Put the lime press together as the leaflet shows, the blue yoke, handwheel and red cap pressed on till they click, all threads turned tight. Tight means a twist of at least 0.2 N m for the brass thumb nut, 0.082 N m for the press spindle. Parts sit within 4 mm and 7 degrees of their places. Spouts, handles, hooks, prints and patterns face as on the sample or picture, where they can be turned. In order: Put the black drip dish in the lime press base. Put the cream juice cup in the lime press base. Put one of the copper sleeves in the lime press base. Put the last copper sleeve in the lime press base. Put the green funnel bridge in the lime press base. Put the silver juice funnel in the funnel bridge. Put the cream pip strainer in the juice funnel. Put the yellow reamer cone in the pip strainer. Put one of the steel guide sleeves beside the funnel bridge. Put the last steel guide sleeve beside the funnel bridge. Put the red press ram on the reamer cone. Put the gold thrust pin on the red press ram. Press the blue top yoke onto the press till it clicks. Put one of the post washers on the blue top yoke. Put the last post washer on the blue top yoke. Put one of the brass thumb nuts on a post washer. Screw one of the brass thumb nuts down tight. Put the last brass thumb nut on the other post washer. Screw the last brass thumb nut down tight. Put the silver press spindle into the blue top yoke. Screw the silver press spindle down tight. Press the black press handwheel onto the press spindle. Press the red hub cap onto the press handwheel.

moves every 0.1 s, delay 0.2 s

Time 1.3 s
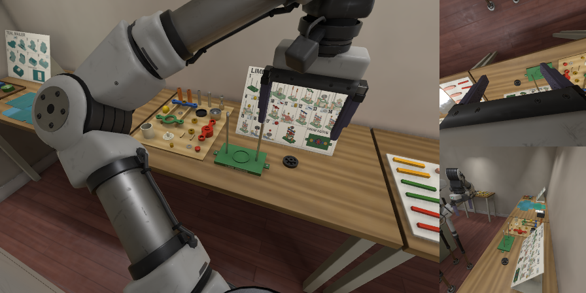C542 R531556319501600500408501540110e454541305 E524542

hold
R500498500
R500492500e500492500
R500483500e500483500
R500476500e500477500
R500472500e502475500
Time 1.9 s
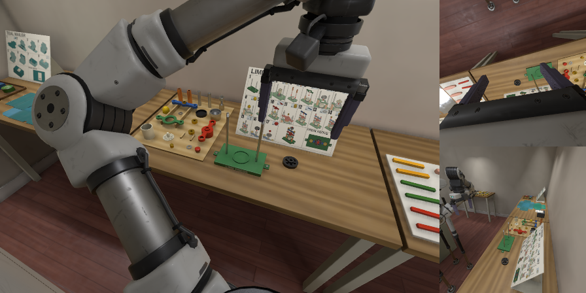C542 R531555319501600500408501540110e454542305 E524542

R500475500e501477500
R500478500e500478500
R500479500e500478500
R500479500e500478500
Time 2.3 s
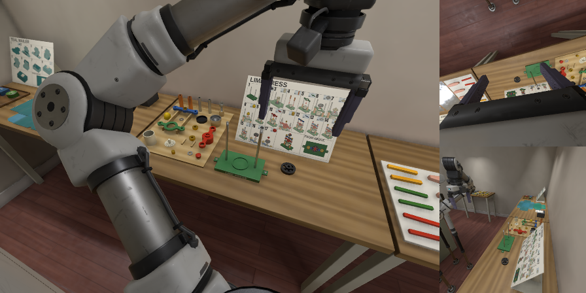C542 R531554319501600500408501540110e454541305 E524542

R500479500e500479500
R500481500e499480500
R500485500e498482500
R500493500e498489500
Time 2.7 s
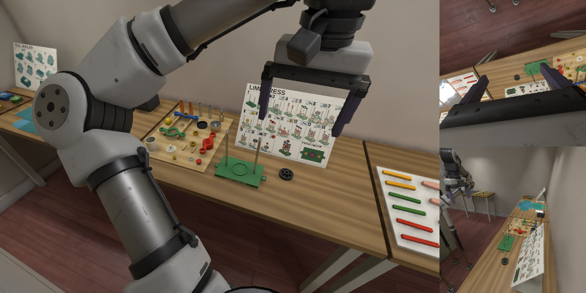C542 R531554319501600500408501540110e454541305 E524542

hold
hold
hold
hold
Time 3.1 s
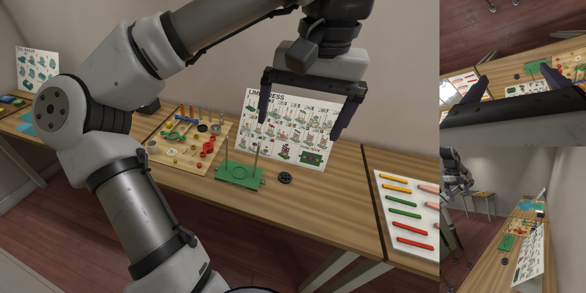C542 R531556319501600500408501540110e453541305 E524542

hold
B501502500
B503506501
B506511501
B510516501
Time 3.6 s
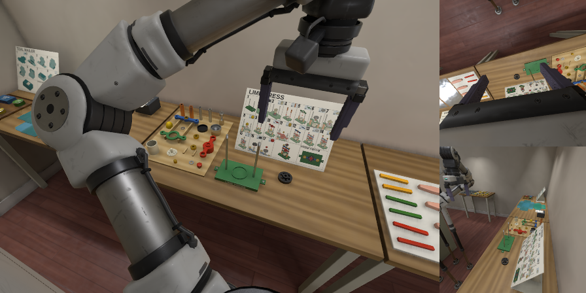C542 R531556319500600500408500540110e454541305 E524542

B512520502
B515524502
B517528503
B519532503
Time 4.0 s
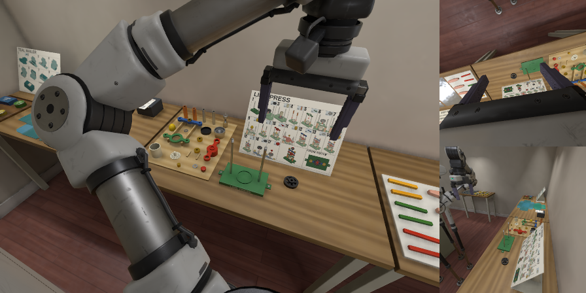C542 R531556319500600500408500540110e454541304 E524542

B520535503
B522538503
B524540504
B525542504
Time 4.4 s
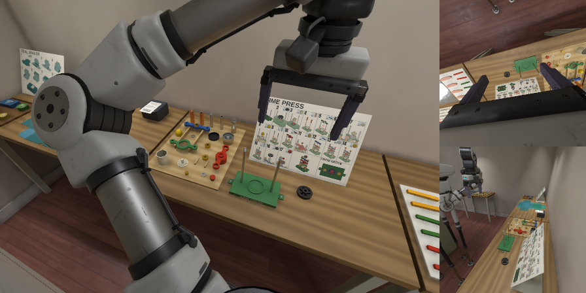C542 R531556319501600500408500540110e455541303 E524542

B526544504
B526545504
B527546504
B527546504
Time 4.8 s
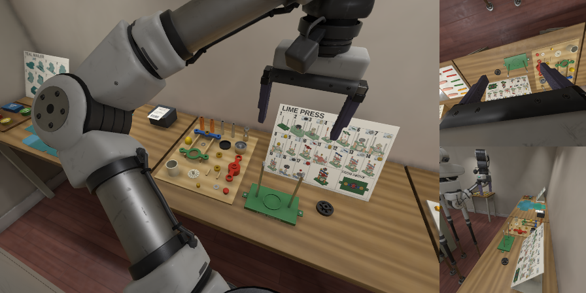C542 R531556319501600500408500540110e455541303 E524542

B527545504
B526544504
B525542504
B523540504
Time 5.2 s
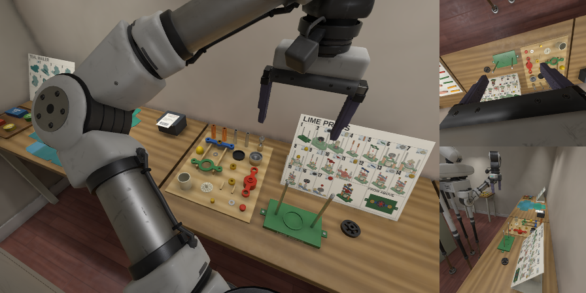C542 R531556319501600500408501540110e455541303 E524542

B522538504
B521535503
B519532503
B517528503
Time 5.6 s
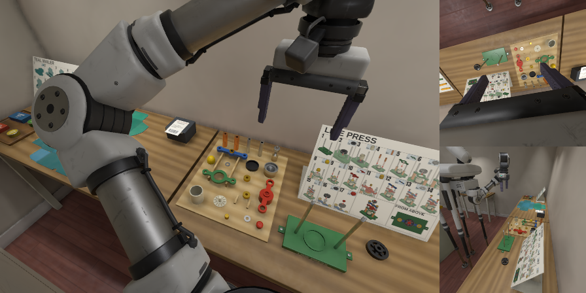C542 R531556319501600500408501540110e455541303 E524542

B514525502
B512520502
B509516501
B507511501
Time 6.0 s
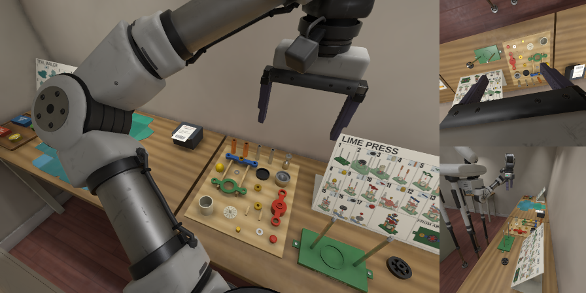C542 R531556319501600500408501540110e454541304 E524542

B504507501
hold
hold
hold
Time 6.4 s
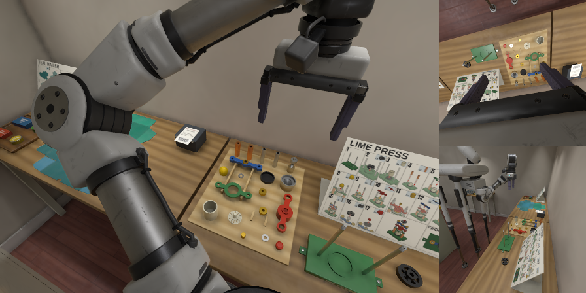C542 R531556319501600500408501540110e454541305 E524542

hold
hold
E499500
E486504
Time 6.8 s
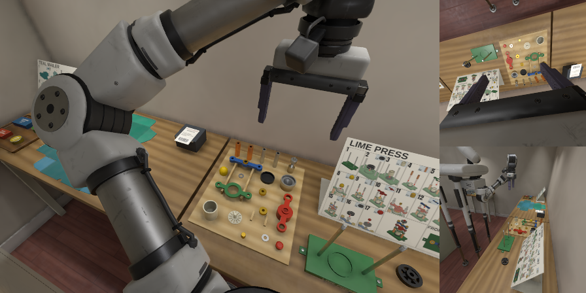C542 R531556319501600500408501540110e454541305 E524542

E460513
E431522
E414527
E420526
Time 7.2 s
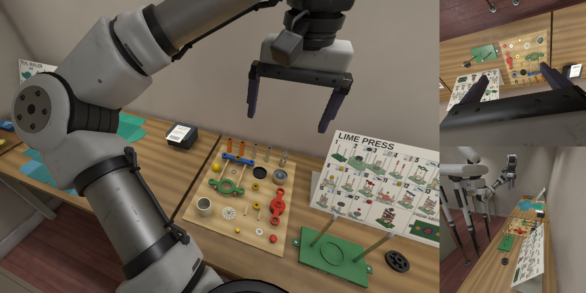C544 R523555322501600500405501532110e447540301 E519544

E445518
hold
hold
hold
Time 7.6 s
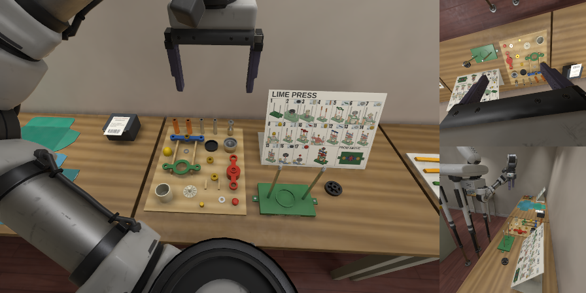C549 R494553326501600500400501502110e427538283 E501550

hold
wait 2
R500505503500497500500
R499512508500493500500
R498524515500489500500
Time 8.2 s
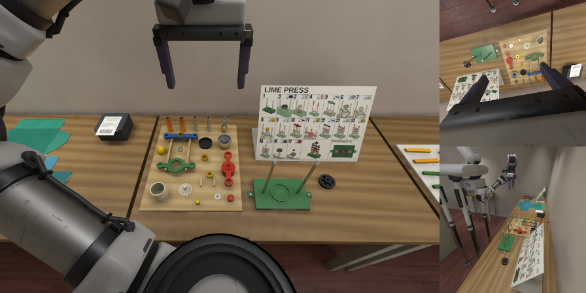C550 R491553326501600500400501499110e426538282 E500550

R497533522500487500464
R497540527500487500500
R497543529500488500500e497513507
R496545529500490500500e497514508
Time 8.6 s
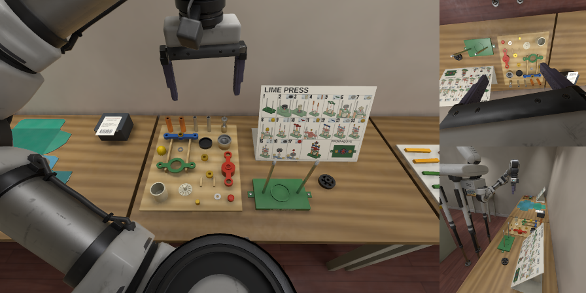C550 R490564333500600500401500483110e425540283 E500550

R496545529501491500500
R497545529501491500500
R497545529501492500500
R496545529500493500500
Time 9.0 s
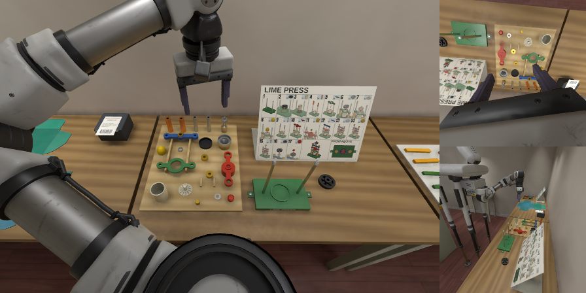C550 R489583345500600500405500469075e424546287 E500550

R496545529500493500500
R496545529501492500500
R497544529501492500500
R497544529501492500500
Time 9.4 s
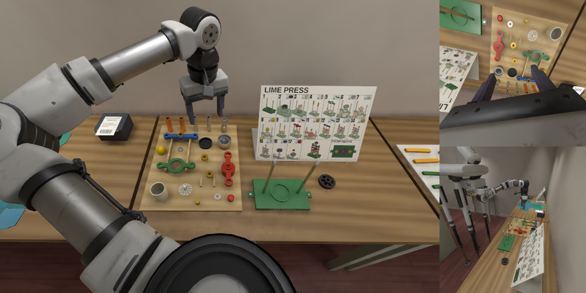C550 R487602357500600499409500458074e425555293 E500550

R497545529501493500500
R496545529501493500500
R496545529500492500500
R497545529500491500500
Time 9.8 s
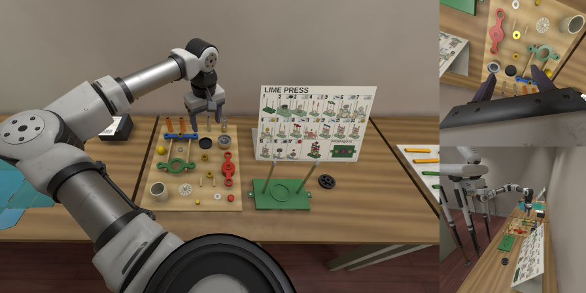C550 R486621369500600500414500449074e427564300 E500550

R497545528501491500500
R497545528501490500500
R497545527501488500500
R497544524500487500500
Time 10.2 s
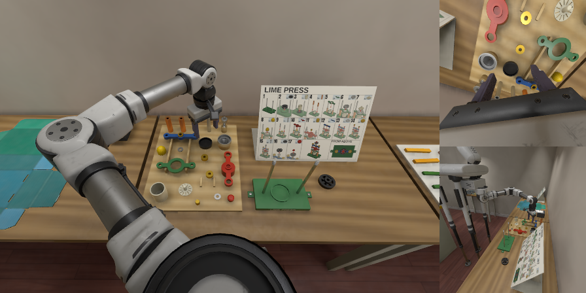C550 R484640381500600500422500438074e432573308 E500550

R497540520500487500500
R499530513501490500500
R500519507501494500500
R500508502
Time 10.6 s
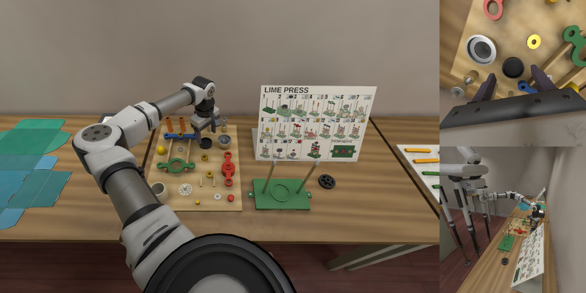C550 R483658390500600499434499425074e438583314 E500550

hold
R500500500
hold
R499500500
R497503500
R496506501
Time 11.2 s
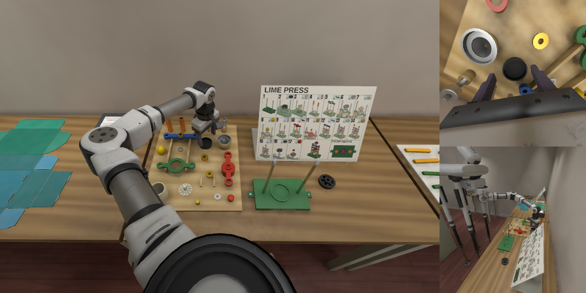C550 R483662391500600500436500423074e439586315 E500550

R496512501
R497516501
R498515500
R500510500
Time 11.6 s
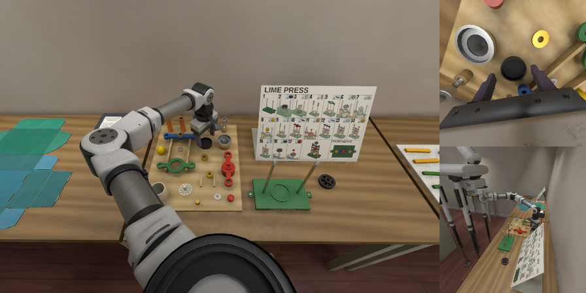C550 R482664391500600500436500423074e439587315 E500550

R500505500
hold
hold
R500500500500500500481
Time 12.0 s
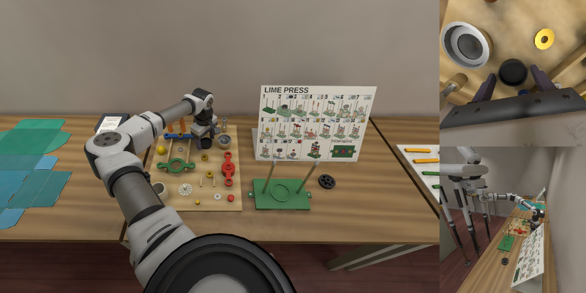C550 R481669391500600500436500423074e440590315 E500550

hold
hold
hold
hold
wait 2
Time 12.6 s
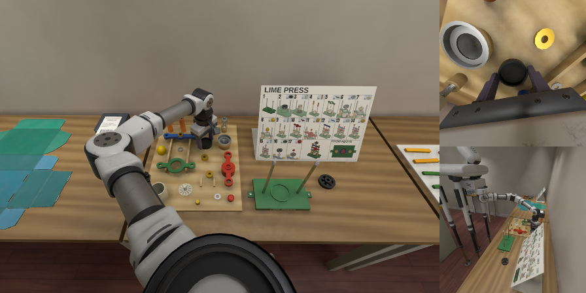C550 R481669391500600500436500423059e440590315 E500550

hold
R500493500
R500485500
R500473500
R501465499
R503465497
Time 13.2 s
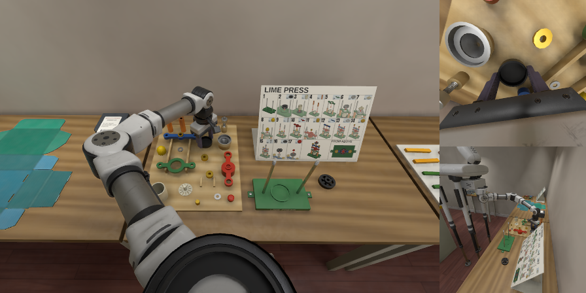C550 R481666391500600500436500423058e440588315 E500550

R508470493
R518472485
R527471477
R533470472
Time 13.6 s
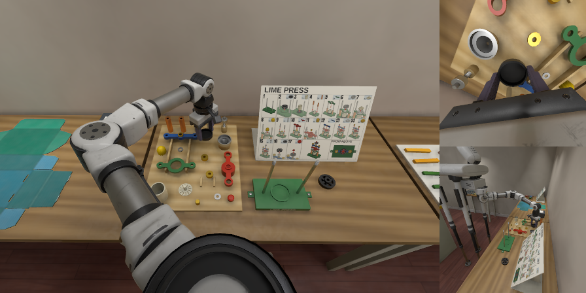C550 R483652390500600500436500423058e438581314 E500550

R535470470
R537472469
R537473468
R538474468
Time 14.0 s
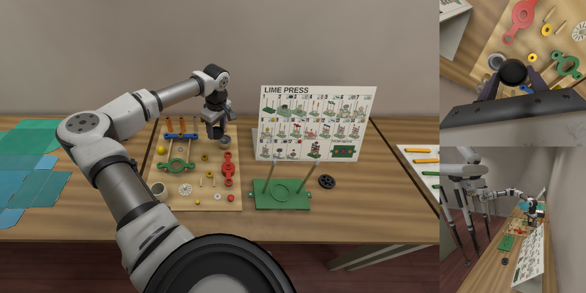C550 R496640380500600500436500423058e437573313 E500550

R537474468
R538475468e510490507
R538476468e512489508
R538477468
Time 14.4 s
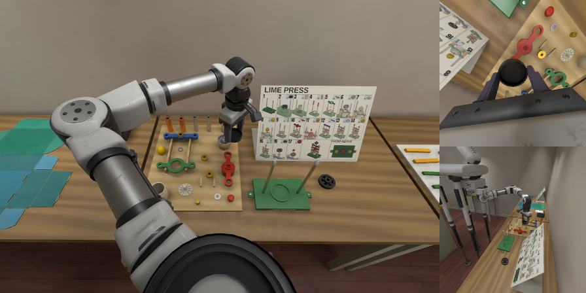C550 R511629366500600500436500423058e439567314 E500550

R539478468
R539479467
R540482466
R540488466
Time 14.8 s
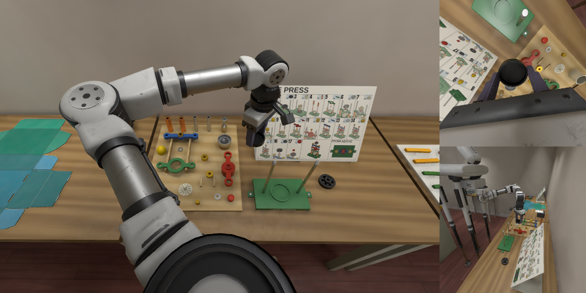C550 R528619353500600500436500423058e446561318 E500550

R538495468
R531504474
R523514480
R516528487
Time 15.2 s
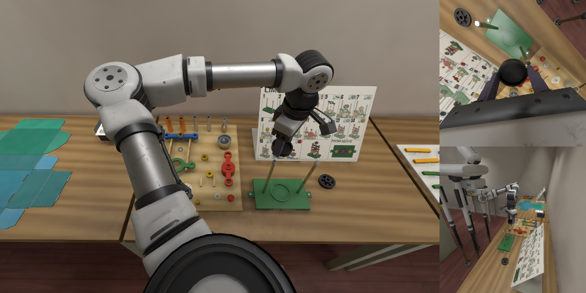C550 R544613339500600500436500423058e456556323 E500550

R510540491
R505549496
R502553499
R500555500
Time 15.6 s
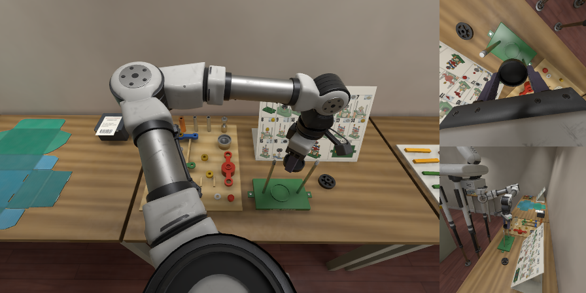C550 R552624333500600500436500423058e463559327 E500550

R499555500
R500552500
R500547500
R500534500
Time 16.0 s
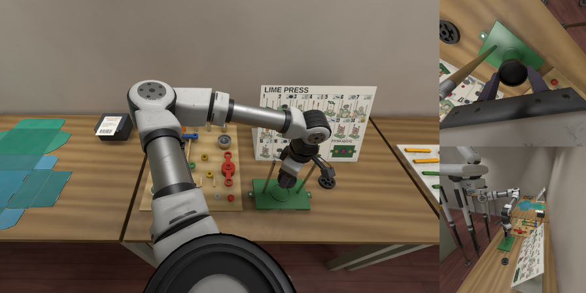C550 R552647333500600500436500423058e465570330 E500550

R500521500
R500510500
hold
hold
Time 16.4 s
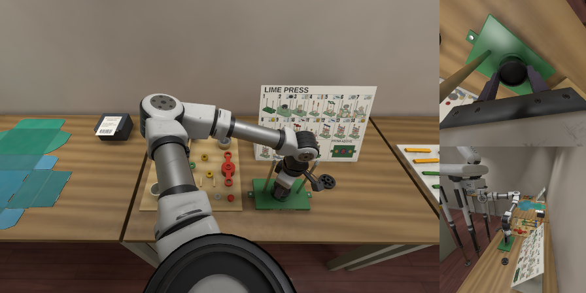C550 R553662332500600500436500423058e466578331 E500550

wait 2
R500503501
R501507501
R501509501
R501509501
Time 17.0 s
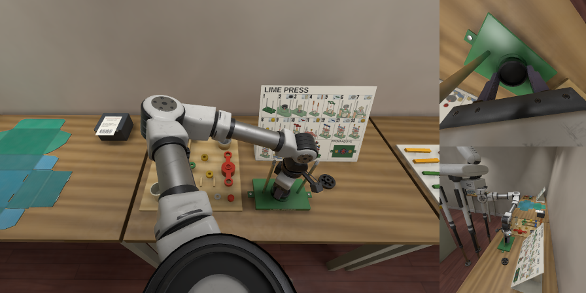C550 R552663333500600500436500423058e467579331 E500550

hold
hold
hold
R499500500500500500511
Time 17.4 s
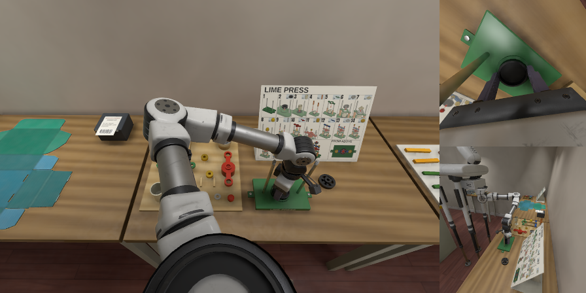C550 R553667333500600500436500423058e467581331 E500550

hold
hold
hold
hold
hold
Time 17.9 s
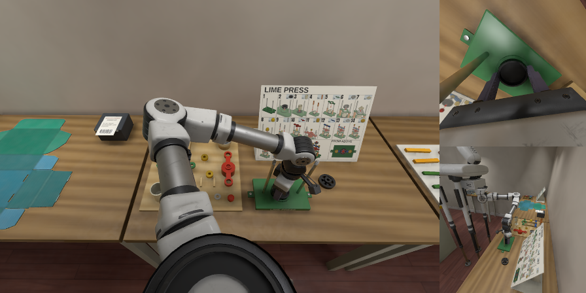C550 R553667333500600500436500423063e467581331 E500550

R500497500
R501491500
R500480500
R500468500e496486498
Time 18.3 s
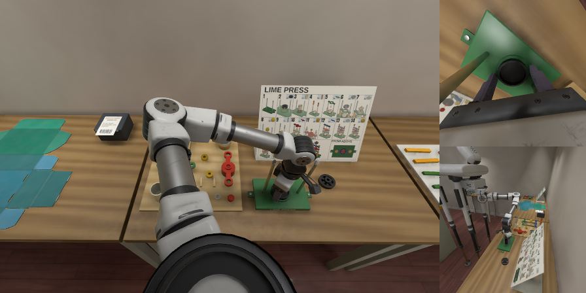C550 R553666333500600500436500423069e467580331 E500550

R500458500
R500451500
R499453500
R499461499
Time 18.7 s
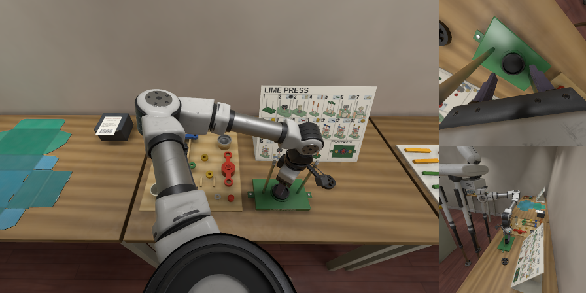C550 R553652333500600500436500423069e466575331 E500550

R492473499
R481484500
R467491500500500500495
R454496500
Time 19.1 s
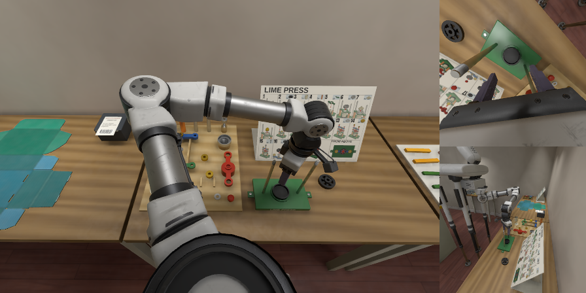C550 R550637333500600500436500423069e463566328 E500550

R446500499
R444502499
R444504499
R444505499
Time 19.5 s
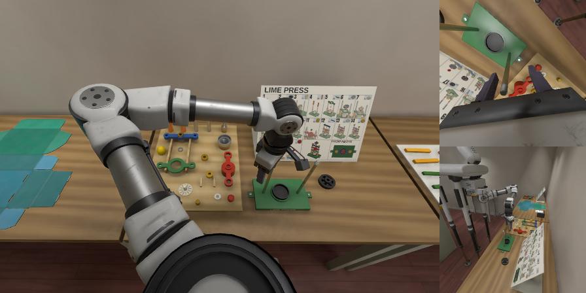C550 R531635332501600500436501423064e446564318 E500550

R444505499
R444505499e464505452
R444506499
R445507499
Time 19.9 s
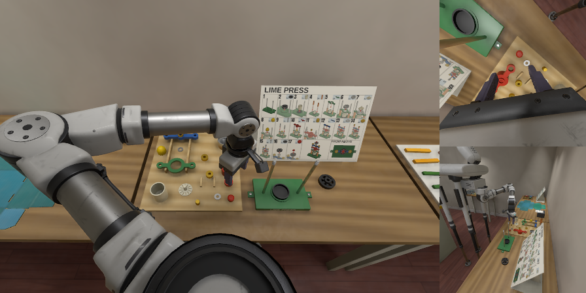C550 R507637332501600500436501423064e427564300 E500550

R445508499
R444508499
R444508499
R445509500
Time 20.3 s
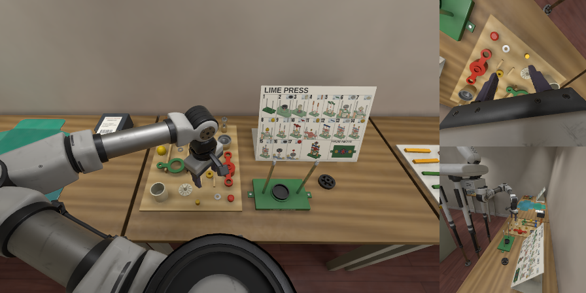C550 R484640331501600500436501423064e415566279 E500550

R445510500
R445511499
R449512499
R457514499e497510477
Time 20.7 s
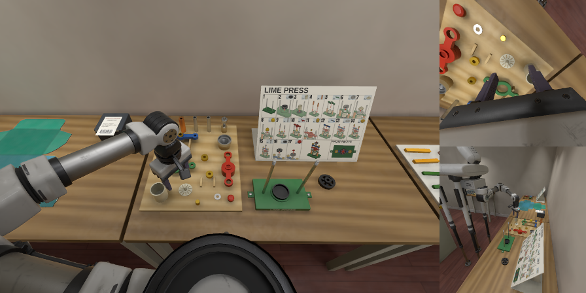C550 R460644331501600500436501423064e410568261 E500550

R470515500
R484515500
R494510500
hold
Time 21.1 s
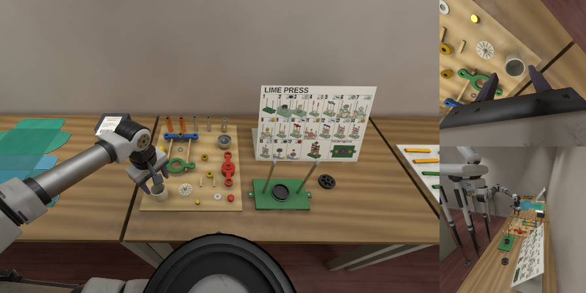C550 R445650330500600500436500423064e408571250 E500550

hold
R500500500
hold
R500502500
R501505500
R501510500
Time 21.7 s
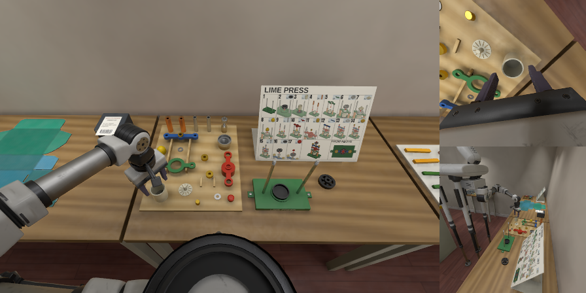C550 R444652330500600500436500423064e408572250 E500550

R501515499
R500515499
R500512500
R500507500
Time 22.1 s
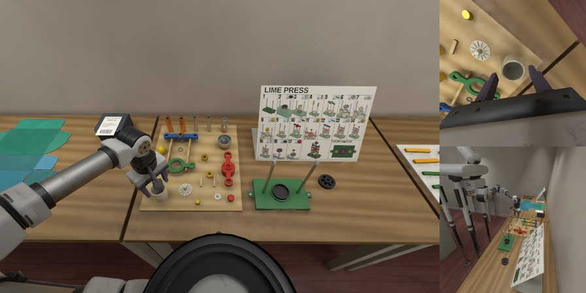C550 R444656330500600500436500423064e408574251 E500550

hold
hold
R500500500500500500482
hold
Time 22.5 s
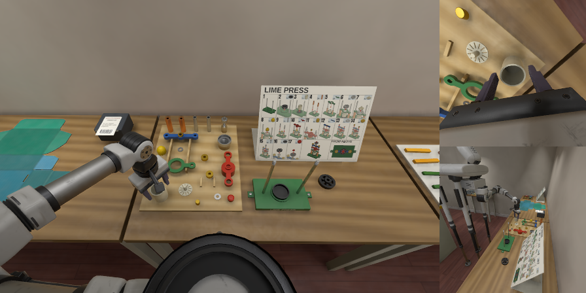C550 R444659330500600500436500423064e408576251 E500550

hold
hold
hold
hold
hold
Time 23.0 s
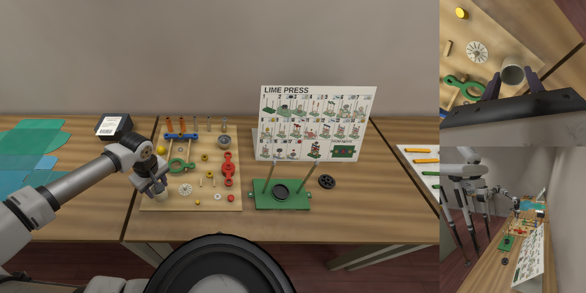C550 R444659330500600500436500423049e408576251 E500550

R500500500500500500496
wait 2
R500493500
R502486500
R509479500
R518474500
R530469501
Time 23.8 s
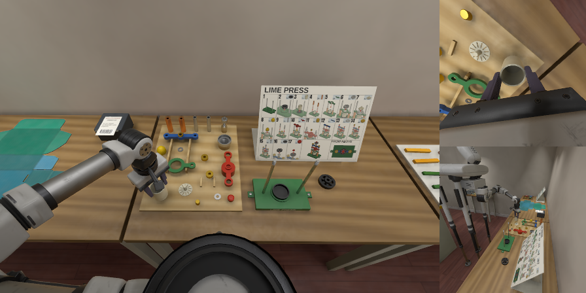C550 R445656330500600500436500423049e408575251 E500550

R539467501
R544467501
R546468501
R547469501
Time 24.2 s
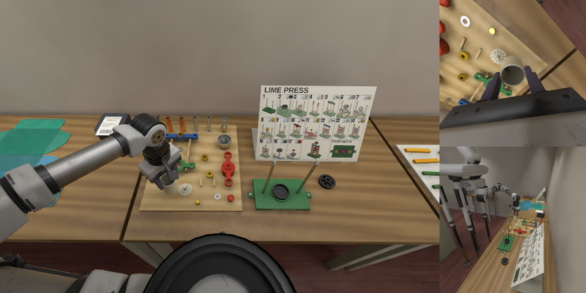C550 R458643330500600500436500423049e409568255 E500550

R548469501
R548470501
R548471501
R548472501
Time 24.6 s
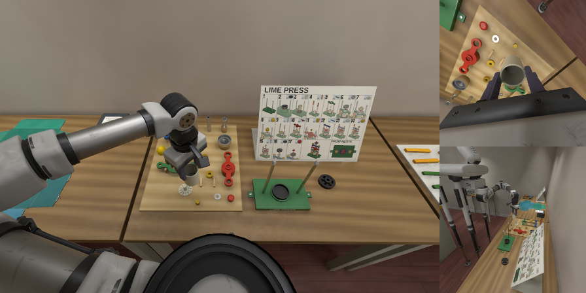C550 R478629331500600500436500423049e413560268 E500550

R548472501
R549472501
R549473501e527487539
R550475501e528500543
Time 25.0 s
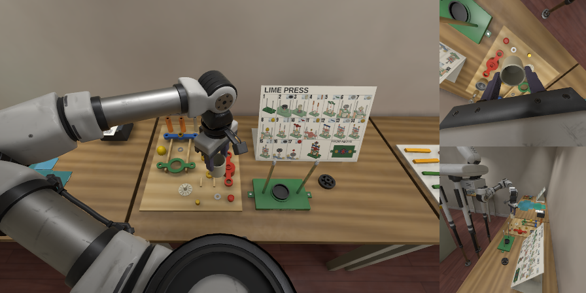C550 R498617331500600500436500423049e420553283 E500550

R550476502e532500543
R551478502e537493540
R552480501e540499541
R553485501e543503540
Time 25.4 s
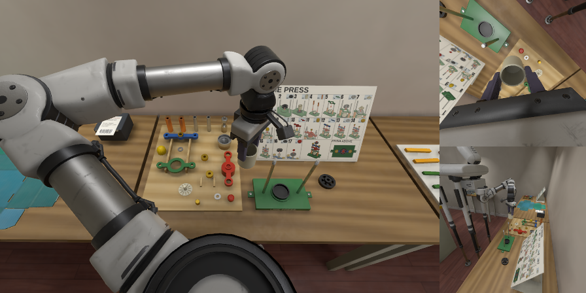C550 R519606332500600500436500423049e433549301 E500550

R552492501
R545503501
R537513501
R527527501
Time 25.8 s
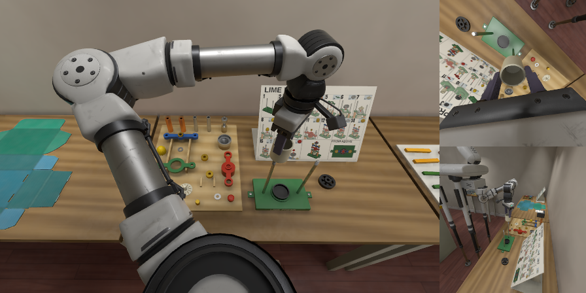C550 R541602332500600500436500423049e451548317 E500550

R519539500
R512549500
R507553500
R503555500
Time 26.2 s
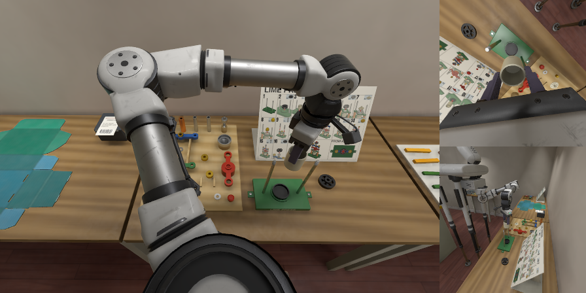C550 R552614333500600500436500423049e462551324 E500550

R501555500
R500553500
R500548500
R500535500
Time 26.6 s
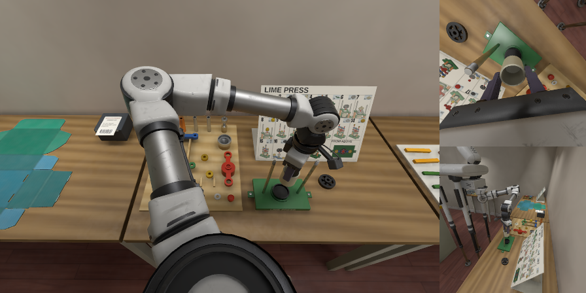C550 R553638333500600500436500423049e465561328 E500550

R499522500
R499510500
hold
hold
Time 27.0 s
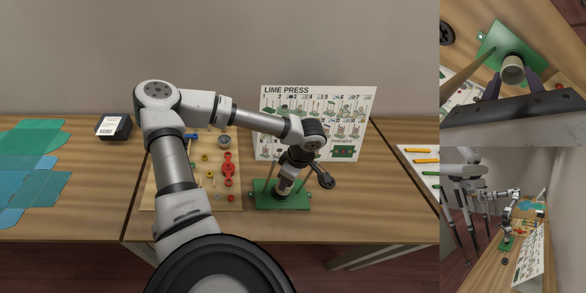C550 R553651333500600500436500423049e466569330 E500550

hold
R500503500
R500507500
R500509500
R500509500
R500508500
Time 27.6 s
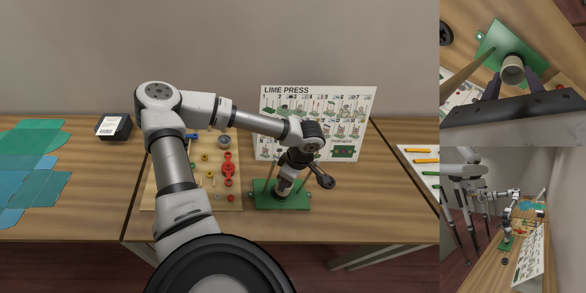C550 R553653333500600500436500423049e466570331 E500550

R500507500
R500504500
R500502500
hold
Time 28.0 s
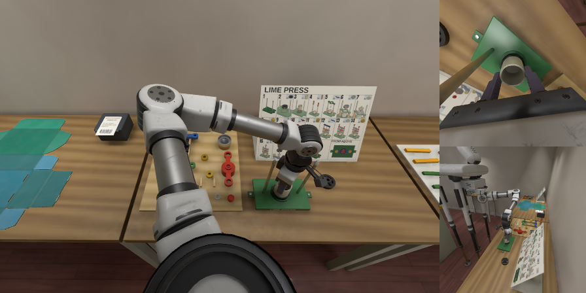C550 R553656333500600500436500423049e467572331 E500550

hold
R500501500500500500511
hold
hold
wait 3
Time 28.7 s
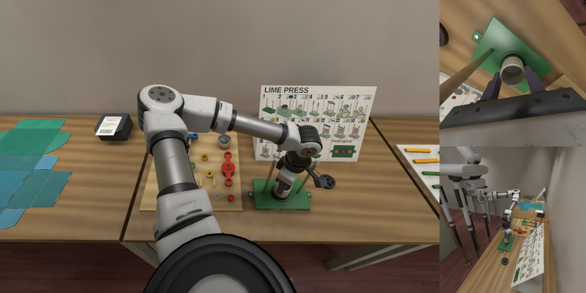C550 R553657333500600500436500423052e467572331 E500550

R500496500
R500490500
R500480500
R500468500
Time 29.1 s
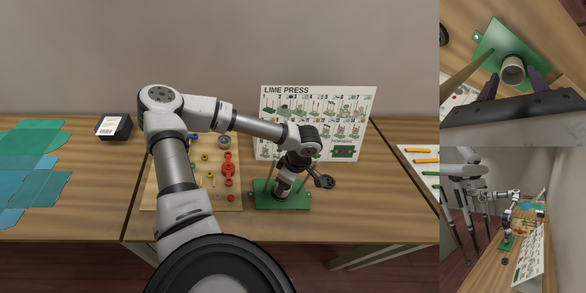C550 R553656333500600500436500423060e467572331 E500550

R500457500
R500449500
R500446500
R500446500
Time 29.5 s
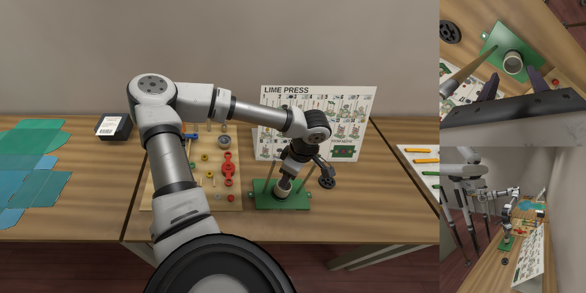C550 R553641333501600500436500423060e465565329 E500550

R497453502501500501500
R493463505502500502500
R485475512503501504500
R473484520505501507500
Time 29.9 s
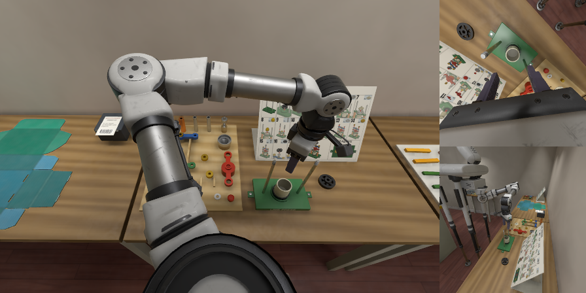C550 R552620333500600501436501423060e464554326 E500550

R463492527506501508477
R456499531506501507500
R454504533505501506500
R453506534505501506500
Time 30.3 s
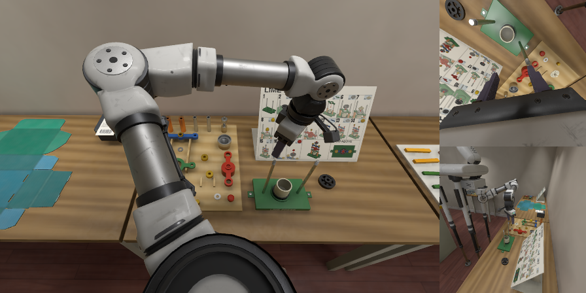C550 R540614342491599508435500424060e459548322 E500550

R453508534505501506500
R454509533505501505500
R454510532504501504500
R454511533504501504500
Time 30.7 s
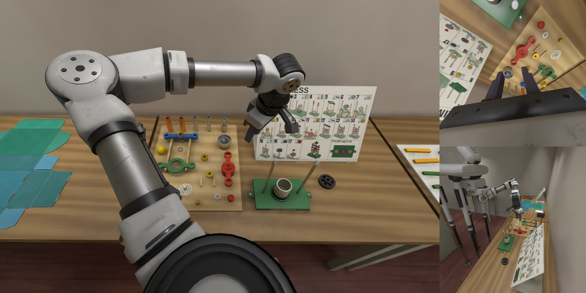C550 R520617356483597515434500425037e449548315 E500550

R454512533504500504500
R455512533504500504500
R455511532504501504500
R455512532504501504500
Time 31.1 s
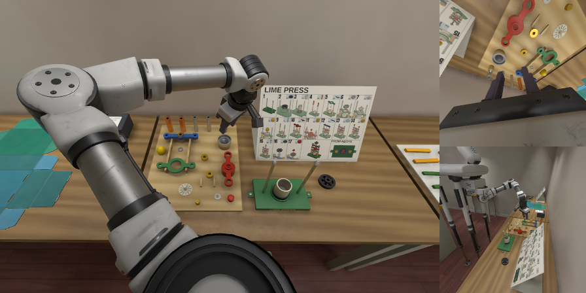C550 R501622370478595520433500426037e441550310 E500550

R454512532504500504500
R455513533504501504500
R455513533504501504500
R455514532504501505500
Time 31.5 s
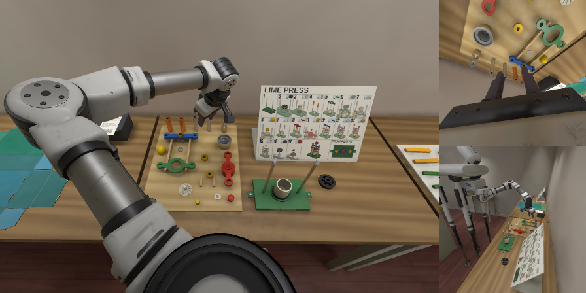C550 R481627383472593525433500426037e436554306 E500550

R455514532504501505500
R456515532505501505500
R456515533506501505500e497517502
R456516533506501506500
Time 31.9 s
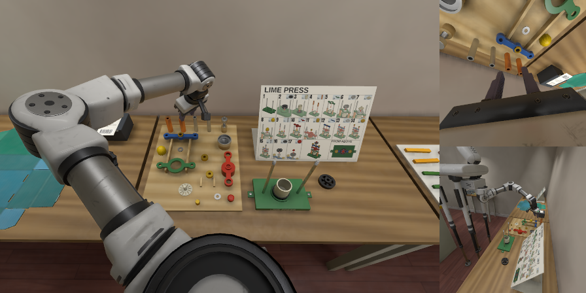C550 R462633396467589531431499427037e433558306 E500550

R459517530507501506500
R465517527508501507500
R474516520507501506500
R486515512504501504500
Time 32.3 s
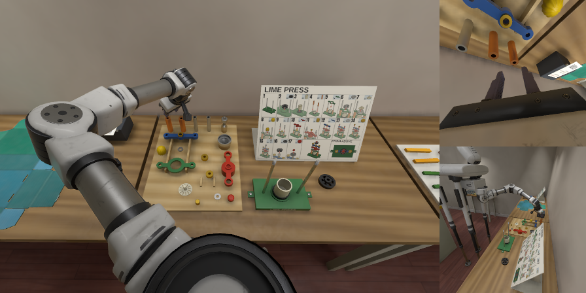C550 R443639409460583539430500428037e433565307 E500550

R495510505
R500505501
R501501500501500500500
hold
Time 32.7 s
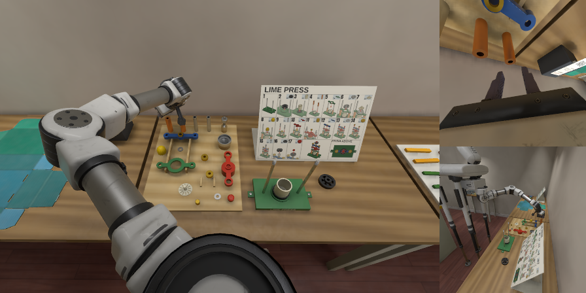C550 R438645413456579543430499429037e434569309 E500550

hold
R501505500
R501511500
R500519500
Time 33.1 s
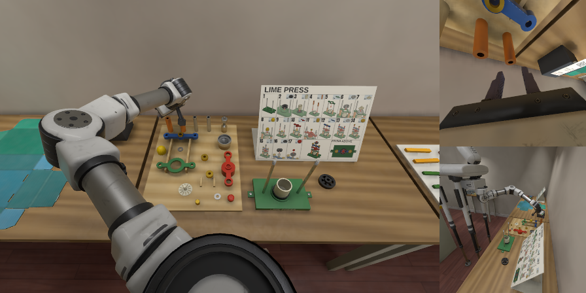C550 R438645413456579543430500429037e433570309 E500550

R500523500
R500521499
R500513500
R500506500
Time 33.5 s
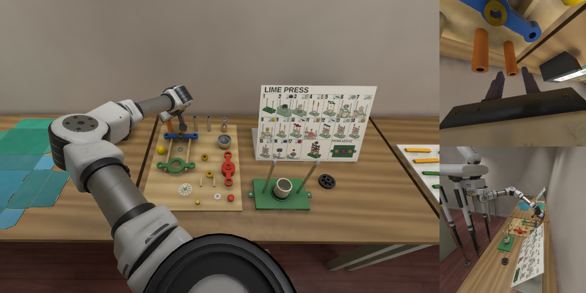C550 R438653413456579543430500429037e434573310 E500550

hold
hold
R500500500500500500478
hold
hold
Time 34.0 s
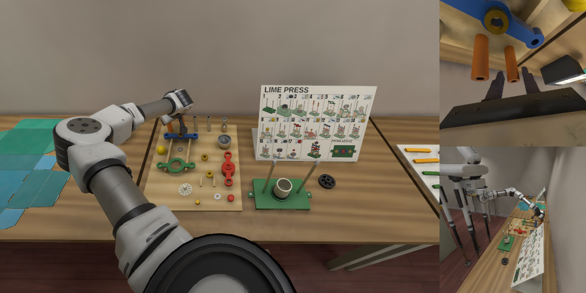C550 R438655413456579543430500429037e434575310 E500550

hold
hold
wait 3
R500494500
R500486500
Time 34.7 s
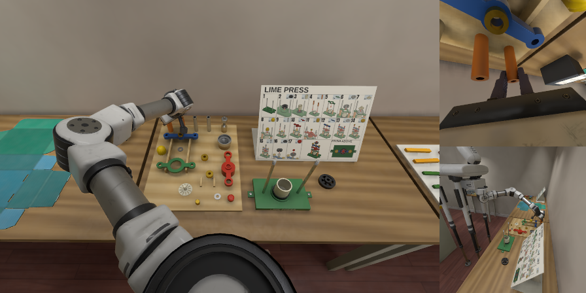C550 R438655413456579543430500429023e434575310 E500550

R500477500
R501473499
R504472497
R509476493500501500500
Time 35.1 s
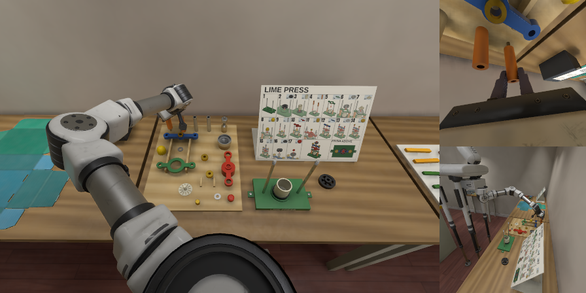C550 R438649413456579543430500429023e434572309 E500550

R519477485500502500500
R528476476500503500500e493482488
R536476470500503500500
R538477468500502500500
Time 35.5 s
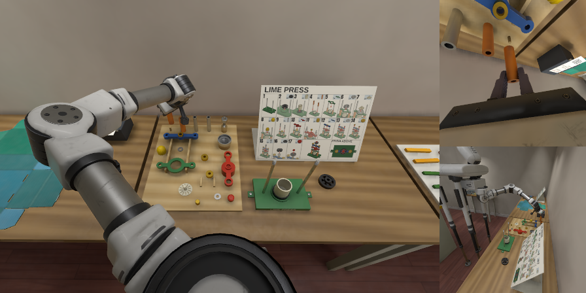C550 R444639409457579544428500430023e433565307 E500550

R540478468
R540479467499501500500
R540480466499502500500
R540480466500502500500e501493498
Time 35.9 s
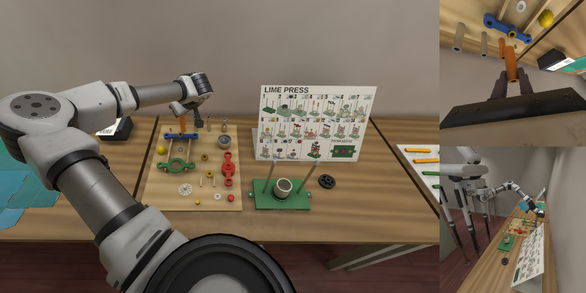C550 R460629396458578546426500432023e431556302 E500550

R541480467e500502501
R541481467500501500500e504499504
R541481467
R541481466500501500500
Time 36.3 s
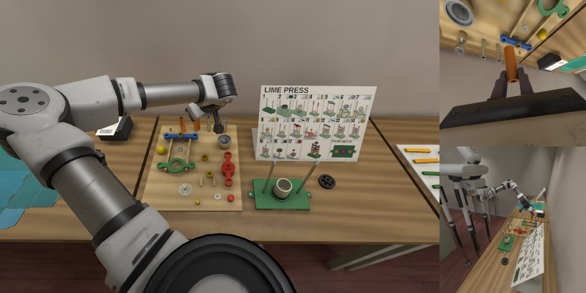C550 R477620382459579547425500434023e432552301 E500550

R541481466499502500500
R541482467
R541482467500501500500
R542482467500501500500
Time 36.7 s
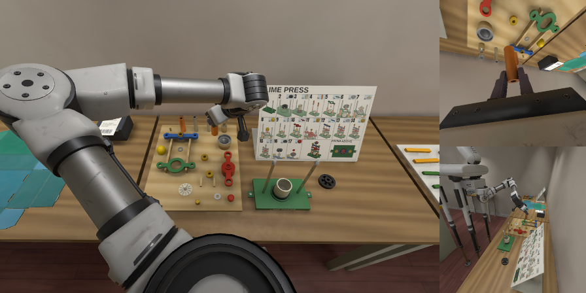C550 R494612368460579548423500436023e436547304 E500550

R542482466500502500500e526490517
R542483466
R541484466500501500500
R542484466500502500500
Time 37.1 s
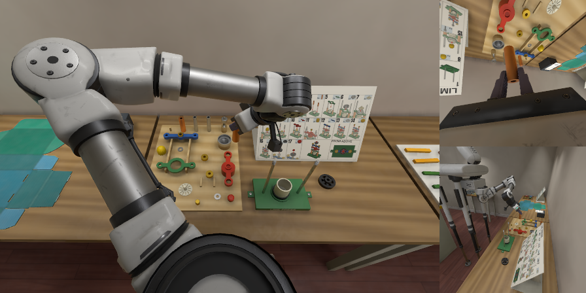C550 R511605354462579549422500438023e446542310 E500550

R541486467500503500500
R538489469499503500500
R530495476
R521501483500502499500
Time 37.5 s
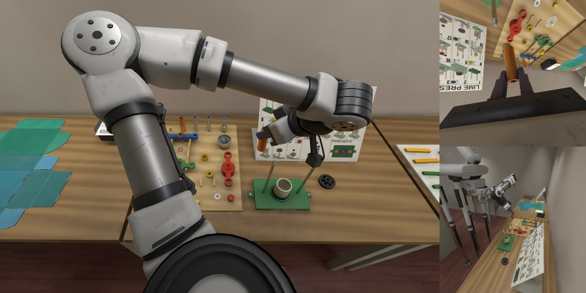C550 R529599340463578550420500440023e461537317 E500550

R511508491
R504511497
R501508500
hold
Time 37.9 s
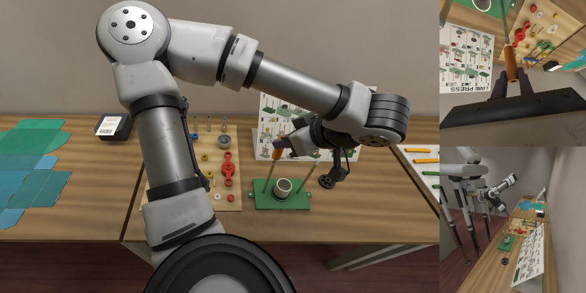C550 R536600334465579551418500442023e471535320 E500550

hold
hold
R500503500
R500508500
R500511500
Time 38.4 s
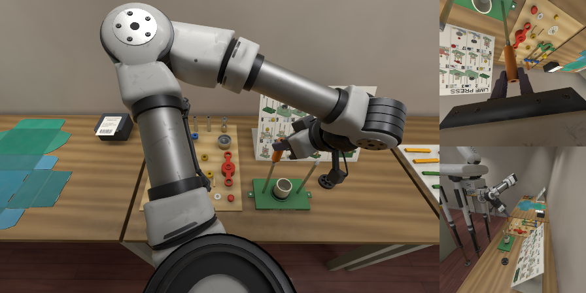C550 R537602334465579550418501442023e471536321 E500550

R500512499
R500512499
R500511500
R500507500
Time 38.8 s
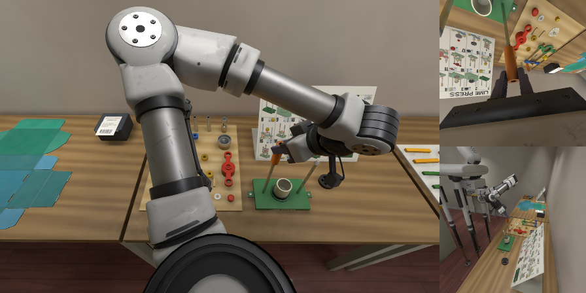C550 R537606334465579550418500442023e472537322 E500550

hold
R500500500
hold
R500501500
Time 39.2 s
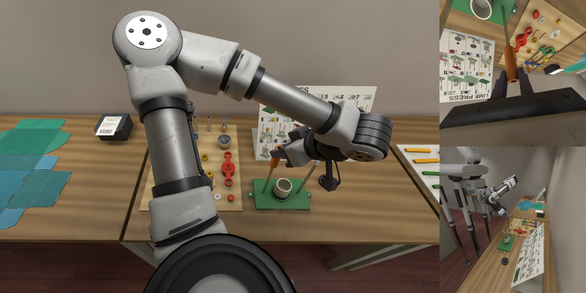C550 R537609334465579550418501442023e473538323 E500550

R500506500
R500513500
R500522500
R500528500
R500531500e508519511
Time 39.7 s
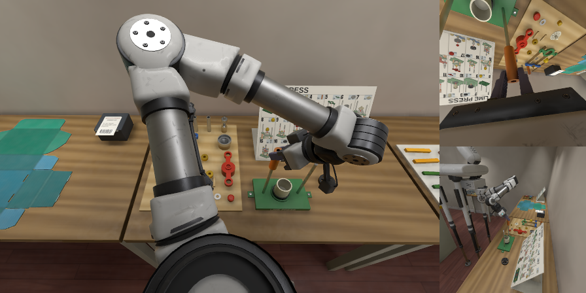C550 R537613334465579550418501442023e474539324 E500550

R500532499
R500532499
R500531500
R501531500
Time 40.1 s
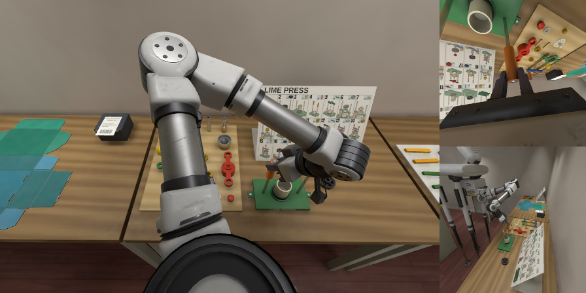C550 R536626334465579550418500442023e477547328 E500550

R500531500
R500531499
R500531499
R500529500
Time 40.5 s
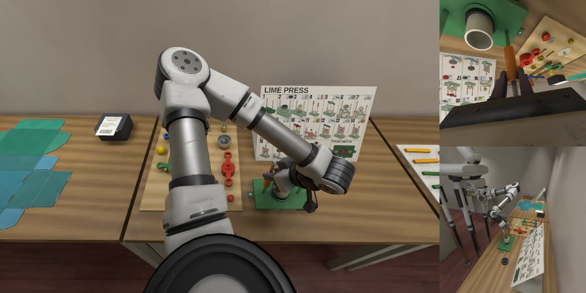C550 R536640334465579551418500442023e481554331 E500550

R500527500
R500520499
R500512500500500500511
R500505500
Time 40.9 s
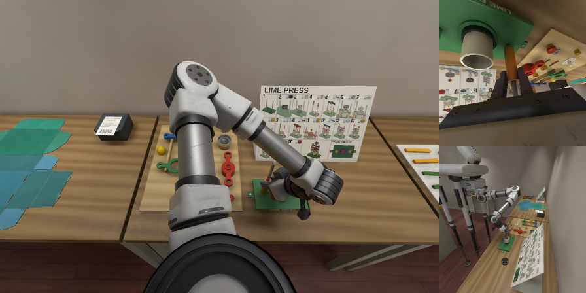C550 R537652334465579551418500442023e484562334 E500550

hold
hold
hold
hold
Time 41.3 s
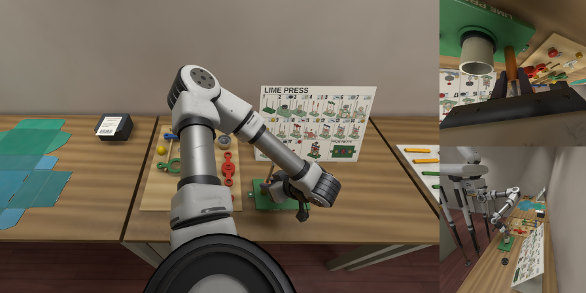C550 R537654334464579551418500442028e485564335 E500550

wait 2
R500493500
R500485500
R500473500e492485495
R500462500e488478493
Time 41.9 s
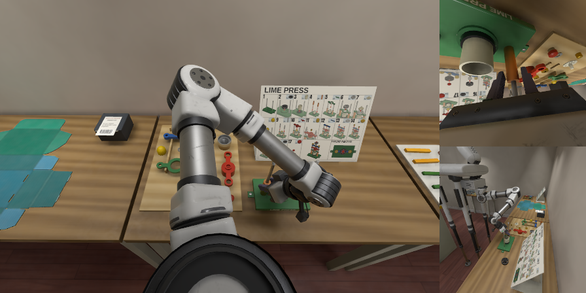C550 R537653334464579551418500442034e485563334 E500550

R500452500e485471490
R500447501
R500449501
R499455501
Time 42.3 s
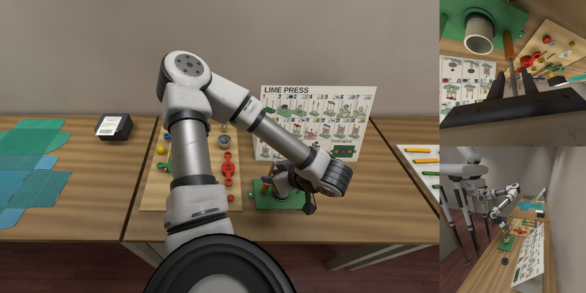C550 R537638334465579550418501442034e480554331 E500550

R495467504
R490479510
R481490520500501500500
R471497529500502500504
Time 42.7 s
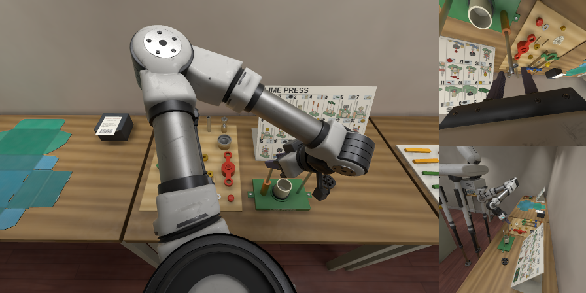C550 R536619334465579550418501442034e474543326 E500550

R464503536e453514485
R461506539500501500500e452524485
R460509539500501500500e458522483
R460510539
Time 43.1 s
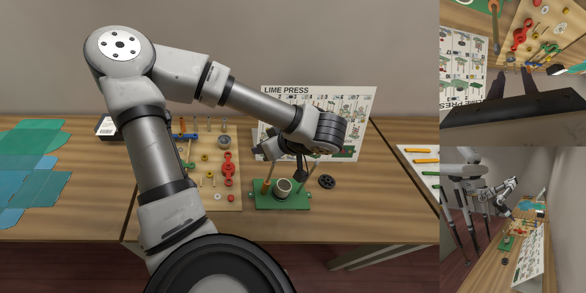C550 R525617345466579551417500444038e460544320 E500550

R460510539501501500500
R460511539
R460512539500501500500
R461512539
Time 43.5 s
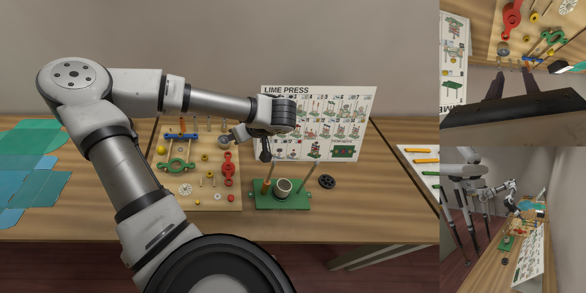C550 R508621362466579551417500445038e444550312 E500550

R461512539500501500500
R461513538
R460514538501501500500
R461514538
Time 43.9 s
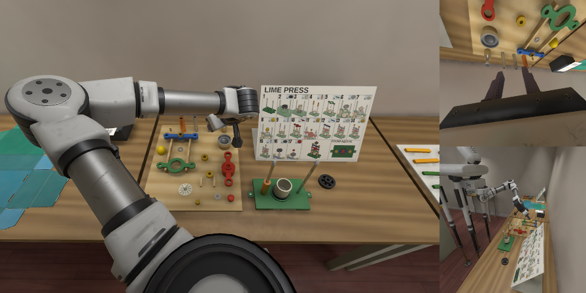C550 R491626378467579551416500446038e436553306 E500550

R461514539500501500500
R462515538500502500500
R463516538e497520503
R463517537501501500500
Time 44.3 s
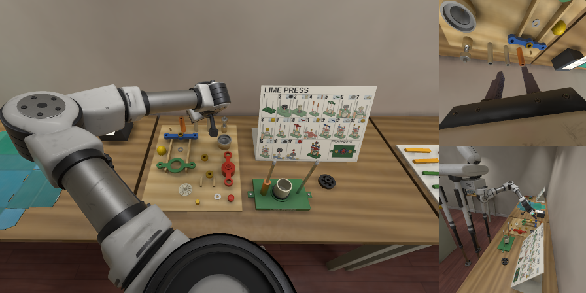C550 R474632394467579552416500447038e432558304 E500550

R468518534501501500500
R474519528500502500500
R485518517
R493514508
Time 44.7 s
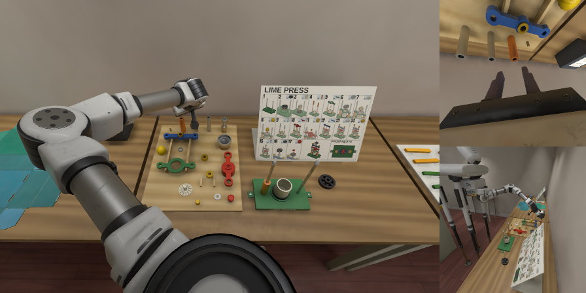C550 R458639409468579553414500448038e431566305 E500550

R499508502
hold
hold
R501500500
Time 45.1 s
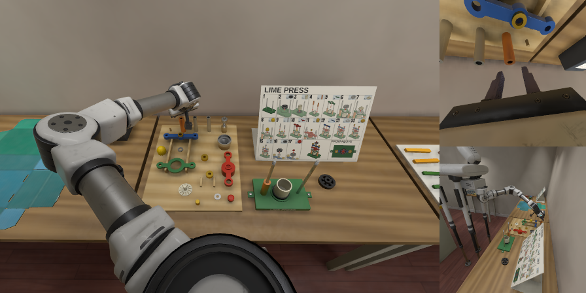C550 R453645413469579553414500449038e432571307 E500550

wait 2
R500505500
R500511500
R500519501
R501523501
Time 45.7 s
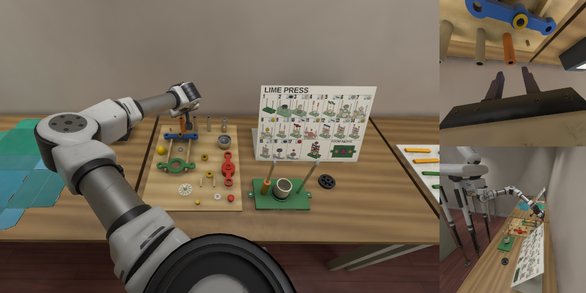C550 R453646413469579553414500449038e432571307 E500550

R500520500
R500513499
R500506500
R500502500
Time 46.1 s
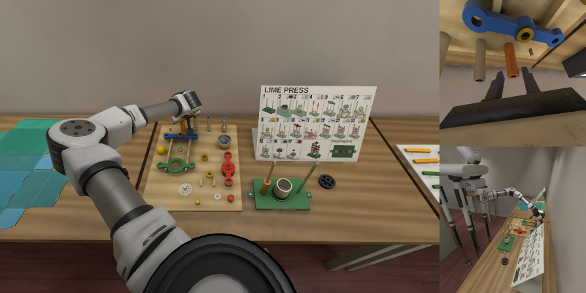C550 R453654414469579553414500449038e433576309 E500550

hold
R500500500500500500478
R500500500
hold
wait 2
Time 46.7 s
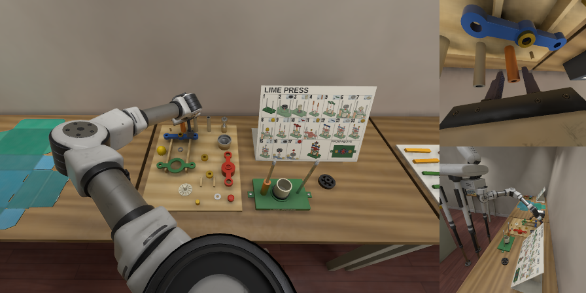C550 R454656414469579553414500449038e433576309 E500550

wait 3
R500500500500500500493
R500500500500500500504
hold
hold
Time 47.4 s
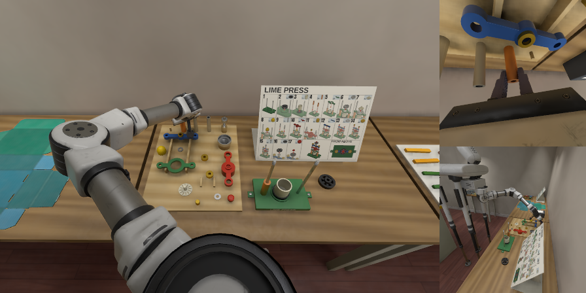C550 R453656414469579553414500449022e433576309 E500550

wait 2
R500494500
R500486500
R499477500
R500472499
R504473497
R510477494
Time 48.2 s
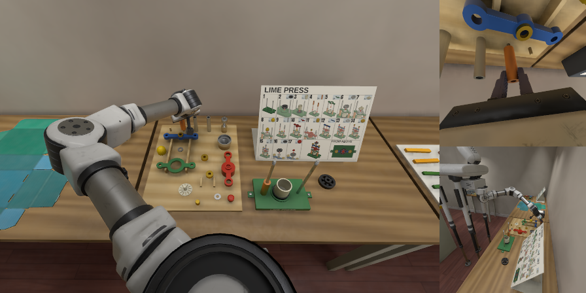C550 R453651414469579553414500449022e432573308 E500550

R521478486500499500500
R531477478
R538477473500499500500
R541479471500499500500e504485500
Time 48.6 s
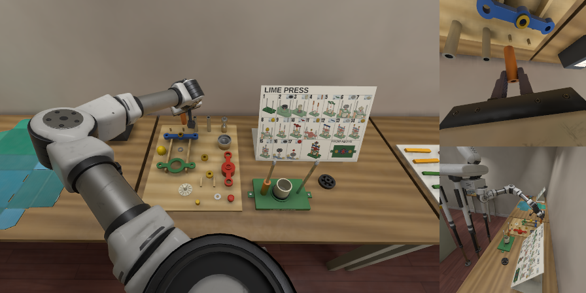C550 R458640411468579553414500449022e432567307 E500550

R542480470500498500500e506486502
R543481470e509487505
R543481469
R543481469
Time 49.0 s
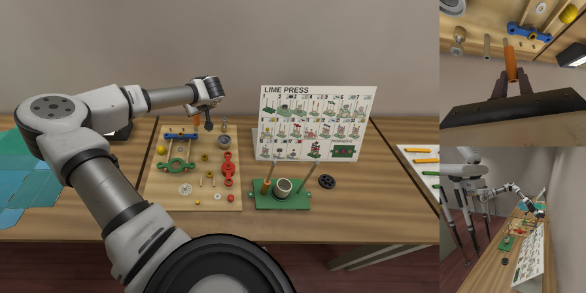C550 R474631399468579553415500447022e434559306 E500550

R543481470500499500500
R544482469
R544482469
R543482470
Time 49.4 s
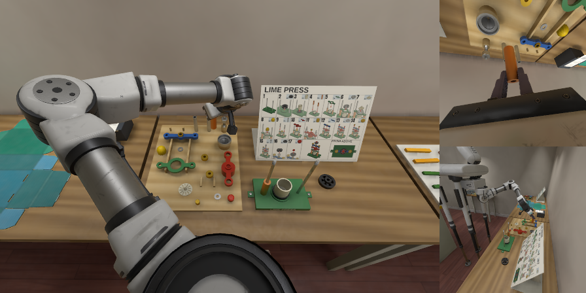C550 R492623386467579552415500447022e439553309 E500550

R543483470499499500500
R544483469e528492517
R544483469500499500500e530493517
R543484469
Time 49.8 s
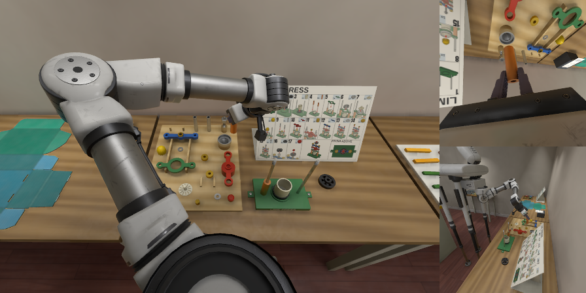C550 R511616374467579552416500446022e448548315 E500550

R543484469500499500500
R544484469
R544484469
R544484469500499500500
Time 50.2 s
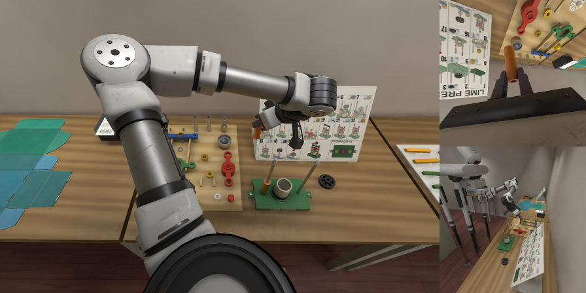C550 R529609361466579552417500445022e462544321 E500550

R544484469
R544486469500499500500
R542488470
R540490472500499500500
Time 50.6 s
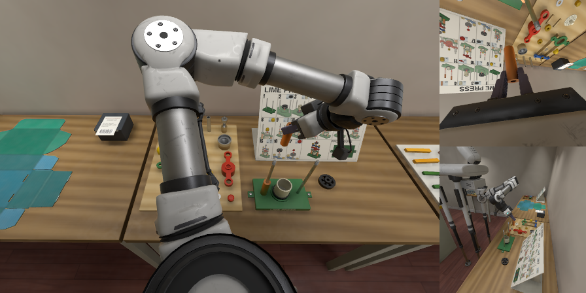C550 R548602348466579551417500444022e480540326 E500550

R532496477e537502503
R522502484499499500500
R511508492
R504510497
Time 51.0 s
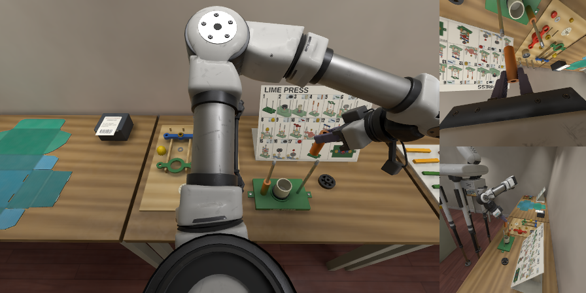C550 R564598336465579551418500443022e499539327 E500550

R501507499
R500503500
hold
hold
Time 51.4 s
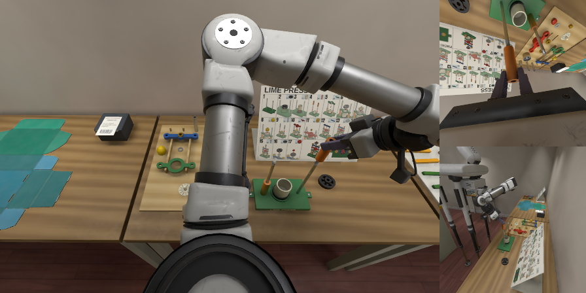C550 R568602334464579550418500442022e503541328 E500550

R500504500
R500508500
R500511500
R500512500
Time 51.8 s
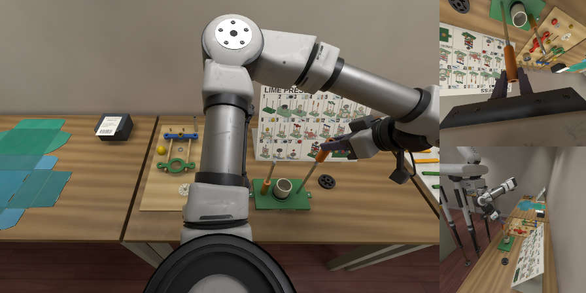C550 R567602334465579550418500442022e503541328 E500550

R500513500
R500511500
R501507500
hold
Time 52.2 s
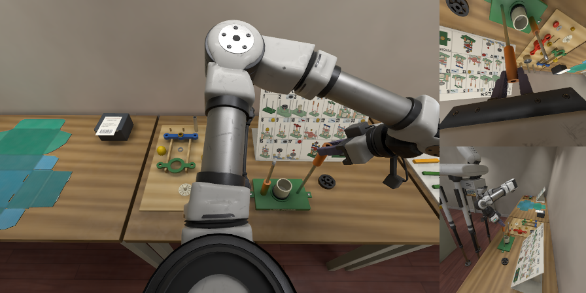C550 R567608334464579550418499442022e504543329 E500550

hold
hold
R500506500
R500514500
R500523500
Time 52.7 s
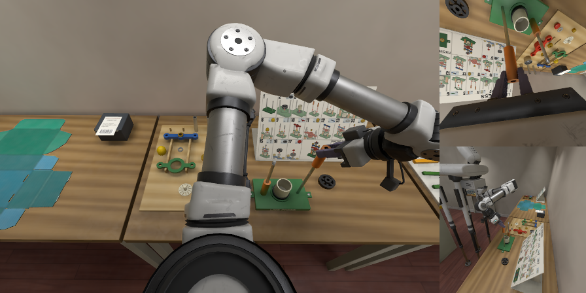C550 R568609334464579550418500442022e504544330 E500550

R500528500
R500531500
R500531500
R500531499
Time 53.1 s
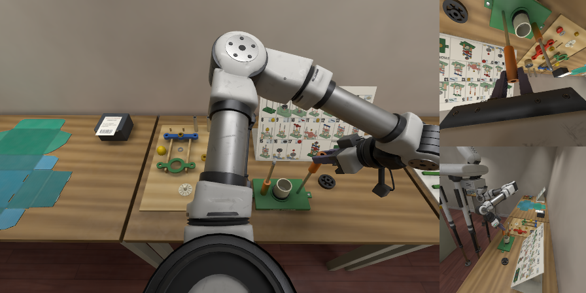C550 R568618334464579550418499442022e506548331 E500550

R500531499
R500531500
R500531500e510505500
R500532500e512504499
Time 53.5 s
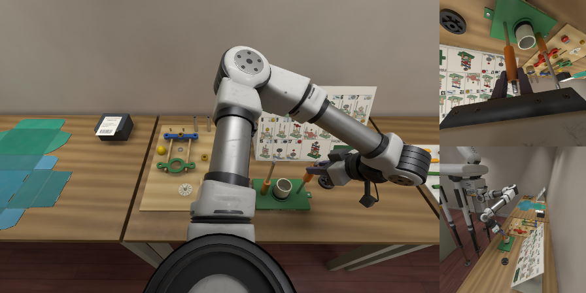C550 R568631334464579550418499442022e509555333 E500550

R500530500
R500530499500500499500
R500527500
R500520499
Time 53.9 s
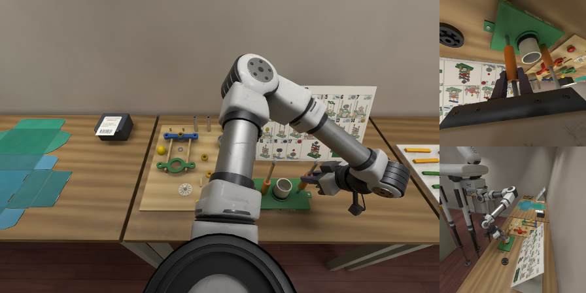C550 R568644334464579550418500442022e513559333 E500550

R500512500500500500512
R500506500
hold
R500500500
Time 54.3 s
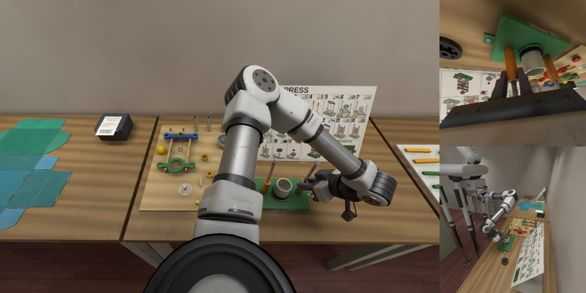C550 R567653334465579550418500442022e515564334 E500550

hold
hold
hold
R500494500
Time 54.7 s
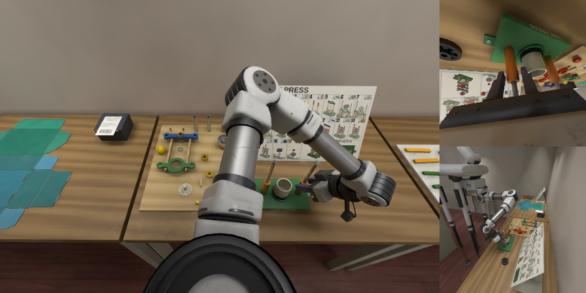C550 R568654334465579550418500442034e515565334 E500550

R500485500
R500472500
R500461500
R500452500
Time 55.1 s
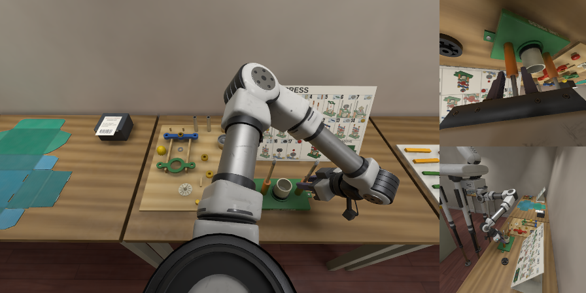C550 R568650334465579550418500442034e514563334 E500550

R500446500
R500444500
R499447500500499500500
R496457501499498500500
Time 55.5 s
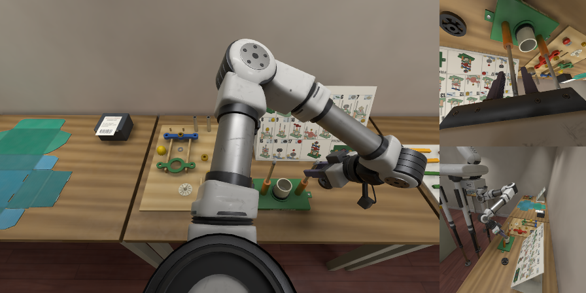C550 R568629334465579550418500442034e510551331 E500550

R490468502497495498500
R478479504495491496500
R466487506493488494540e455499499
R455496509492488494540
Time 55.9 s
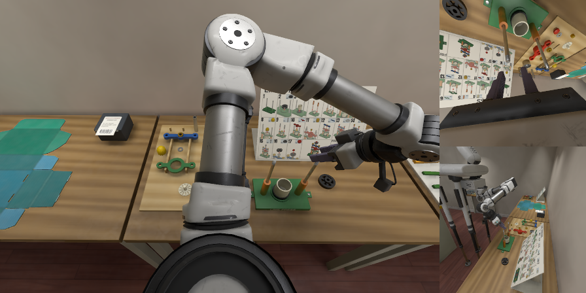C550 R565612334465582546421500438034e503541328 E500550

R448504511493488494540
R446510512494489494540
R447513511495491494527
R448515512496492495500
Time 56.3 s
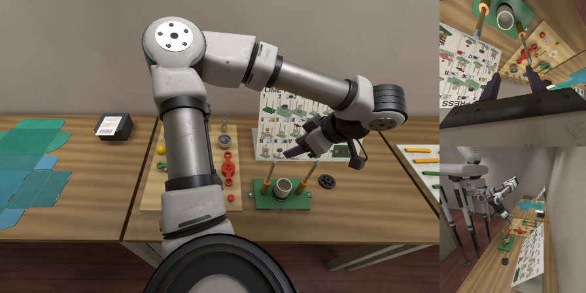C550 R545611338466589531433500426061e481541327 E500550

R448517512496492495500
R448519512496492495500
R449520512496493496500
R449521512497493496500
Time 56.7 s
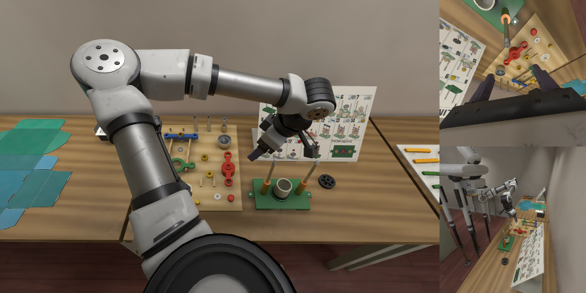C550 R523618343470593522442501418081e456546319 E500550

R450522511497493495500
R450523511497493495500
R451523512498493495500
R451524512498493495500
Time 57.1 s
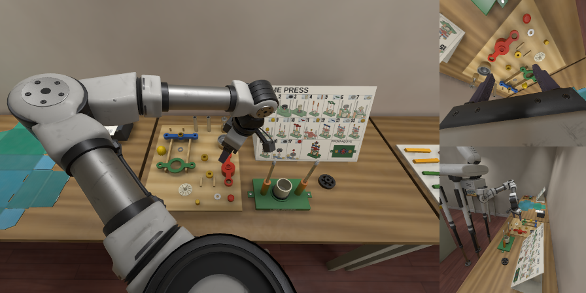C550 R502627348475596514451500413081e437553307 E500550

R451525512498493495500e474522471
R452526512497493495500
R453527511497492494500
R454527511498490493500
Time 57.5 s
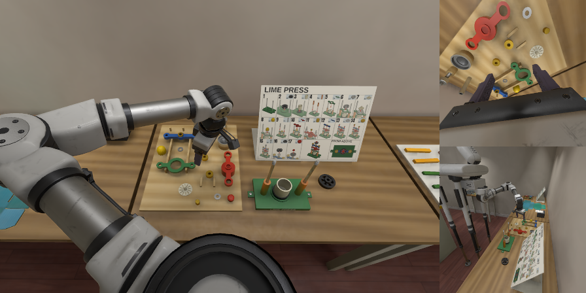C550 R481637352481598509460500408081e424561295 E500550

R455529511498489492500
R460529510498488491500
R468528508498488491500
R481523505498492493500
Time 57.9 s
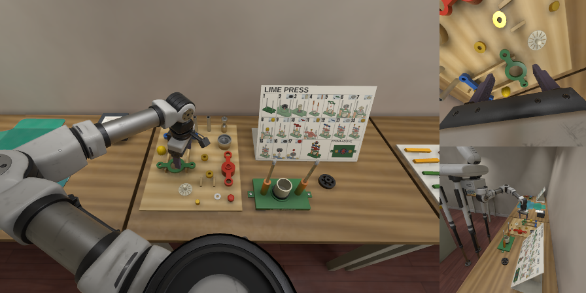C550 R462649357491600503474500403081e417570285 E500550

R491517502499496496500
R497509501
hold
hold
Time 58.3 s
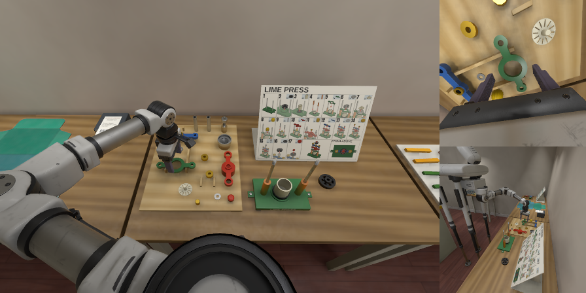C550 R455658358500600500484500401081e415578281 E500550

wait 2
R500506500
R500512500
R501515500
R501512500
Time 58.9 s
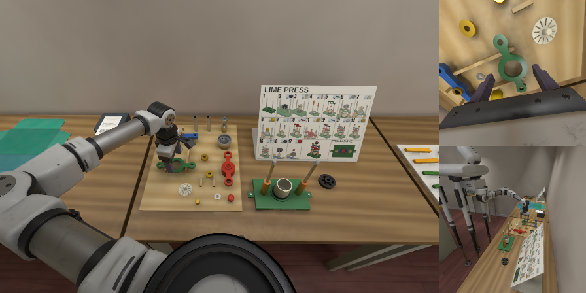C550 R454659359500600500484500401081e415579281 E500550

R500507500
R500503500
hold
R500500500500499500480
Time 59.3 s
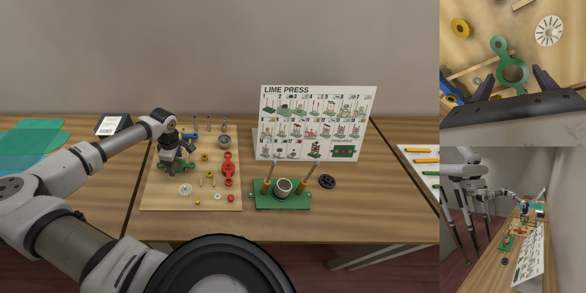C550 R454664358500600500484500401081e415581281 E500550

hold
R500500500500500500500
hold
hold
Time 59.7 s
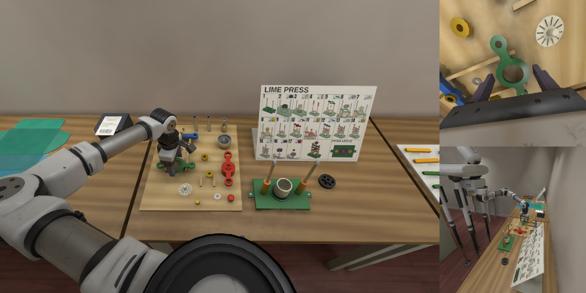C550 R454664358500600500485500401081e415582282 E500550

hold
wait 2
R500493500
R501485500
R506477499
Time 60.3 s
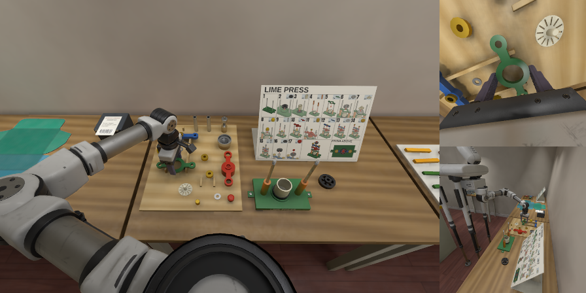C550 R455664358500600500484500401066e415582282 E500550

R513471496e499488498
R526467493
R536466490
R543467488
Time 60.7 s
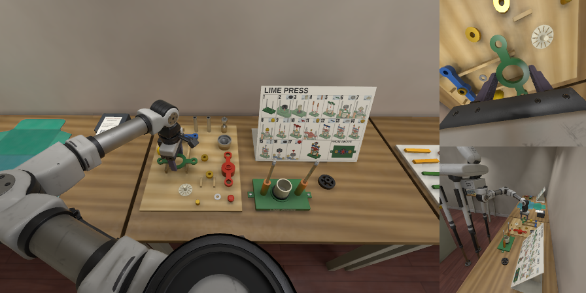C550 R458655357500600500484500401066e415579281 E500550

R545467488
R545469488
R546470488
R547472487
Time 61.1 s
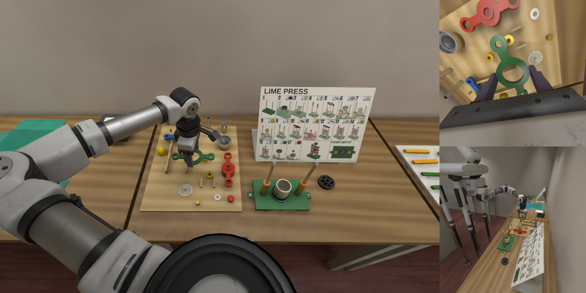C550 R476641353500600501484501401066e417572285 E500550

R548473487
R548474487
R548474487
R549475487
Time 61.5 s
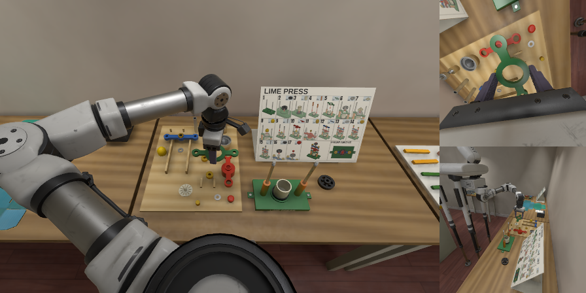C550 R496629348500600501484500401066e423565294 E500550

R550476486
R550478486
R550479486
R551481486
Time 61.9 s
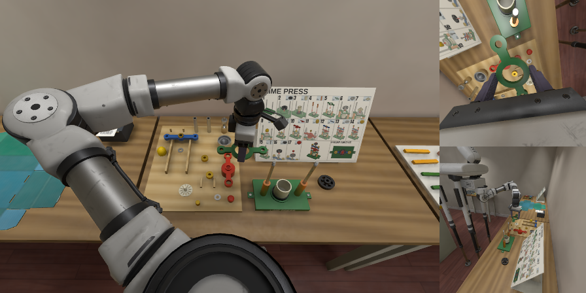C550 R517619342500600500484500401066e433558305 E500550

R552484486
R551489487
R548495488
R537504490
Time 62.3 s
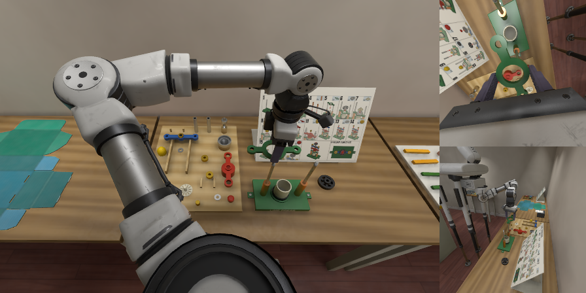C550 R539612337500600500484500401066e449551317 E500550

R524511493
R511515497
R504515499
R501510500
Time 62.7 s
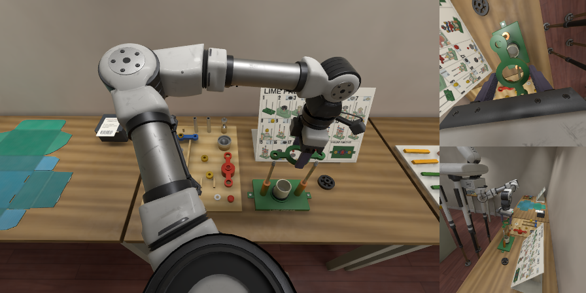C550 R553614333500600500484500401066e463550324 E500550

hold
hold
hold
R499503500
R499508499
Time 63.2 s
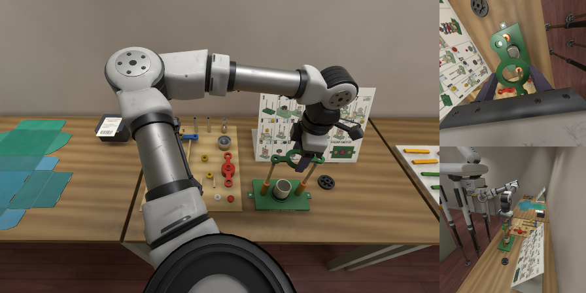C550 R553617333500600500484500401066e464551325 E500550

R500512499
R500513500
R500512501
R500511500
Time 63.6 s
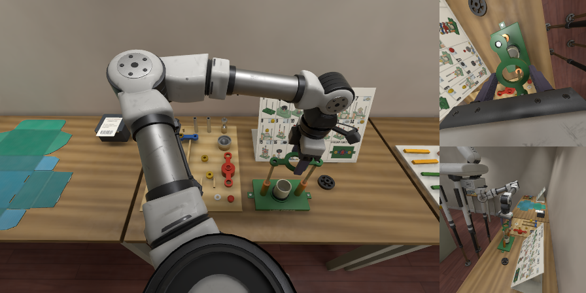C550 R553621333500600500484500401066e464553326 E500550

R500506500
R500502500
hold
hold
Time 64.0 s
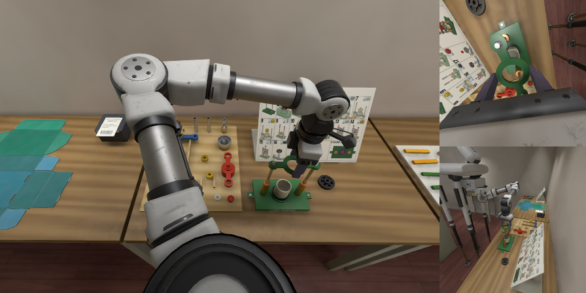C550 R553625333500600500484500401066e464555326 E500550

R500504500
R500510500
R500518500
R500523500
R500526500
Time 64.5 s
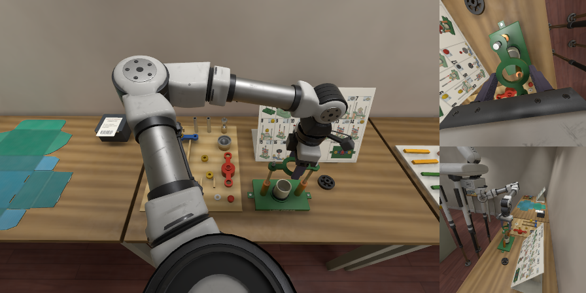C550 R553628333500600500484500401066e464556327 E500550

R500526500
R500527500
R500526499
R500524500
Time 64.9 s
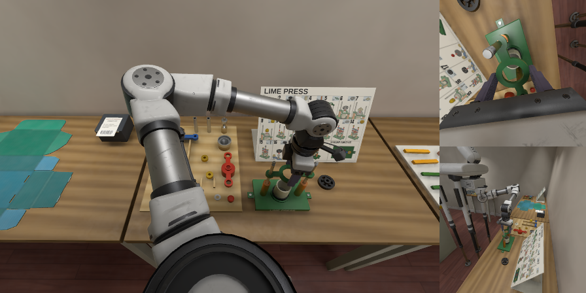C550 R553639333500600500484500401066e465560328 E500550

R500520500
R500514500
R500509500500500500511
hold
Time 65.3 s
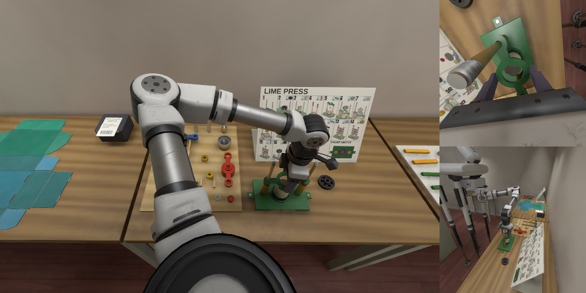C550 R553648333500600500484500401066e466566330 E500550

R500501500
hold
hold
hold
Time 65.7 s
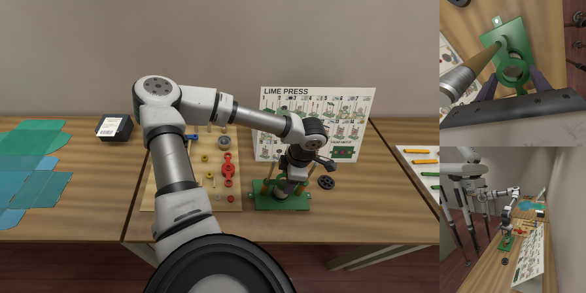C550 R553650333500600500484500401070e467567330 E500550

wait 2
R500493500
R500485500
R500472500
R499461501
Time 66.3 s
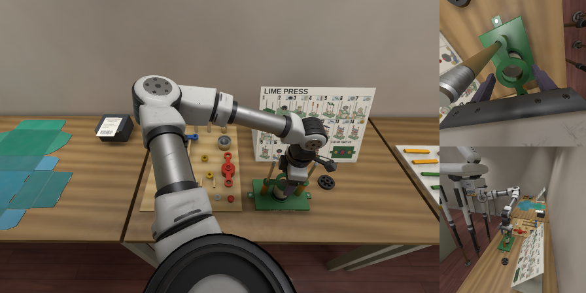C550 R553649333500600500484500401077e467566330 E500550

R497451503500502500500
R494447506500504500500
R490452512500506500500
R485462518500507500497
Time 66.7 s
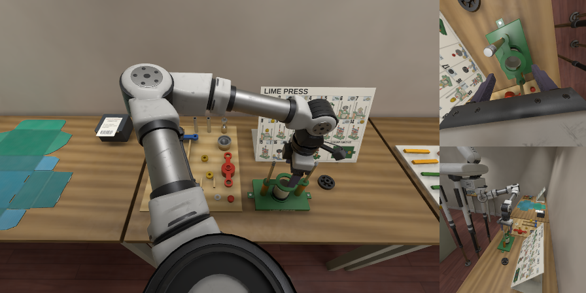C550 R552634333500600500483500401077e464558328 E500550

R478475526499508500500
R472487532500509500500
R468500538500509501500
R465510541500508501500
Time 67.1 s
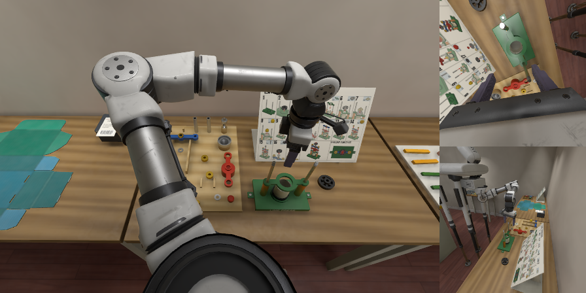C550 R546617340501600500474500404077e458552323 E500550

R464519541500507500500
R465524540501507500500
R467527538501507500500
R468529537500507500500
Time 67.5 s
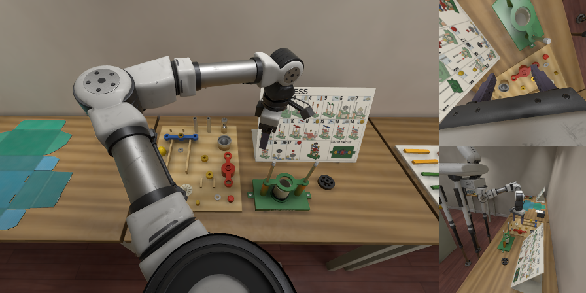C550 R532620357500600500462500407074e450558320 E500550

R469532537500507500500
R469534536501507500500
R470536534501507501500
R471537533501508501500
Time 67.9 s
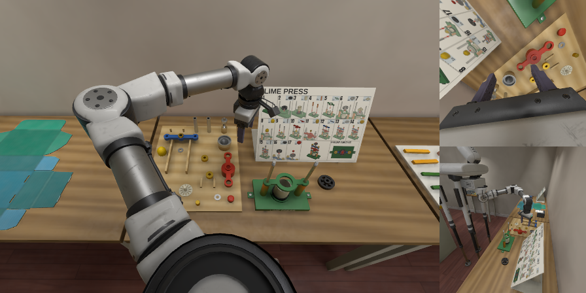C550 R518632372501600499453500412074e446566319 E500550

R475538530501509500500
R479537525501510500500
R487529516501507500500
R494520507500504500500
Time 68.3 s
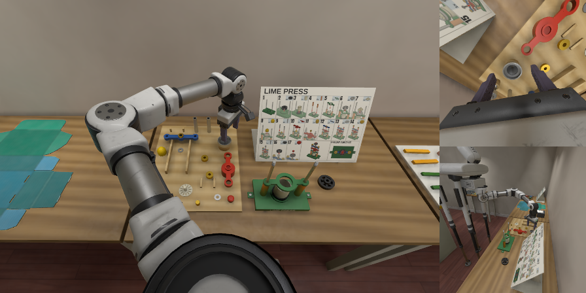C550 R506648386500600500443500418074e446575320 E500550

R499510502
hold
hold
hold
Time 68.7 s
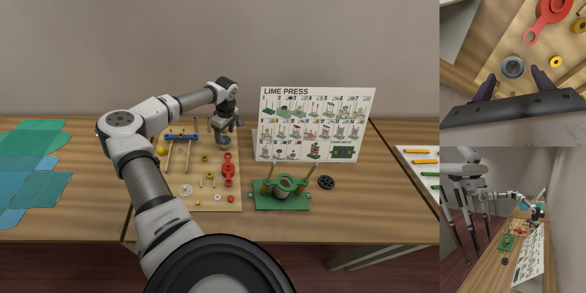C550 R502657390500600500437500422074e447581321 E500550

hold
R500503500
R500507500
R500512500
R500515500
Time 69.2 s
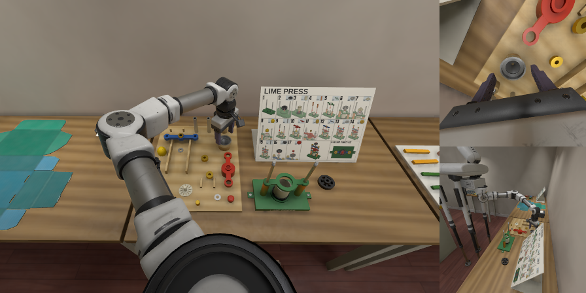C550 R502658390500600500437500422074e447581321 E500550

R500513500
R500508500
R500504500
hold
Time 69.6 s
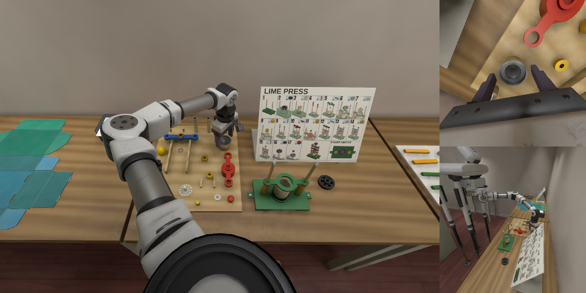C550 R502663390500600500437500422074e448584321 E500550

hold
R500500500500500500481
hold
hold
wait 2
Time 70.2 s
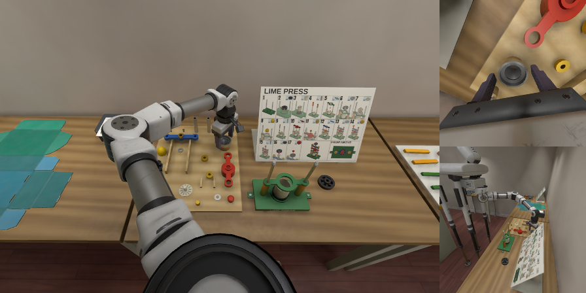C550 R502664390500600500437500422074e448584322 E500550

hold
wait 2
R500493500
R500486500
R499477500
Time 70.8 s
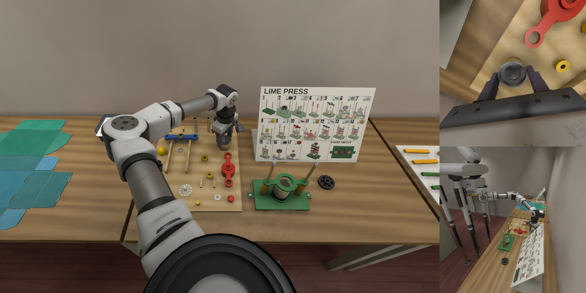C550 R502664390500600500437500422059e448584322 E500550

R500472500
R503469497
R507470492
R516468482
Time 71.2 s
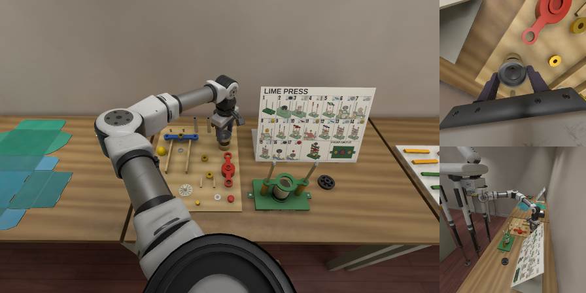C550 R502654390500600500437500422059e447580321 E500550

R523467473
R528466467
R531468465
R532469464e503486500
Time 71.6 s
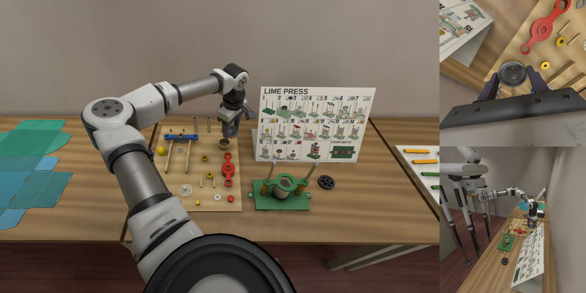C550 R509640382500600501437500422059e446572320 E500550

R533471463e505486501
R533472462
R533474461
R534476461
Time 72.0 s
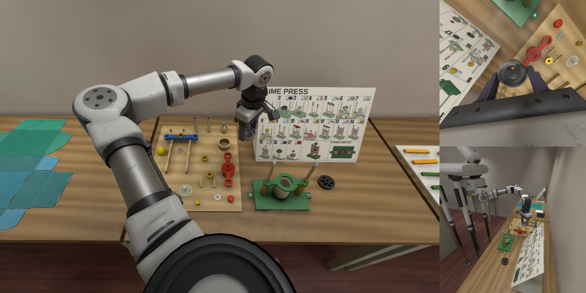C550 R523628366500600501437500422059e447565319 E500550

R535478460
R536483459
R535489459
R531499464
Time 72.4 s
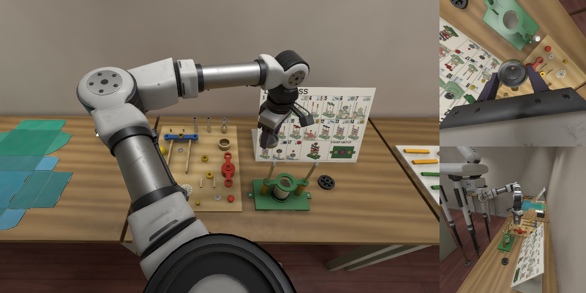C550 R538618350500600501437501422059e452558321 E500550

R526509471
R519523479
R513534485
R508543491
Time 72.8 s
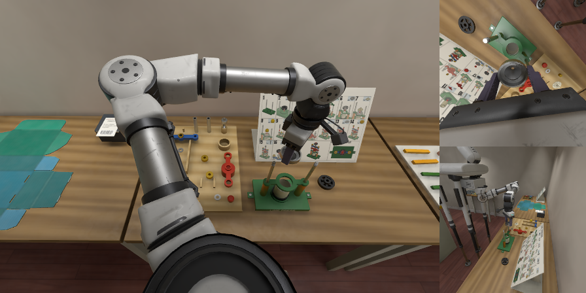C550 R550619336500600500437500422059e460554325 E500550

R504546496
R501537499
R500523500
R500510500
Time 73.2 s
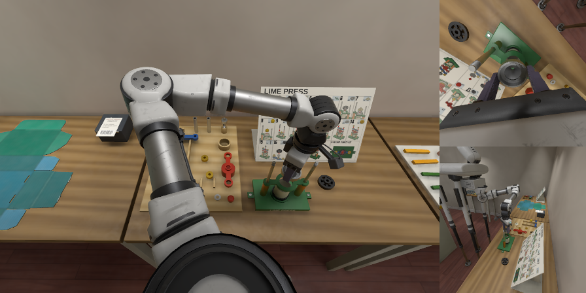C550 R553636333500600500437500422059e465562328 E500550

hold
hold
hold
R499503500
R499507500
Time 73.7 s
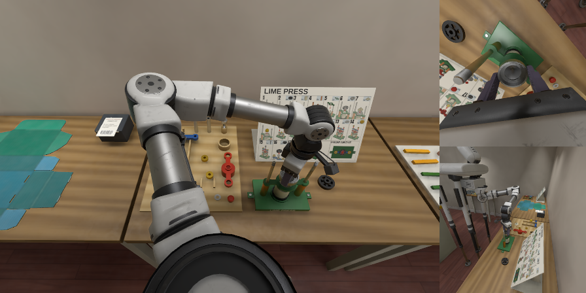C550 R553641333500600500437500422059e465565329 E500550

R500509500
R500509500
R500508500
R500508500
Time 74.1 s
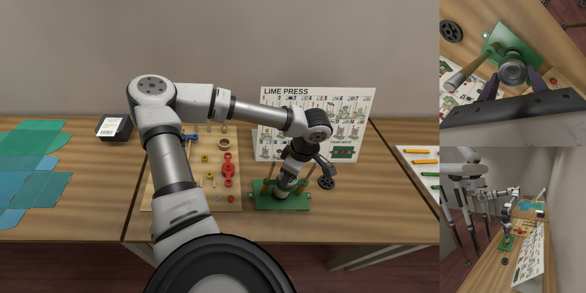C550 R553643333500600500437500422059e465566329 E500550

R500507500
R500506500
R500503500
R500501500
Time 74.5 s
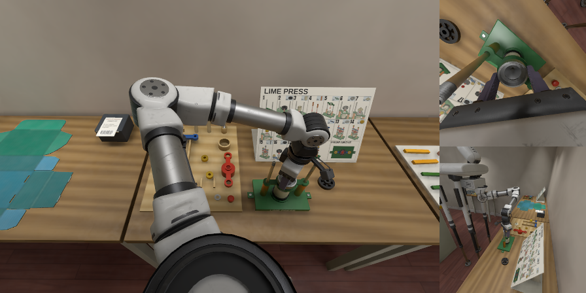C550 R553647333500600500437500422059e465568330 E500550

hold
hold
R500500500500500500511
hold
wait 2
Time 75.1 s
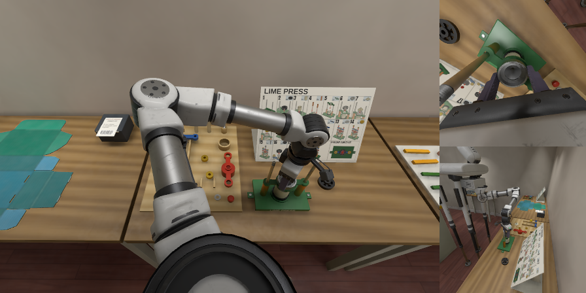C550 R553647333500600500437500422060e466568330 E500550

R500497500
R500491500
R500479500
R500467500
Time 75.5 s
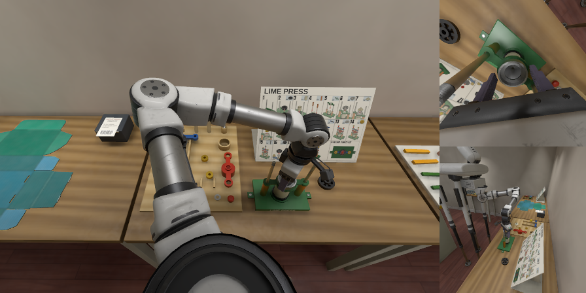C550 R553646333500600500437500422070e466568330 E500550

R498457500
R494450500
R488451501
R481459501
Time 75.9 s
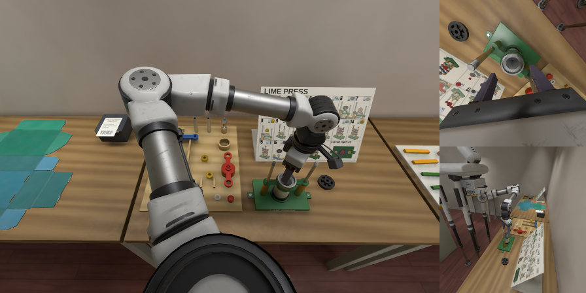C550 R552631333500600500437500422070e464561328 E500550

R471471501500500500460
R461483502500500500460
R453495503500500500460
R448506503
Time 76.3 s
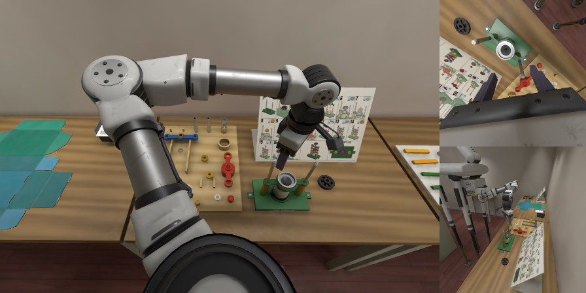C550 R543616333501600501437501422070e456553322 E500550

R447514502
R447520502500500501469
R448524503
R449526503
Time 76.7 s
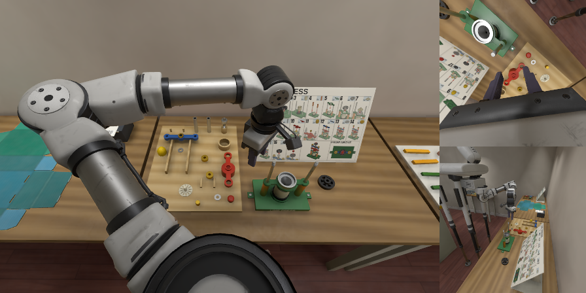C550 R521619334501600501437501422035e437556309 E500550

R450528502
R451530502
R453531502
R453532502
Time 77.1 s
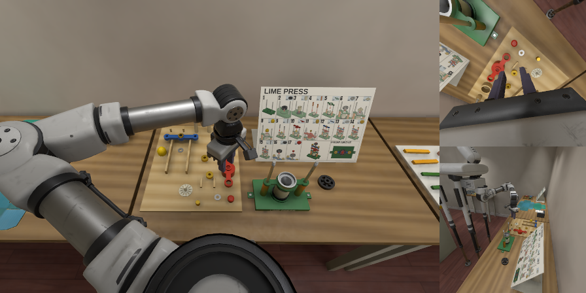C550 R500630335500600501437501422026e423563293 E500550

R454533503
R455535503e486520468
R459536502
R463536502
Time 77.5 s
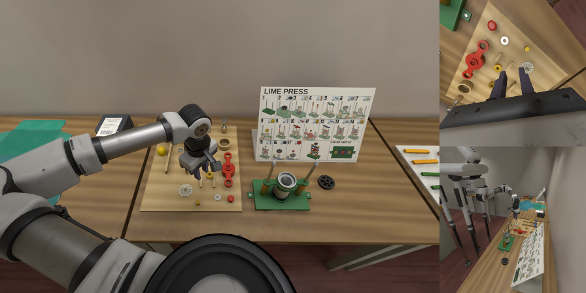C550 R480644336500600501437501422026e414571278 E500550

R472531501
R484524500
R494515501
hold
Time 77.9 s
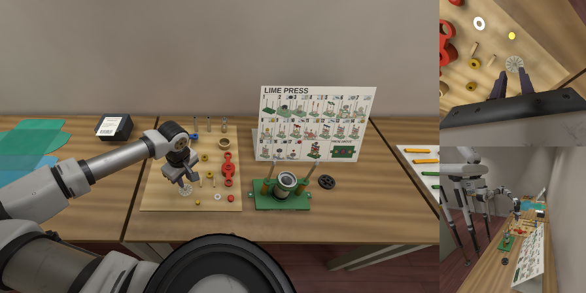C550 R466657336500600500437500422026e411577269 E500550

hold
hold
hold
R500504500500498500500
R500508500500496500500
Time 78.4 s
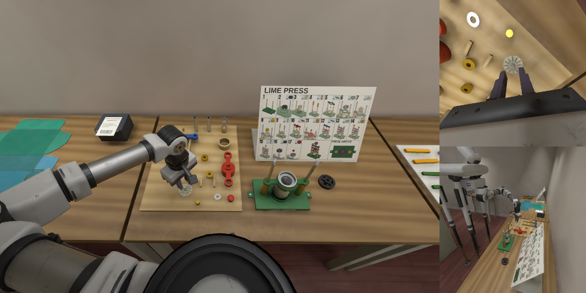C550 R466660336500600501437500422026e411579269 E500550

R500514500
R500517500500498500500
R500515500
R500510500
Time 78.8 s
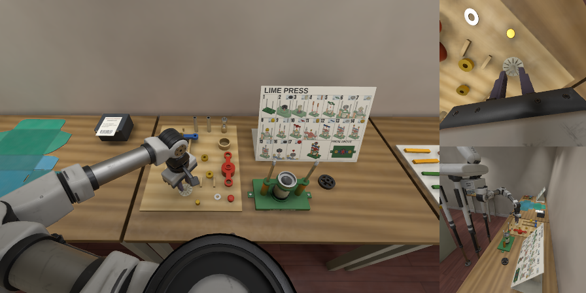C550 R466664336500600501440500420026e411581269 E500550

hold
hold
R500500500
R500500500500500500482
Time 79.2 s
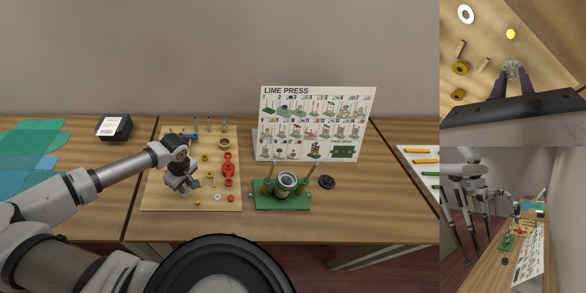C550 R466668336500600500441500420026e411583270 E500550

hold
hold
hold
hold
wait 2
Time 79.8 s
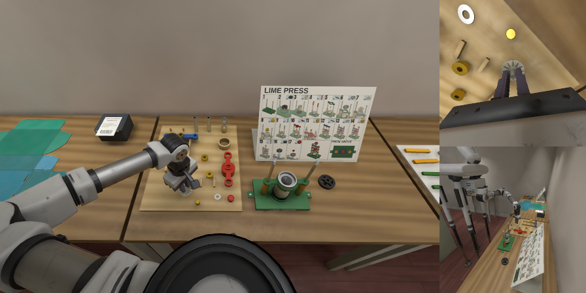C550 R466668336500600500441500420011e411583270 E500550

hold
R500494500
R501486500
R507477499500501500500
R515471499500502500500e501489505
R525465499500503500500
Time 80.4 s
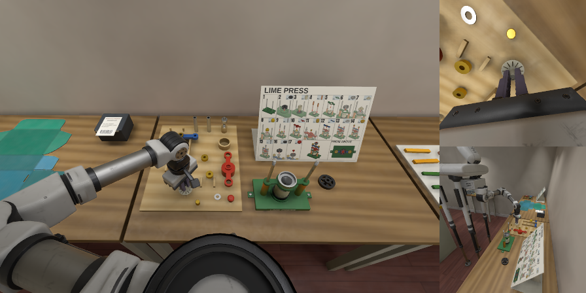C550 R466665336500600501441500420011e411582269 E500550

R533462499500503500500
R538462498500503500500
R540462498500502500500
R541464498499502500500
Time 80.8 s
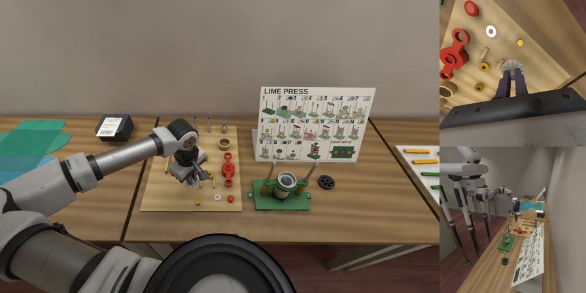C550 R475652336500600501438501422011e412576274 E500550

R542465498499502500500
R542466498500502499500
R542467498500502499500
R543468498500502500500
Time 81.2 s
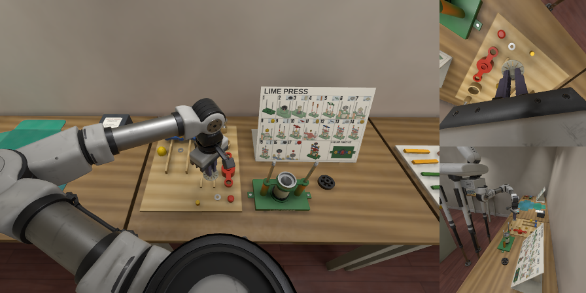C550 R493636335500600500435500424011e418568286 E500550

R545469499500502500500
R546471498500502500500
R547473498500502499500
R549476498500502499500
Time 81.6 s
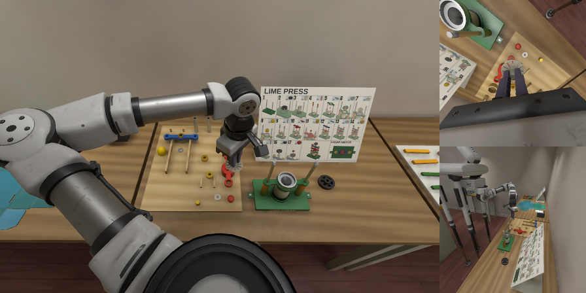C550 R511622334500600501433500426011e428561300 E500550

R550480498500502500500
R549488497500503500500
R546497498500503500500
R539509498500503499500
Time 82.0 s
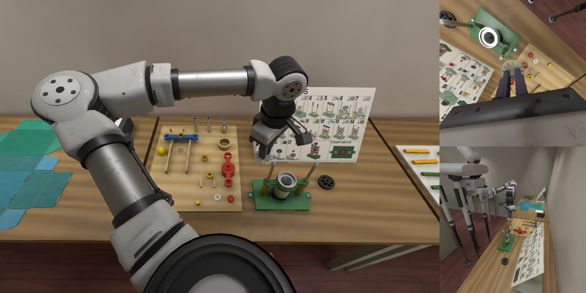C550 R531612334500600501431501427011e444553314 E500550

R531519499500502499500
R523532499500502499500
R517542499500502500500
R509547499
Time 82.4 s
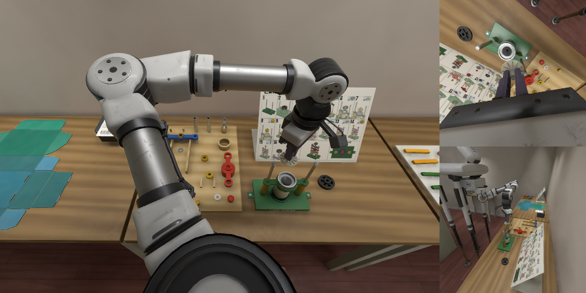C550 R548615333500600500428501430011e459553323 E500550

R504545500
R501534500
R500521500
R500509500
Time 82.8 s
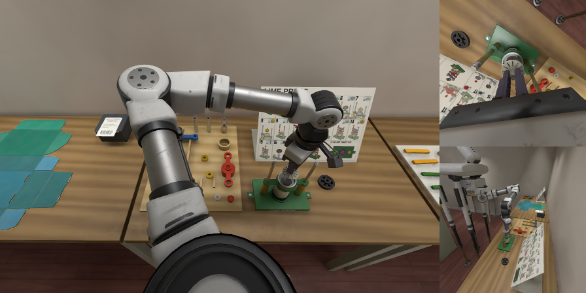C550 R553633333500600500427500431011e464561328 E500550

R500503500
hold
hold
R500503500500501500500
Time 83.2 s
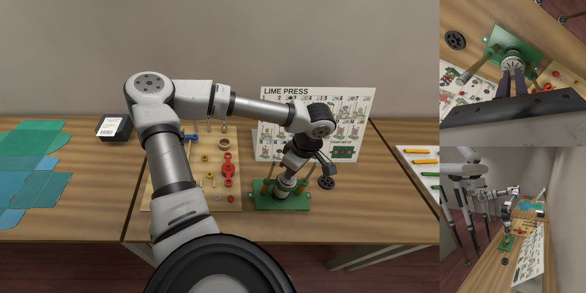C550 R553639333500600500427500431011e465564329 E500550

R500507500
R500509500
R500509500
R500509500
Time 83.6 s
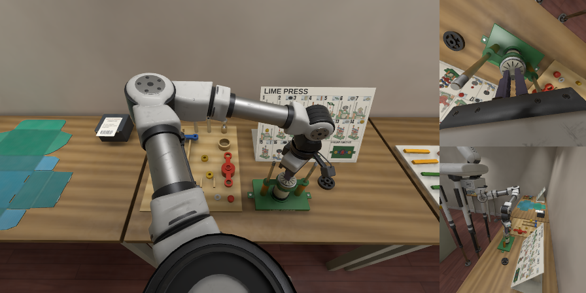C550 R553641333500600500427500432011e465565329 E500550

R500508500
hold
hold
R500501500500500500511
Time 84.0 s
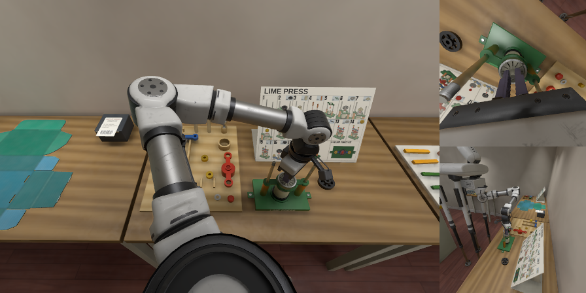C550 R553644333500600500427500432011e465567330 E500550

hold
hold
hold
R500498500
R500493500
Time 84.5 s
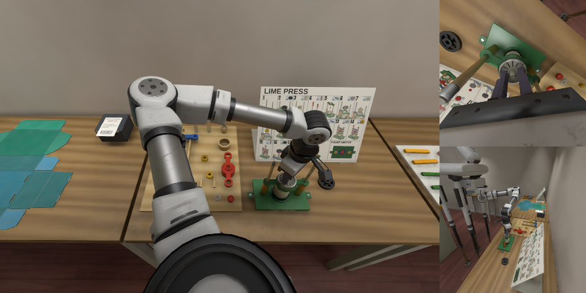C550 R553644333500600500427500432022e465567330 E500550

R500486500
R500474500
R500462500e496486496
R498454501500499500500e495482494
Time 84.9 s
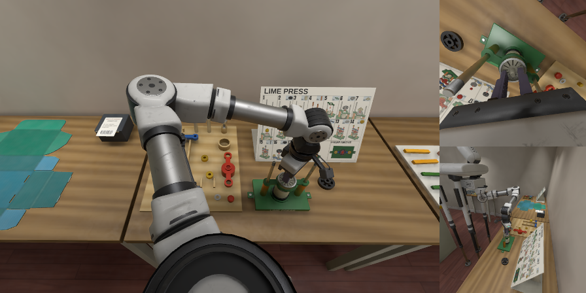C550 R553641333500600500427500432022e465565329 E500550

R495453502
R489461505500498500500
R481472507500497500500
R469485513499495500500
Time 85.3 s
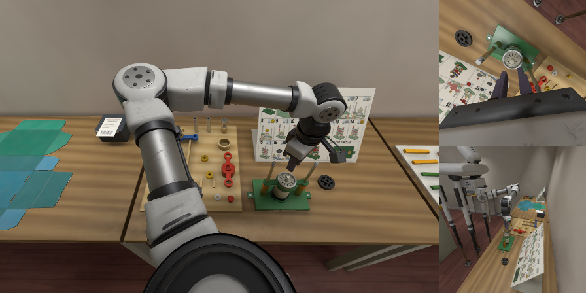C550 R552624333500600501427501431022e463558327 E500550

R458494518499495500530
R452502521500495500500
R449508521500495500500
R449512521500496501500
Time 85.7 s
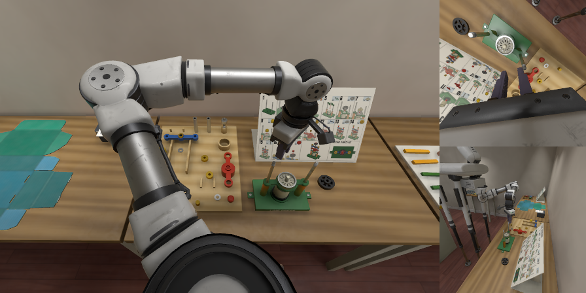C550 R540616338501600500431500427022e452555320 E500550

R449514521500497501500
R449515521500497500500
R450517521500497500500
R450517521501497501500
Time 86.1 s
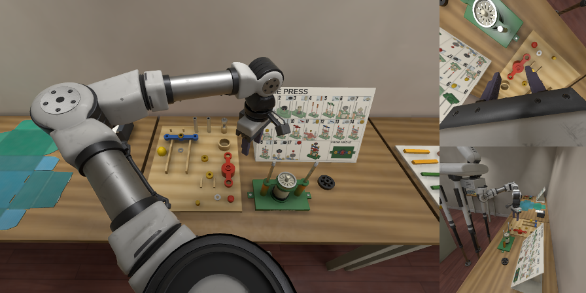C550 R519620347500600500436500423052e437559310 E500550

R450518521501497501500
R451518520500497500500
R451519520500497500500
R451519520500497500500
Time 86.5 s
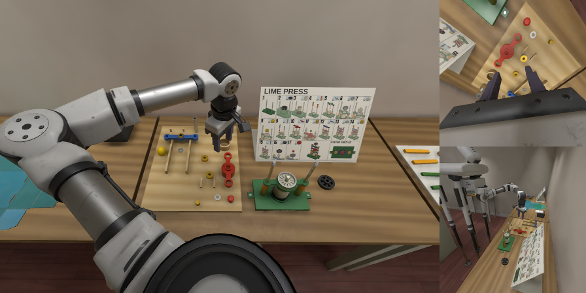C550 R497627355500600500439501421052e427565300 E500550

R450520521500497501500
R451520521500497501500
R452521520501497500500
R452521520501497500500
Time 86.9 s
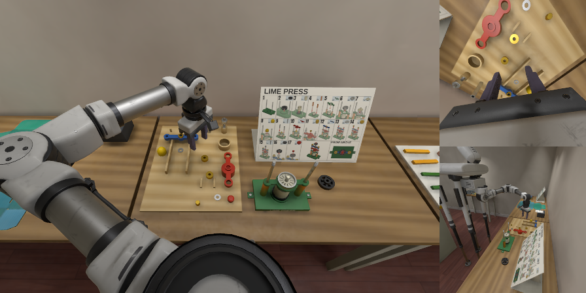C550 R476636364500600500443500418052e421570293 E500550

R452522520500496500500
R452522520500496501500
R453524519500495501500
R458524518501495501500
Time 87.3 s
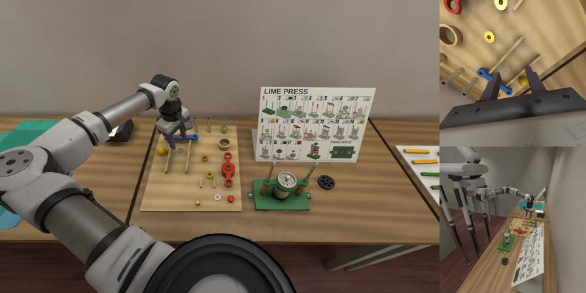C550 R456645372501600500446500416052e420575291 E500550

R465524515501495500500
R478520510501496500500
R489516505
R497508502
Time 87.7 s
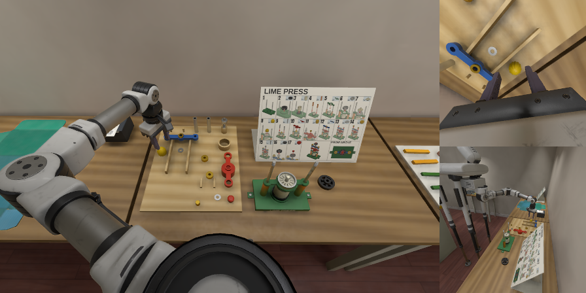C550 R438655379500600500453500412052e420581292 E500550

hold
hold
hold
R500503500500495500500
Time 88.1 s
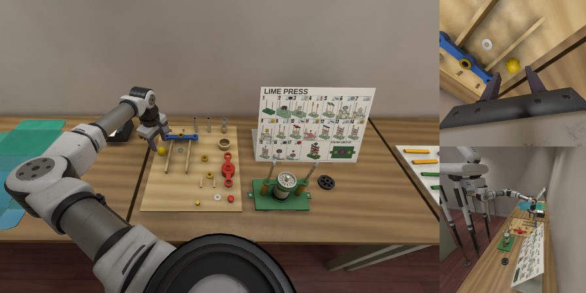C550 R435659380500600500454500411052e421583293 E500550

R500506500500491500500
R500509500500491500500
R500512500500493500500
R500516500500495500500
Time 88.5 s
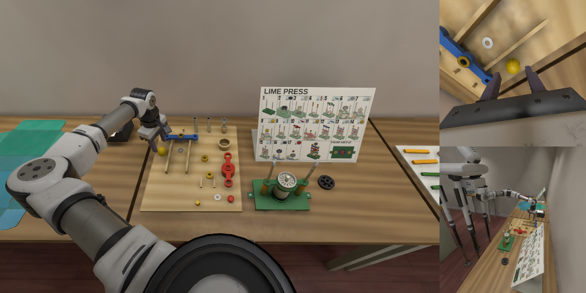C550 R435660380500600501461501408052e421584293 E500550

R500519500
R500516500
R501511500
R500505500
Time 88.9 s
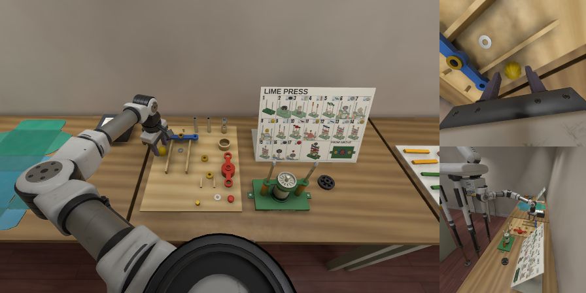C550 R435667380500600500467500406052e421587293 E500550

hold
hold
R500500500500500500479
hold
hold
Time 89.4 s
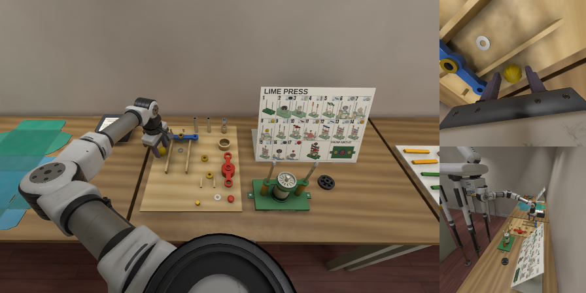C550 R435669380500600500467500406052e422589294 E500550

hold
hold
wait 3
R500493500
R500486500
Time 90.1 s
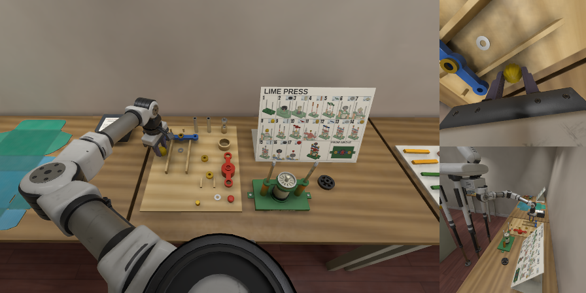C550 R435669380500600500467500406036e422589294 E500550

R501479499500501500500
R505476498
R515474494499504500500
R525474490500506500500
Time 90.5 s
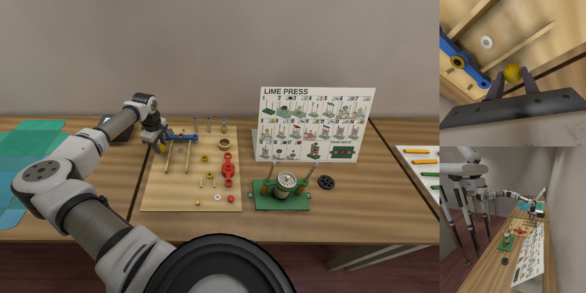C550 R435663380500600501466501406036e421586293 E500550

R535474485500507500500e496488494
R542474483500507500500
R545475482499506500500
R545475481499505500500
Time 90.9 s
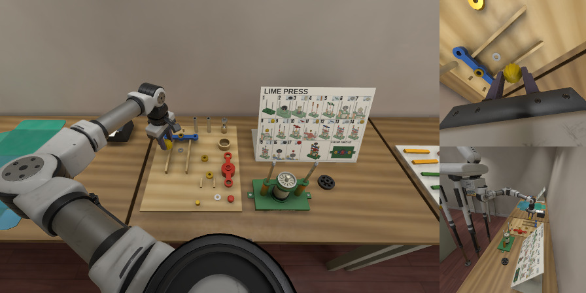C550 R447652375500600501458501409036e420580291 E500550

R546476481500505499500
R546476481500505499500
R546477481499504499500
R546478481499504500500
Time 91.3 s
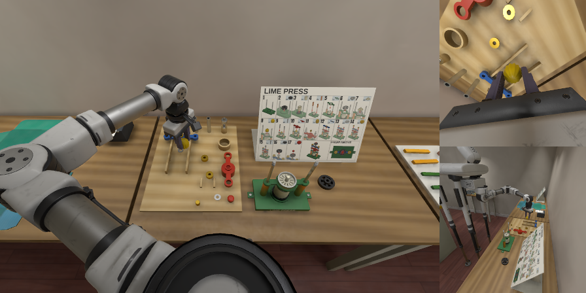C550 R466641368500600501451501413036e420573291 E500550

R546478481500504500500
R546478481500504500500
R547479481500503499500
R547480481500503499500
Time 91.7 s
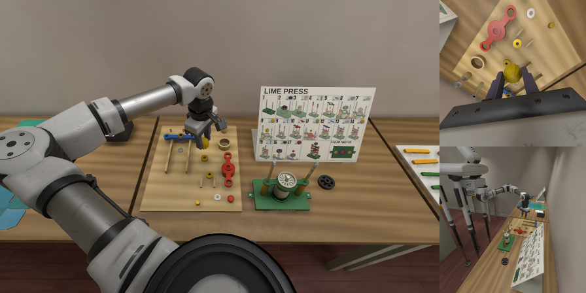C550 R486632360500600501446501416036e423568295 E500550

R547480480499504500500
R547480481499504500500
R548481481500504499500
R548483480500504499500
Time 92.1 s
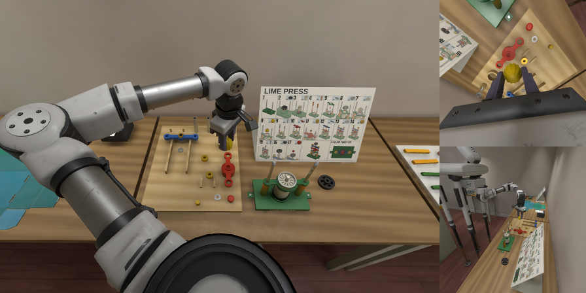C550 R506623352500600500442500418036e429562302 E500550

R548484480500505500500
R548486480500505500500
R549489480500505500500
R549493480500506499500
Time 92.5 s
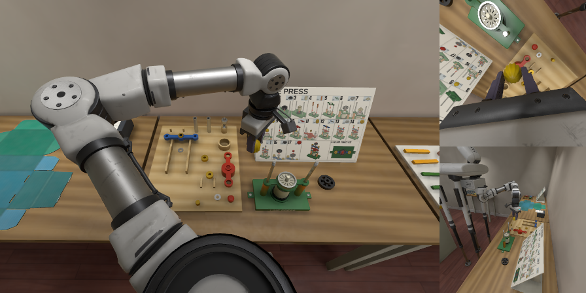C550 R526616344500600501437501422036e440557312 E500550

R544500482500506499500
R538509484500506499500
R528520489499506500500
R519529492500505500500
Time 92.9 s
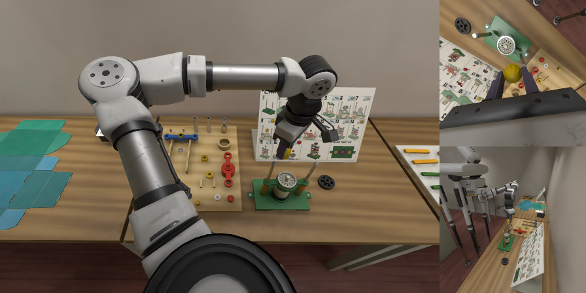C550 R545614336501600501431501428036e455553321 E500550

R511538496500503500500
R505541498
R502533499
R500521500
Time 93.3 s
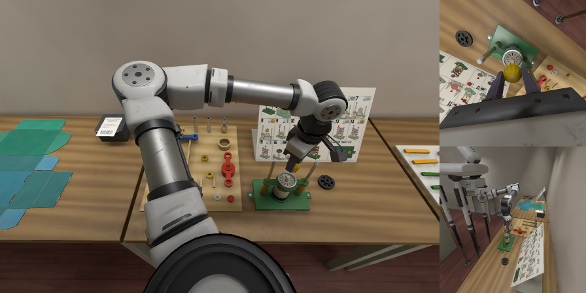C550 R553628333500600500427500432036e463558327 E500550

R499510500
hold
R500500500
hold
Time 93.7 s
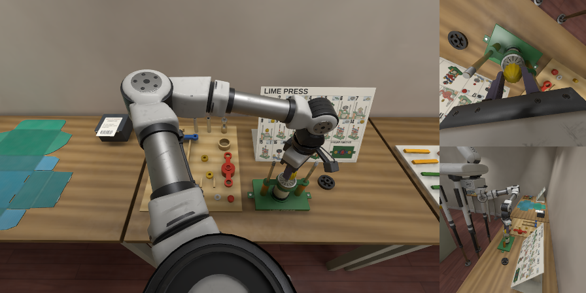C550 R553636333500600500427501432036e464563329 E500550

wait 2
R500503500
R500507500
R500509500
R500508500
R500505500
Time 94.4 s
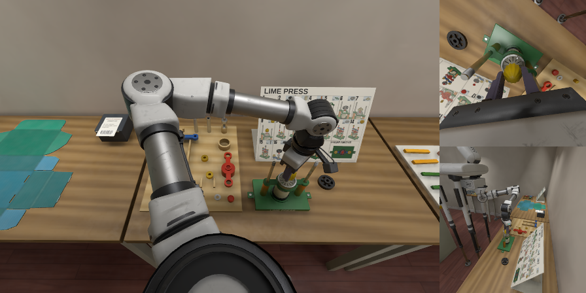C550 R553637333500600500427501432036e464564329 E500550

hold
hold
hold
R500505500
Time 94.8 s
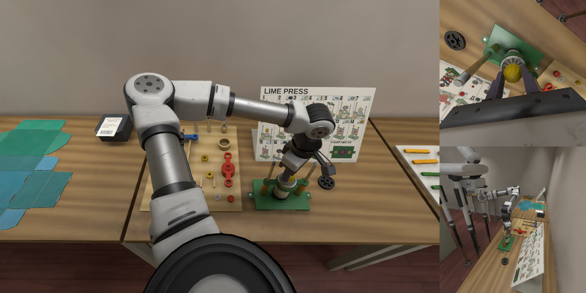C550 R553639333500600500427501432036e465565329 E500550

R500511500
R500512500
R500510500500501500512
hold
hold
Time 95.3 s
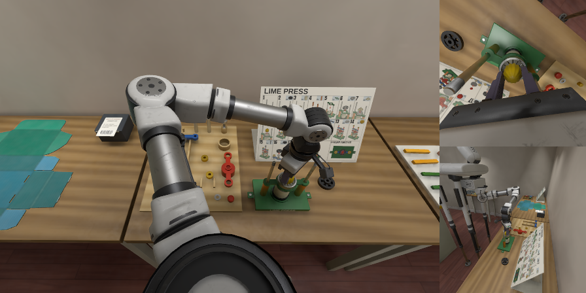C550 R553643333500600500427500432036e465566329 E500550

hold
hold
hold
hold
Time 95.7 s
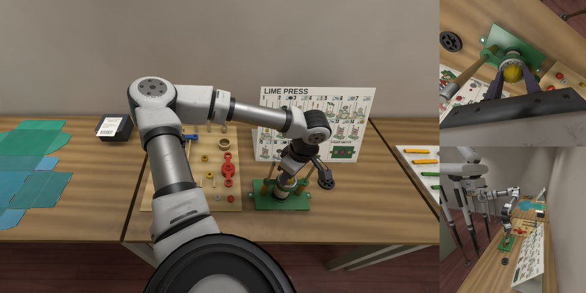C550 R553644333500600500426501433048e465567330 E500550

hold
R500494500
R500486500
R500473500
R500463500
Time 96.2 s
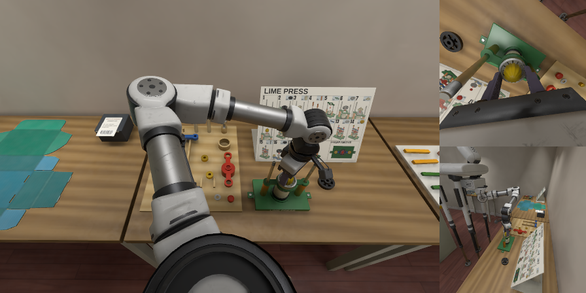C550 R553642333500600500426501433048e465567329 E500550

R499455501
R497454503500499500500
R492461507
R487472513
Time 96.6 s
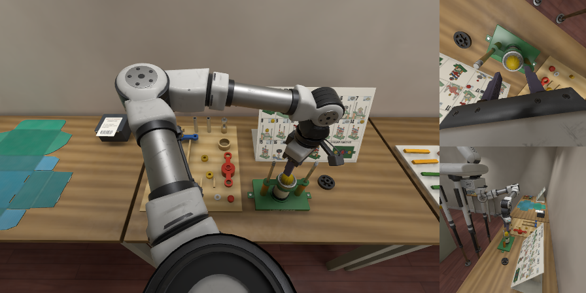C550 R553626333501600500426501433048e464559328 E500550

R477483523500499500500
R469491531500498500484
R462499536
R461504538
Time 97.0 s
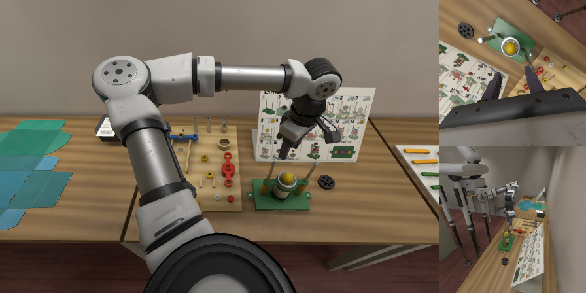C550 R545616340501600501427501431048e458554324 E500550

R460508539500499500500
R460510539
R460511539
R461512538500499501500
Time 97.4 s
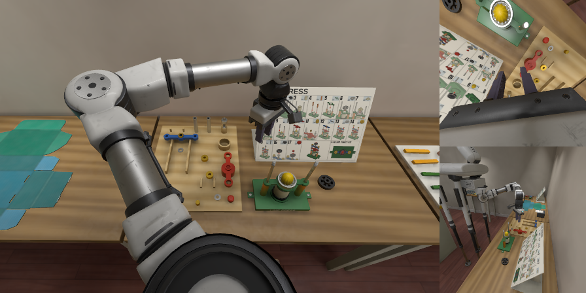C550 R529617356501600500428501430032e448558318 E500550

R461513538
R462514538
R461515538501499500500
R461515538
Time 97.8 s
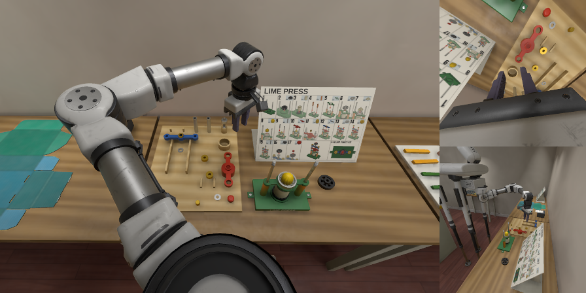C550 R512623372500600500429500429032e443562316 E500550

R461515537
R462516537500499500500
R462517538
R462517538501499501500
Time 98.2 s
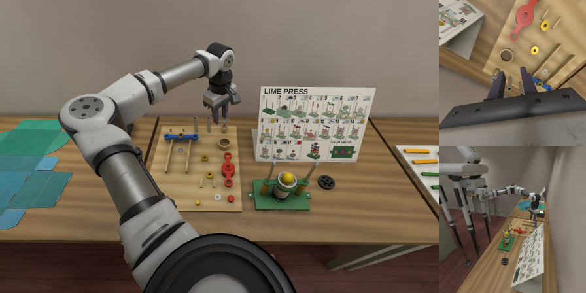C550 R495629387501600500430500429032e441567315 E500550

R463518537501499501500
R464519536501498500500
R468521532
R473521527501499501500
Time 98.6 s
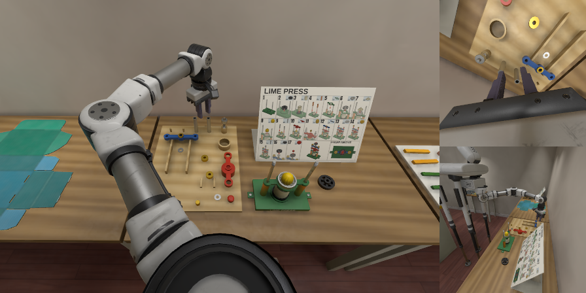C550 R479637402500600499431500428032e445573319 E500550

R484518517501499501500
R493514509
R499508503
hold
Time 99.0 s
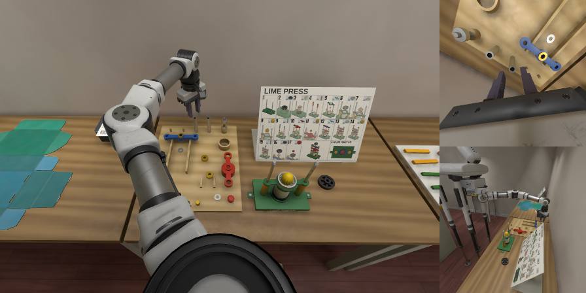C550 R469645411500600500432500426032e451578324 E500550

R501500500500500500500
hold
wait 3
R501499500
hold
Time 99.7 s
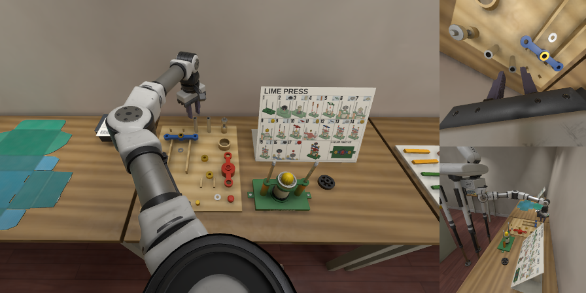C550 R469646412500600500432500426032e452580324 E500550

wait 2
R500505500
R500510500
R501517500
R501520500
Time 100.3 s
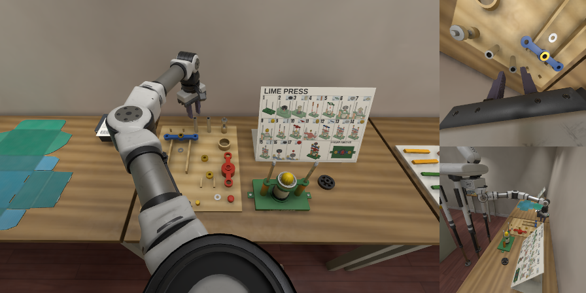C550 R469647412500600500432500426032e452580324 E500550

R500518500
R499512501
R499506500
R500502500
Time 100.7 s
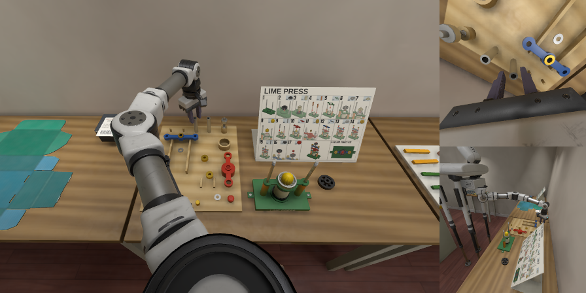C550 R470654412500600500432500426032e453583324 E500550

hold
R500500500500500500478
hold
hold
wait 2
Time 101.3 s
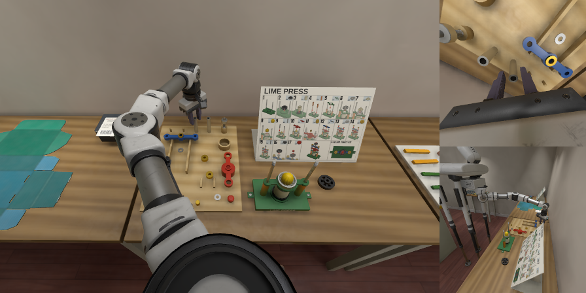C550 R469655412500600500432500426032e453584325 E500550

hold
hold
R500500500500500500492
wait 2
R500493500
R500486500
R500476500
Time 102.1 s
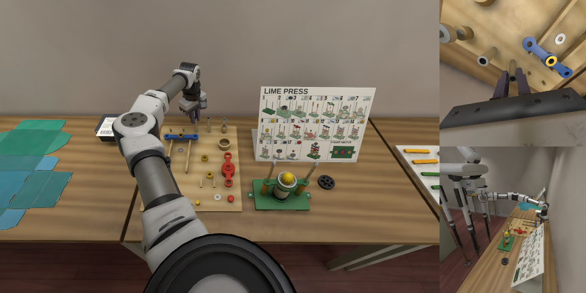C550 R469655412500600500432500426017e453584325 E500550

R501471499
R504470496
R509474490
R517474480
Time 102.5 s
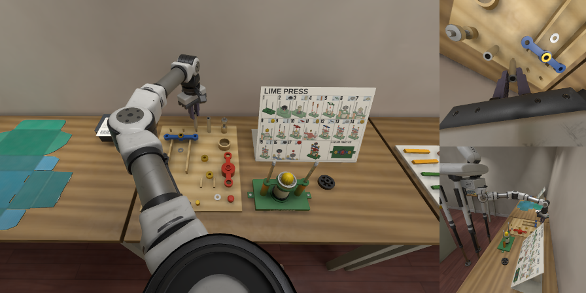C550 R469647412500600500432500426017e452580324 E500550

R525473470
R530472463
R532473461
R533474460
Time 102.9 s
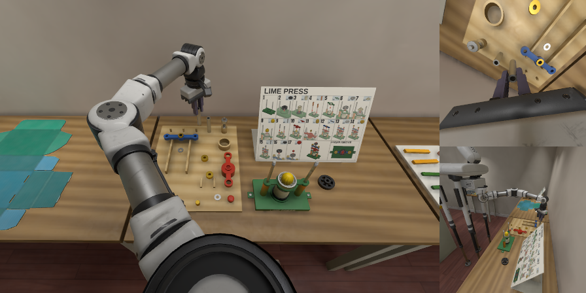C550 R476636404500600501432500426017e446573320 E500550

R534475460
R534476460
R534476460
R534476459
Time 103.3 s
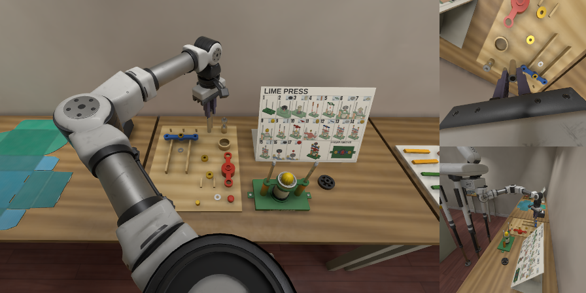C550 R490625388500600501432501426017e440565314 E500550

R534477459
R534477459
R534477460
R535478460
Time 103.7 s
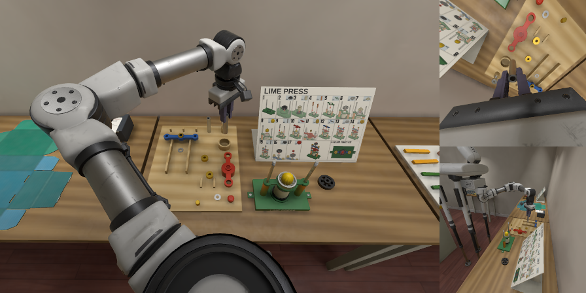C550 R504615372500600501432501426017e438558311 E500550

R535478459
R535479458
R535480459
R535482460e515489508
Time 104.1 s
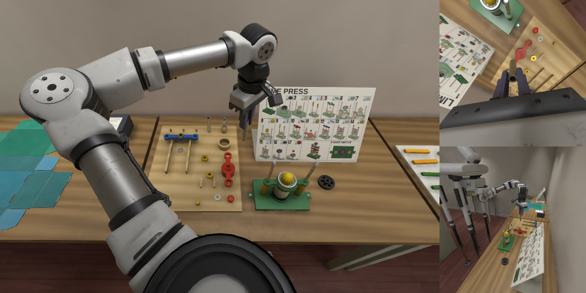C550 R518606355500600501432501426017e441551310 E500550

R533484462e516502514
R525492470e514507514
R517500480e510506510
R509506489e505502505
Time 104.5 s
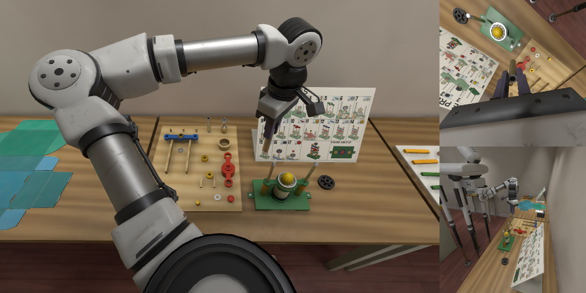C550 R533598338500600501432501426017e447547314 E500550

R504510496
R501508499
hold
hold
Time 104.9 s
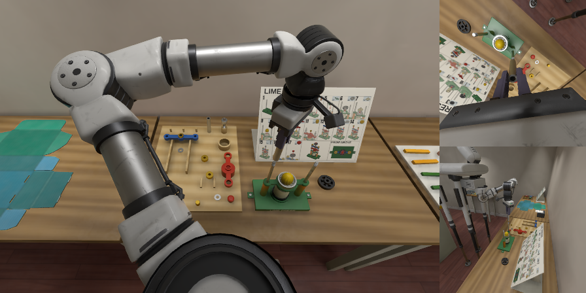C550 R538600333500600500432500426017e450549316 E500550

hold
R500503501
R499508501
R499511500
R500512500
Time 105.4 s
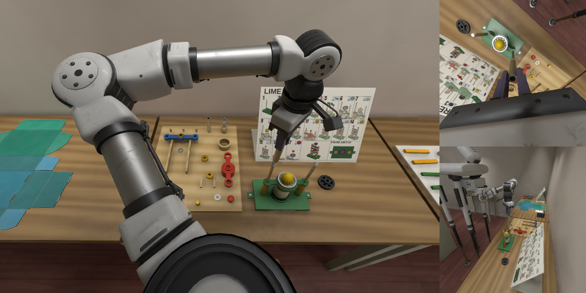C550 R538602333500600500432501426017e450550317 E500550

R500512500
R500511500
R500507499
hold
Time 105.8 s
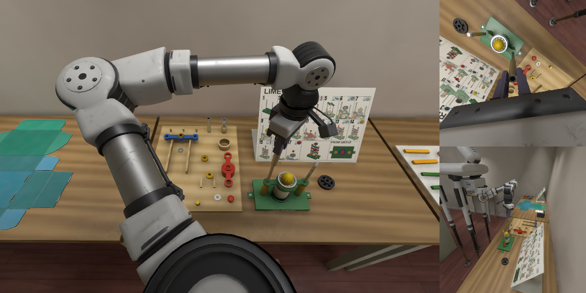C550 R538607333500600500432500426017e449552317 E500550

hold
hold
R498502502
R497501503
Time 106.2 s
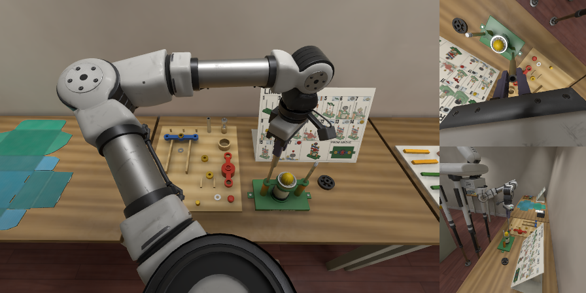C550 R538608333500600501432501426017e449552317 E500550

R499500499
R502498495
R503498499
R502499504
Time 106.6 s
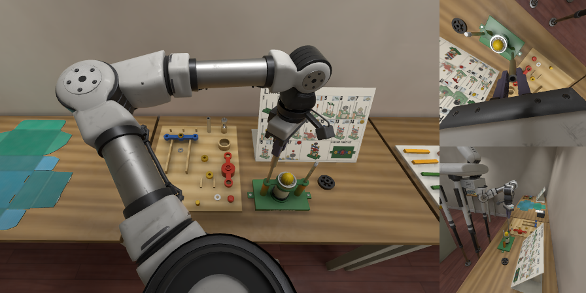C550 R537608333501600500432501426017e449553317 E500550

R498500503
R496500498
R500499497
R505499499
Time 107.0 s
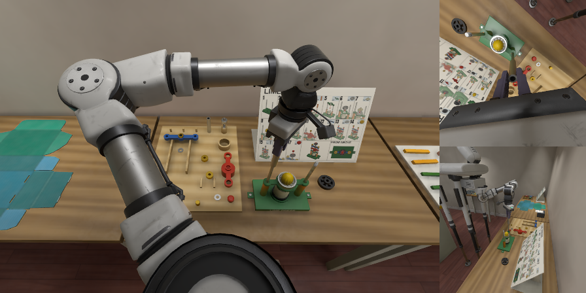C550 R537608333500600500432500426017e449553317 E500550

R504500501
R500501501
R498502501
hold
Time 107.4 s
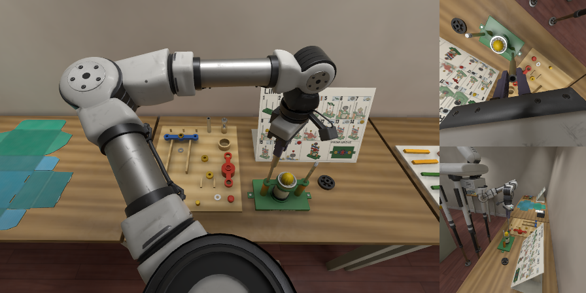C550 R538608333499600500432500426017e450552318 E500550

hold
R500500500
hold
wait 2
R500506500
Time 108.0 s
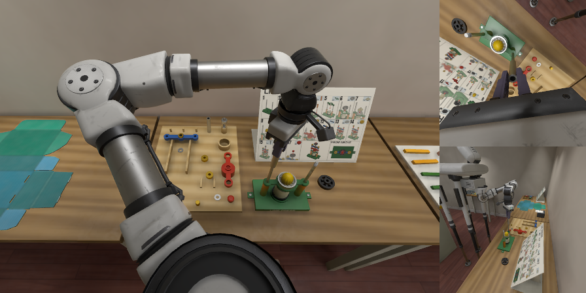C550 R538609333501600500432500426017e449553317 E500550

R500513500
R500521500
R500526500
R500529500
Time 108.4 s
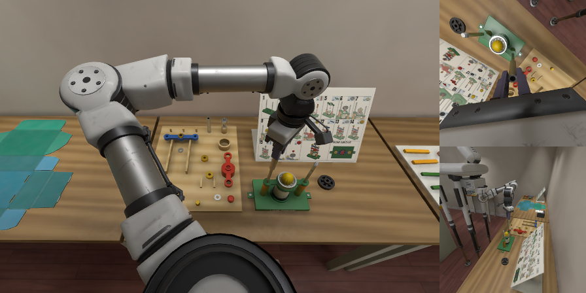C550 R538612333500600500432500426017e449554318 E500550

R500530500
R500528500
R500525500
R500518500
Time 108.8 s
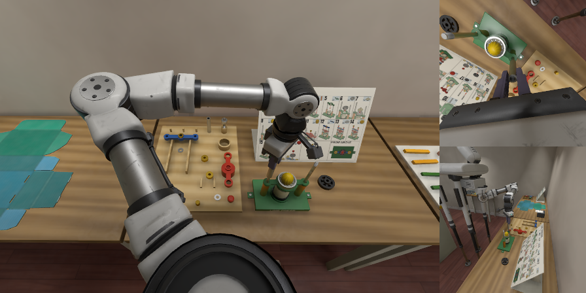C550 R537625333500600500432500426017e449559319 E500550

R500511500500500500511
R500505500
hold
hold
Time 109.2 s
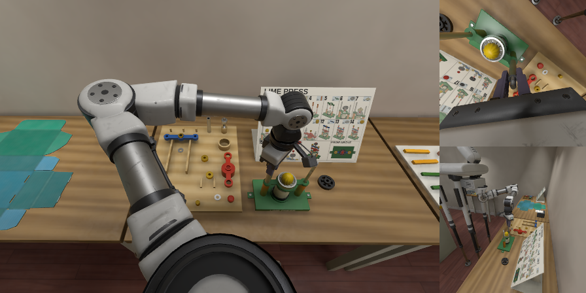C550 R538632333500600500432500426017e449563321 E500550

hold
hold
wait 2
R500493500
R500485500
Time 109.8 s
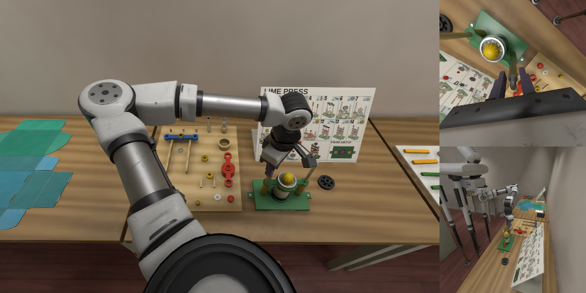C550 R538632333500600500432500426028e449563321 E500550

R500473500
R501465500
R500465501
R498472503
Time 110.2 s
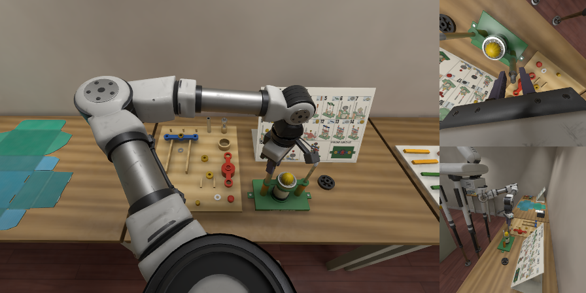C550 R538626333500600500432501426028e449560320 E500550

R492483511
R486494521500500500504
R479503533
R474509542
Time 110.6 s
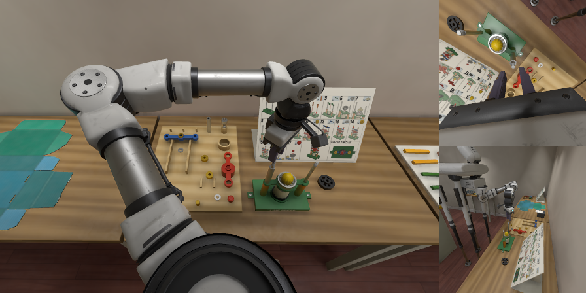C550 R536614335500600500432501426028e448555318 E500550

R470512546
R469514547
R470515547
R470516547
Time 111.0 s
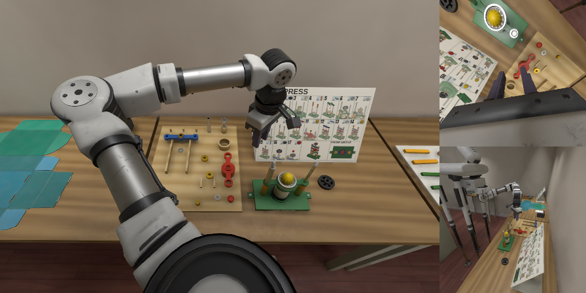C550 R526617351501600500432500426032e443559315 E500550

R470516546
R470517546
R471517546
R471518546
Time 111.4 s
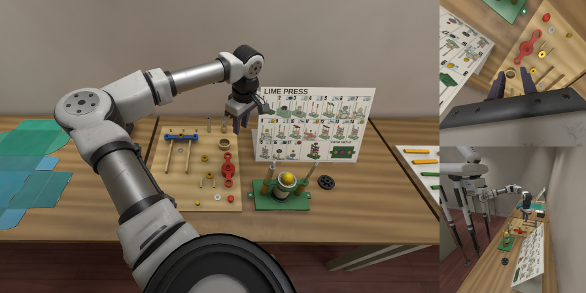C550 R513623370500600500433500426032e442565315 E500550

R471518546
R471519546
R471520546
R473521545
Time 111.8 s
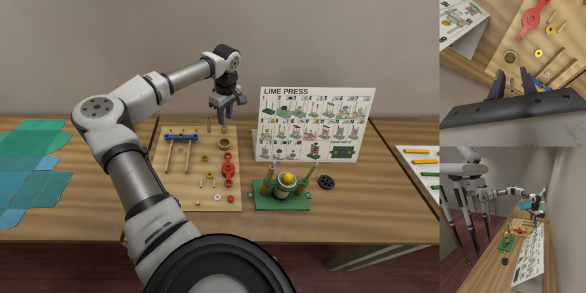C550 R500631389500600500433500426032e445570319 E500550

R476522540
R480522533
R488519521
R495515510
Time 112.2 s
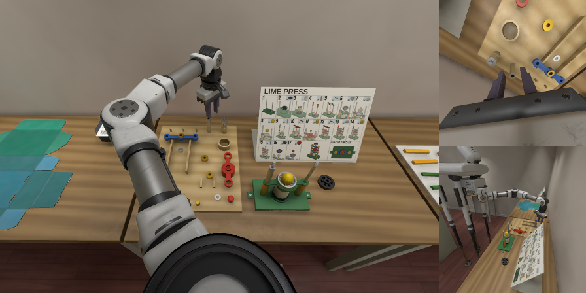C550 R488640406500600499433500426032e453576324 E500550

R499509504
hold
hold
hold
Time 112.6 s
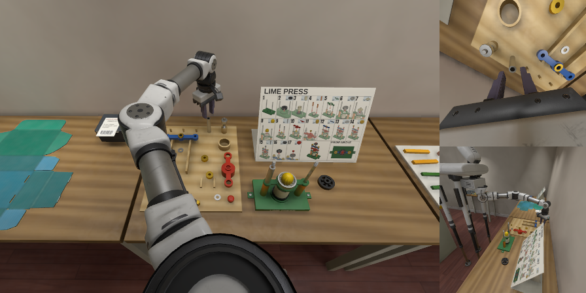C550 R484646412500600500432500426032e457580327 E500550

R500504500
R500509500
R501517500
R501520500
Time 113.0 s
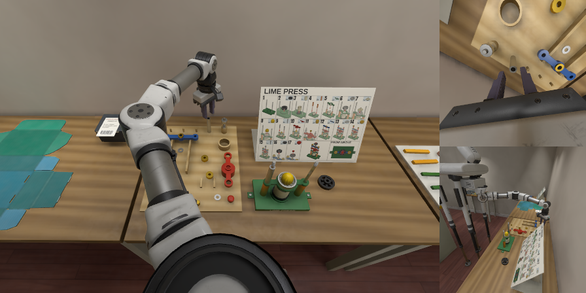C550 R484647412500600500432500426032e457580327 E500550

R500518500
R500512500
hold
R500501500
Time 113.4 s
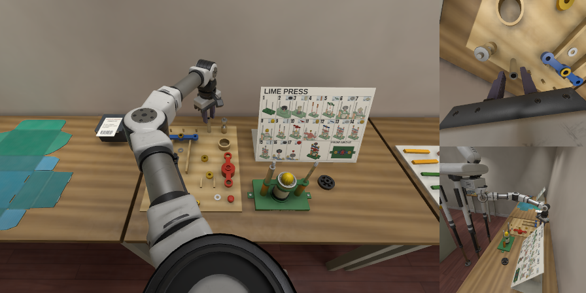C550 R484654412500600500432500426032e458584327 E500550

R499500500500500500478
hold
hold
hold
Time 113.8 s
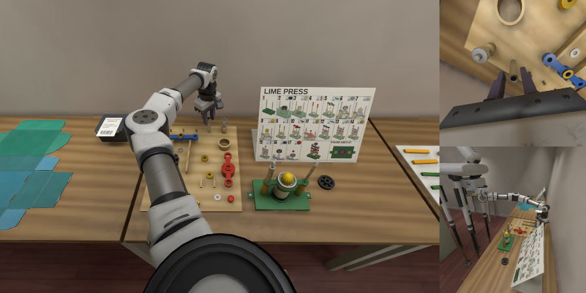C550 R484656412500600500432500426032e458585327 E500550

hold
hold
R500500500500500500493
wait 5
R500493500
R500486500
R500476500
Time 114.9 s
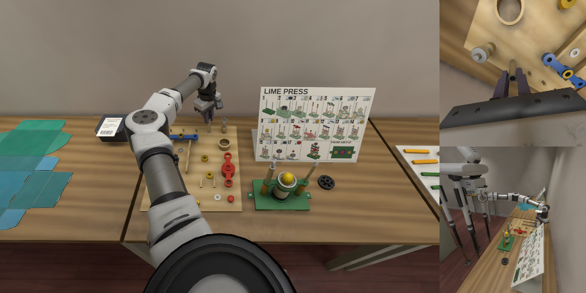C550 R484656412500600500433500426017e458585327 E500550

R501471499
R505471496
R510475491
R519476482
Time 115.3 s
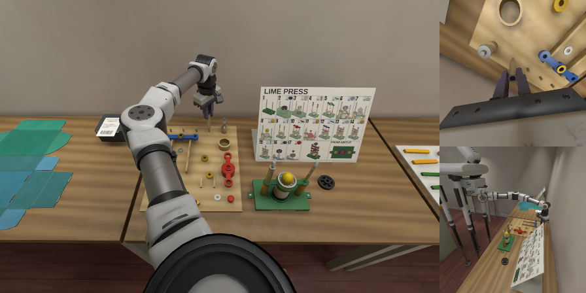C550 R484647412500600500433500426017e457580327 E500550

R528474473
R534474467
R536475465
R537477464
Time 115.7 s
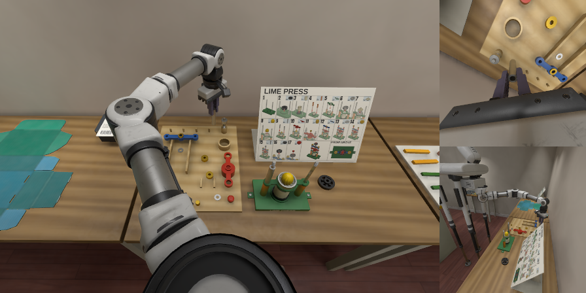C550 R492637405500600501433500426017e453574324 E500550

R537477464
R538478463
R538478463
R538478463
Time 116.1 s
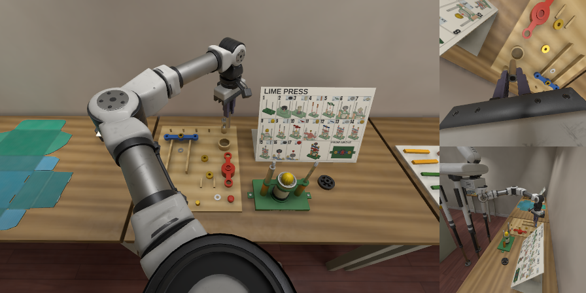C550 R507627391500600501433500426017e450567322 E500550

R538479464
R538479464
R538479464
R538479463
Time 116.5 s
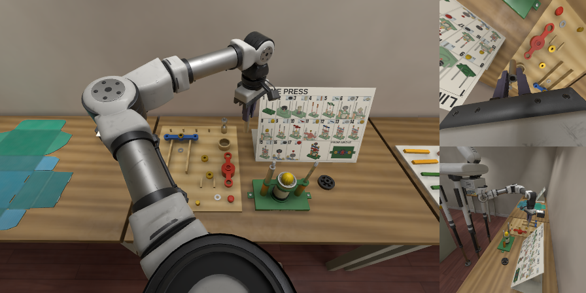C550 R523618376500600501433500426017e452561322 E500550

R538480463
R538481463
R538481463
R538481463
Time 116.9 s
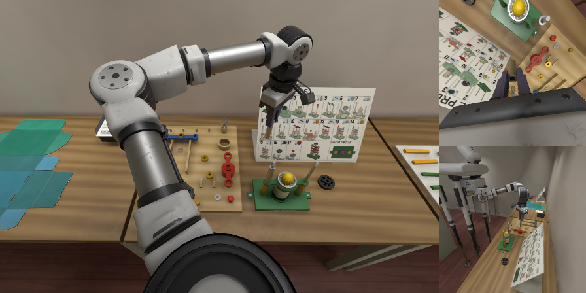C550 R539609361500600501433501426017e458555324 E500550

R538482463
R538484464
R536487466
R528494473
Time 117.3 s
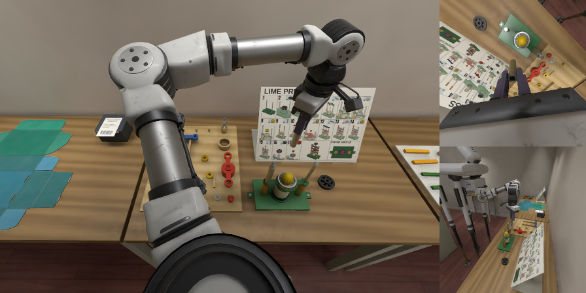C550 R555601345500600500433500426017e468549326 E500550

R519501481
R509507491
R504510496
R501507499
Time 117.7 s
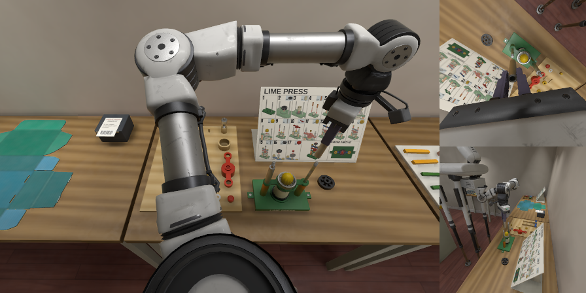C550 R568599334500600500433500426017e478545328 E500550

R500502500
hold
hold
hold
hold
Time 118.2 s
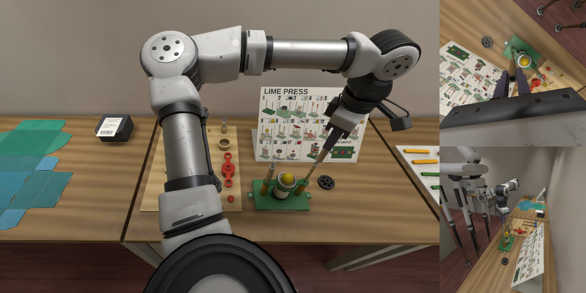C550 R569601333501600500432500426017e479547328 E500550

R500504500
R500508500
R499512500
R499513500
R500512500
R500511500
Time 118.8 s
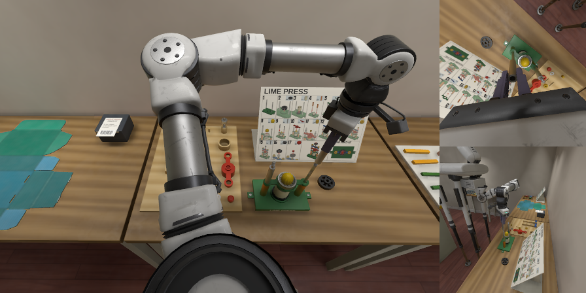C550 R568604333500600500433500426017e479548329 E500550

hold
R500502500
hold
hold
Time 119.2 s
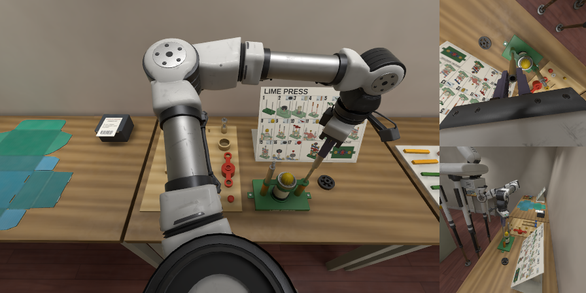C550 R568609333500600500432500426017e479550330 E500550

R500505500
R500512500
R500521500
R500527500
R500530500
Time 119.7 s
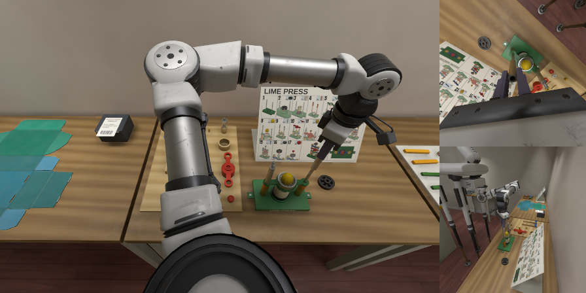C550 R568612333500600500432500426017e479551330 E500550

R500530500
R500528500
R500524499
R500518499
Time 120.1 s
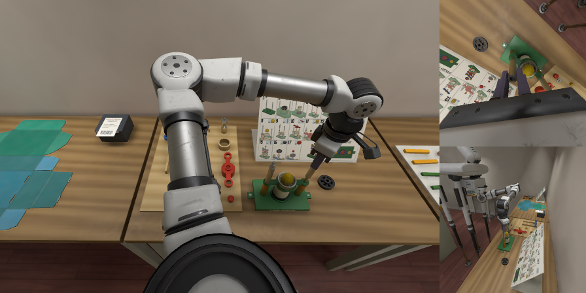C550 R568625333500600500433500426017e479556332 E500550

R500512500500500500511
hold
R500501500
hold
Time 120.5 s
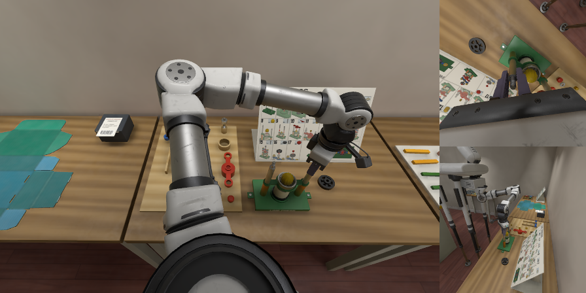C550 R569632333500600500432500426017e480560333 E500550

hold
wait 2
R500494500
R500486500
R500473500
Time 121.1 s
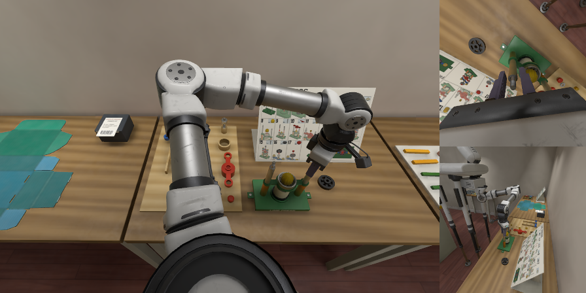C550 R569632333500600500432500426028e480560333 E500550

R500465500
R499464500
R497469501
R488478505500501500500
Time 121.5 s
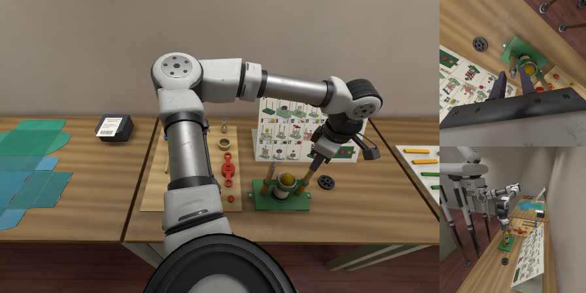C550 R569622333500600500433501426028e479556332 E500550

R477487509500502500540
R463495514500503500500
R454501518500503500500
R450507520500503500500
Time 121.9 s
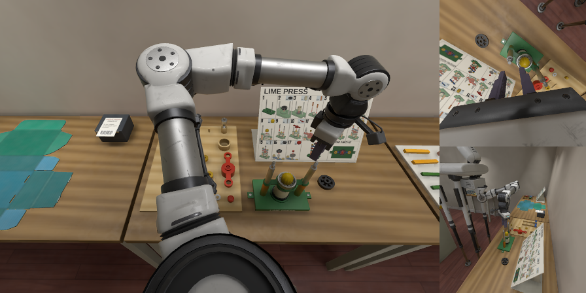C550 R563612335501600500431501427028e474552329 E500550

R449511520
R450517519500502501500
R452521518500502501500
R454526517500502500500
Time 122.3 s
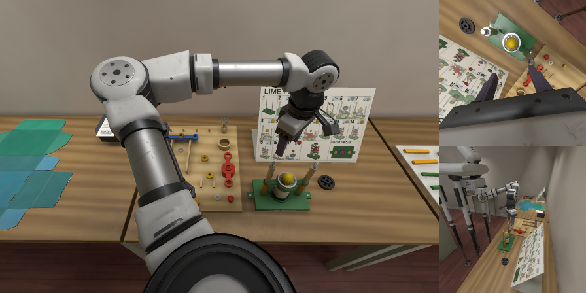C550 R543614342501600500429501430068e455555322 E500550

R456529517500502500500
R459534516500502500500
R463538515500502501500
R468543513500502501500e482527488
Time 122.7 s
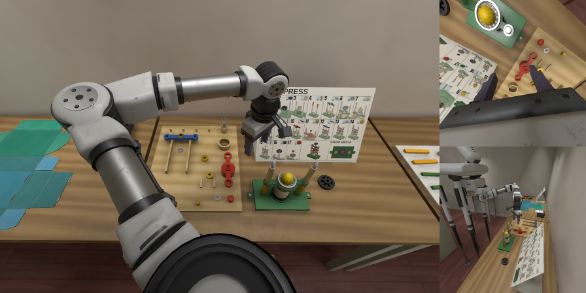C550 R524625350501600500427501432068e441562314 E500550

R473546511e487527491
R479547508500502500500
R486544505
R493534502
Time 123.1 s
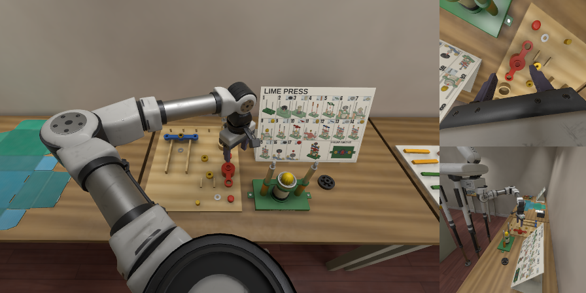C550 R510642355500600500425500434068e433572309 E500550

R498522501
R500510500
hold
hold
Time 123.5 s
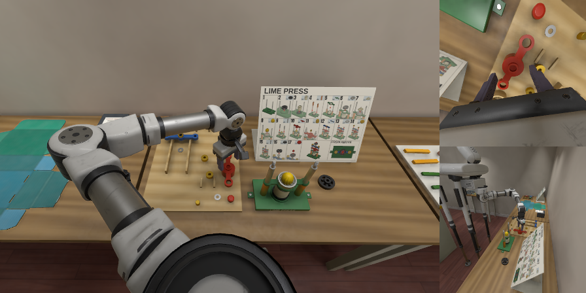C550 R506657356500600500424500435068e432579308 E500550

hold
R500504500
R500510500
R500518500
R500522500
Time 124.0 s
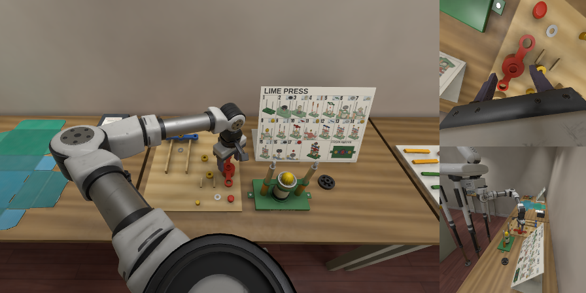C550 R506658356500600500424500435068e432580308 E500550

R500519500
R500512500
R500505500
R500502500
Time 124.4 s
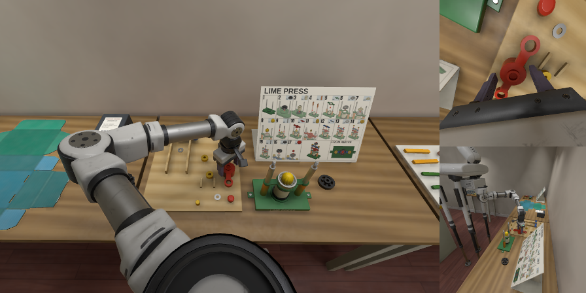C550 R506666356500600500424500435068e433584309 E500550

hold
R500500500500500500478
hold
hold
hold
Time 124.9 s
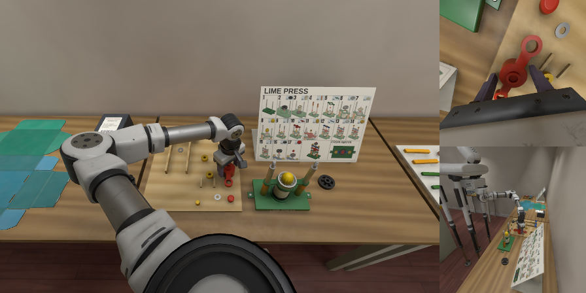C550 R506667356500600500424500435068e433584309 E500550

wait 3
R500500500500500500492
hold
hold
R500494500
R500485500
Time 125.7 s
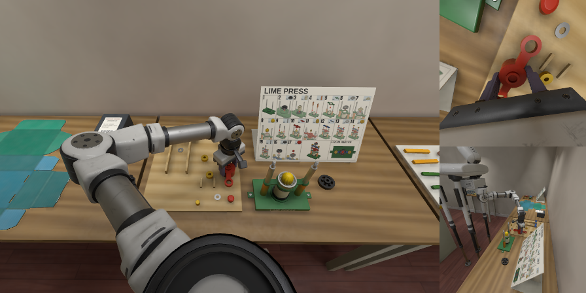C550 R506667356500600500424500435053e433584309 E500550

R500471500
R501459500
R502451499500496500500e498477497
R504449498500491500500e497477496
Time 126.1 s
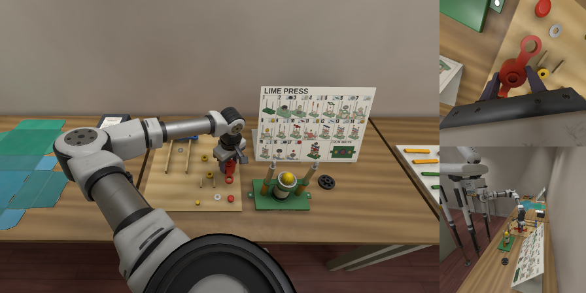C550 R506659356500600500424500435053e433581309 E500550

R506451497500487500500
R509455496500484500500
R512460493500482500500
R515463492500481500500
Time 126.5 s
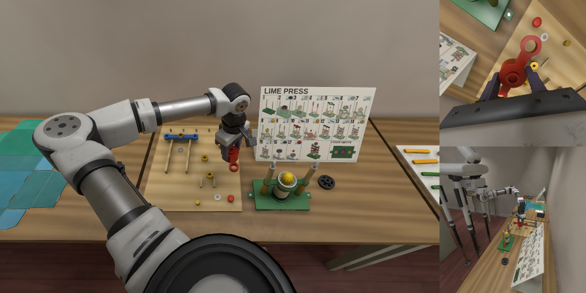C550 R508639355500600500434500425053e432571308 E500550

R518467491500481500500
R521471490500481500500
R523475489499482500500
R525477488500482500500
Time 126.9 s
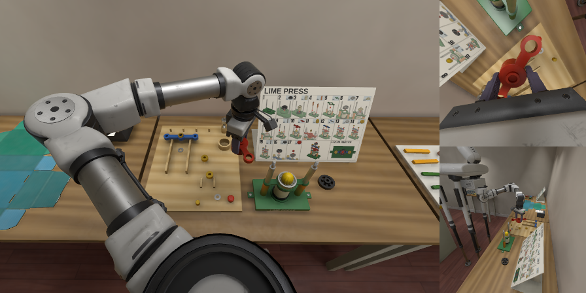C550 R514624352500600501457501410053e435562309 E500550

R527481487500481500500
R528484486500481500500
R529487485500481499500
R529490485500482499500
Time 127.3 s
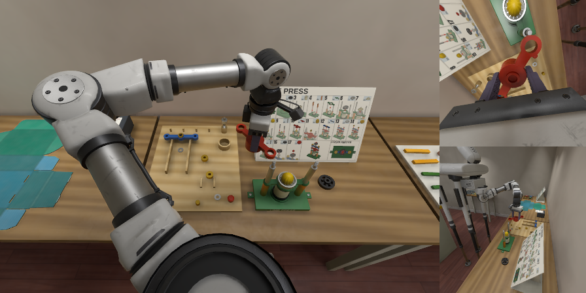C550 R525615347500600500483500402053e441554312 E500550

R528493486500482500500
R527495486500481500500e520498513
R525497487500481500500e518508515
R523499488500482499500e517506513
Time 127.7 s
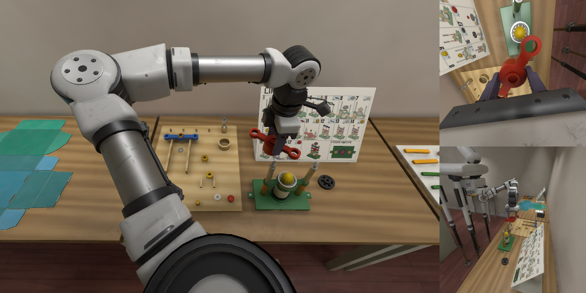C550 R537611341500600500509500400053e450548316 E500550

R521501490500482500500
R519502490500481500500
R516503492500481500500e514503508
R513504494500482499500e510512509
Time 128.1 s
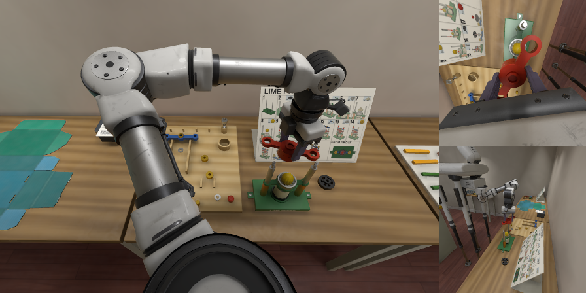C550 R547612336500600500535500406053e457550321 E500550

R511507495500482499500e509511508
R508511495500483500500
R505518497500489500500
R502523499500495500500
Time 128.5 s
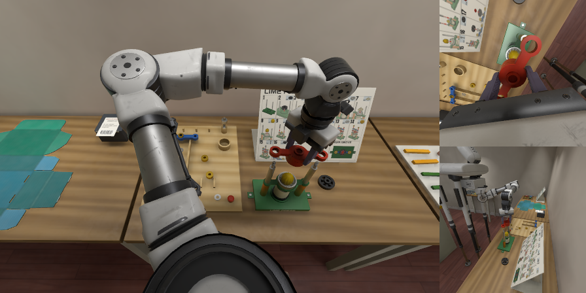C550 R552614333501600500559500419053e462552325 E500550

R500523500
R500517500
R500509500
hold
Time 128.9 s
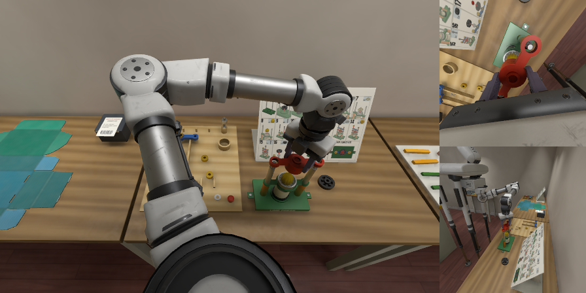C550 R553623333501600500565500424053e464555326 E500550

hold
hold
R499503500
R499506500
R500508500
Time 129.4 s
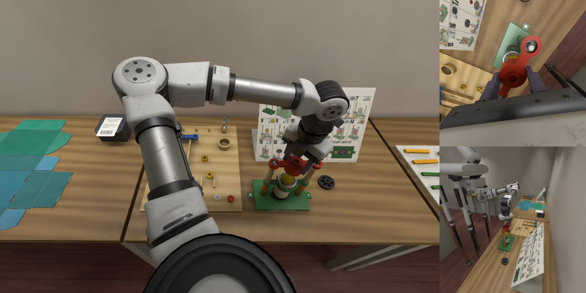C550 R553625333501600500565500424053e464556327 E500550

R500507499
R500504499
R500501500
hold
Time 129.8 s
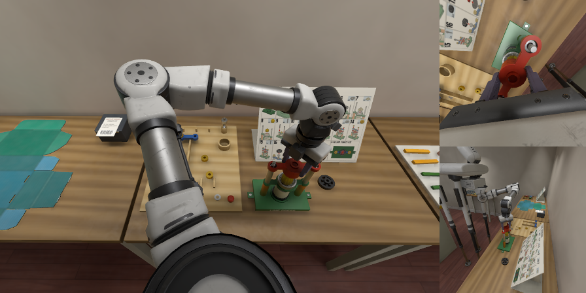C550 R553628333500600500565500424053e464557327 E500550

hold
R500505500
R500512500
R500519500
R500522500
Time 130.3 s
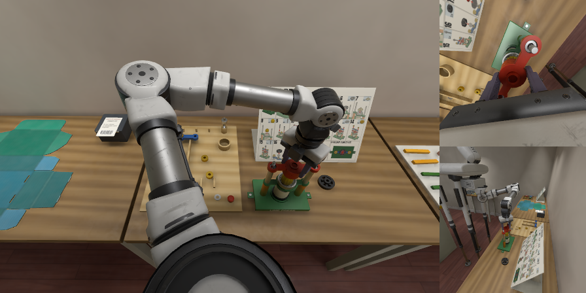C550 R553630333501600500565500424053e464558328 E500550

R500518500
R500511499500500500511
R500505499
hold
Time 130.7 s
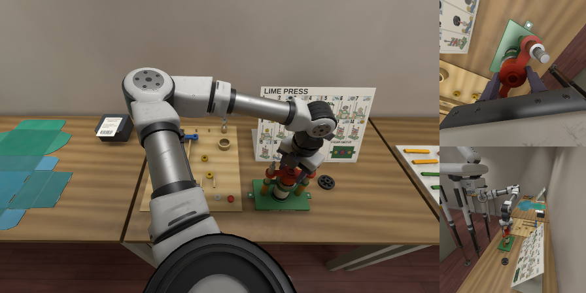C550 R553638333500600500565500424053e465562329 E500550

hold
hold
hold
hold
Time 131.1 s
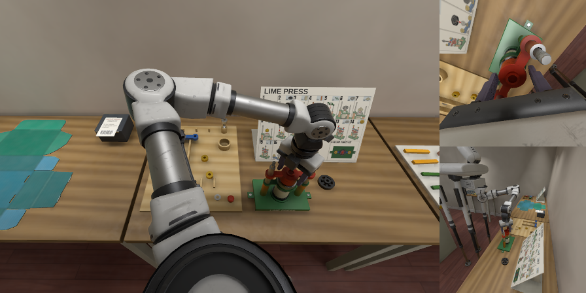C550 R553639333500600500565500424064e465563329 E500550

hold
R500494500
R500486500
R500475500
R498466500500502500500
R493462500500507500500
R488464499500512500500
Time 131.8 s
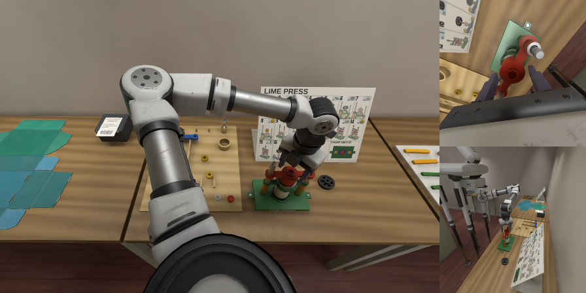C550 R553634333501600500565500424064e465560328 E500550

R481470497500516500500
R474477497500518501466
R466487496499518501500
R460496495499518500500e462511479
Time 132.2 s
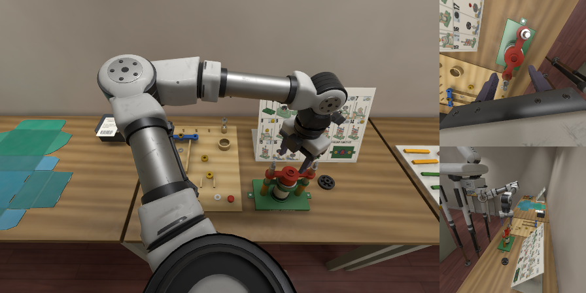C550 R548619332501600501552500415064e459554324 E500550

R454507494500518500500
R452514494500517500500
R452521494500516501500
R453525494500515501500
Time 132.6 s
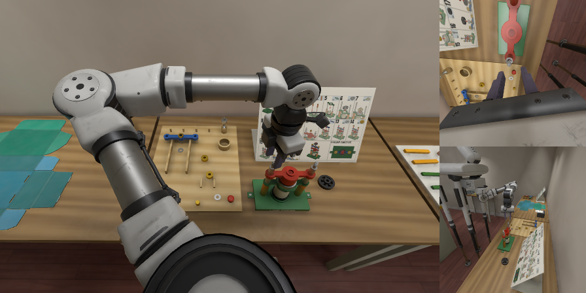C550 R532616330501600500528500404030e443557315 E500550

R454529494500515500500
R455530494500514500500
R457532495500514500500
R459534495500514501500
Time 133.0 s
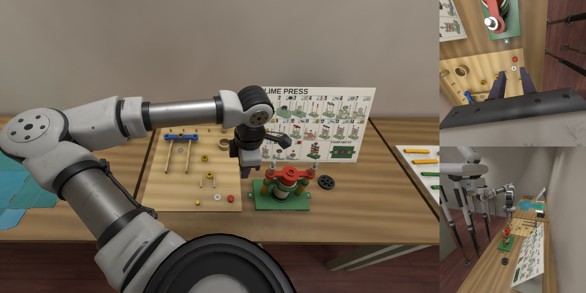C550 R512626328501600501506501400030e427566300 E500550

R460536495500515501500
R462537495500516501500
R465537496500517500500
R468536496500518500500
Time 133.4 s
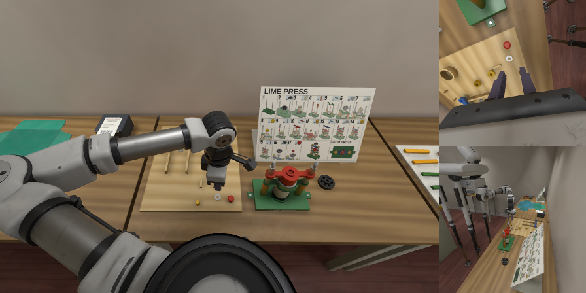C550 R495641325500600501485501401030e416574283 E500550

R474532497500518500500
R481528498500516501500
R489523499500511501500e498510493
R495517499500506500500
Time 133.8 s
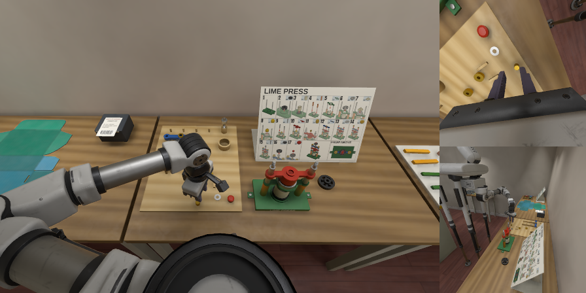C550 R481656323500600500461501408030e411580270 E500550

R499509500
hold
hold
hold
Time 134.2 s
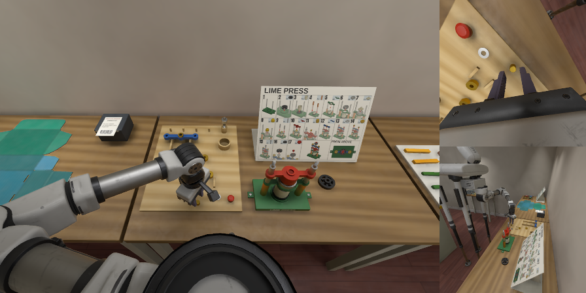C550 R478663323500600500451500413030e411582268 E500550

R500506500
R500513500
R500515500
R500513500
R500508500
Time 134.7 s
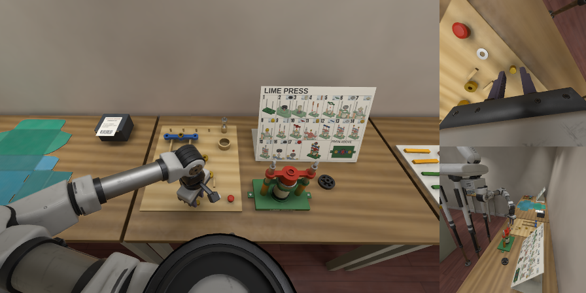C550 R478665323500600500451500413030e411584268 E500550

hold
hold
R500500500500500500480
hold
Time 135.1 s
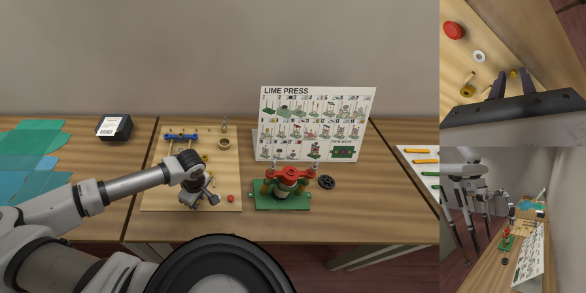C550 R478669323500600500451500413030e411586269 E500550

hold
hold
hold
hold
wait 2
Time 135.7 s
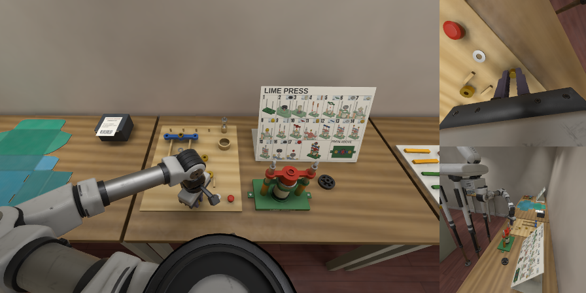C550 R478669323500600500451500413014e411586269 E500550

R500493500500500500495
R501485500
R506473501500501500500
R513463502500502500500e502484509
R522457503500503500500
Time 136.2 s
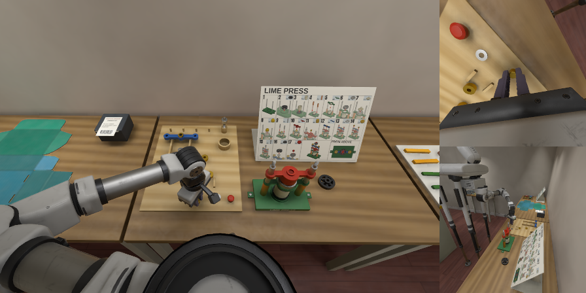C550 R479665323500600500451500413014e411584269 E500550

R528456503500503500500
R534457504500503500500
R536459505500502500500
R538461505500502500500
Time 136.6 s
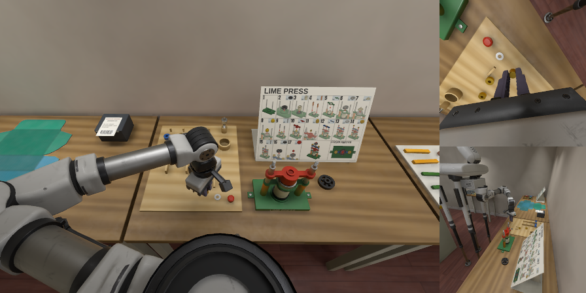C550 R488647324500600501447501415014e413577275 E500550

R539462505500502500500
R541464505499502500500
R543466505499502499500
R545469506500502499500
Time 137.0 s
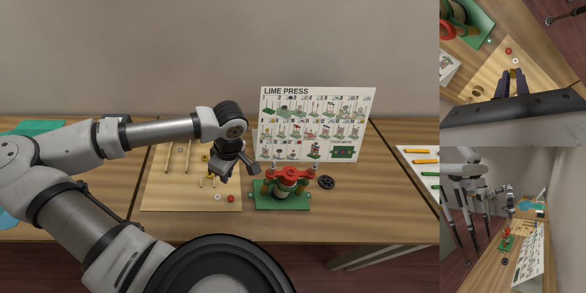C550 R504631327500600501445501417014e420568291 E500550

R546471506500502500500
R548474506500502500500
R549479506500503500500
R550487506501503499500
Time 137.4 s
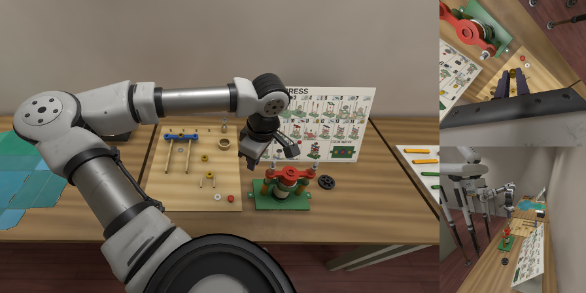C550 R524617329500600500443500418014e434560307 E500550

R548495506500503499500e543499530
R541507505500503499500e538505525
R533518504500503500500
R524528503
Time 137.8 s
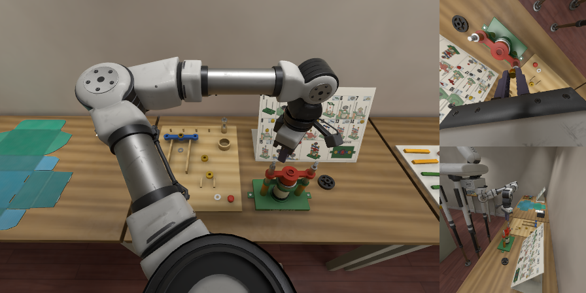C550 R544613332500600500439500421014e452556321 E500550

R516533502500502499500
R508529501
R502520501
R500509500501500500500
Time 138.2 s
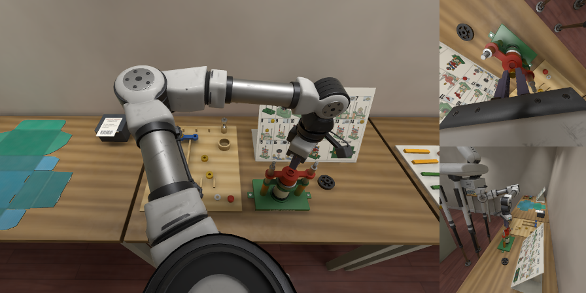C550 R553625333501600499436500423014e463560328 E500550

R500503500
R500500500
hold
hold
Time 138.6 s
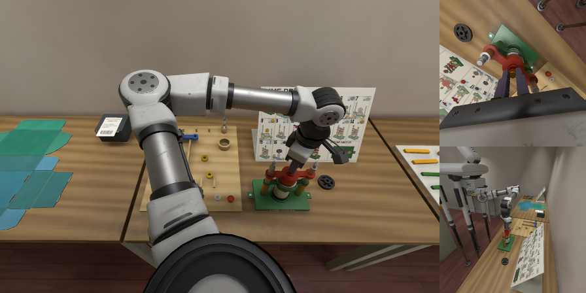C550 R553629333501600500436501423014e464563328 E500550

hold
R500502500
R500505500
R500508500
R500508500
R500507500
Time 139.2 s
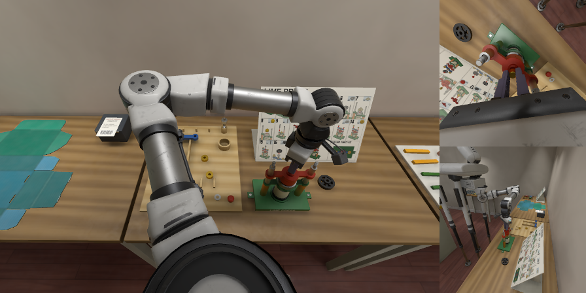C550 R553630333501600500436501423014e464563329 E500550

R500505500
R500503500
hold
hold
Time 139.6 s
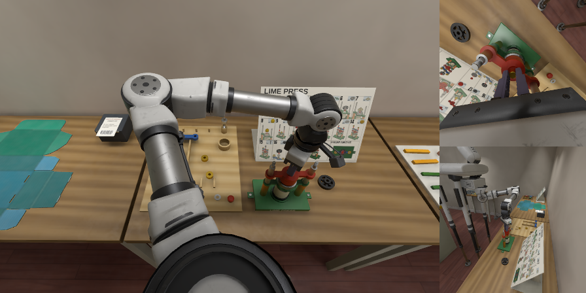C550 R553633333501600500436501423014e464565329 E500550

R500500500500500500512
hold
hold
hold
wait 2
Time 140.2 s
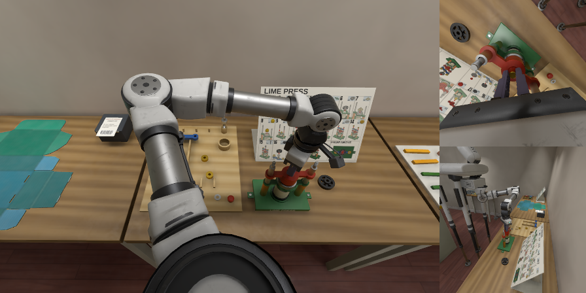C550 R553633333501600500436501423017e464565329 E500550

R500499500
R500494500
R500487500
R499476500
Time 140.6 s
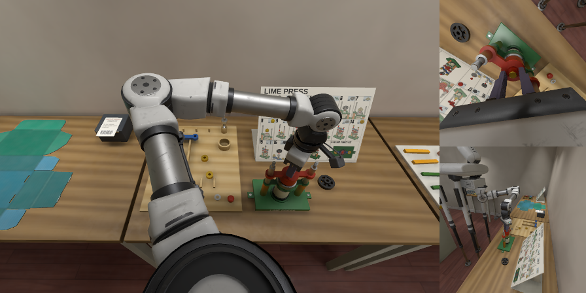C550 R553633333501600500436501423026e464565329 E500550

R498469501
R493469504500497500500
R487474509500495500500
R477482516500493500500
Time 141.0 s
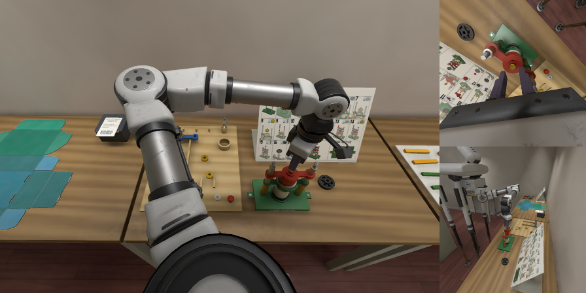C550 R553622333501600500437501423026e463560328 E500550

R468490521500491500520
R461498526500491500500
R457504529500492501500
R455509530500493501500
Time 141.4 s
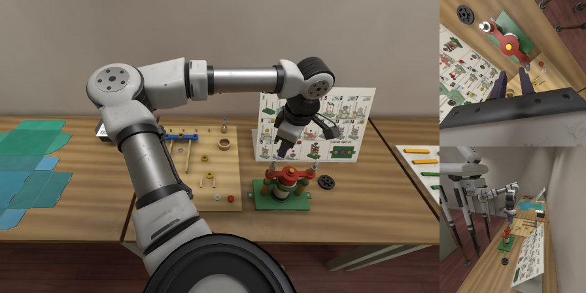C550 R542616340501600501446501416026e455557323 E500550

R456511529500494500500
R457513529500495500500
R457515529500495500500
R457516529500494500500
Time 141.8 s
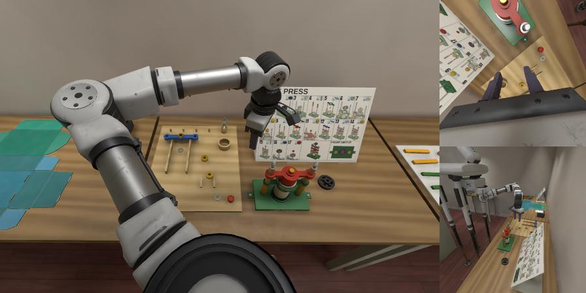C550 R523619352501600500454501411046e443560315 E500550

R457517528500495500500
R457518528500495501500
R457518528500495501500
R458519528501495500500
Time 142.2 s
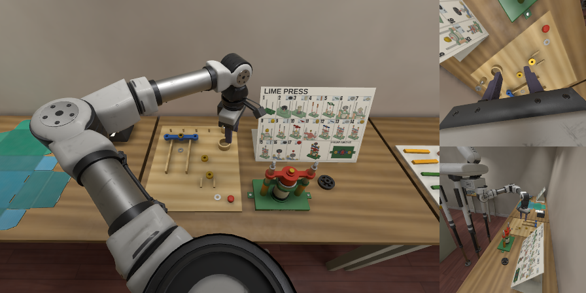C550 R505626364501600500461500408046e435565309 E500550

R458519528501495500500
R458520528500495500500
R458520528500495501500
R459521528501494501500
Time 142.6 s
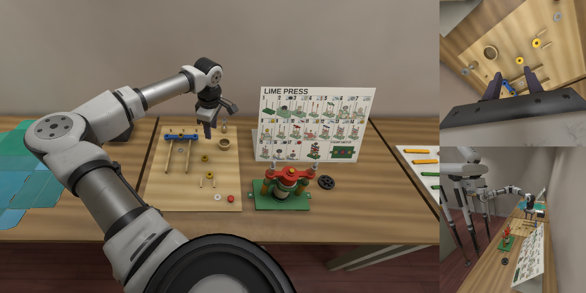C550 R487634376501600500468500405046e431570306 E500550

R459522527501493500500
R460523527500493500500
R461524526500492501500
R465525523501491501500
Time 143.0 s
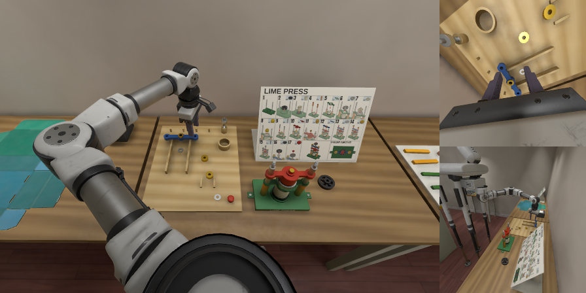C550 R469643387501600500477500403046e431575306 E500550

R471524519501491500500
R482520512500494500500
R492515506
R498508503501499501500
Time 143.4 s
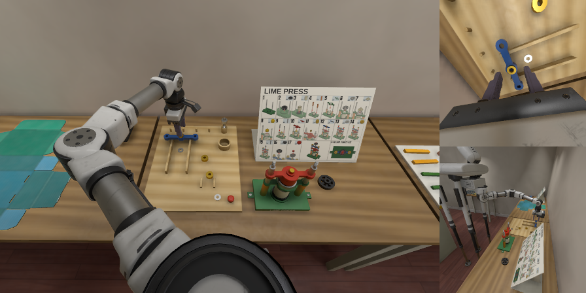C550 R455654395500600500488500401046e433581309 E500550

R500503501
hold
hold
R500504500
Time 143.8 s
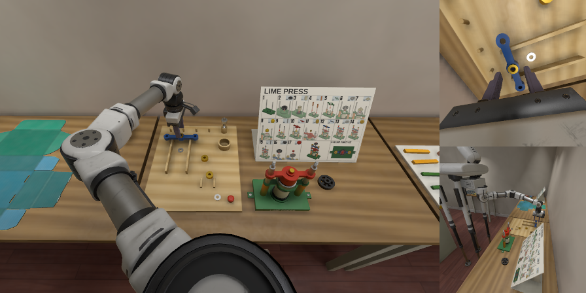C550 R454657396500600500490500401046e434583310 E500550

R500509500
R500516500
R500519500
R500517500
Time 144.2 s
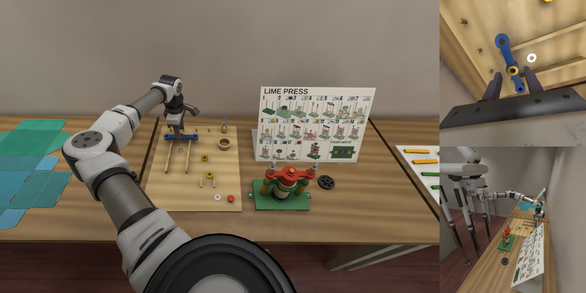C550 R454659396499600500490500401046e434584310 E500550

R500511500
R500505500
hold
R500500500
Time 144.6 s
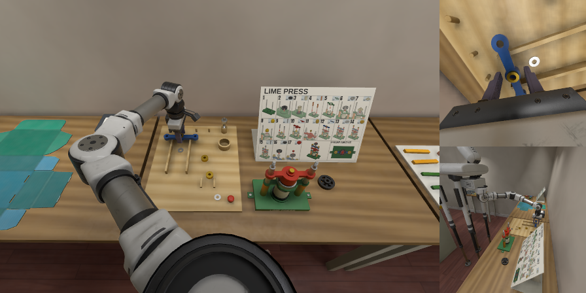C550 R454665396500600500490500401046e435588311 E500550

R500500500500500500475
hold
hold
hold
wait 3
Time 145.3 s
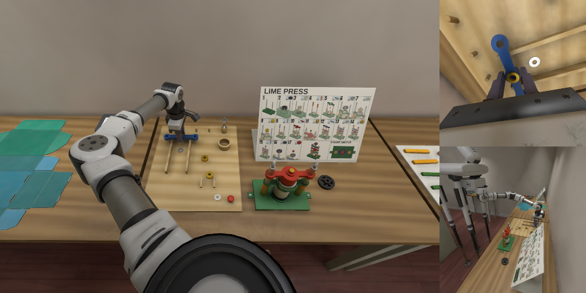C550 R454666396499600500490500401031e435588311 E500550

hold
R500493500
R501486499
R505479497
R511477492
R523474485
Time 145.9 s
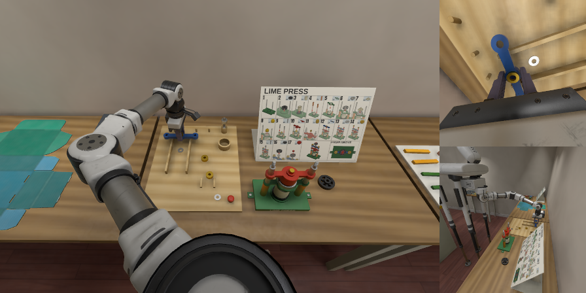C550 R455663396499600500490500401031e435586310 E500550

R534473478e491487491
R540473473
R542474472
R543475472
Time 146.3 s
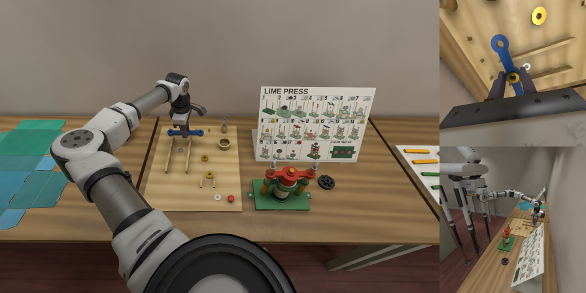C550 R463652391499600501490501401031e432580308 E500550

R544476471
R544476471
R544477471
R544478471
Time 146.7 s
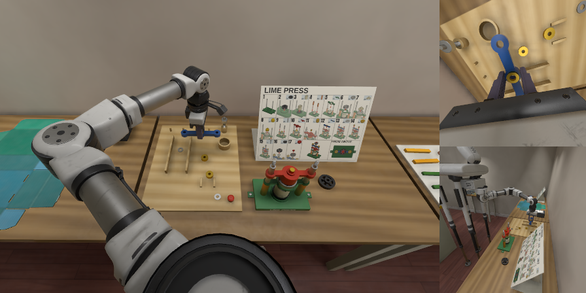C550 R481641379499600501490501400031e430574306 E500550

R544478471
R544478471
R545478471e513490512
R545479471
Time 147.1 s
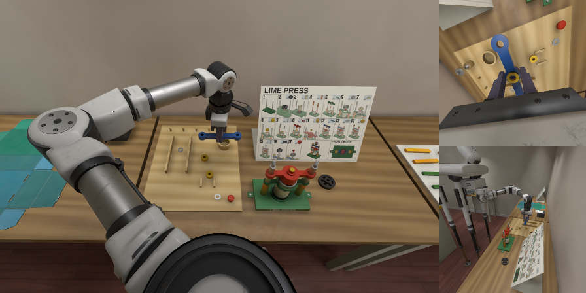C550 R500632367499600501490501400031e433567308 E500550

R545480471
R544481470
R544480470
R545481470
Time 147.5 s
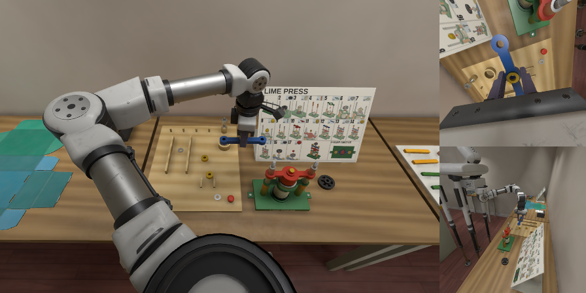C550 R519624355500600501490500400031e440563313 E500550

R545482471
R544485471
R542487473
R534494478
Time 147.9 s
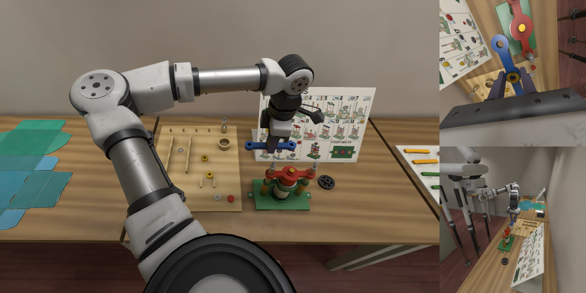C550 R538616343500600500490500400031e451557320 E500550

R523501485
R512508492
R504511497
R501508499
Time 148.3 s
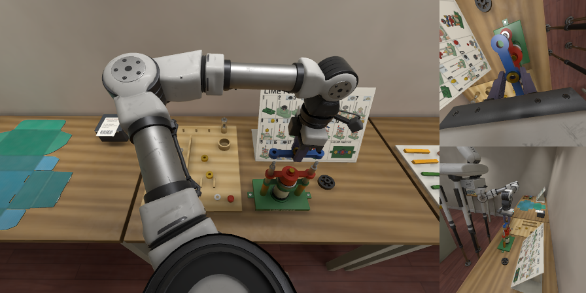C550 R552614334500600500490500401031e463554326 E500550

hold
hold
hold
R499503500
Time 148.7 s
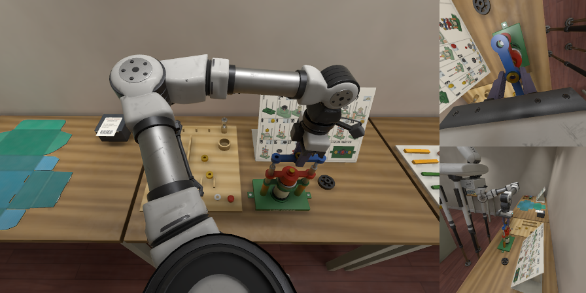C550 R553617333500600500490500401031e464555327 E500550

R499508500
R499511500
R500512500
R500512500
R500511500
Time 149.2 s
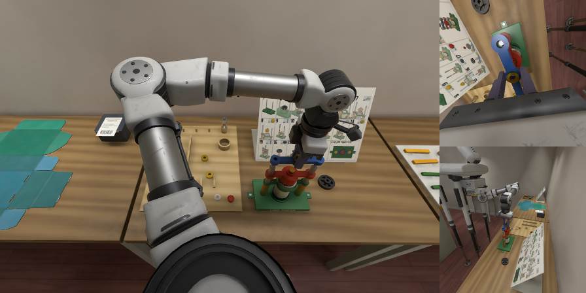C550 R553620333500600500490500401031e464556327 E500550

R500507500
hold
hold
hold
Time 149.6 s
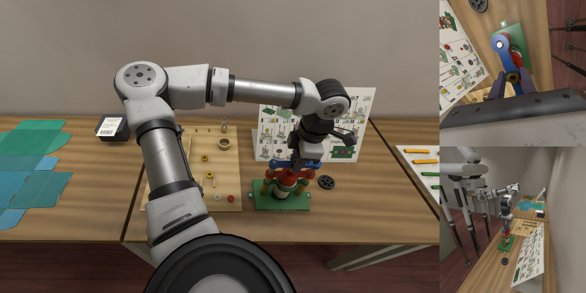C550 R553624333500600500490500401031e464558327 E500550

hold
R500502500
R500505500
R500507500
R500508500
R500511500
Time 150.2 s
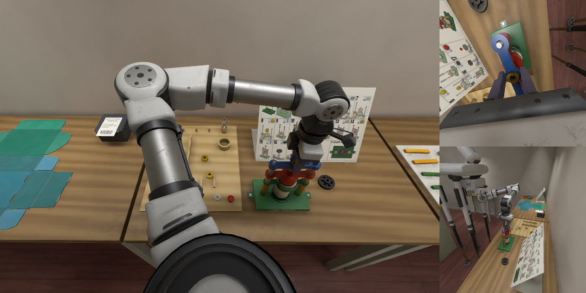C550 R553625333500600500490500401031e464559328 E500550

R500514500
R500517500
R500519500
hold
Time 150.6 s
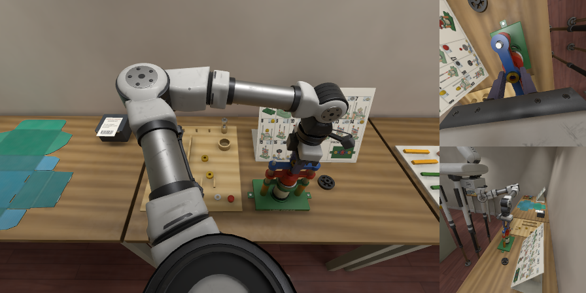C550 R553626333500600501490501401031e464560328 E500550

hold
hold
R500508500
R500504500
R500500500
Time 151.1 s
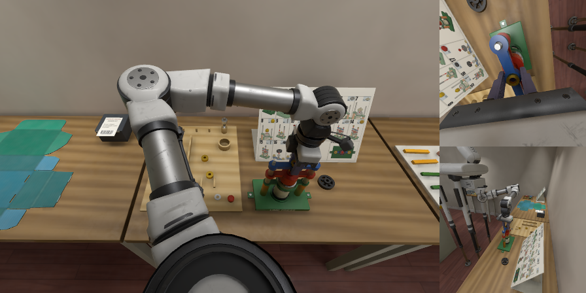C550 R553628333500600501489501401031e465560329 E500550

R500497500
R500496500
hold
hold
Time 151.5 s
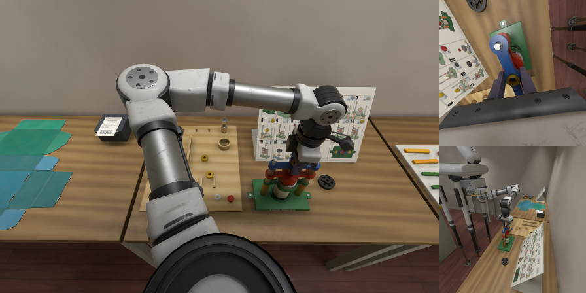C550 R553628333500600501489501401031e464560328 E500550

R500497500500500500511
hold
hold
hold
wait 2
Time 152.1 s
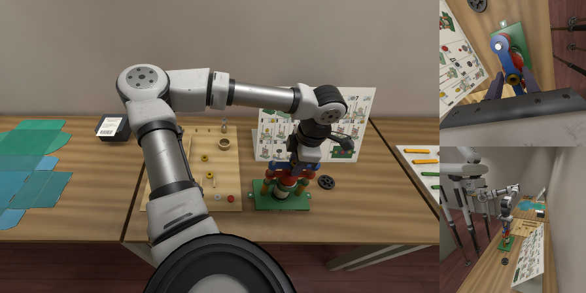C550 R553627333500600501489501401042e464560328 E500550

R500497500
R500490500
R500482500
R500473500
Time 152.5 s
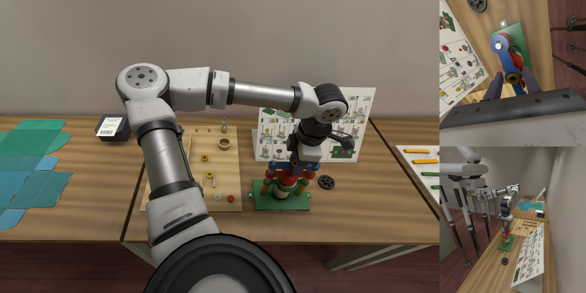C550 R553626333500600501489501401042e464559328 E500550

R496472500500502500500
R489478499500506500500
R476487498499511500496
R462494498500514500500
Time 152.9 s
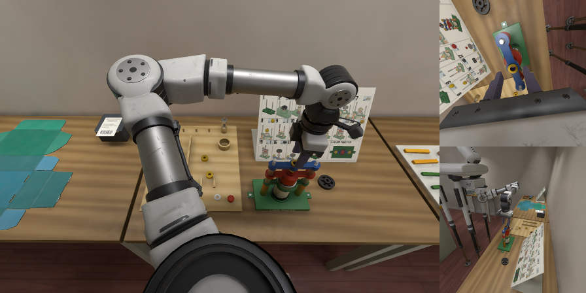C550 R552616333500600501487501401042e463555326 E500550

R451503498500515500500
R447511497500514500500
R448518497499512500500
R450524497500510501500
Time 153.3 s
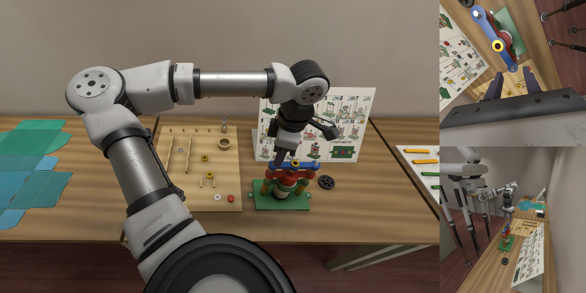C550 R535614332501600501468501405038e449556319 E500550

R452530498500510501500e462526467
R456536497500510501500
R461541498500509500500
R465544498500509500500
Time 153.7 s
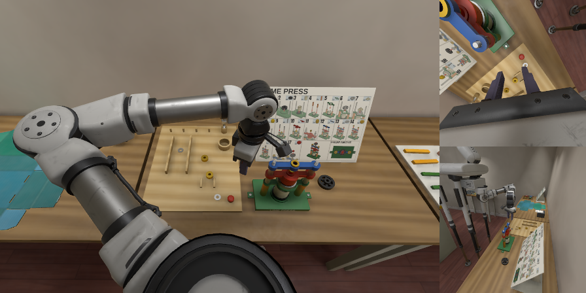C550 R515626331501600501454501411038e431566305 E500550

R470547499500509500500
R476550499500509501500
R482551499500509501500
R487550499500508500500
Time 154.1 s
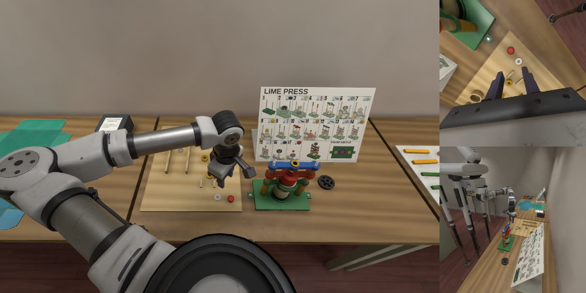C550 R501645330501600500442501418038e420577292 E500550

R492541500500505500500
R496528500
R499516500
Re500507499
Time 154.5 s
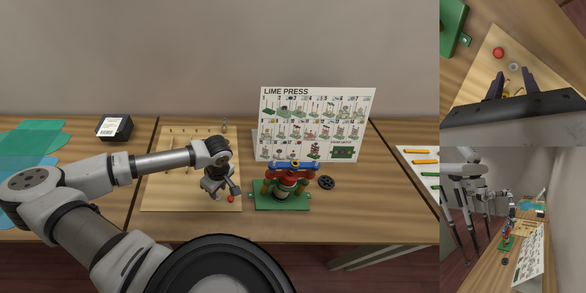C550 R496664329500600500435500424038e418585288 E500550

hold
hold
hold
R500506500
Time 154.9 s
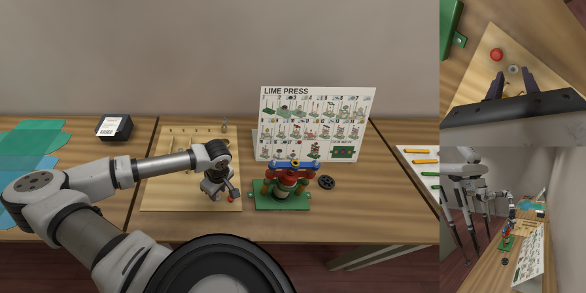C550 R496666329500600500435500424038e418588288 E500550

R500511500
R500512500
R500510500
R500506500
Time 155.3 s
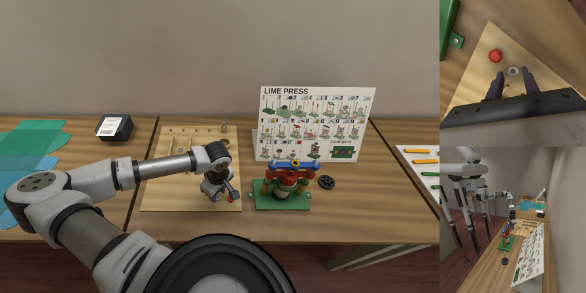C550 R496669329500600500435500424038e419589288 E500550

hold
hold
R500500500500500500480
hold
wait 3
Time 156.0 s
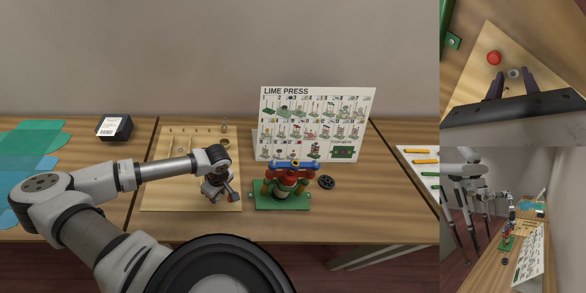C550 R496671329500600500435500424038e419590288 E500550

hold
hold
hold
R500493500
R501484500
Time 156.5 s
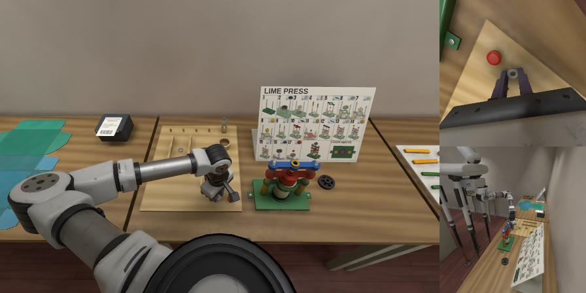C550 R496671329500600500435500424021e419590288 E500550

R503470501
R507459500
R513451500e504479509
R520448501
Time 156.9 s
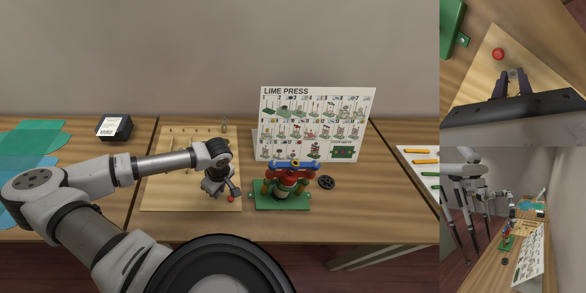C550 R497662330500600500435500424021e419586289 E500550

R525449502
R529451502
R533453503
R536455503
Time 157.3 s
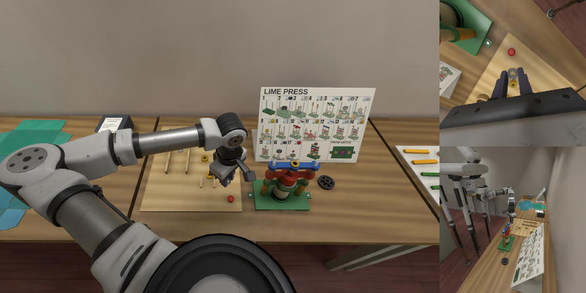C550 R505641330500600501435500424021e422577294 E500550

R540458503
R542462503
R543467503
R541474503
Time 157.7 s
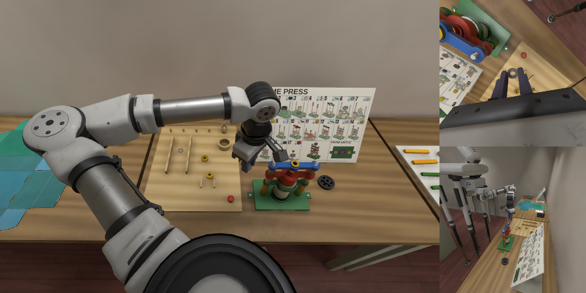C550 R521623331500600500435500424021e432567307 E500550

R532486503
R521498502
R510508501
R504513500
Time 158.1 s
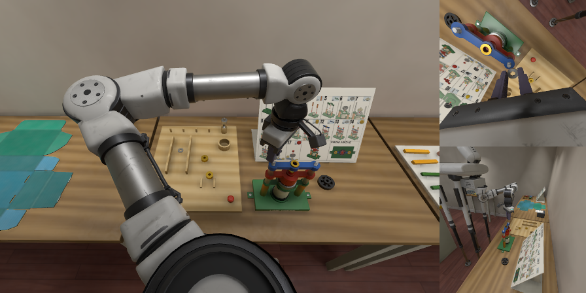C550 R536614333500600500435500424021e446560318 E500550

R501510500
hold
hold
hold
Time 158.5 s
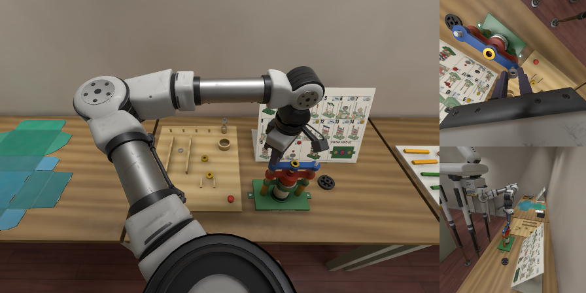C550 R538618333500600500435500424021e449561320 E500550

hold
hold
R499500500
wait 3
R500504500
R500507500
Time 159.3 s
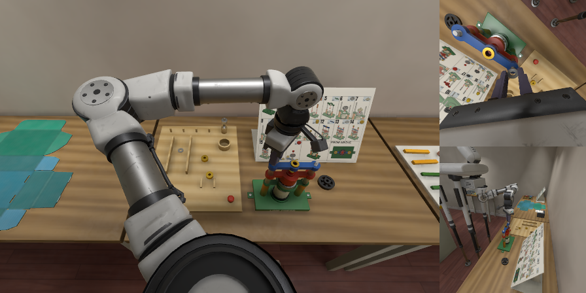C550 R537618333500600500435500424021e449561320 E500550

R500509500
R500509500
R500509500
R500508500
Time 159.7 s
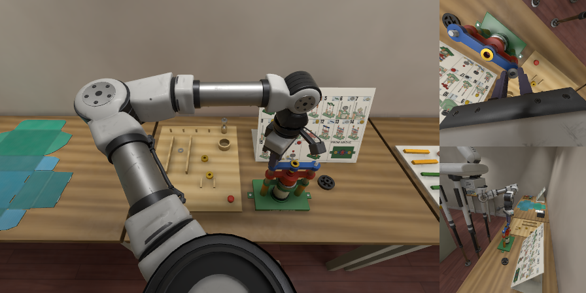C550 R537621333500600500435500424021e449562320 E500550

hold
hold
R500500500
hold
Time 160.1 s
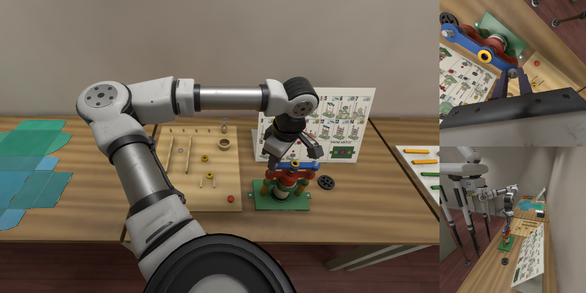C550 R537623333500600500435500424021e448564320 E500550

R500500500500500500513
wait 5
R500499500
R500494500
R500488500
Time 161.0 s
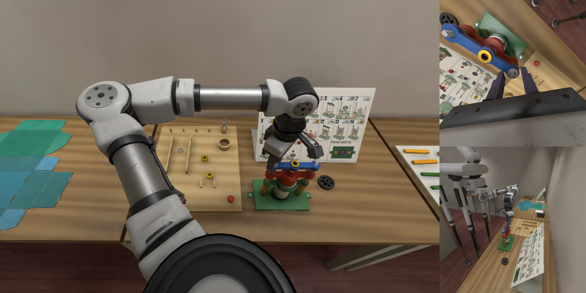C550 R537623333500600500435500424034e449564320 E500550

R498485501
R494487503
R485494510500498500500
R475503516500497500503
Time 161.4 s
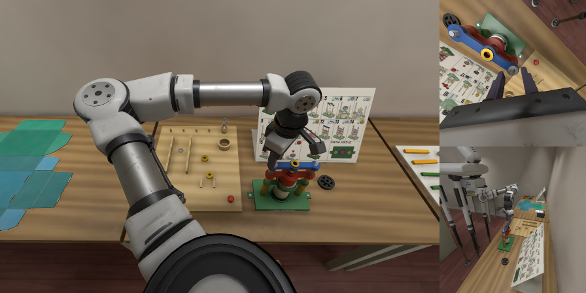C550 R537619333500600500435500424034e448562320 E500550

R466511522500497500500
R460517525500497500500
R457520527
R456521527500498500500
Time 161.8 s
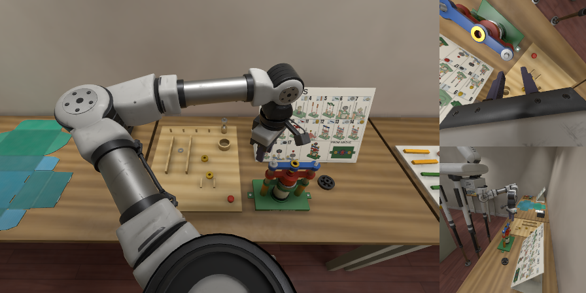C550 R528619339500600500437500422037e441563315 E500550

R457521527500498500500
R458523527500498500500
R458523527501498501500
R458523527501498501500
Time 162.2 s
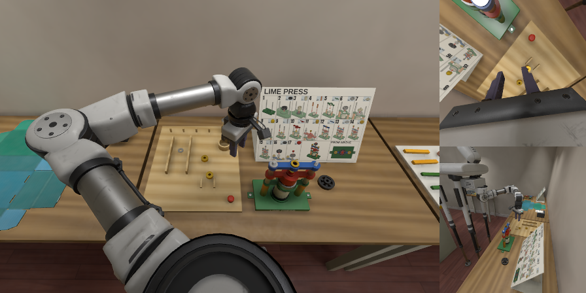C550 R509628350501600500440500420037e431569306 E500550

R458523526
R458524526500498500500
R458524526
R458525527500498500500
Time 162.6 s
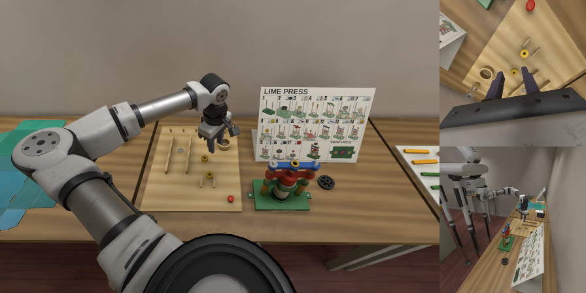C550 R491638361500600500442500419037e426575300 E500550

R459525526500498500500
R459526526501498501500
R459527525501497501500
R462527524501497500500
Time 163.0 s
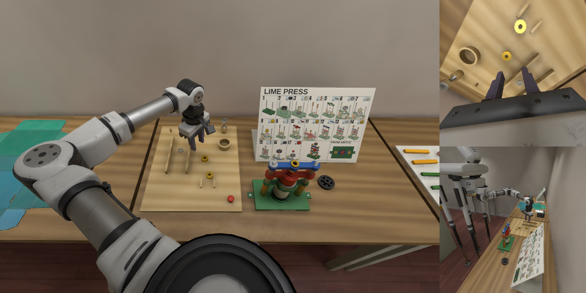C550 R474648372501600499444500417037e424580298 E500550

R468527521500497500500
R476526516500497500500
R487521509
R495516503
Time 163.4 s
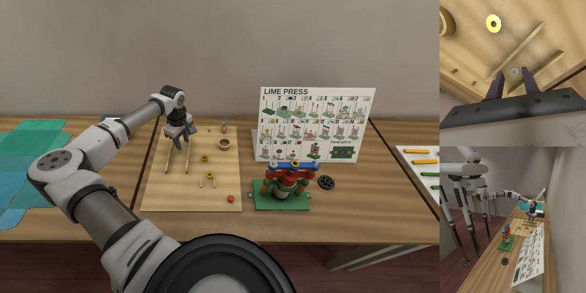C550 R458660381500600500447500415037e425586299 E500550

R500508501
hold
hold
hold
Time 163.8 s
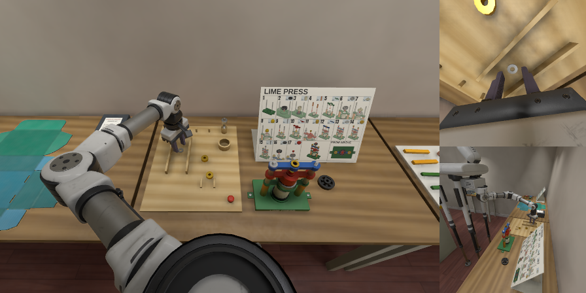C550 R454667384500600500449500414037e427590300 E500550

R500505500
R500510500
R500513500
R500511500
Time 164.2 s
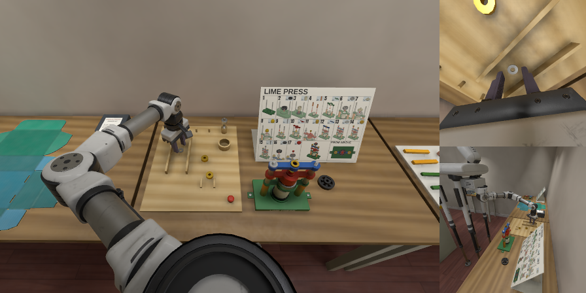C550 R454668384500600500449500414037e427590301 E500550

R500506500
R500502500
hold
R500500500500500500481
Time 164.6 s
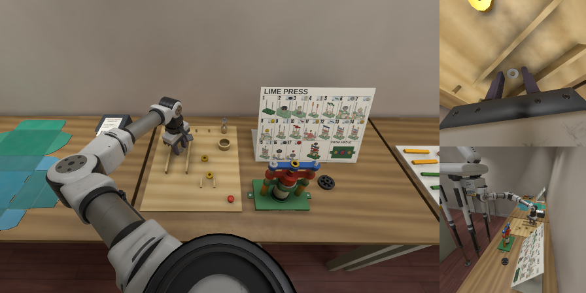C550 R454672384500600500449500414037e427592301 E500550

hold
hold
hold
hold
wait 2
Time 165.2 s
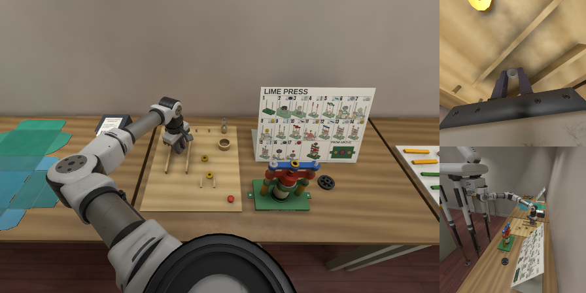C550 R454672384500600500449500414021e427592301 E500550

R500500500500500500496
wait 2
R500493500
R501486500
R503479498
R508475496500501500500
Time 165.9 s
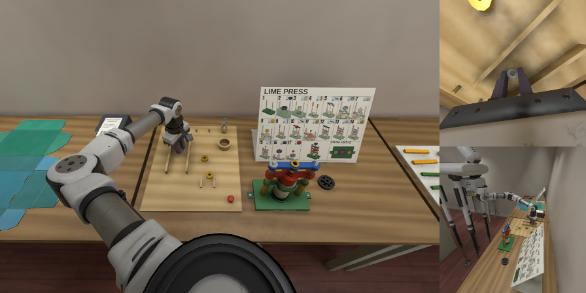C550 R454671383500600500449500414021e427592301 E500550

R519472491500503500500e496489497
R530471486500504500500
R540472482500504500500
R544471480500504500500
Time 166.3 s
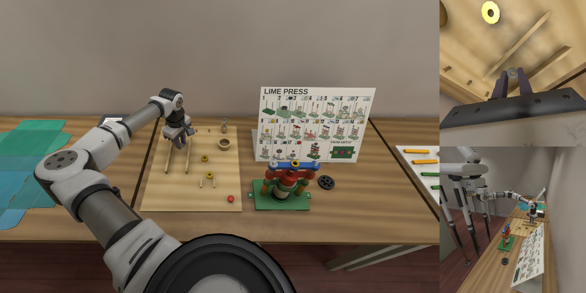C550 R458660382500600500447500415021e426586300 E500550

R546474479499503500500
R546476479499503500500
R547477479
R547477478500502499500
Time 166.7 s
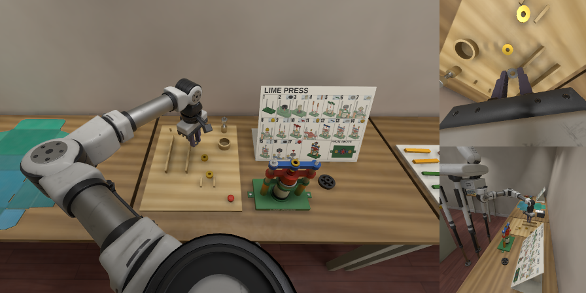C550 R476648374500600501443500418021e426579300 E500550

R547478478500502499500
R547479479500503500500
R547479479499503500500
R547479478
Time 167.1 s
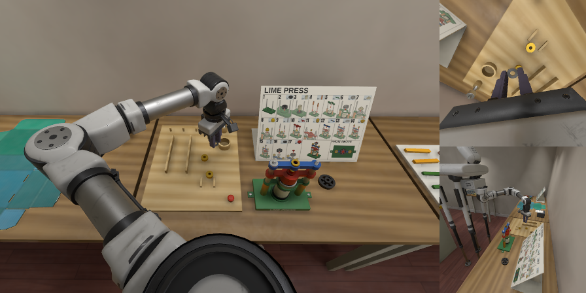C550 R496638365500600501440501420021e429574305 E500550

R548479478500502499500
R548480478
R548480478500502500500
R548481478499502500500
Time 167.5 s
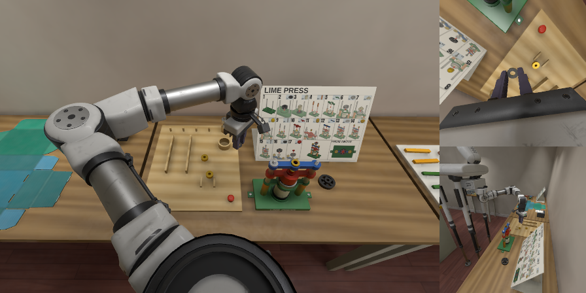C550 R516629356500600500437500422021e437568312 E500550

R548481478499503500500e532492521
R549482478500503499500
R549483478500503499500
R549483478500503500500
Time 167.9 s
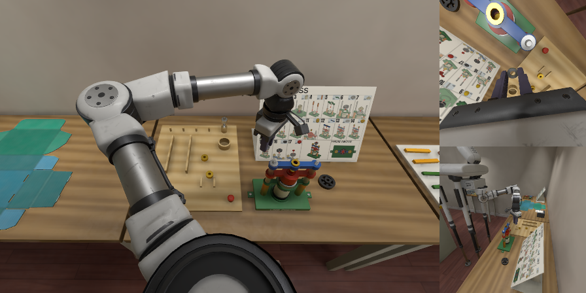C550 R536621347500600500435500424021e450563321 E500550

R548486478500503500500
R545489479500504500500
R536496484500504499500
R525502489500504499500
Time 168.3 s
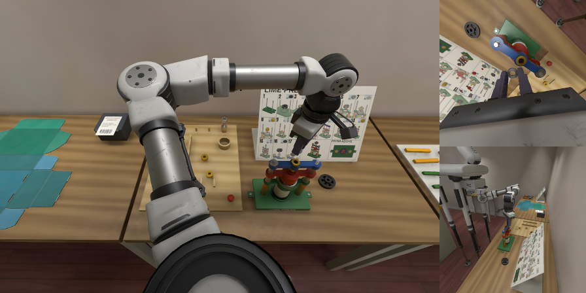C550 R557614338500600500432500427021e468558329 E500550

R513508494
R505511497
R500508500
hold
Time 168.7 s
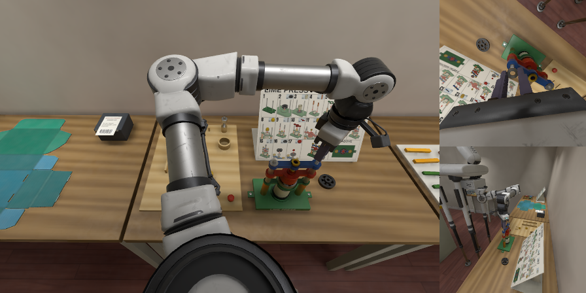C550 R568614333501600500428501430021e478558332 E500550

hold
R500500500
R500501500
R500504500
R500507500
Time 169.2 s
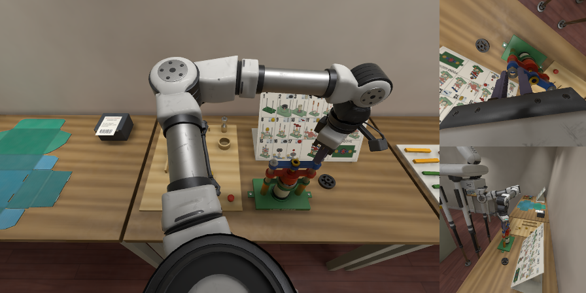C550 R568616333501600500428501430021e478559332 E500550

R500509500
R500510500
R500509500
R500507500
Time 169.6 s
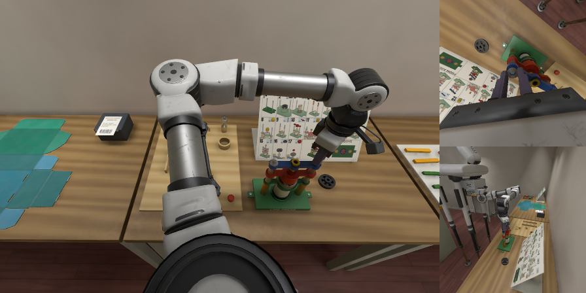C550 R568619333501600500428501430021e478560332 E500550

R500504500
hold
hold
R500500500500500500512
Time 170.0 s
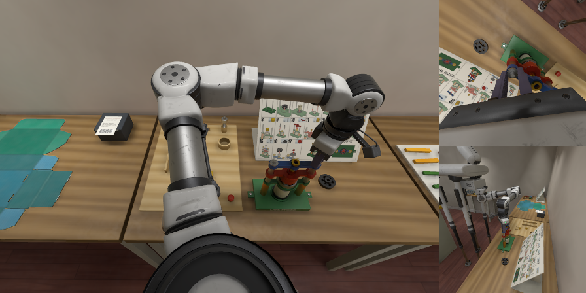C550 R568622333501600500428501431021e478561333 E500550

hold
hold
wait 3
R500499500
R500494500
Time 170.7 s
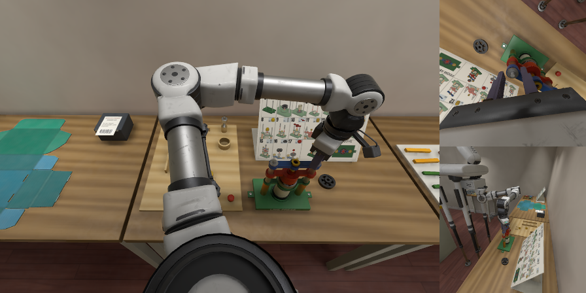C550 R568622333501600500428501431033e478561333 E500550

R500487500
R497482501500498500500
R491481502500495500500
R478484505500490500500
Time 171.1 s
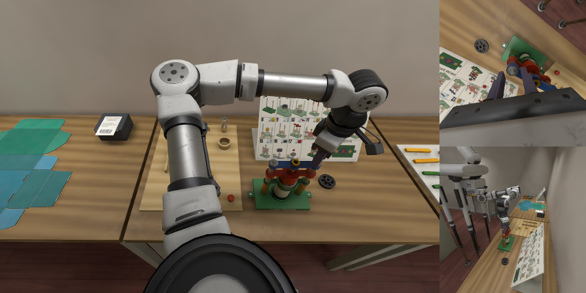C550 R568618333501600500428501430033e478560332 E500550

R464489509500487500510
R453495511500486500500
R448499512499487500500
R446504513499489501500
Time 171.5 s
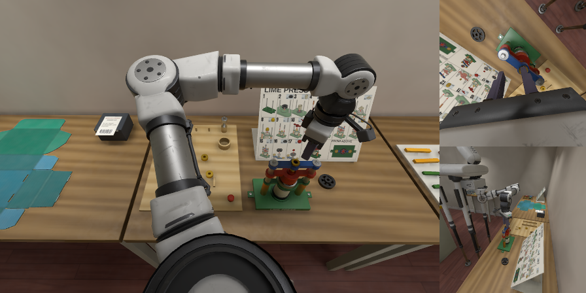C550 R557612336501600500439501421033e470557329 E500550

R446508513500490501500
R446513513500491501500
R447516512500491500500
R449519512500491500500
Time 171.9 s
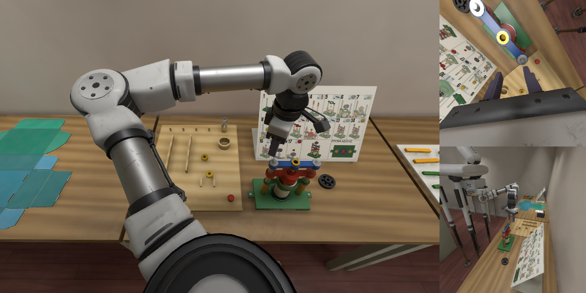C550 R535614341501600500453501412043e450558320 E500550

R450522512500491500500
R452527512500492501500
R455531511500492501500
R458536510500491501500
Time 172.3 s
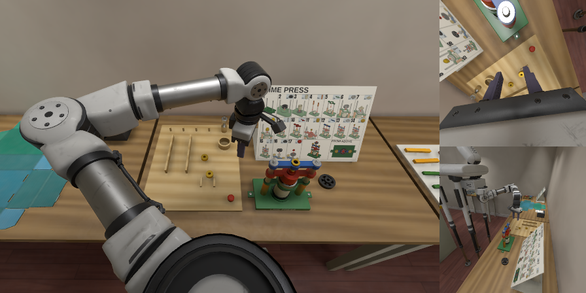C550 R513623346501600500465500406043e434563307 E500550

R461540509500490500500
R467544508500490500500e484525482
R472547507501490500500e489527486
R480548505501491501500
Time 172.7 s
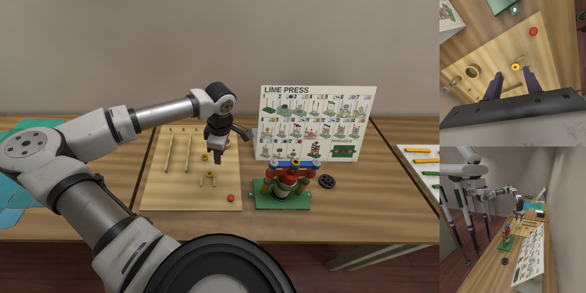C550 R495639349501600500478500403043e424571298 E500550

R486546503500493501500
R493533502500496500500
R497522501
R500510500
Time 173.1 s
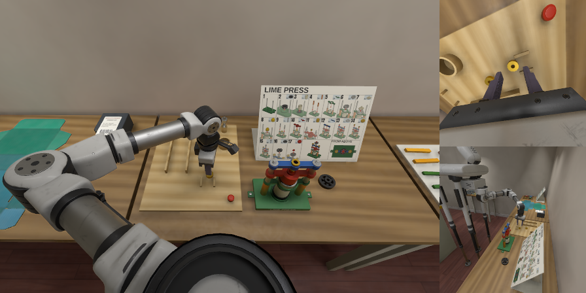C550 R488658351500600500489500401043e421581294 E500550

hold
hold
hold
hold
hold
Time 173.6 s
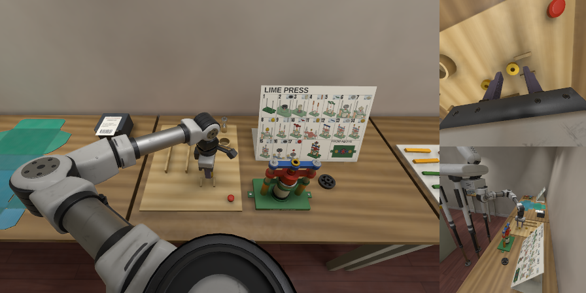C550 R487662351500600500489500401043e421584294 E500550

R500503500
R500507500
R500512500
R500514500
R500512500
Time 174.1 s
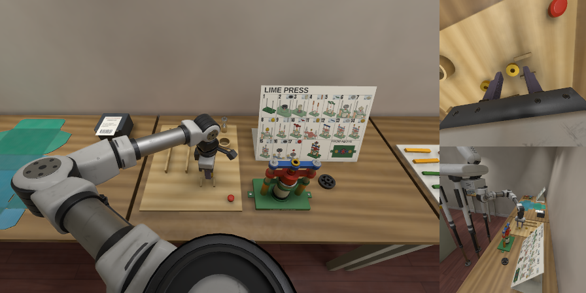C550 R487664351500600500489500401043e421585294 E500550

R500508500
R500504500
hold
hold
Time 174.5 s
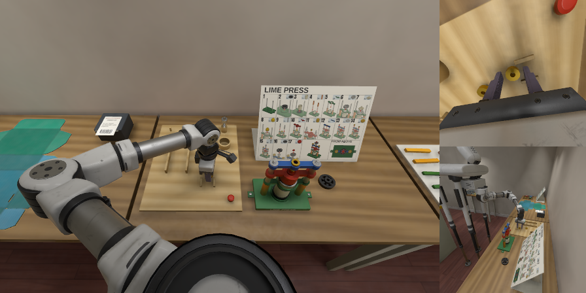C550 R487668351500600500489500401043e422587294 E500550

R500500500500500500475
hold
hold
hold
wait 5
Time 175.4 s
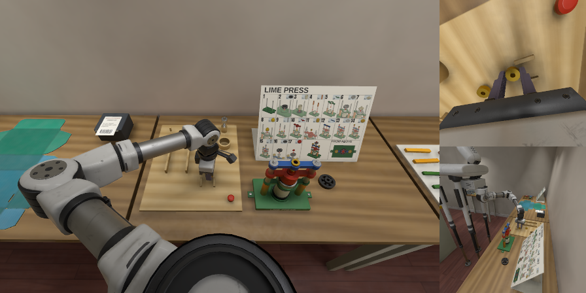C550 R487669351500600500489500401027e422587294 E500550

hold
hold
hold
R500493500
R500485500500499500500
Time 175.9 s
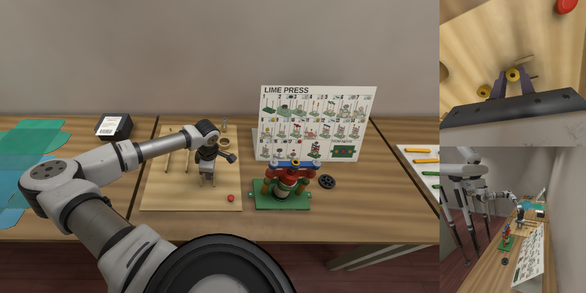C550 R487669351500600500489500401027e422587294 E500550

R504475499500495500500
R509469497500490500500e500490501
R517464494500485500500
R524461490500482500500
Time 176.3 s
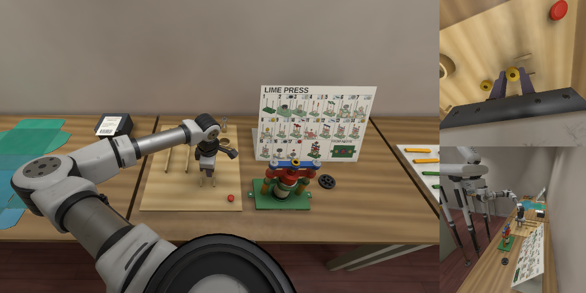C550 R488661351500600500494500400027e422584294 E500550

R530459488500482500500
R533457487500483500500
R536457486499484500500
R538458486499485500500
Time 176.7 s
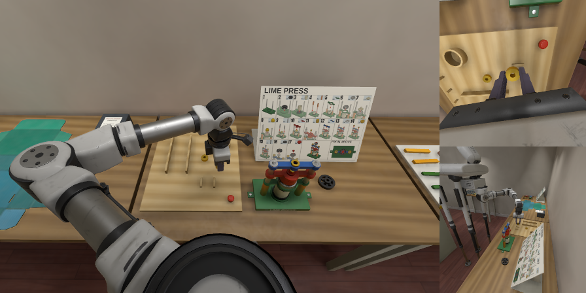C550 R499645347500600501519501402027e423579297 E500550

R539460486500485500500
R539461485500485500500
R540462484500484499500
R540464485500483499500
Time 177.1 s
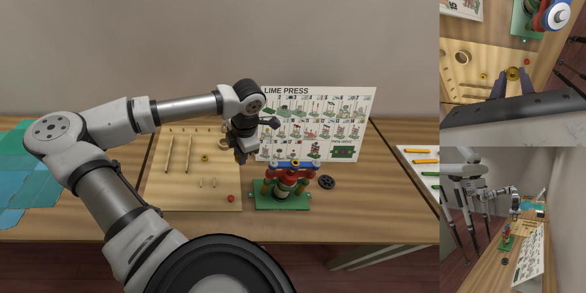C550 R515628341500600501540501408027e431569306 E500550

R537470486500482500500
R532477488500481500500
R524488491500482500500
R516498494500484499500
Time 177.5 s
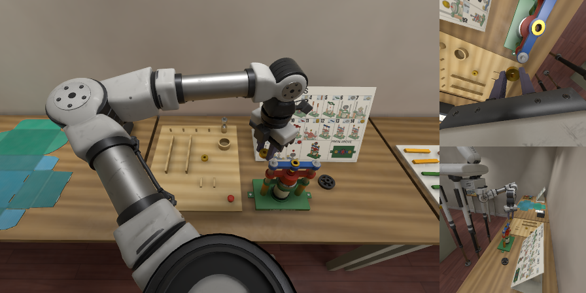C550 R531614335500600501562501421027e442559314 E500550

R509508497500490499500
R503512499500496500500
R501509500
R500503500
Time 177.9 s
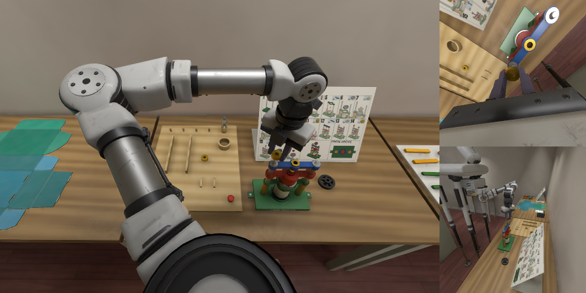C550 R537614333501600501575500434027e449555318 E500550

hold
hold
R500504500
R500508500
R500510500
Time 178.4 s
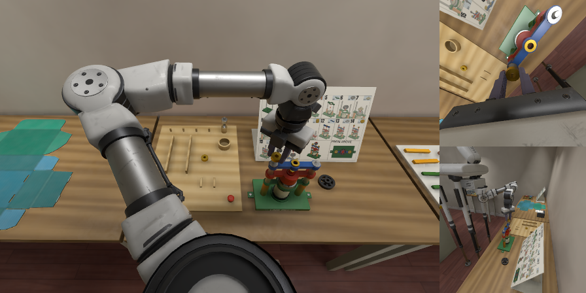C550 R537615333500600501575500434027e449555318 E500550

R500508500
R500505500
hold
hold
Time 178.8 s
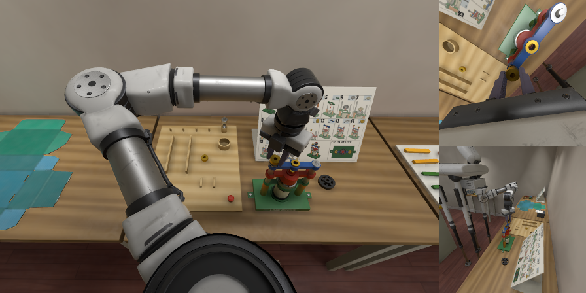C550 R537619333500600501575500434027e449557319 E500550

R500501500500512500500
R500501500500526500500
R500501500500541500500
R500501500500551500500
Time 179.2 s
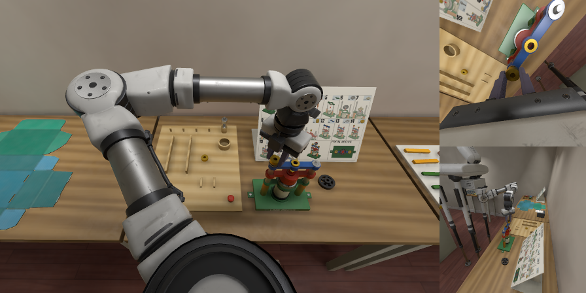C550 R537619333500600501568500426027e449557319 E500550

R500501500500556500500e501519504
R500501500500557500500
R500501500500557500500
R500501500500557500500
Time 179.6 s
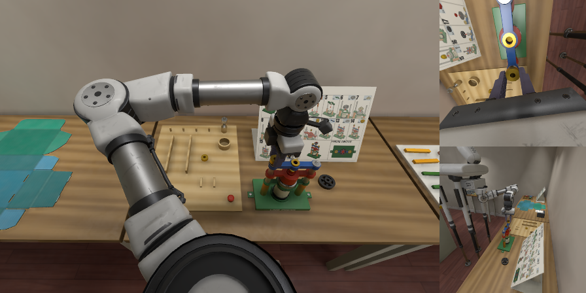C550 R537618333501600501503501400027e448562320 E500550

R500501500500557500500
R500501500500557500500
R500501500501557500500
R500501500501557500500
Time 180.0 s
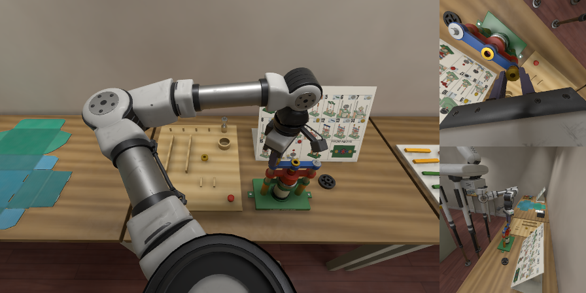C550 R537618333501600500429501429027e449568321 E500550

R500501500500557500500
R500501500500557501500
R500501500500557501500e500496500
R500501500500557500500
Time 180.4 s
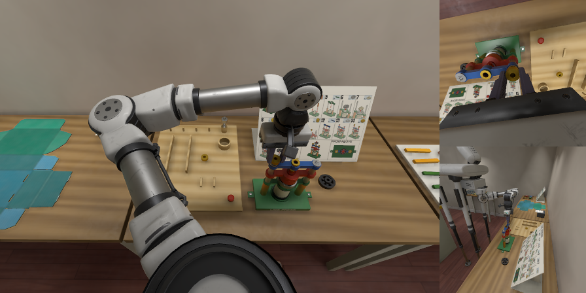C550 R537618333501600500400501503027e449573322 E500550

R500501500500557500500
R500501500500555500500
R500501500501547500500
R500501500501535500511
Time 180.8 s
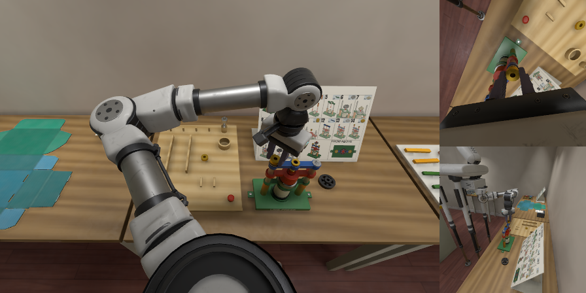C550 R537618333501600500434500575027e449573322 E500550

R500501500500520500500
hold
hold
hold
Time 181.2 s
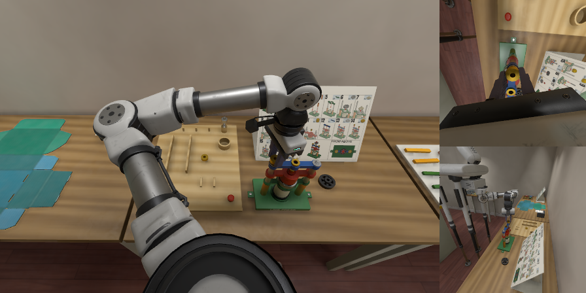C550 R537618333501600500471500596027e449576322 E500550

hold
R500500500500498500500
R500500500500487500500
R500500500500474500500
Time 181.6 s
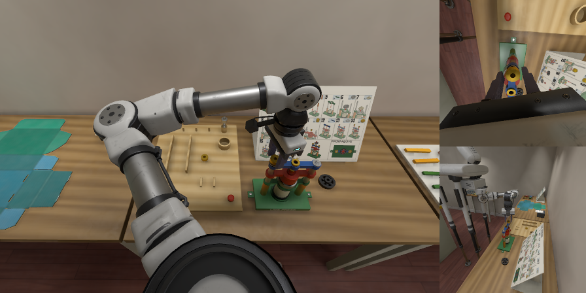C550 R537619333501600500471500596038e449576322 E500550

R500500500500460500500
R500500500500449500500
R500500500500444500500
R500499500500443500500
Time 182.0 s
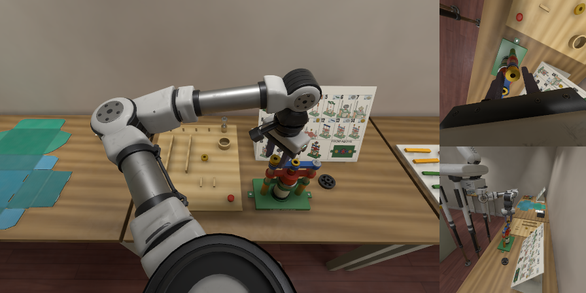C550 R537619333501600500433500574038e449574322 E500550

R500500500500443500500
R500500500499443500500
R500500500499443499500
R500500501500443499500
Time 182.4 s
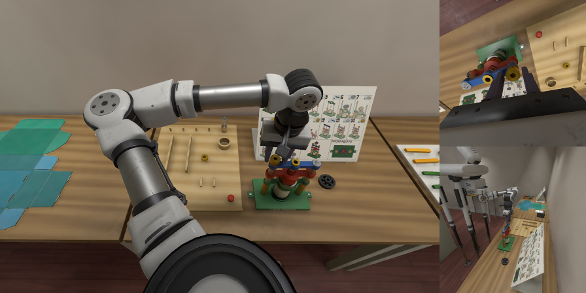C550 R537619333500600501400500502038e449569321 E500550

R500500500500443500500
R500500500500443500500
R500500500500443500500
R500500500500443500500
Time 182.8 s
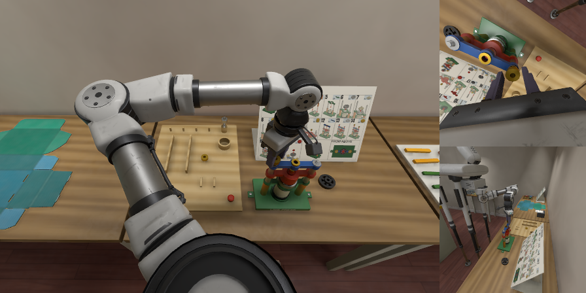C550 R537619333500600500431500428038e448563320 E500550

R500499500500443500500
R500500500500442499500
R500500500500442499500
R500500500500443500500
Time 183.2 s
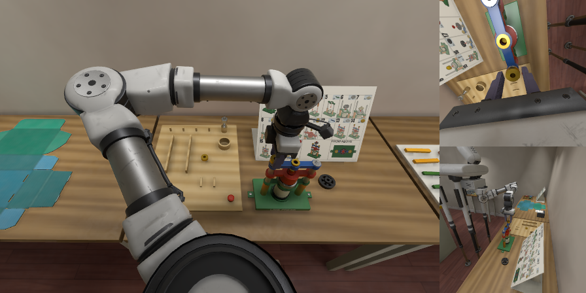C550 R537618333500600501506501400038e449556319 E500550

R500500500500443500500e502489497
R500500500500443500500e500503501
R500500500500443499500
R500500500500443499500e500502500
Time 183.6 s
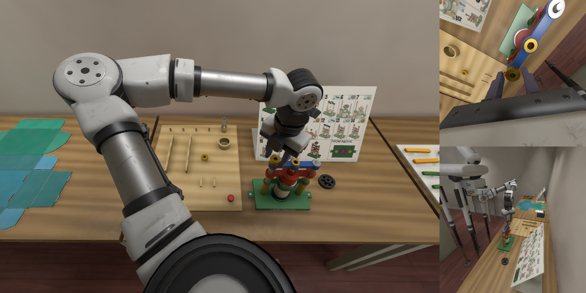C550 R537619333500600501577500437038e450550317 E500550

R500500499500443500500e500502501
R500500500499445500500
R500500500499453500500e500500500
R500500500500465500500e498508502
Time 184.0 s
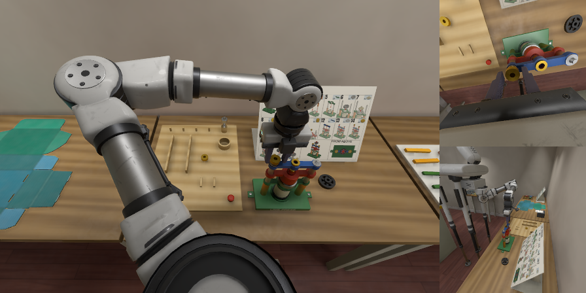C550 R537619333501600501599499513038e449551317 E500550

R500500500500480500500
hold
hold
R500500500500501500481
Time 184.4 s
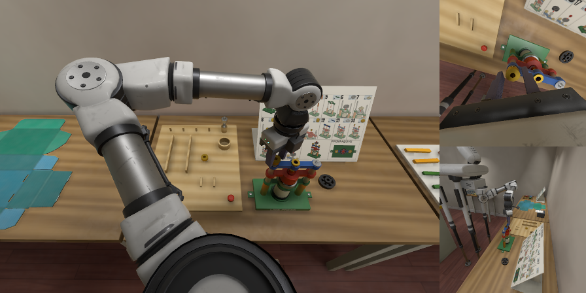C550 R537618333501600500584499554038e449552317 E500550

hold
hold
hold
hold
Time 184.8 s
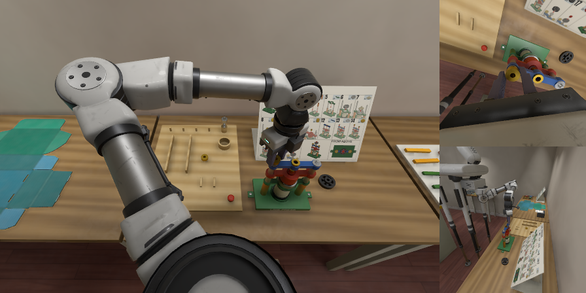C550 R537618333501600500585499553029e449552317 E500550

hold
R500500500500512500500
R500500500500526500500
R500500500501541500500e498515504
R500500500501551500500
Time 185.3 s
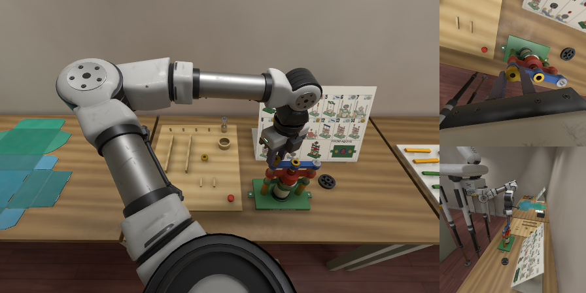C550 R537618333501600500590499543028e449552317 E500550

R500500500500556500500
R500500500500557500500
R500500500500557500500
R500500500500557500500
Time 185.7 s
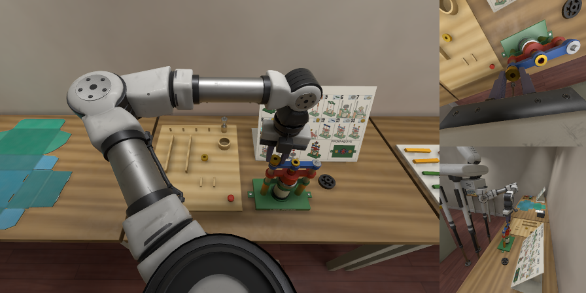C550 R537619333500600500596500472028e448558319 E500550

R500500500500556500500
R500500500500556500500e502516504
R500500500500557500500
R500500500500557500500
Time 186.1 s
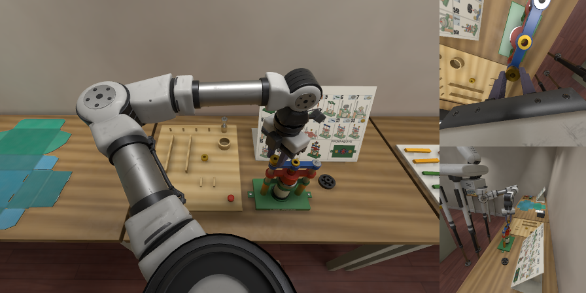C550 R537619333500600500546500411028e448564320 E500550

R500500500501557500500
R500500500501557500500
R500500500500557500500
R500500500500557500500
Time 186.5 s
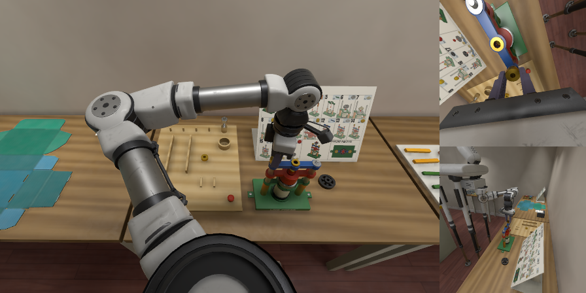C550 R537619333501600500466500406028e449570321 E500550

R500500500501557500500e500501500
R500500500501557500500e500495499
R500500500500557500500
R500500500500557500500
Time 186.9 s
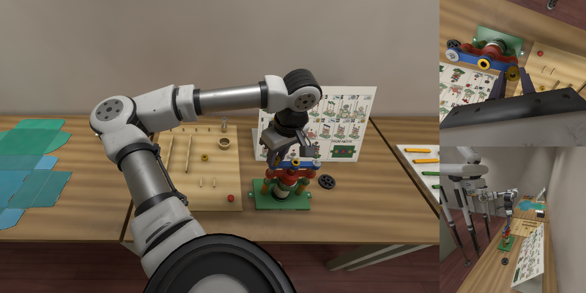C550 R537619333500600500408500461028e449573322 E500550

R500500500500557500500
R500500500500557500500e501497500
R500500500500556500500e498489498
R500500500500555500500
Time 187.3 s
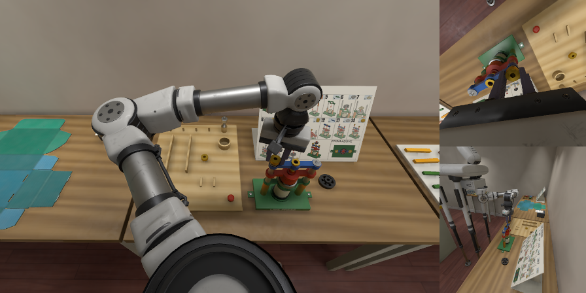C550 R537619333500600500409500540028e449574322 E500550

R500500500500547500500
R500500500500535500510
R500500500500520500509
hold
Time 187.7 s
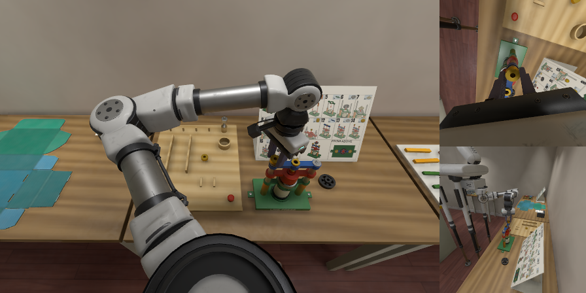C550 R537619333500600500458500591028e449573322 E500550

hold
hold
hold
R500500500500498500500
R500500500500487500500
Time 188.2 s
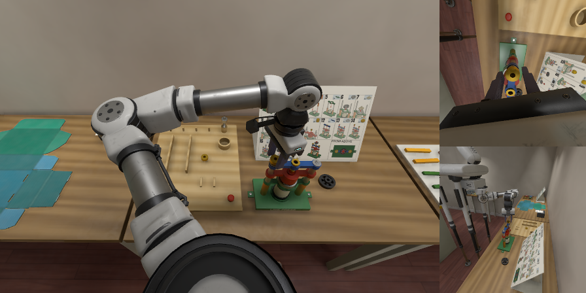C550 R537619333500600500469500595038e449574322 E500550

R500500500500474500500
R500500500500460500500
R500500500500449500500
R500500500500444500500
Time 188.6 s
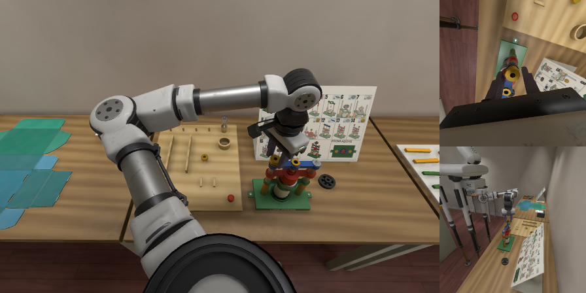C550 R537619333500600500446500584037e449573322 E500550

R500499500500443500500
R500500500500443500500
R500500500500442500500
R500500500500442499500
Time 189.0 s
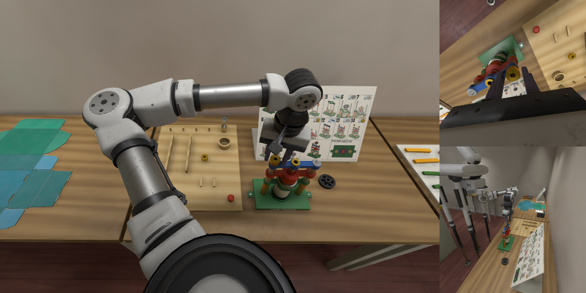C550 R537619333500600500402500520037e449568321 E500550

R500499500500443499500
R500500500500443500500
R500500500500443500500
R500500500500443500500
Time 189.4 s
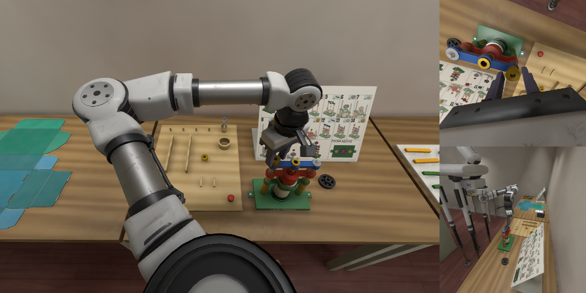C550 R537618333501600501419501441037e448562320 E500550

R500500500499443500500e500488497
R500500500500443499500
R500500500500443499500
R500500500500443500500
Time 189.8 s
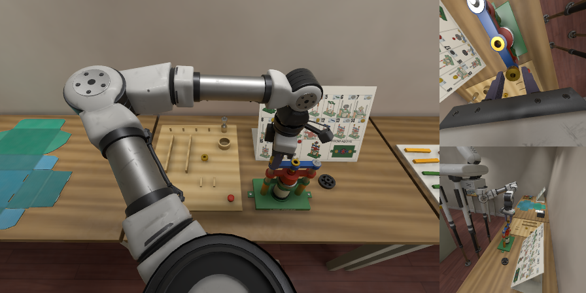C550 R537619333500600500488500401037e449556318 E500550

R500500500500442500500e501493498
R500500500500442500500e500501500
R500500500500443500500
R500499500500443500500e500502501
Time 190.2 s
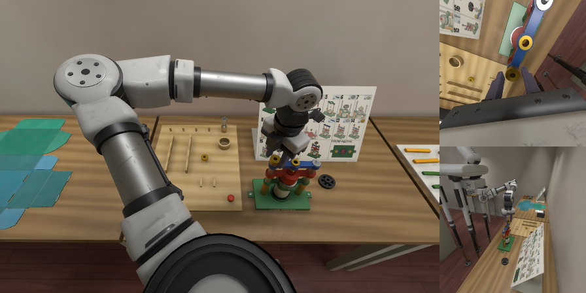C550 R537619333500600501565500424037e449550317 E500550

R500499500500443500500e499503501
R500501500500443499500e500501500
R500501500500444500500e498501500
R500500500500453500500
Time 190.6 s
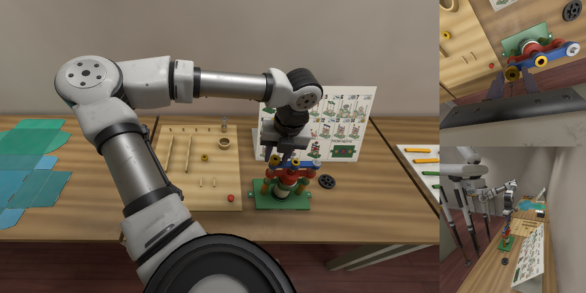C550 R537618333500600500600500496037e449551317 E500550

R500500500500465500500e501497499
R500500500500480500500
hold
hold
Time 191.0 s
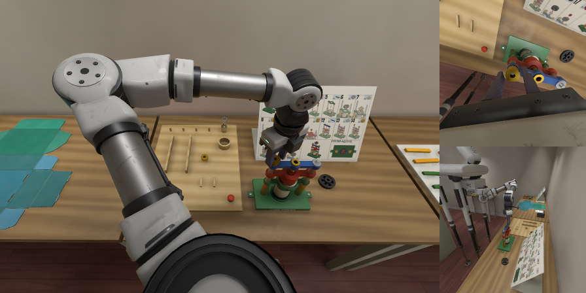C550 R537619333500600501584499554037e449550317 E500550

R500500500500500500481
hold
hold
hold
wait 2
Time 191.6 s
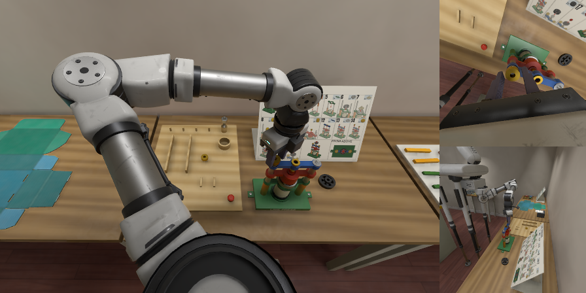C550 R537619333501600501582499557030e449549316 E500550

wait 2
R500500500500513500500
R500500500500527500500
R500500500500542500500
R500500500500551500500
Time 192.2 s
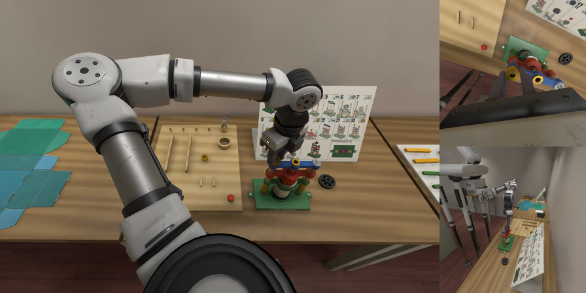C550 R537619333501600501586499551028e449550317 E500550

R500500500500556500500
R500500500500557500500
R500500500500557500500
R500500500500557500500
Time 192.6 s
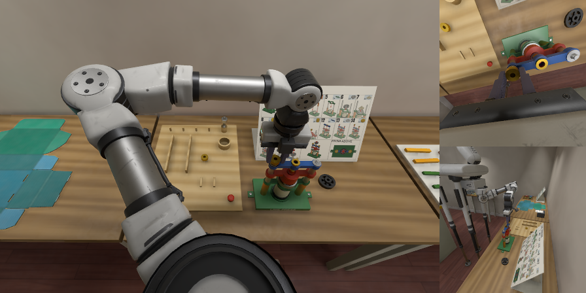C550 R537619333501600500599499485028e449556318 E500550

R500500500500557500500e501519505
R500500500501558500500
R500500500501558500500
R500500500501557500500
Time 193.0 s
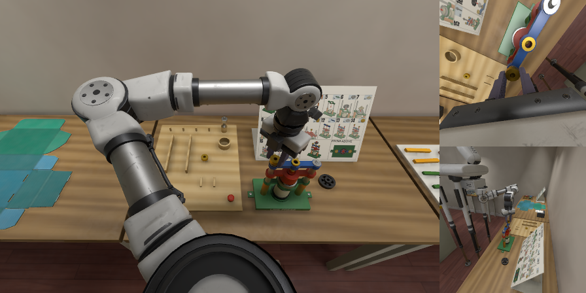C550 R537619333501600500557500418028e448563320 E500550

R500500500501557500500
R500500500501557500500
R500500500501557500500
R500500500501558500500
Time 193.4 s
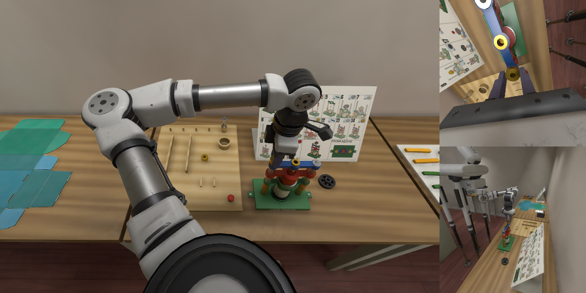C550 R537619333501600500478500403028e448568321 E500550

R500500500501558500500
R500500500500557500500
R500500500500557500500e501499500
R500500500500557500500e499495499
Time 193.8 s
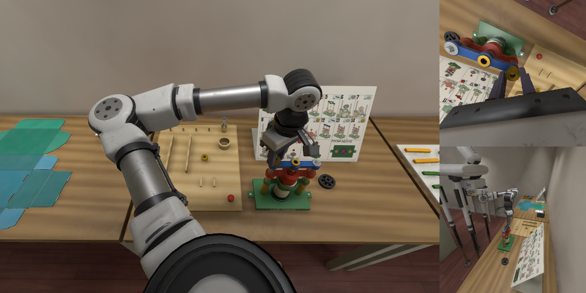C550 R537619333500600500413500451028e449573322 E500550

R500500500500557500500
R500500500500558500500
R500500500500558500500
R500500500500556500500
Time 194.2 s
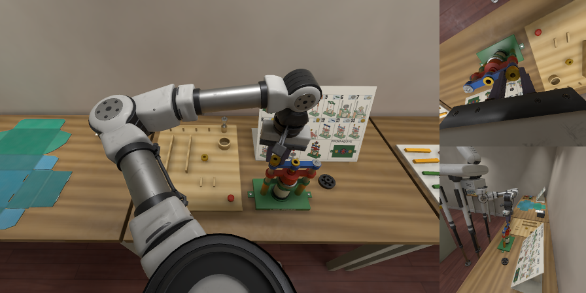C550 R537619333500600500405500530028e449573322 E500550

R500500500500547500500
R500500500500535500510
R500500500500520500509
hold
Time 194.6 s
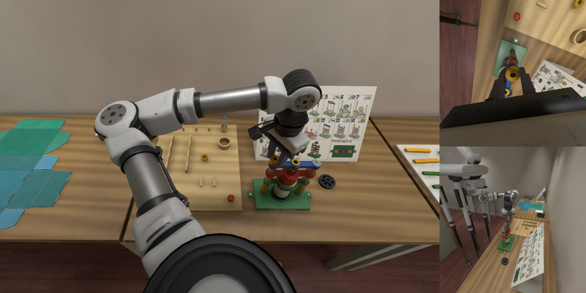C550 R537619333500600500453500588028e449577323 E500550

hold
R500500500500498500500
R500500500500487500500
R500500500500474500500
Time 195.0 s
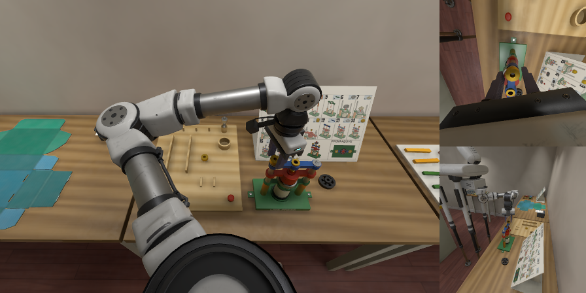C550 R537619333500600500469500595037e450577323 E500550

R500500500500459500500
R500500500500449500500
R500500500500444500500
R500500500500443500500
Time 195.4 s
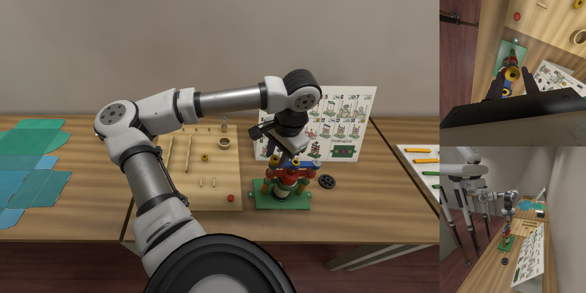C550 R537619333501600500439500579037e449575322 E500550

R500500500500443500500
R500500500500443499500e499492498
R500500500500443499500
R500500500500443500500
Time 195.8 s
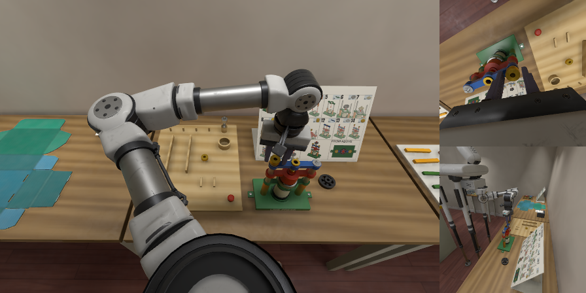C550 R537619333500600500400500510037e449570322 E500550

R500500500499442500500
R500499500500442500500
R500500500500443500500
R500500500500443500500
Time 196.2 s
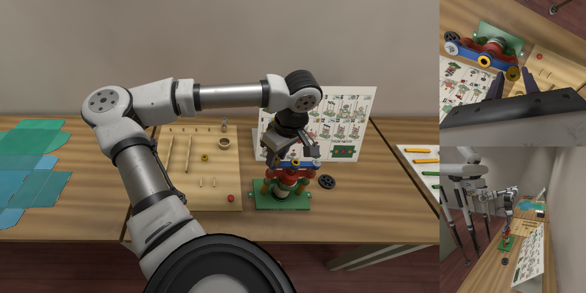C550 R537619333500600500425500434037e449566321 E500550

R500500500500443499500
R499499500500443499500e500489496
R500500500500443500500
R500500500500443500500
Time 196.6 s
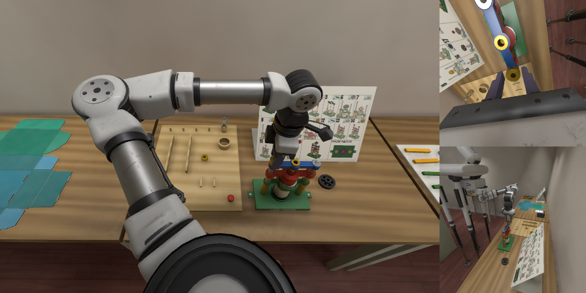C550 R537619333500600500498500400037e449560319 E500550

R500500500500443500500
R500500499500443500500
R500500500500443500500
R500500500500443499500e499500499
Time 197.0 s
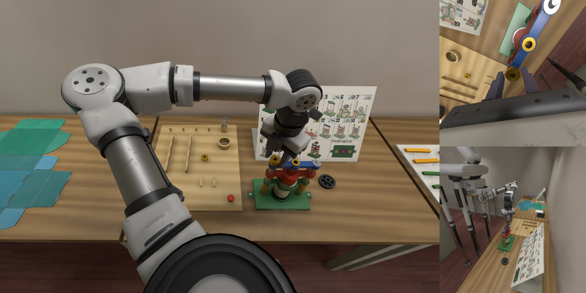C550 R537619333500600500572500431037e449554318 E500550

R500500500500442499500e498504500
R500500500500444500500e500498499
R500499500500453500500e500503501
R501499500500465500500e498506502
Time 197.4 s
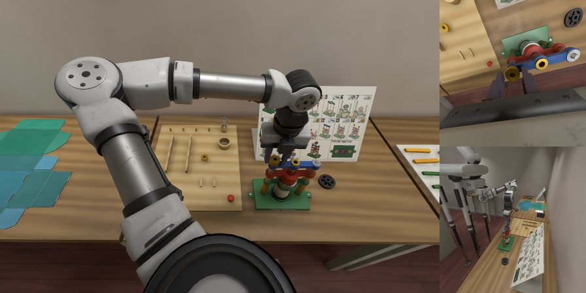C550 R537619333501600500600499506037e449551317 E500550

R500500500500480500500
hold
hold
R500500500500500500481
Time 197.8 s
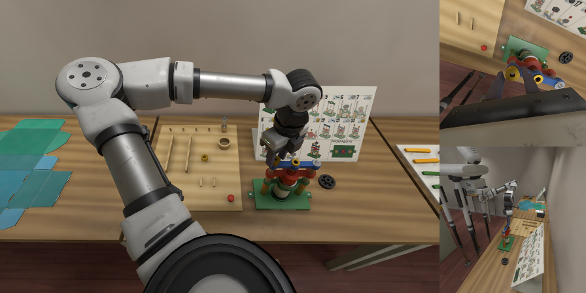C550 R537619333501600501583499555037e449551317 E500550

hold
hold
hold
hold
hold
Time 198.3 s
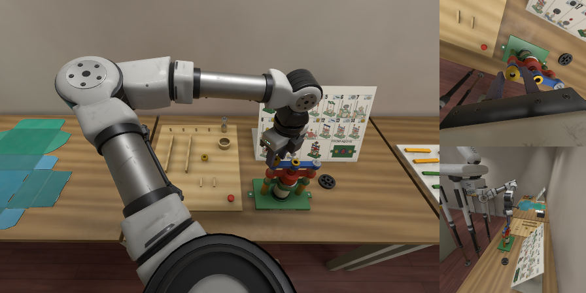C550 R537619333501600501583499556030e449551317 E500550

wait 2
R500500500500513500500
R500501500500527500500
R500501500500542500500
R500501500500551500500
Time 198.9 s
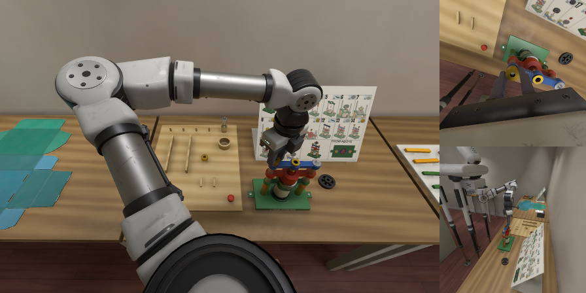C550 R537619333500600501586499551027e449552317 E500550

R500501500500556500500e499519505
R500501500500557500500
R500501500500558500500
R500501500500558500500
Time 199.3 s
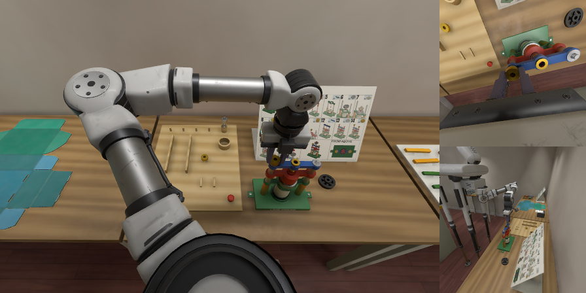C550 R537619333501600500599499485027e448558319 E500550

R500501500500558500500
R501501500500557500500
R501501500500557500500
R501501500501557500500e500515503
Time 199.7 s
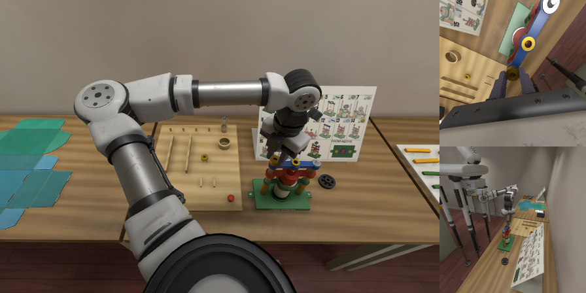C550 R537619333501600500556500417027e448564320 E500550

R501501500501558500500
R501501500500558500500
R501501500500557500500
R501501500501557500500
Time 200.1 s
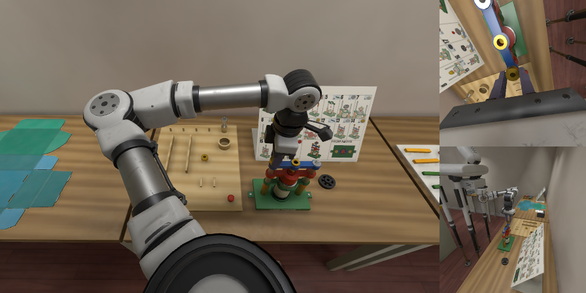C550 R537619333500600500477500403027e449570321 E500550

R501501500501558500500
R500501500500558500500e500501500
R500501500500557500500e499496499
R500501500500557500500
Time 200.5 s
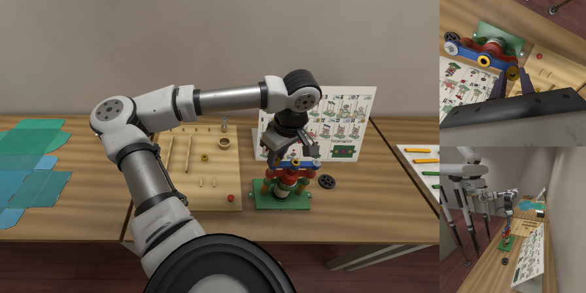C550 R537619333500600500413500451027e449574322 E500550

R500501500500557500500
R500501500500558500500
R500501500500558500500
R500501500501556500500
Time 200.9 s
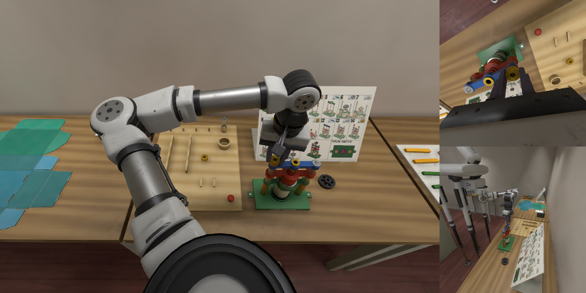C550 R537619333500600500405500531027e449574322 E500550

R500501500501547500500
R500501500500535500511
R500500500500520500500
hold
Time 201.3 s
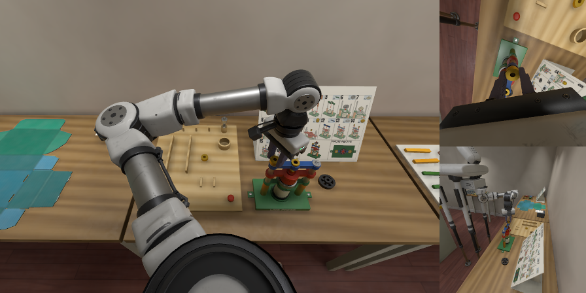C550 R537619333501600500454500589027e449577323 E500550

hold
hold
hold
R500500500500498500500
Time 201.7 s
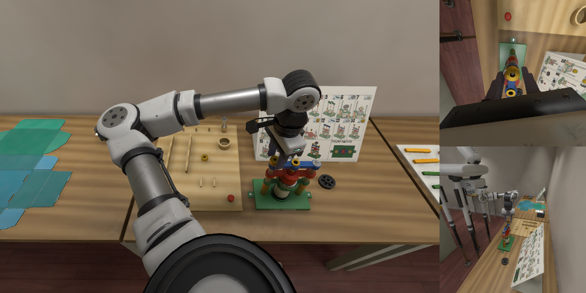C550 R537619333501600500470500595038e450578323 E500550

R500500500500488500500
R500500500500475500500e499484498
R500500500500461500500e496475496
R500500500500452500500
R500500500500447500500
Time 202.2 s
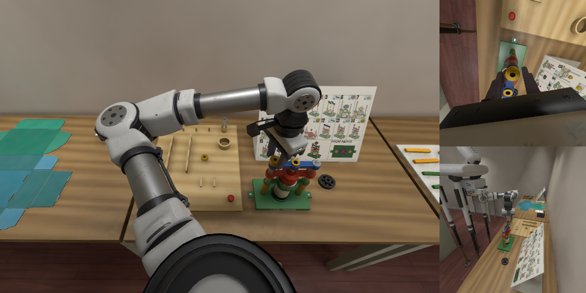C550 R537619333501600500454500589038e449576322 E500550

R500501500499446500500
R500500500500445500500
R500500500500445500500
R500500500500445499500
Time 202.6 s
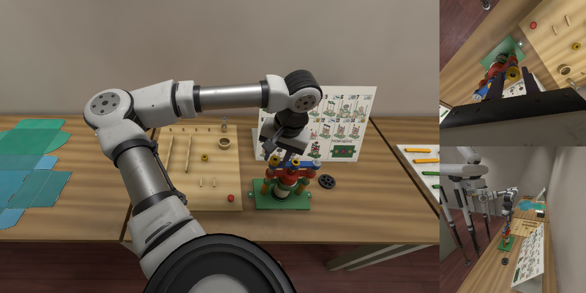C550 R537619333500600500406500535038e449568321 E500550

R499500500500446499500
R499500500500446500500
R500500500500446500500
R501500500500445500500e500494499
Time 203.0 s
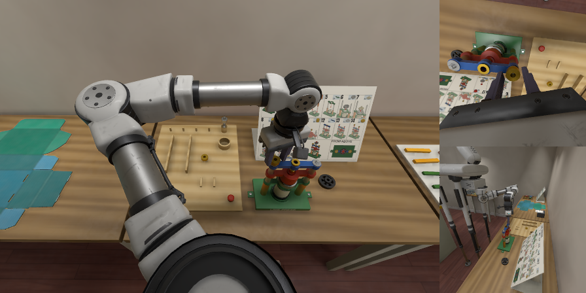C550 R537619333501600501409501458038e448563320 E500550

R500500500500445500500
R500500500500446499500
R500500500500446499500
R500499500500446500500
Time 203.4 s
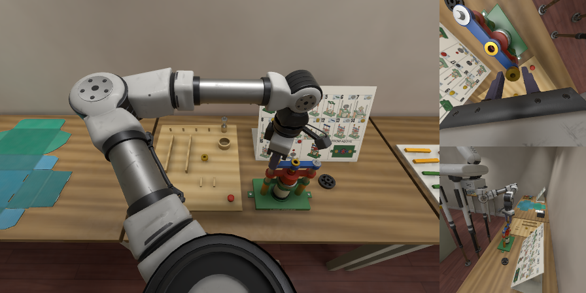C550 R537619333500600501465501406038e449559319 E500550

R500500500499445500500
R500500500500445500500
R500500500500446500500e500493498
R500499499500446500500e499500500
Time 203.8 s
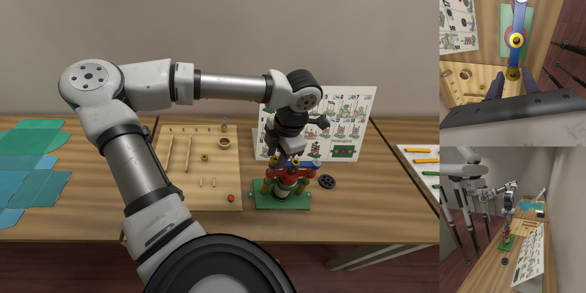C550 R537619333500600500542500409038e449552317 E500550

R500500500500445499500e499509502
R500500500500445500500
R500500500500446500500e499501500
R500500500500446500500e500504501
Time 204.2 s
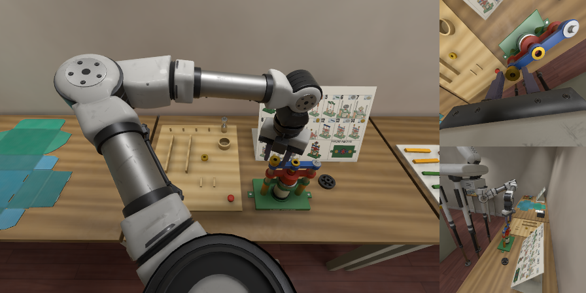C550 R537619333500600500594500465038e449551317 E500550

R500500500500446500500
R500500501500445500500e500499500
R500500500500447500500e499504501
R500500500500455500500
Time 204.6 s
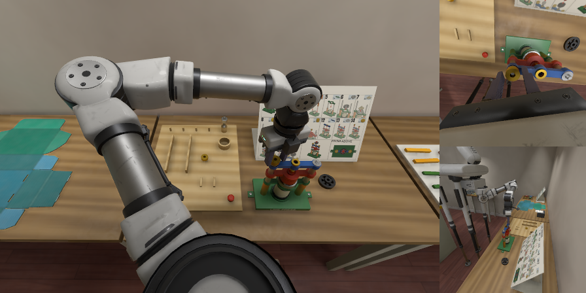C550 R537619333501600500591499541038e449550317 E500550

R500500500500466500500
R500500500500481500500
hold
R500500500
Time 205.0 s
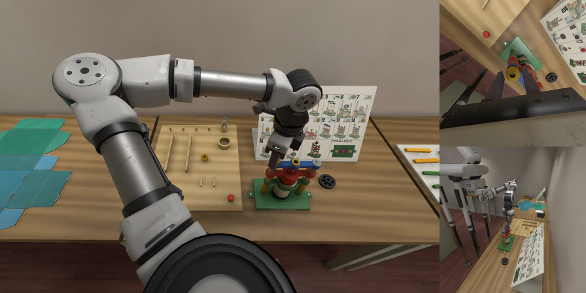C550 R537619333501600500547499588038e450549316 E500550

R500500500500500500488
hold
hold
hold
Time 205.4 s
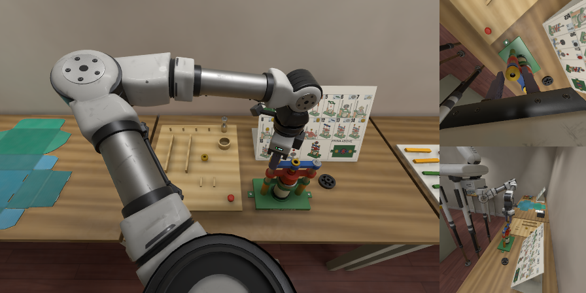C550 R537619333501600500542499591038e450548316 E500550

hold
hold
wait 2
R500500500500512500500
R500500500500526500500
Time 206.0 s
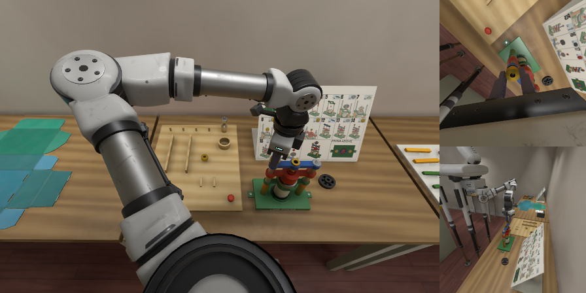C550 R537619333501600500542499591027e450548316 E500550

R500500500500540500500e498516505
R500500500500549500500
R500500500500553500500
R500500500500554500500
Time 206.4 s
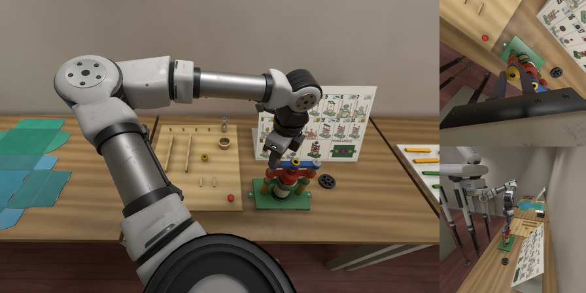C550 R537619333500600500569499572027e449552317 E500550

R500500500500555500500
R500500500500555500500
R500500500500555500500
R500500500500555500496
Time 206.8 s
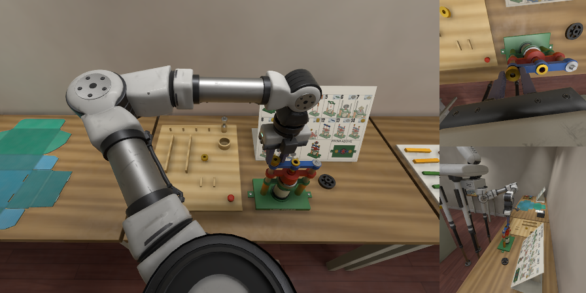C550 R537619333500600500600500504030e448558319 E500550

R500500500500555500500e501516504
R500500500500555500500
R500501500500555500495
R500501500500555500500
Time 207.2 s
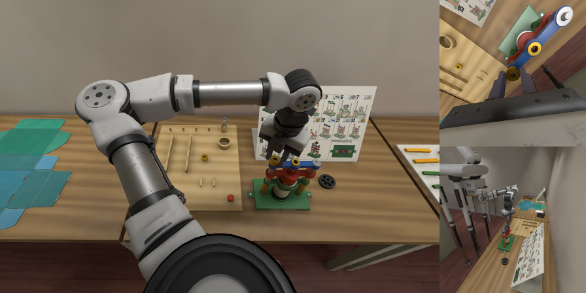C550 R537619333500600500573500432030e448564320 E500550

R500501500500554500500
R500500500500554500500
R500500500500555500500
R500500500500556500500
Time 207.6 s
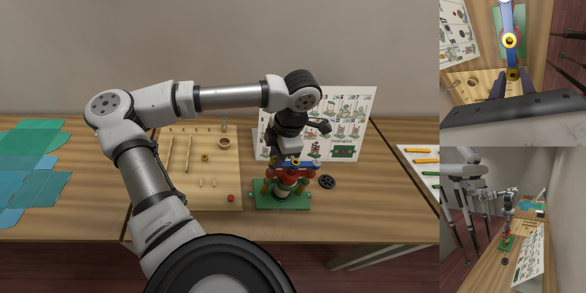C550 R537619333500600500504500400029e449569321 E500550

R500500500500555500500
R500500500500555500500
R500500500500556500500e499495499
R500500500500554500500
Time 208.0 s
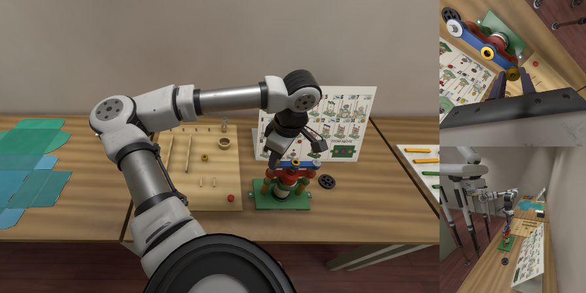C550 R537619333500600500433500426029e449573322 E500550

R500500500501545500500
R500500500500534500500
R500500500500520500500
hold
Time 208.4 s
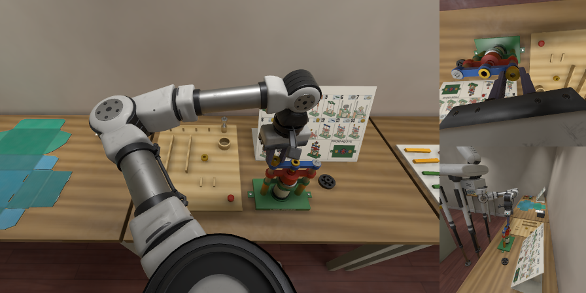C550 R537619333501600500400501490029e449573322 E500550

hold
hold
R500500500500500500510
hold
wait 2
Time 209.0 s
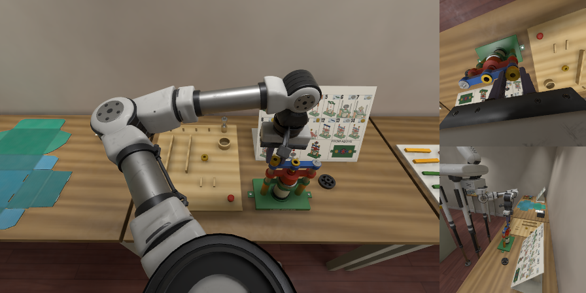C550 R537619333501600500400501507029e449574322 E500550

hold
hold
R500497500
R500491500
R500484500
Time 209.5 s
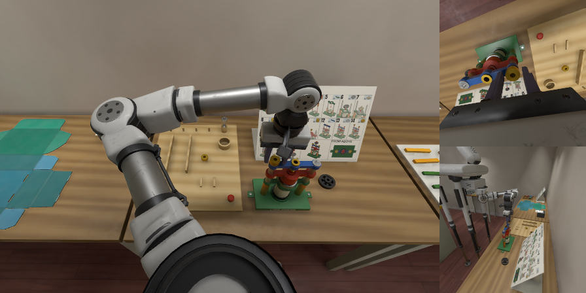C550 R537619333501600500400501507039e449574322 E500550

R499479501500498500500e500482498
R496480503500494500500e495472493
R491488506500489500500e492475490
R484498511500485500500e487488488
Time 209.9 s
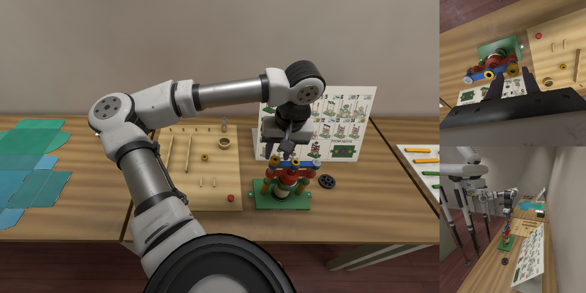C550 R537613333501600501400501506039e449570322 E500550

R478506515500482500500
R472514520499481500504
R468521523500482500500
R464527525500483500500
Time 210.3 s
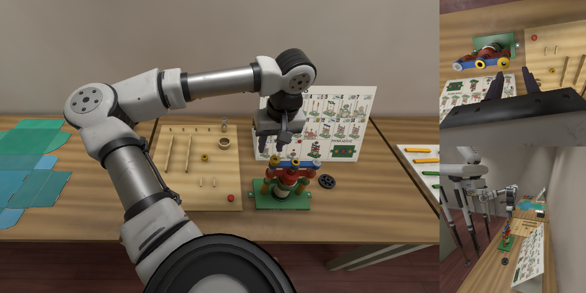C550 R531611337500600501401501486039e444563317 E500550

R463529526500484500500
R463531526500485500500
R464532526500485501500
R465533525500486500500
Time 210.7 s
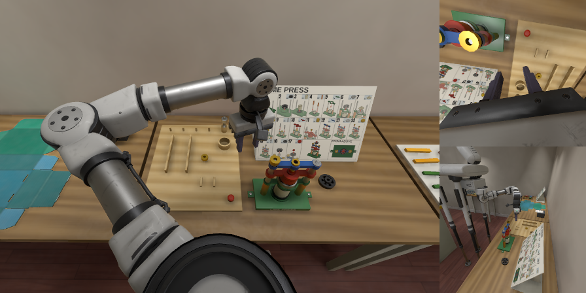C550 R516622347501600500407501462043e435569310 E500550

R465534525501486500500
R466535524501485500500
R466535524500484501500
R468534523500484500500
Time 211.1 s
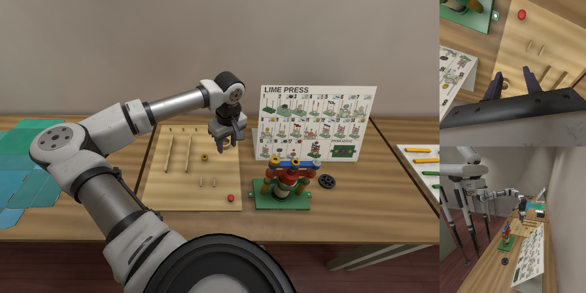C550 R501636358501600500417500444043e429576304 E500550

R470534521501483500500
R475531517501482500500
R481527514500482500500
R487523510500486501500
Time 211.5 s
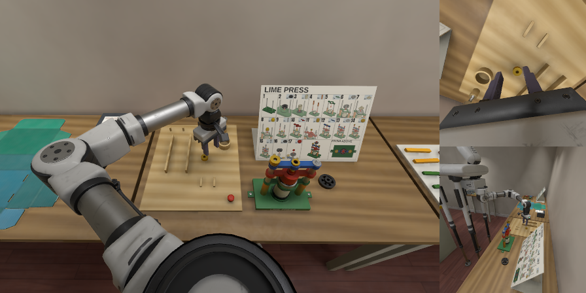C550 R488650367500600500433500426043e427583302 E500550

R493519505500491501500e501514499
R498513502e500510498
R499505501500498500500
R500501500
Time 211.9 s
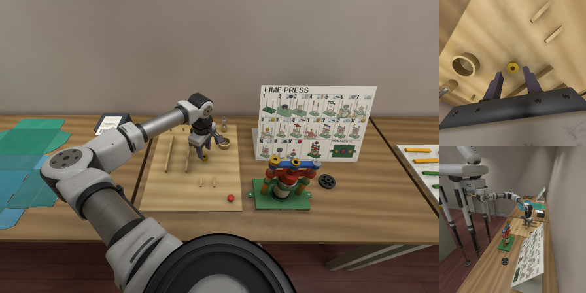C550 R481661371500600500450500414043e427589301 E500550

hold
hold
R500502500
R500506500
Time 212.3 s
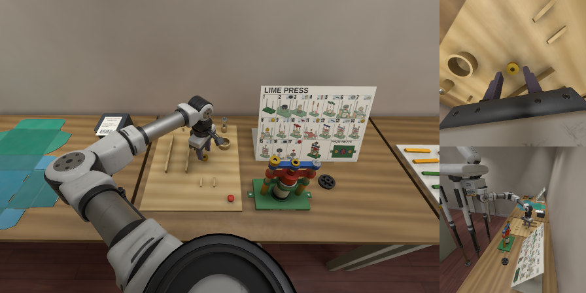C550 R481662371500600500451500413043e427590301 E500550

R501512500
R501514500
R500512500
R499508500
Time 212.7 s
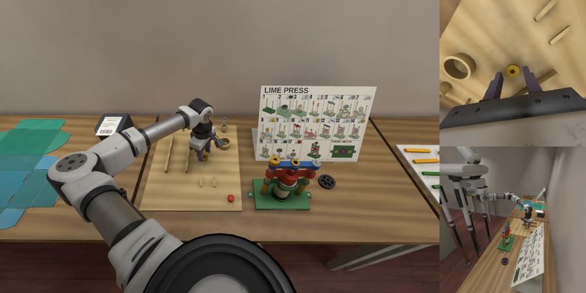C550 R481666371500600500451499413043e428592302 E500550

R500505500
R500502500
hold
R500499500501500500475
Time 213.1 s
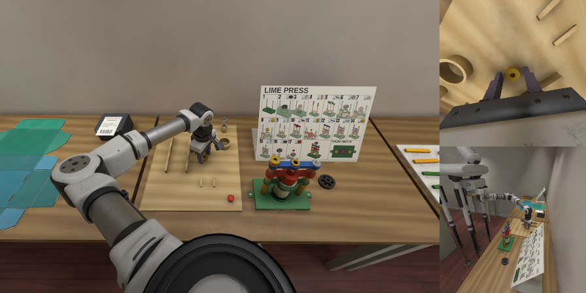C550 R481669371500600500451500413043e428593302 E500550

hold
R500500500
hold
hold
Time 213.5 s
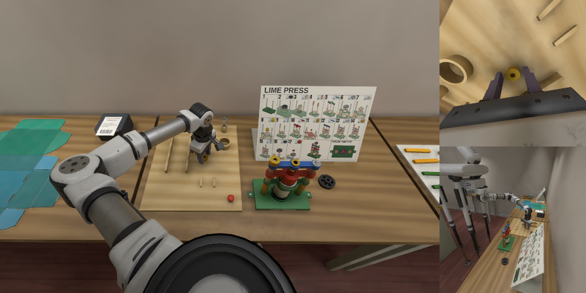C550 R481669371500600501451500413043e428593301 E500550

hold
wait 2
R500493500
R500486500
R504475498500495500500
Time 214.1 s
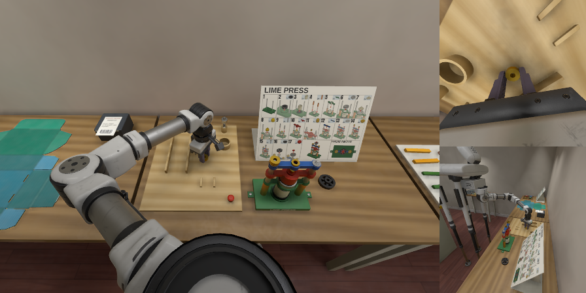C550 R481669371500600501451500413029e428593301 E500550

R509468496500490500500
R515465493500485500500
R520467491499483500500
R526467488499481500500
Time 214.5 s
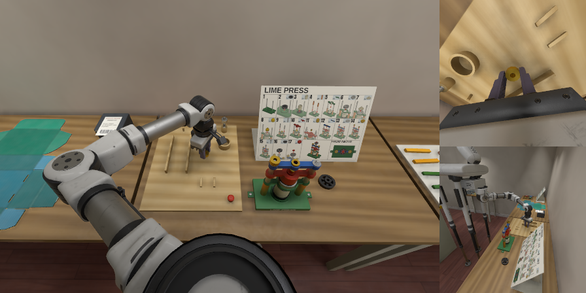C550 R483660371500600501457501410029e427589301 E500550

R532466486500481500500e506488509
R537466483500482500500e509489511
R540468482500483499500
R542468482500483500500
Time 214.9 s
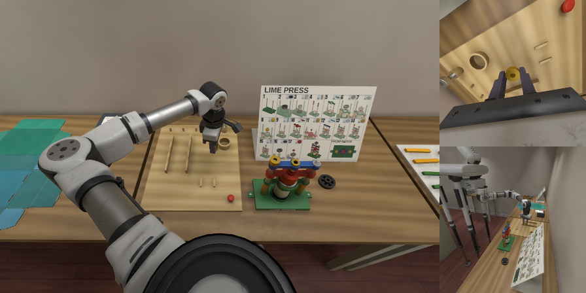C550 R494644366499600501482500402029e429582304 E500550

R544472480500484500500
R545473480500484500500
R545474479500484500500
R545475479499485499500
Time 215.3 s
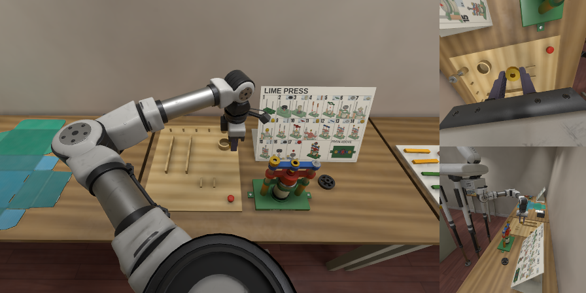C550 R511633358499600501507501400029e435577311 E500550

R546477479500485499500
R547479479500484500500
R547480479500483500500
R547481479500483500500
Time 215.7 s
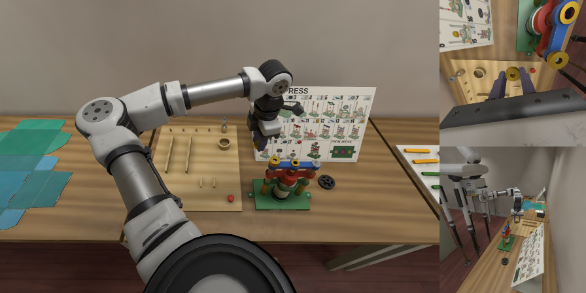C550 R530622350500600500529500404029e446570320 E500550

R546483479500482500500
R542486480500481500500
R538489483500481499500
R532493486500481499500
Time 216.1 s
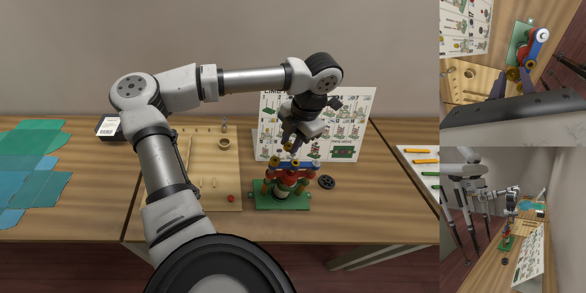C550 R550614341499600500551501414029e463563328 E500550

R526497488500481500500
R519502491500482500500
R514505493500484500500
R508509496500490499500
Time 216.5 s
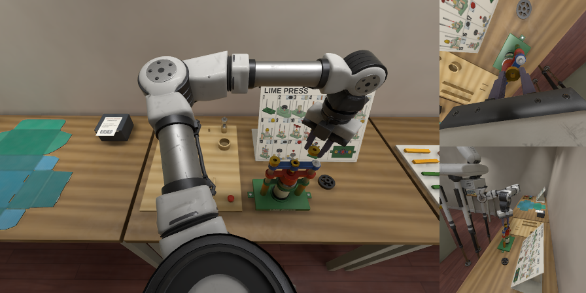C550 R564611335499600500573501432029e475557331 E500550

R503511498
R501508500
hold
R500500500
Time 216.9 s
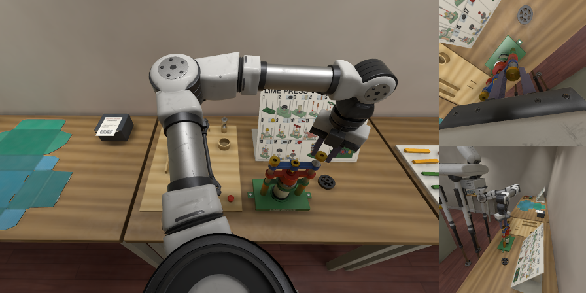C550 R568614333500600500582500443029e479557332 E500550

hold
hold
R500504500
R500508500
R500509500e501507501
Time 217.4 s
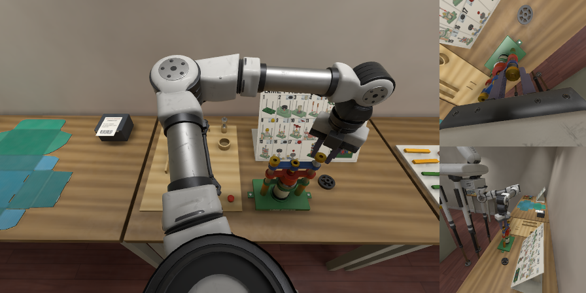C550 R568615333500600500582500443029e479558332 E500550

R500508500e501507501
R500505500
hold
hold
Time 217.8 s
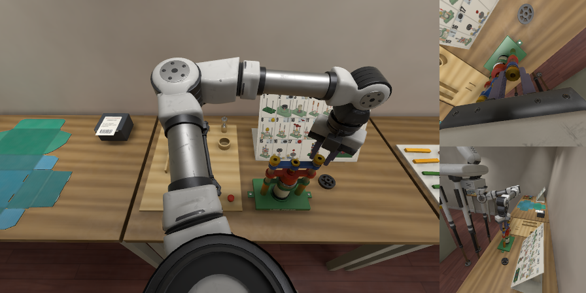C550 R568618333500600500582500443029e479559332 E500550

R500501500500512501500
R500501500500525501500
R500501500499539500500
R500501500499549500500
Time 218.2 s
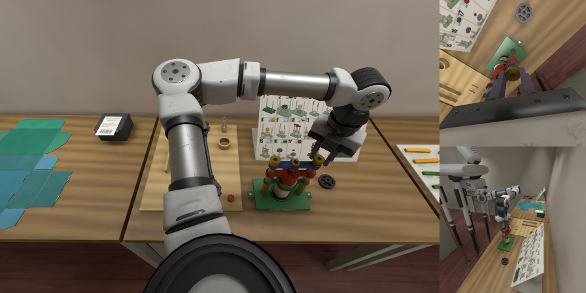C550 R568618333500600500576500435029e479560333 E500550

R500501500500554500500
R500501500500555500500
R500501500499555500500
R500501500499555500500
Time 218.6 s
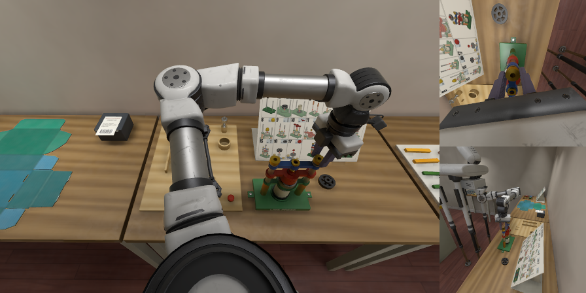C550 R568618333500600500517500401029e479563333 E500550

R500501500499556500500
R500501500499555500500e501513502
R500501500499555500500
R500501500499555501500
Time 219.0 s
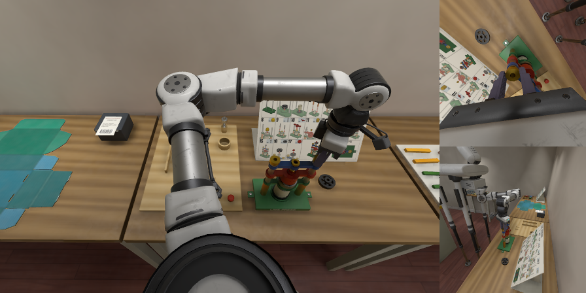C550 R568618333500600500442500419029e479567334 E500550

R500501500499555501500
R500501500499554501500
R500501501500554500500
R500501501500555500500
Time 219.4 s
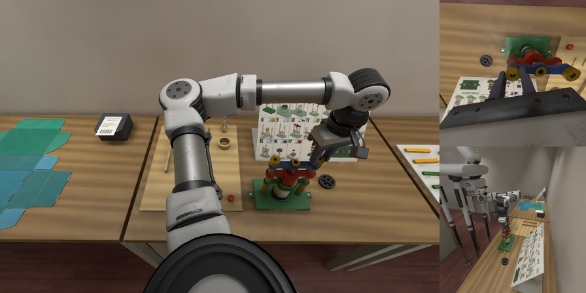C550 R568618333500600500401500484029e480571335 E500550

R500501501500555501500e501498500
R500501500500554501500e499490499
R500501500500554500500
R500501500500553500500
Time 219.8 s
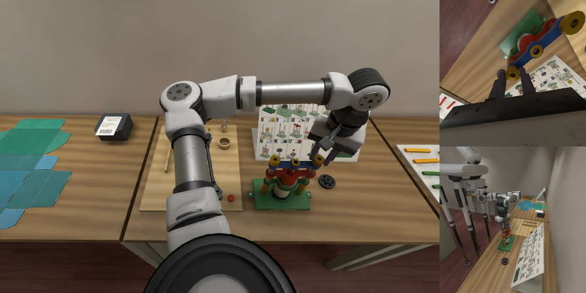C550 R568618333500600500419500559029e480573335 E500550

R500501500500545501500
R501501500500534501510
R501501500500519500509
R501501500500507500500
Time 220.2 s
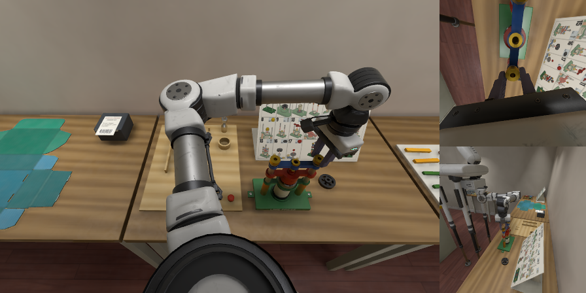C550 R568618333500600500475500597029e480572335 E500550

hold
R500500500500498500500
R499500500500487500500
R499500500500474500500
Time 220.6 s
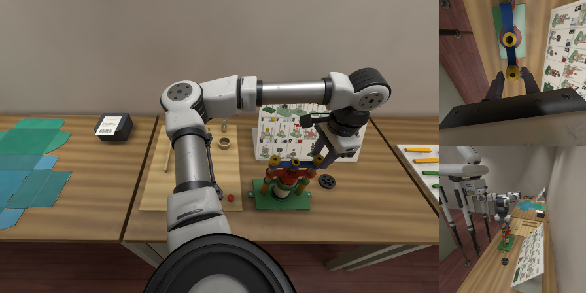C550 R568618333500600500486500599038e480573335 E500550

R500500500500459500500
R500500500500449500500
R500499500500444500500
R500499500500443500500
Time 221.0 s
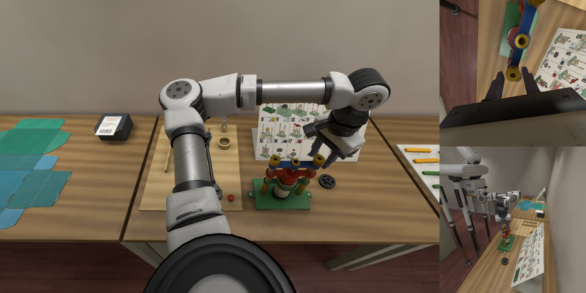C550 R568618333500600500445500584038e480571335 E500550

R500500500501442500500e499492499
R500500501501442500500
R500500500500443500500
R500500500500443500500
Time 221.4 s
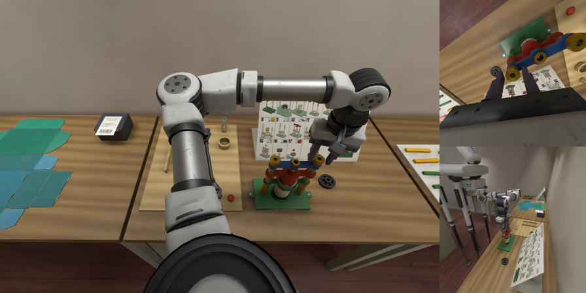C550 R568618333500600501401500516038e479568334 E500550

R500500500500443500500
R500500500500443500500
R500500500500442500500
R500500500500442500500e500491498
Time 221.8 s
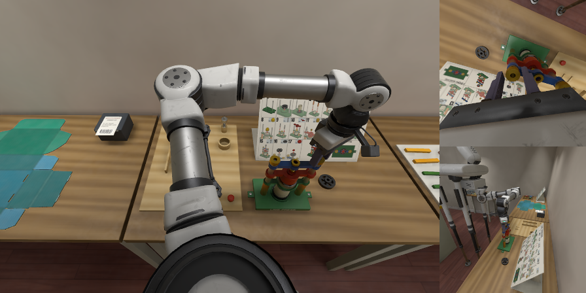C550 R568619333500600500421500439038e479563333 E500550

R500500500501443500500
R500500500501443500500
R500500499500443500500
R500500500500443500500
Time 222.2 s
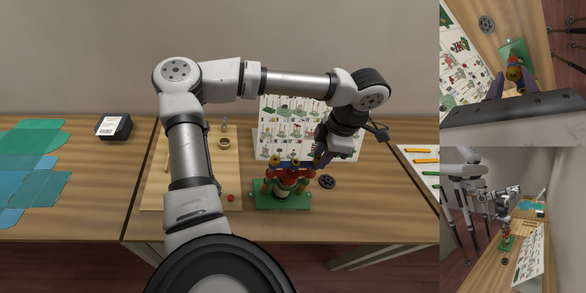C550 R568618333499600500491500400038e479559332 E500550

R500500500501443500500
R500500500501442500500
R500500500500442500500e500491497
R500500500500443500500e499504501
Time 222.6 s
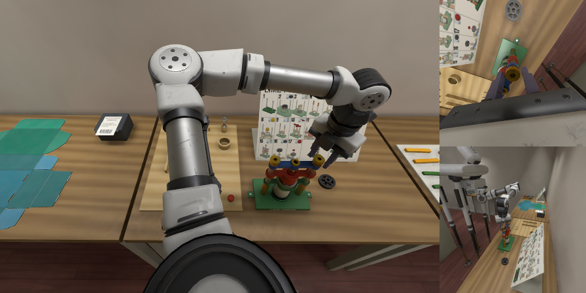C550 R568619333499600500567501426038e480553331 E500550

R500500500500443500500
R500500500501443500500e500497499
R500499500501443500500e499503501
R500500500500443500500
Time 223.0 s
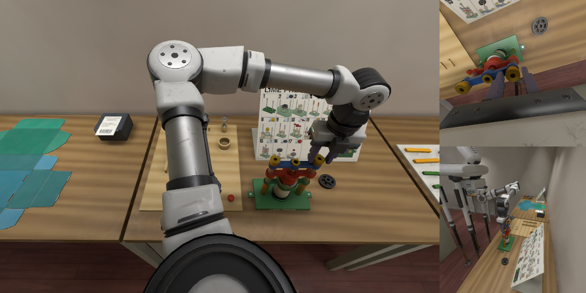C550 R568618333500600500600500500038e480551330 E500550

R500500500500442500500e501491497
R500500500500444500500
R500500499500453500500
R500500500500465500500
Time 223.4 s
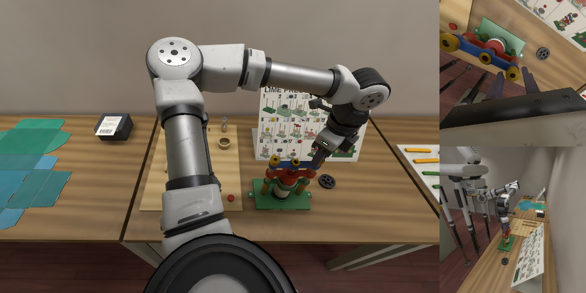C550 R568618333500600500568500573038e480549330 E500550

R500500500500480500500
hold
hold
R500500500500500500481
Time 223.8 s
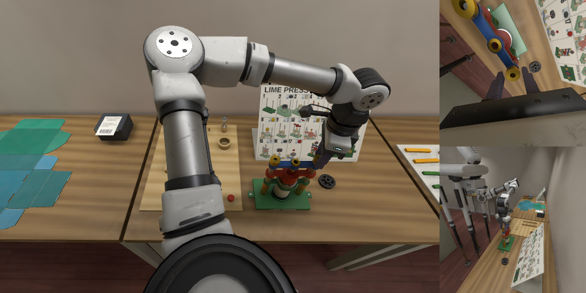C550 R568618333500600500531500595038e480545328 E500550

hold
hold
hold
hold
hold
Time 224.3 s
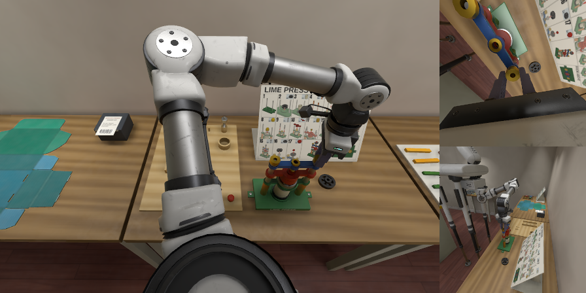C550 R568618333500600500530500595027e480544328 E500550

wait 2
R500500500500513501500
R500500500500527500500
R500500500500541500500
R500500500500551500500e498519507
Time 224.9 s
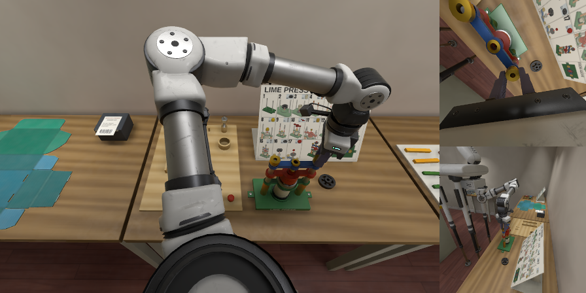C550 R568618333500600500542500591027e480545328 E500550

R500500500499556500500
R500500500499557500500
R500500500499557500500
R500500500499557500500
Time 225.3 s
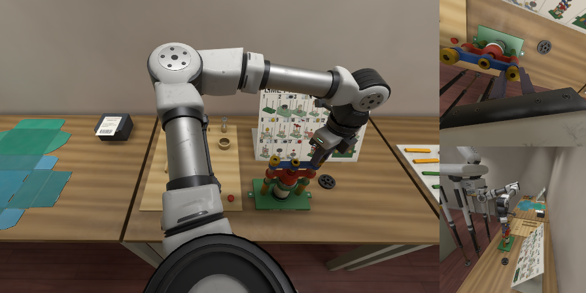C550 R568619333500600500592500540027e479552330 E500550

R500500500499556500500
R500500500499556500500
R500500500499557500500
R500500500500557500500
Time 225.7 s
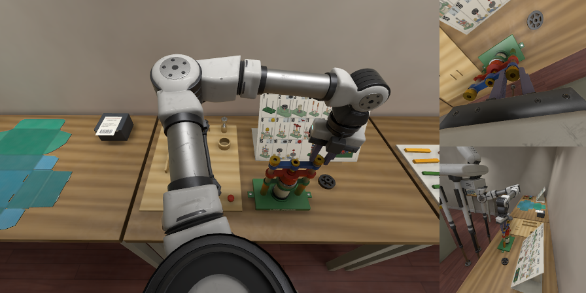C550 R568619333500600500592500461027e479557332 E500550

R500500500500557500500
R500500500499557500500
R500500500499557500500
R500500500499557500500e500513502
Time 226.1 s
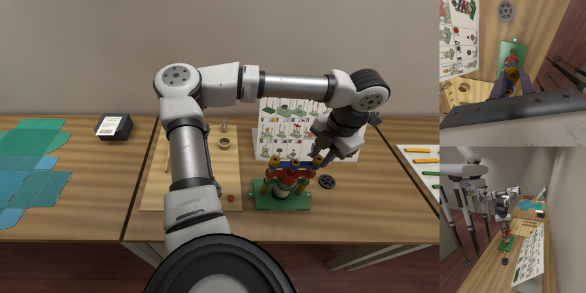C550 R568619333500600500534500406027e479562333 E500550

R500500500499557500500
R500500500499557500500
R500500500499557500500
R500500500499557501500
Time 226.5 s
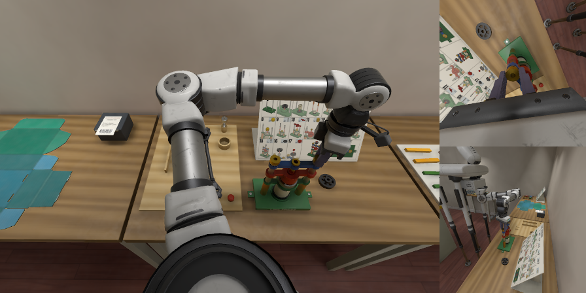C550 R568618333500600500454500411027e479566334 E500550

R500500500499557501500
R500500500499556500500
R500500500499556500500
R500500500500557501500
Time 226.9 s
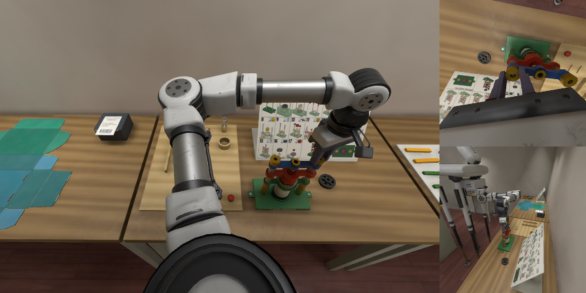C550 R568618333500600500404500473027e480570334 E500550

R500500500500557501500
R500500500499557500500e500499500
R500500500499557500500e498491499
R500500500500555501500
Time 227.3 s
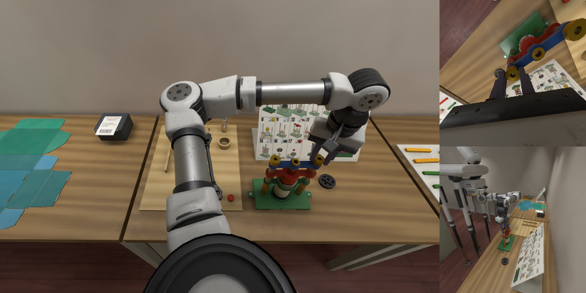C550 R568618333500600500414500551027e480573335 E500550

R500500500500547500500
R500500500500536500511
R500500500500520500500
hold
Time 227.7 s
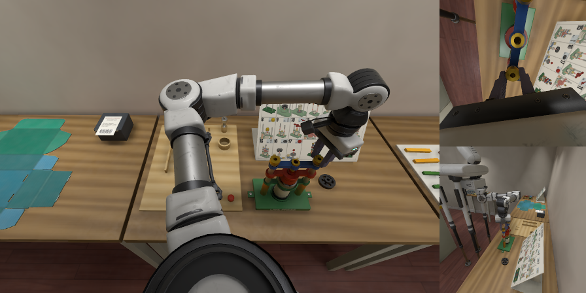C550 R568619333500600500470500595027e480572335 E500550

hold
hold
hold
R500500500500498500500
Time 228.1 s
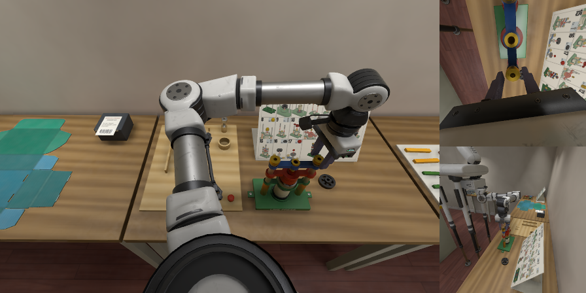C550 R568619333500600500481500598038e480572335 E500550

R500500500500488500500
R500500500500474500500
R500500500500459500500
R500500500500449500500
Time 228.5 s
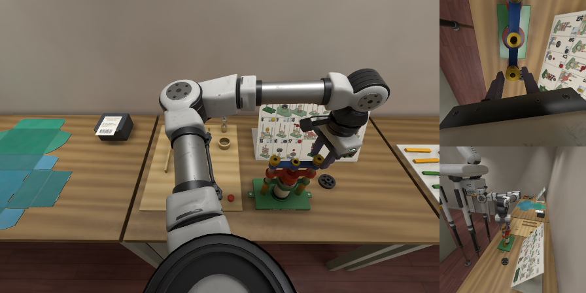C550 R568619333500600500470500595038e480572335 E500550

R500500500500444500500
R500500500500443500500
R500500500500443500500e499493499
R500499500500442500500
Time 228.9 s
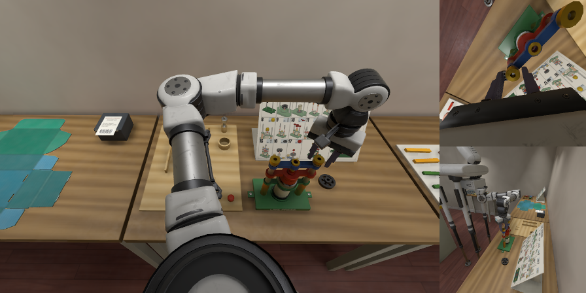C550 R568619333500600500414500551038e479569334 E500550

R500500500500442500500
R499500500500443500500
R500500500500443500500
R500500500500443500500
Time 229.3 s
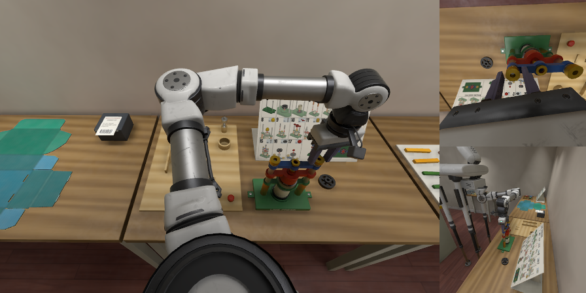C550 R568619333500600500404500471038e479565334 E500550

R500500500500443500500e501491498
R500500500500443501500
R500500500501442500500
R500500499501442500500
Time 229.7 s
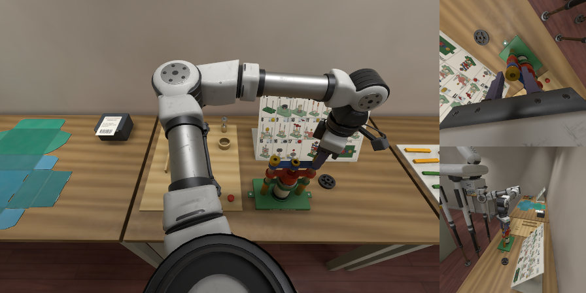C550 R568619333500600500456500410038e479561333 E500550

R500500499500443500500
R500500500500443500500
R500500501500443500500
R500500500501443500500e501487496
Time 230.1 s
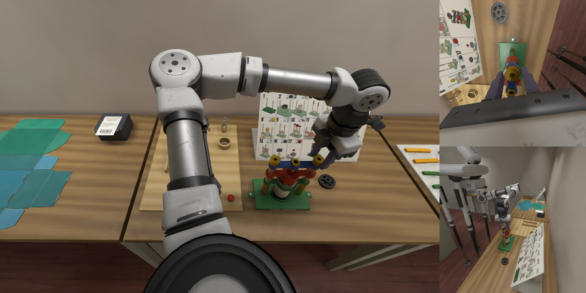C550 R568619333499600500537500407038e479555331 E500550

R500499500501443500500e501497499
R500500500500442500500e500503501
R500500500500442500500
R500500500500443500500e500503501
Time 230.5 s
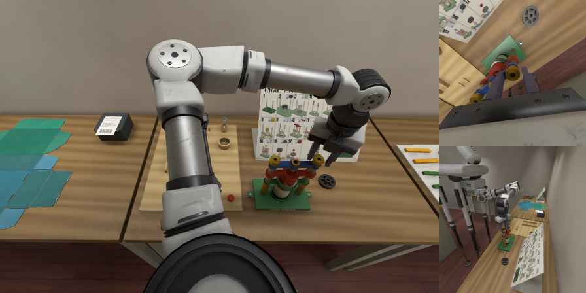C550 R568619333500600500593500464038e480550330 E500550

R500499500501443500500e500504501
R500500500500443500500
R500500500500443500500
R500500500500444501500
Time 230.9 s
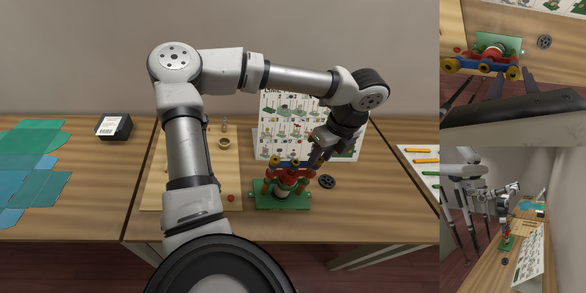C550 R568618333500600500590500545038e479551330 E500550

R500500500500453501500
R500500500500464500500e502491497
R500500500501480500500
hold
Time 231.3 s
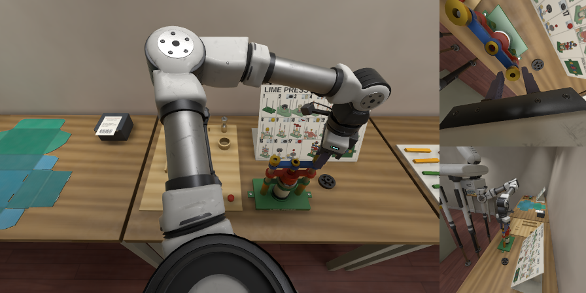C550 R568618333499600500537501593038e480545328 E500550

R500500500500499500500
R500500500499500500481
hold
hold
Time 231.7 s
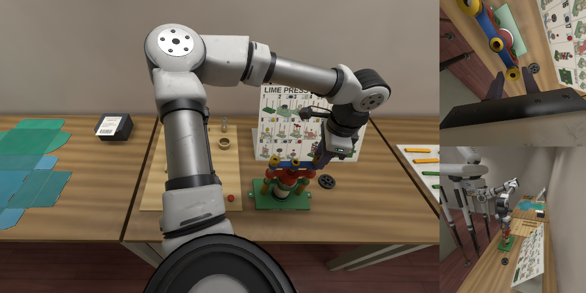C550 R568619333499600500526500597038e481544328 E500550

hold
hold
hold
hold
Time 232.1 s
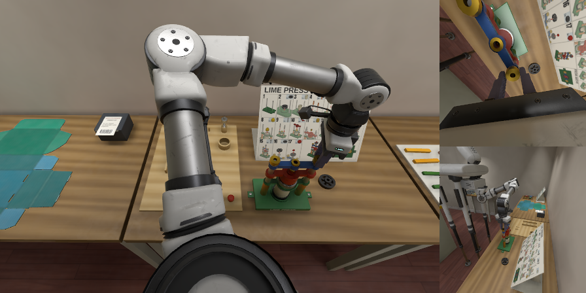C550 R568619333499600499526501597029e481544328 E500550

hold
R500500500500513500500
R500500500500527500500
R500500500500541500500
R500500500500551499500
R500500500500556499500
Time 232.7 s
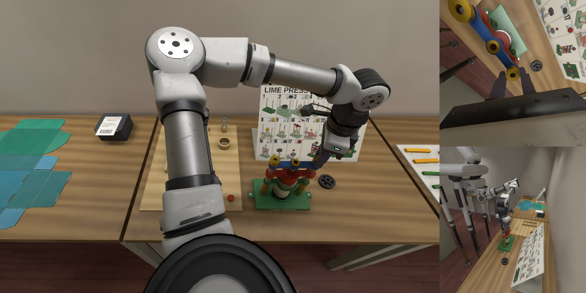C550 R568619333499600500543501590029e480545328 E500550

R500500500500557500500
R500500500499557500500e498519506
R500500500499557500500
R500500500499557500500
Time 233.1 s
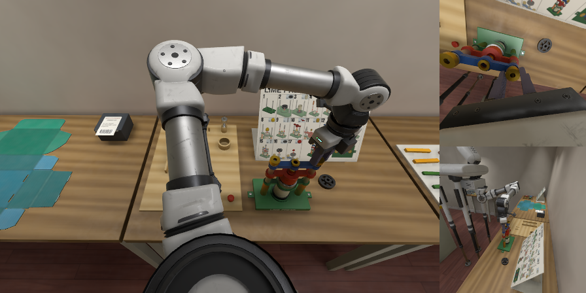C550 R568619333499600500594501535029e480551330 E500550

R500500500499558500500
R500500500499558500500
R500500500499557500500
R500500500499557500500
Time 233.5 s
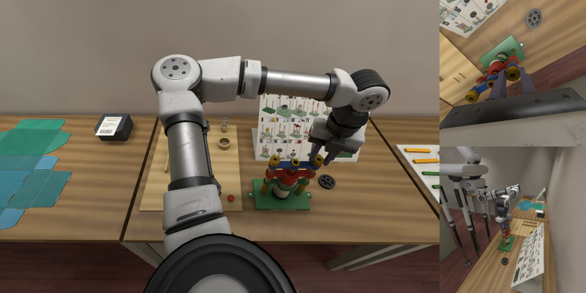C550 R568619333499600500589501455029e479558332 E500550

R500500500499557500500
R500500500499557500500
R500500500499557500500
R500500500499558500500
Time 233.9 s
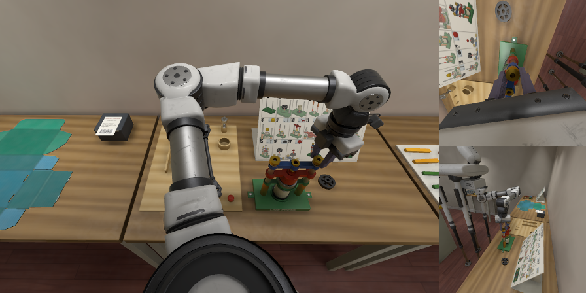C550 R568619333499600500527501404029e479563333 E500550

R500500500499558500500
R499500500499557500500e501515502
R499500500499557500500
R500500500499557501500
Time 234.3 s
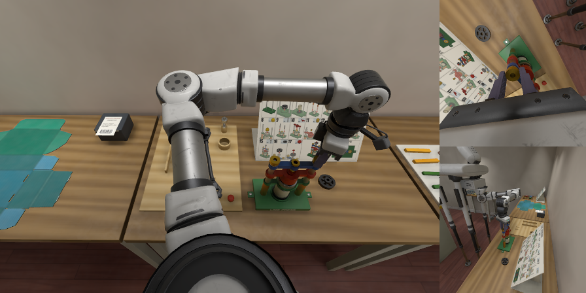C550 R568619333500600501447501415029e479567334 E500550

R500500500499557501500
R500500500499557501500
R500500500499558501500
R500500500499558501500
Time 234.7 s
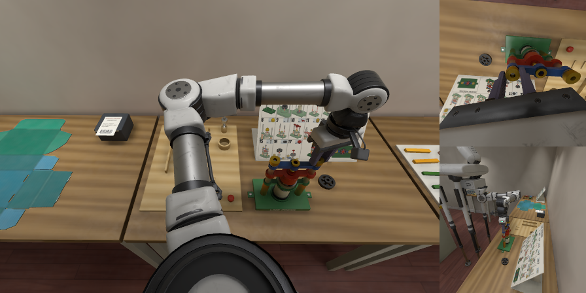C550 R568619333500600501402500481029e479572335 E500550

R500500500500557501500
R500500500500557501500
R500500500500556501500
R500500500500547500500
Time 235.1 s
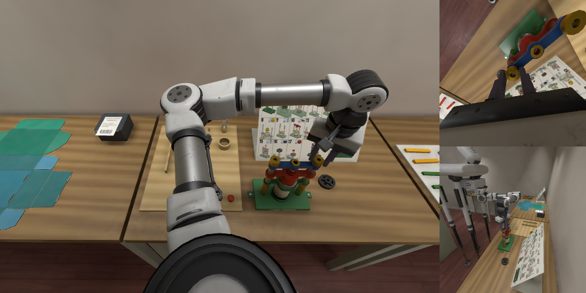C550 R568619333500600500419500559028e480574335 E500550

R500500500500535500510e501505500
R500500500500520500509
hold
hold
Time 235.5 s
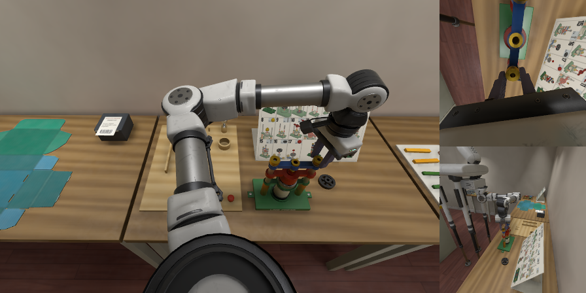C550 R568619333500600500474500596028e480575335 E500550

R500500500500500500500
hold
R500500500500498500500
R500500500500487500500
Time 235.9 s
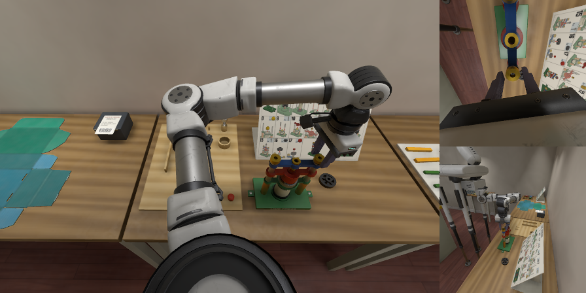C550 R568617333500600500480500598037e480574335 E500550

R500500499500474500500e497487499
R500500500500459500500e497478498
R500500500501449500500
R500501500500444500500
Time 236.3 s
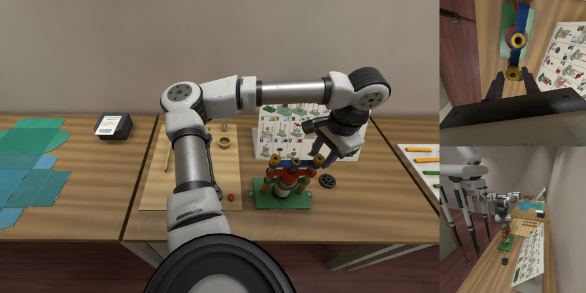C550 R568618333500600500456500590037e480574335 E500550

R499500500500443500500
R499500501500443500500
R500500500500443500500
R500500500500442500500
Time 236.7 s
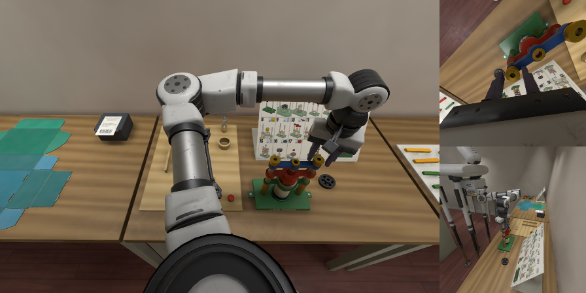C550 R568619333500600500405500531037e479568334 E500550

R500500500500442500500
R500500500501443500500
R500499500501443500500
R500500499500443500500
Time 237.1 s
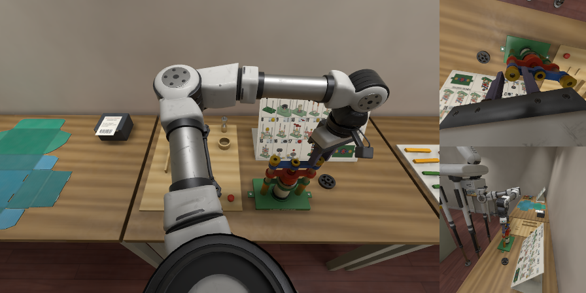C550 R568619333500600500413500451037e479563333 E500550

R500500500500443500500e500499500
R500500500500443500500
R501500500500442500500
R500500500501442500500
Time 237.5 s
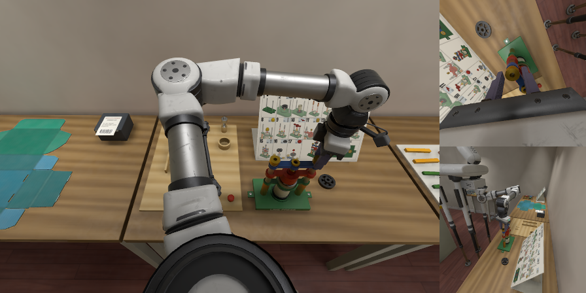C550 R568619333499600500476500403037e479559333 E500550

R500500500501443500500
R500500500500443500500e500489497
R500500500500443500500
R500500500500443500500
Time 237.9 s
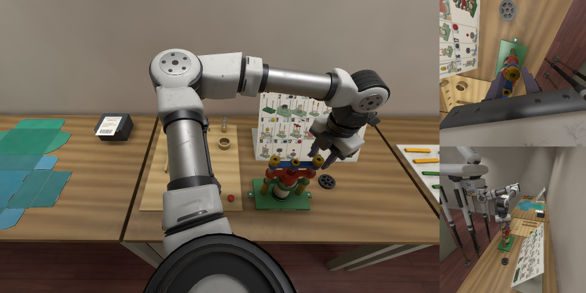C550 R568619333499600500556500417037e479555331 E500550

R500499500501443500500e501491497
R500500500501442500500e500498499
R500500500500442500500e499507502
R500500500500443500500
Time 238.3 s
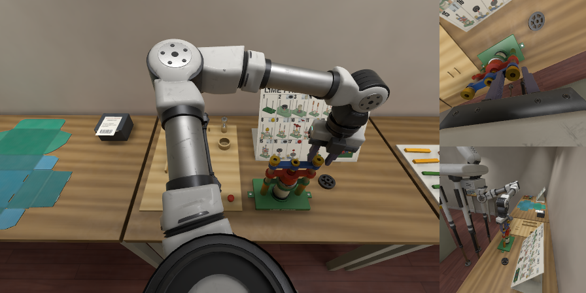C550 R568619333500600500599500485037e480550330 E500550

R500500500500443500500e501496499
R500500500501443501500e500503501
R500500500500444500500
R500500500500453500500
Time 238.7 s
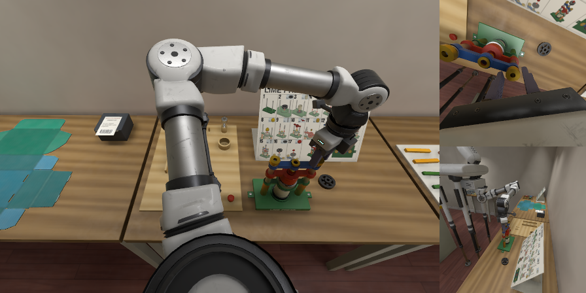C550 R568619333500600500578500562037e479550330 E500550

R500499500500464500500e501490497
R500500500500480500500
hold
hold
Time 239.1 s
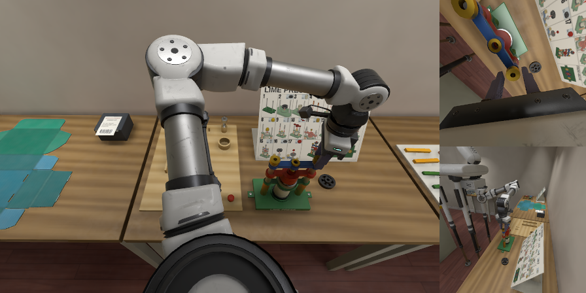C550 R568619333500600500528500596037e480548329 E500550

R500500500500500500481
hold
hold
hold
hold
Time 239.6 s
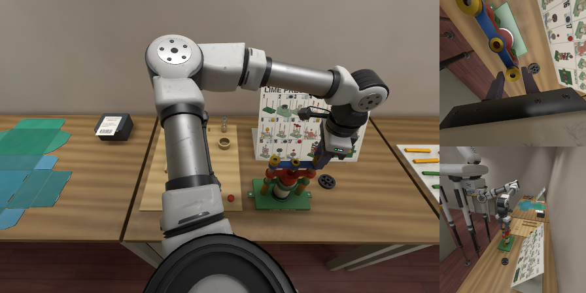C550 R568619333500600500525500597029e480548329 E500550

hold
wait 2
R500500500500513500500
R500500500500527500500
R500500500500542500500
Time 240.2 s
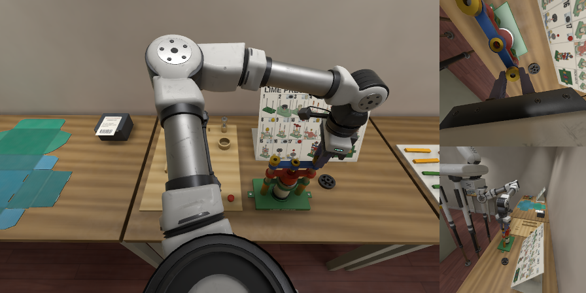C550 R568619333500600500527500596027e480548329 E500550

R500500500500551500500
R500500500500556500500e499517505
R500500499500557500500
R500500499499558500500
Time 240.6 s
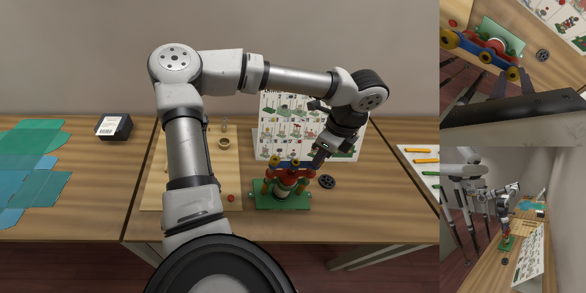C550 R568619333500600500578500562027e479552331 E500550

R500500499499558500500
R500500499499558500500
R500500499499557500500
R500500499499557500500
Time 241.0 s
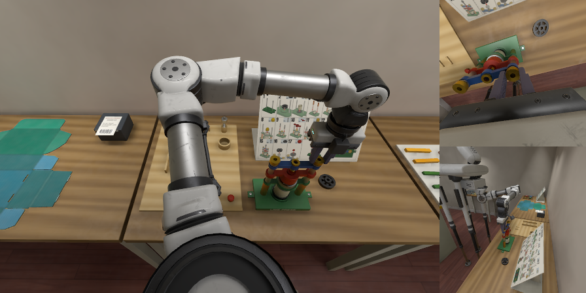C550 R568619333500600500599500484027e479558332 E500550

R500500499499558500500e501514503
R499500499499558500500
R499499500500558500500
R499499500500557500500
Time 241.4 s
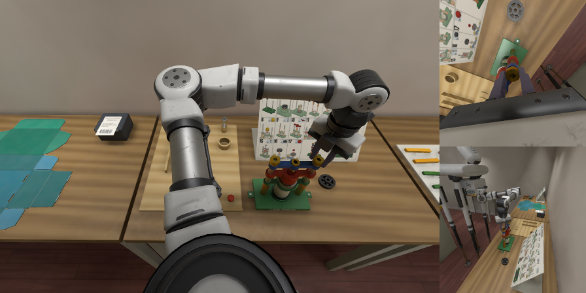C550 R568619333500600500555500416027e479564333 E500550

R499500500500558500500
R500500500500559501500
R500500500500560501500e502511502
R500500500499560500500
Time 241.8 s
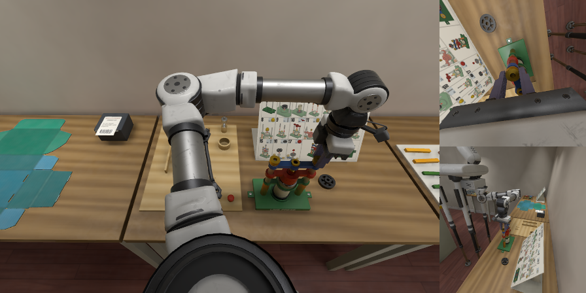C550 R568619333500600500477500403027e479568334 E500550

R500500500499560500500
R500500500499560500500
R500500500500560500500
R500500500500560500500
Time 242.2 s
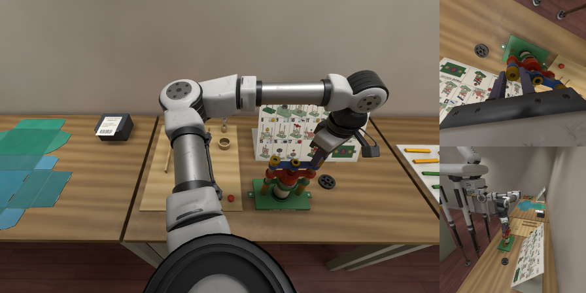C550 R568620333500600500413500451029e480572335 E500550

R500500500500560500500
R500500500499559500500e501499500
R500500499500559500500e499491499
R500500499500560500500
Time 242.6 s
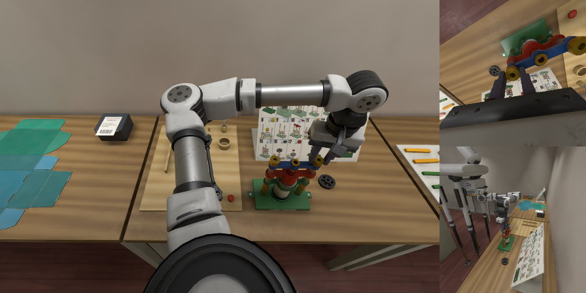C550 R568620333500600500405500531029e480574335 E500550

R500500500500558500500
R500500501500548500500
R500500500500537500500
R500500500500521500500
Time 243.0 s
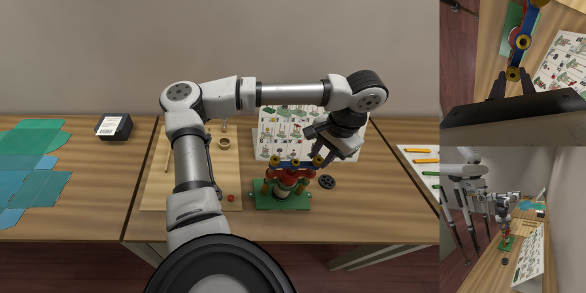C550 R568620333500600500457500590029e480573335 E500550

R500500500500509500500
hold
hold
R500500500500500500511
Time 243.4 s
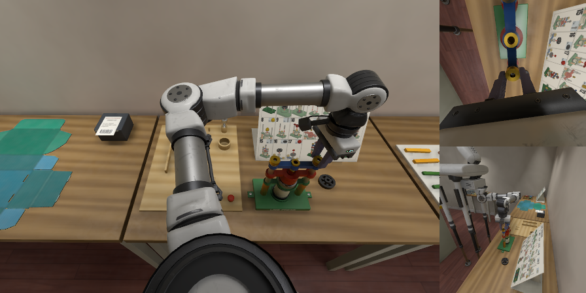C550 R568620333500600500482500598028e480574335 E500550

hold
hold
hold
R500499500
R500494500
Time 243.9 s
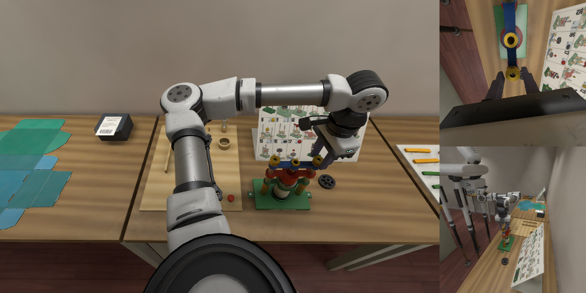C550 R568620333500600500482500598039e480574335 E500550

R500487500
R499481501500498500500
R498478502500496500500
R495480505500490500500
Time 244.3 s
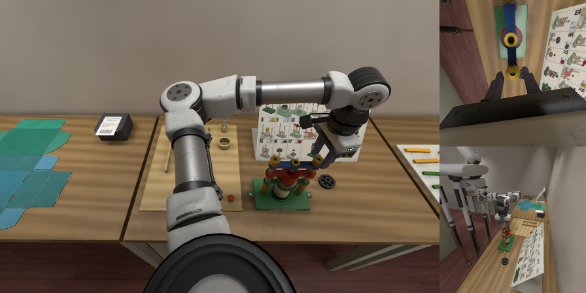C550 R568617333500600500482500598039e480572335 E500550

R493483509500485500500
R490486513500483500500e491483495
R488487515500482501503e488476493
R486486517500481500500e487478492
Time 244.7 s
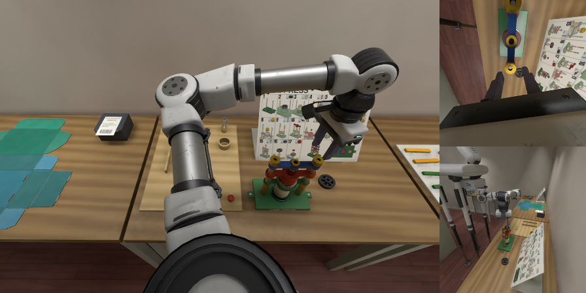C550 R566609335500600500469500595039e479568334 E500550

R484485520500481500500
R481485524500482500500
R478484527500482500500
R475485529500481500500
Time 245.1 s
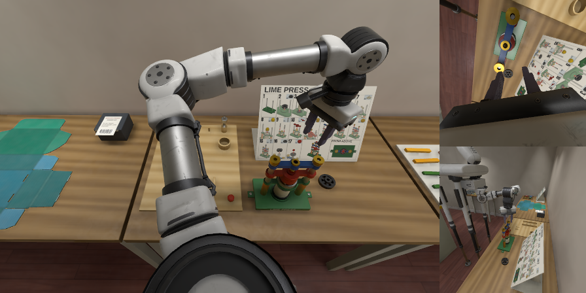C550 R561602342500600500445500584039e473559331 E500550

R474486532500481500500
R472488535500481500500
R471489536500481500500
R470492537500481500500
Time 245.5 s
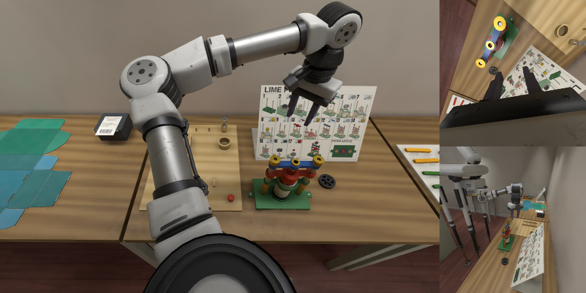C550 R550596354500600500425500566042e467556328 E500550

R469494538501481500500
R468498539501482500500
R468501539500482500500
R469506539500481500500
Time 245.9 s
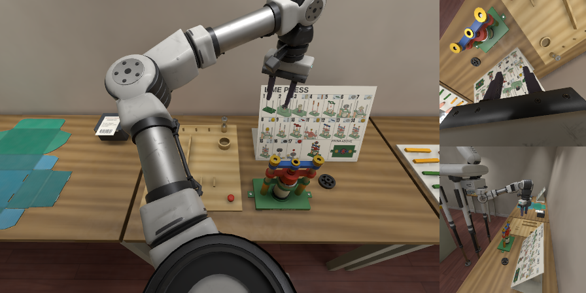C550 R538592369501600500409501543042e462555326 E500550

R470510538500481501500
R471514537501481501500
R472519535501481500500
R473524532501481500500
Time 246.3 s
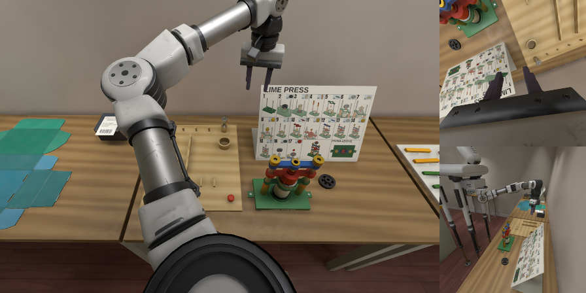C550 R524594386500600499401501517042e461556325 E500550

R475528530500481500500
R478532527500481500500
R481535525501482500500
R483539521501482501500
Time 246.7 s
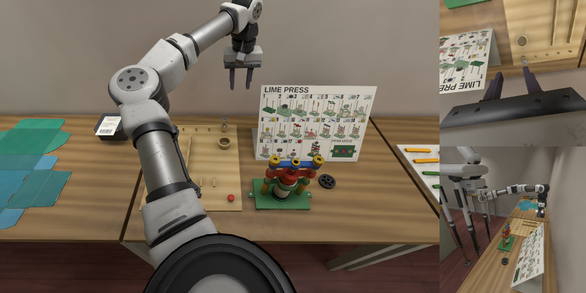C550 R513604399500600499401500489042e462560327 E500550

R486540518501481501500
R489542514500482500500
R491543512500484500500
R493545509501486500500
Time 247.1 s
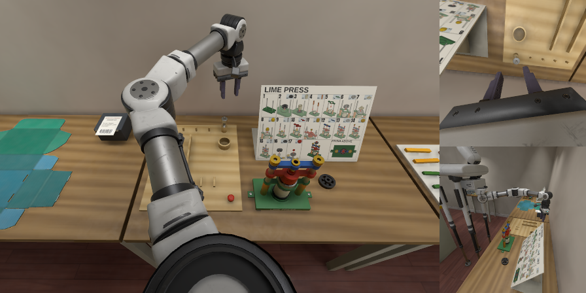C550 R505620408500600500407500462042e464568329 E500550

R495544506501489500500
R497534503500493500500
R499522501
R500509500
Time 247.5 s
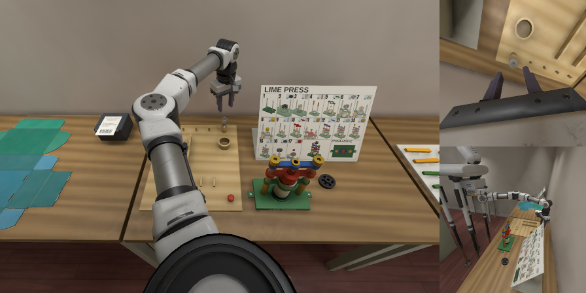C550 R502638412500600500417500444042e465577330 E500550

R500503500
hold
hold
R500502500500496500500
R500504500500491500500
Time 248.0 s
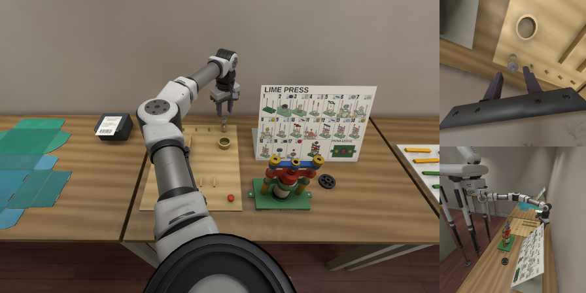C550 R502644412500600500418500442042e465580331 E500550

R500507500500488500500
R500510500500488500500
R500516500
R500520500
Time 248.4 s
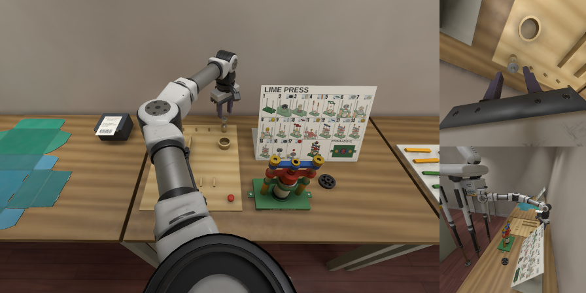C550 R502646412500600500425500434042e465581331 E500550

R500518500
R500512500
R500505500
hold
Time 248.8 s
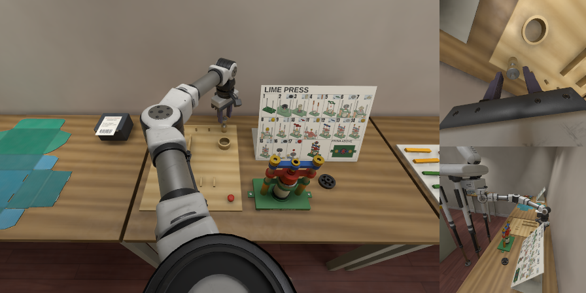C550 R502653412500600500429500429042e466585331 E500550

hold
R500500500500499500479
hold
hold
hold
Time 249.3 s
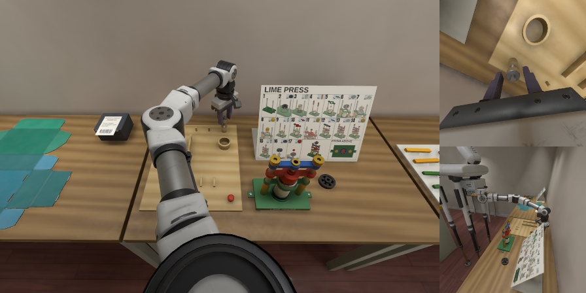C550 R502654412500600500429500429042e466585331 E500550

hold
hold
hold
hold
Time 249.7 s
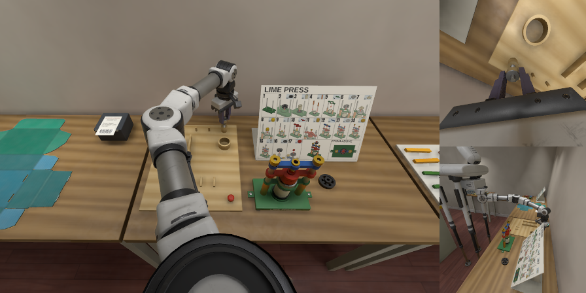C550 R502654412500600500430500429027e466585331 E500550

R499500500500500500494
hold
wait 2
R500494500
R500486500
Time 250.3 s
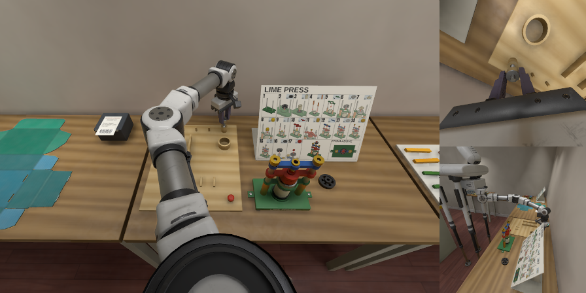C550 R502654412500600500430500429027e466585331 E500550

R500478500
R500473500
R501468500
R501465499500499500500
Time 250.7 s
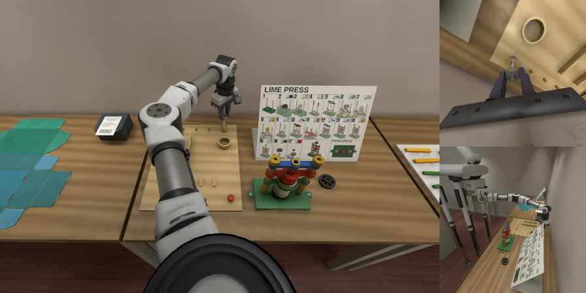C550 R502648412500600500430500429027e465583331 E500550

R502468497500493500500
R503474495500485500500
R504481493500482500500
R505486492500481500500
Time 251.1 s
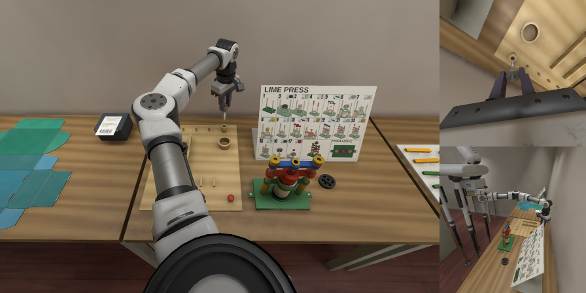C550 R502635412500600500435500424027e465576330 E500550

R505489492500481500500
R506489491500481500500
R507489489500481500500
R508489488500481500500
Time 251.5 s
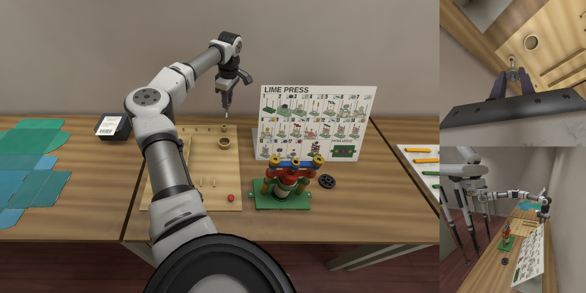C550 R504629408500600500458500409027e463572329 E500550

R508489486500481500500
R509488485500480500500
R510488484499480499500
R511489482499481499500
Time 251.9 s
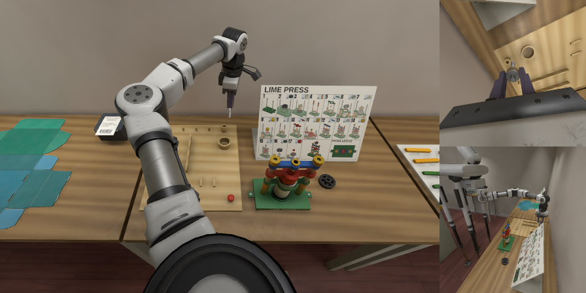C550 R507624403500600501485501401027e460569328 E500550

R511490481500481500500
R513489480500480500500
R514488479500480500500
R514488478500481500500
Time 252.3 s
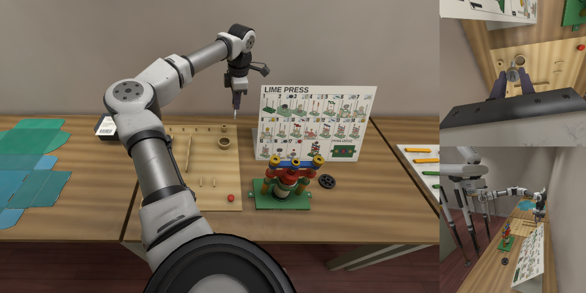C550 R512620396500600501513500401027e457566326 E500550

R514488477499481500500
R515489476499480500500
R515489475500480500500e496493496
R516489474500480500500
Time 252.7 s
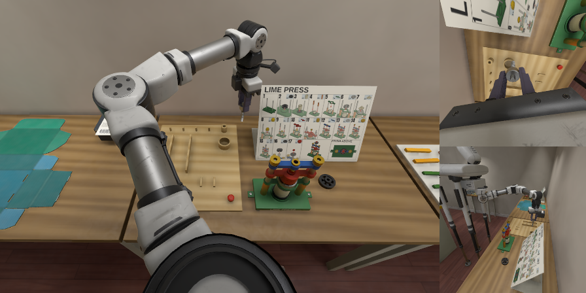C550 R518615386500600500540500409027e455562324 E500550

R516489474500481500500
R516489475500481500500
R516489474500480499500
R516489474499480499500
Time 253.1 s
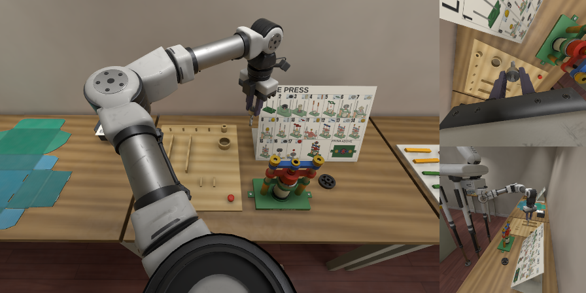C550 R525611376500600501564501424027e454558322 E500550

R516490474499480500500
R516490475500481500500
R516491475500481500500
R515491475500480500500
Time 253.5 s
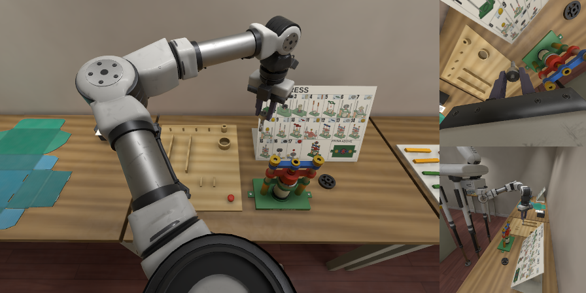C550 R532606365500600500584500445027e454553321 E500550

R515491476499480500500e505493500
R515492477500481500500e504503504
R514493478500481500500e504503504
R513493479500480500500
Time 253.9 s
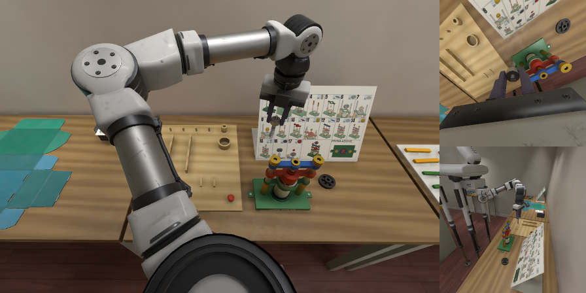C550 R539602355500600500596500471027e456548320 E500550

R512493480499480500500e506493500
R512494481500481500500e506504505
R511496483500481500500e504503504
R510497484500480500500e505495501
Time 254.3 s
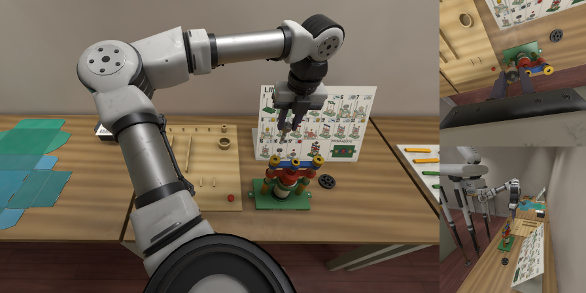C550 R544600346500600500600500499027e458547321 E500550

R509496485500480500500e506495501
R509496486500481500500e506505505
R507498488499481500500e505504504
R506499490499480500500e504497501
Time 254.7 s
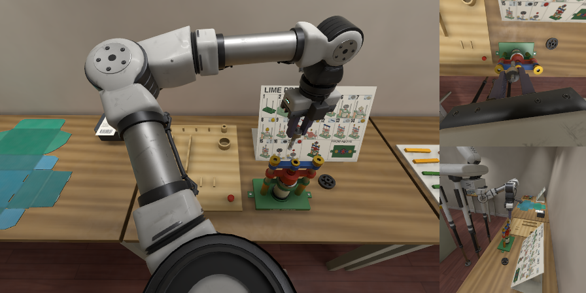C550 R548599340500600501596500527027e460547322 E500550

R506499491500480500500e505492499
R506500491501481500500e504500502
R505502492500481500500e503509505
R504504493500482500500e503506504
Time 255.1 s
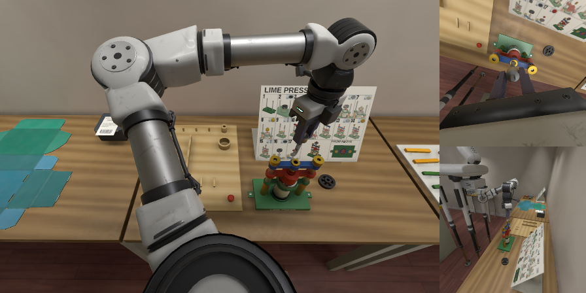C550 R551598335500600500585500553027e463546323 E500550

R502508496500487500500
R501509497500493500500
R501507499
hold
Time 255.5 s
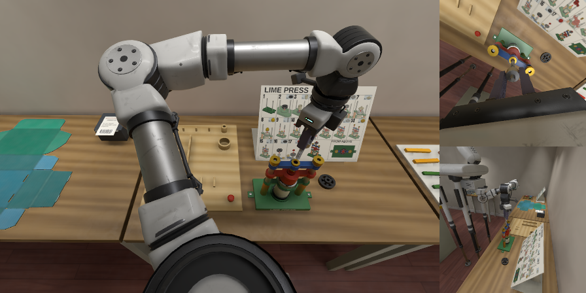C550 R553601333500600501571500570027e464548324 E500550

R500500500
hold
R499500500
R500503500
R500507500
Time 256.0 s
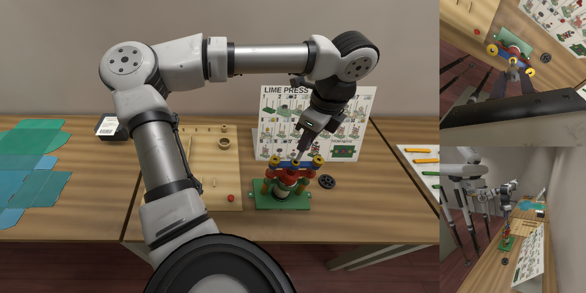C550 R553602333500600500570500571027e464549324 E500550

R500509500
R500508500
R500504500
hold
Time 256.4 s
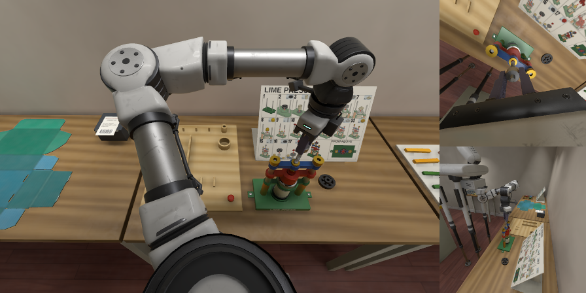C550 R553605333500600500571500571027e464550325 E500550

hold
R500503500
R500506500
R500507500
R500506500
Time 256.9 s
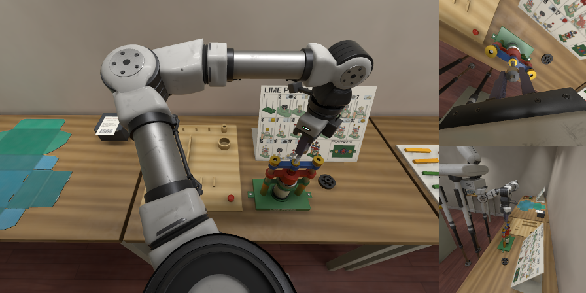C550 R553606333500600500571500571027e464550325 E500550

hold
hold
R500504500500512500500
R500504500500526500500
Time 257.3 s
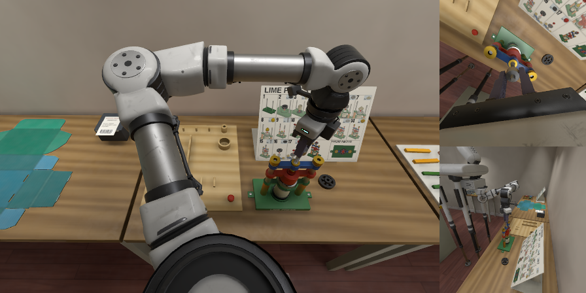C550 R553608333500600500570500571027e464551325 E500550

R500504500500541500500
R500504500500550500500e501520506
R500504500500555500500e502523507
R500504500500557500500
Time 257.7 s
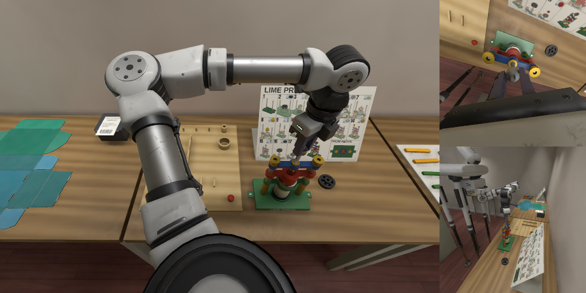C550 R553608333500600500590500544027e464554326 E500550

R500503500500557500500
R500503500500556500500
R500503500500556501500
R500503500500557501500e500500500
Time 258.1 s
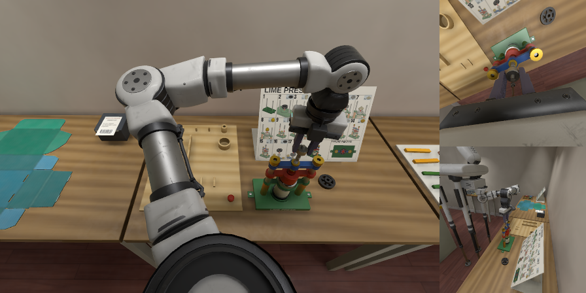C550 R553608333500600501594500467027e464562328 E500550

R500503500500557501500
R499503500500556501500e499501500
R499503500500556501500e499496499
R499503500500557501500
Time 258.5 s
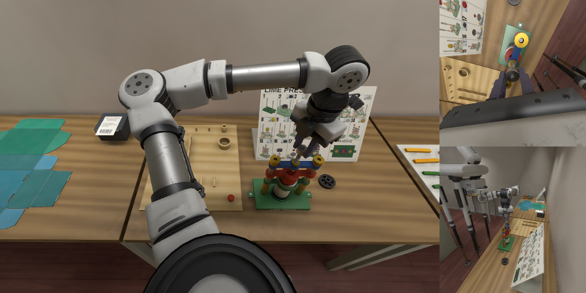C550 R553608333500600501542500409027e464563329 E500550

R500503500500557501500
R500502500500556501500e500498500
R500502500500556501500e500494499
R500502500500557501500
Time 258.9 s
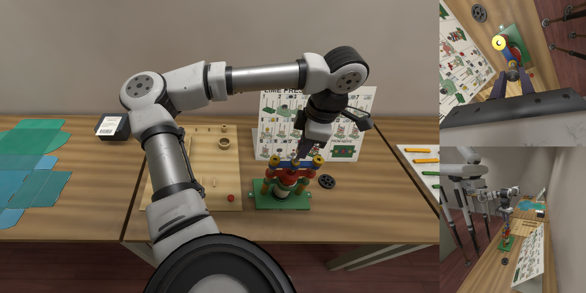C550 R553608333500600500463501407027e465565329 E500550

R500502500500556501500e499500500
R500502500500556500500e500496499
R500502500500556500500
R500502500500556501500e501507502
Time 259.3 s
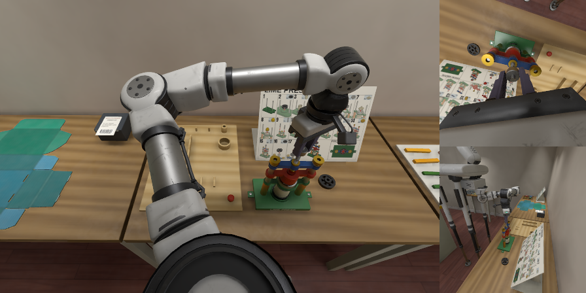C550 R553608333500600501407501462027e464564329 E500550

R500502500500556501500e500496499
R500501500500556501500
R500501500500556501500
R500501500500555501500
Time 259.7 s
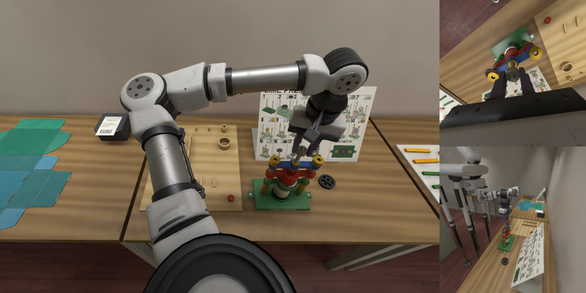C550 R553609333501600500409500541027e464564329 E500550

R500501500500546500500
R500501500500535500510
R500501500500520500509
hold
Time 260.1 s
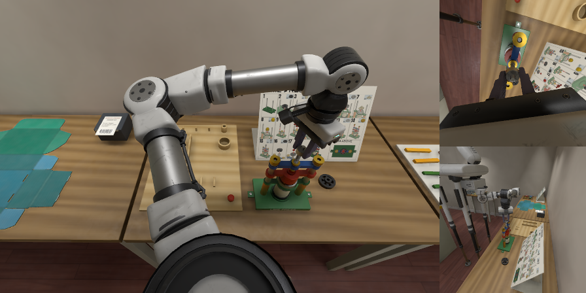C550 R553608333500600500461500592027e465568330 E500550

hold
hold
hold
hold
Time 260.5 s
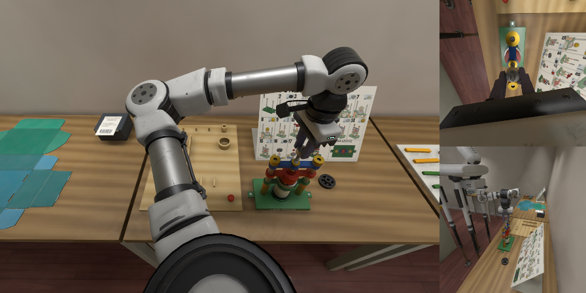C550 R553609333501600500478500598027e465569330 E500550

hold
R500500500500498500500
R500500500500488500500
R500500500500475500500
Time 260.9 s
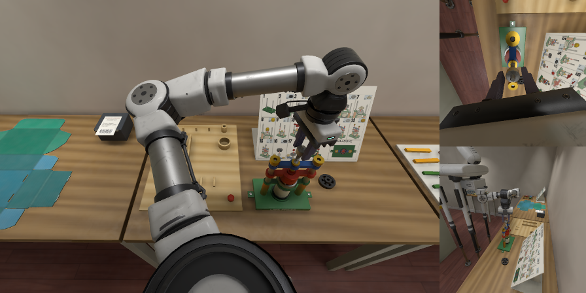C550 R553609333500600500478500597036e465569330 E500550

R500500500500461500500
R500500500500451500500
R500500500500447500500
R500500500500446500500
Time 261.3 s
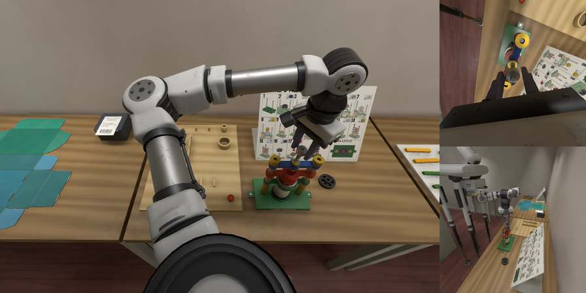C550 R553609333500600500440500580036e465567329 E500550

R500500500500446500500
R500499500500445500500
R500499500500445500500
R500500501500446500500
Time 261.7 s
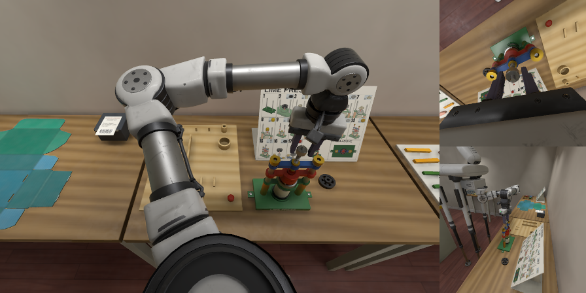C550 R553609333500600500401500515036e464561328 E500550

R500500500500446499500
R500500500501446499500
R500500500500446500500
R500500500500445500500e500493498
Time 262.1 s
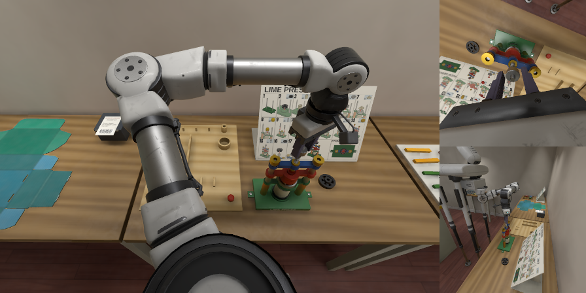C550 R553609333500600500420501440036e464554326 E500550

R500500500500445500500e500498500
R500500500500446500500e500502501
R500500500500446500500e500503501
R500500500500446499500
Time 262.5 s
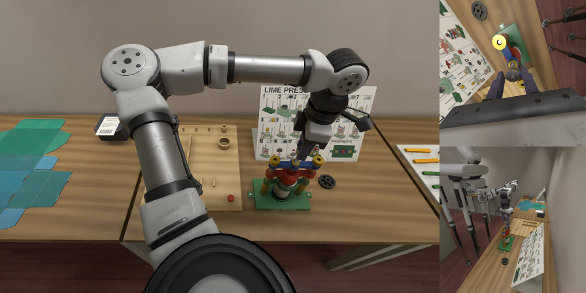C550 R553609333500600500485500401036e464550325 E500550

R500500500501446499500e499501500
R500500500501445500500e500500500
R500500500500445500500e501497499
R500500500500445500500e499500500
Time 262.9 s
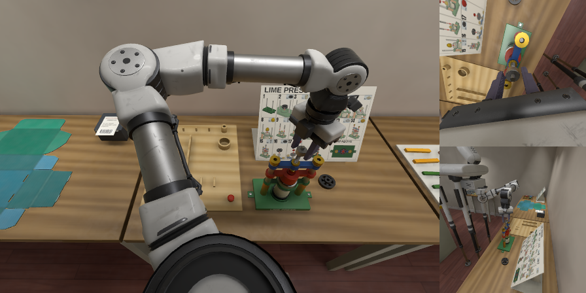C550 R553609333500600501559500419036e463550324 E500550

R500500500500446500500
R500500500500446500500e500504502
R500500500500446500500e500503501
R500500500500446499500e500499499
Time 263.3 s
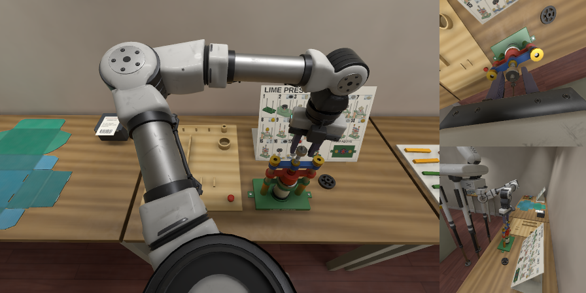C550 R553609333500600501599500485036e464549324 E500550

R500500500500445500500e500500500
R500500500500447500500
R500501500500455500500e500492497
R500500500500466500500
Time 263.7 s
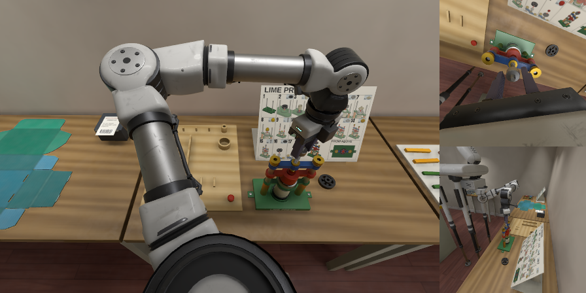C550 R553609333500600500580500559036e464550324 E500550

R500499500500481500500
hold
hold
R500501500500500500486
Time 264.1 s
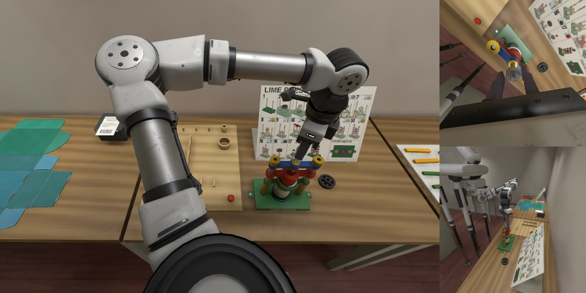C550 R553609333500600500550500587036e464546323 E500550

hold
hold
hold
hold
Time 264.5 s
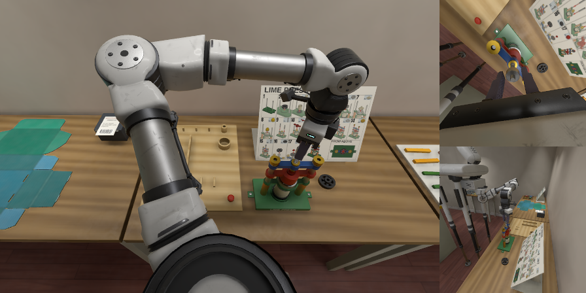C550 R553609333500600500550500587036e464546323 E500550

hold
hold
R500500500500500500494
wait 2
R500500500500512500500
R500500500500526500500
R500500500500540500500
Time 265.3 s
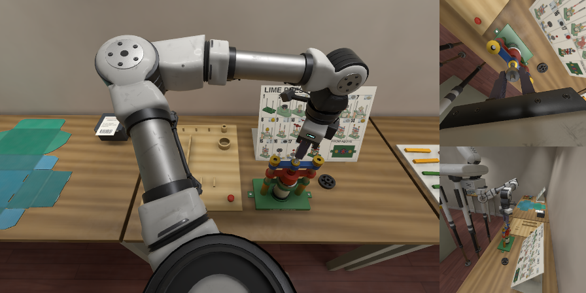C550 R553609333500600500550500587027e464546323 E500550

R500500500500548500500e500520507
R500500500500553500500
R500500500500554500500
R500500500500554500500
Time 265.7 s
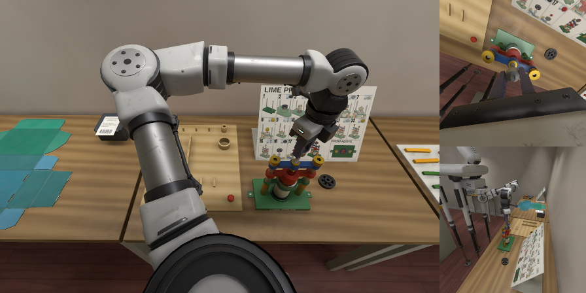C550 R553609333500600501586500551027e463551325 E500550

R500500500500554500500
R500500500500554501500
R500500500500554501500
R500500500500554501500e503517505
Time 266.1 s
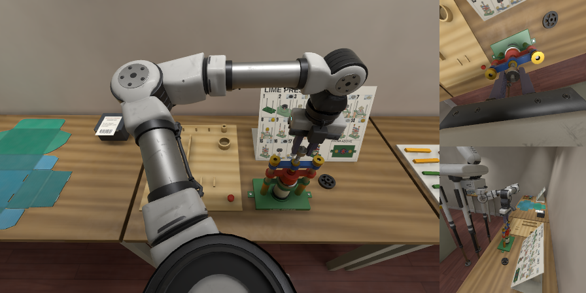C550 R553609333500600501597500476027e463559327 E500550

R500500500500555501500
R500500500500555501500e499499500
R500500500500554500500
R500500500500554501500
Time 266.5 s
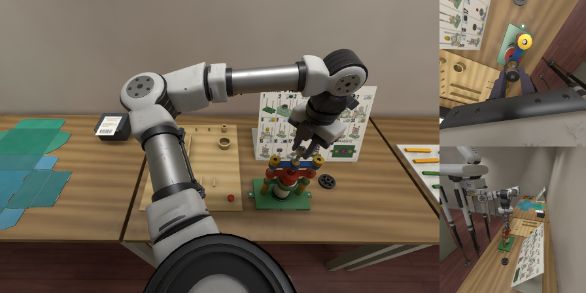C550 R553609333500600501551500414027e464565329 E500550

R500500500500554501500e501498500
R500500500500554500500e499492498
R500500500500554500500
R500500500500554500500
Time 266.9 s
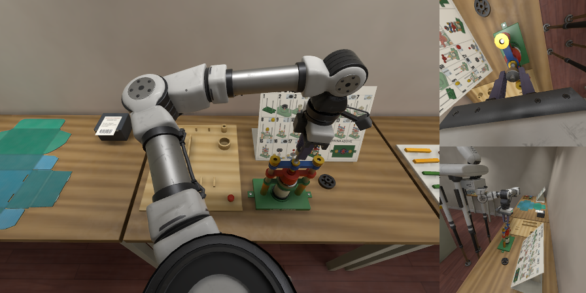C550 R553610333500600500476500403027e464565329 E500550

R500500500500554500500e500496499
R500500500500555501500
R500500500500555501500
R500500500500554501500e500504501
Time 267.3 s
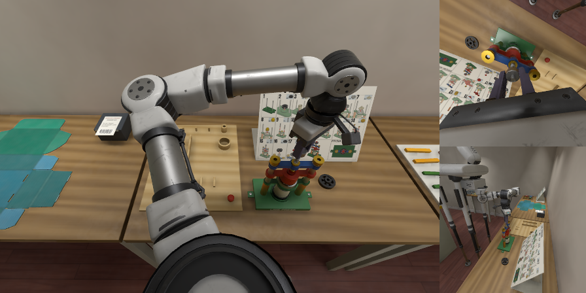C550 R553610333500600500415501448027e464565329 E500550

R500500500500554500500e499492498
R500500500500554501500
R500500500500554501500
R500500500500554501500
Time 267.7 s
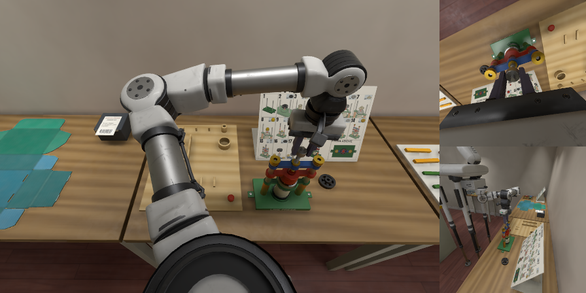C550 R553610333501600500403501523027e464565329 E500550

R500500500500553500500
R500500500500545500500
R500500500500534500510
R500499500500519500509
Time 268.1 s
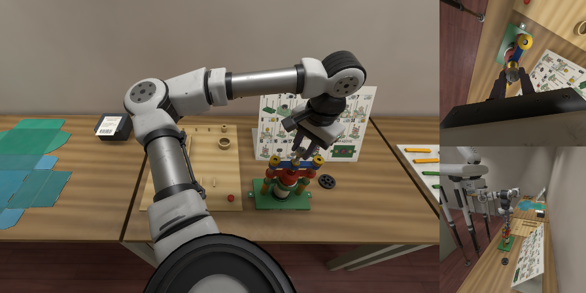C550 R553610333500600500447500585027e465569330 E500550

hold
hold
R500501500500498500500
R500501500500488500500
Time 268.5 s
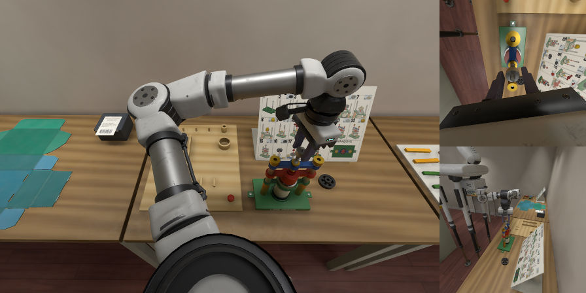C550 R553610333500600500476500597036e465571330 E500550

R500500500500475500500
R500500500500461500500
R500500500500451500500
R500500500500447500500
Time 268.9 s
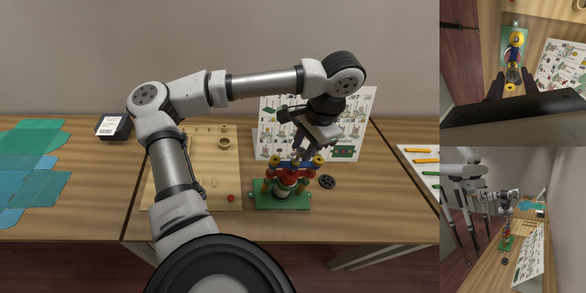C550 R553610333500600500460500592036e465570330 E500550

R500499500500446500500
R500500500500445500500
R500500500500445500500
R500500500500446499500
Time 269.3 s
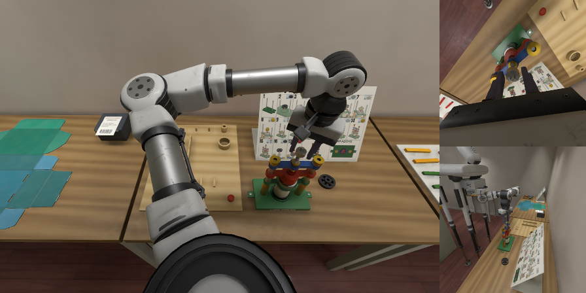C550 R553610333500600500409500541036e464564329 E500550

R500500500500446499500
R500500500500445500500
R500500500500445500500
R500500500500446500500
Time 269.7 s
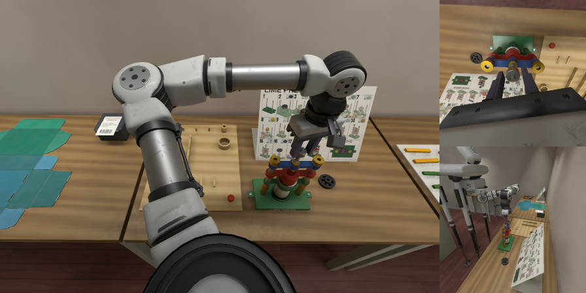C550 R553610333500600500407501464036e464558327 E500550

R500499500500446500500
R500500500500446500500e500488496
R500500500500445499500e499499499
R500500500501445499500e499499499
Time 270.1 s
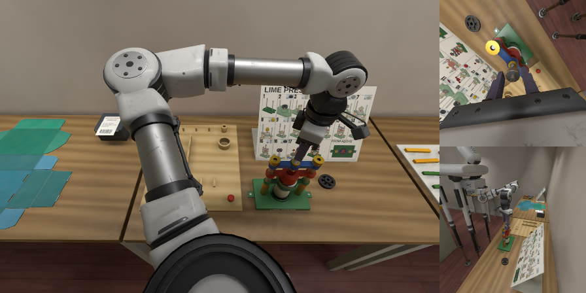C550 R553610333500600500459500409036e464551325 E500550

R500500500501446500500e499500500
R500500500500446500500e500502501
R500500500500445500500e500500500
R500500500500445500500e500503501
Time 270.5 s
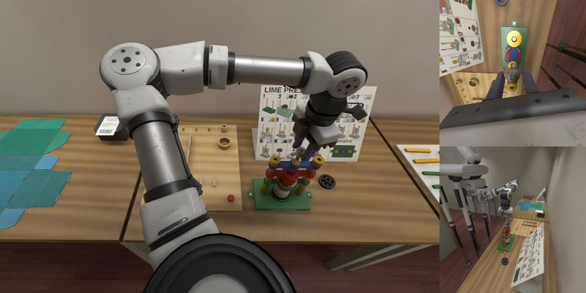C550 R553610333500600501536501407036e464550324 E500550

R500500500500446500500
R500500500500446499500e500500500
R500499500500445500500e499502501
R500500500500445500500
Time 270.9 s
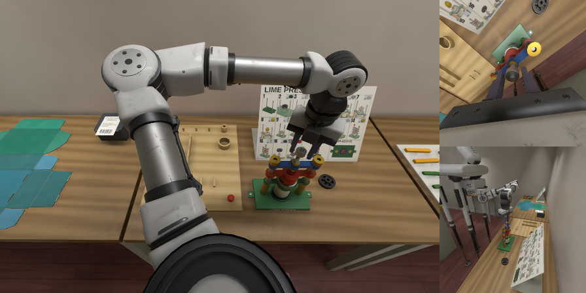C550 R553610333500600500591500459036e464550324 E500550

R500500500500446500500e500501500
R500500500501446500500e500501500
R500500500500447500500
R500500500500455500500
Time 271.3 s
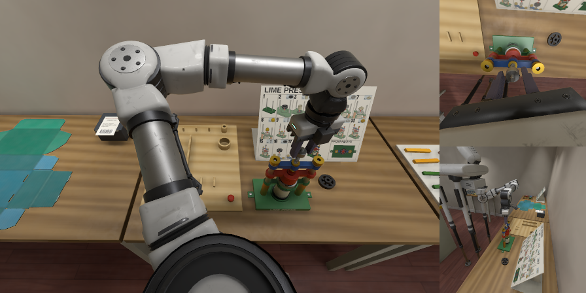C550 R553610333500600500593500536036e464549324 E500550

R500500500500466500500
R500500500500481500500
hold
hold
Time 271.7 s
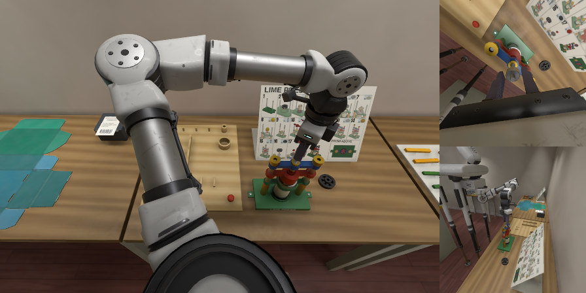C550 R553610333500600500553500585036e464545323 E500550

R500500500500500500486
hold
hold
hold
hold
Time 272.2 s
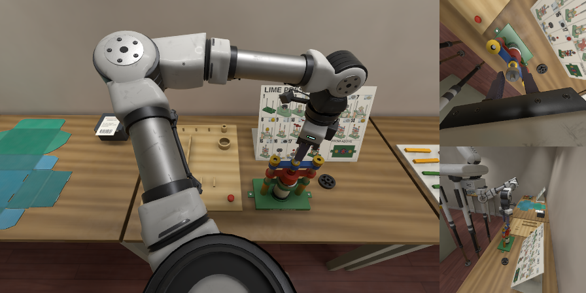C550 R553610333500600500547500588036e464544323 E500550

hold
R500500500500500500494
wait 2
R500500500500512500500
R500500500500526500500e498513505
R500500500500540500500
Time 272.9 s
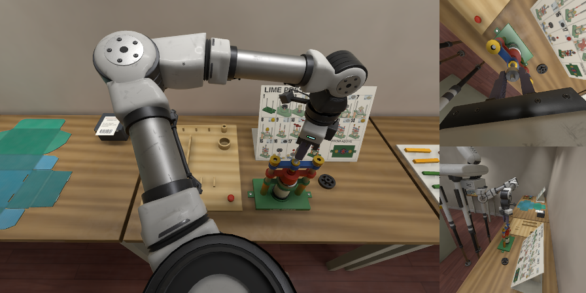C550 R553610333500600500549500587027e464544322 E500550

R500500500500549500500
R500500500500553500500
R500501500500554500500
R500501500500554500500
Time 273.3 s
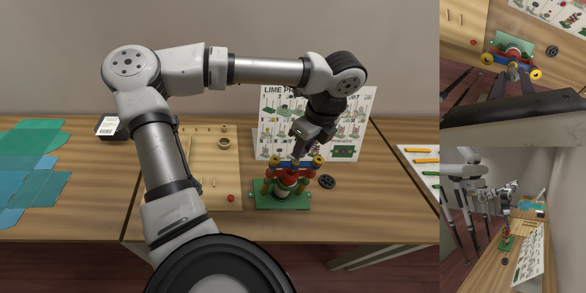C550 R553610333500600501590500544027e464550325 E500550

R500501500500554500500e501519506
R500500500500554501500
R500500500500555501500
R500501500500555501500
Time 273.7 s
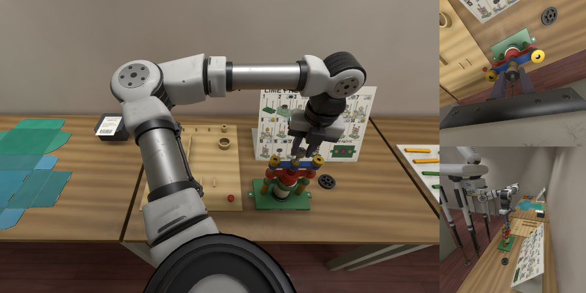C550 R553611333500600501595500469027e463558327 E500550

R500501500500555501500
R500501500500554501500e502516504
R500501500500554501500e503512503
R500501500500554501500e499496499
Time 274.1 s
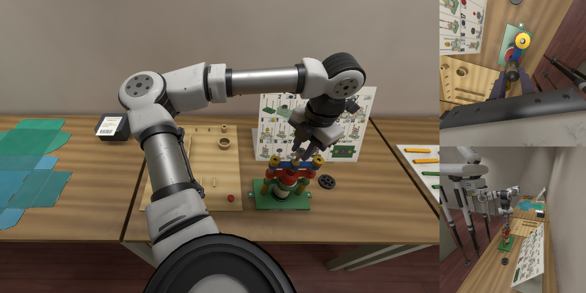C550 R553611333500600501544500410027e464564329 E500550

R500501500500555500500
R500501500500555500500
R500501500500554501500e501501501
R500501500500554501500e500493499
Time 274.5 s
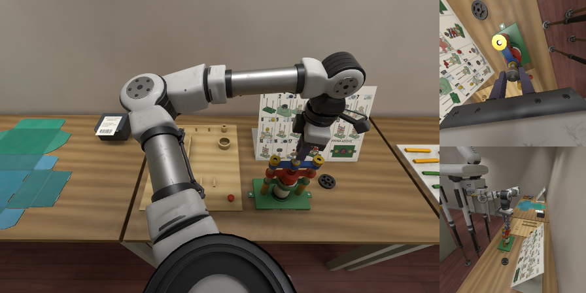C550 R553611333500600501468501405027e464565329 E500550

R500501500500554500500
R500501500500555500500
R500501500500555501500e500497500
R500501500500554501500e500492499
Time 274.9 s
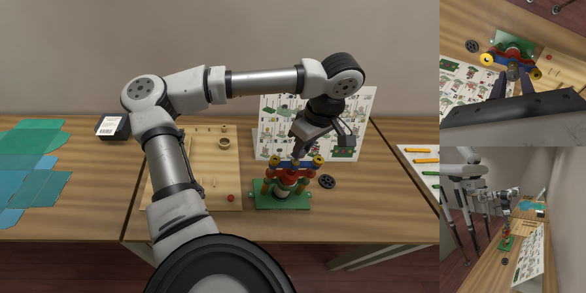C550 R553611333501600501411501455027e464566329 E500550

R500501500500554501500
R500501500500555501500
R500501500500555501500e500498500
R500501500500554501500e499494499
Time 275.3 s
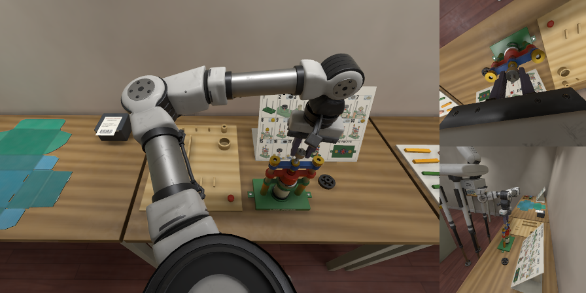C550 R553611333500600500405500532027e464566329 E500550

R500501500500553501500
R500501500500545501500
R500500500500534500510
R500500500500519500509
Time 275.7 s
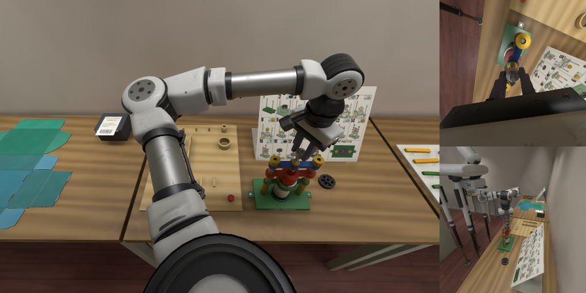C550 R553611333500600500454500589027e464567329 E500550

hold
hold
hold
hold
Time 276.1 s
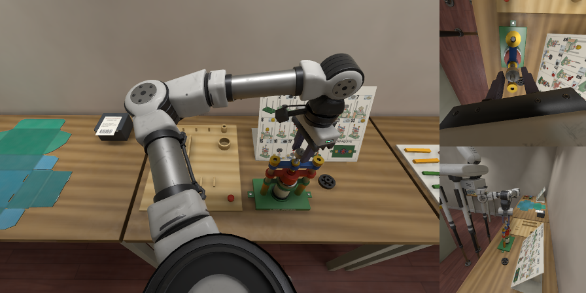C550 R553611333500600500476500597036e465569330 E500550

R500500500500498500500
R500500500500488500500
R500500500500475500500
R500500500500461500500
R500500500500452500500
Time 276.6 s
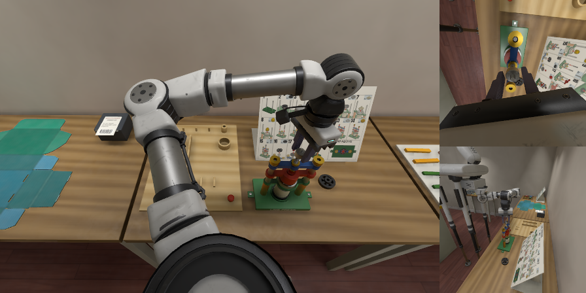C550 R553611333500600500464500593036e465569330 E500550

R500500500501447500500
R500500500500445500500
R500500500500445500500
R500500500500445500500
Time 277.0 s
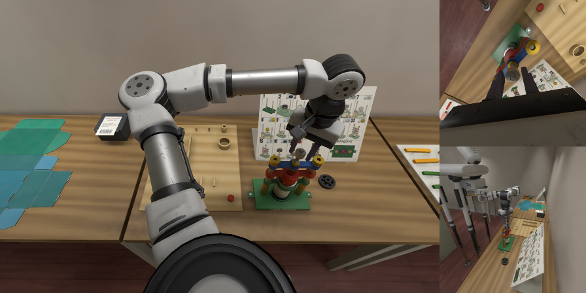C550 R553612333500600501413500549036e464564329 E500550

R500500500500446499500
R499500500500446499500
R499500500500445500500
R500500500500445500500
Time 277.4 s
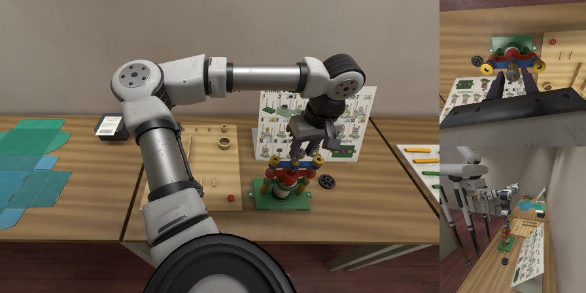C550 R553612333500600500404500473036e464558327 E500550

R501500500500446500500
R501499500500446499500e500491497
R500499500500445499500e500499499
R499500500500445500500e500500500
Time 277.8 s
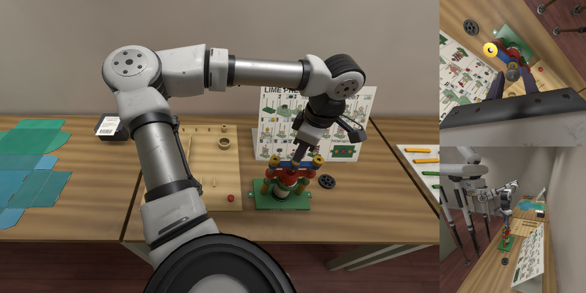C550 R553611333500600501451500413036e464551325 E500550

R500501500500446500500e500503501
R500500500500446500500e500499500
R500500500500445500500e500503501
R500500500500445500500e500503501
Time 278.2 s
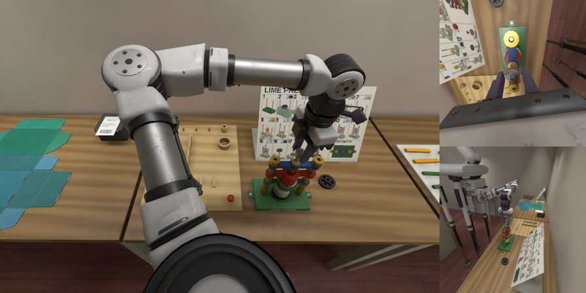C550 R553612333500600500527500404036e464550325 E500550

R500500500500446500500
R500500500501446500500e500500500
R500500500501445500500e500500500
R500500500500445500500e500497499
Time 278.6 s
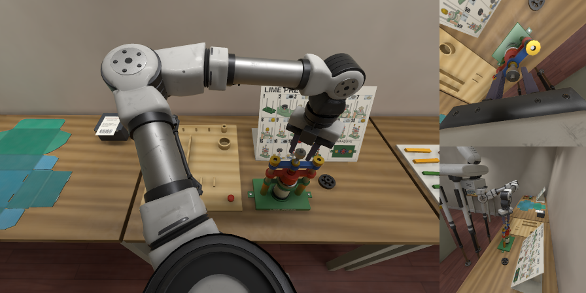C550 R553611333500600500587500451036e464550324 E500550

R500500500500445500500e499500500
R500500500500446500500e500500500
R500500500500446500500e501502501
R500500500500447500500e499503501
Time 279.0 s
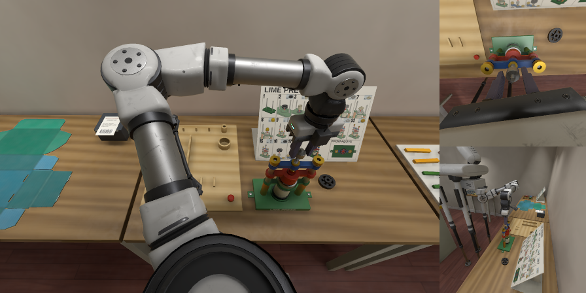C550 R553611333500600500596500528036e464550325 E500550

R500500500501455500500
R500500500500466500500
R500500500500481500500
hold
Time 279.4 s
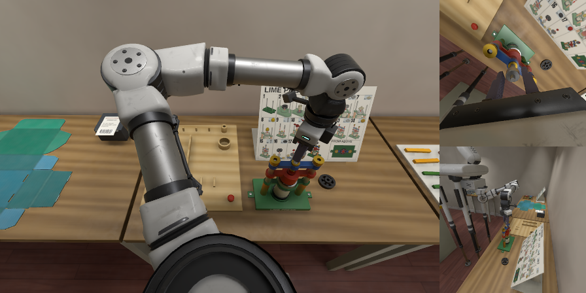C550 R553611333500600501556500583036e464550324 E500550

hold
R500500500500500500486
hold
hold
hold
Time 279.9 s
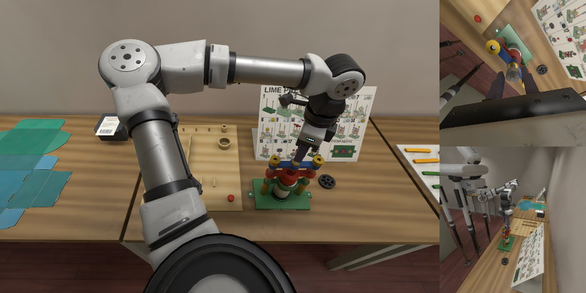C550 R553611333500600500546500589036e464548324 E500550

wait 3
R500500500500500500494
hold
hold
R500500500500512500500
R500500500500526500500
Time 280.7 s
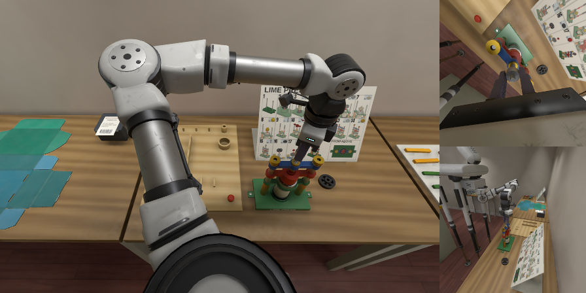C550 R553611333500600500546500589027e464548324 E500550

R500500500500540500500
R500500500500549500500e499519506
R500500500500553500500
R500500500500554500500
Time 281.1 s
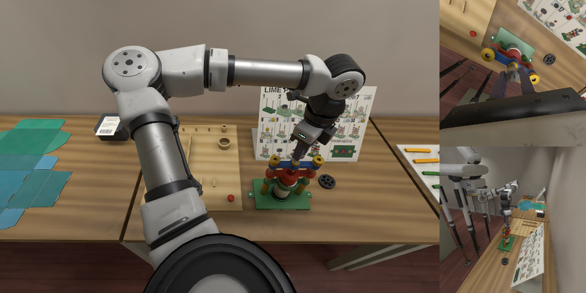C550 R553612333500600500579500562027e464551325 E500550

R500500500500555500500
R500500500500555500500
R500500500500555500500
R500500500500555501500e502517505
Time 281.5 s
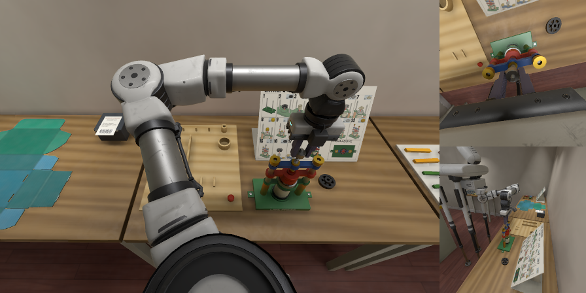C550 R553612333500600501599500488027e463558327 E500550

R500500500500554501500
R500500500500554501500
R500500500500555501500
R500500500500555501500e501498500
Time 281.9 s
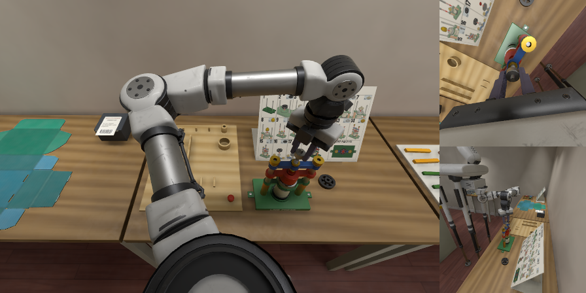C550 R553612333500600501562500421027e464565329 E500550

R500500500500555501500e500494499
R500500500500555501500
R500500500500555501500
R500500500500554500500e499496499
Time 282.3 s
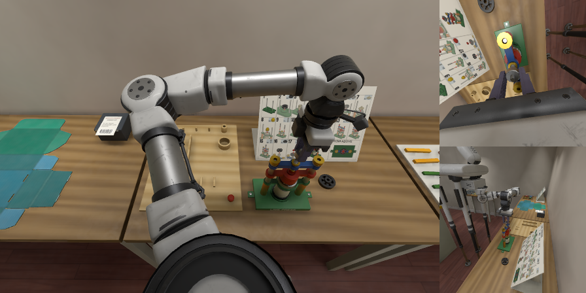C550 R553612333500600501487501401027e464566329 E500550

R500500500500554500500
R500500500500555500500
R500500500500555501500e501508502
R500500500500555501500e500492499
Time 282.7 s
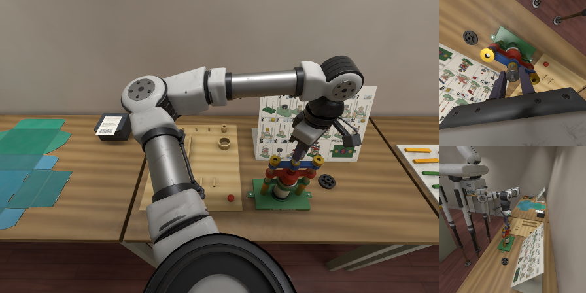C550 R553612333500600501421501439027e464567329 E500550

R500500500500555501500e499492499
R500500500500555501500
R500500500500555501500
R500500500500555501500e500498500
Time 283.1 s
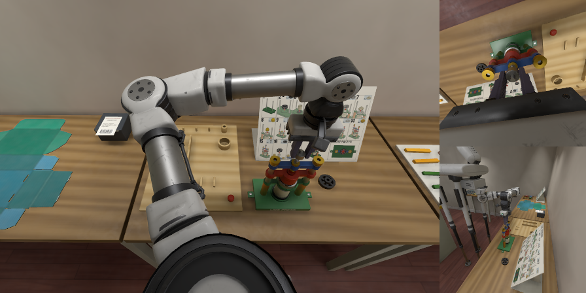C550 R553613333501600500401500513027e464567329 E500550

R500500500500554501500e498490498
R500500500500553501500
R500500500500545501500
R500500500500534500510
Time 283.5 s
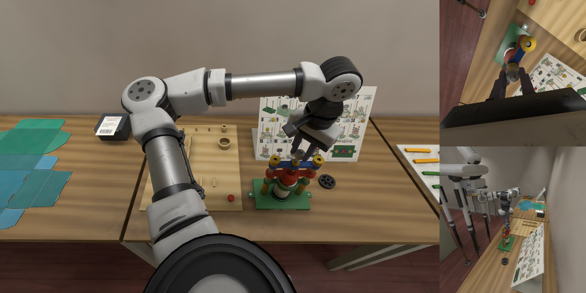C550 R553612333501600500439500579027e464567329 E500550

R500500500501519500509
hold
hold
R500500500500498500500
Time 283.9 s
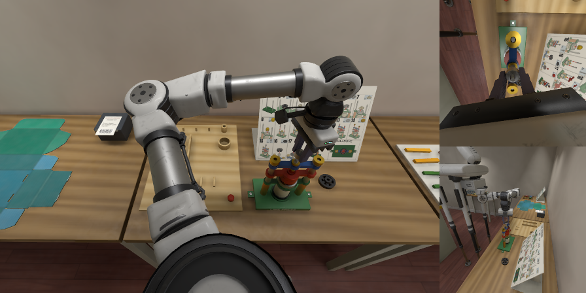C550 R553613333500600501477500597034e464569330 E500550

R500500500500488500500
R500500500500475500500
R500500500500461500500
R500500500500450500500
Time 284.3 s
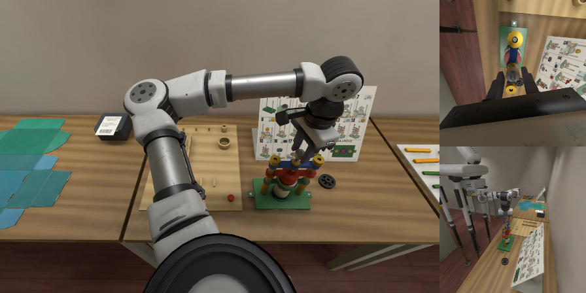C550 R553612333500600501466499594036e464568330 E500550

R500500500500446499500
R500500500500445499500
R500500500500445500500
R500500500500444500500
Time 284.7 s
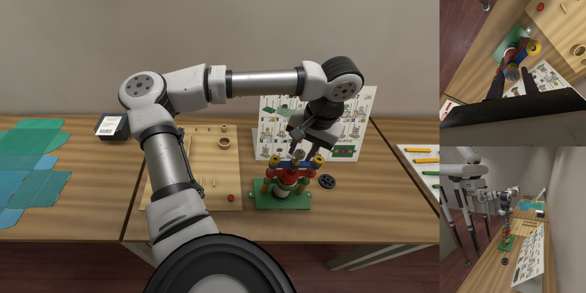C550 R553613333500600501413500550036e464564329 E500550

R500500500500444500500
R500500500500445499500
R500500500500445499500
R500500500500445499500
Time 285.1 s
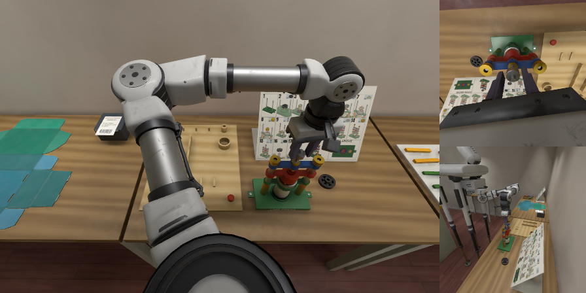C550 R553612333500600501404500472036e464558327 E500550

R500500500500445500500
R500500500500445500500e501489497
R500500500500445500500e500501501
R500500500500445499500
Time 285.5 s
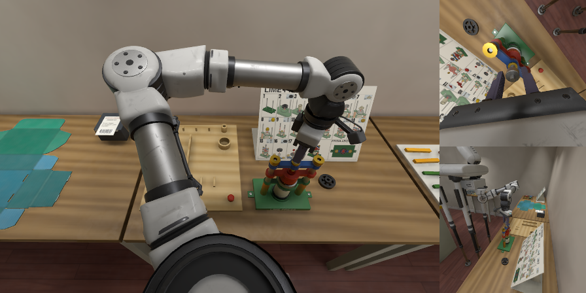C550 R553613333500600501453501412036e464551325 E500550

R500500500500445499500e499499499
R500499500500444500500e500503501
R500499500500444500500
R500500500500445500500e501502501
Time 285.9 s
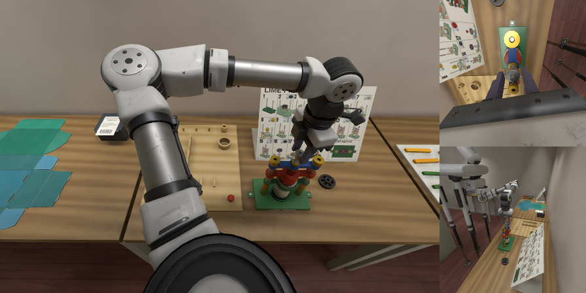C550 R553613333500600500530500405036e464550325 E500550

R500500500500445500500e500500500
R500500500500445500500e500498499
R500500500500445500500e500501500
R500500500500445500500e500499500
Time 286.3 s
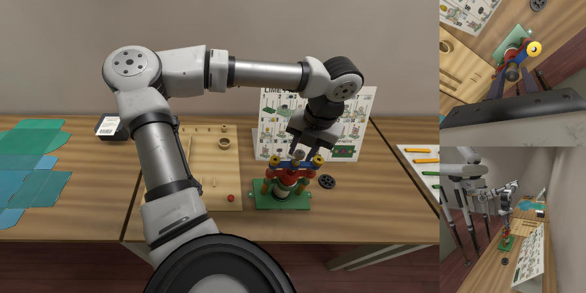C550 R553613333500600500589500455036e464551325 E500550

R500500500500445500500e500501501
R500500500501446500500e500502501
R500500500501454500500
R500500500500466500500
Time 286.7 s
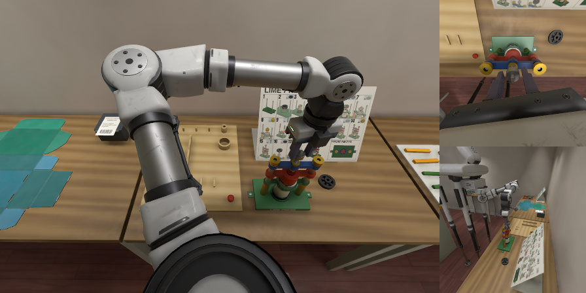C550 R553613333500600500595500532036e464550325 E500550

R500500500500481500500
R500500500500493500500
hold
R500500500500500500486
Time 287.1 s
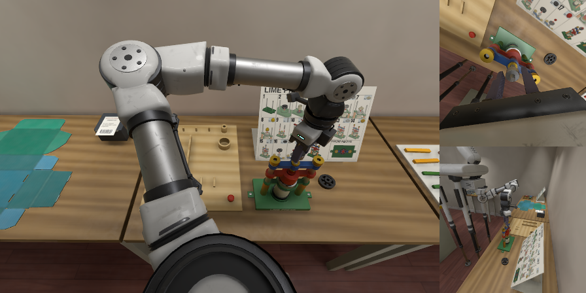C550 R553613333500600501574499568036e464548324 E500550

R500500500
hold
hold
hold
hold
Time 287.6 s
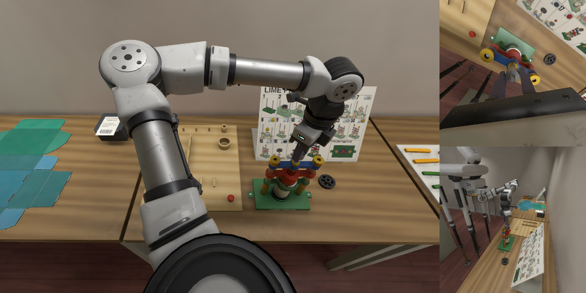C550 R553613333500600501573499568027e464548324 E500550

R500500500500500500494
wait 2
R500500500500512500500
R500500500500526500500
R500500500500540500500
R500501500500548500500e499519506
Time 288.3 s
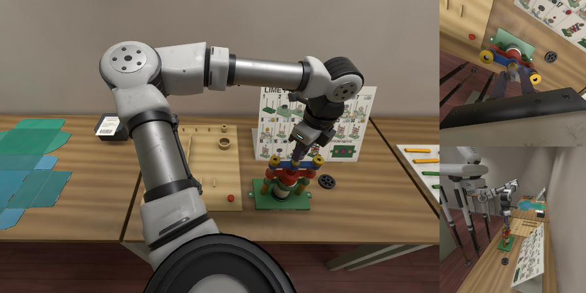C550 R553613333500600501581499559027e464549324 E500550

R500500500500553500500
R500500500500554501500
R500500500500554501500
R500500500500554501500
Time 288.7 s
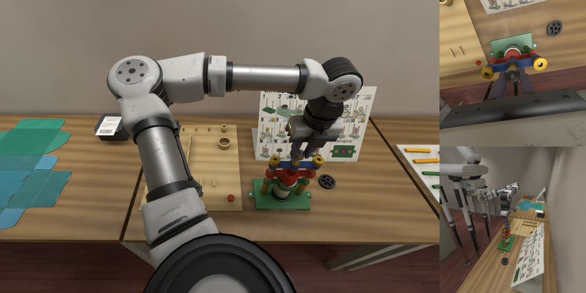C550 R553613333500600501600500494027e463555326 E500550

R500500500500555501500
R500500500500555501500
R500500500500554501500e502515504
R500500500500554501500
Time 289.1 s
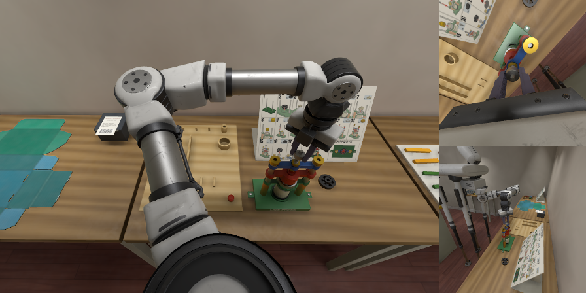C550 R553613333500600501566500425027e463561328 E500550

R500500500500554500500
R500500500500554500500
R500500500500554500500e501500500
R500500500500555501500e500493499
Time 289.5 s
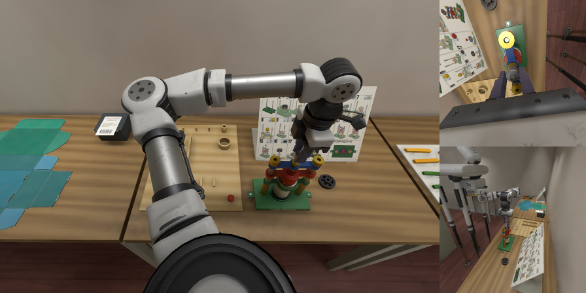C550 R553613333500600501495501400027e464567329 E500550

R500500500500555501500
R500500500500554500500
R500500500500554500500e501506501
R500500500500555501500e499493499
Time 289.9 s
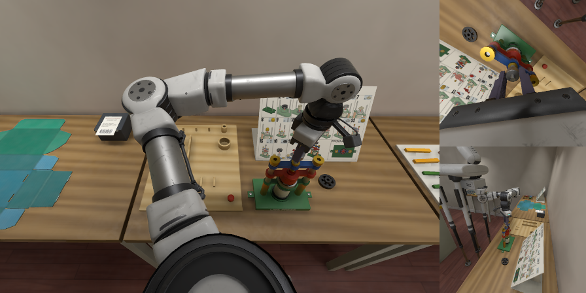C550 R553613333500600501425501433027e464567329 E500550

R500500500500555501500
R500500500500554500500
R500500500500546500504
R500501500500535500500
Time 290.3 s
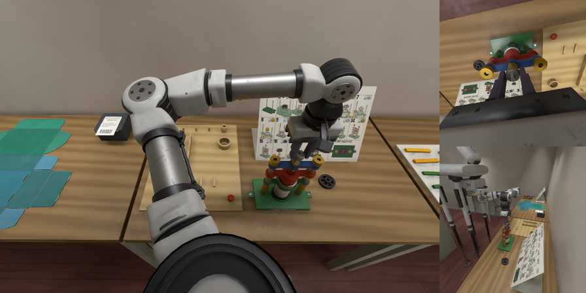C550 R553613333500600501400500504028e464567329 E500550

R500501499500521501500
hold
R500500500500502500500
hold
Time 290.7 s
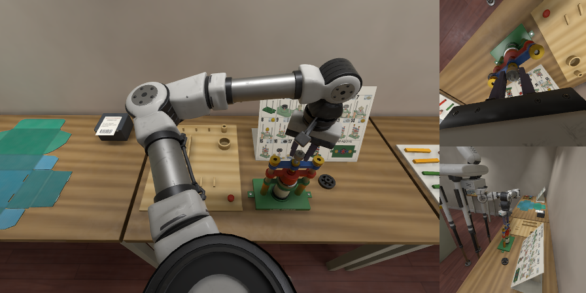C550 R553613333500600501410500544027e465570330 E500550

R500500500500500500504
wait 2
R500500500500512500500e499488498
R500500500500525500500e498485497
R500500500500538500500
R500500500500546500500
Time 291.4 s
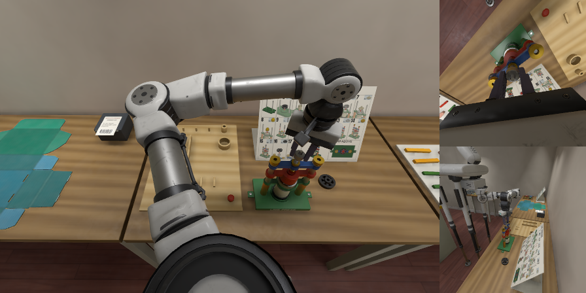C550 R553614333500600501413500549027e464569330 E500550

R500500500500542500500
R500500500500534501504
R500500500500519500500
R500500500500508500500
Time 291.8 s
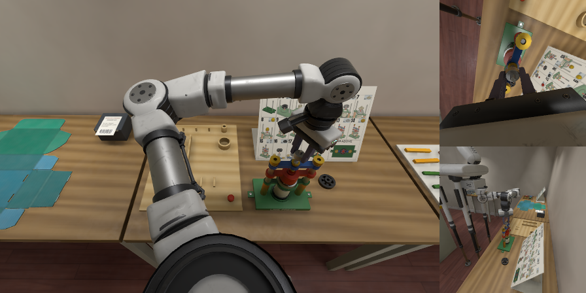C550 R553613333501600500453500588027e464569329 E500550

hold
R500500500500501500504
hold
hold
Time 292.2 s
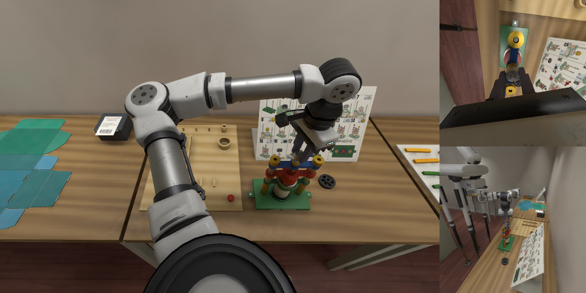C550 R553613333501600500468500595027e464570330 E500550

R500500500500501500511
hold
hold
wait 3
R500497500500499500500
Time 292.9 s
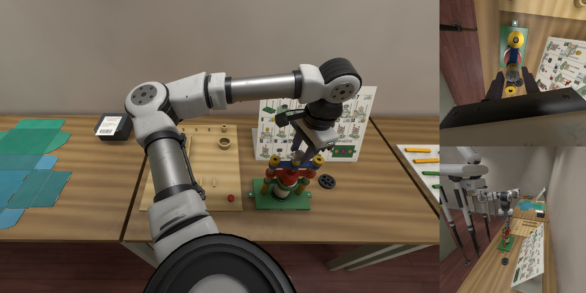C550 R553613333501600500468500595038e464570330 E500550

R500491500500498500500
R499487500500494500500
R497487500500488500500
R494489500500483500500
R492491500500480500500
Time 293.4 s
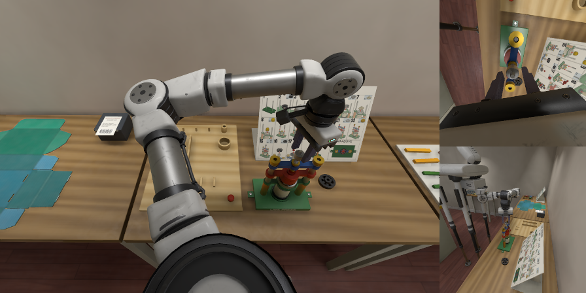C550 R553610333500600500465500594038e464568330 E500550

R490494500500480500500
R488496500500481500500
R487499500500481500500
R486501500499480500500
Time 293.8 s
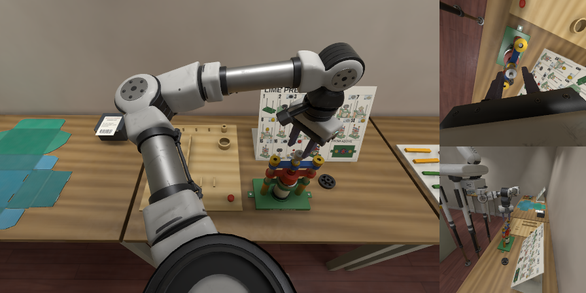C550 R549606333500600501441500581038e461565328 E500550

R486505500499480500500
R486508500500481500500
R487510500500481500500
R488512500500481500500
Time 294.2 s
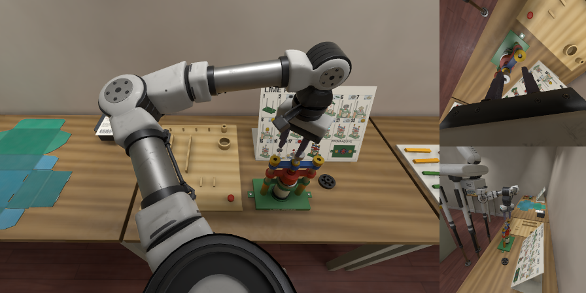C550 R544607333501600500421500561038e456563325 E500550

R490513500500481500500
R492515500500481500500
R495515501500483500500
R497515500500488500500
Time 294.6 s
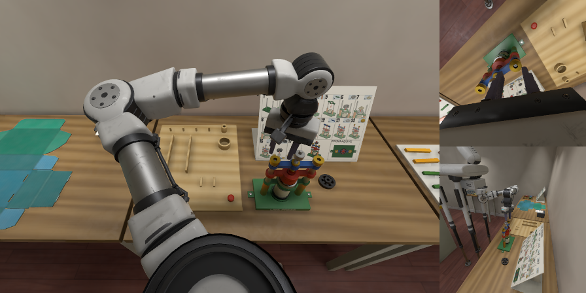C550 R539612333500600500407500537038e450564322 E500550

R499512500500493500500
R499509500
R500505500
R500502500
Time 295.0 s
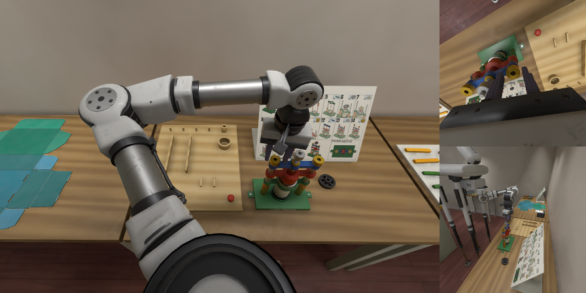C550 R537618333500600500402500519038e449566321 E500550

hold
R500500500500500500481
hold
hold
hold
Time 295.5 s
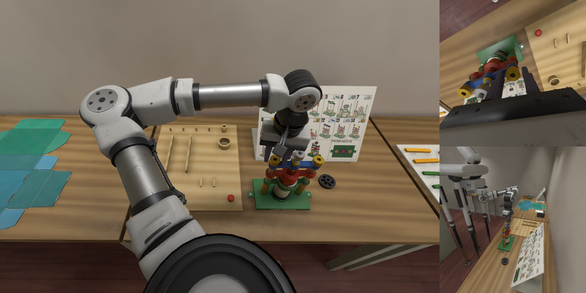C550 R537619333500600500402500518038e448566321 E500550

hold
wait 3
R500500500500509500500
R500500500500519500500
R500500500500529500500
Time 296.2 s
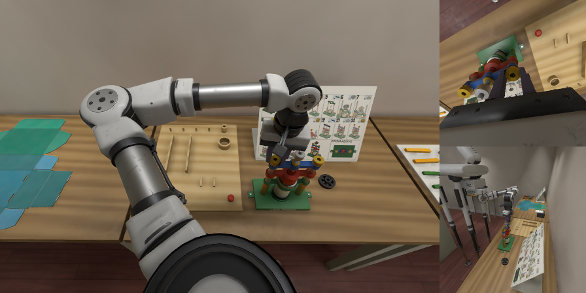C550 R537619333500600500402500518028e449566321 E500550

R500500500500534500500
R500500500500531500500
R500500500500525500500
R500500500500517500500
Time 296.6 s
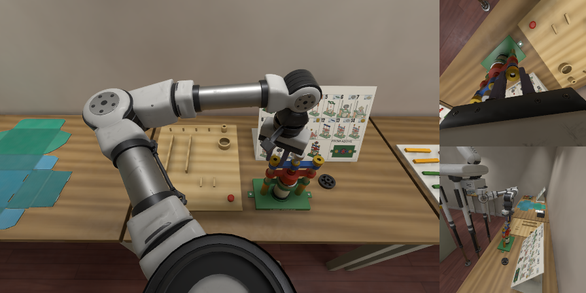C550 R537619333500600500414500552027e449569321 E500550

hold
hold
hold
R500500500500502500511
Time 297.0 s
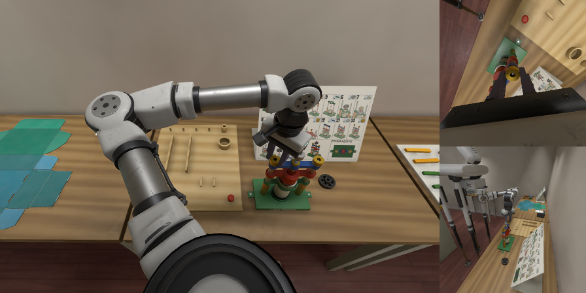C550 R537619333501600500428500569028e449570321 E500550

hold
hold
hold
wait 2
R500496500500500500500
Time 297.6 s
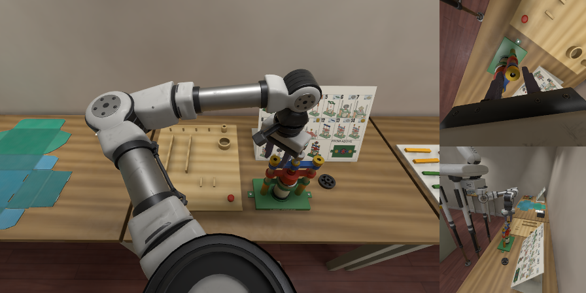C550 R537619333501600500429500570039e449570321 E500550

R500490500
R504481500500496500500
R510474500500489500500
R519472499500484500500
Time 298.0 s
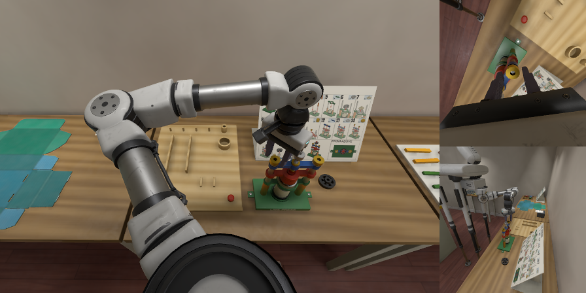C550 R537616333501600500429500570039e449569321 E500550

R528474499500482500500
R536482500500481500500
R542491500500480500500
R543501500500480500500
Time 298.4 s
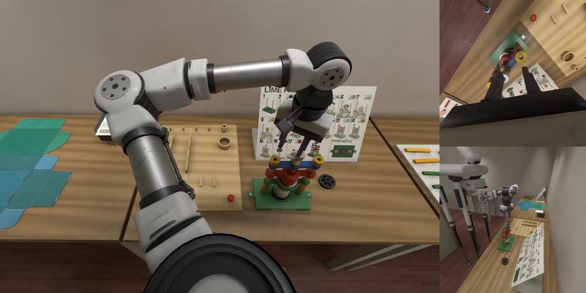C550 R546605333500600500415500552039e456561324 E500550

R540509500500481500500
R532518500500481500500
R522527500500483499500
R513528500500487499500
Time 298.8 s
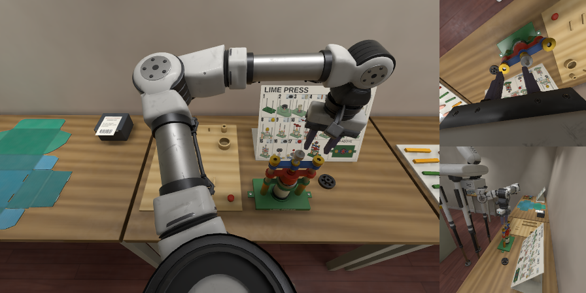C550 R563607333500600500403500526039e473556330 E500550

R505523500500493499500
R501516500
R500511500
R500506500
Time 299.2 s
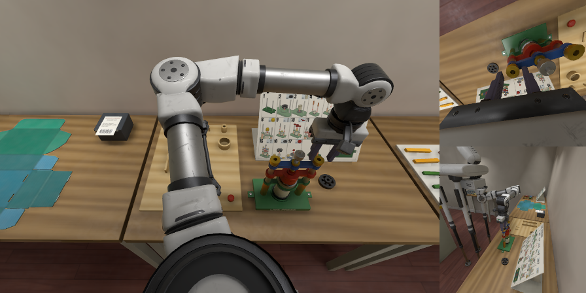C550 R568617333500600500400500510039e479559332 E500550

hold
R500500500
R500500500500500500479
hold
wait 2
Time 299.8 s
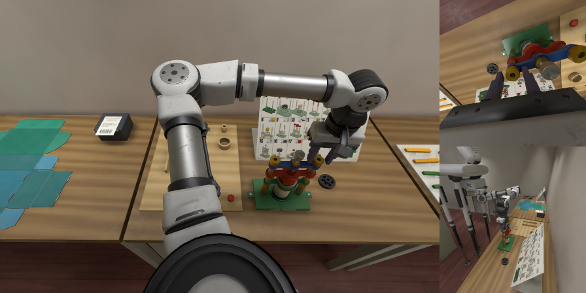C550 R568619333501600500401501510039e478560333 E500550

hold
hold
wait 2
R500499500500509500500
R500499500500518500500
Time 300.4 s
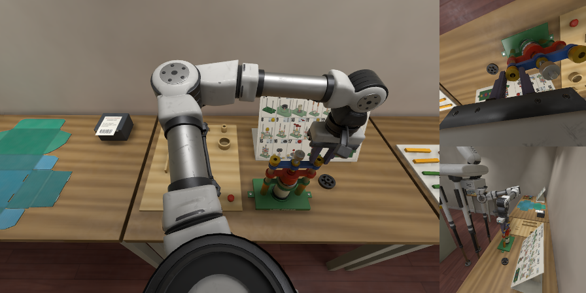C550 R568619333501600500401501510027e478560333 E500550

R500499500500530500500
R500500499501537500500
R500500499501535500500
R500500499500527500500
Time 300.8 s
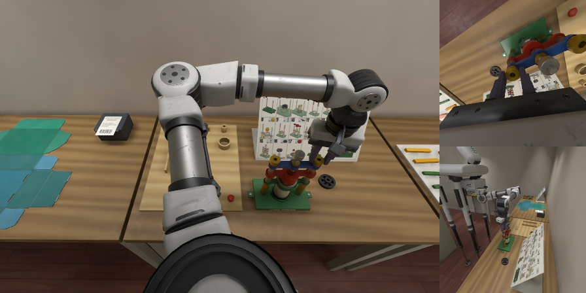C550 R568619333501600500405501530028e478562333 E500550

R500500500500515500500
hold
hold
R500500500500509500500
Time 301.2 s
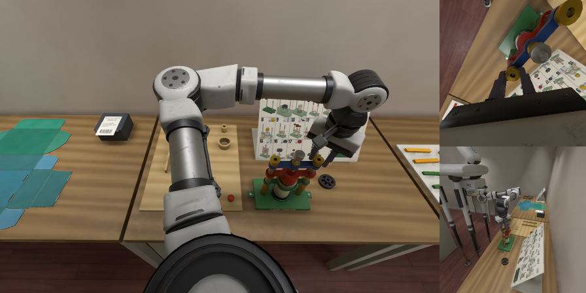C550 R568619333501600500423500564028e479564333 E500550

R500500500500519500500
R500500500500530500500
R500500500500535500500
R500500500500535500500
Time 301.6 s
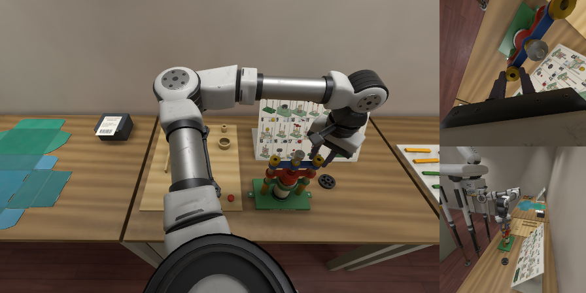C550 R568619333501600500432500574027e478564333 E500550

R500500500500529500500
R500500500500517500500
hold
hold
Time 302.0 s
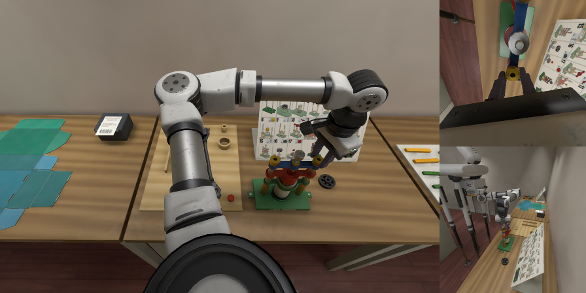C550 R568619333501600500469500595029e479567334 E500550

R500500500500501500511
hold
hold
hold
hold
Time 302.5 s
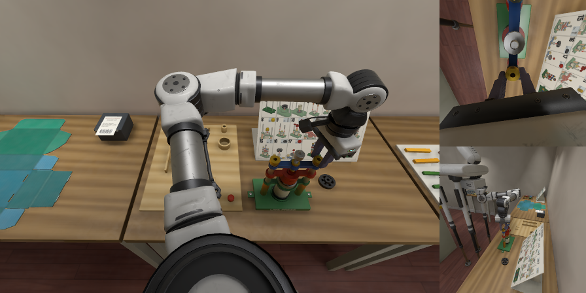C550 R568619333501600500474500597029e479567334 E500550

hold
hold
R500497500
R500493500
R500487500
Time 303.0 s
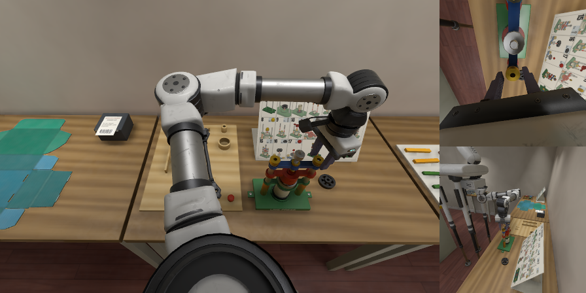C550 R568619333501600500475500597040e479567334 E500550

R500484500
R500486500
R500490500
hold
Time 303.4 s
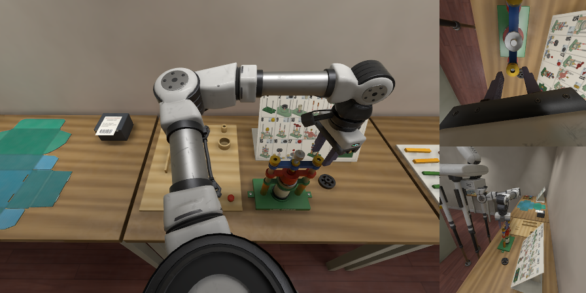C550 R568614333501600500475500597040e479565334 E500550

hold
R500500500
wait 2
B495496500
B487490500
B478482499
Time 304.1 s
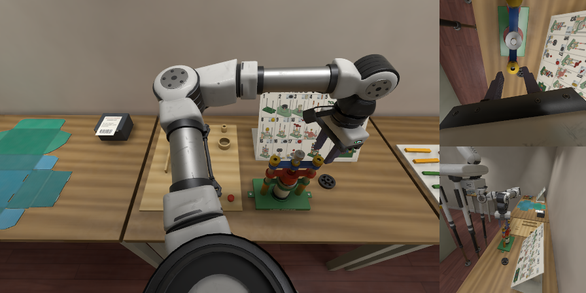C550 R568612333501600500475500597040e479563333 E500550

B469475499
B462469498
B456465498
B452462498
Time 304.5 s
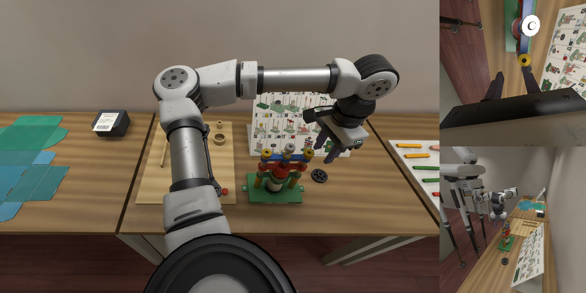C550 R568612333501600500475500597040e479563333 E500550

B449460499
B449459499
B450460498
B452462498
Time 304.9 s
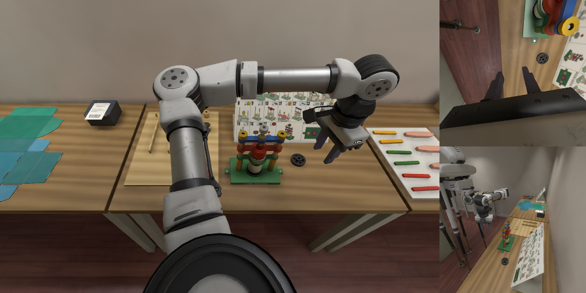C550 R568612333501600500475500597040e479563333 E500550

B456465499
B463470499
B470476499
B479483499
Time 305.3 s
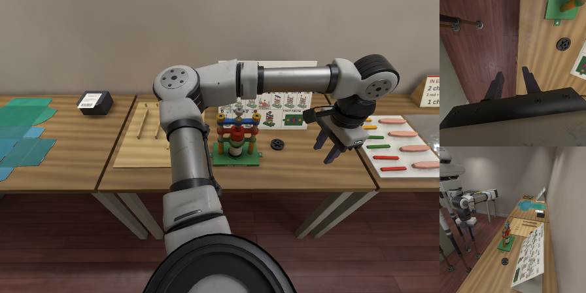C550 R568612333501600500475500597040e479563334 E500550

B488490500
hold
hold
hold
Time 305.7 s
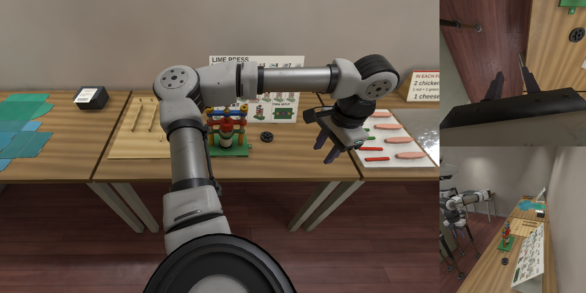C550 R568612333501600500475500597040e479564334 E500550

hold
hold
R499503504500495500500
R498506510500490500500
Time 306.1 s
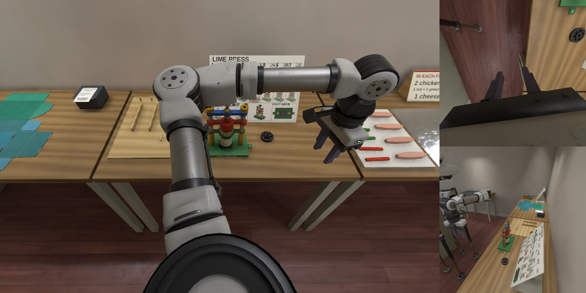C550 R568612333501600500475500597040e479563333 E500550

R496509516500486500500
R495512521500483500500
R494517528500482500500
R493521535500482500500
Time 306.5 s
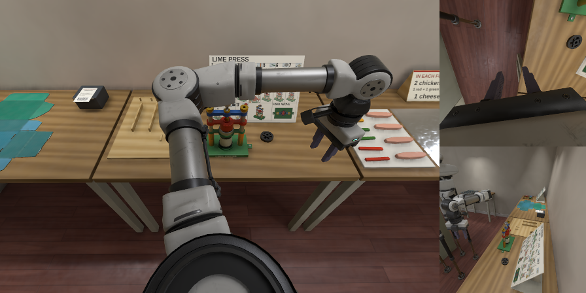C550 R567614337501600500464500593040e478564333 E500550

R491525540500482500500
R490527544500482500500
R490528545500484500500
R490528545501485500500
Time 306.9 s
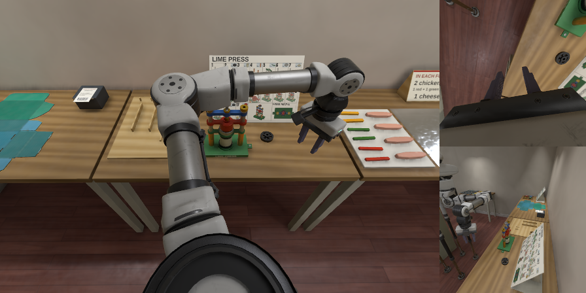C550 R564622350500600500441500580040e476568333 E500550

R490528545501485500500
R490528545501485500500
R490529544500485500500
R491529544500485500500
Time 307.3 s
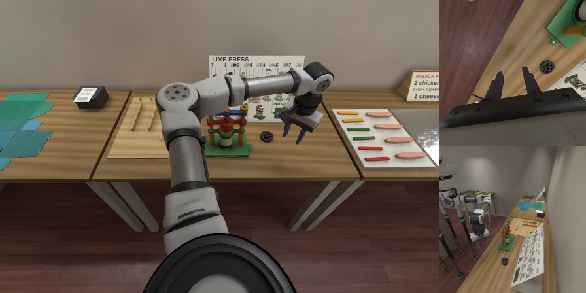C550 R560634369500600500424500565040e477574334 E500550

R491529544501484500500
R491529542501483500500
R492527537501482500500
R494525532501482500500
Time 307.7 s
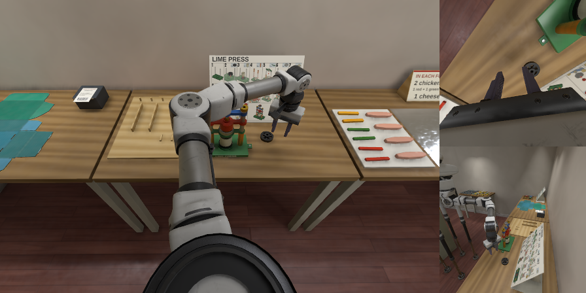C550 R555647388500600500411500546040e483580336 E500550

R495522525501483500500
R497520519501484500500
R498517512500488500500
R500514506500493500500
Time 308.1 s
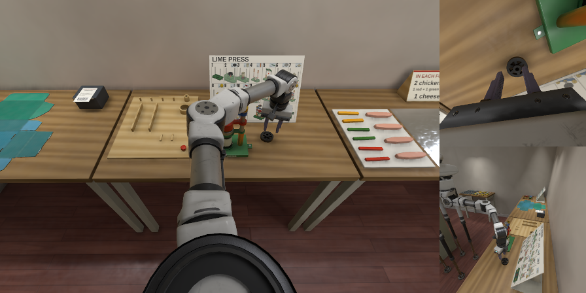C550 R552658401500600500402500522040e491587336 E500550

R500508502
hold
hold
hold
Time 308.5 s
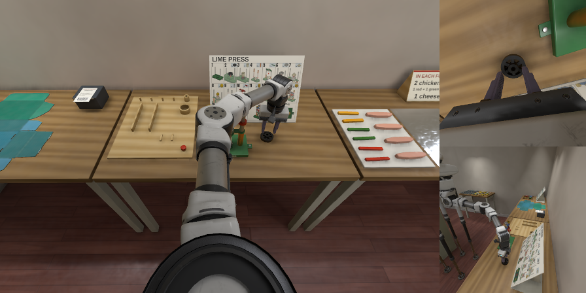C550 R551664404500600500400500510040e495590336 E500550

hold
R500506500
R499512500
R500515500
R500513500
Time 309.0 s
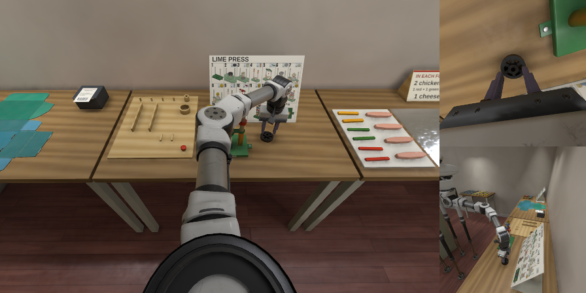C550 R551665404500600500400500510040e495590336 E500550

R500508500
hold
R500500500
R500500499500500500476
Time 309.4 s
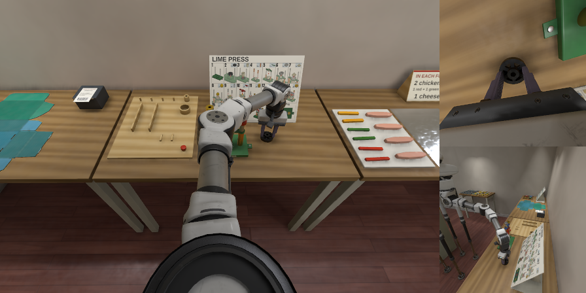C550 R551669404500600500401500510040e496593336 E500550

hold
hold
hold
hold
hold
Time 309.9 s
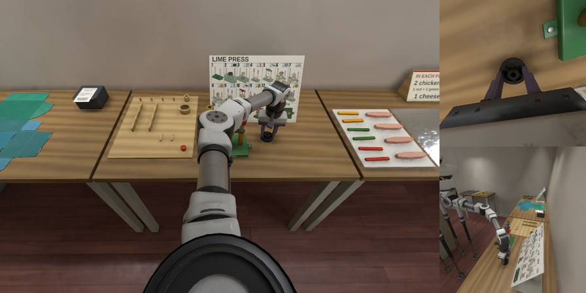C550 R551669404500600500401500510034e496593336 E500550

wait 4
R500500501
hold
hold
hold
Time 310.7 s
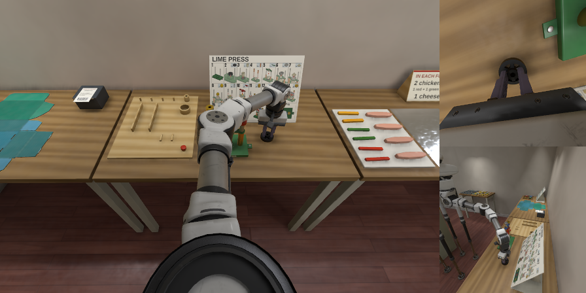C550 R551669404500600500401500510022e496593336 E500550

R499493500
R499484500
R499470500
R499459500500498500500
R497449499500496500500
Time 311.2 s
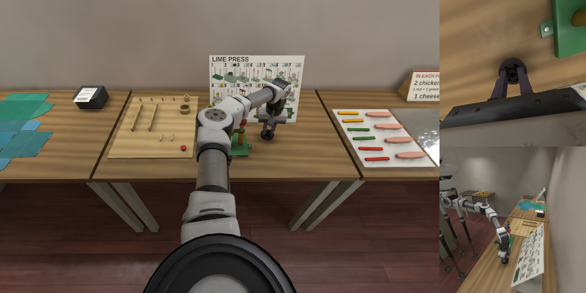C550 R551665404500600500401500510022e495591336 E500550

R494446498500493500500
R490446497500491500500
R486447496500490500500
R481448495499489500500
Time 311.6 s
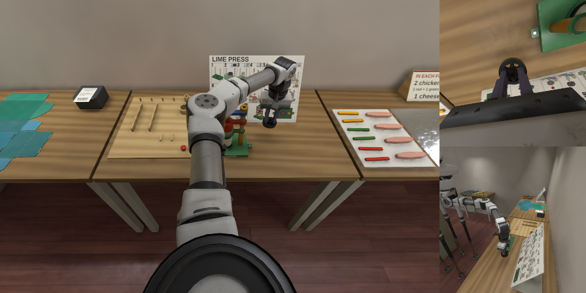C550 R549644404500600500400500503022e491581337 E500550

R476450494499488500500
R472453492500488500500
R469455490500489500500
R465459490499488500500
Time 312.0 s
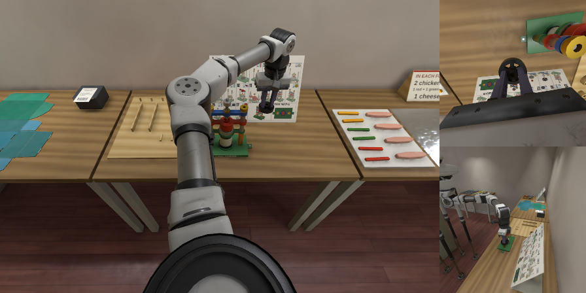C550 R540623402500600500401500486022e482570335 E500550

R462462489499487500500
R458467488500486500500e466486485
R455471487500485500500
R455478487499484500500
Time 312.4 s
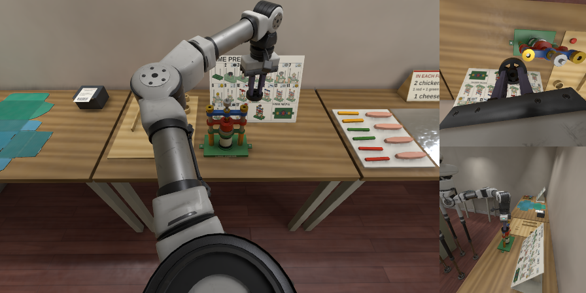C550 R526606397500600500405500469022e470560330 E500550

R459485488499483500500
R469496491499483500500
R479504494500484500500
R489511497500490500500
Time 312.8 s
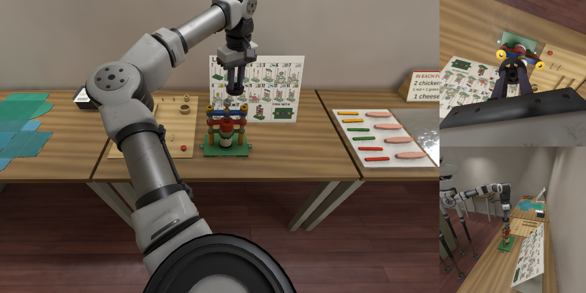C550 R508597392500600500415500447022e455556323 E500550

R495512499500495500500
R499509500
hold
hold
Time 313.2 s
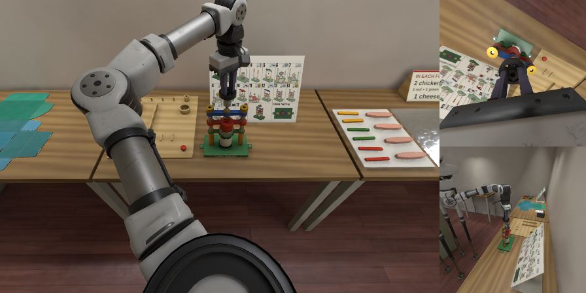C550 R503601390501600500423500436022e450557320 E500550

hold
R500503500
R500506500
R499509500
R500509500
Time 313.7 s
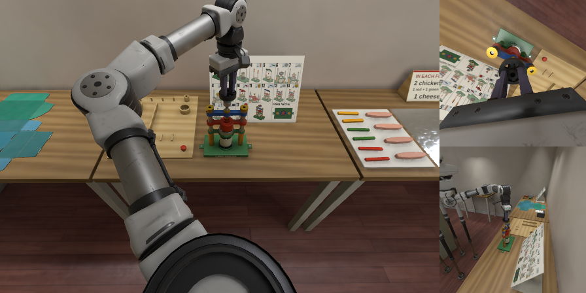C550 R504602390500600500423500437022e450558320 E500550

R500508500
R500506500
R500504500
hold
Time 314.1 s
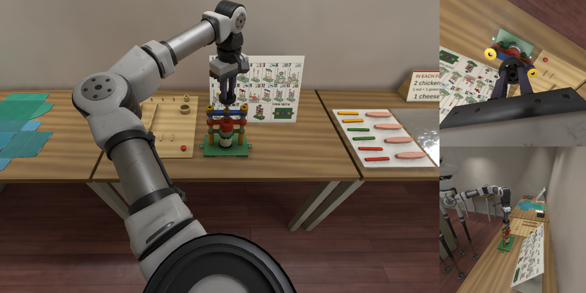C550 R503606390500600500423500437022e449559320 E500550

hold
R500504500
R500507500
R500511500
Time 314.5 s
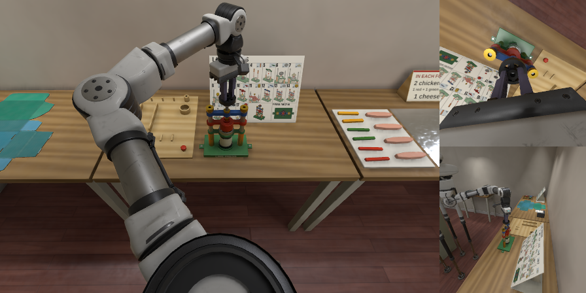C550 R503607390500600500423500436022e449560320 E500550

R500514500499501500500
R500518500
R500520501
R500520501
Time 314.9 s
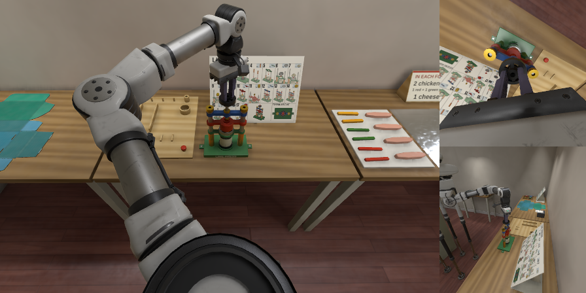C550 R504607391500600501423501437022e449560321 E500550

hold
hold
R500514501
R500509501
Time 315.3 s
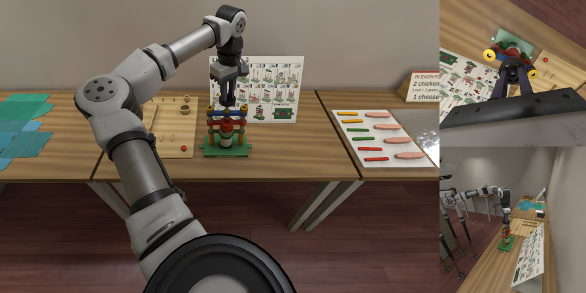C550 R504607391500600500422500437022e450561321 E500550

R500503501500501500500
R500498500
R500497500
hold
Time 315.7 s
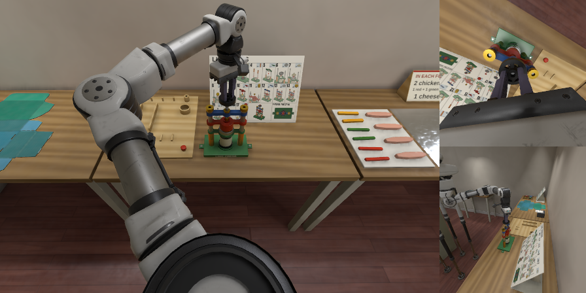C550 R503607390500600500422500437022e449560320 E500550

hold
R500497501500500500512
hold
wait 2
R500497500
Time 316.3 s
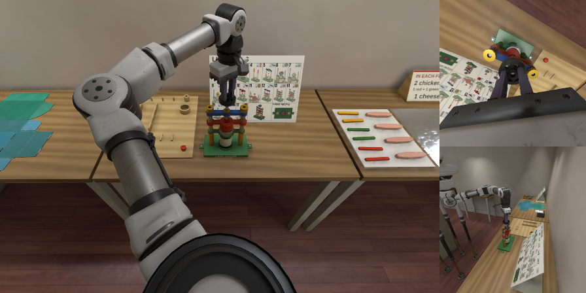C550 R503607390500600500422500437022e449560320 E500550

hold
R500498500
R500492500
R499486500
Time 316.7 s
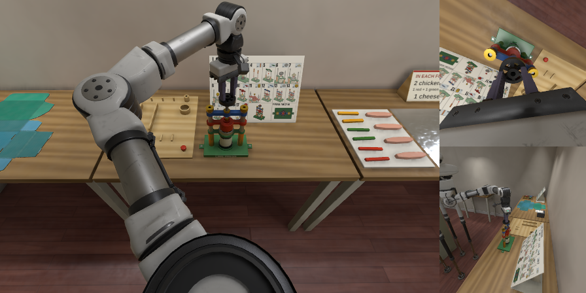C550 R503606390500600500422500437034e449560320 E500550

R498481500
R492483499500499500500
R482490497500497500500
R470501496500496500503
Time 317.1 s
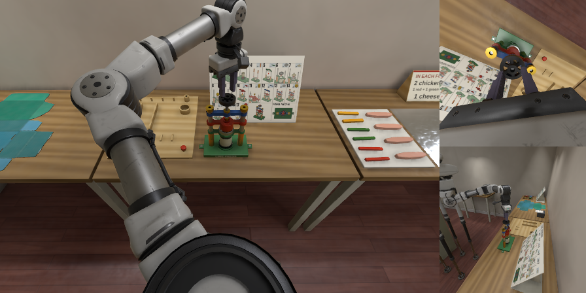C550 R503601390500600500422500437034e450557320 E500550

R461511494500496500500
R456520493500496500500
R455526494500496500500
R458532494500496500500
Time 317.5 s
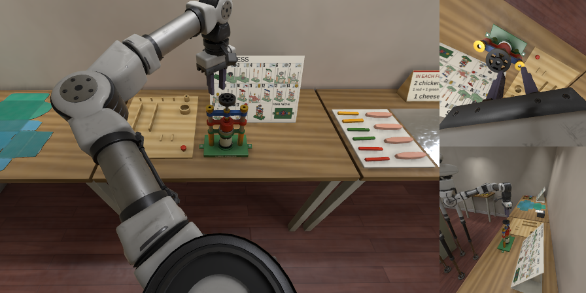C550 R492600389500600500425500434037e443557315 E500550

R462537494500497500500
R466540495500497500500
R469543496
R474546497500498500500
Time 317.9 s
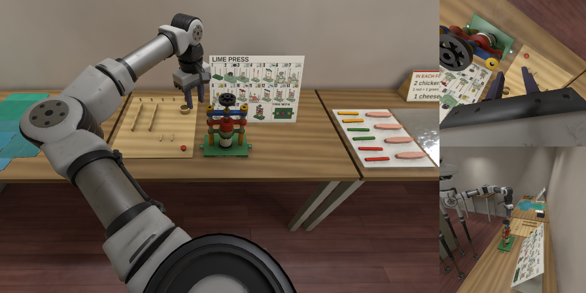C550 R474613386500600500429501430037e433564307 E500550

R478548497500497500500
R482550497500497501500
R486551498500498501500
R491550499500498500500
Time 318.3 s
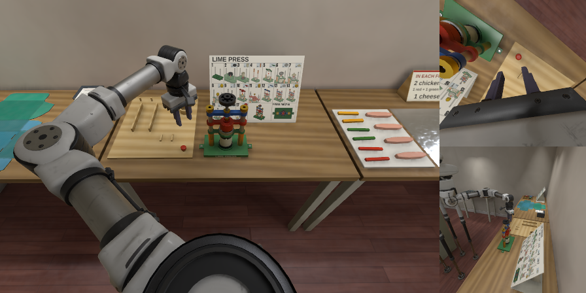C550 R463632384500600500431500427037e427573302 E500550

R494547499
R497538499
R499526500
R500514500
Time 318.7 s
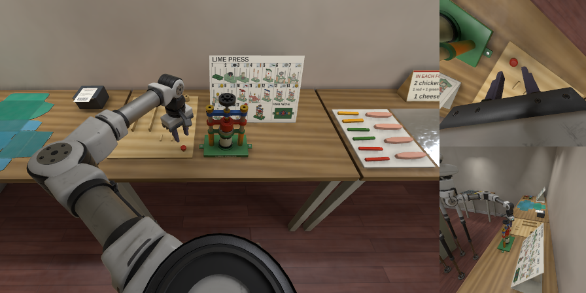C550 R458653383500600500434500425037e426583301 E500550

R500506500
hold
hold
hold
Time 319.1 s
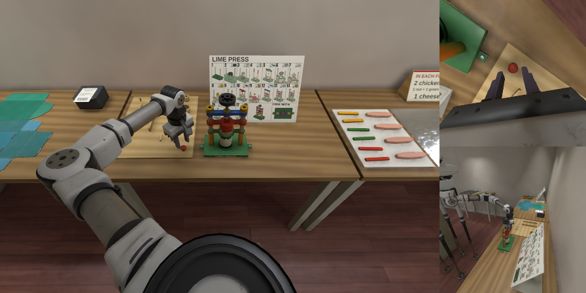C550 R458661383500600500433500425037e426587301 E500550

R500503500
R500507500
R500512500
R500514500
R501513500
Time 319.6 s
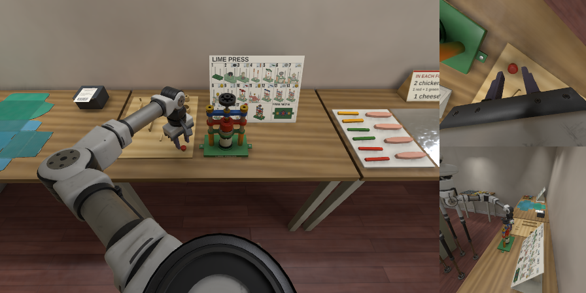C550 R458662383500600500433500425037e427588301 E500550

R501509500
hold
R500501500
R500500500500500500475
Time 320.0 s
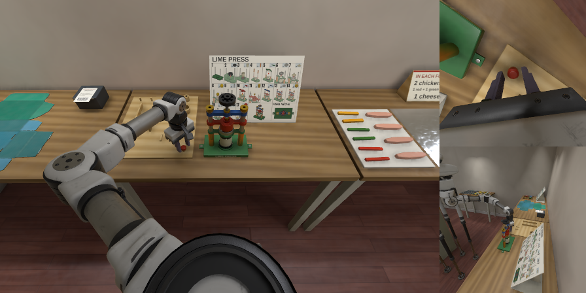C550 R458667383500600500433500425037e427590301 E500550

hold
hold
hold
hold
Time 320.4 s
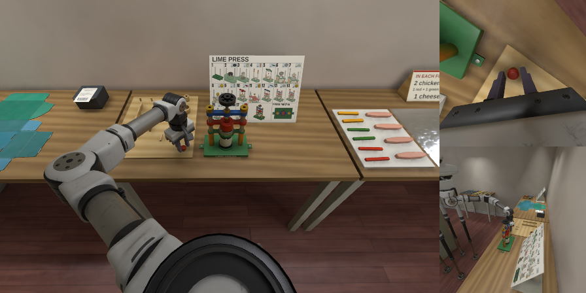C550 R458667383500600500433500425025e427590301 E500550

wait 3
R500494500
R500486500
R500473500
R501462500
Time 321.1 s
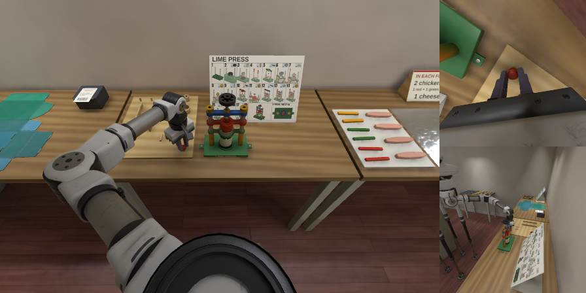C550 R458666383500600500433500425022e427590301 E500550

R502453501e498480499
R504449501
R508448501
R513449502
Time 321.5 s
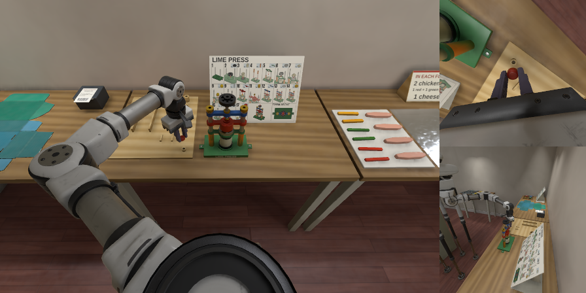C550 R459650383500600500433500425022e426584301 E500550

R519451503
R524453503
R528455504
R532457505
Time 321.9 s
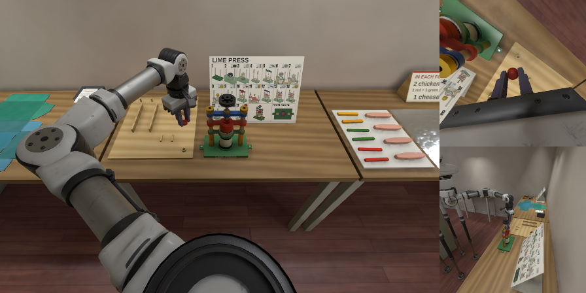C550 R465629384500600500433500425022e428573302 E500550

R535461505
R538464505
R540466506
R542469507
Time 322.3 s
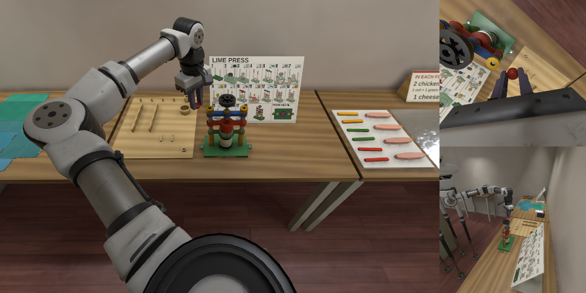C550 R479611386500600500434500425022e434564308 E500550

R542475506
R539481505
R530491504
R520501503
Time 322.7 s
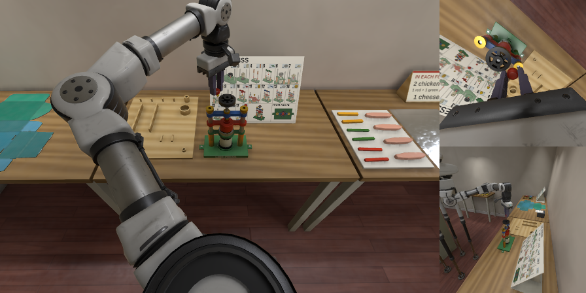C550 R496599389500600500433500425022e445557316 E500550

R510509502
R503511501
R500508500
hold
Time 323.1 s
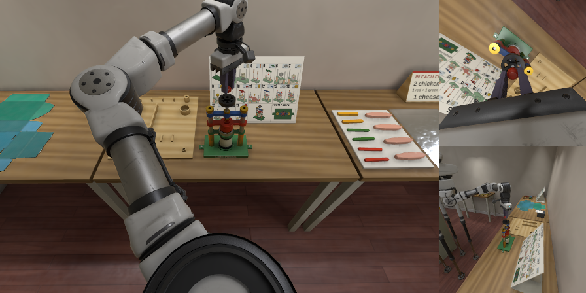C550 R504600390500600500433500425022e451556320 E500550

hold
hold
R500503500
R500506500
R500507500
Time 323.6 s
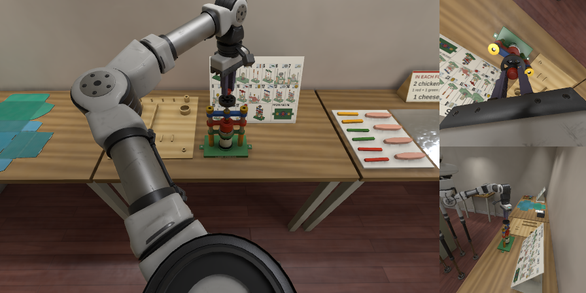C550 R503601390500600500433500425022e450557320 E500550

R500507500
R500507500
R499506500
hold
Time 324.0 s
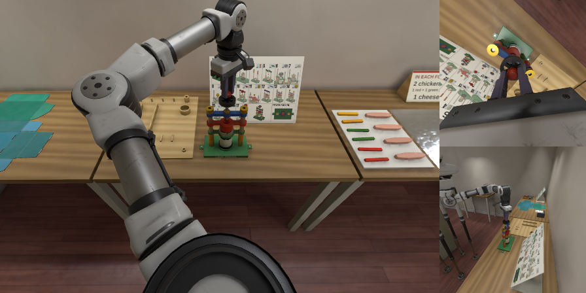C550 R504604390500600500433500425022e450558320 E500550

R500501500
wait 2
R500503500
R500506500
R500510500
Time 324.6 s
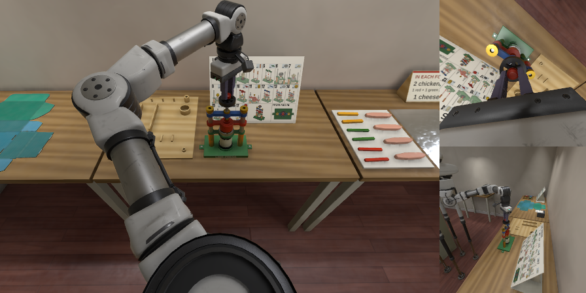C550 R503606390500600500433500425022e449559320 E500550

R500514500
R500518500
R500520500
R500521501
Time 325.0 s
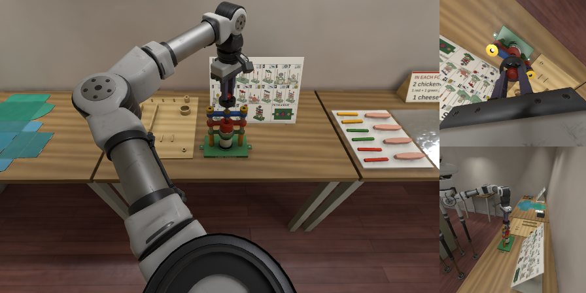C550 R503606391500600501434501425022e449560321 E500550

hold
hold
hold
R500513500
R500508500499501500500
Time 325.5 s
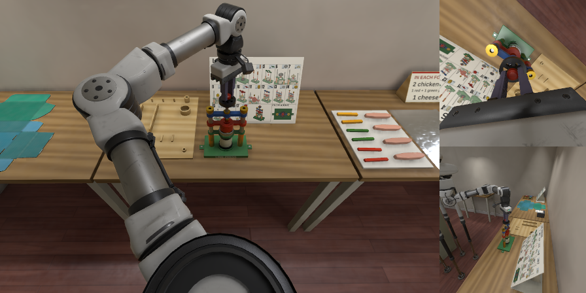C550 R503607391500600501433501425022e449560321 E500550

R500502500
R500498500
R500497500
hold
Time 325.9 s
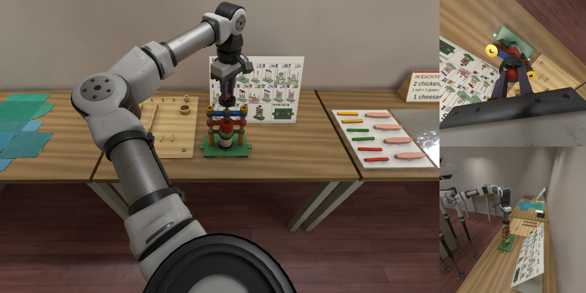C550 R503606390500600501433501426022e449559320 E500550

hold
R500497500499500500512
hold
hold
hold
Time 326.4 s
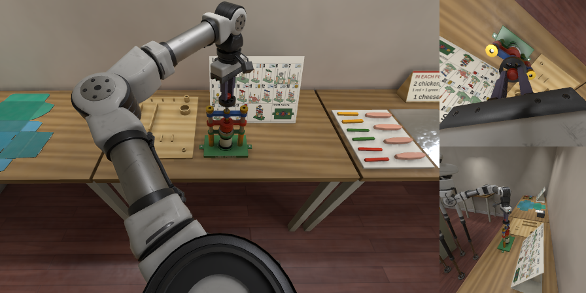C550 R503606390500600500433500426022e449559320 E500550

hold
hold
R500498500
R500492500
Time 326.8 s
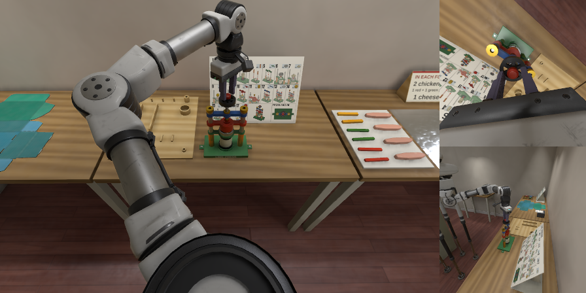C550 R503605390500600500433500426034e449559320 E500550

R500485499
R500480498
R500475492
R500472482
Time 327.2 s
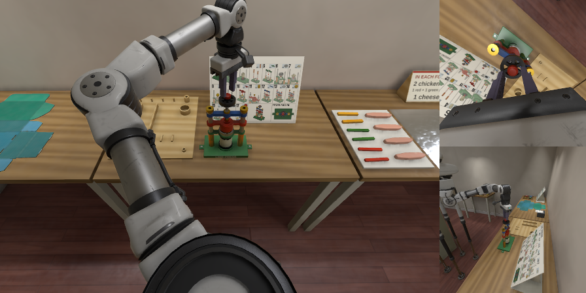C550 R503601390500600500433500426034e450558320 E500550

R500472475500500500540
R500476474500500500540
R500485480500500500540
R500496488500500500540
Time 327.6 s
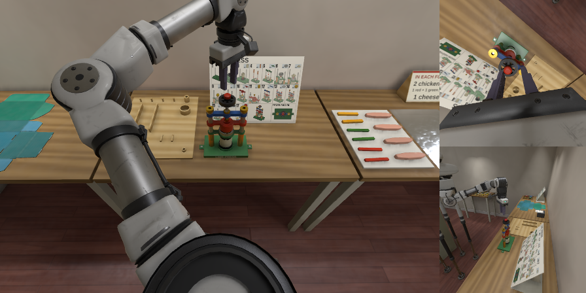C550 R503590383500600500433500426035e448552316 E500550

R500502495500500500540
R500503498499500500540
R500501500
hold
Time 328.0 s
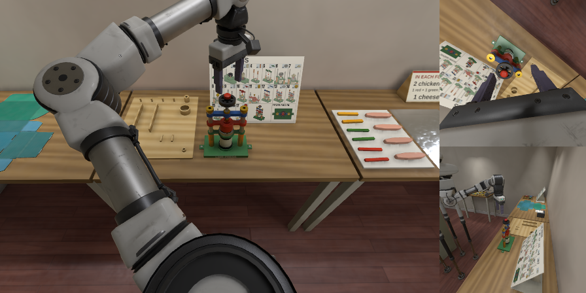C550 R504588378500600501433500426080e445550313 E500550

hold
hold
hold
hold
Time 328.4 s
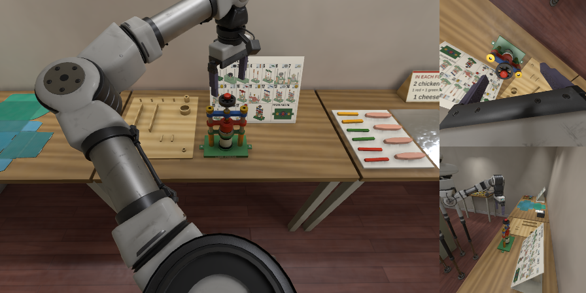C550 R504588378500600500433500426110e445550313 E500550

hold
hold
hold
hold
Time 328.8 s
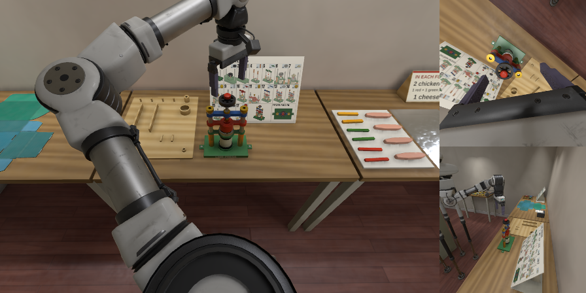C550 R504588378500600500433500426110e445550313 E500550

hold
hold
hold
hold
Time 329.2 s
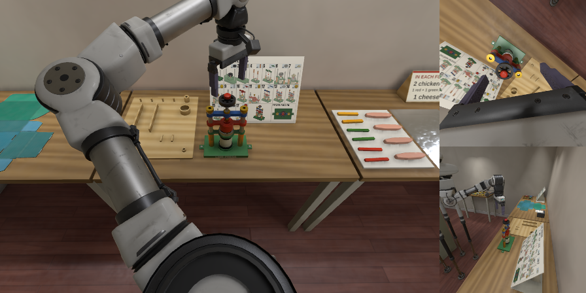C550 R504588378500600500433500426110e445550313 E500550

done
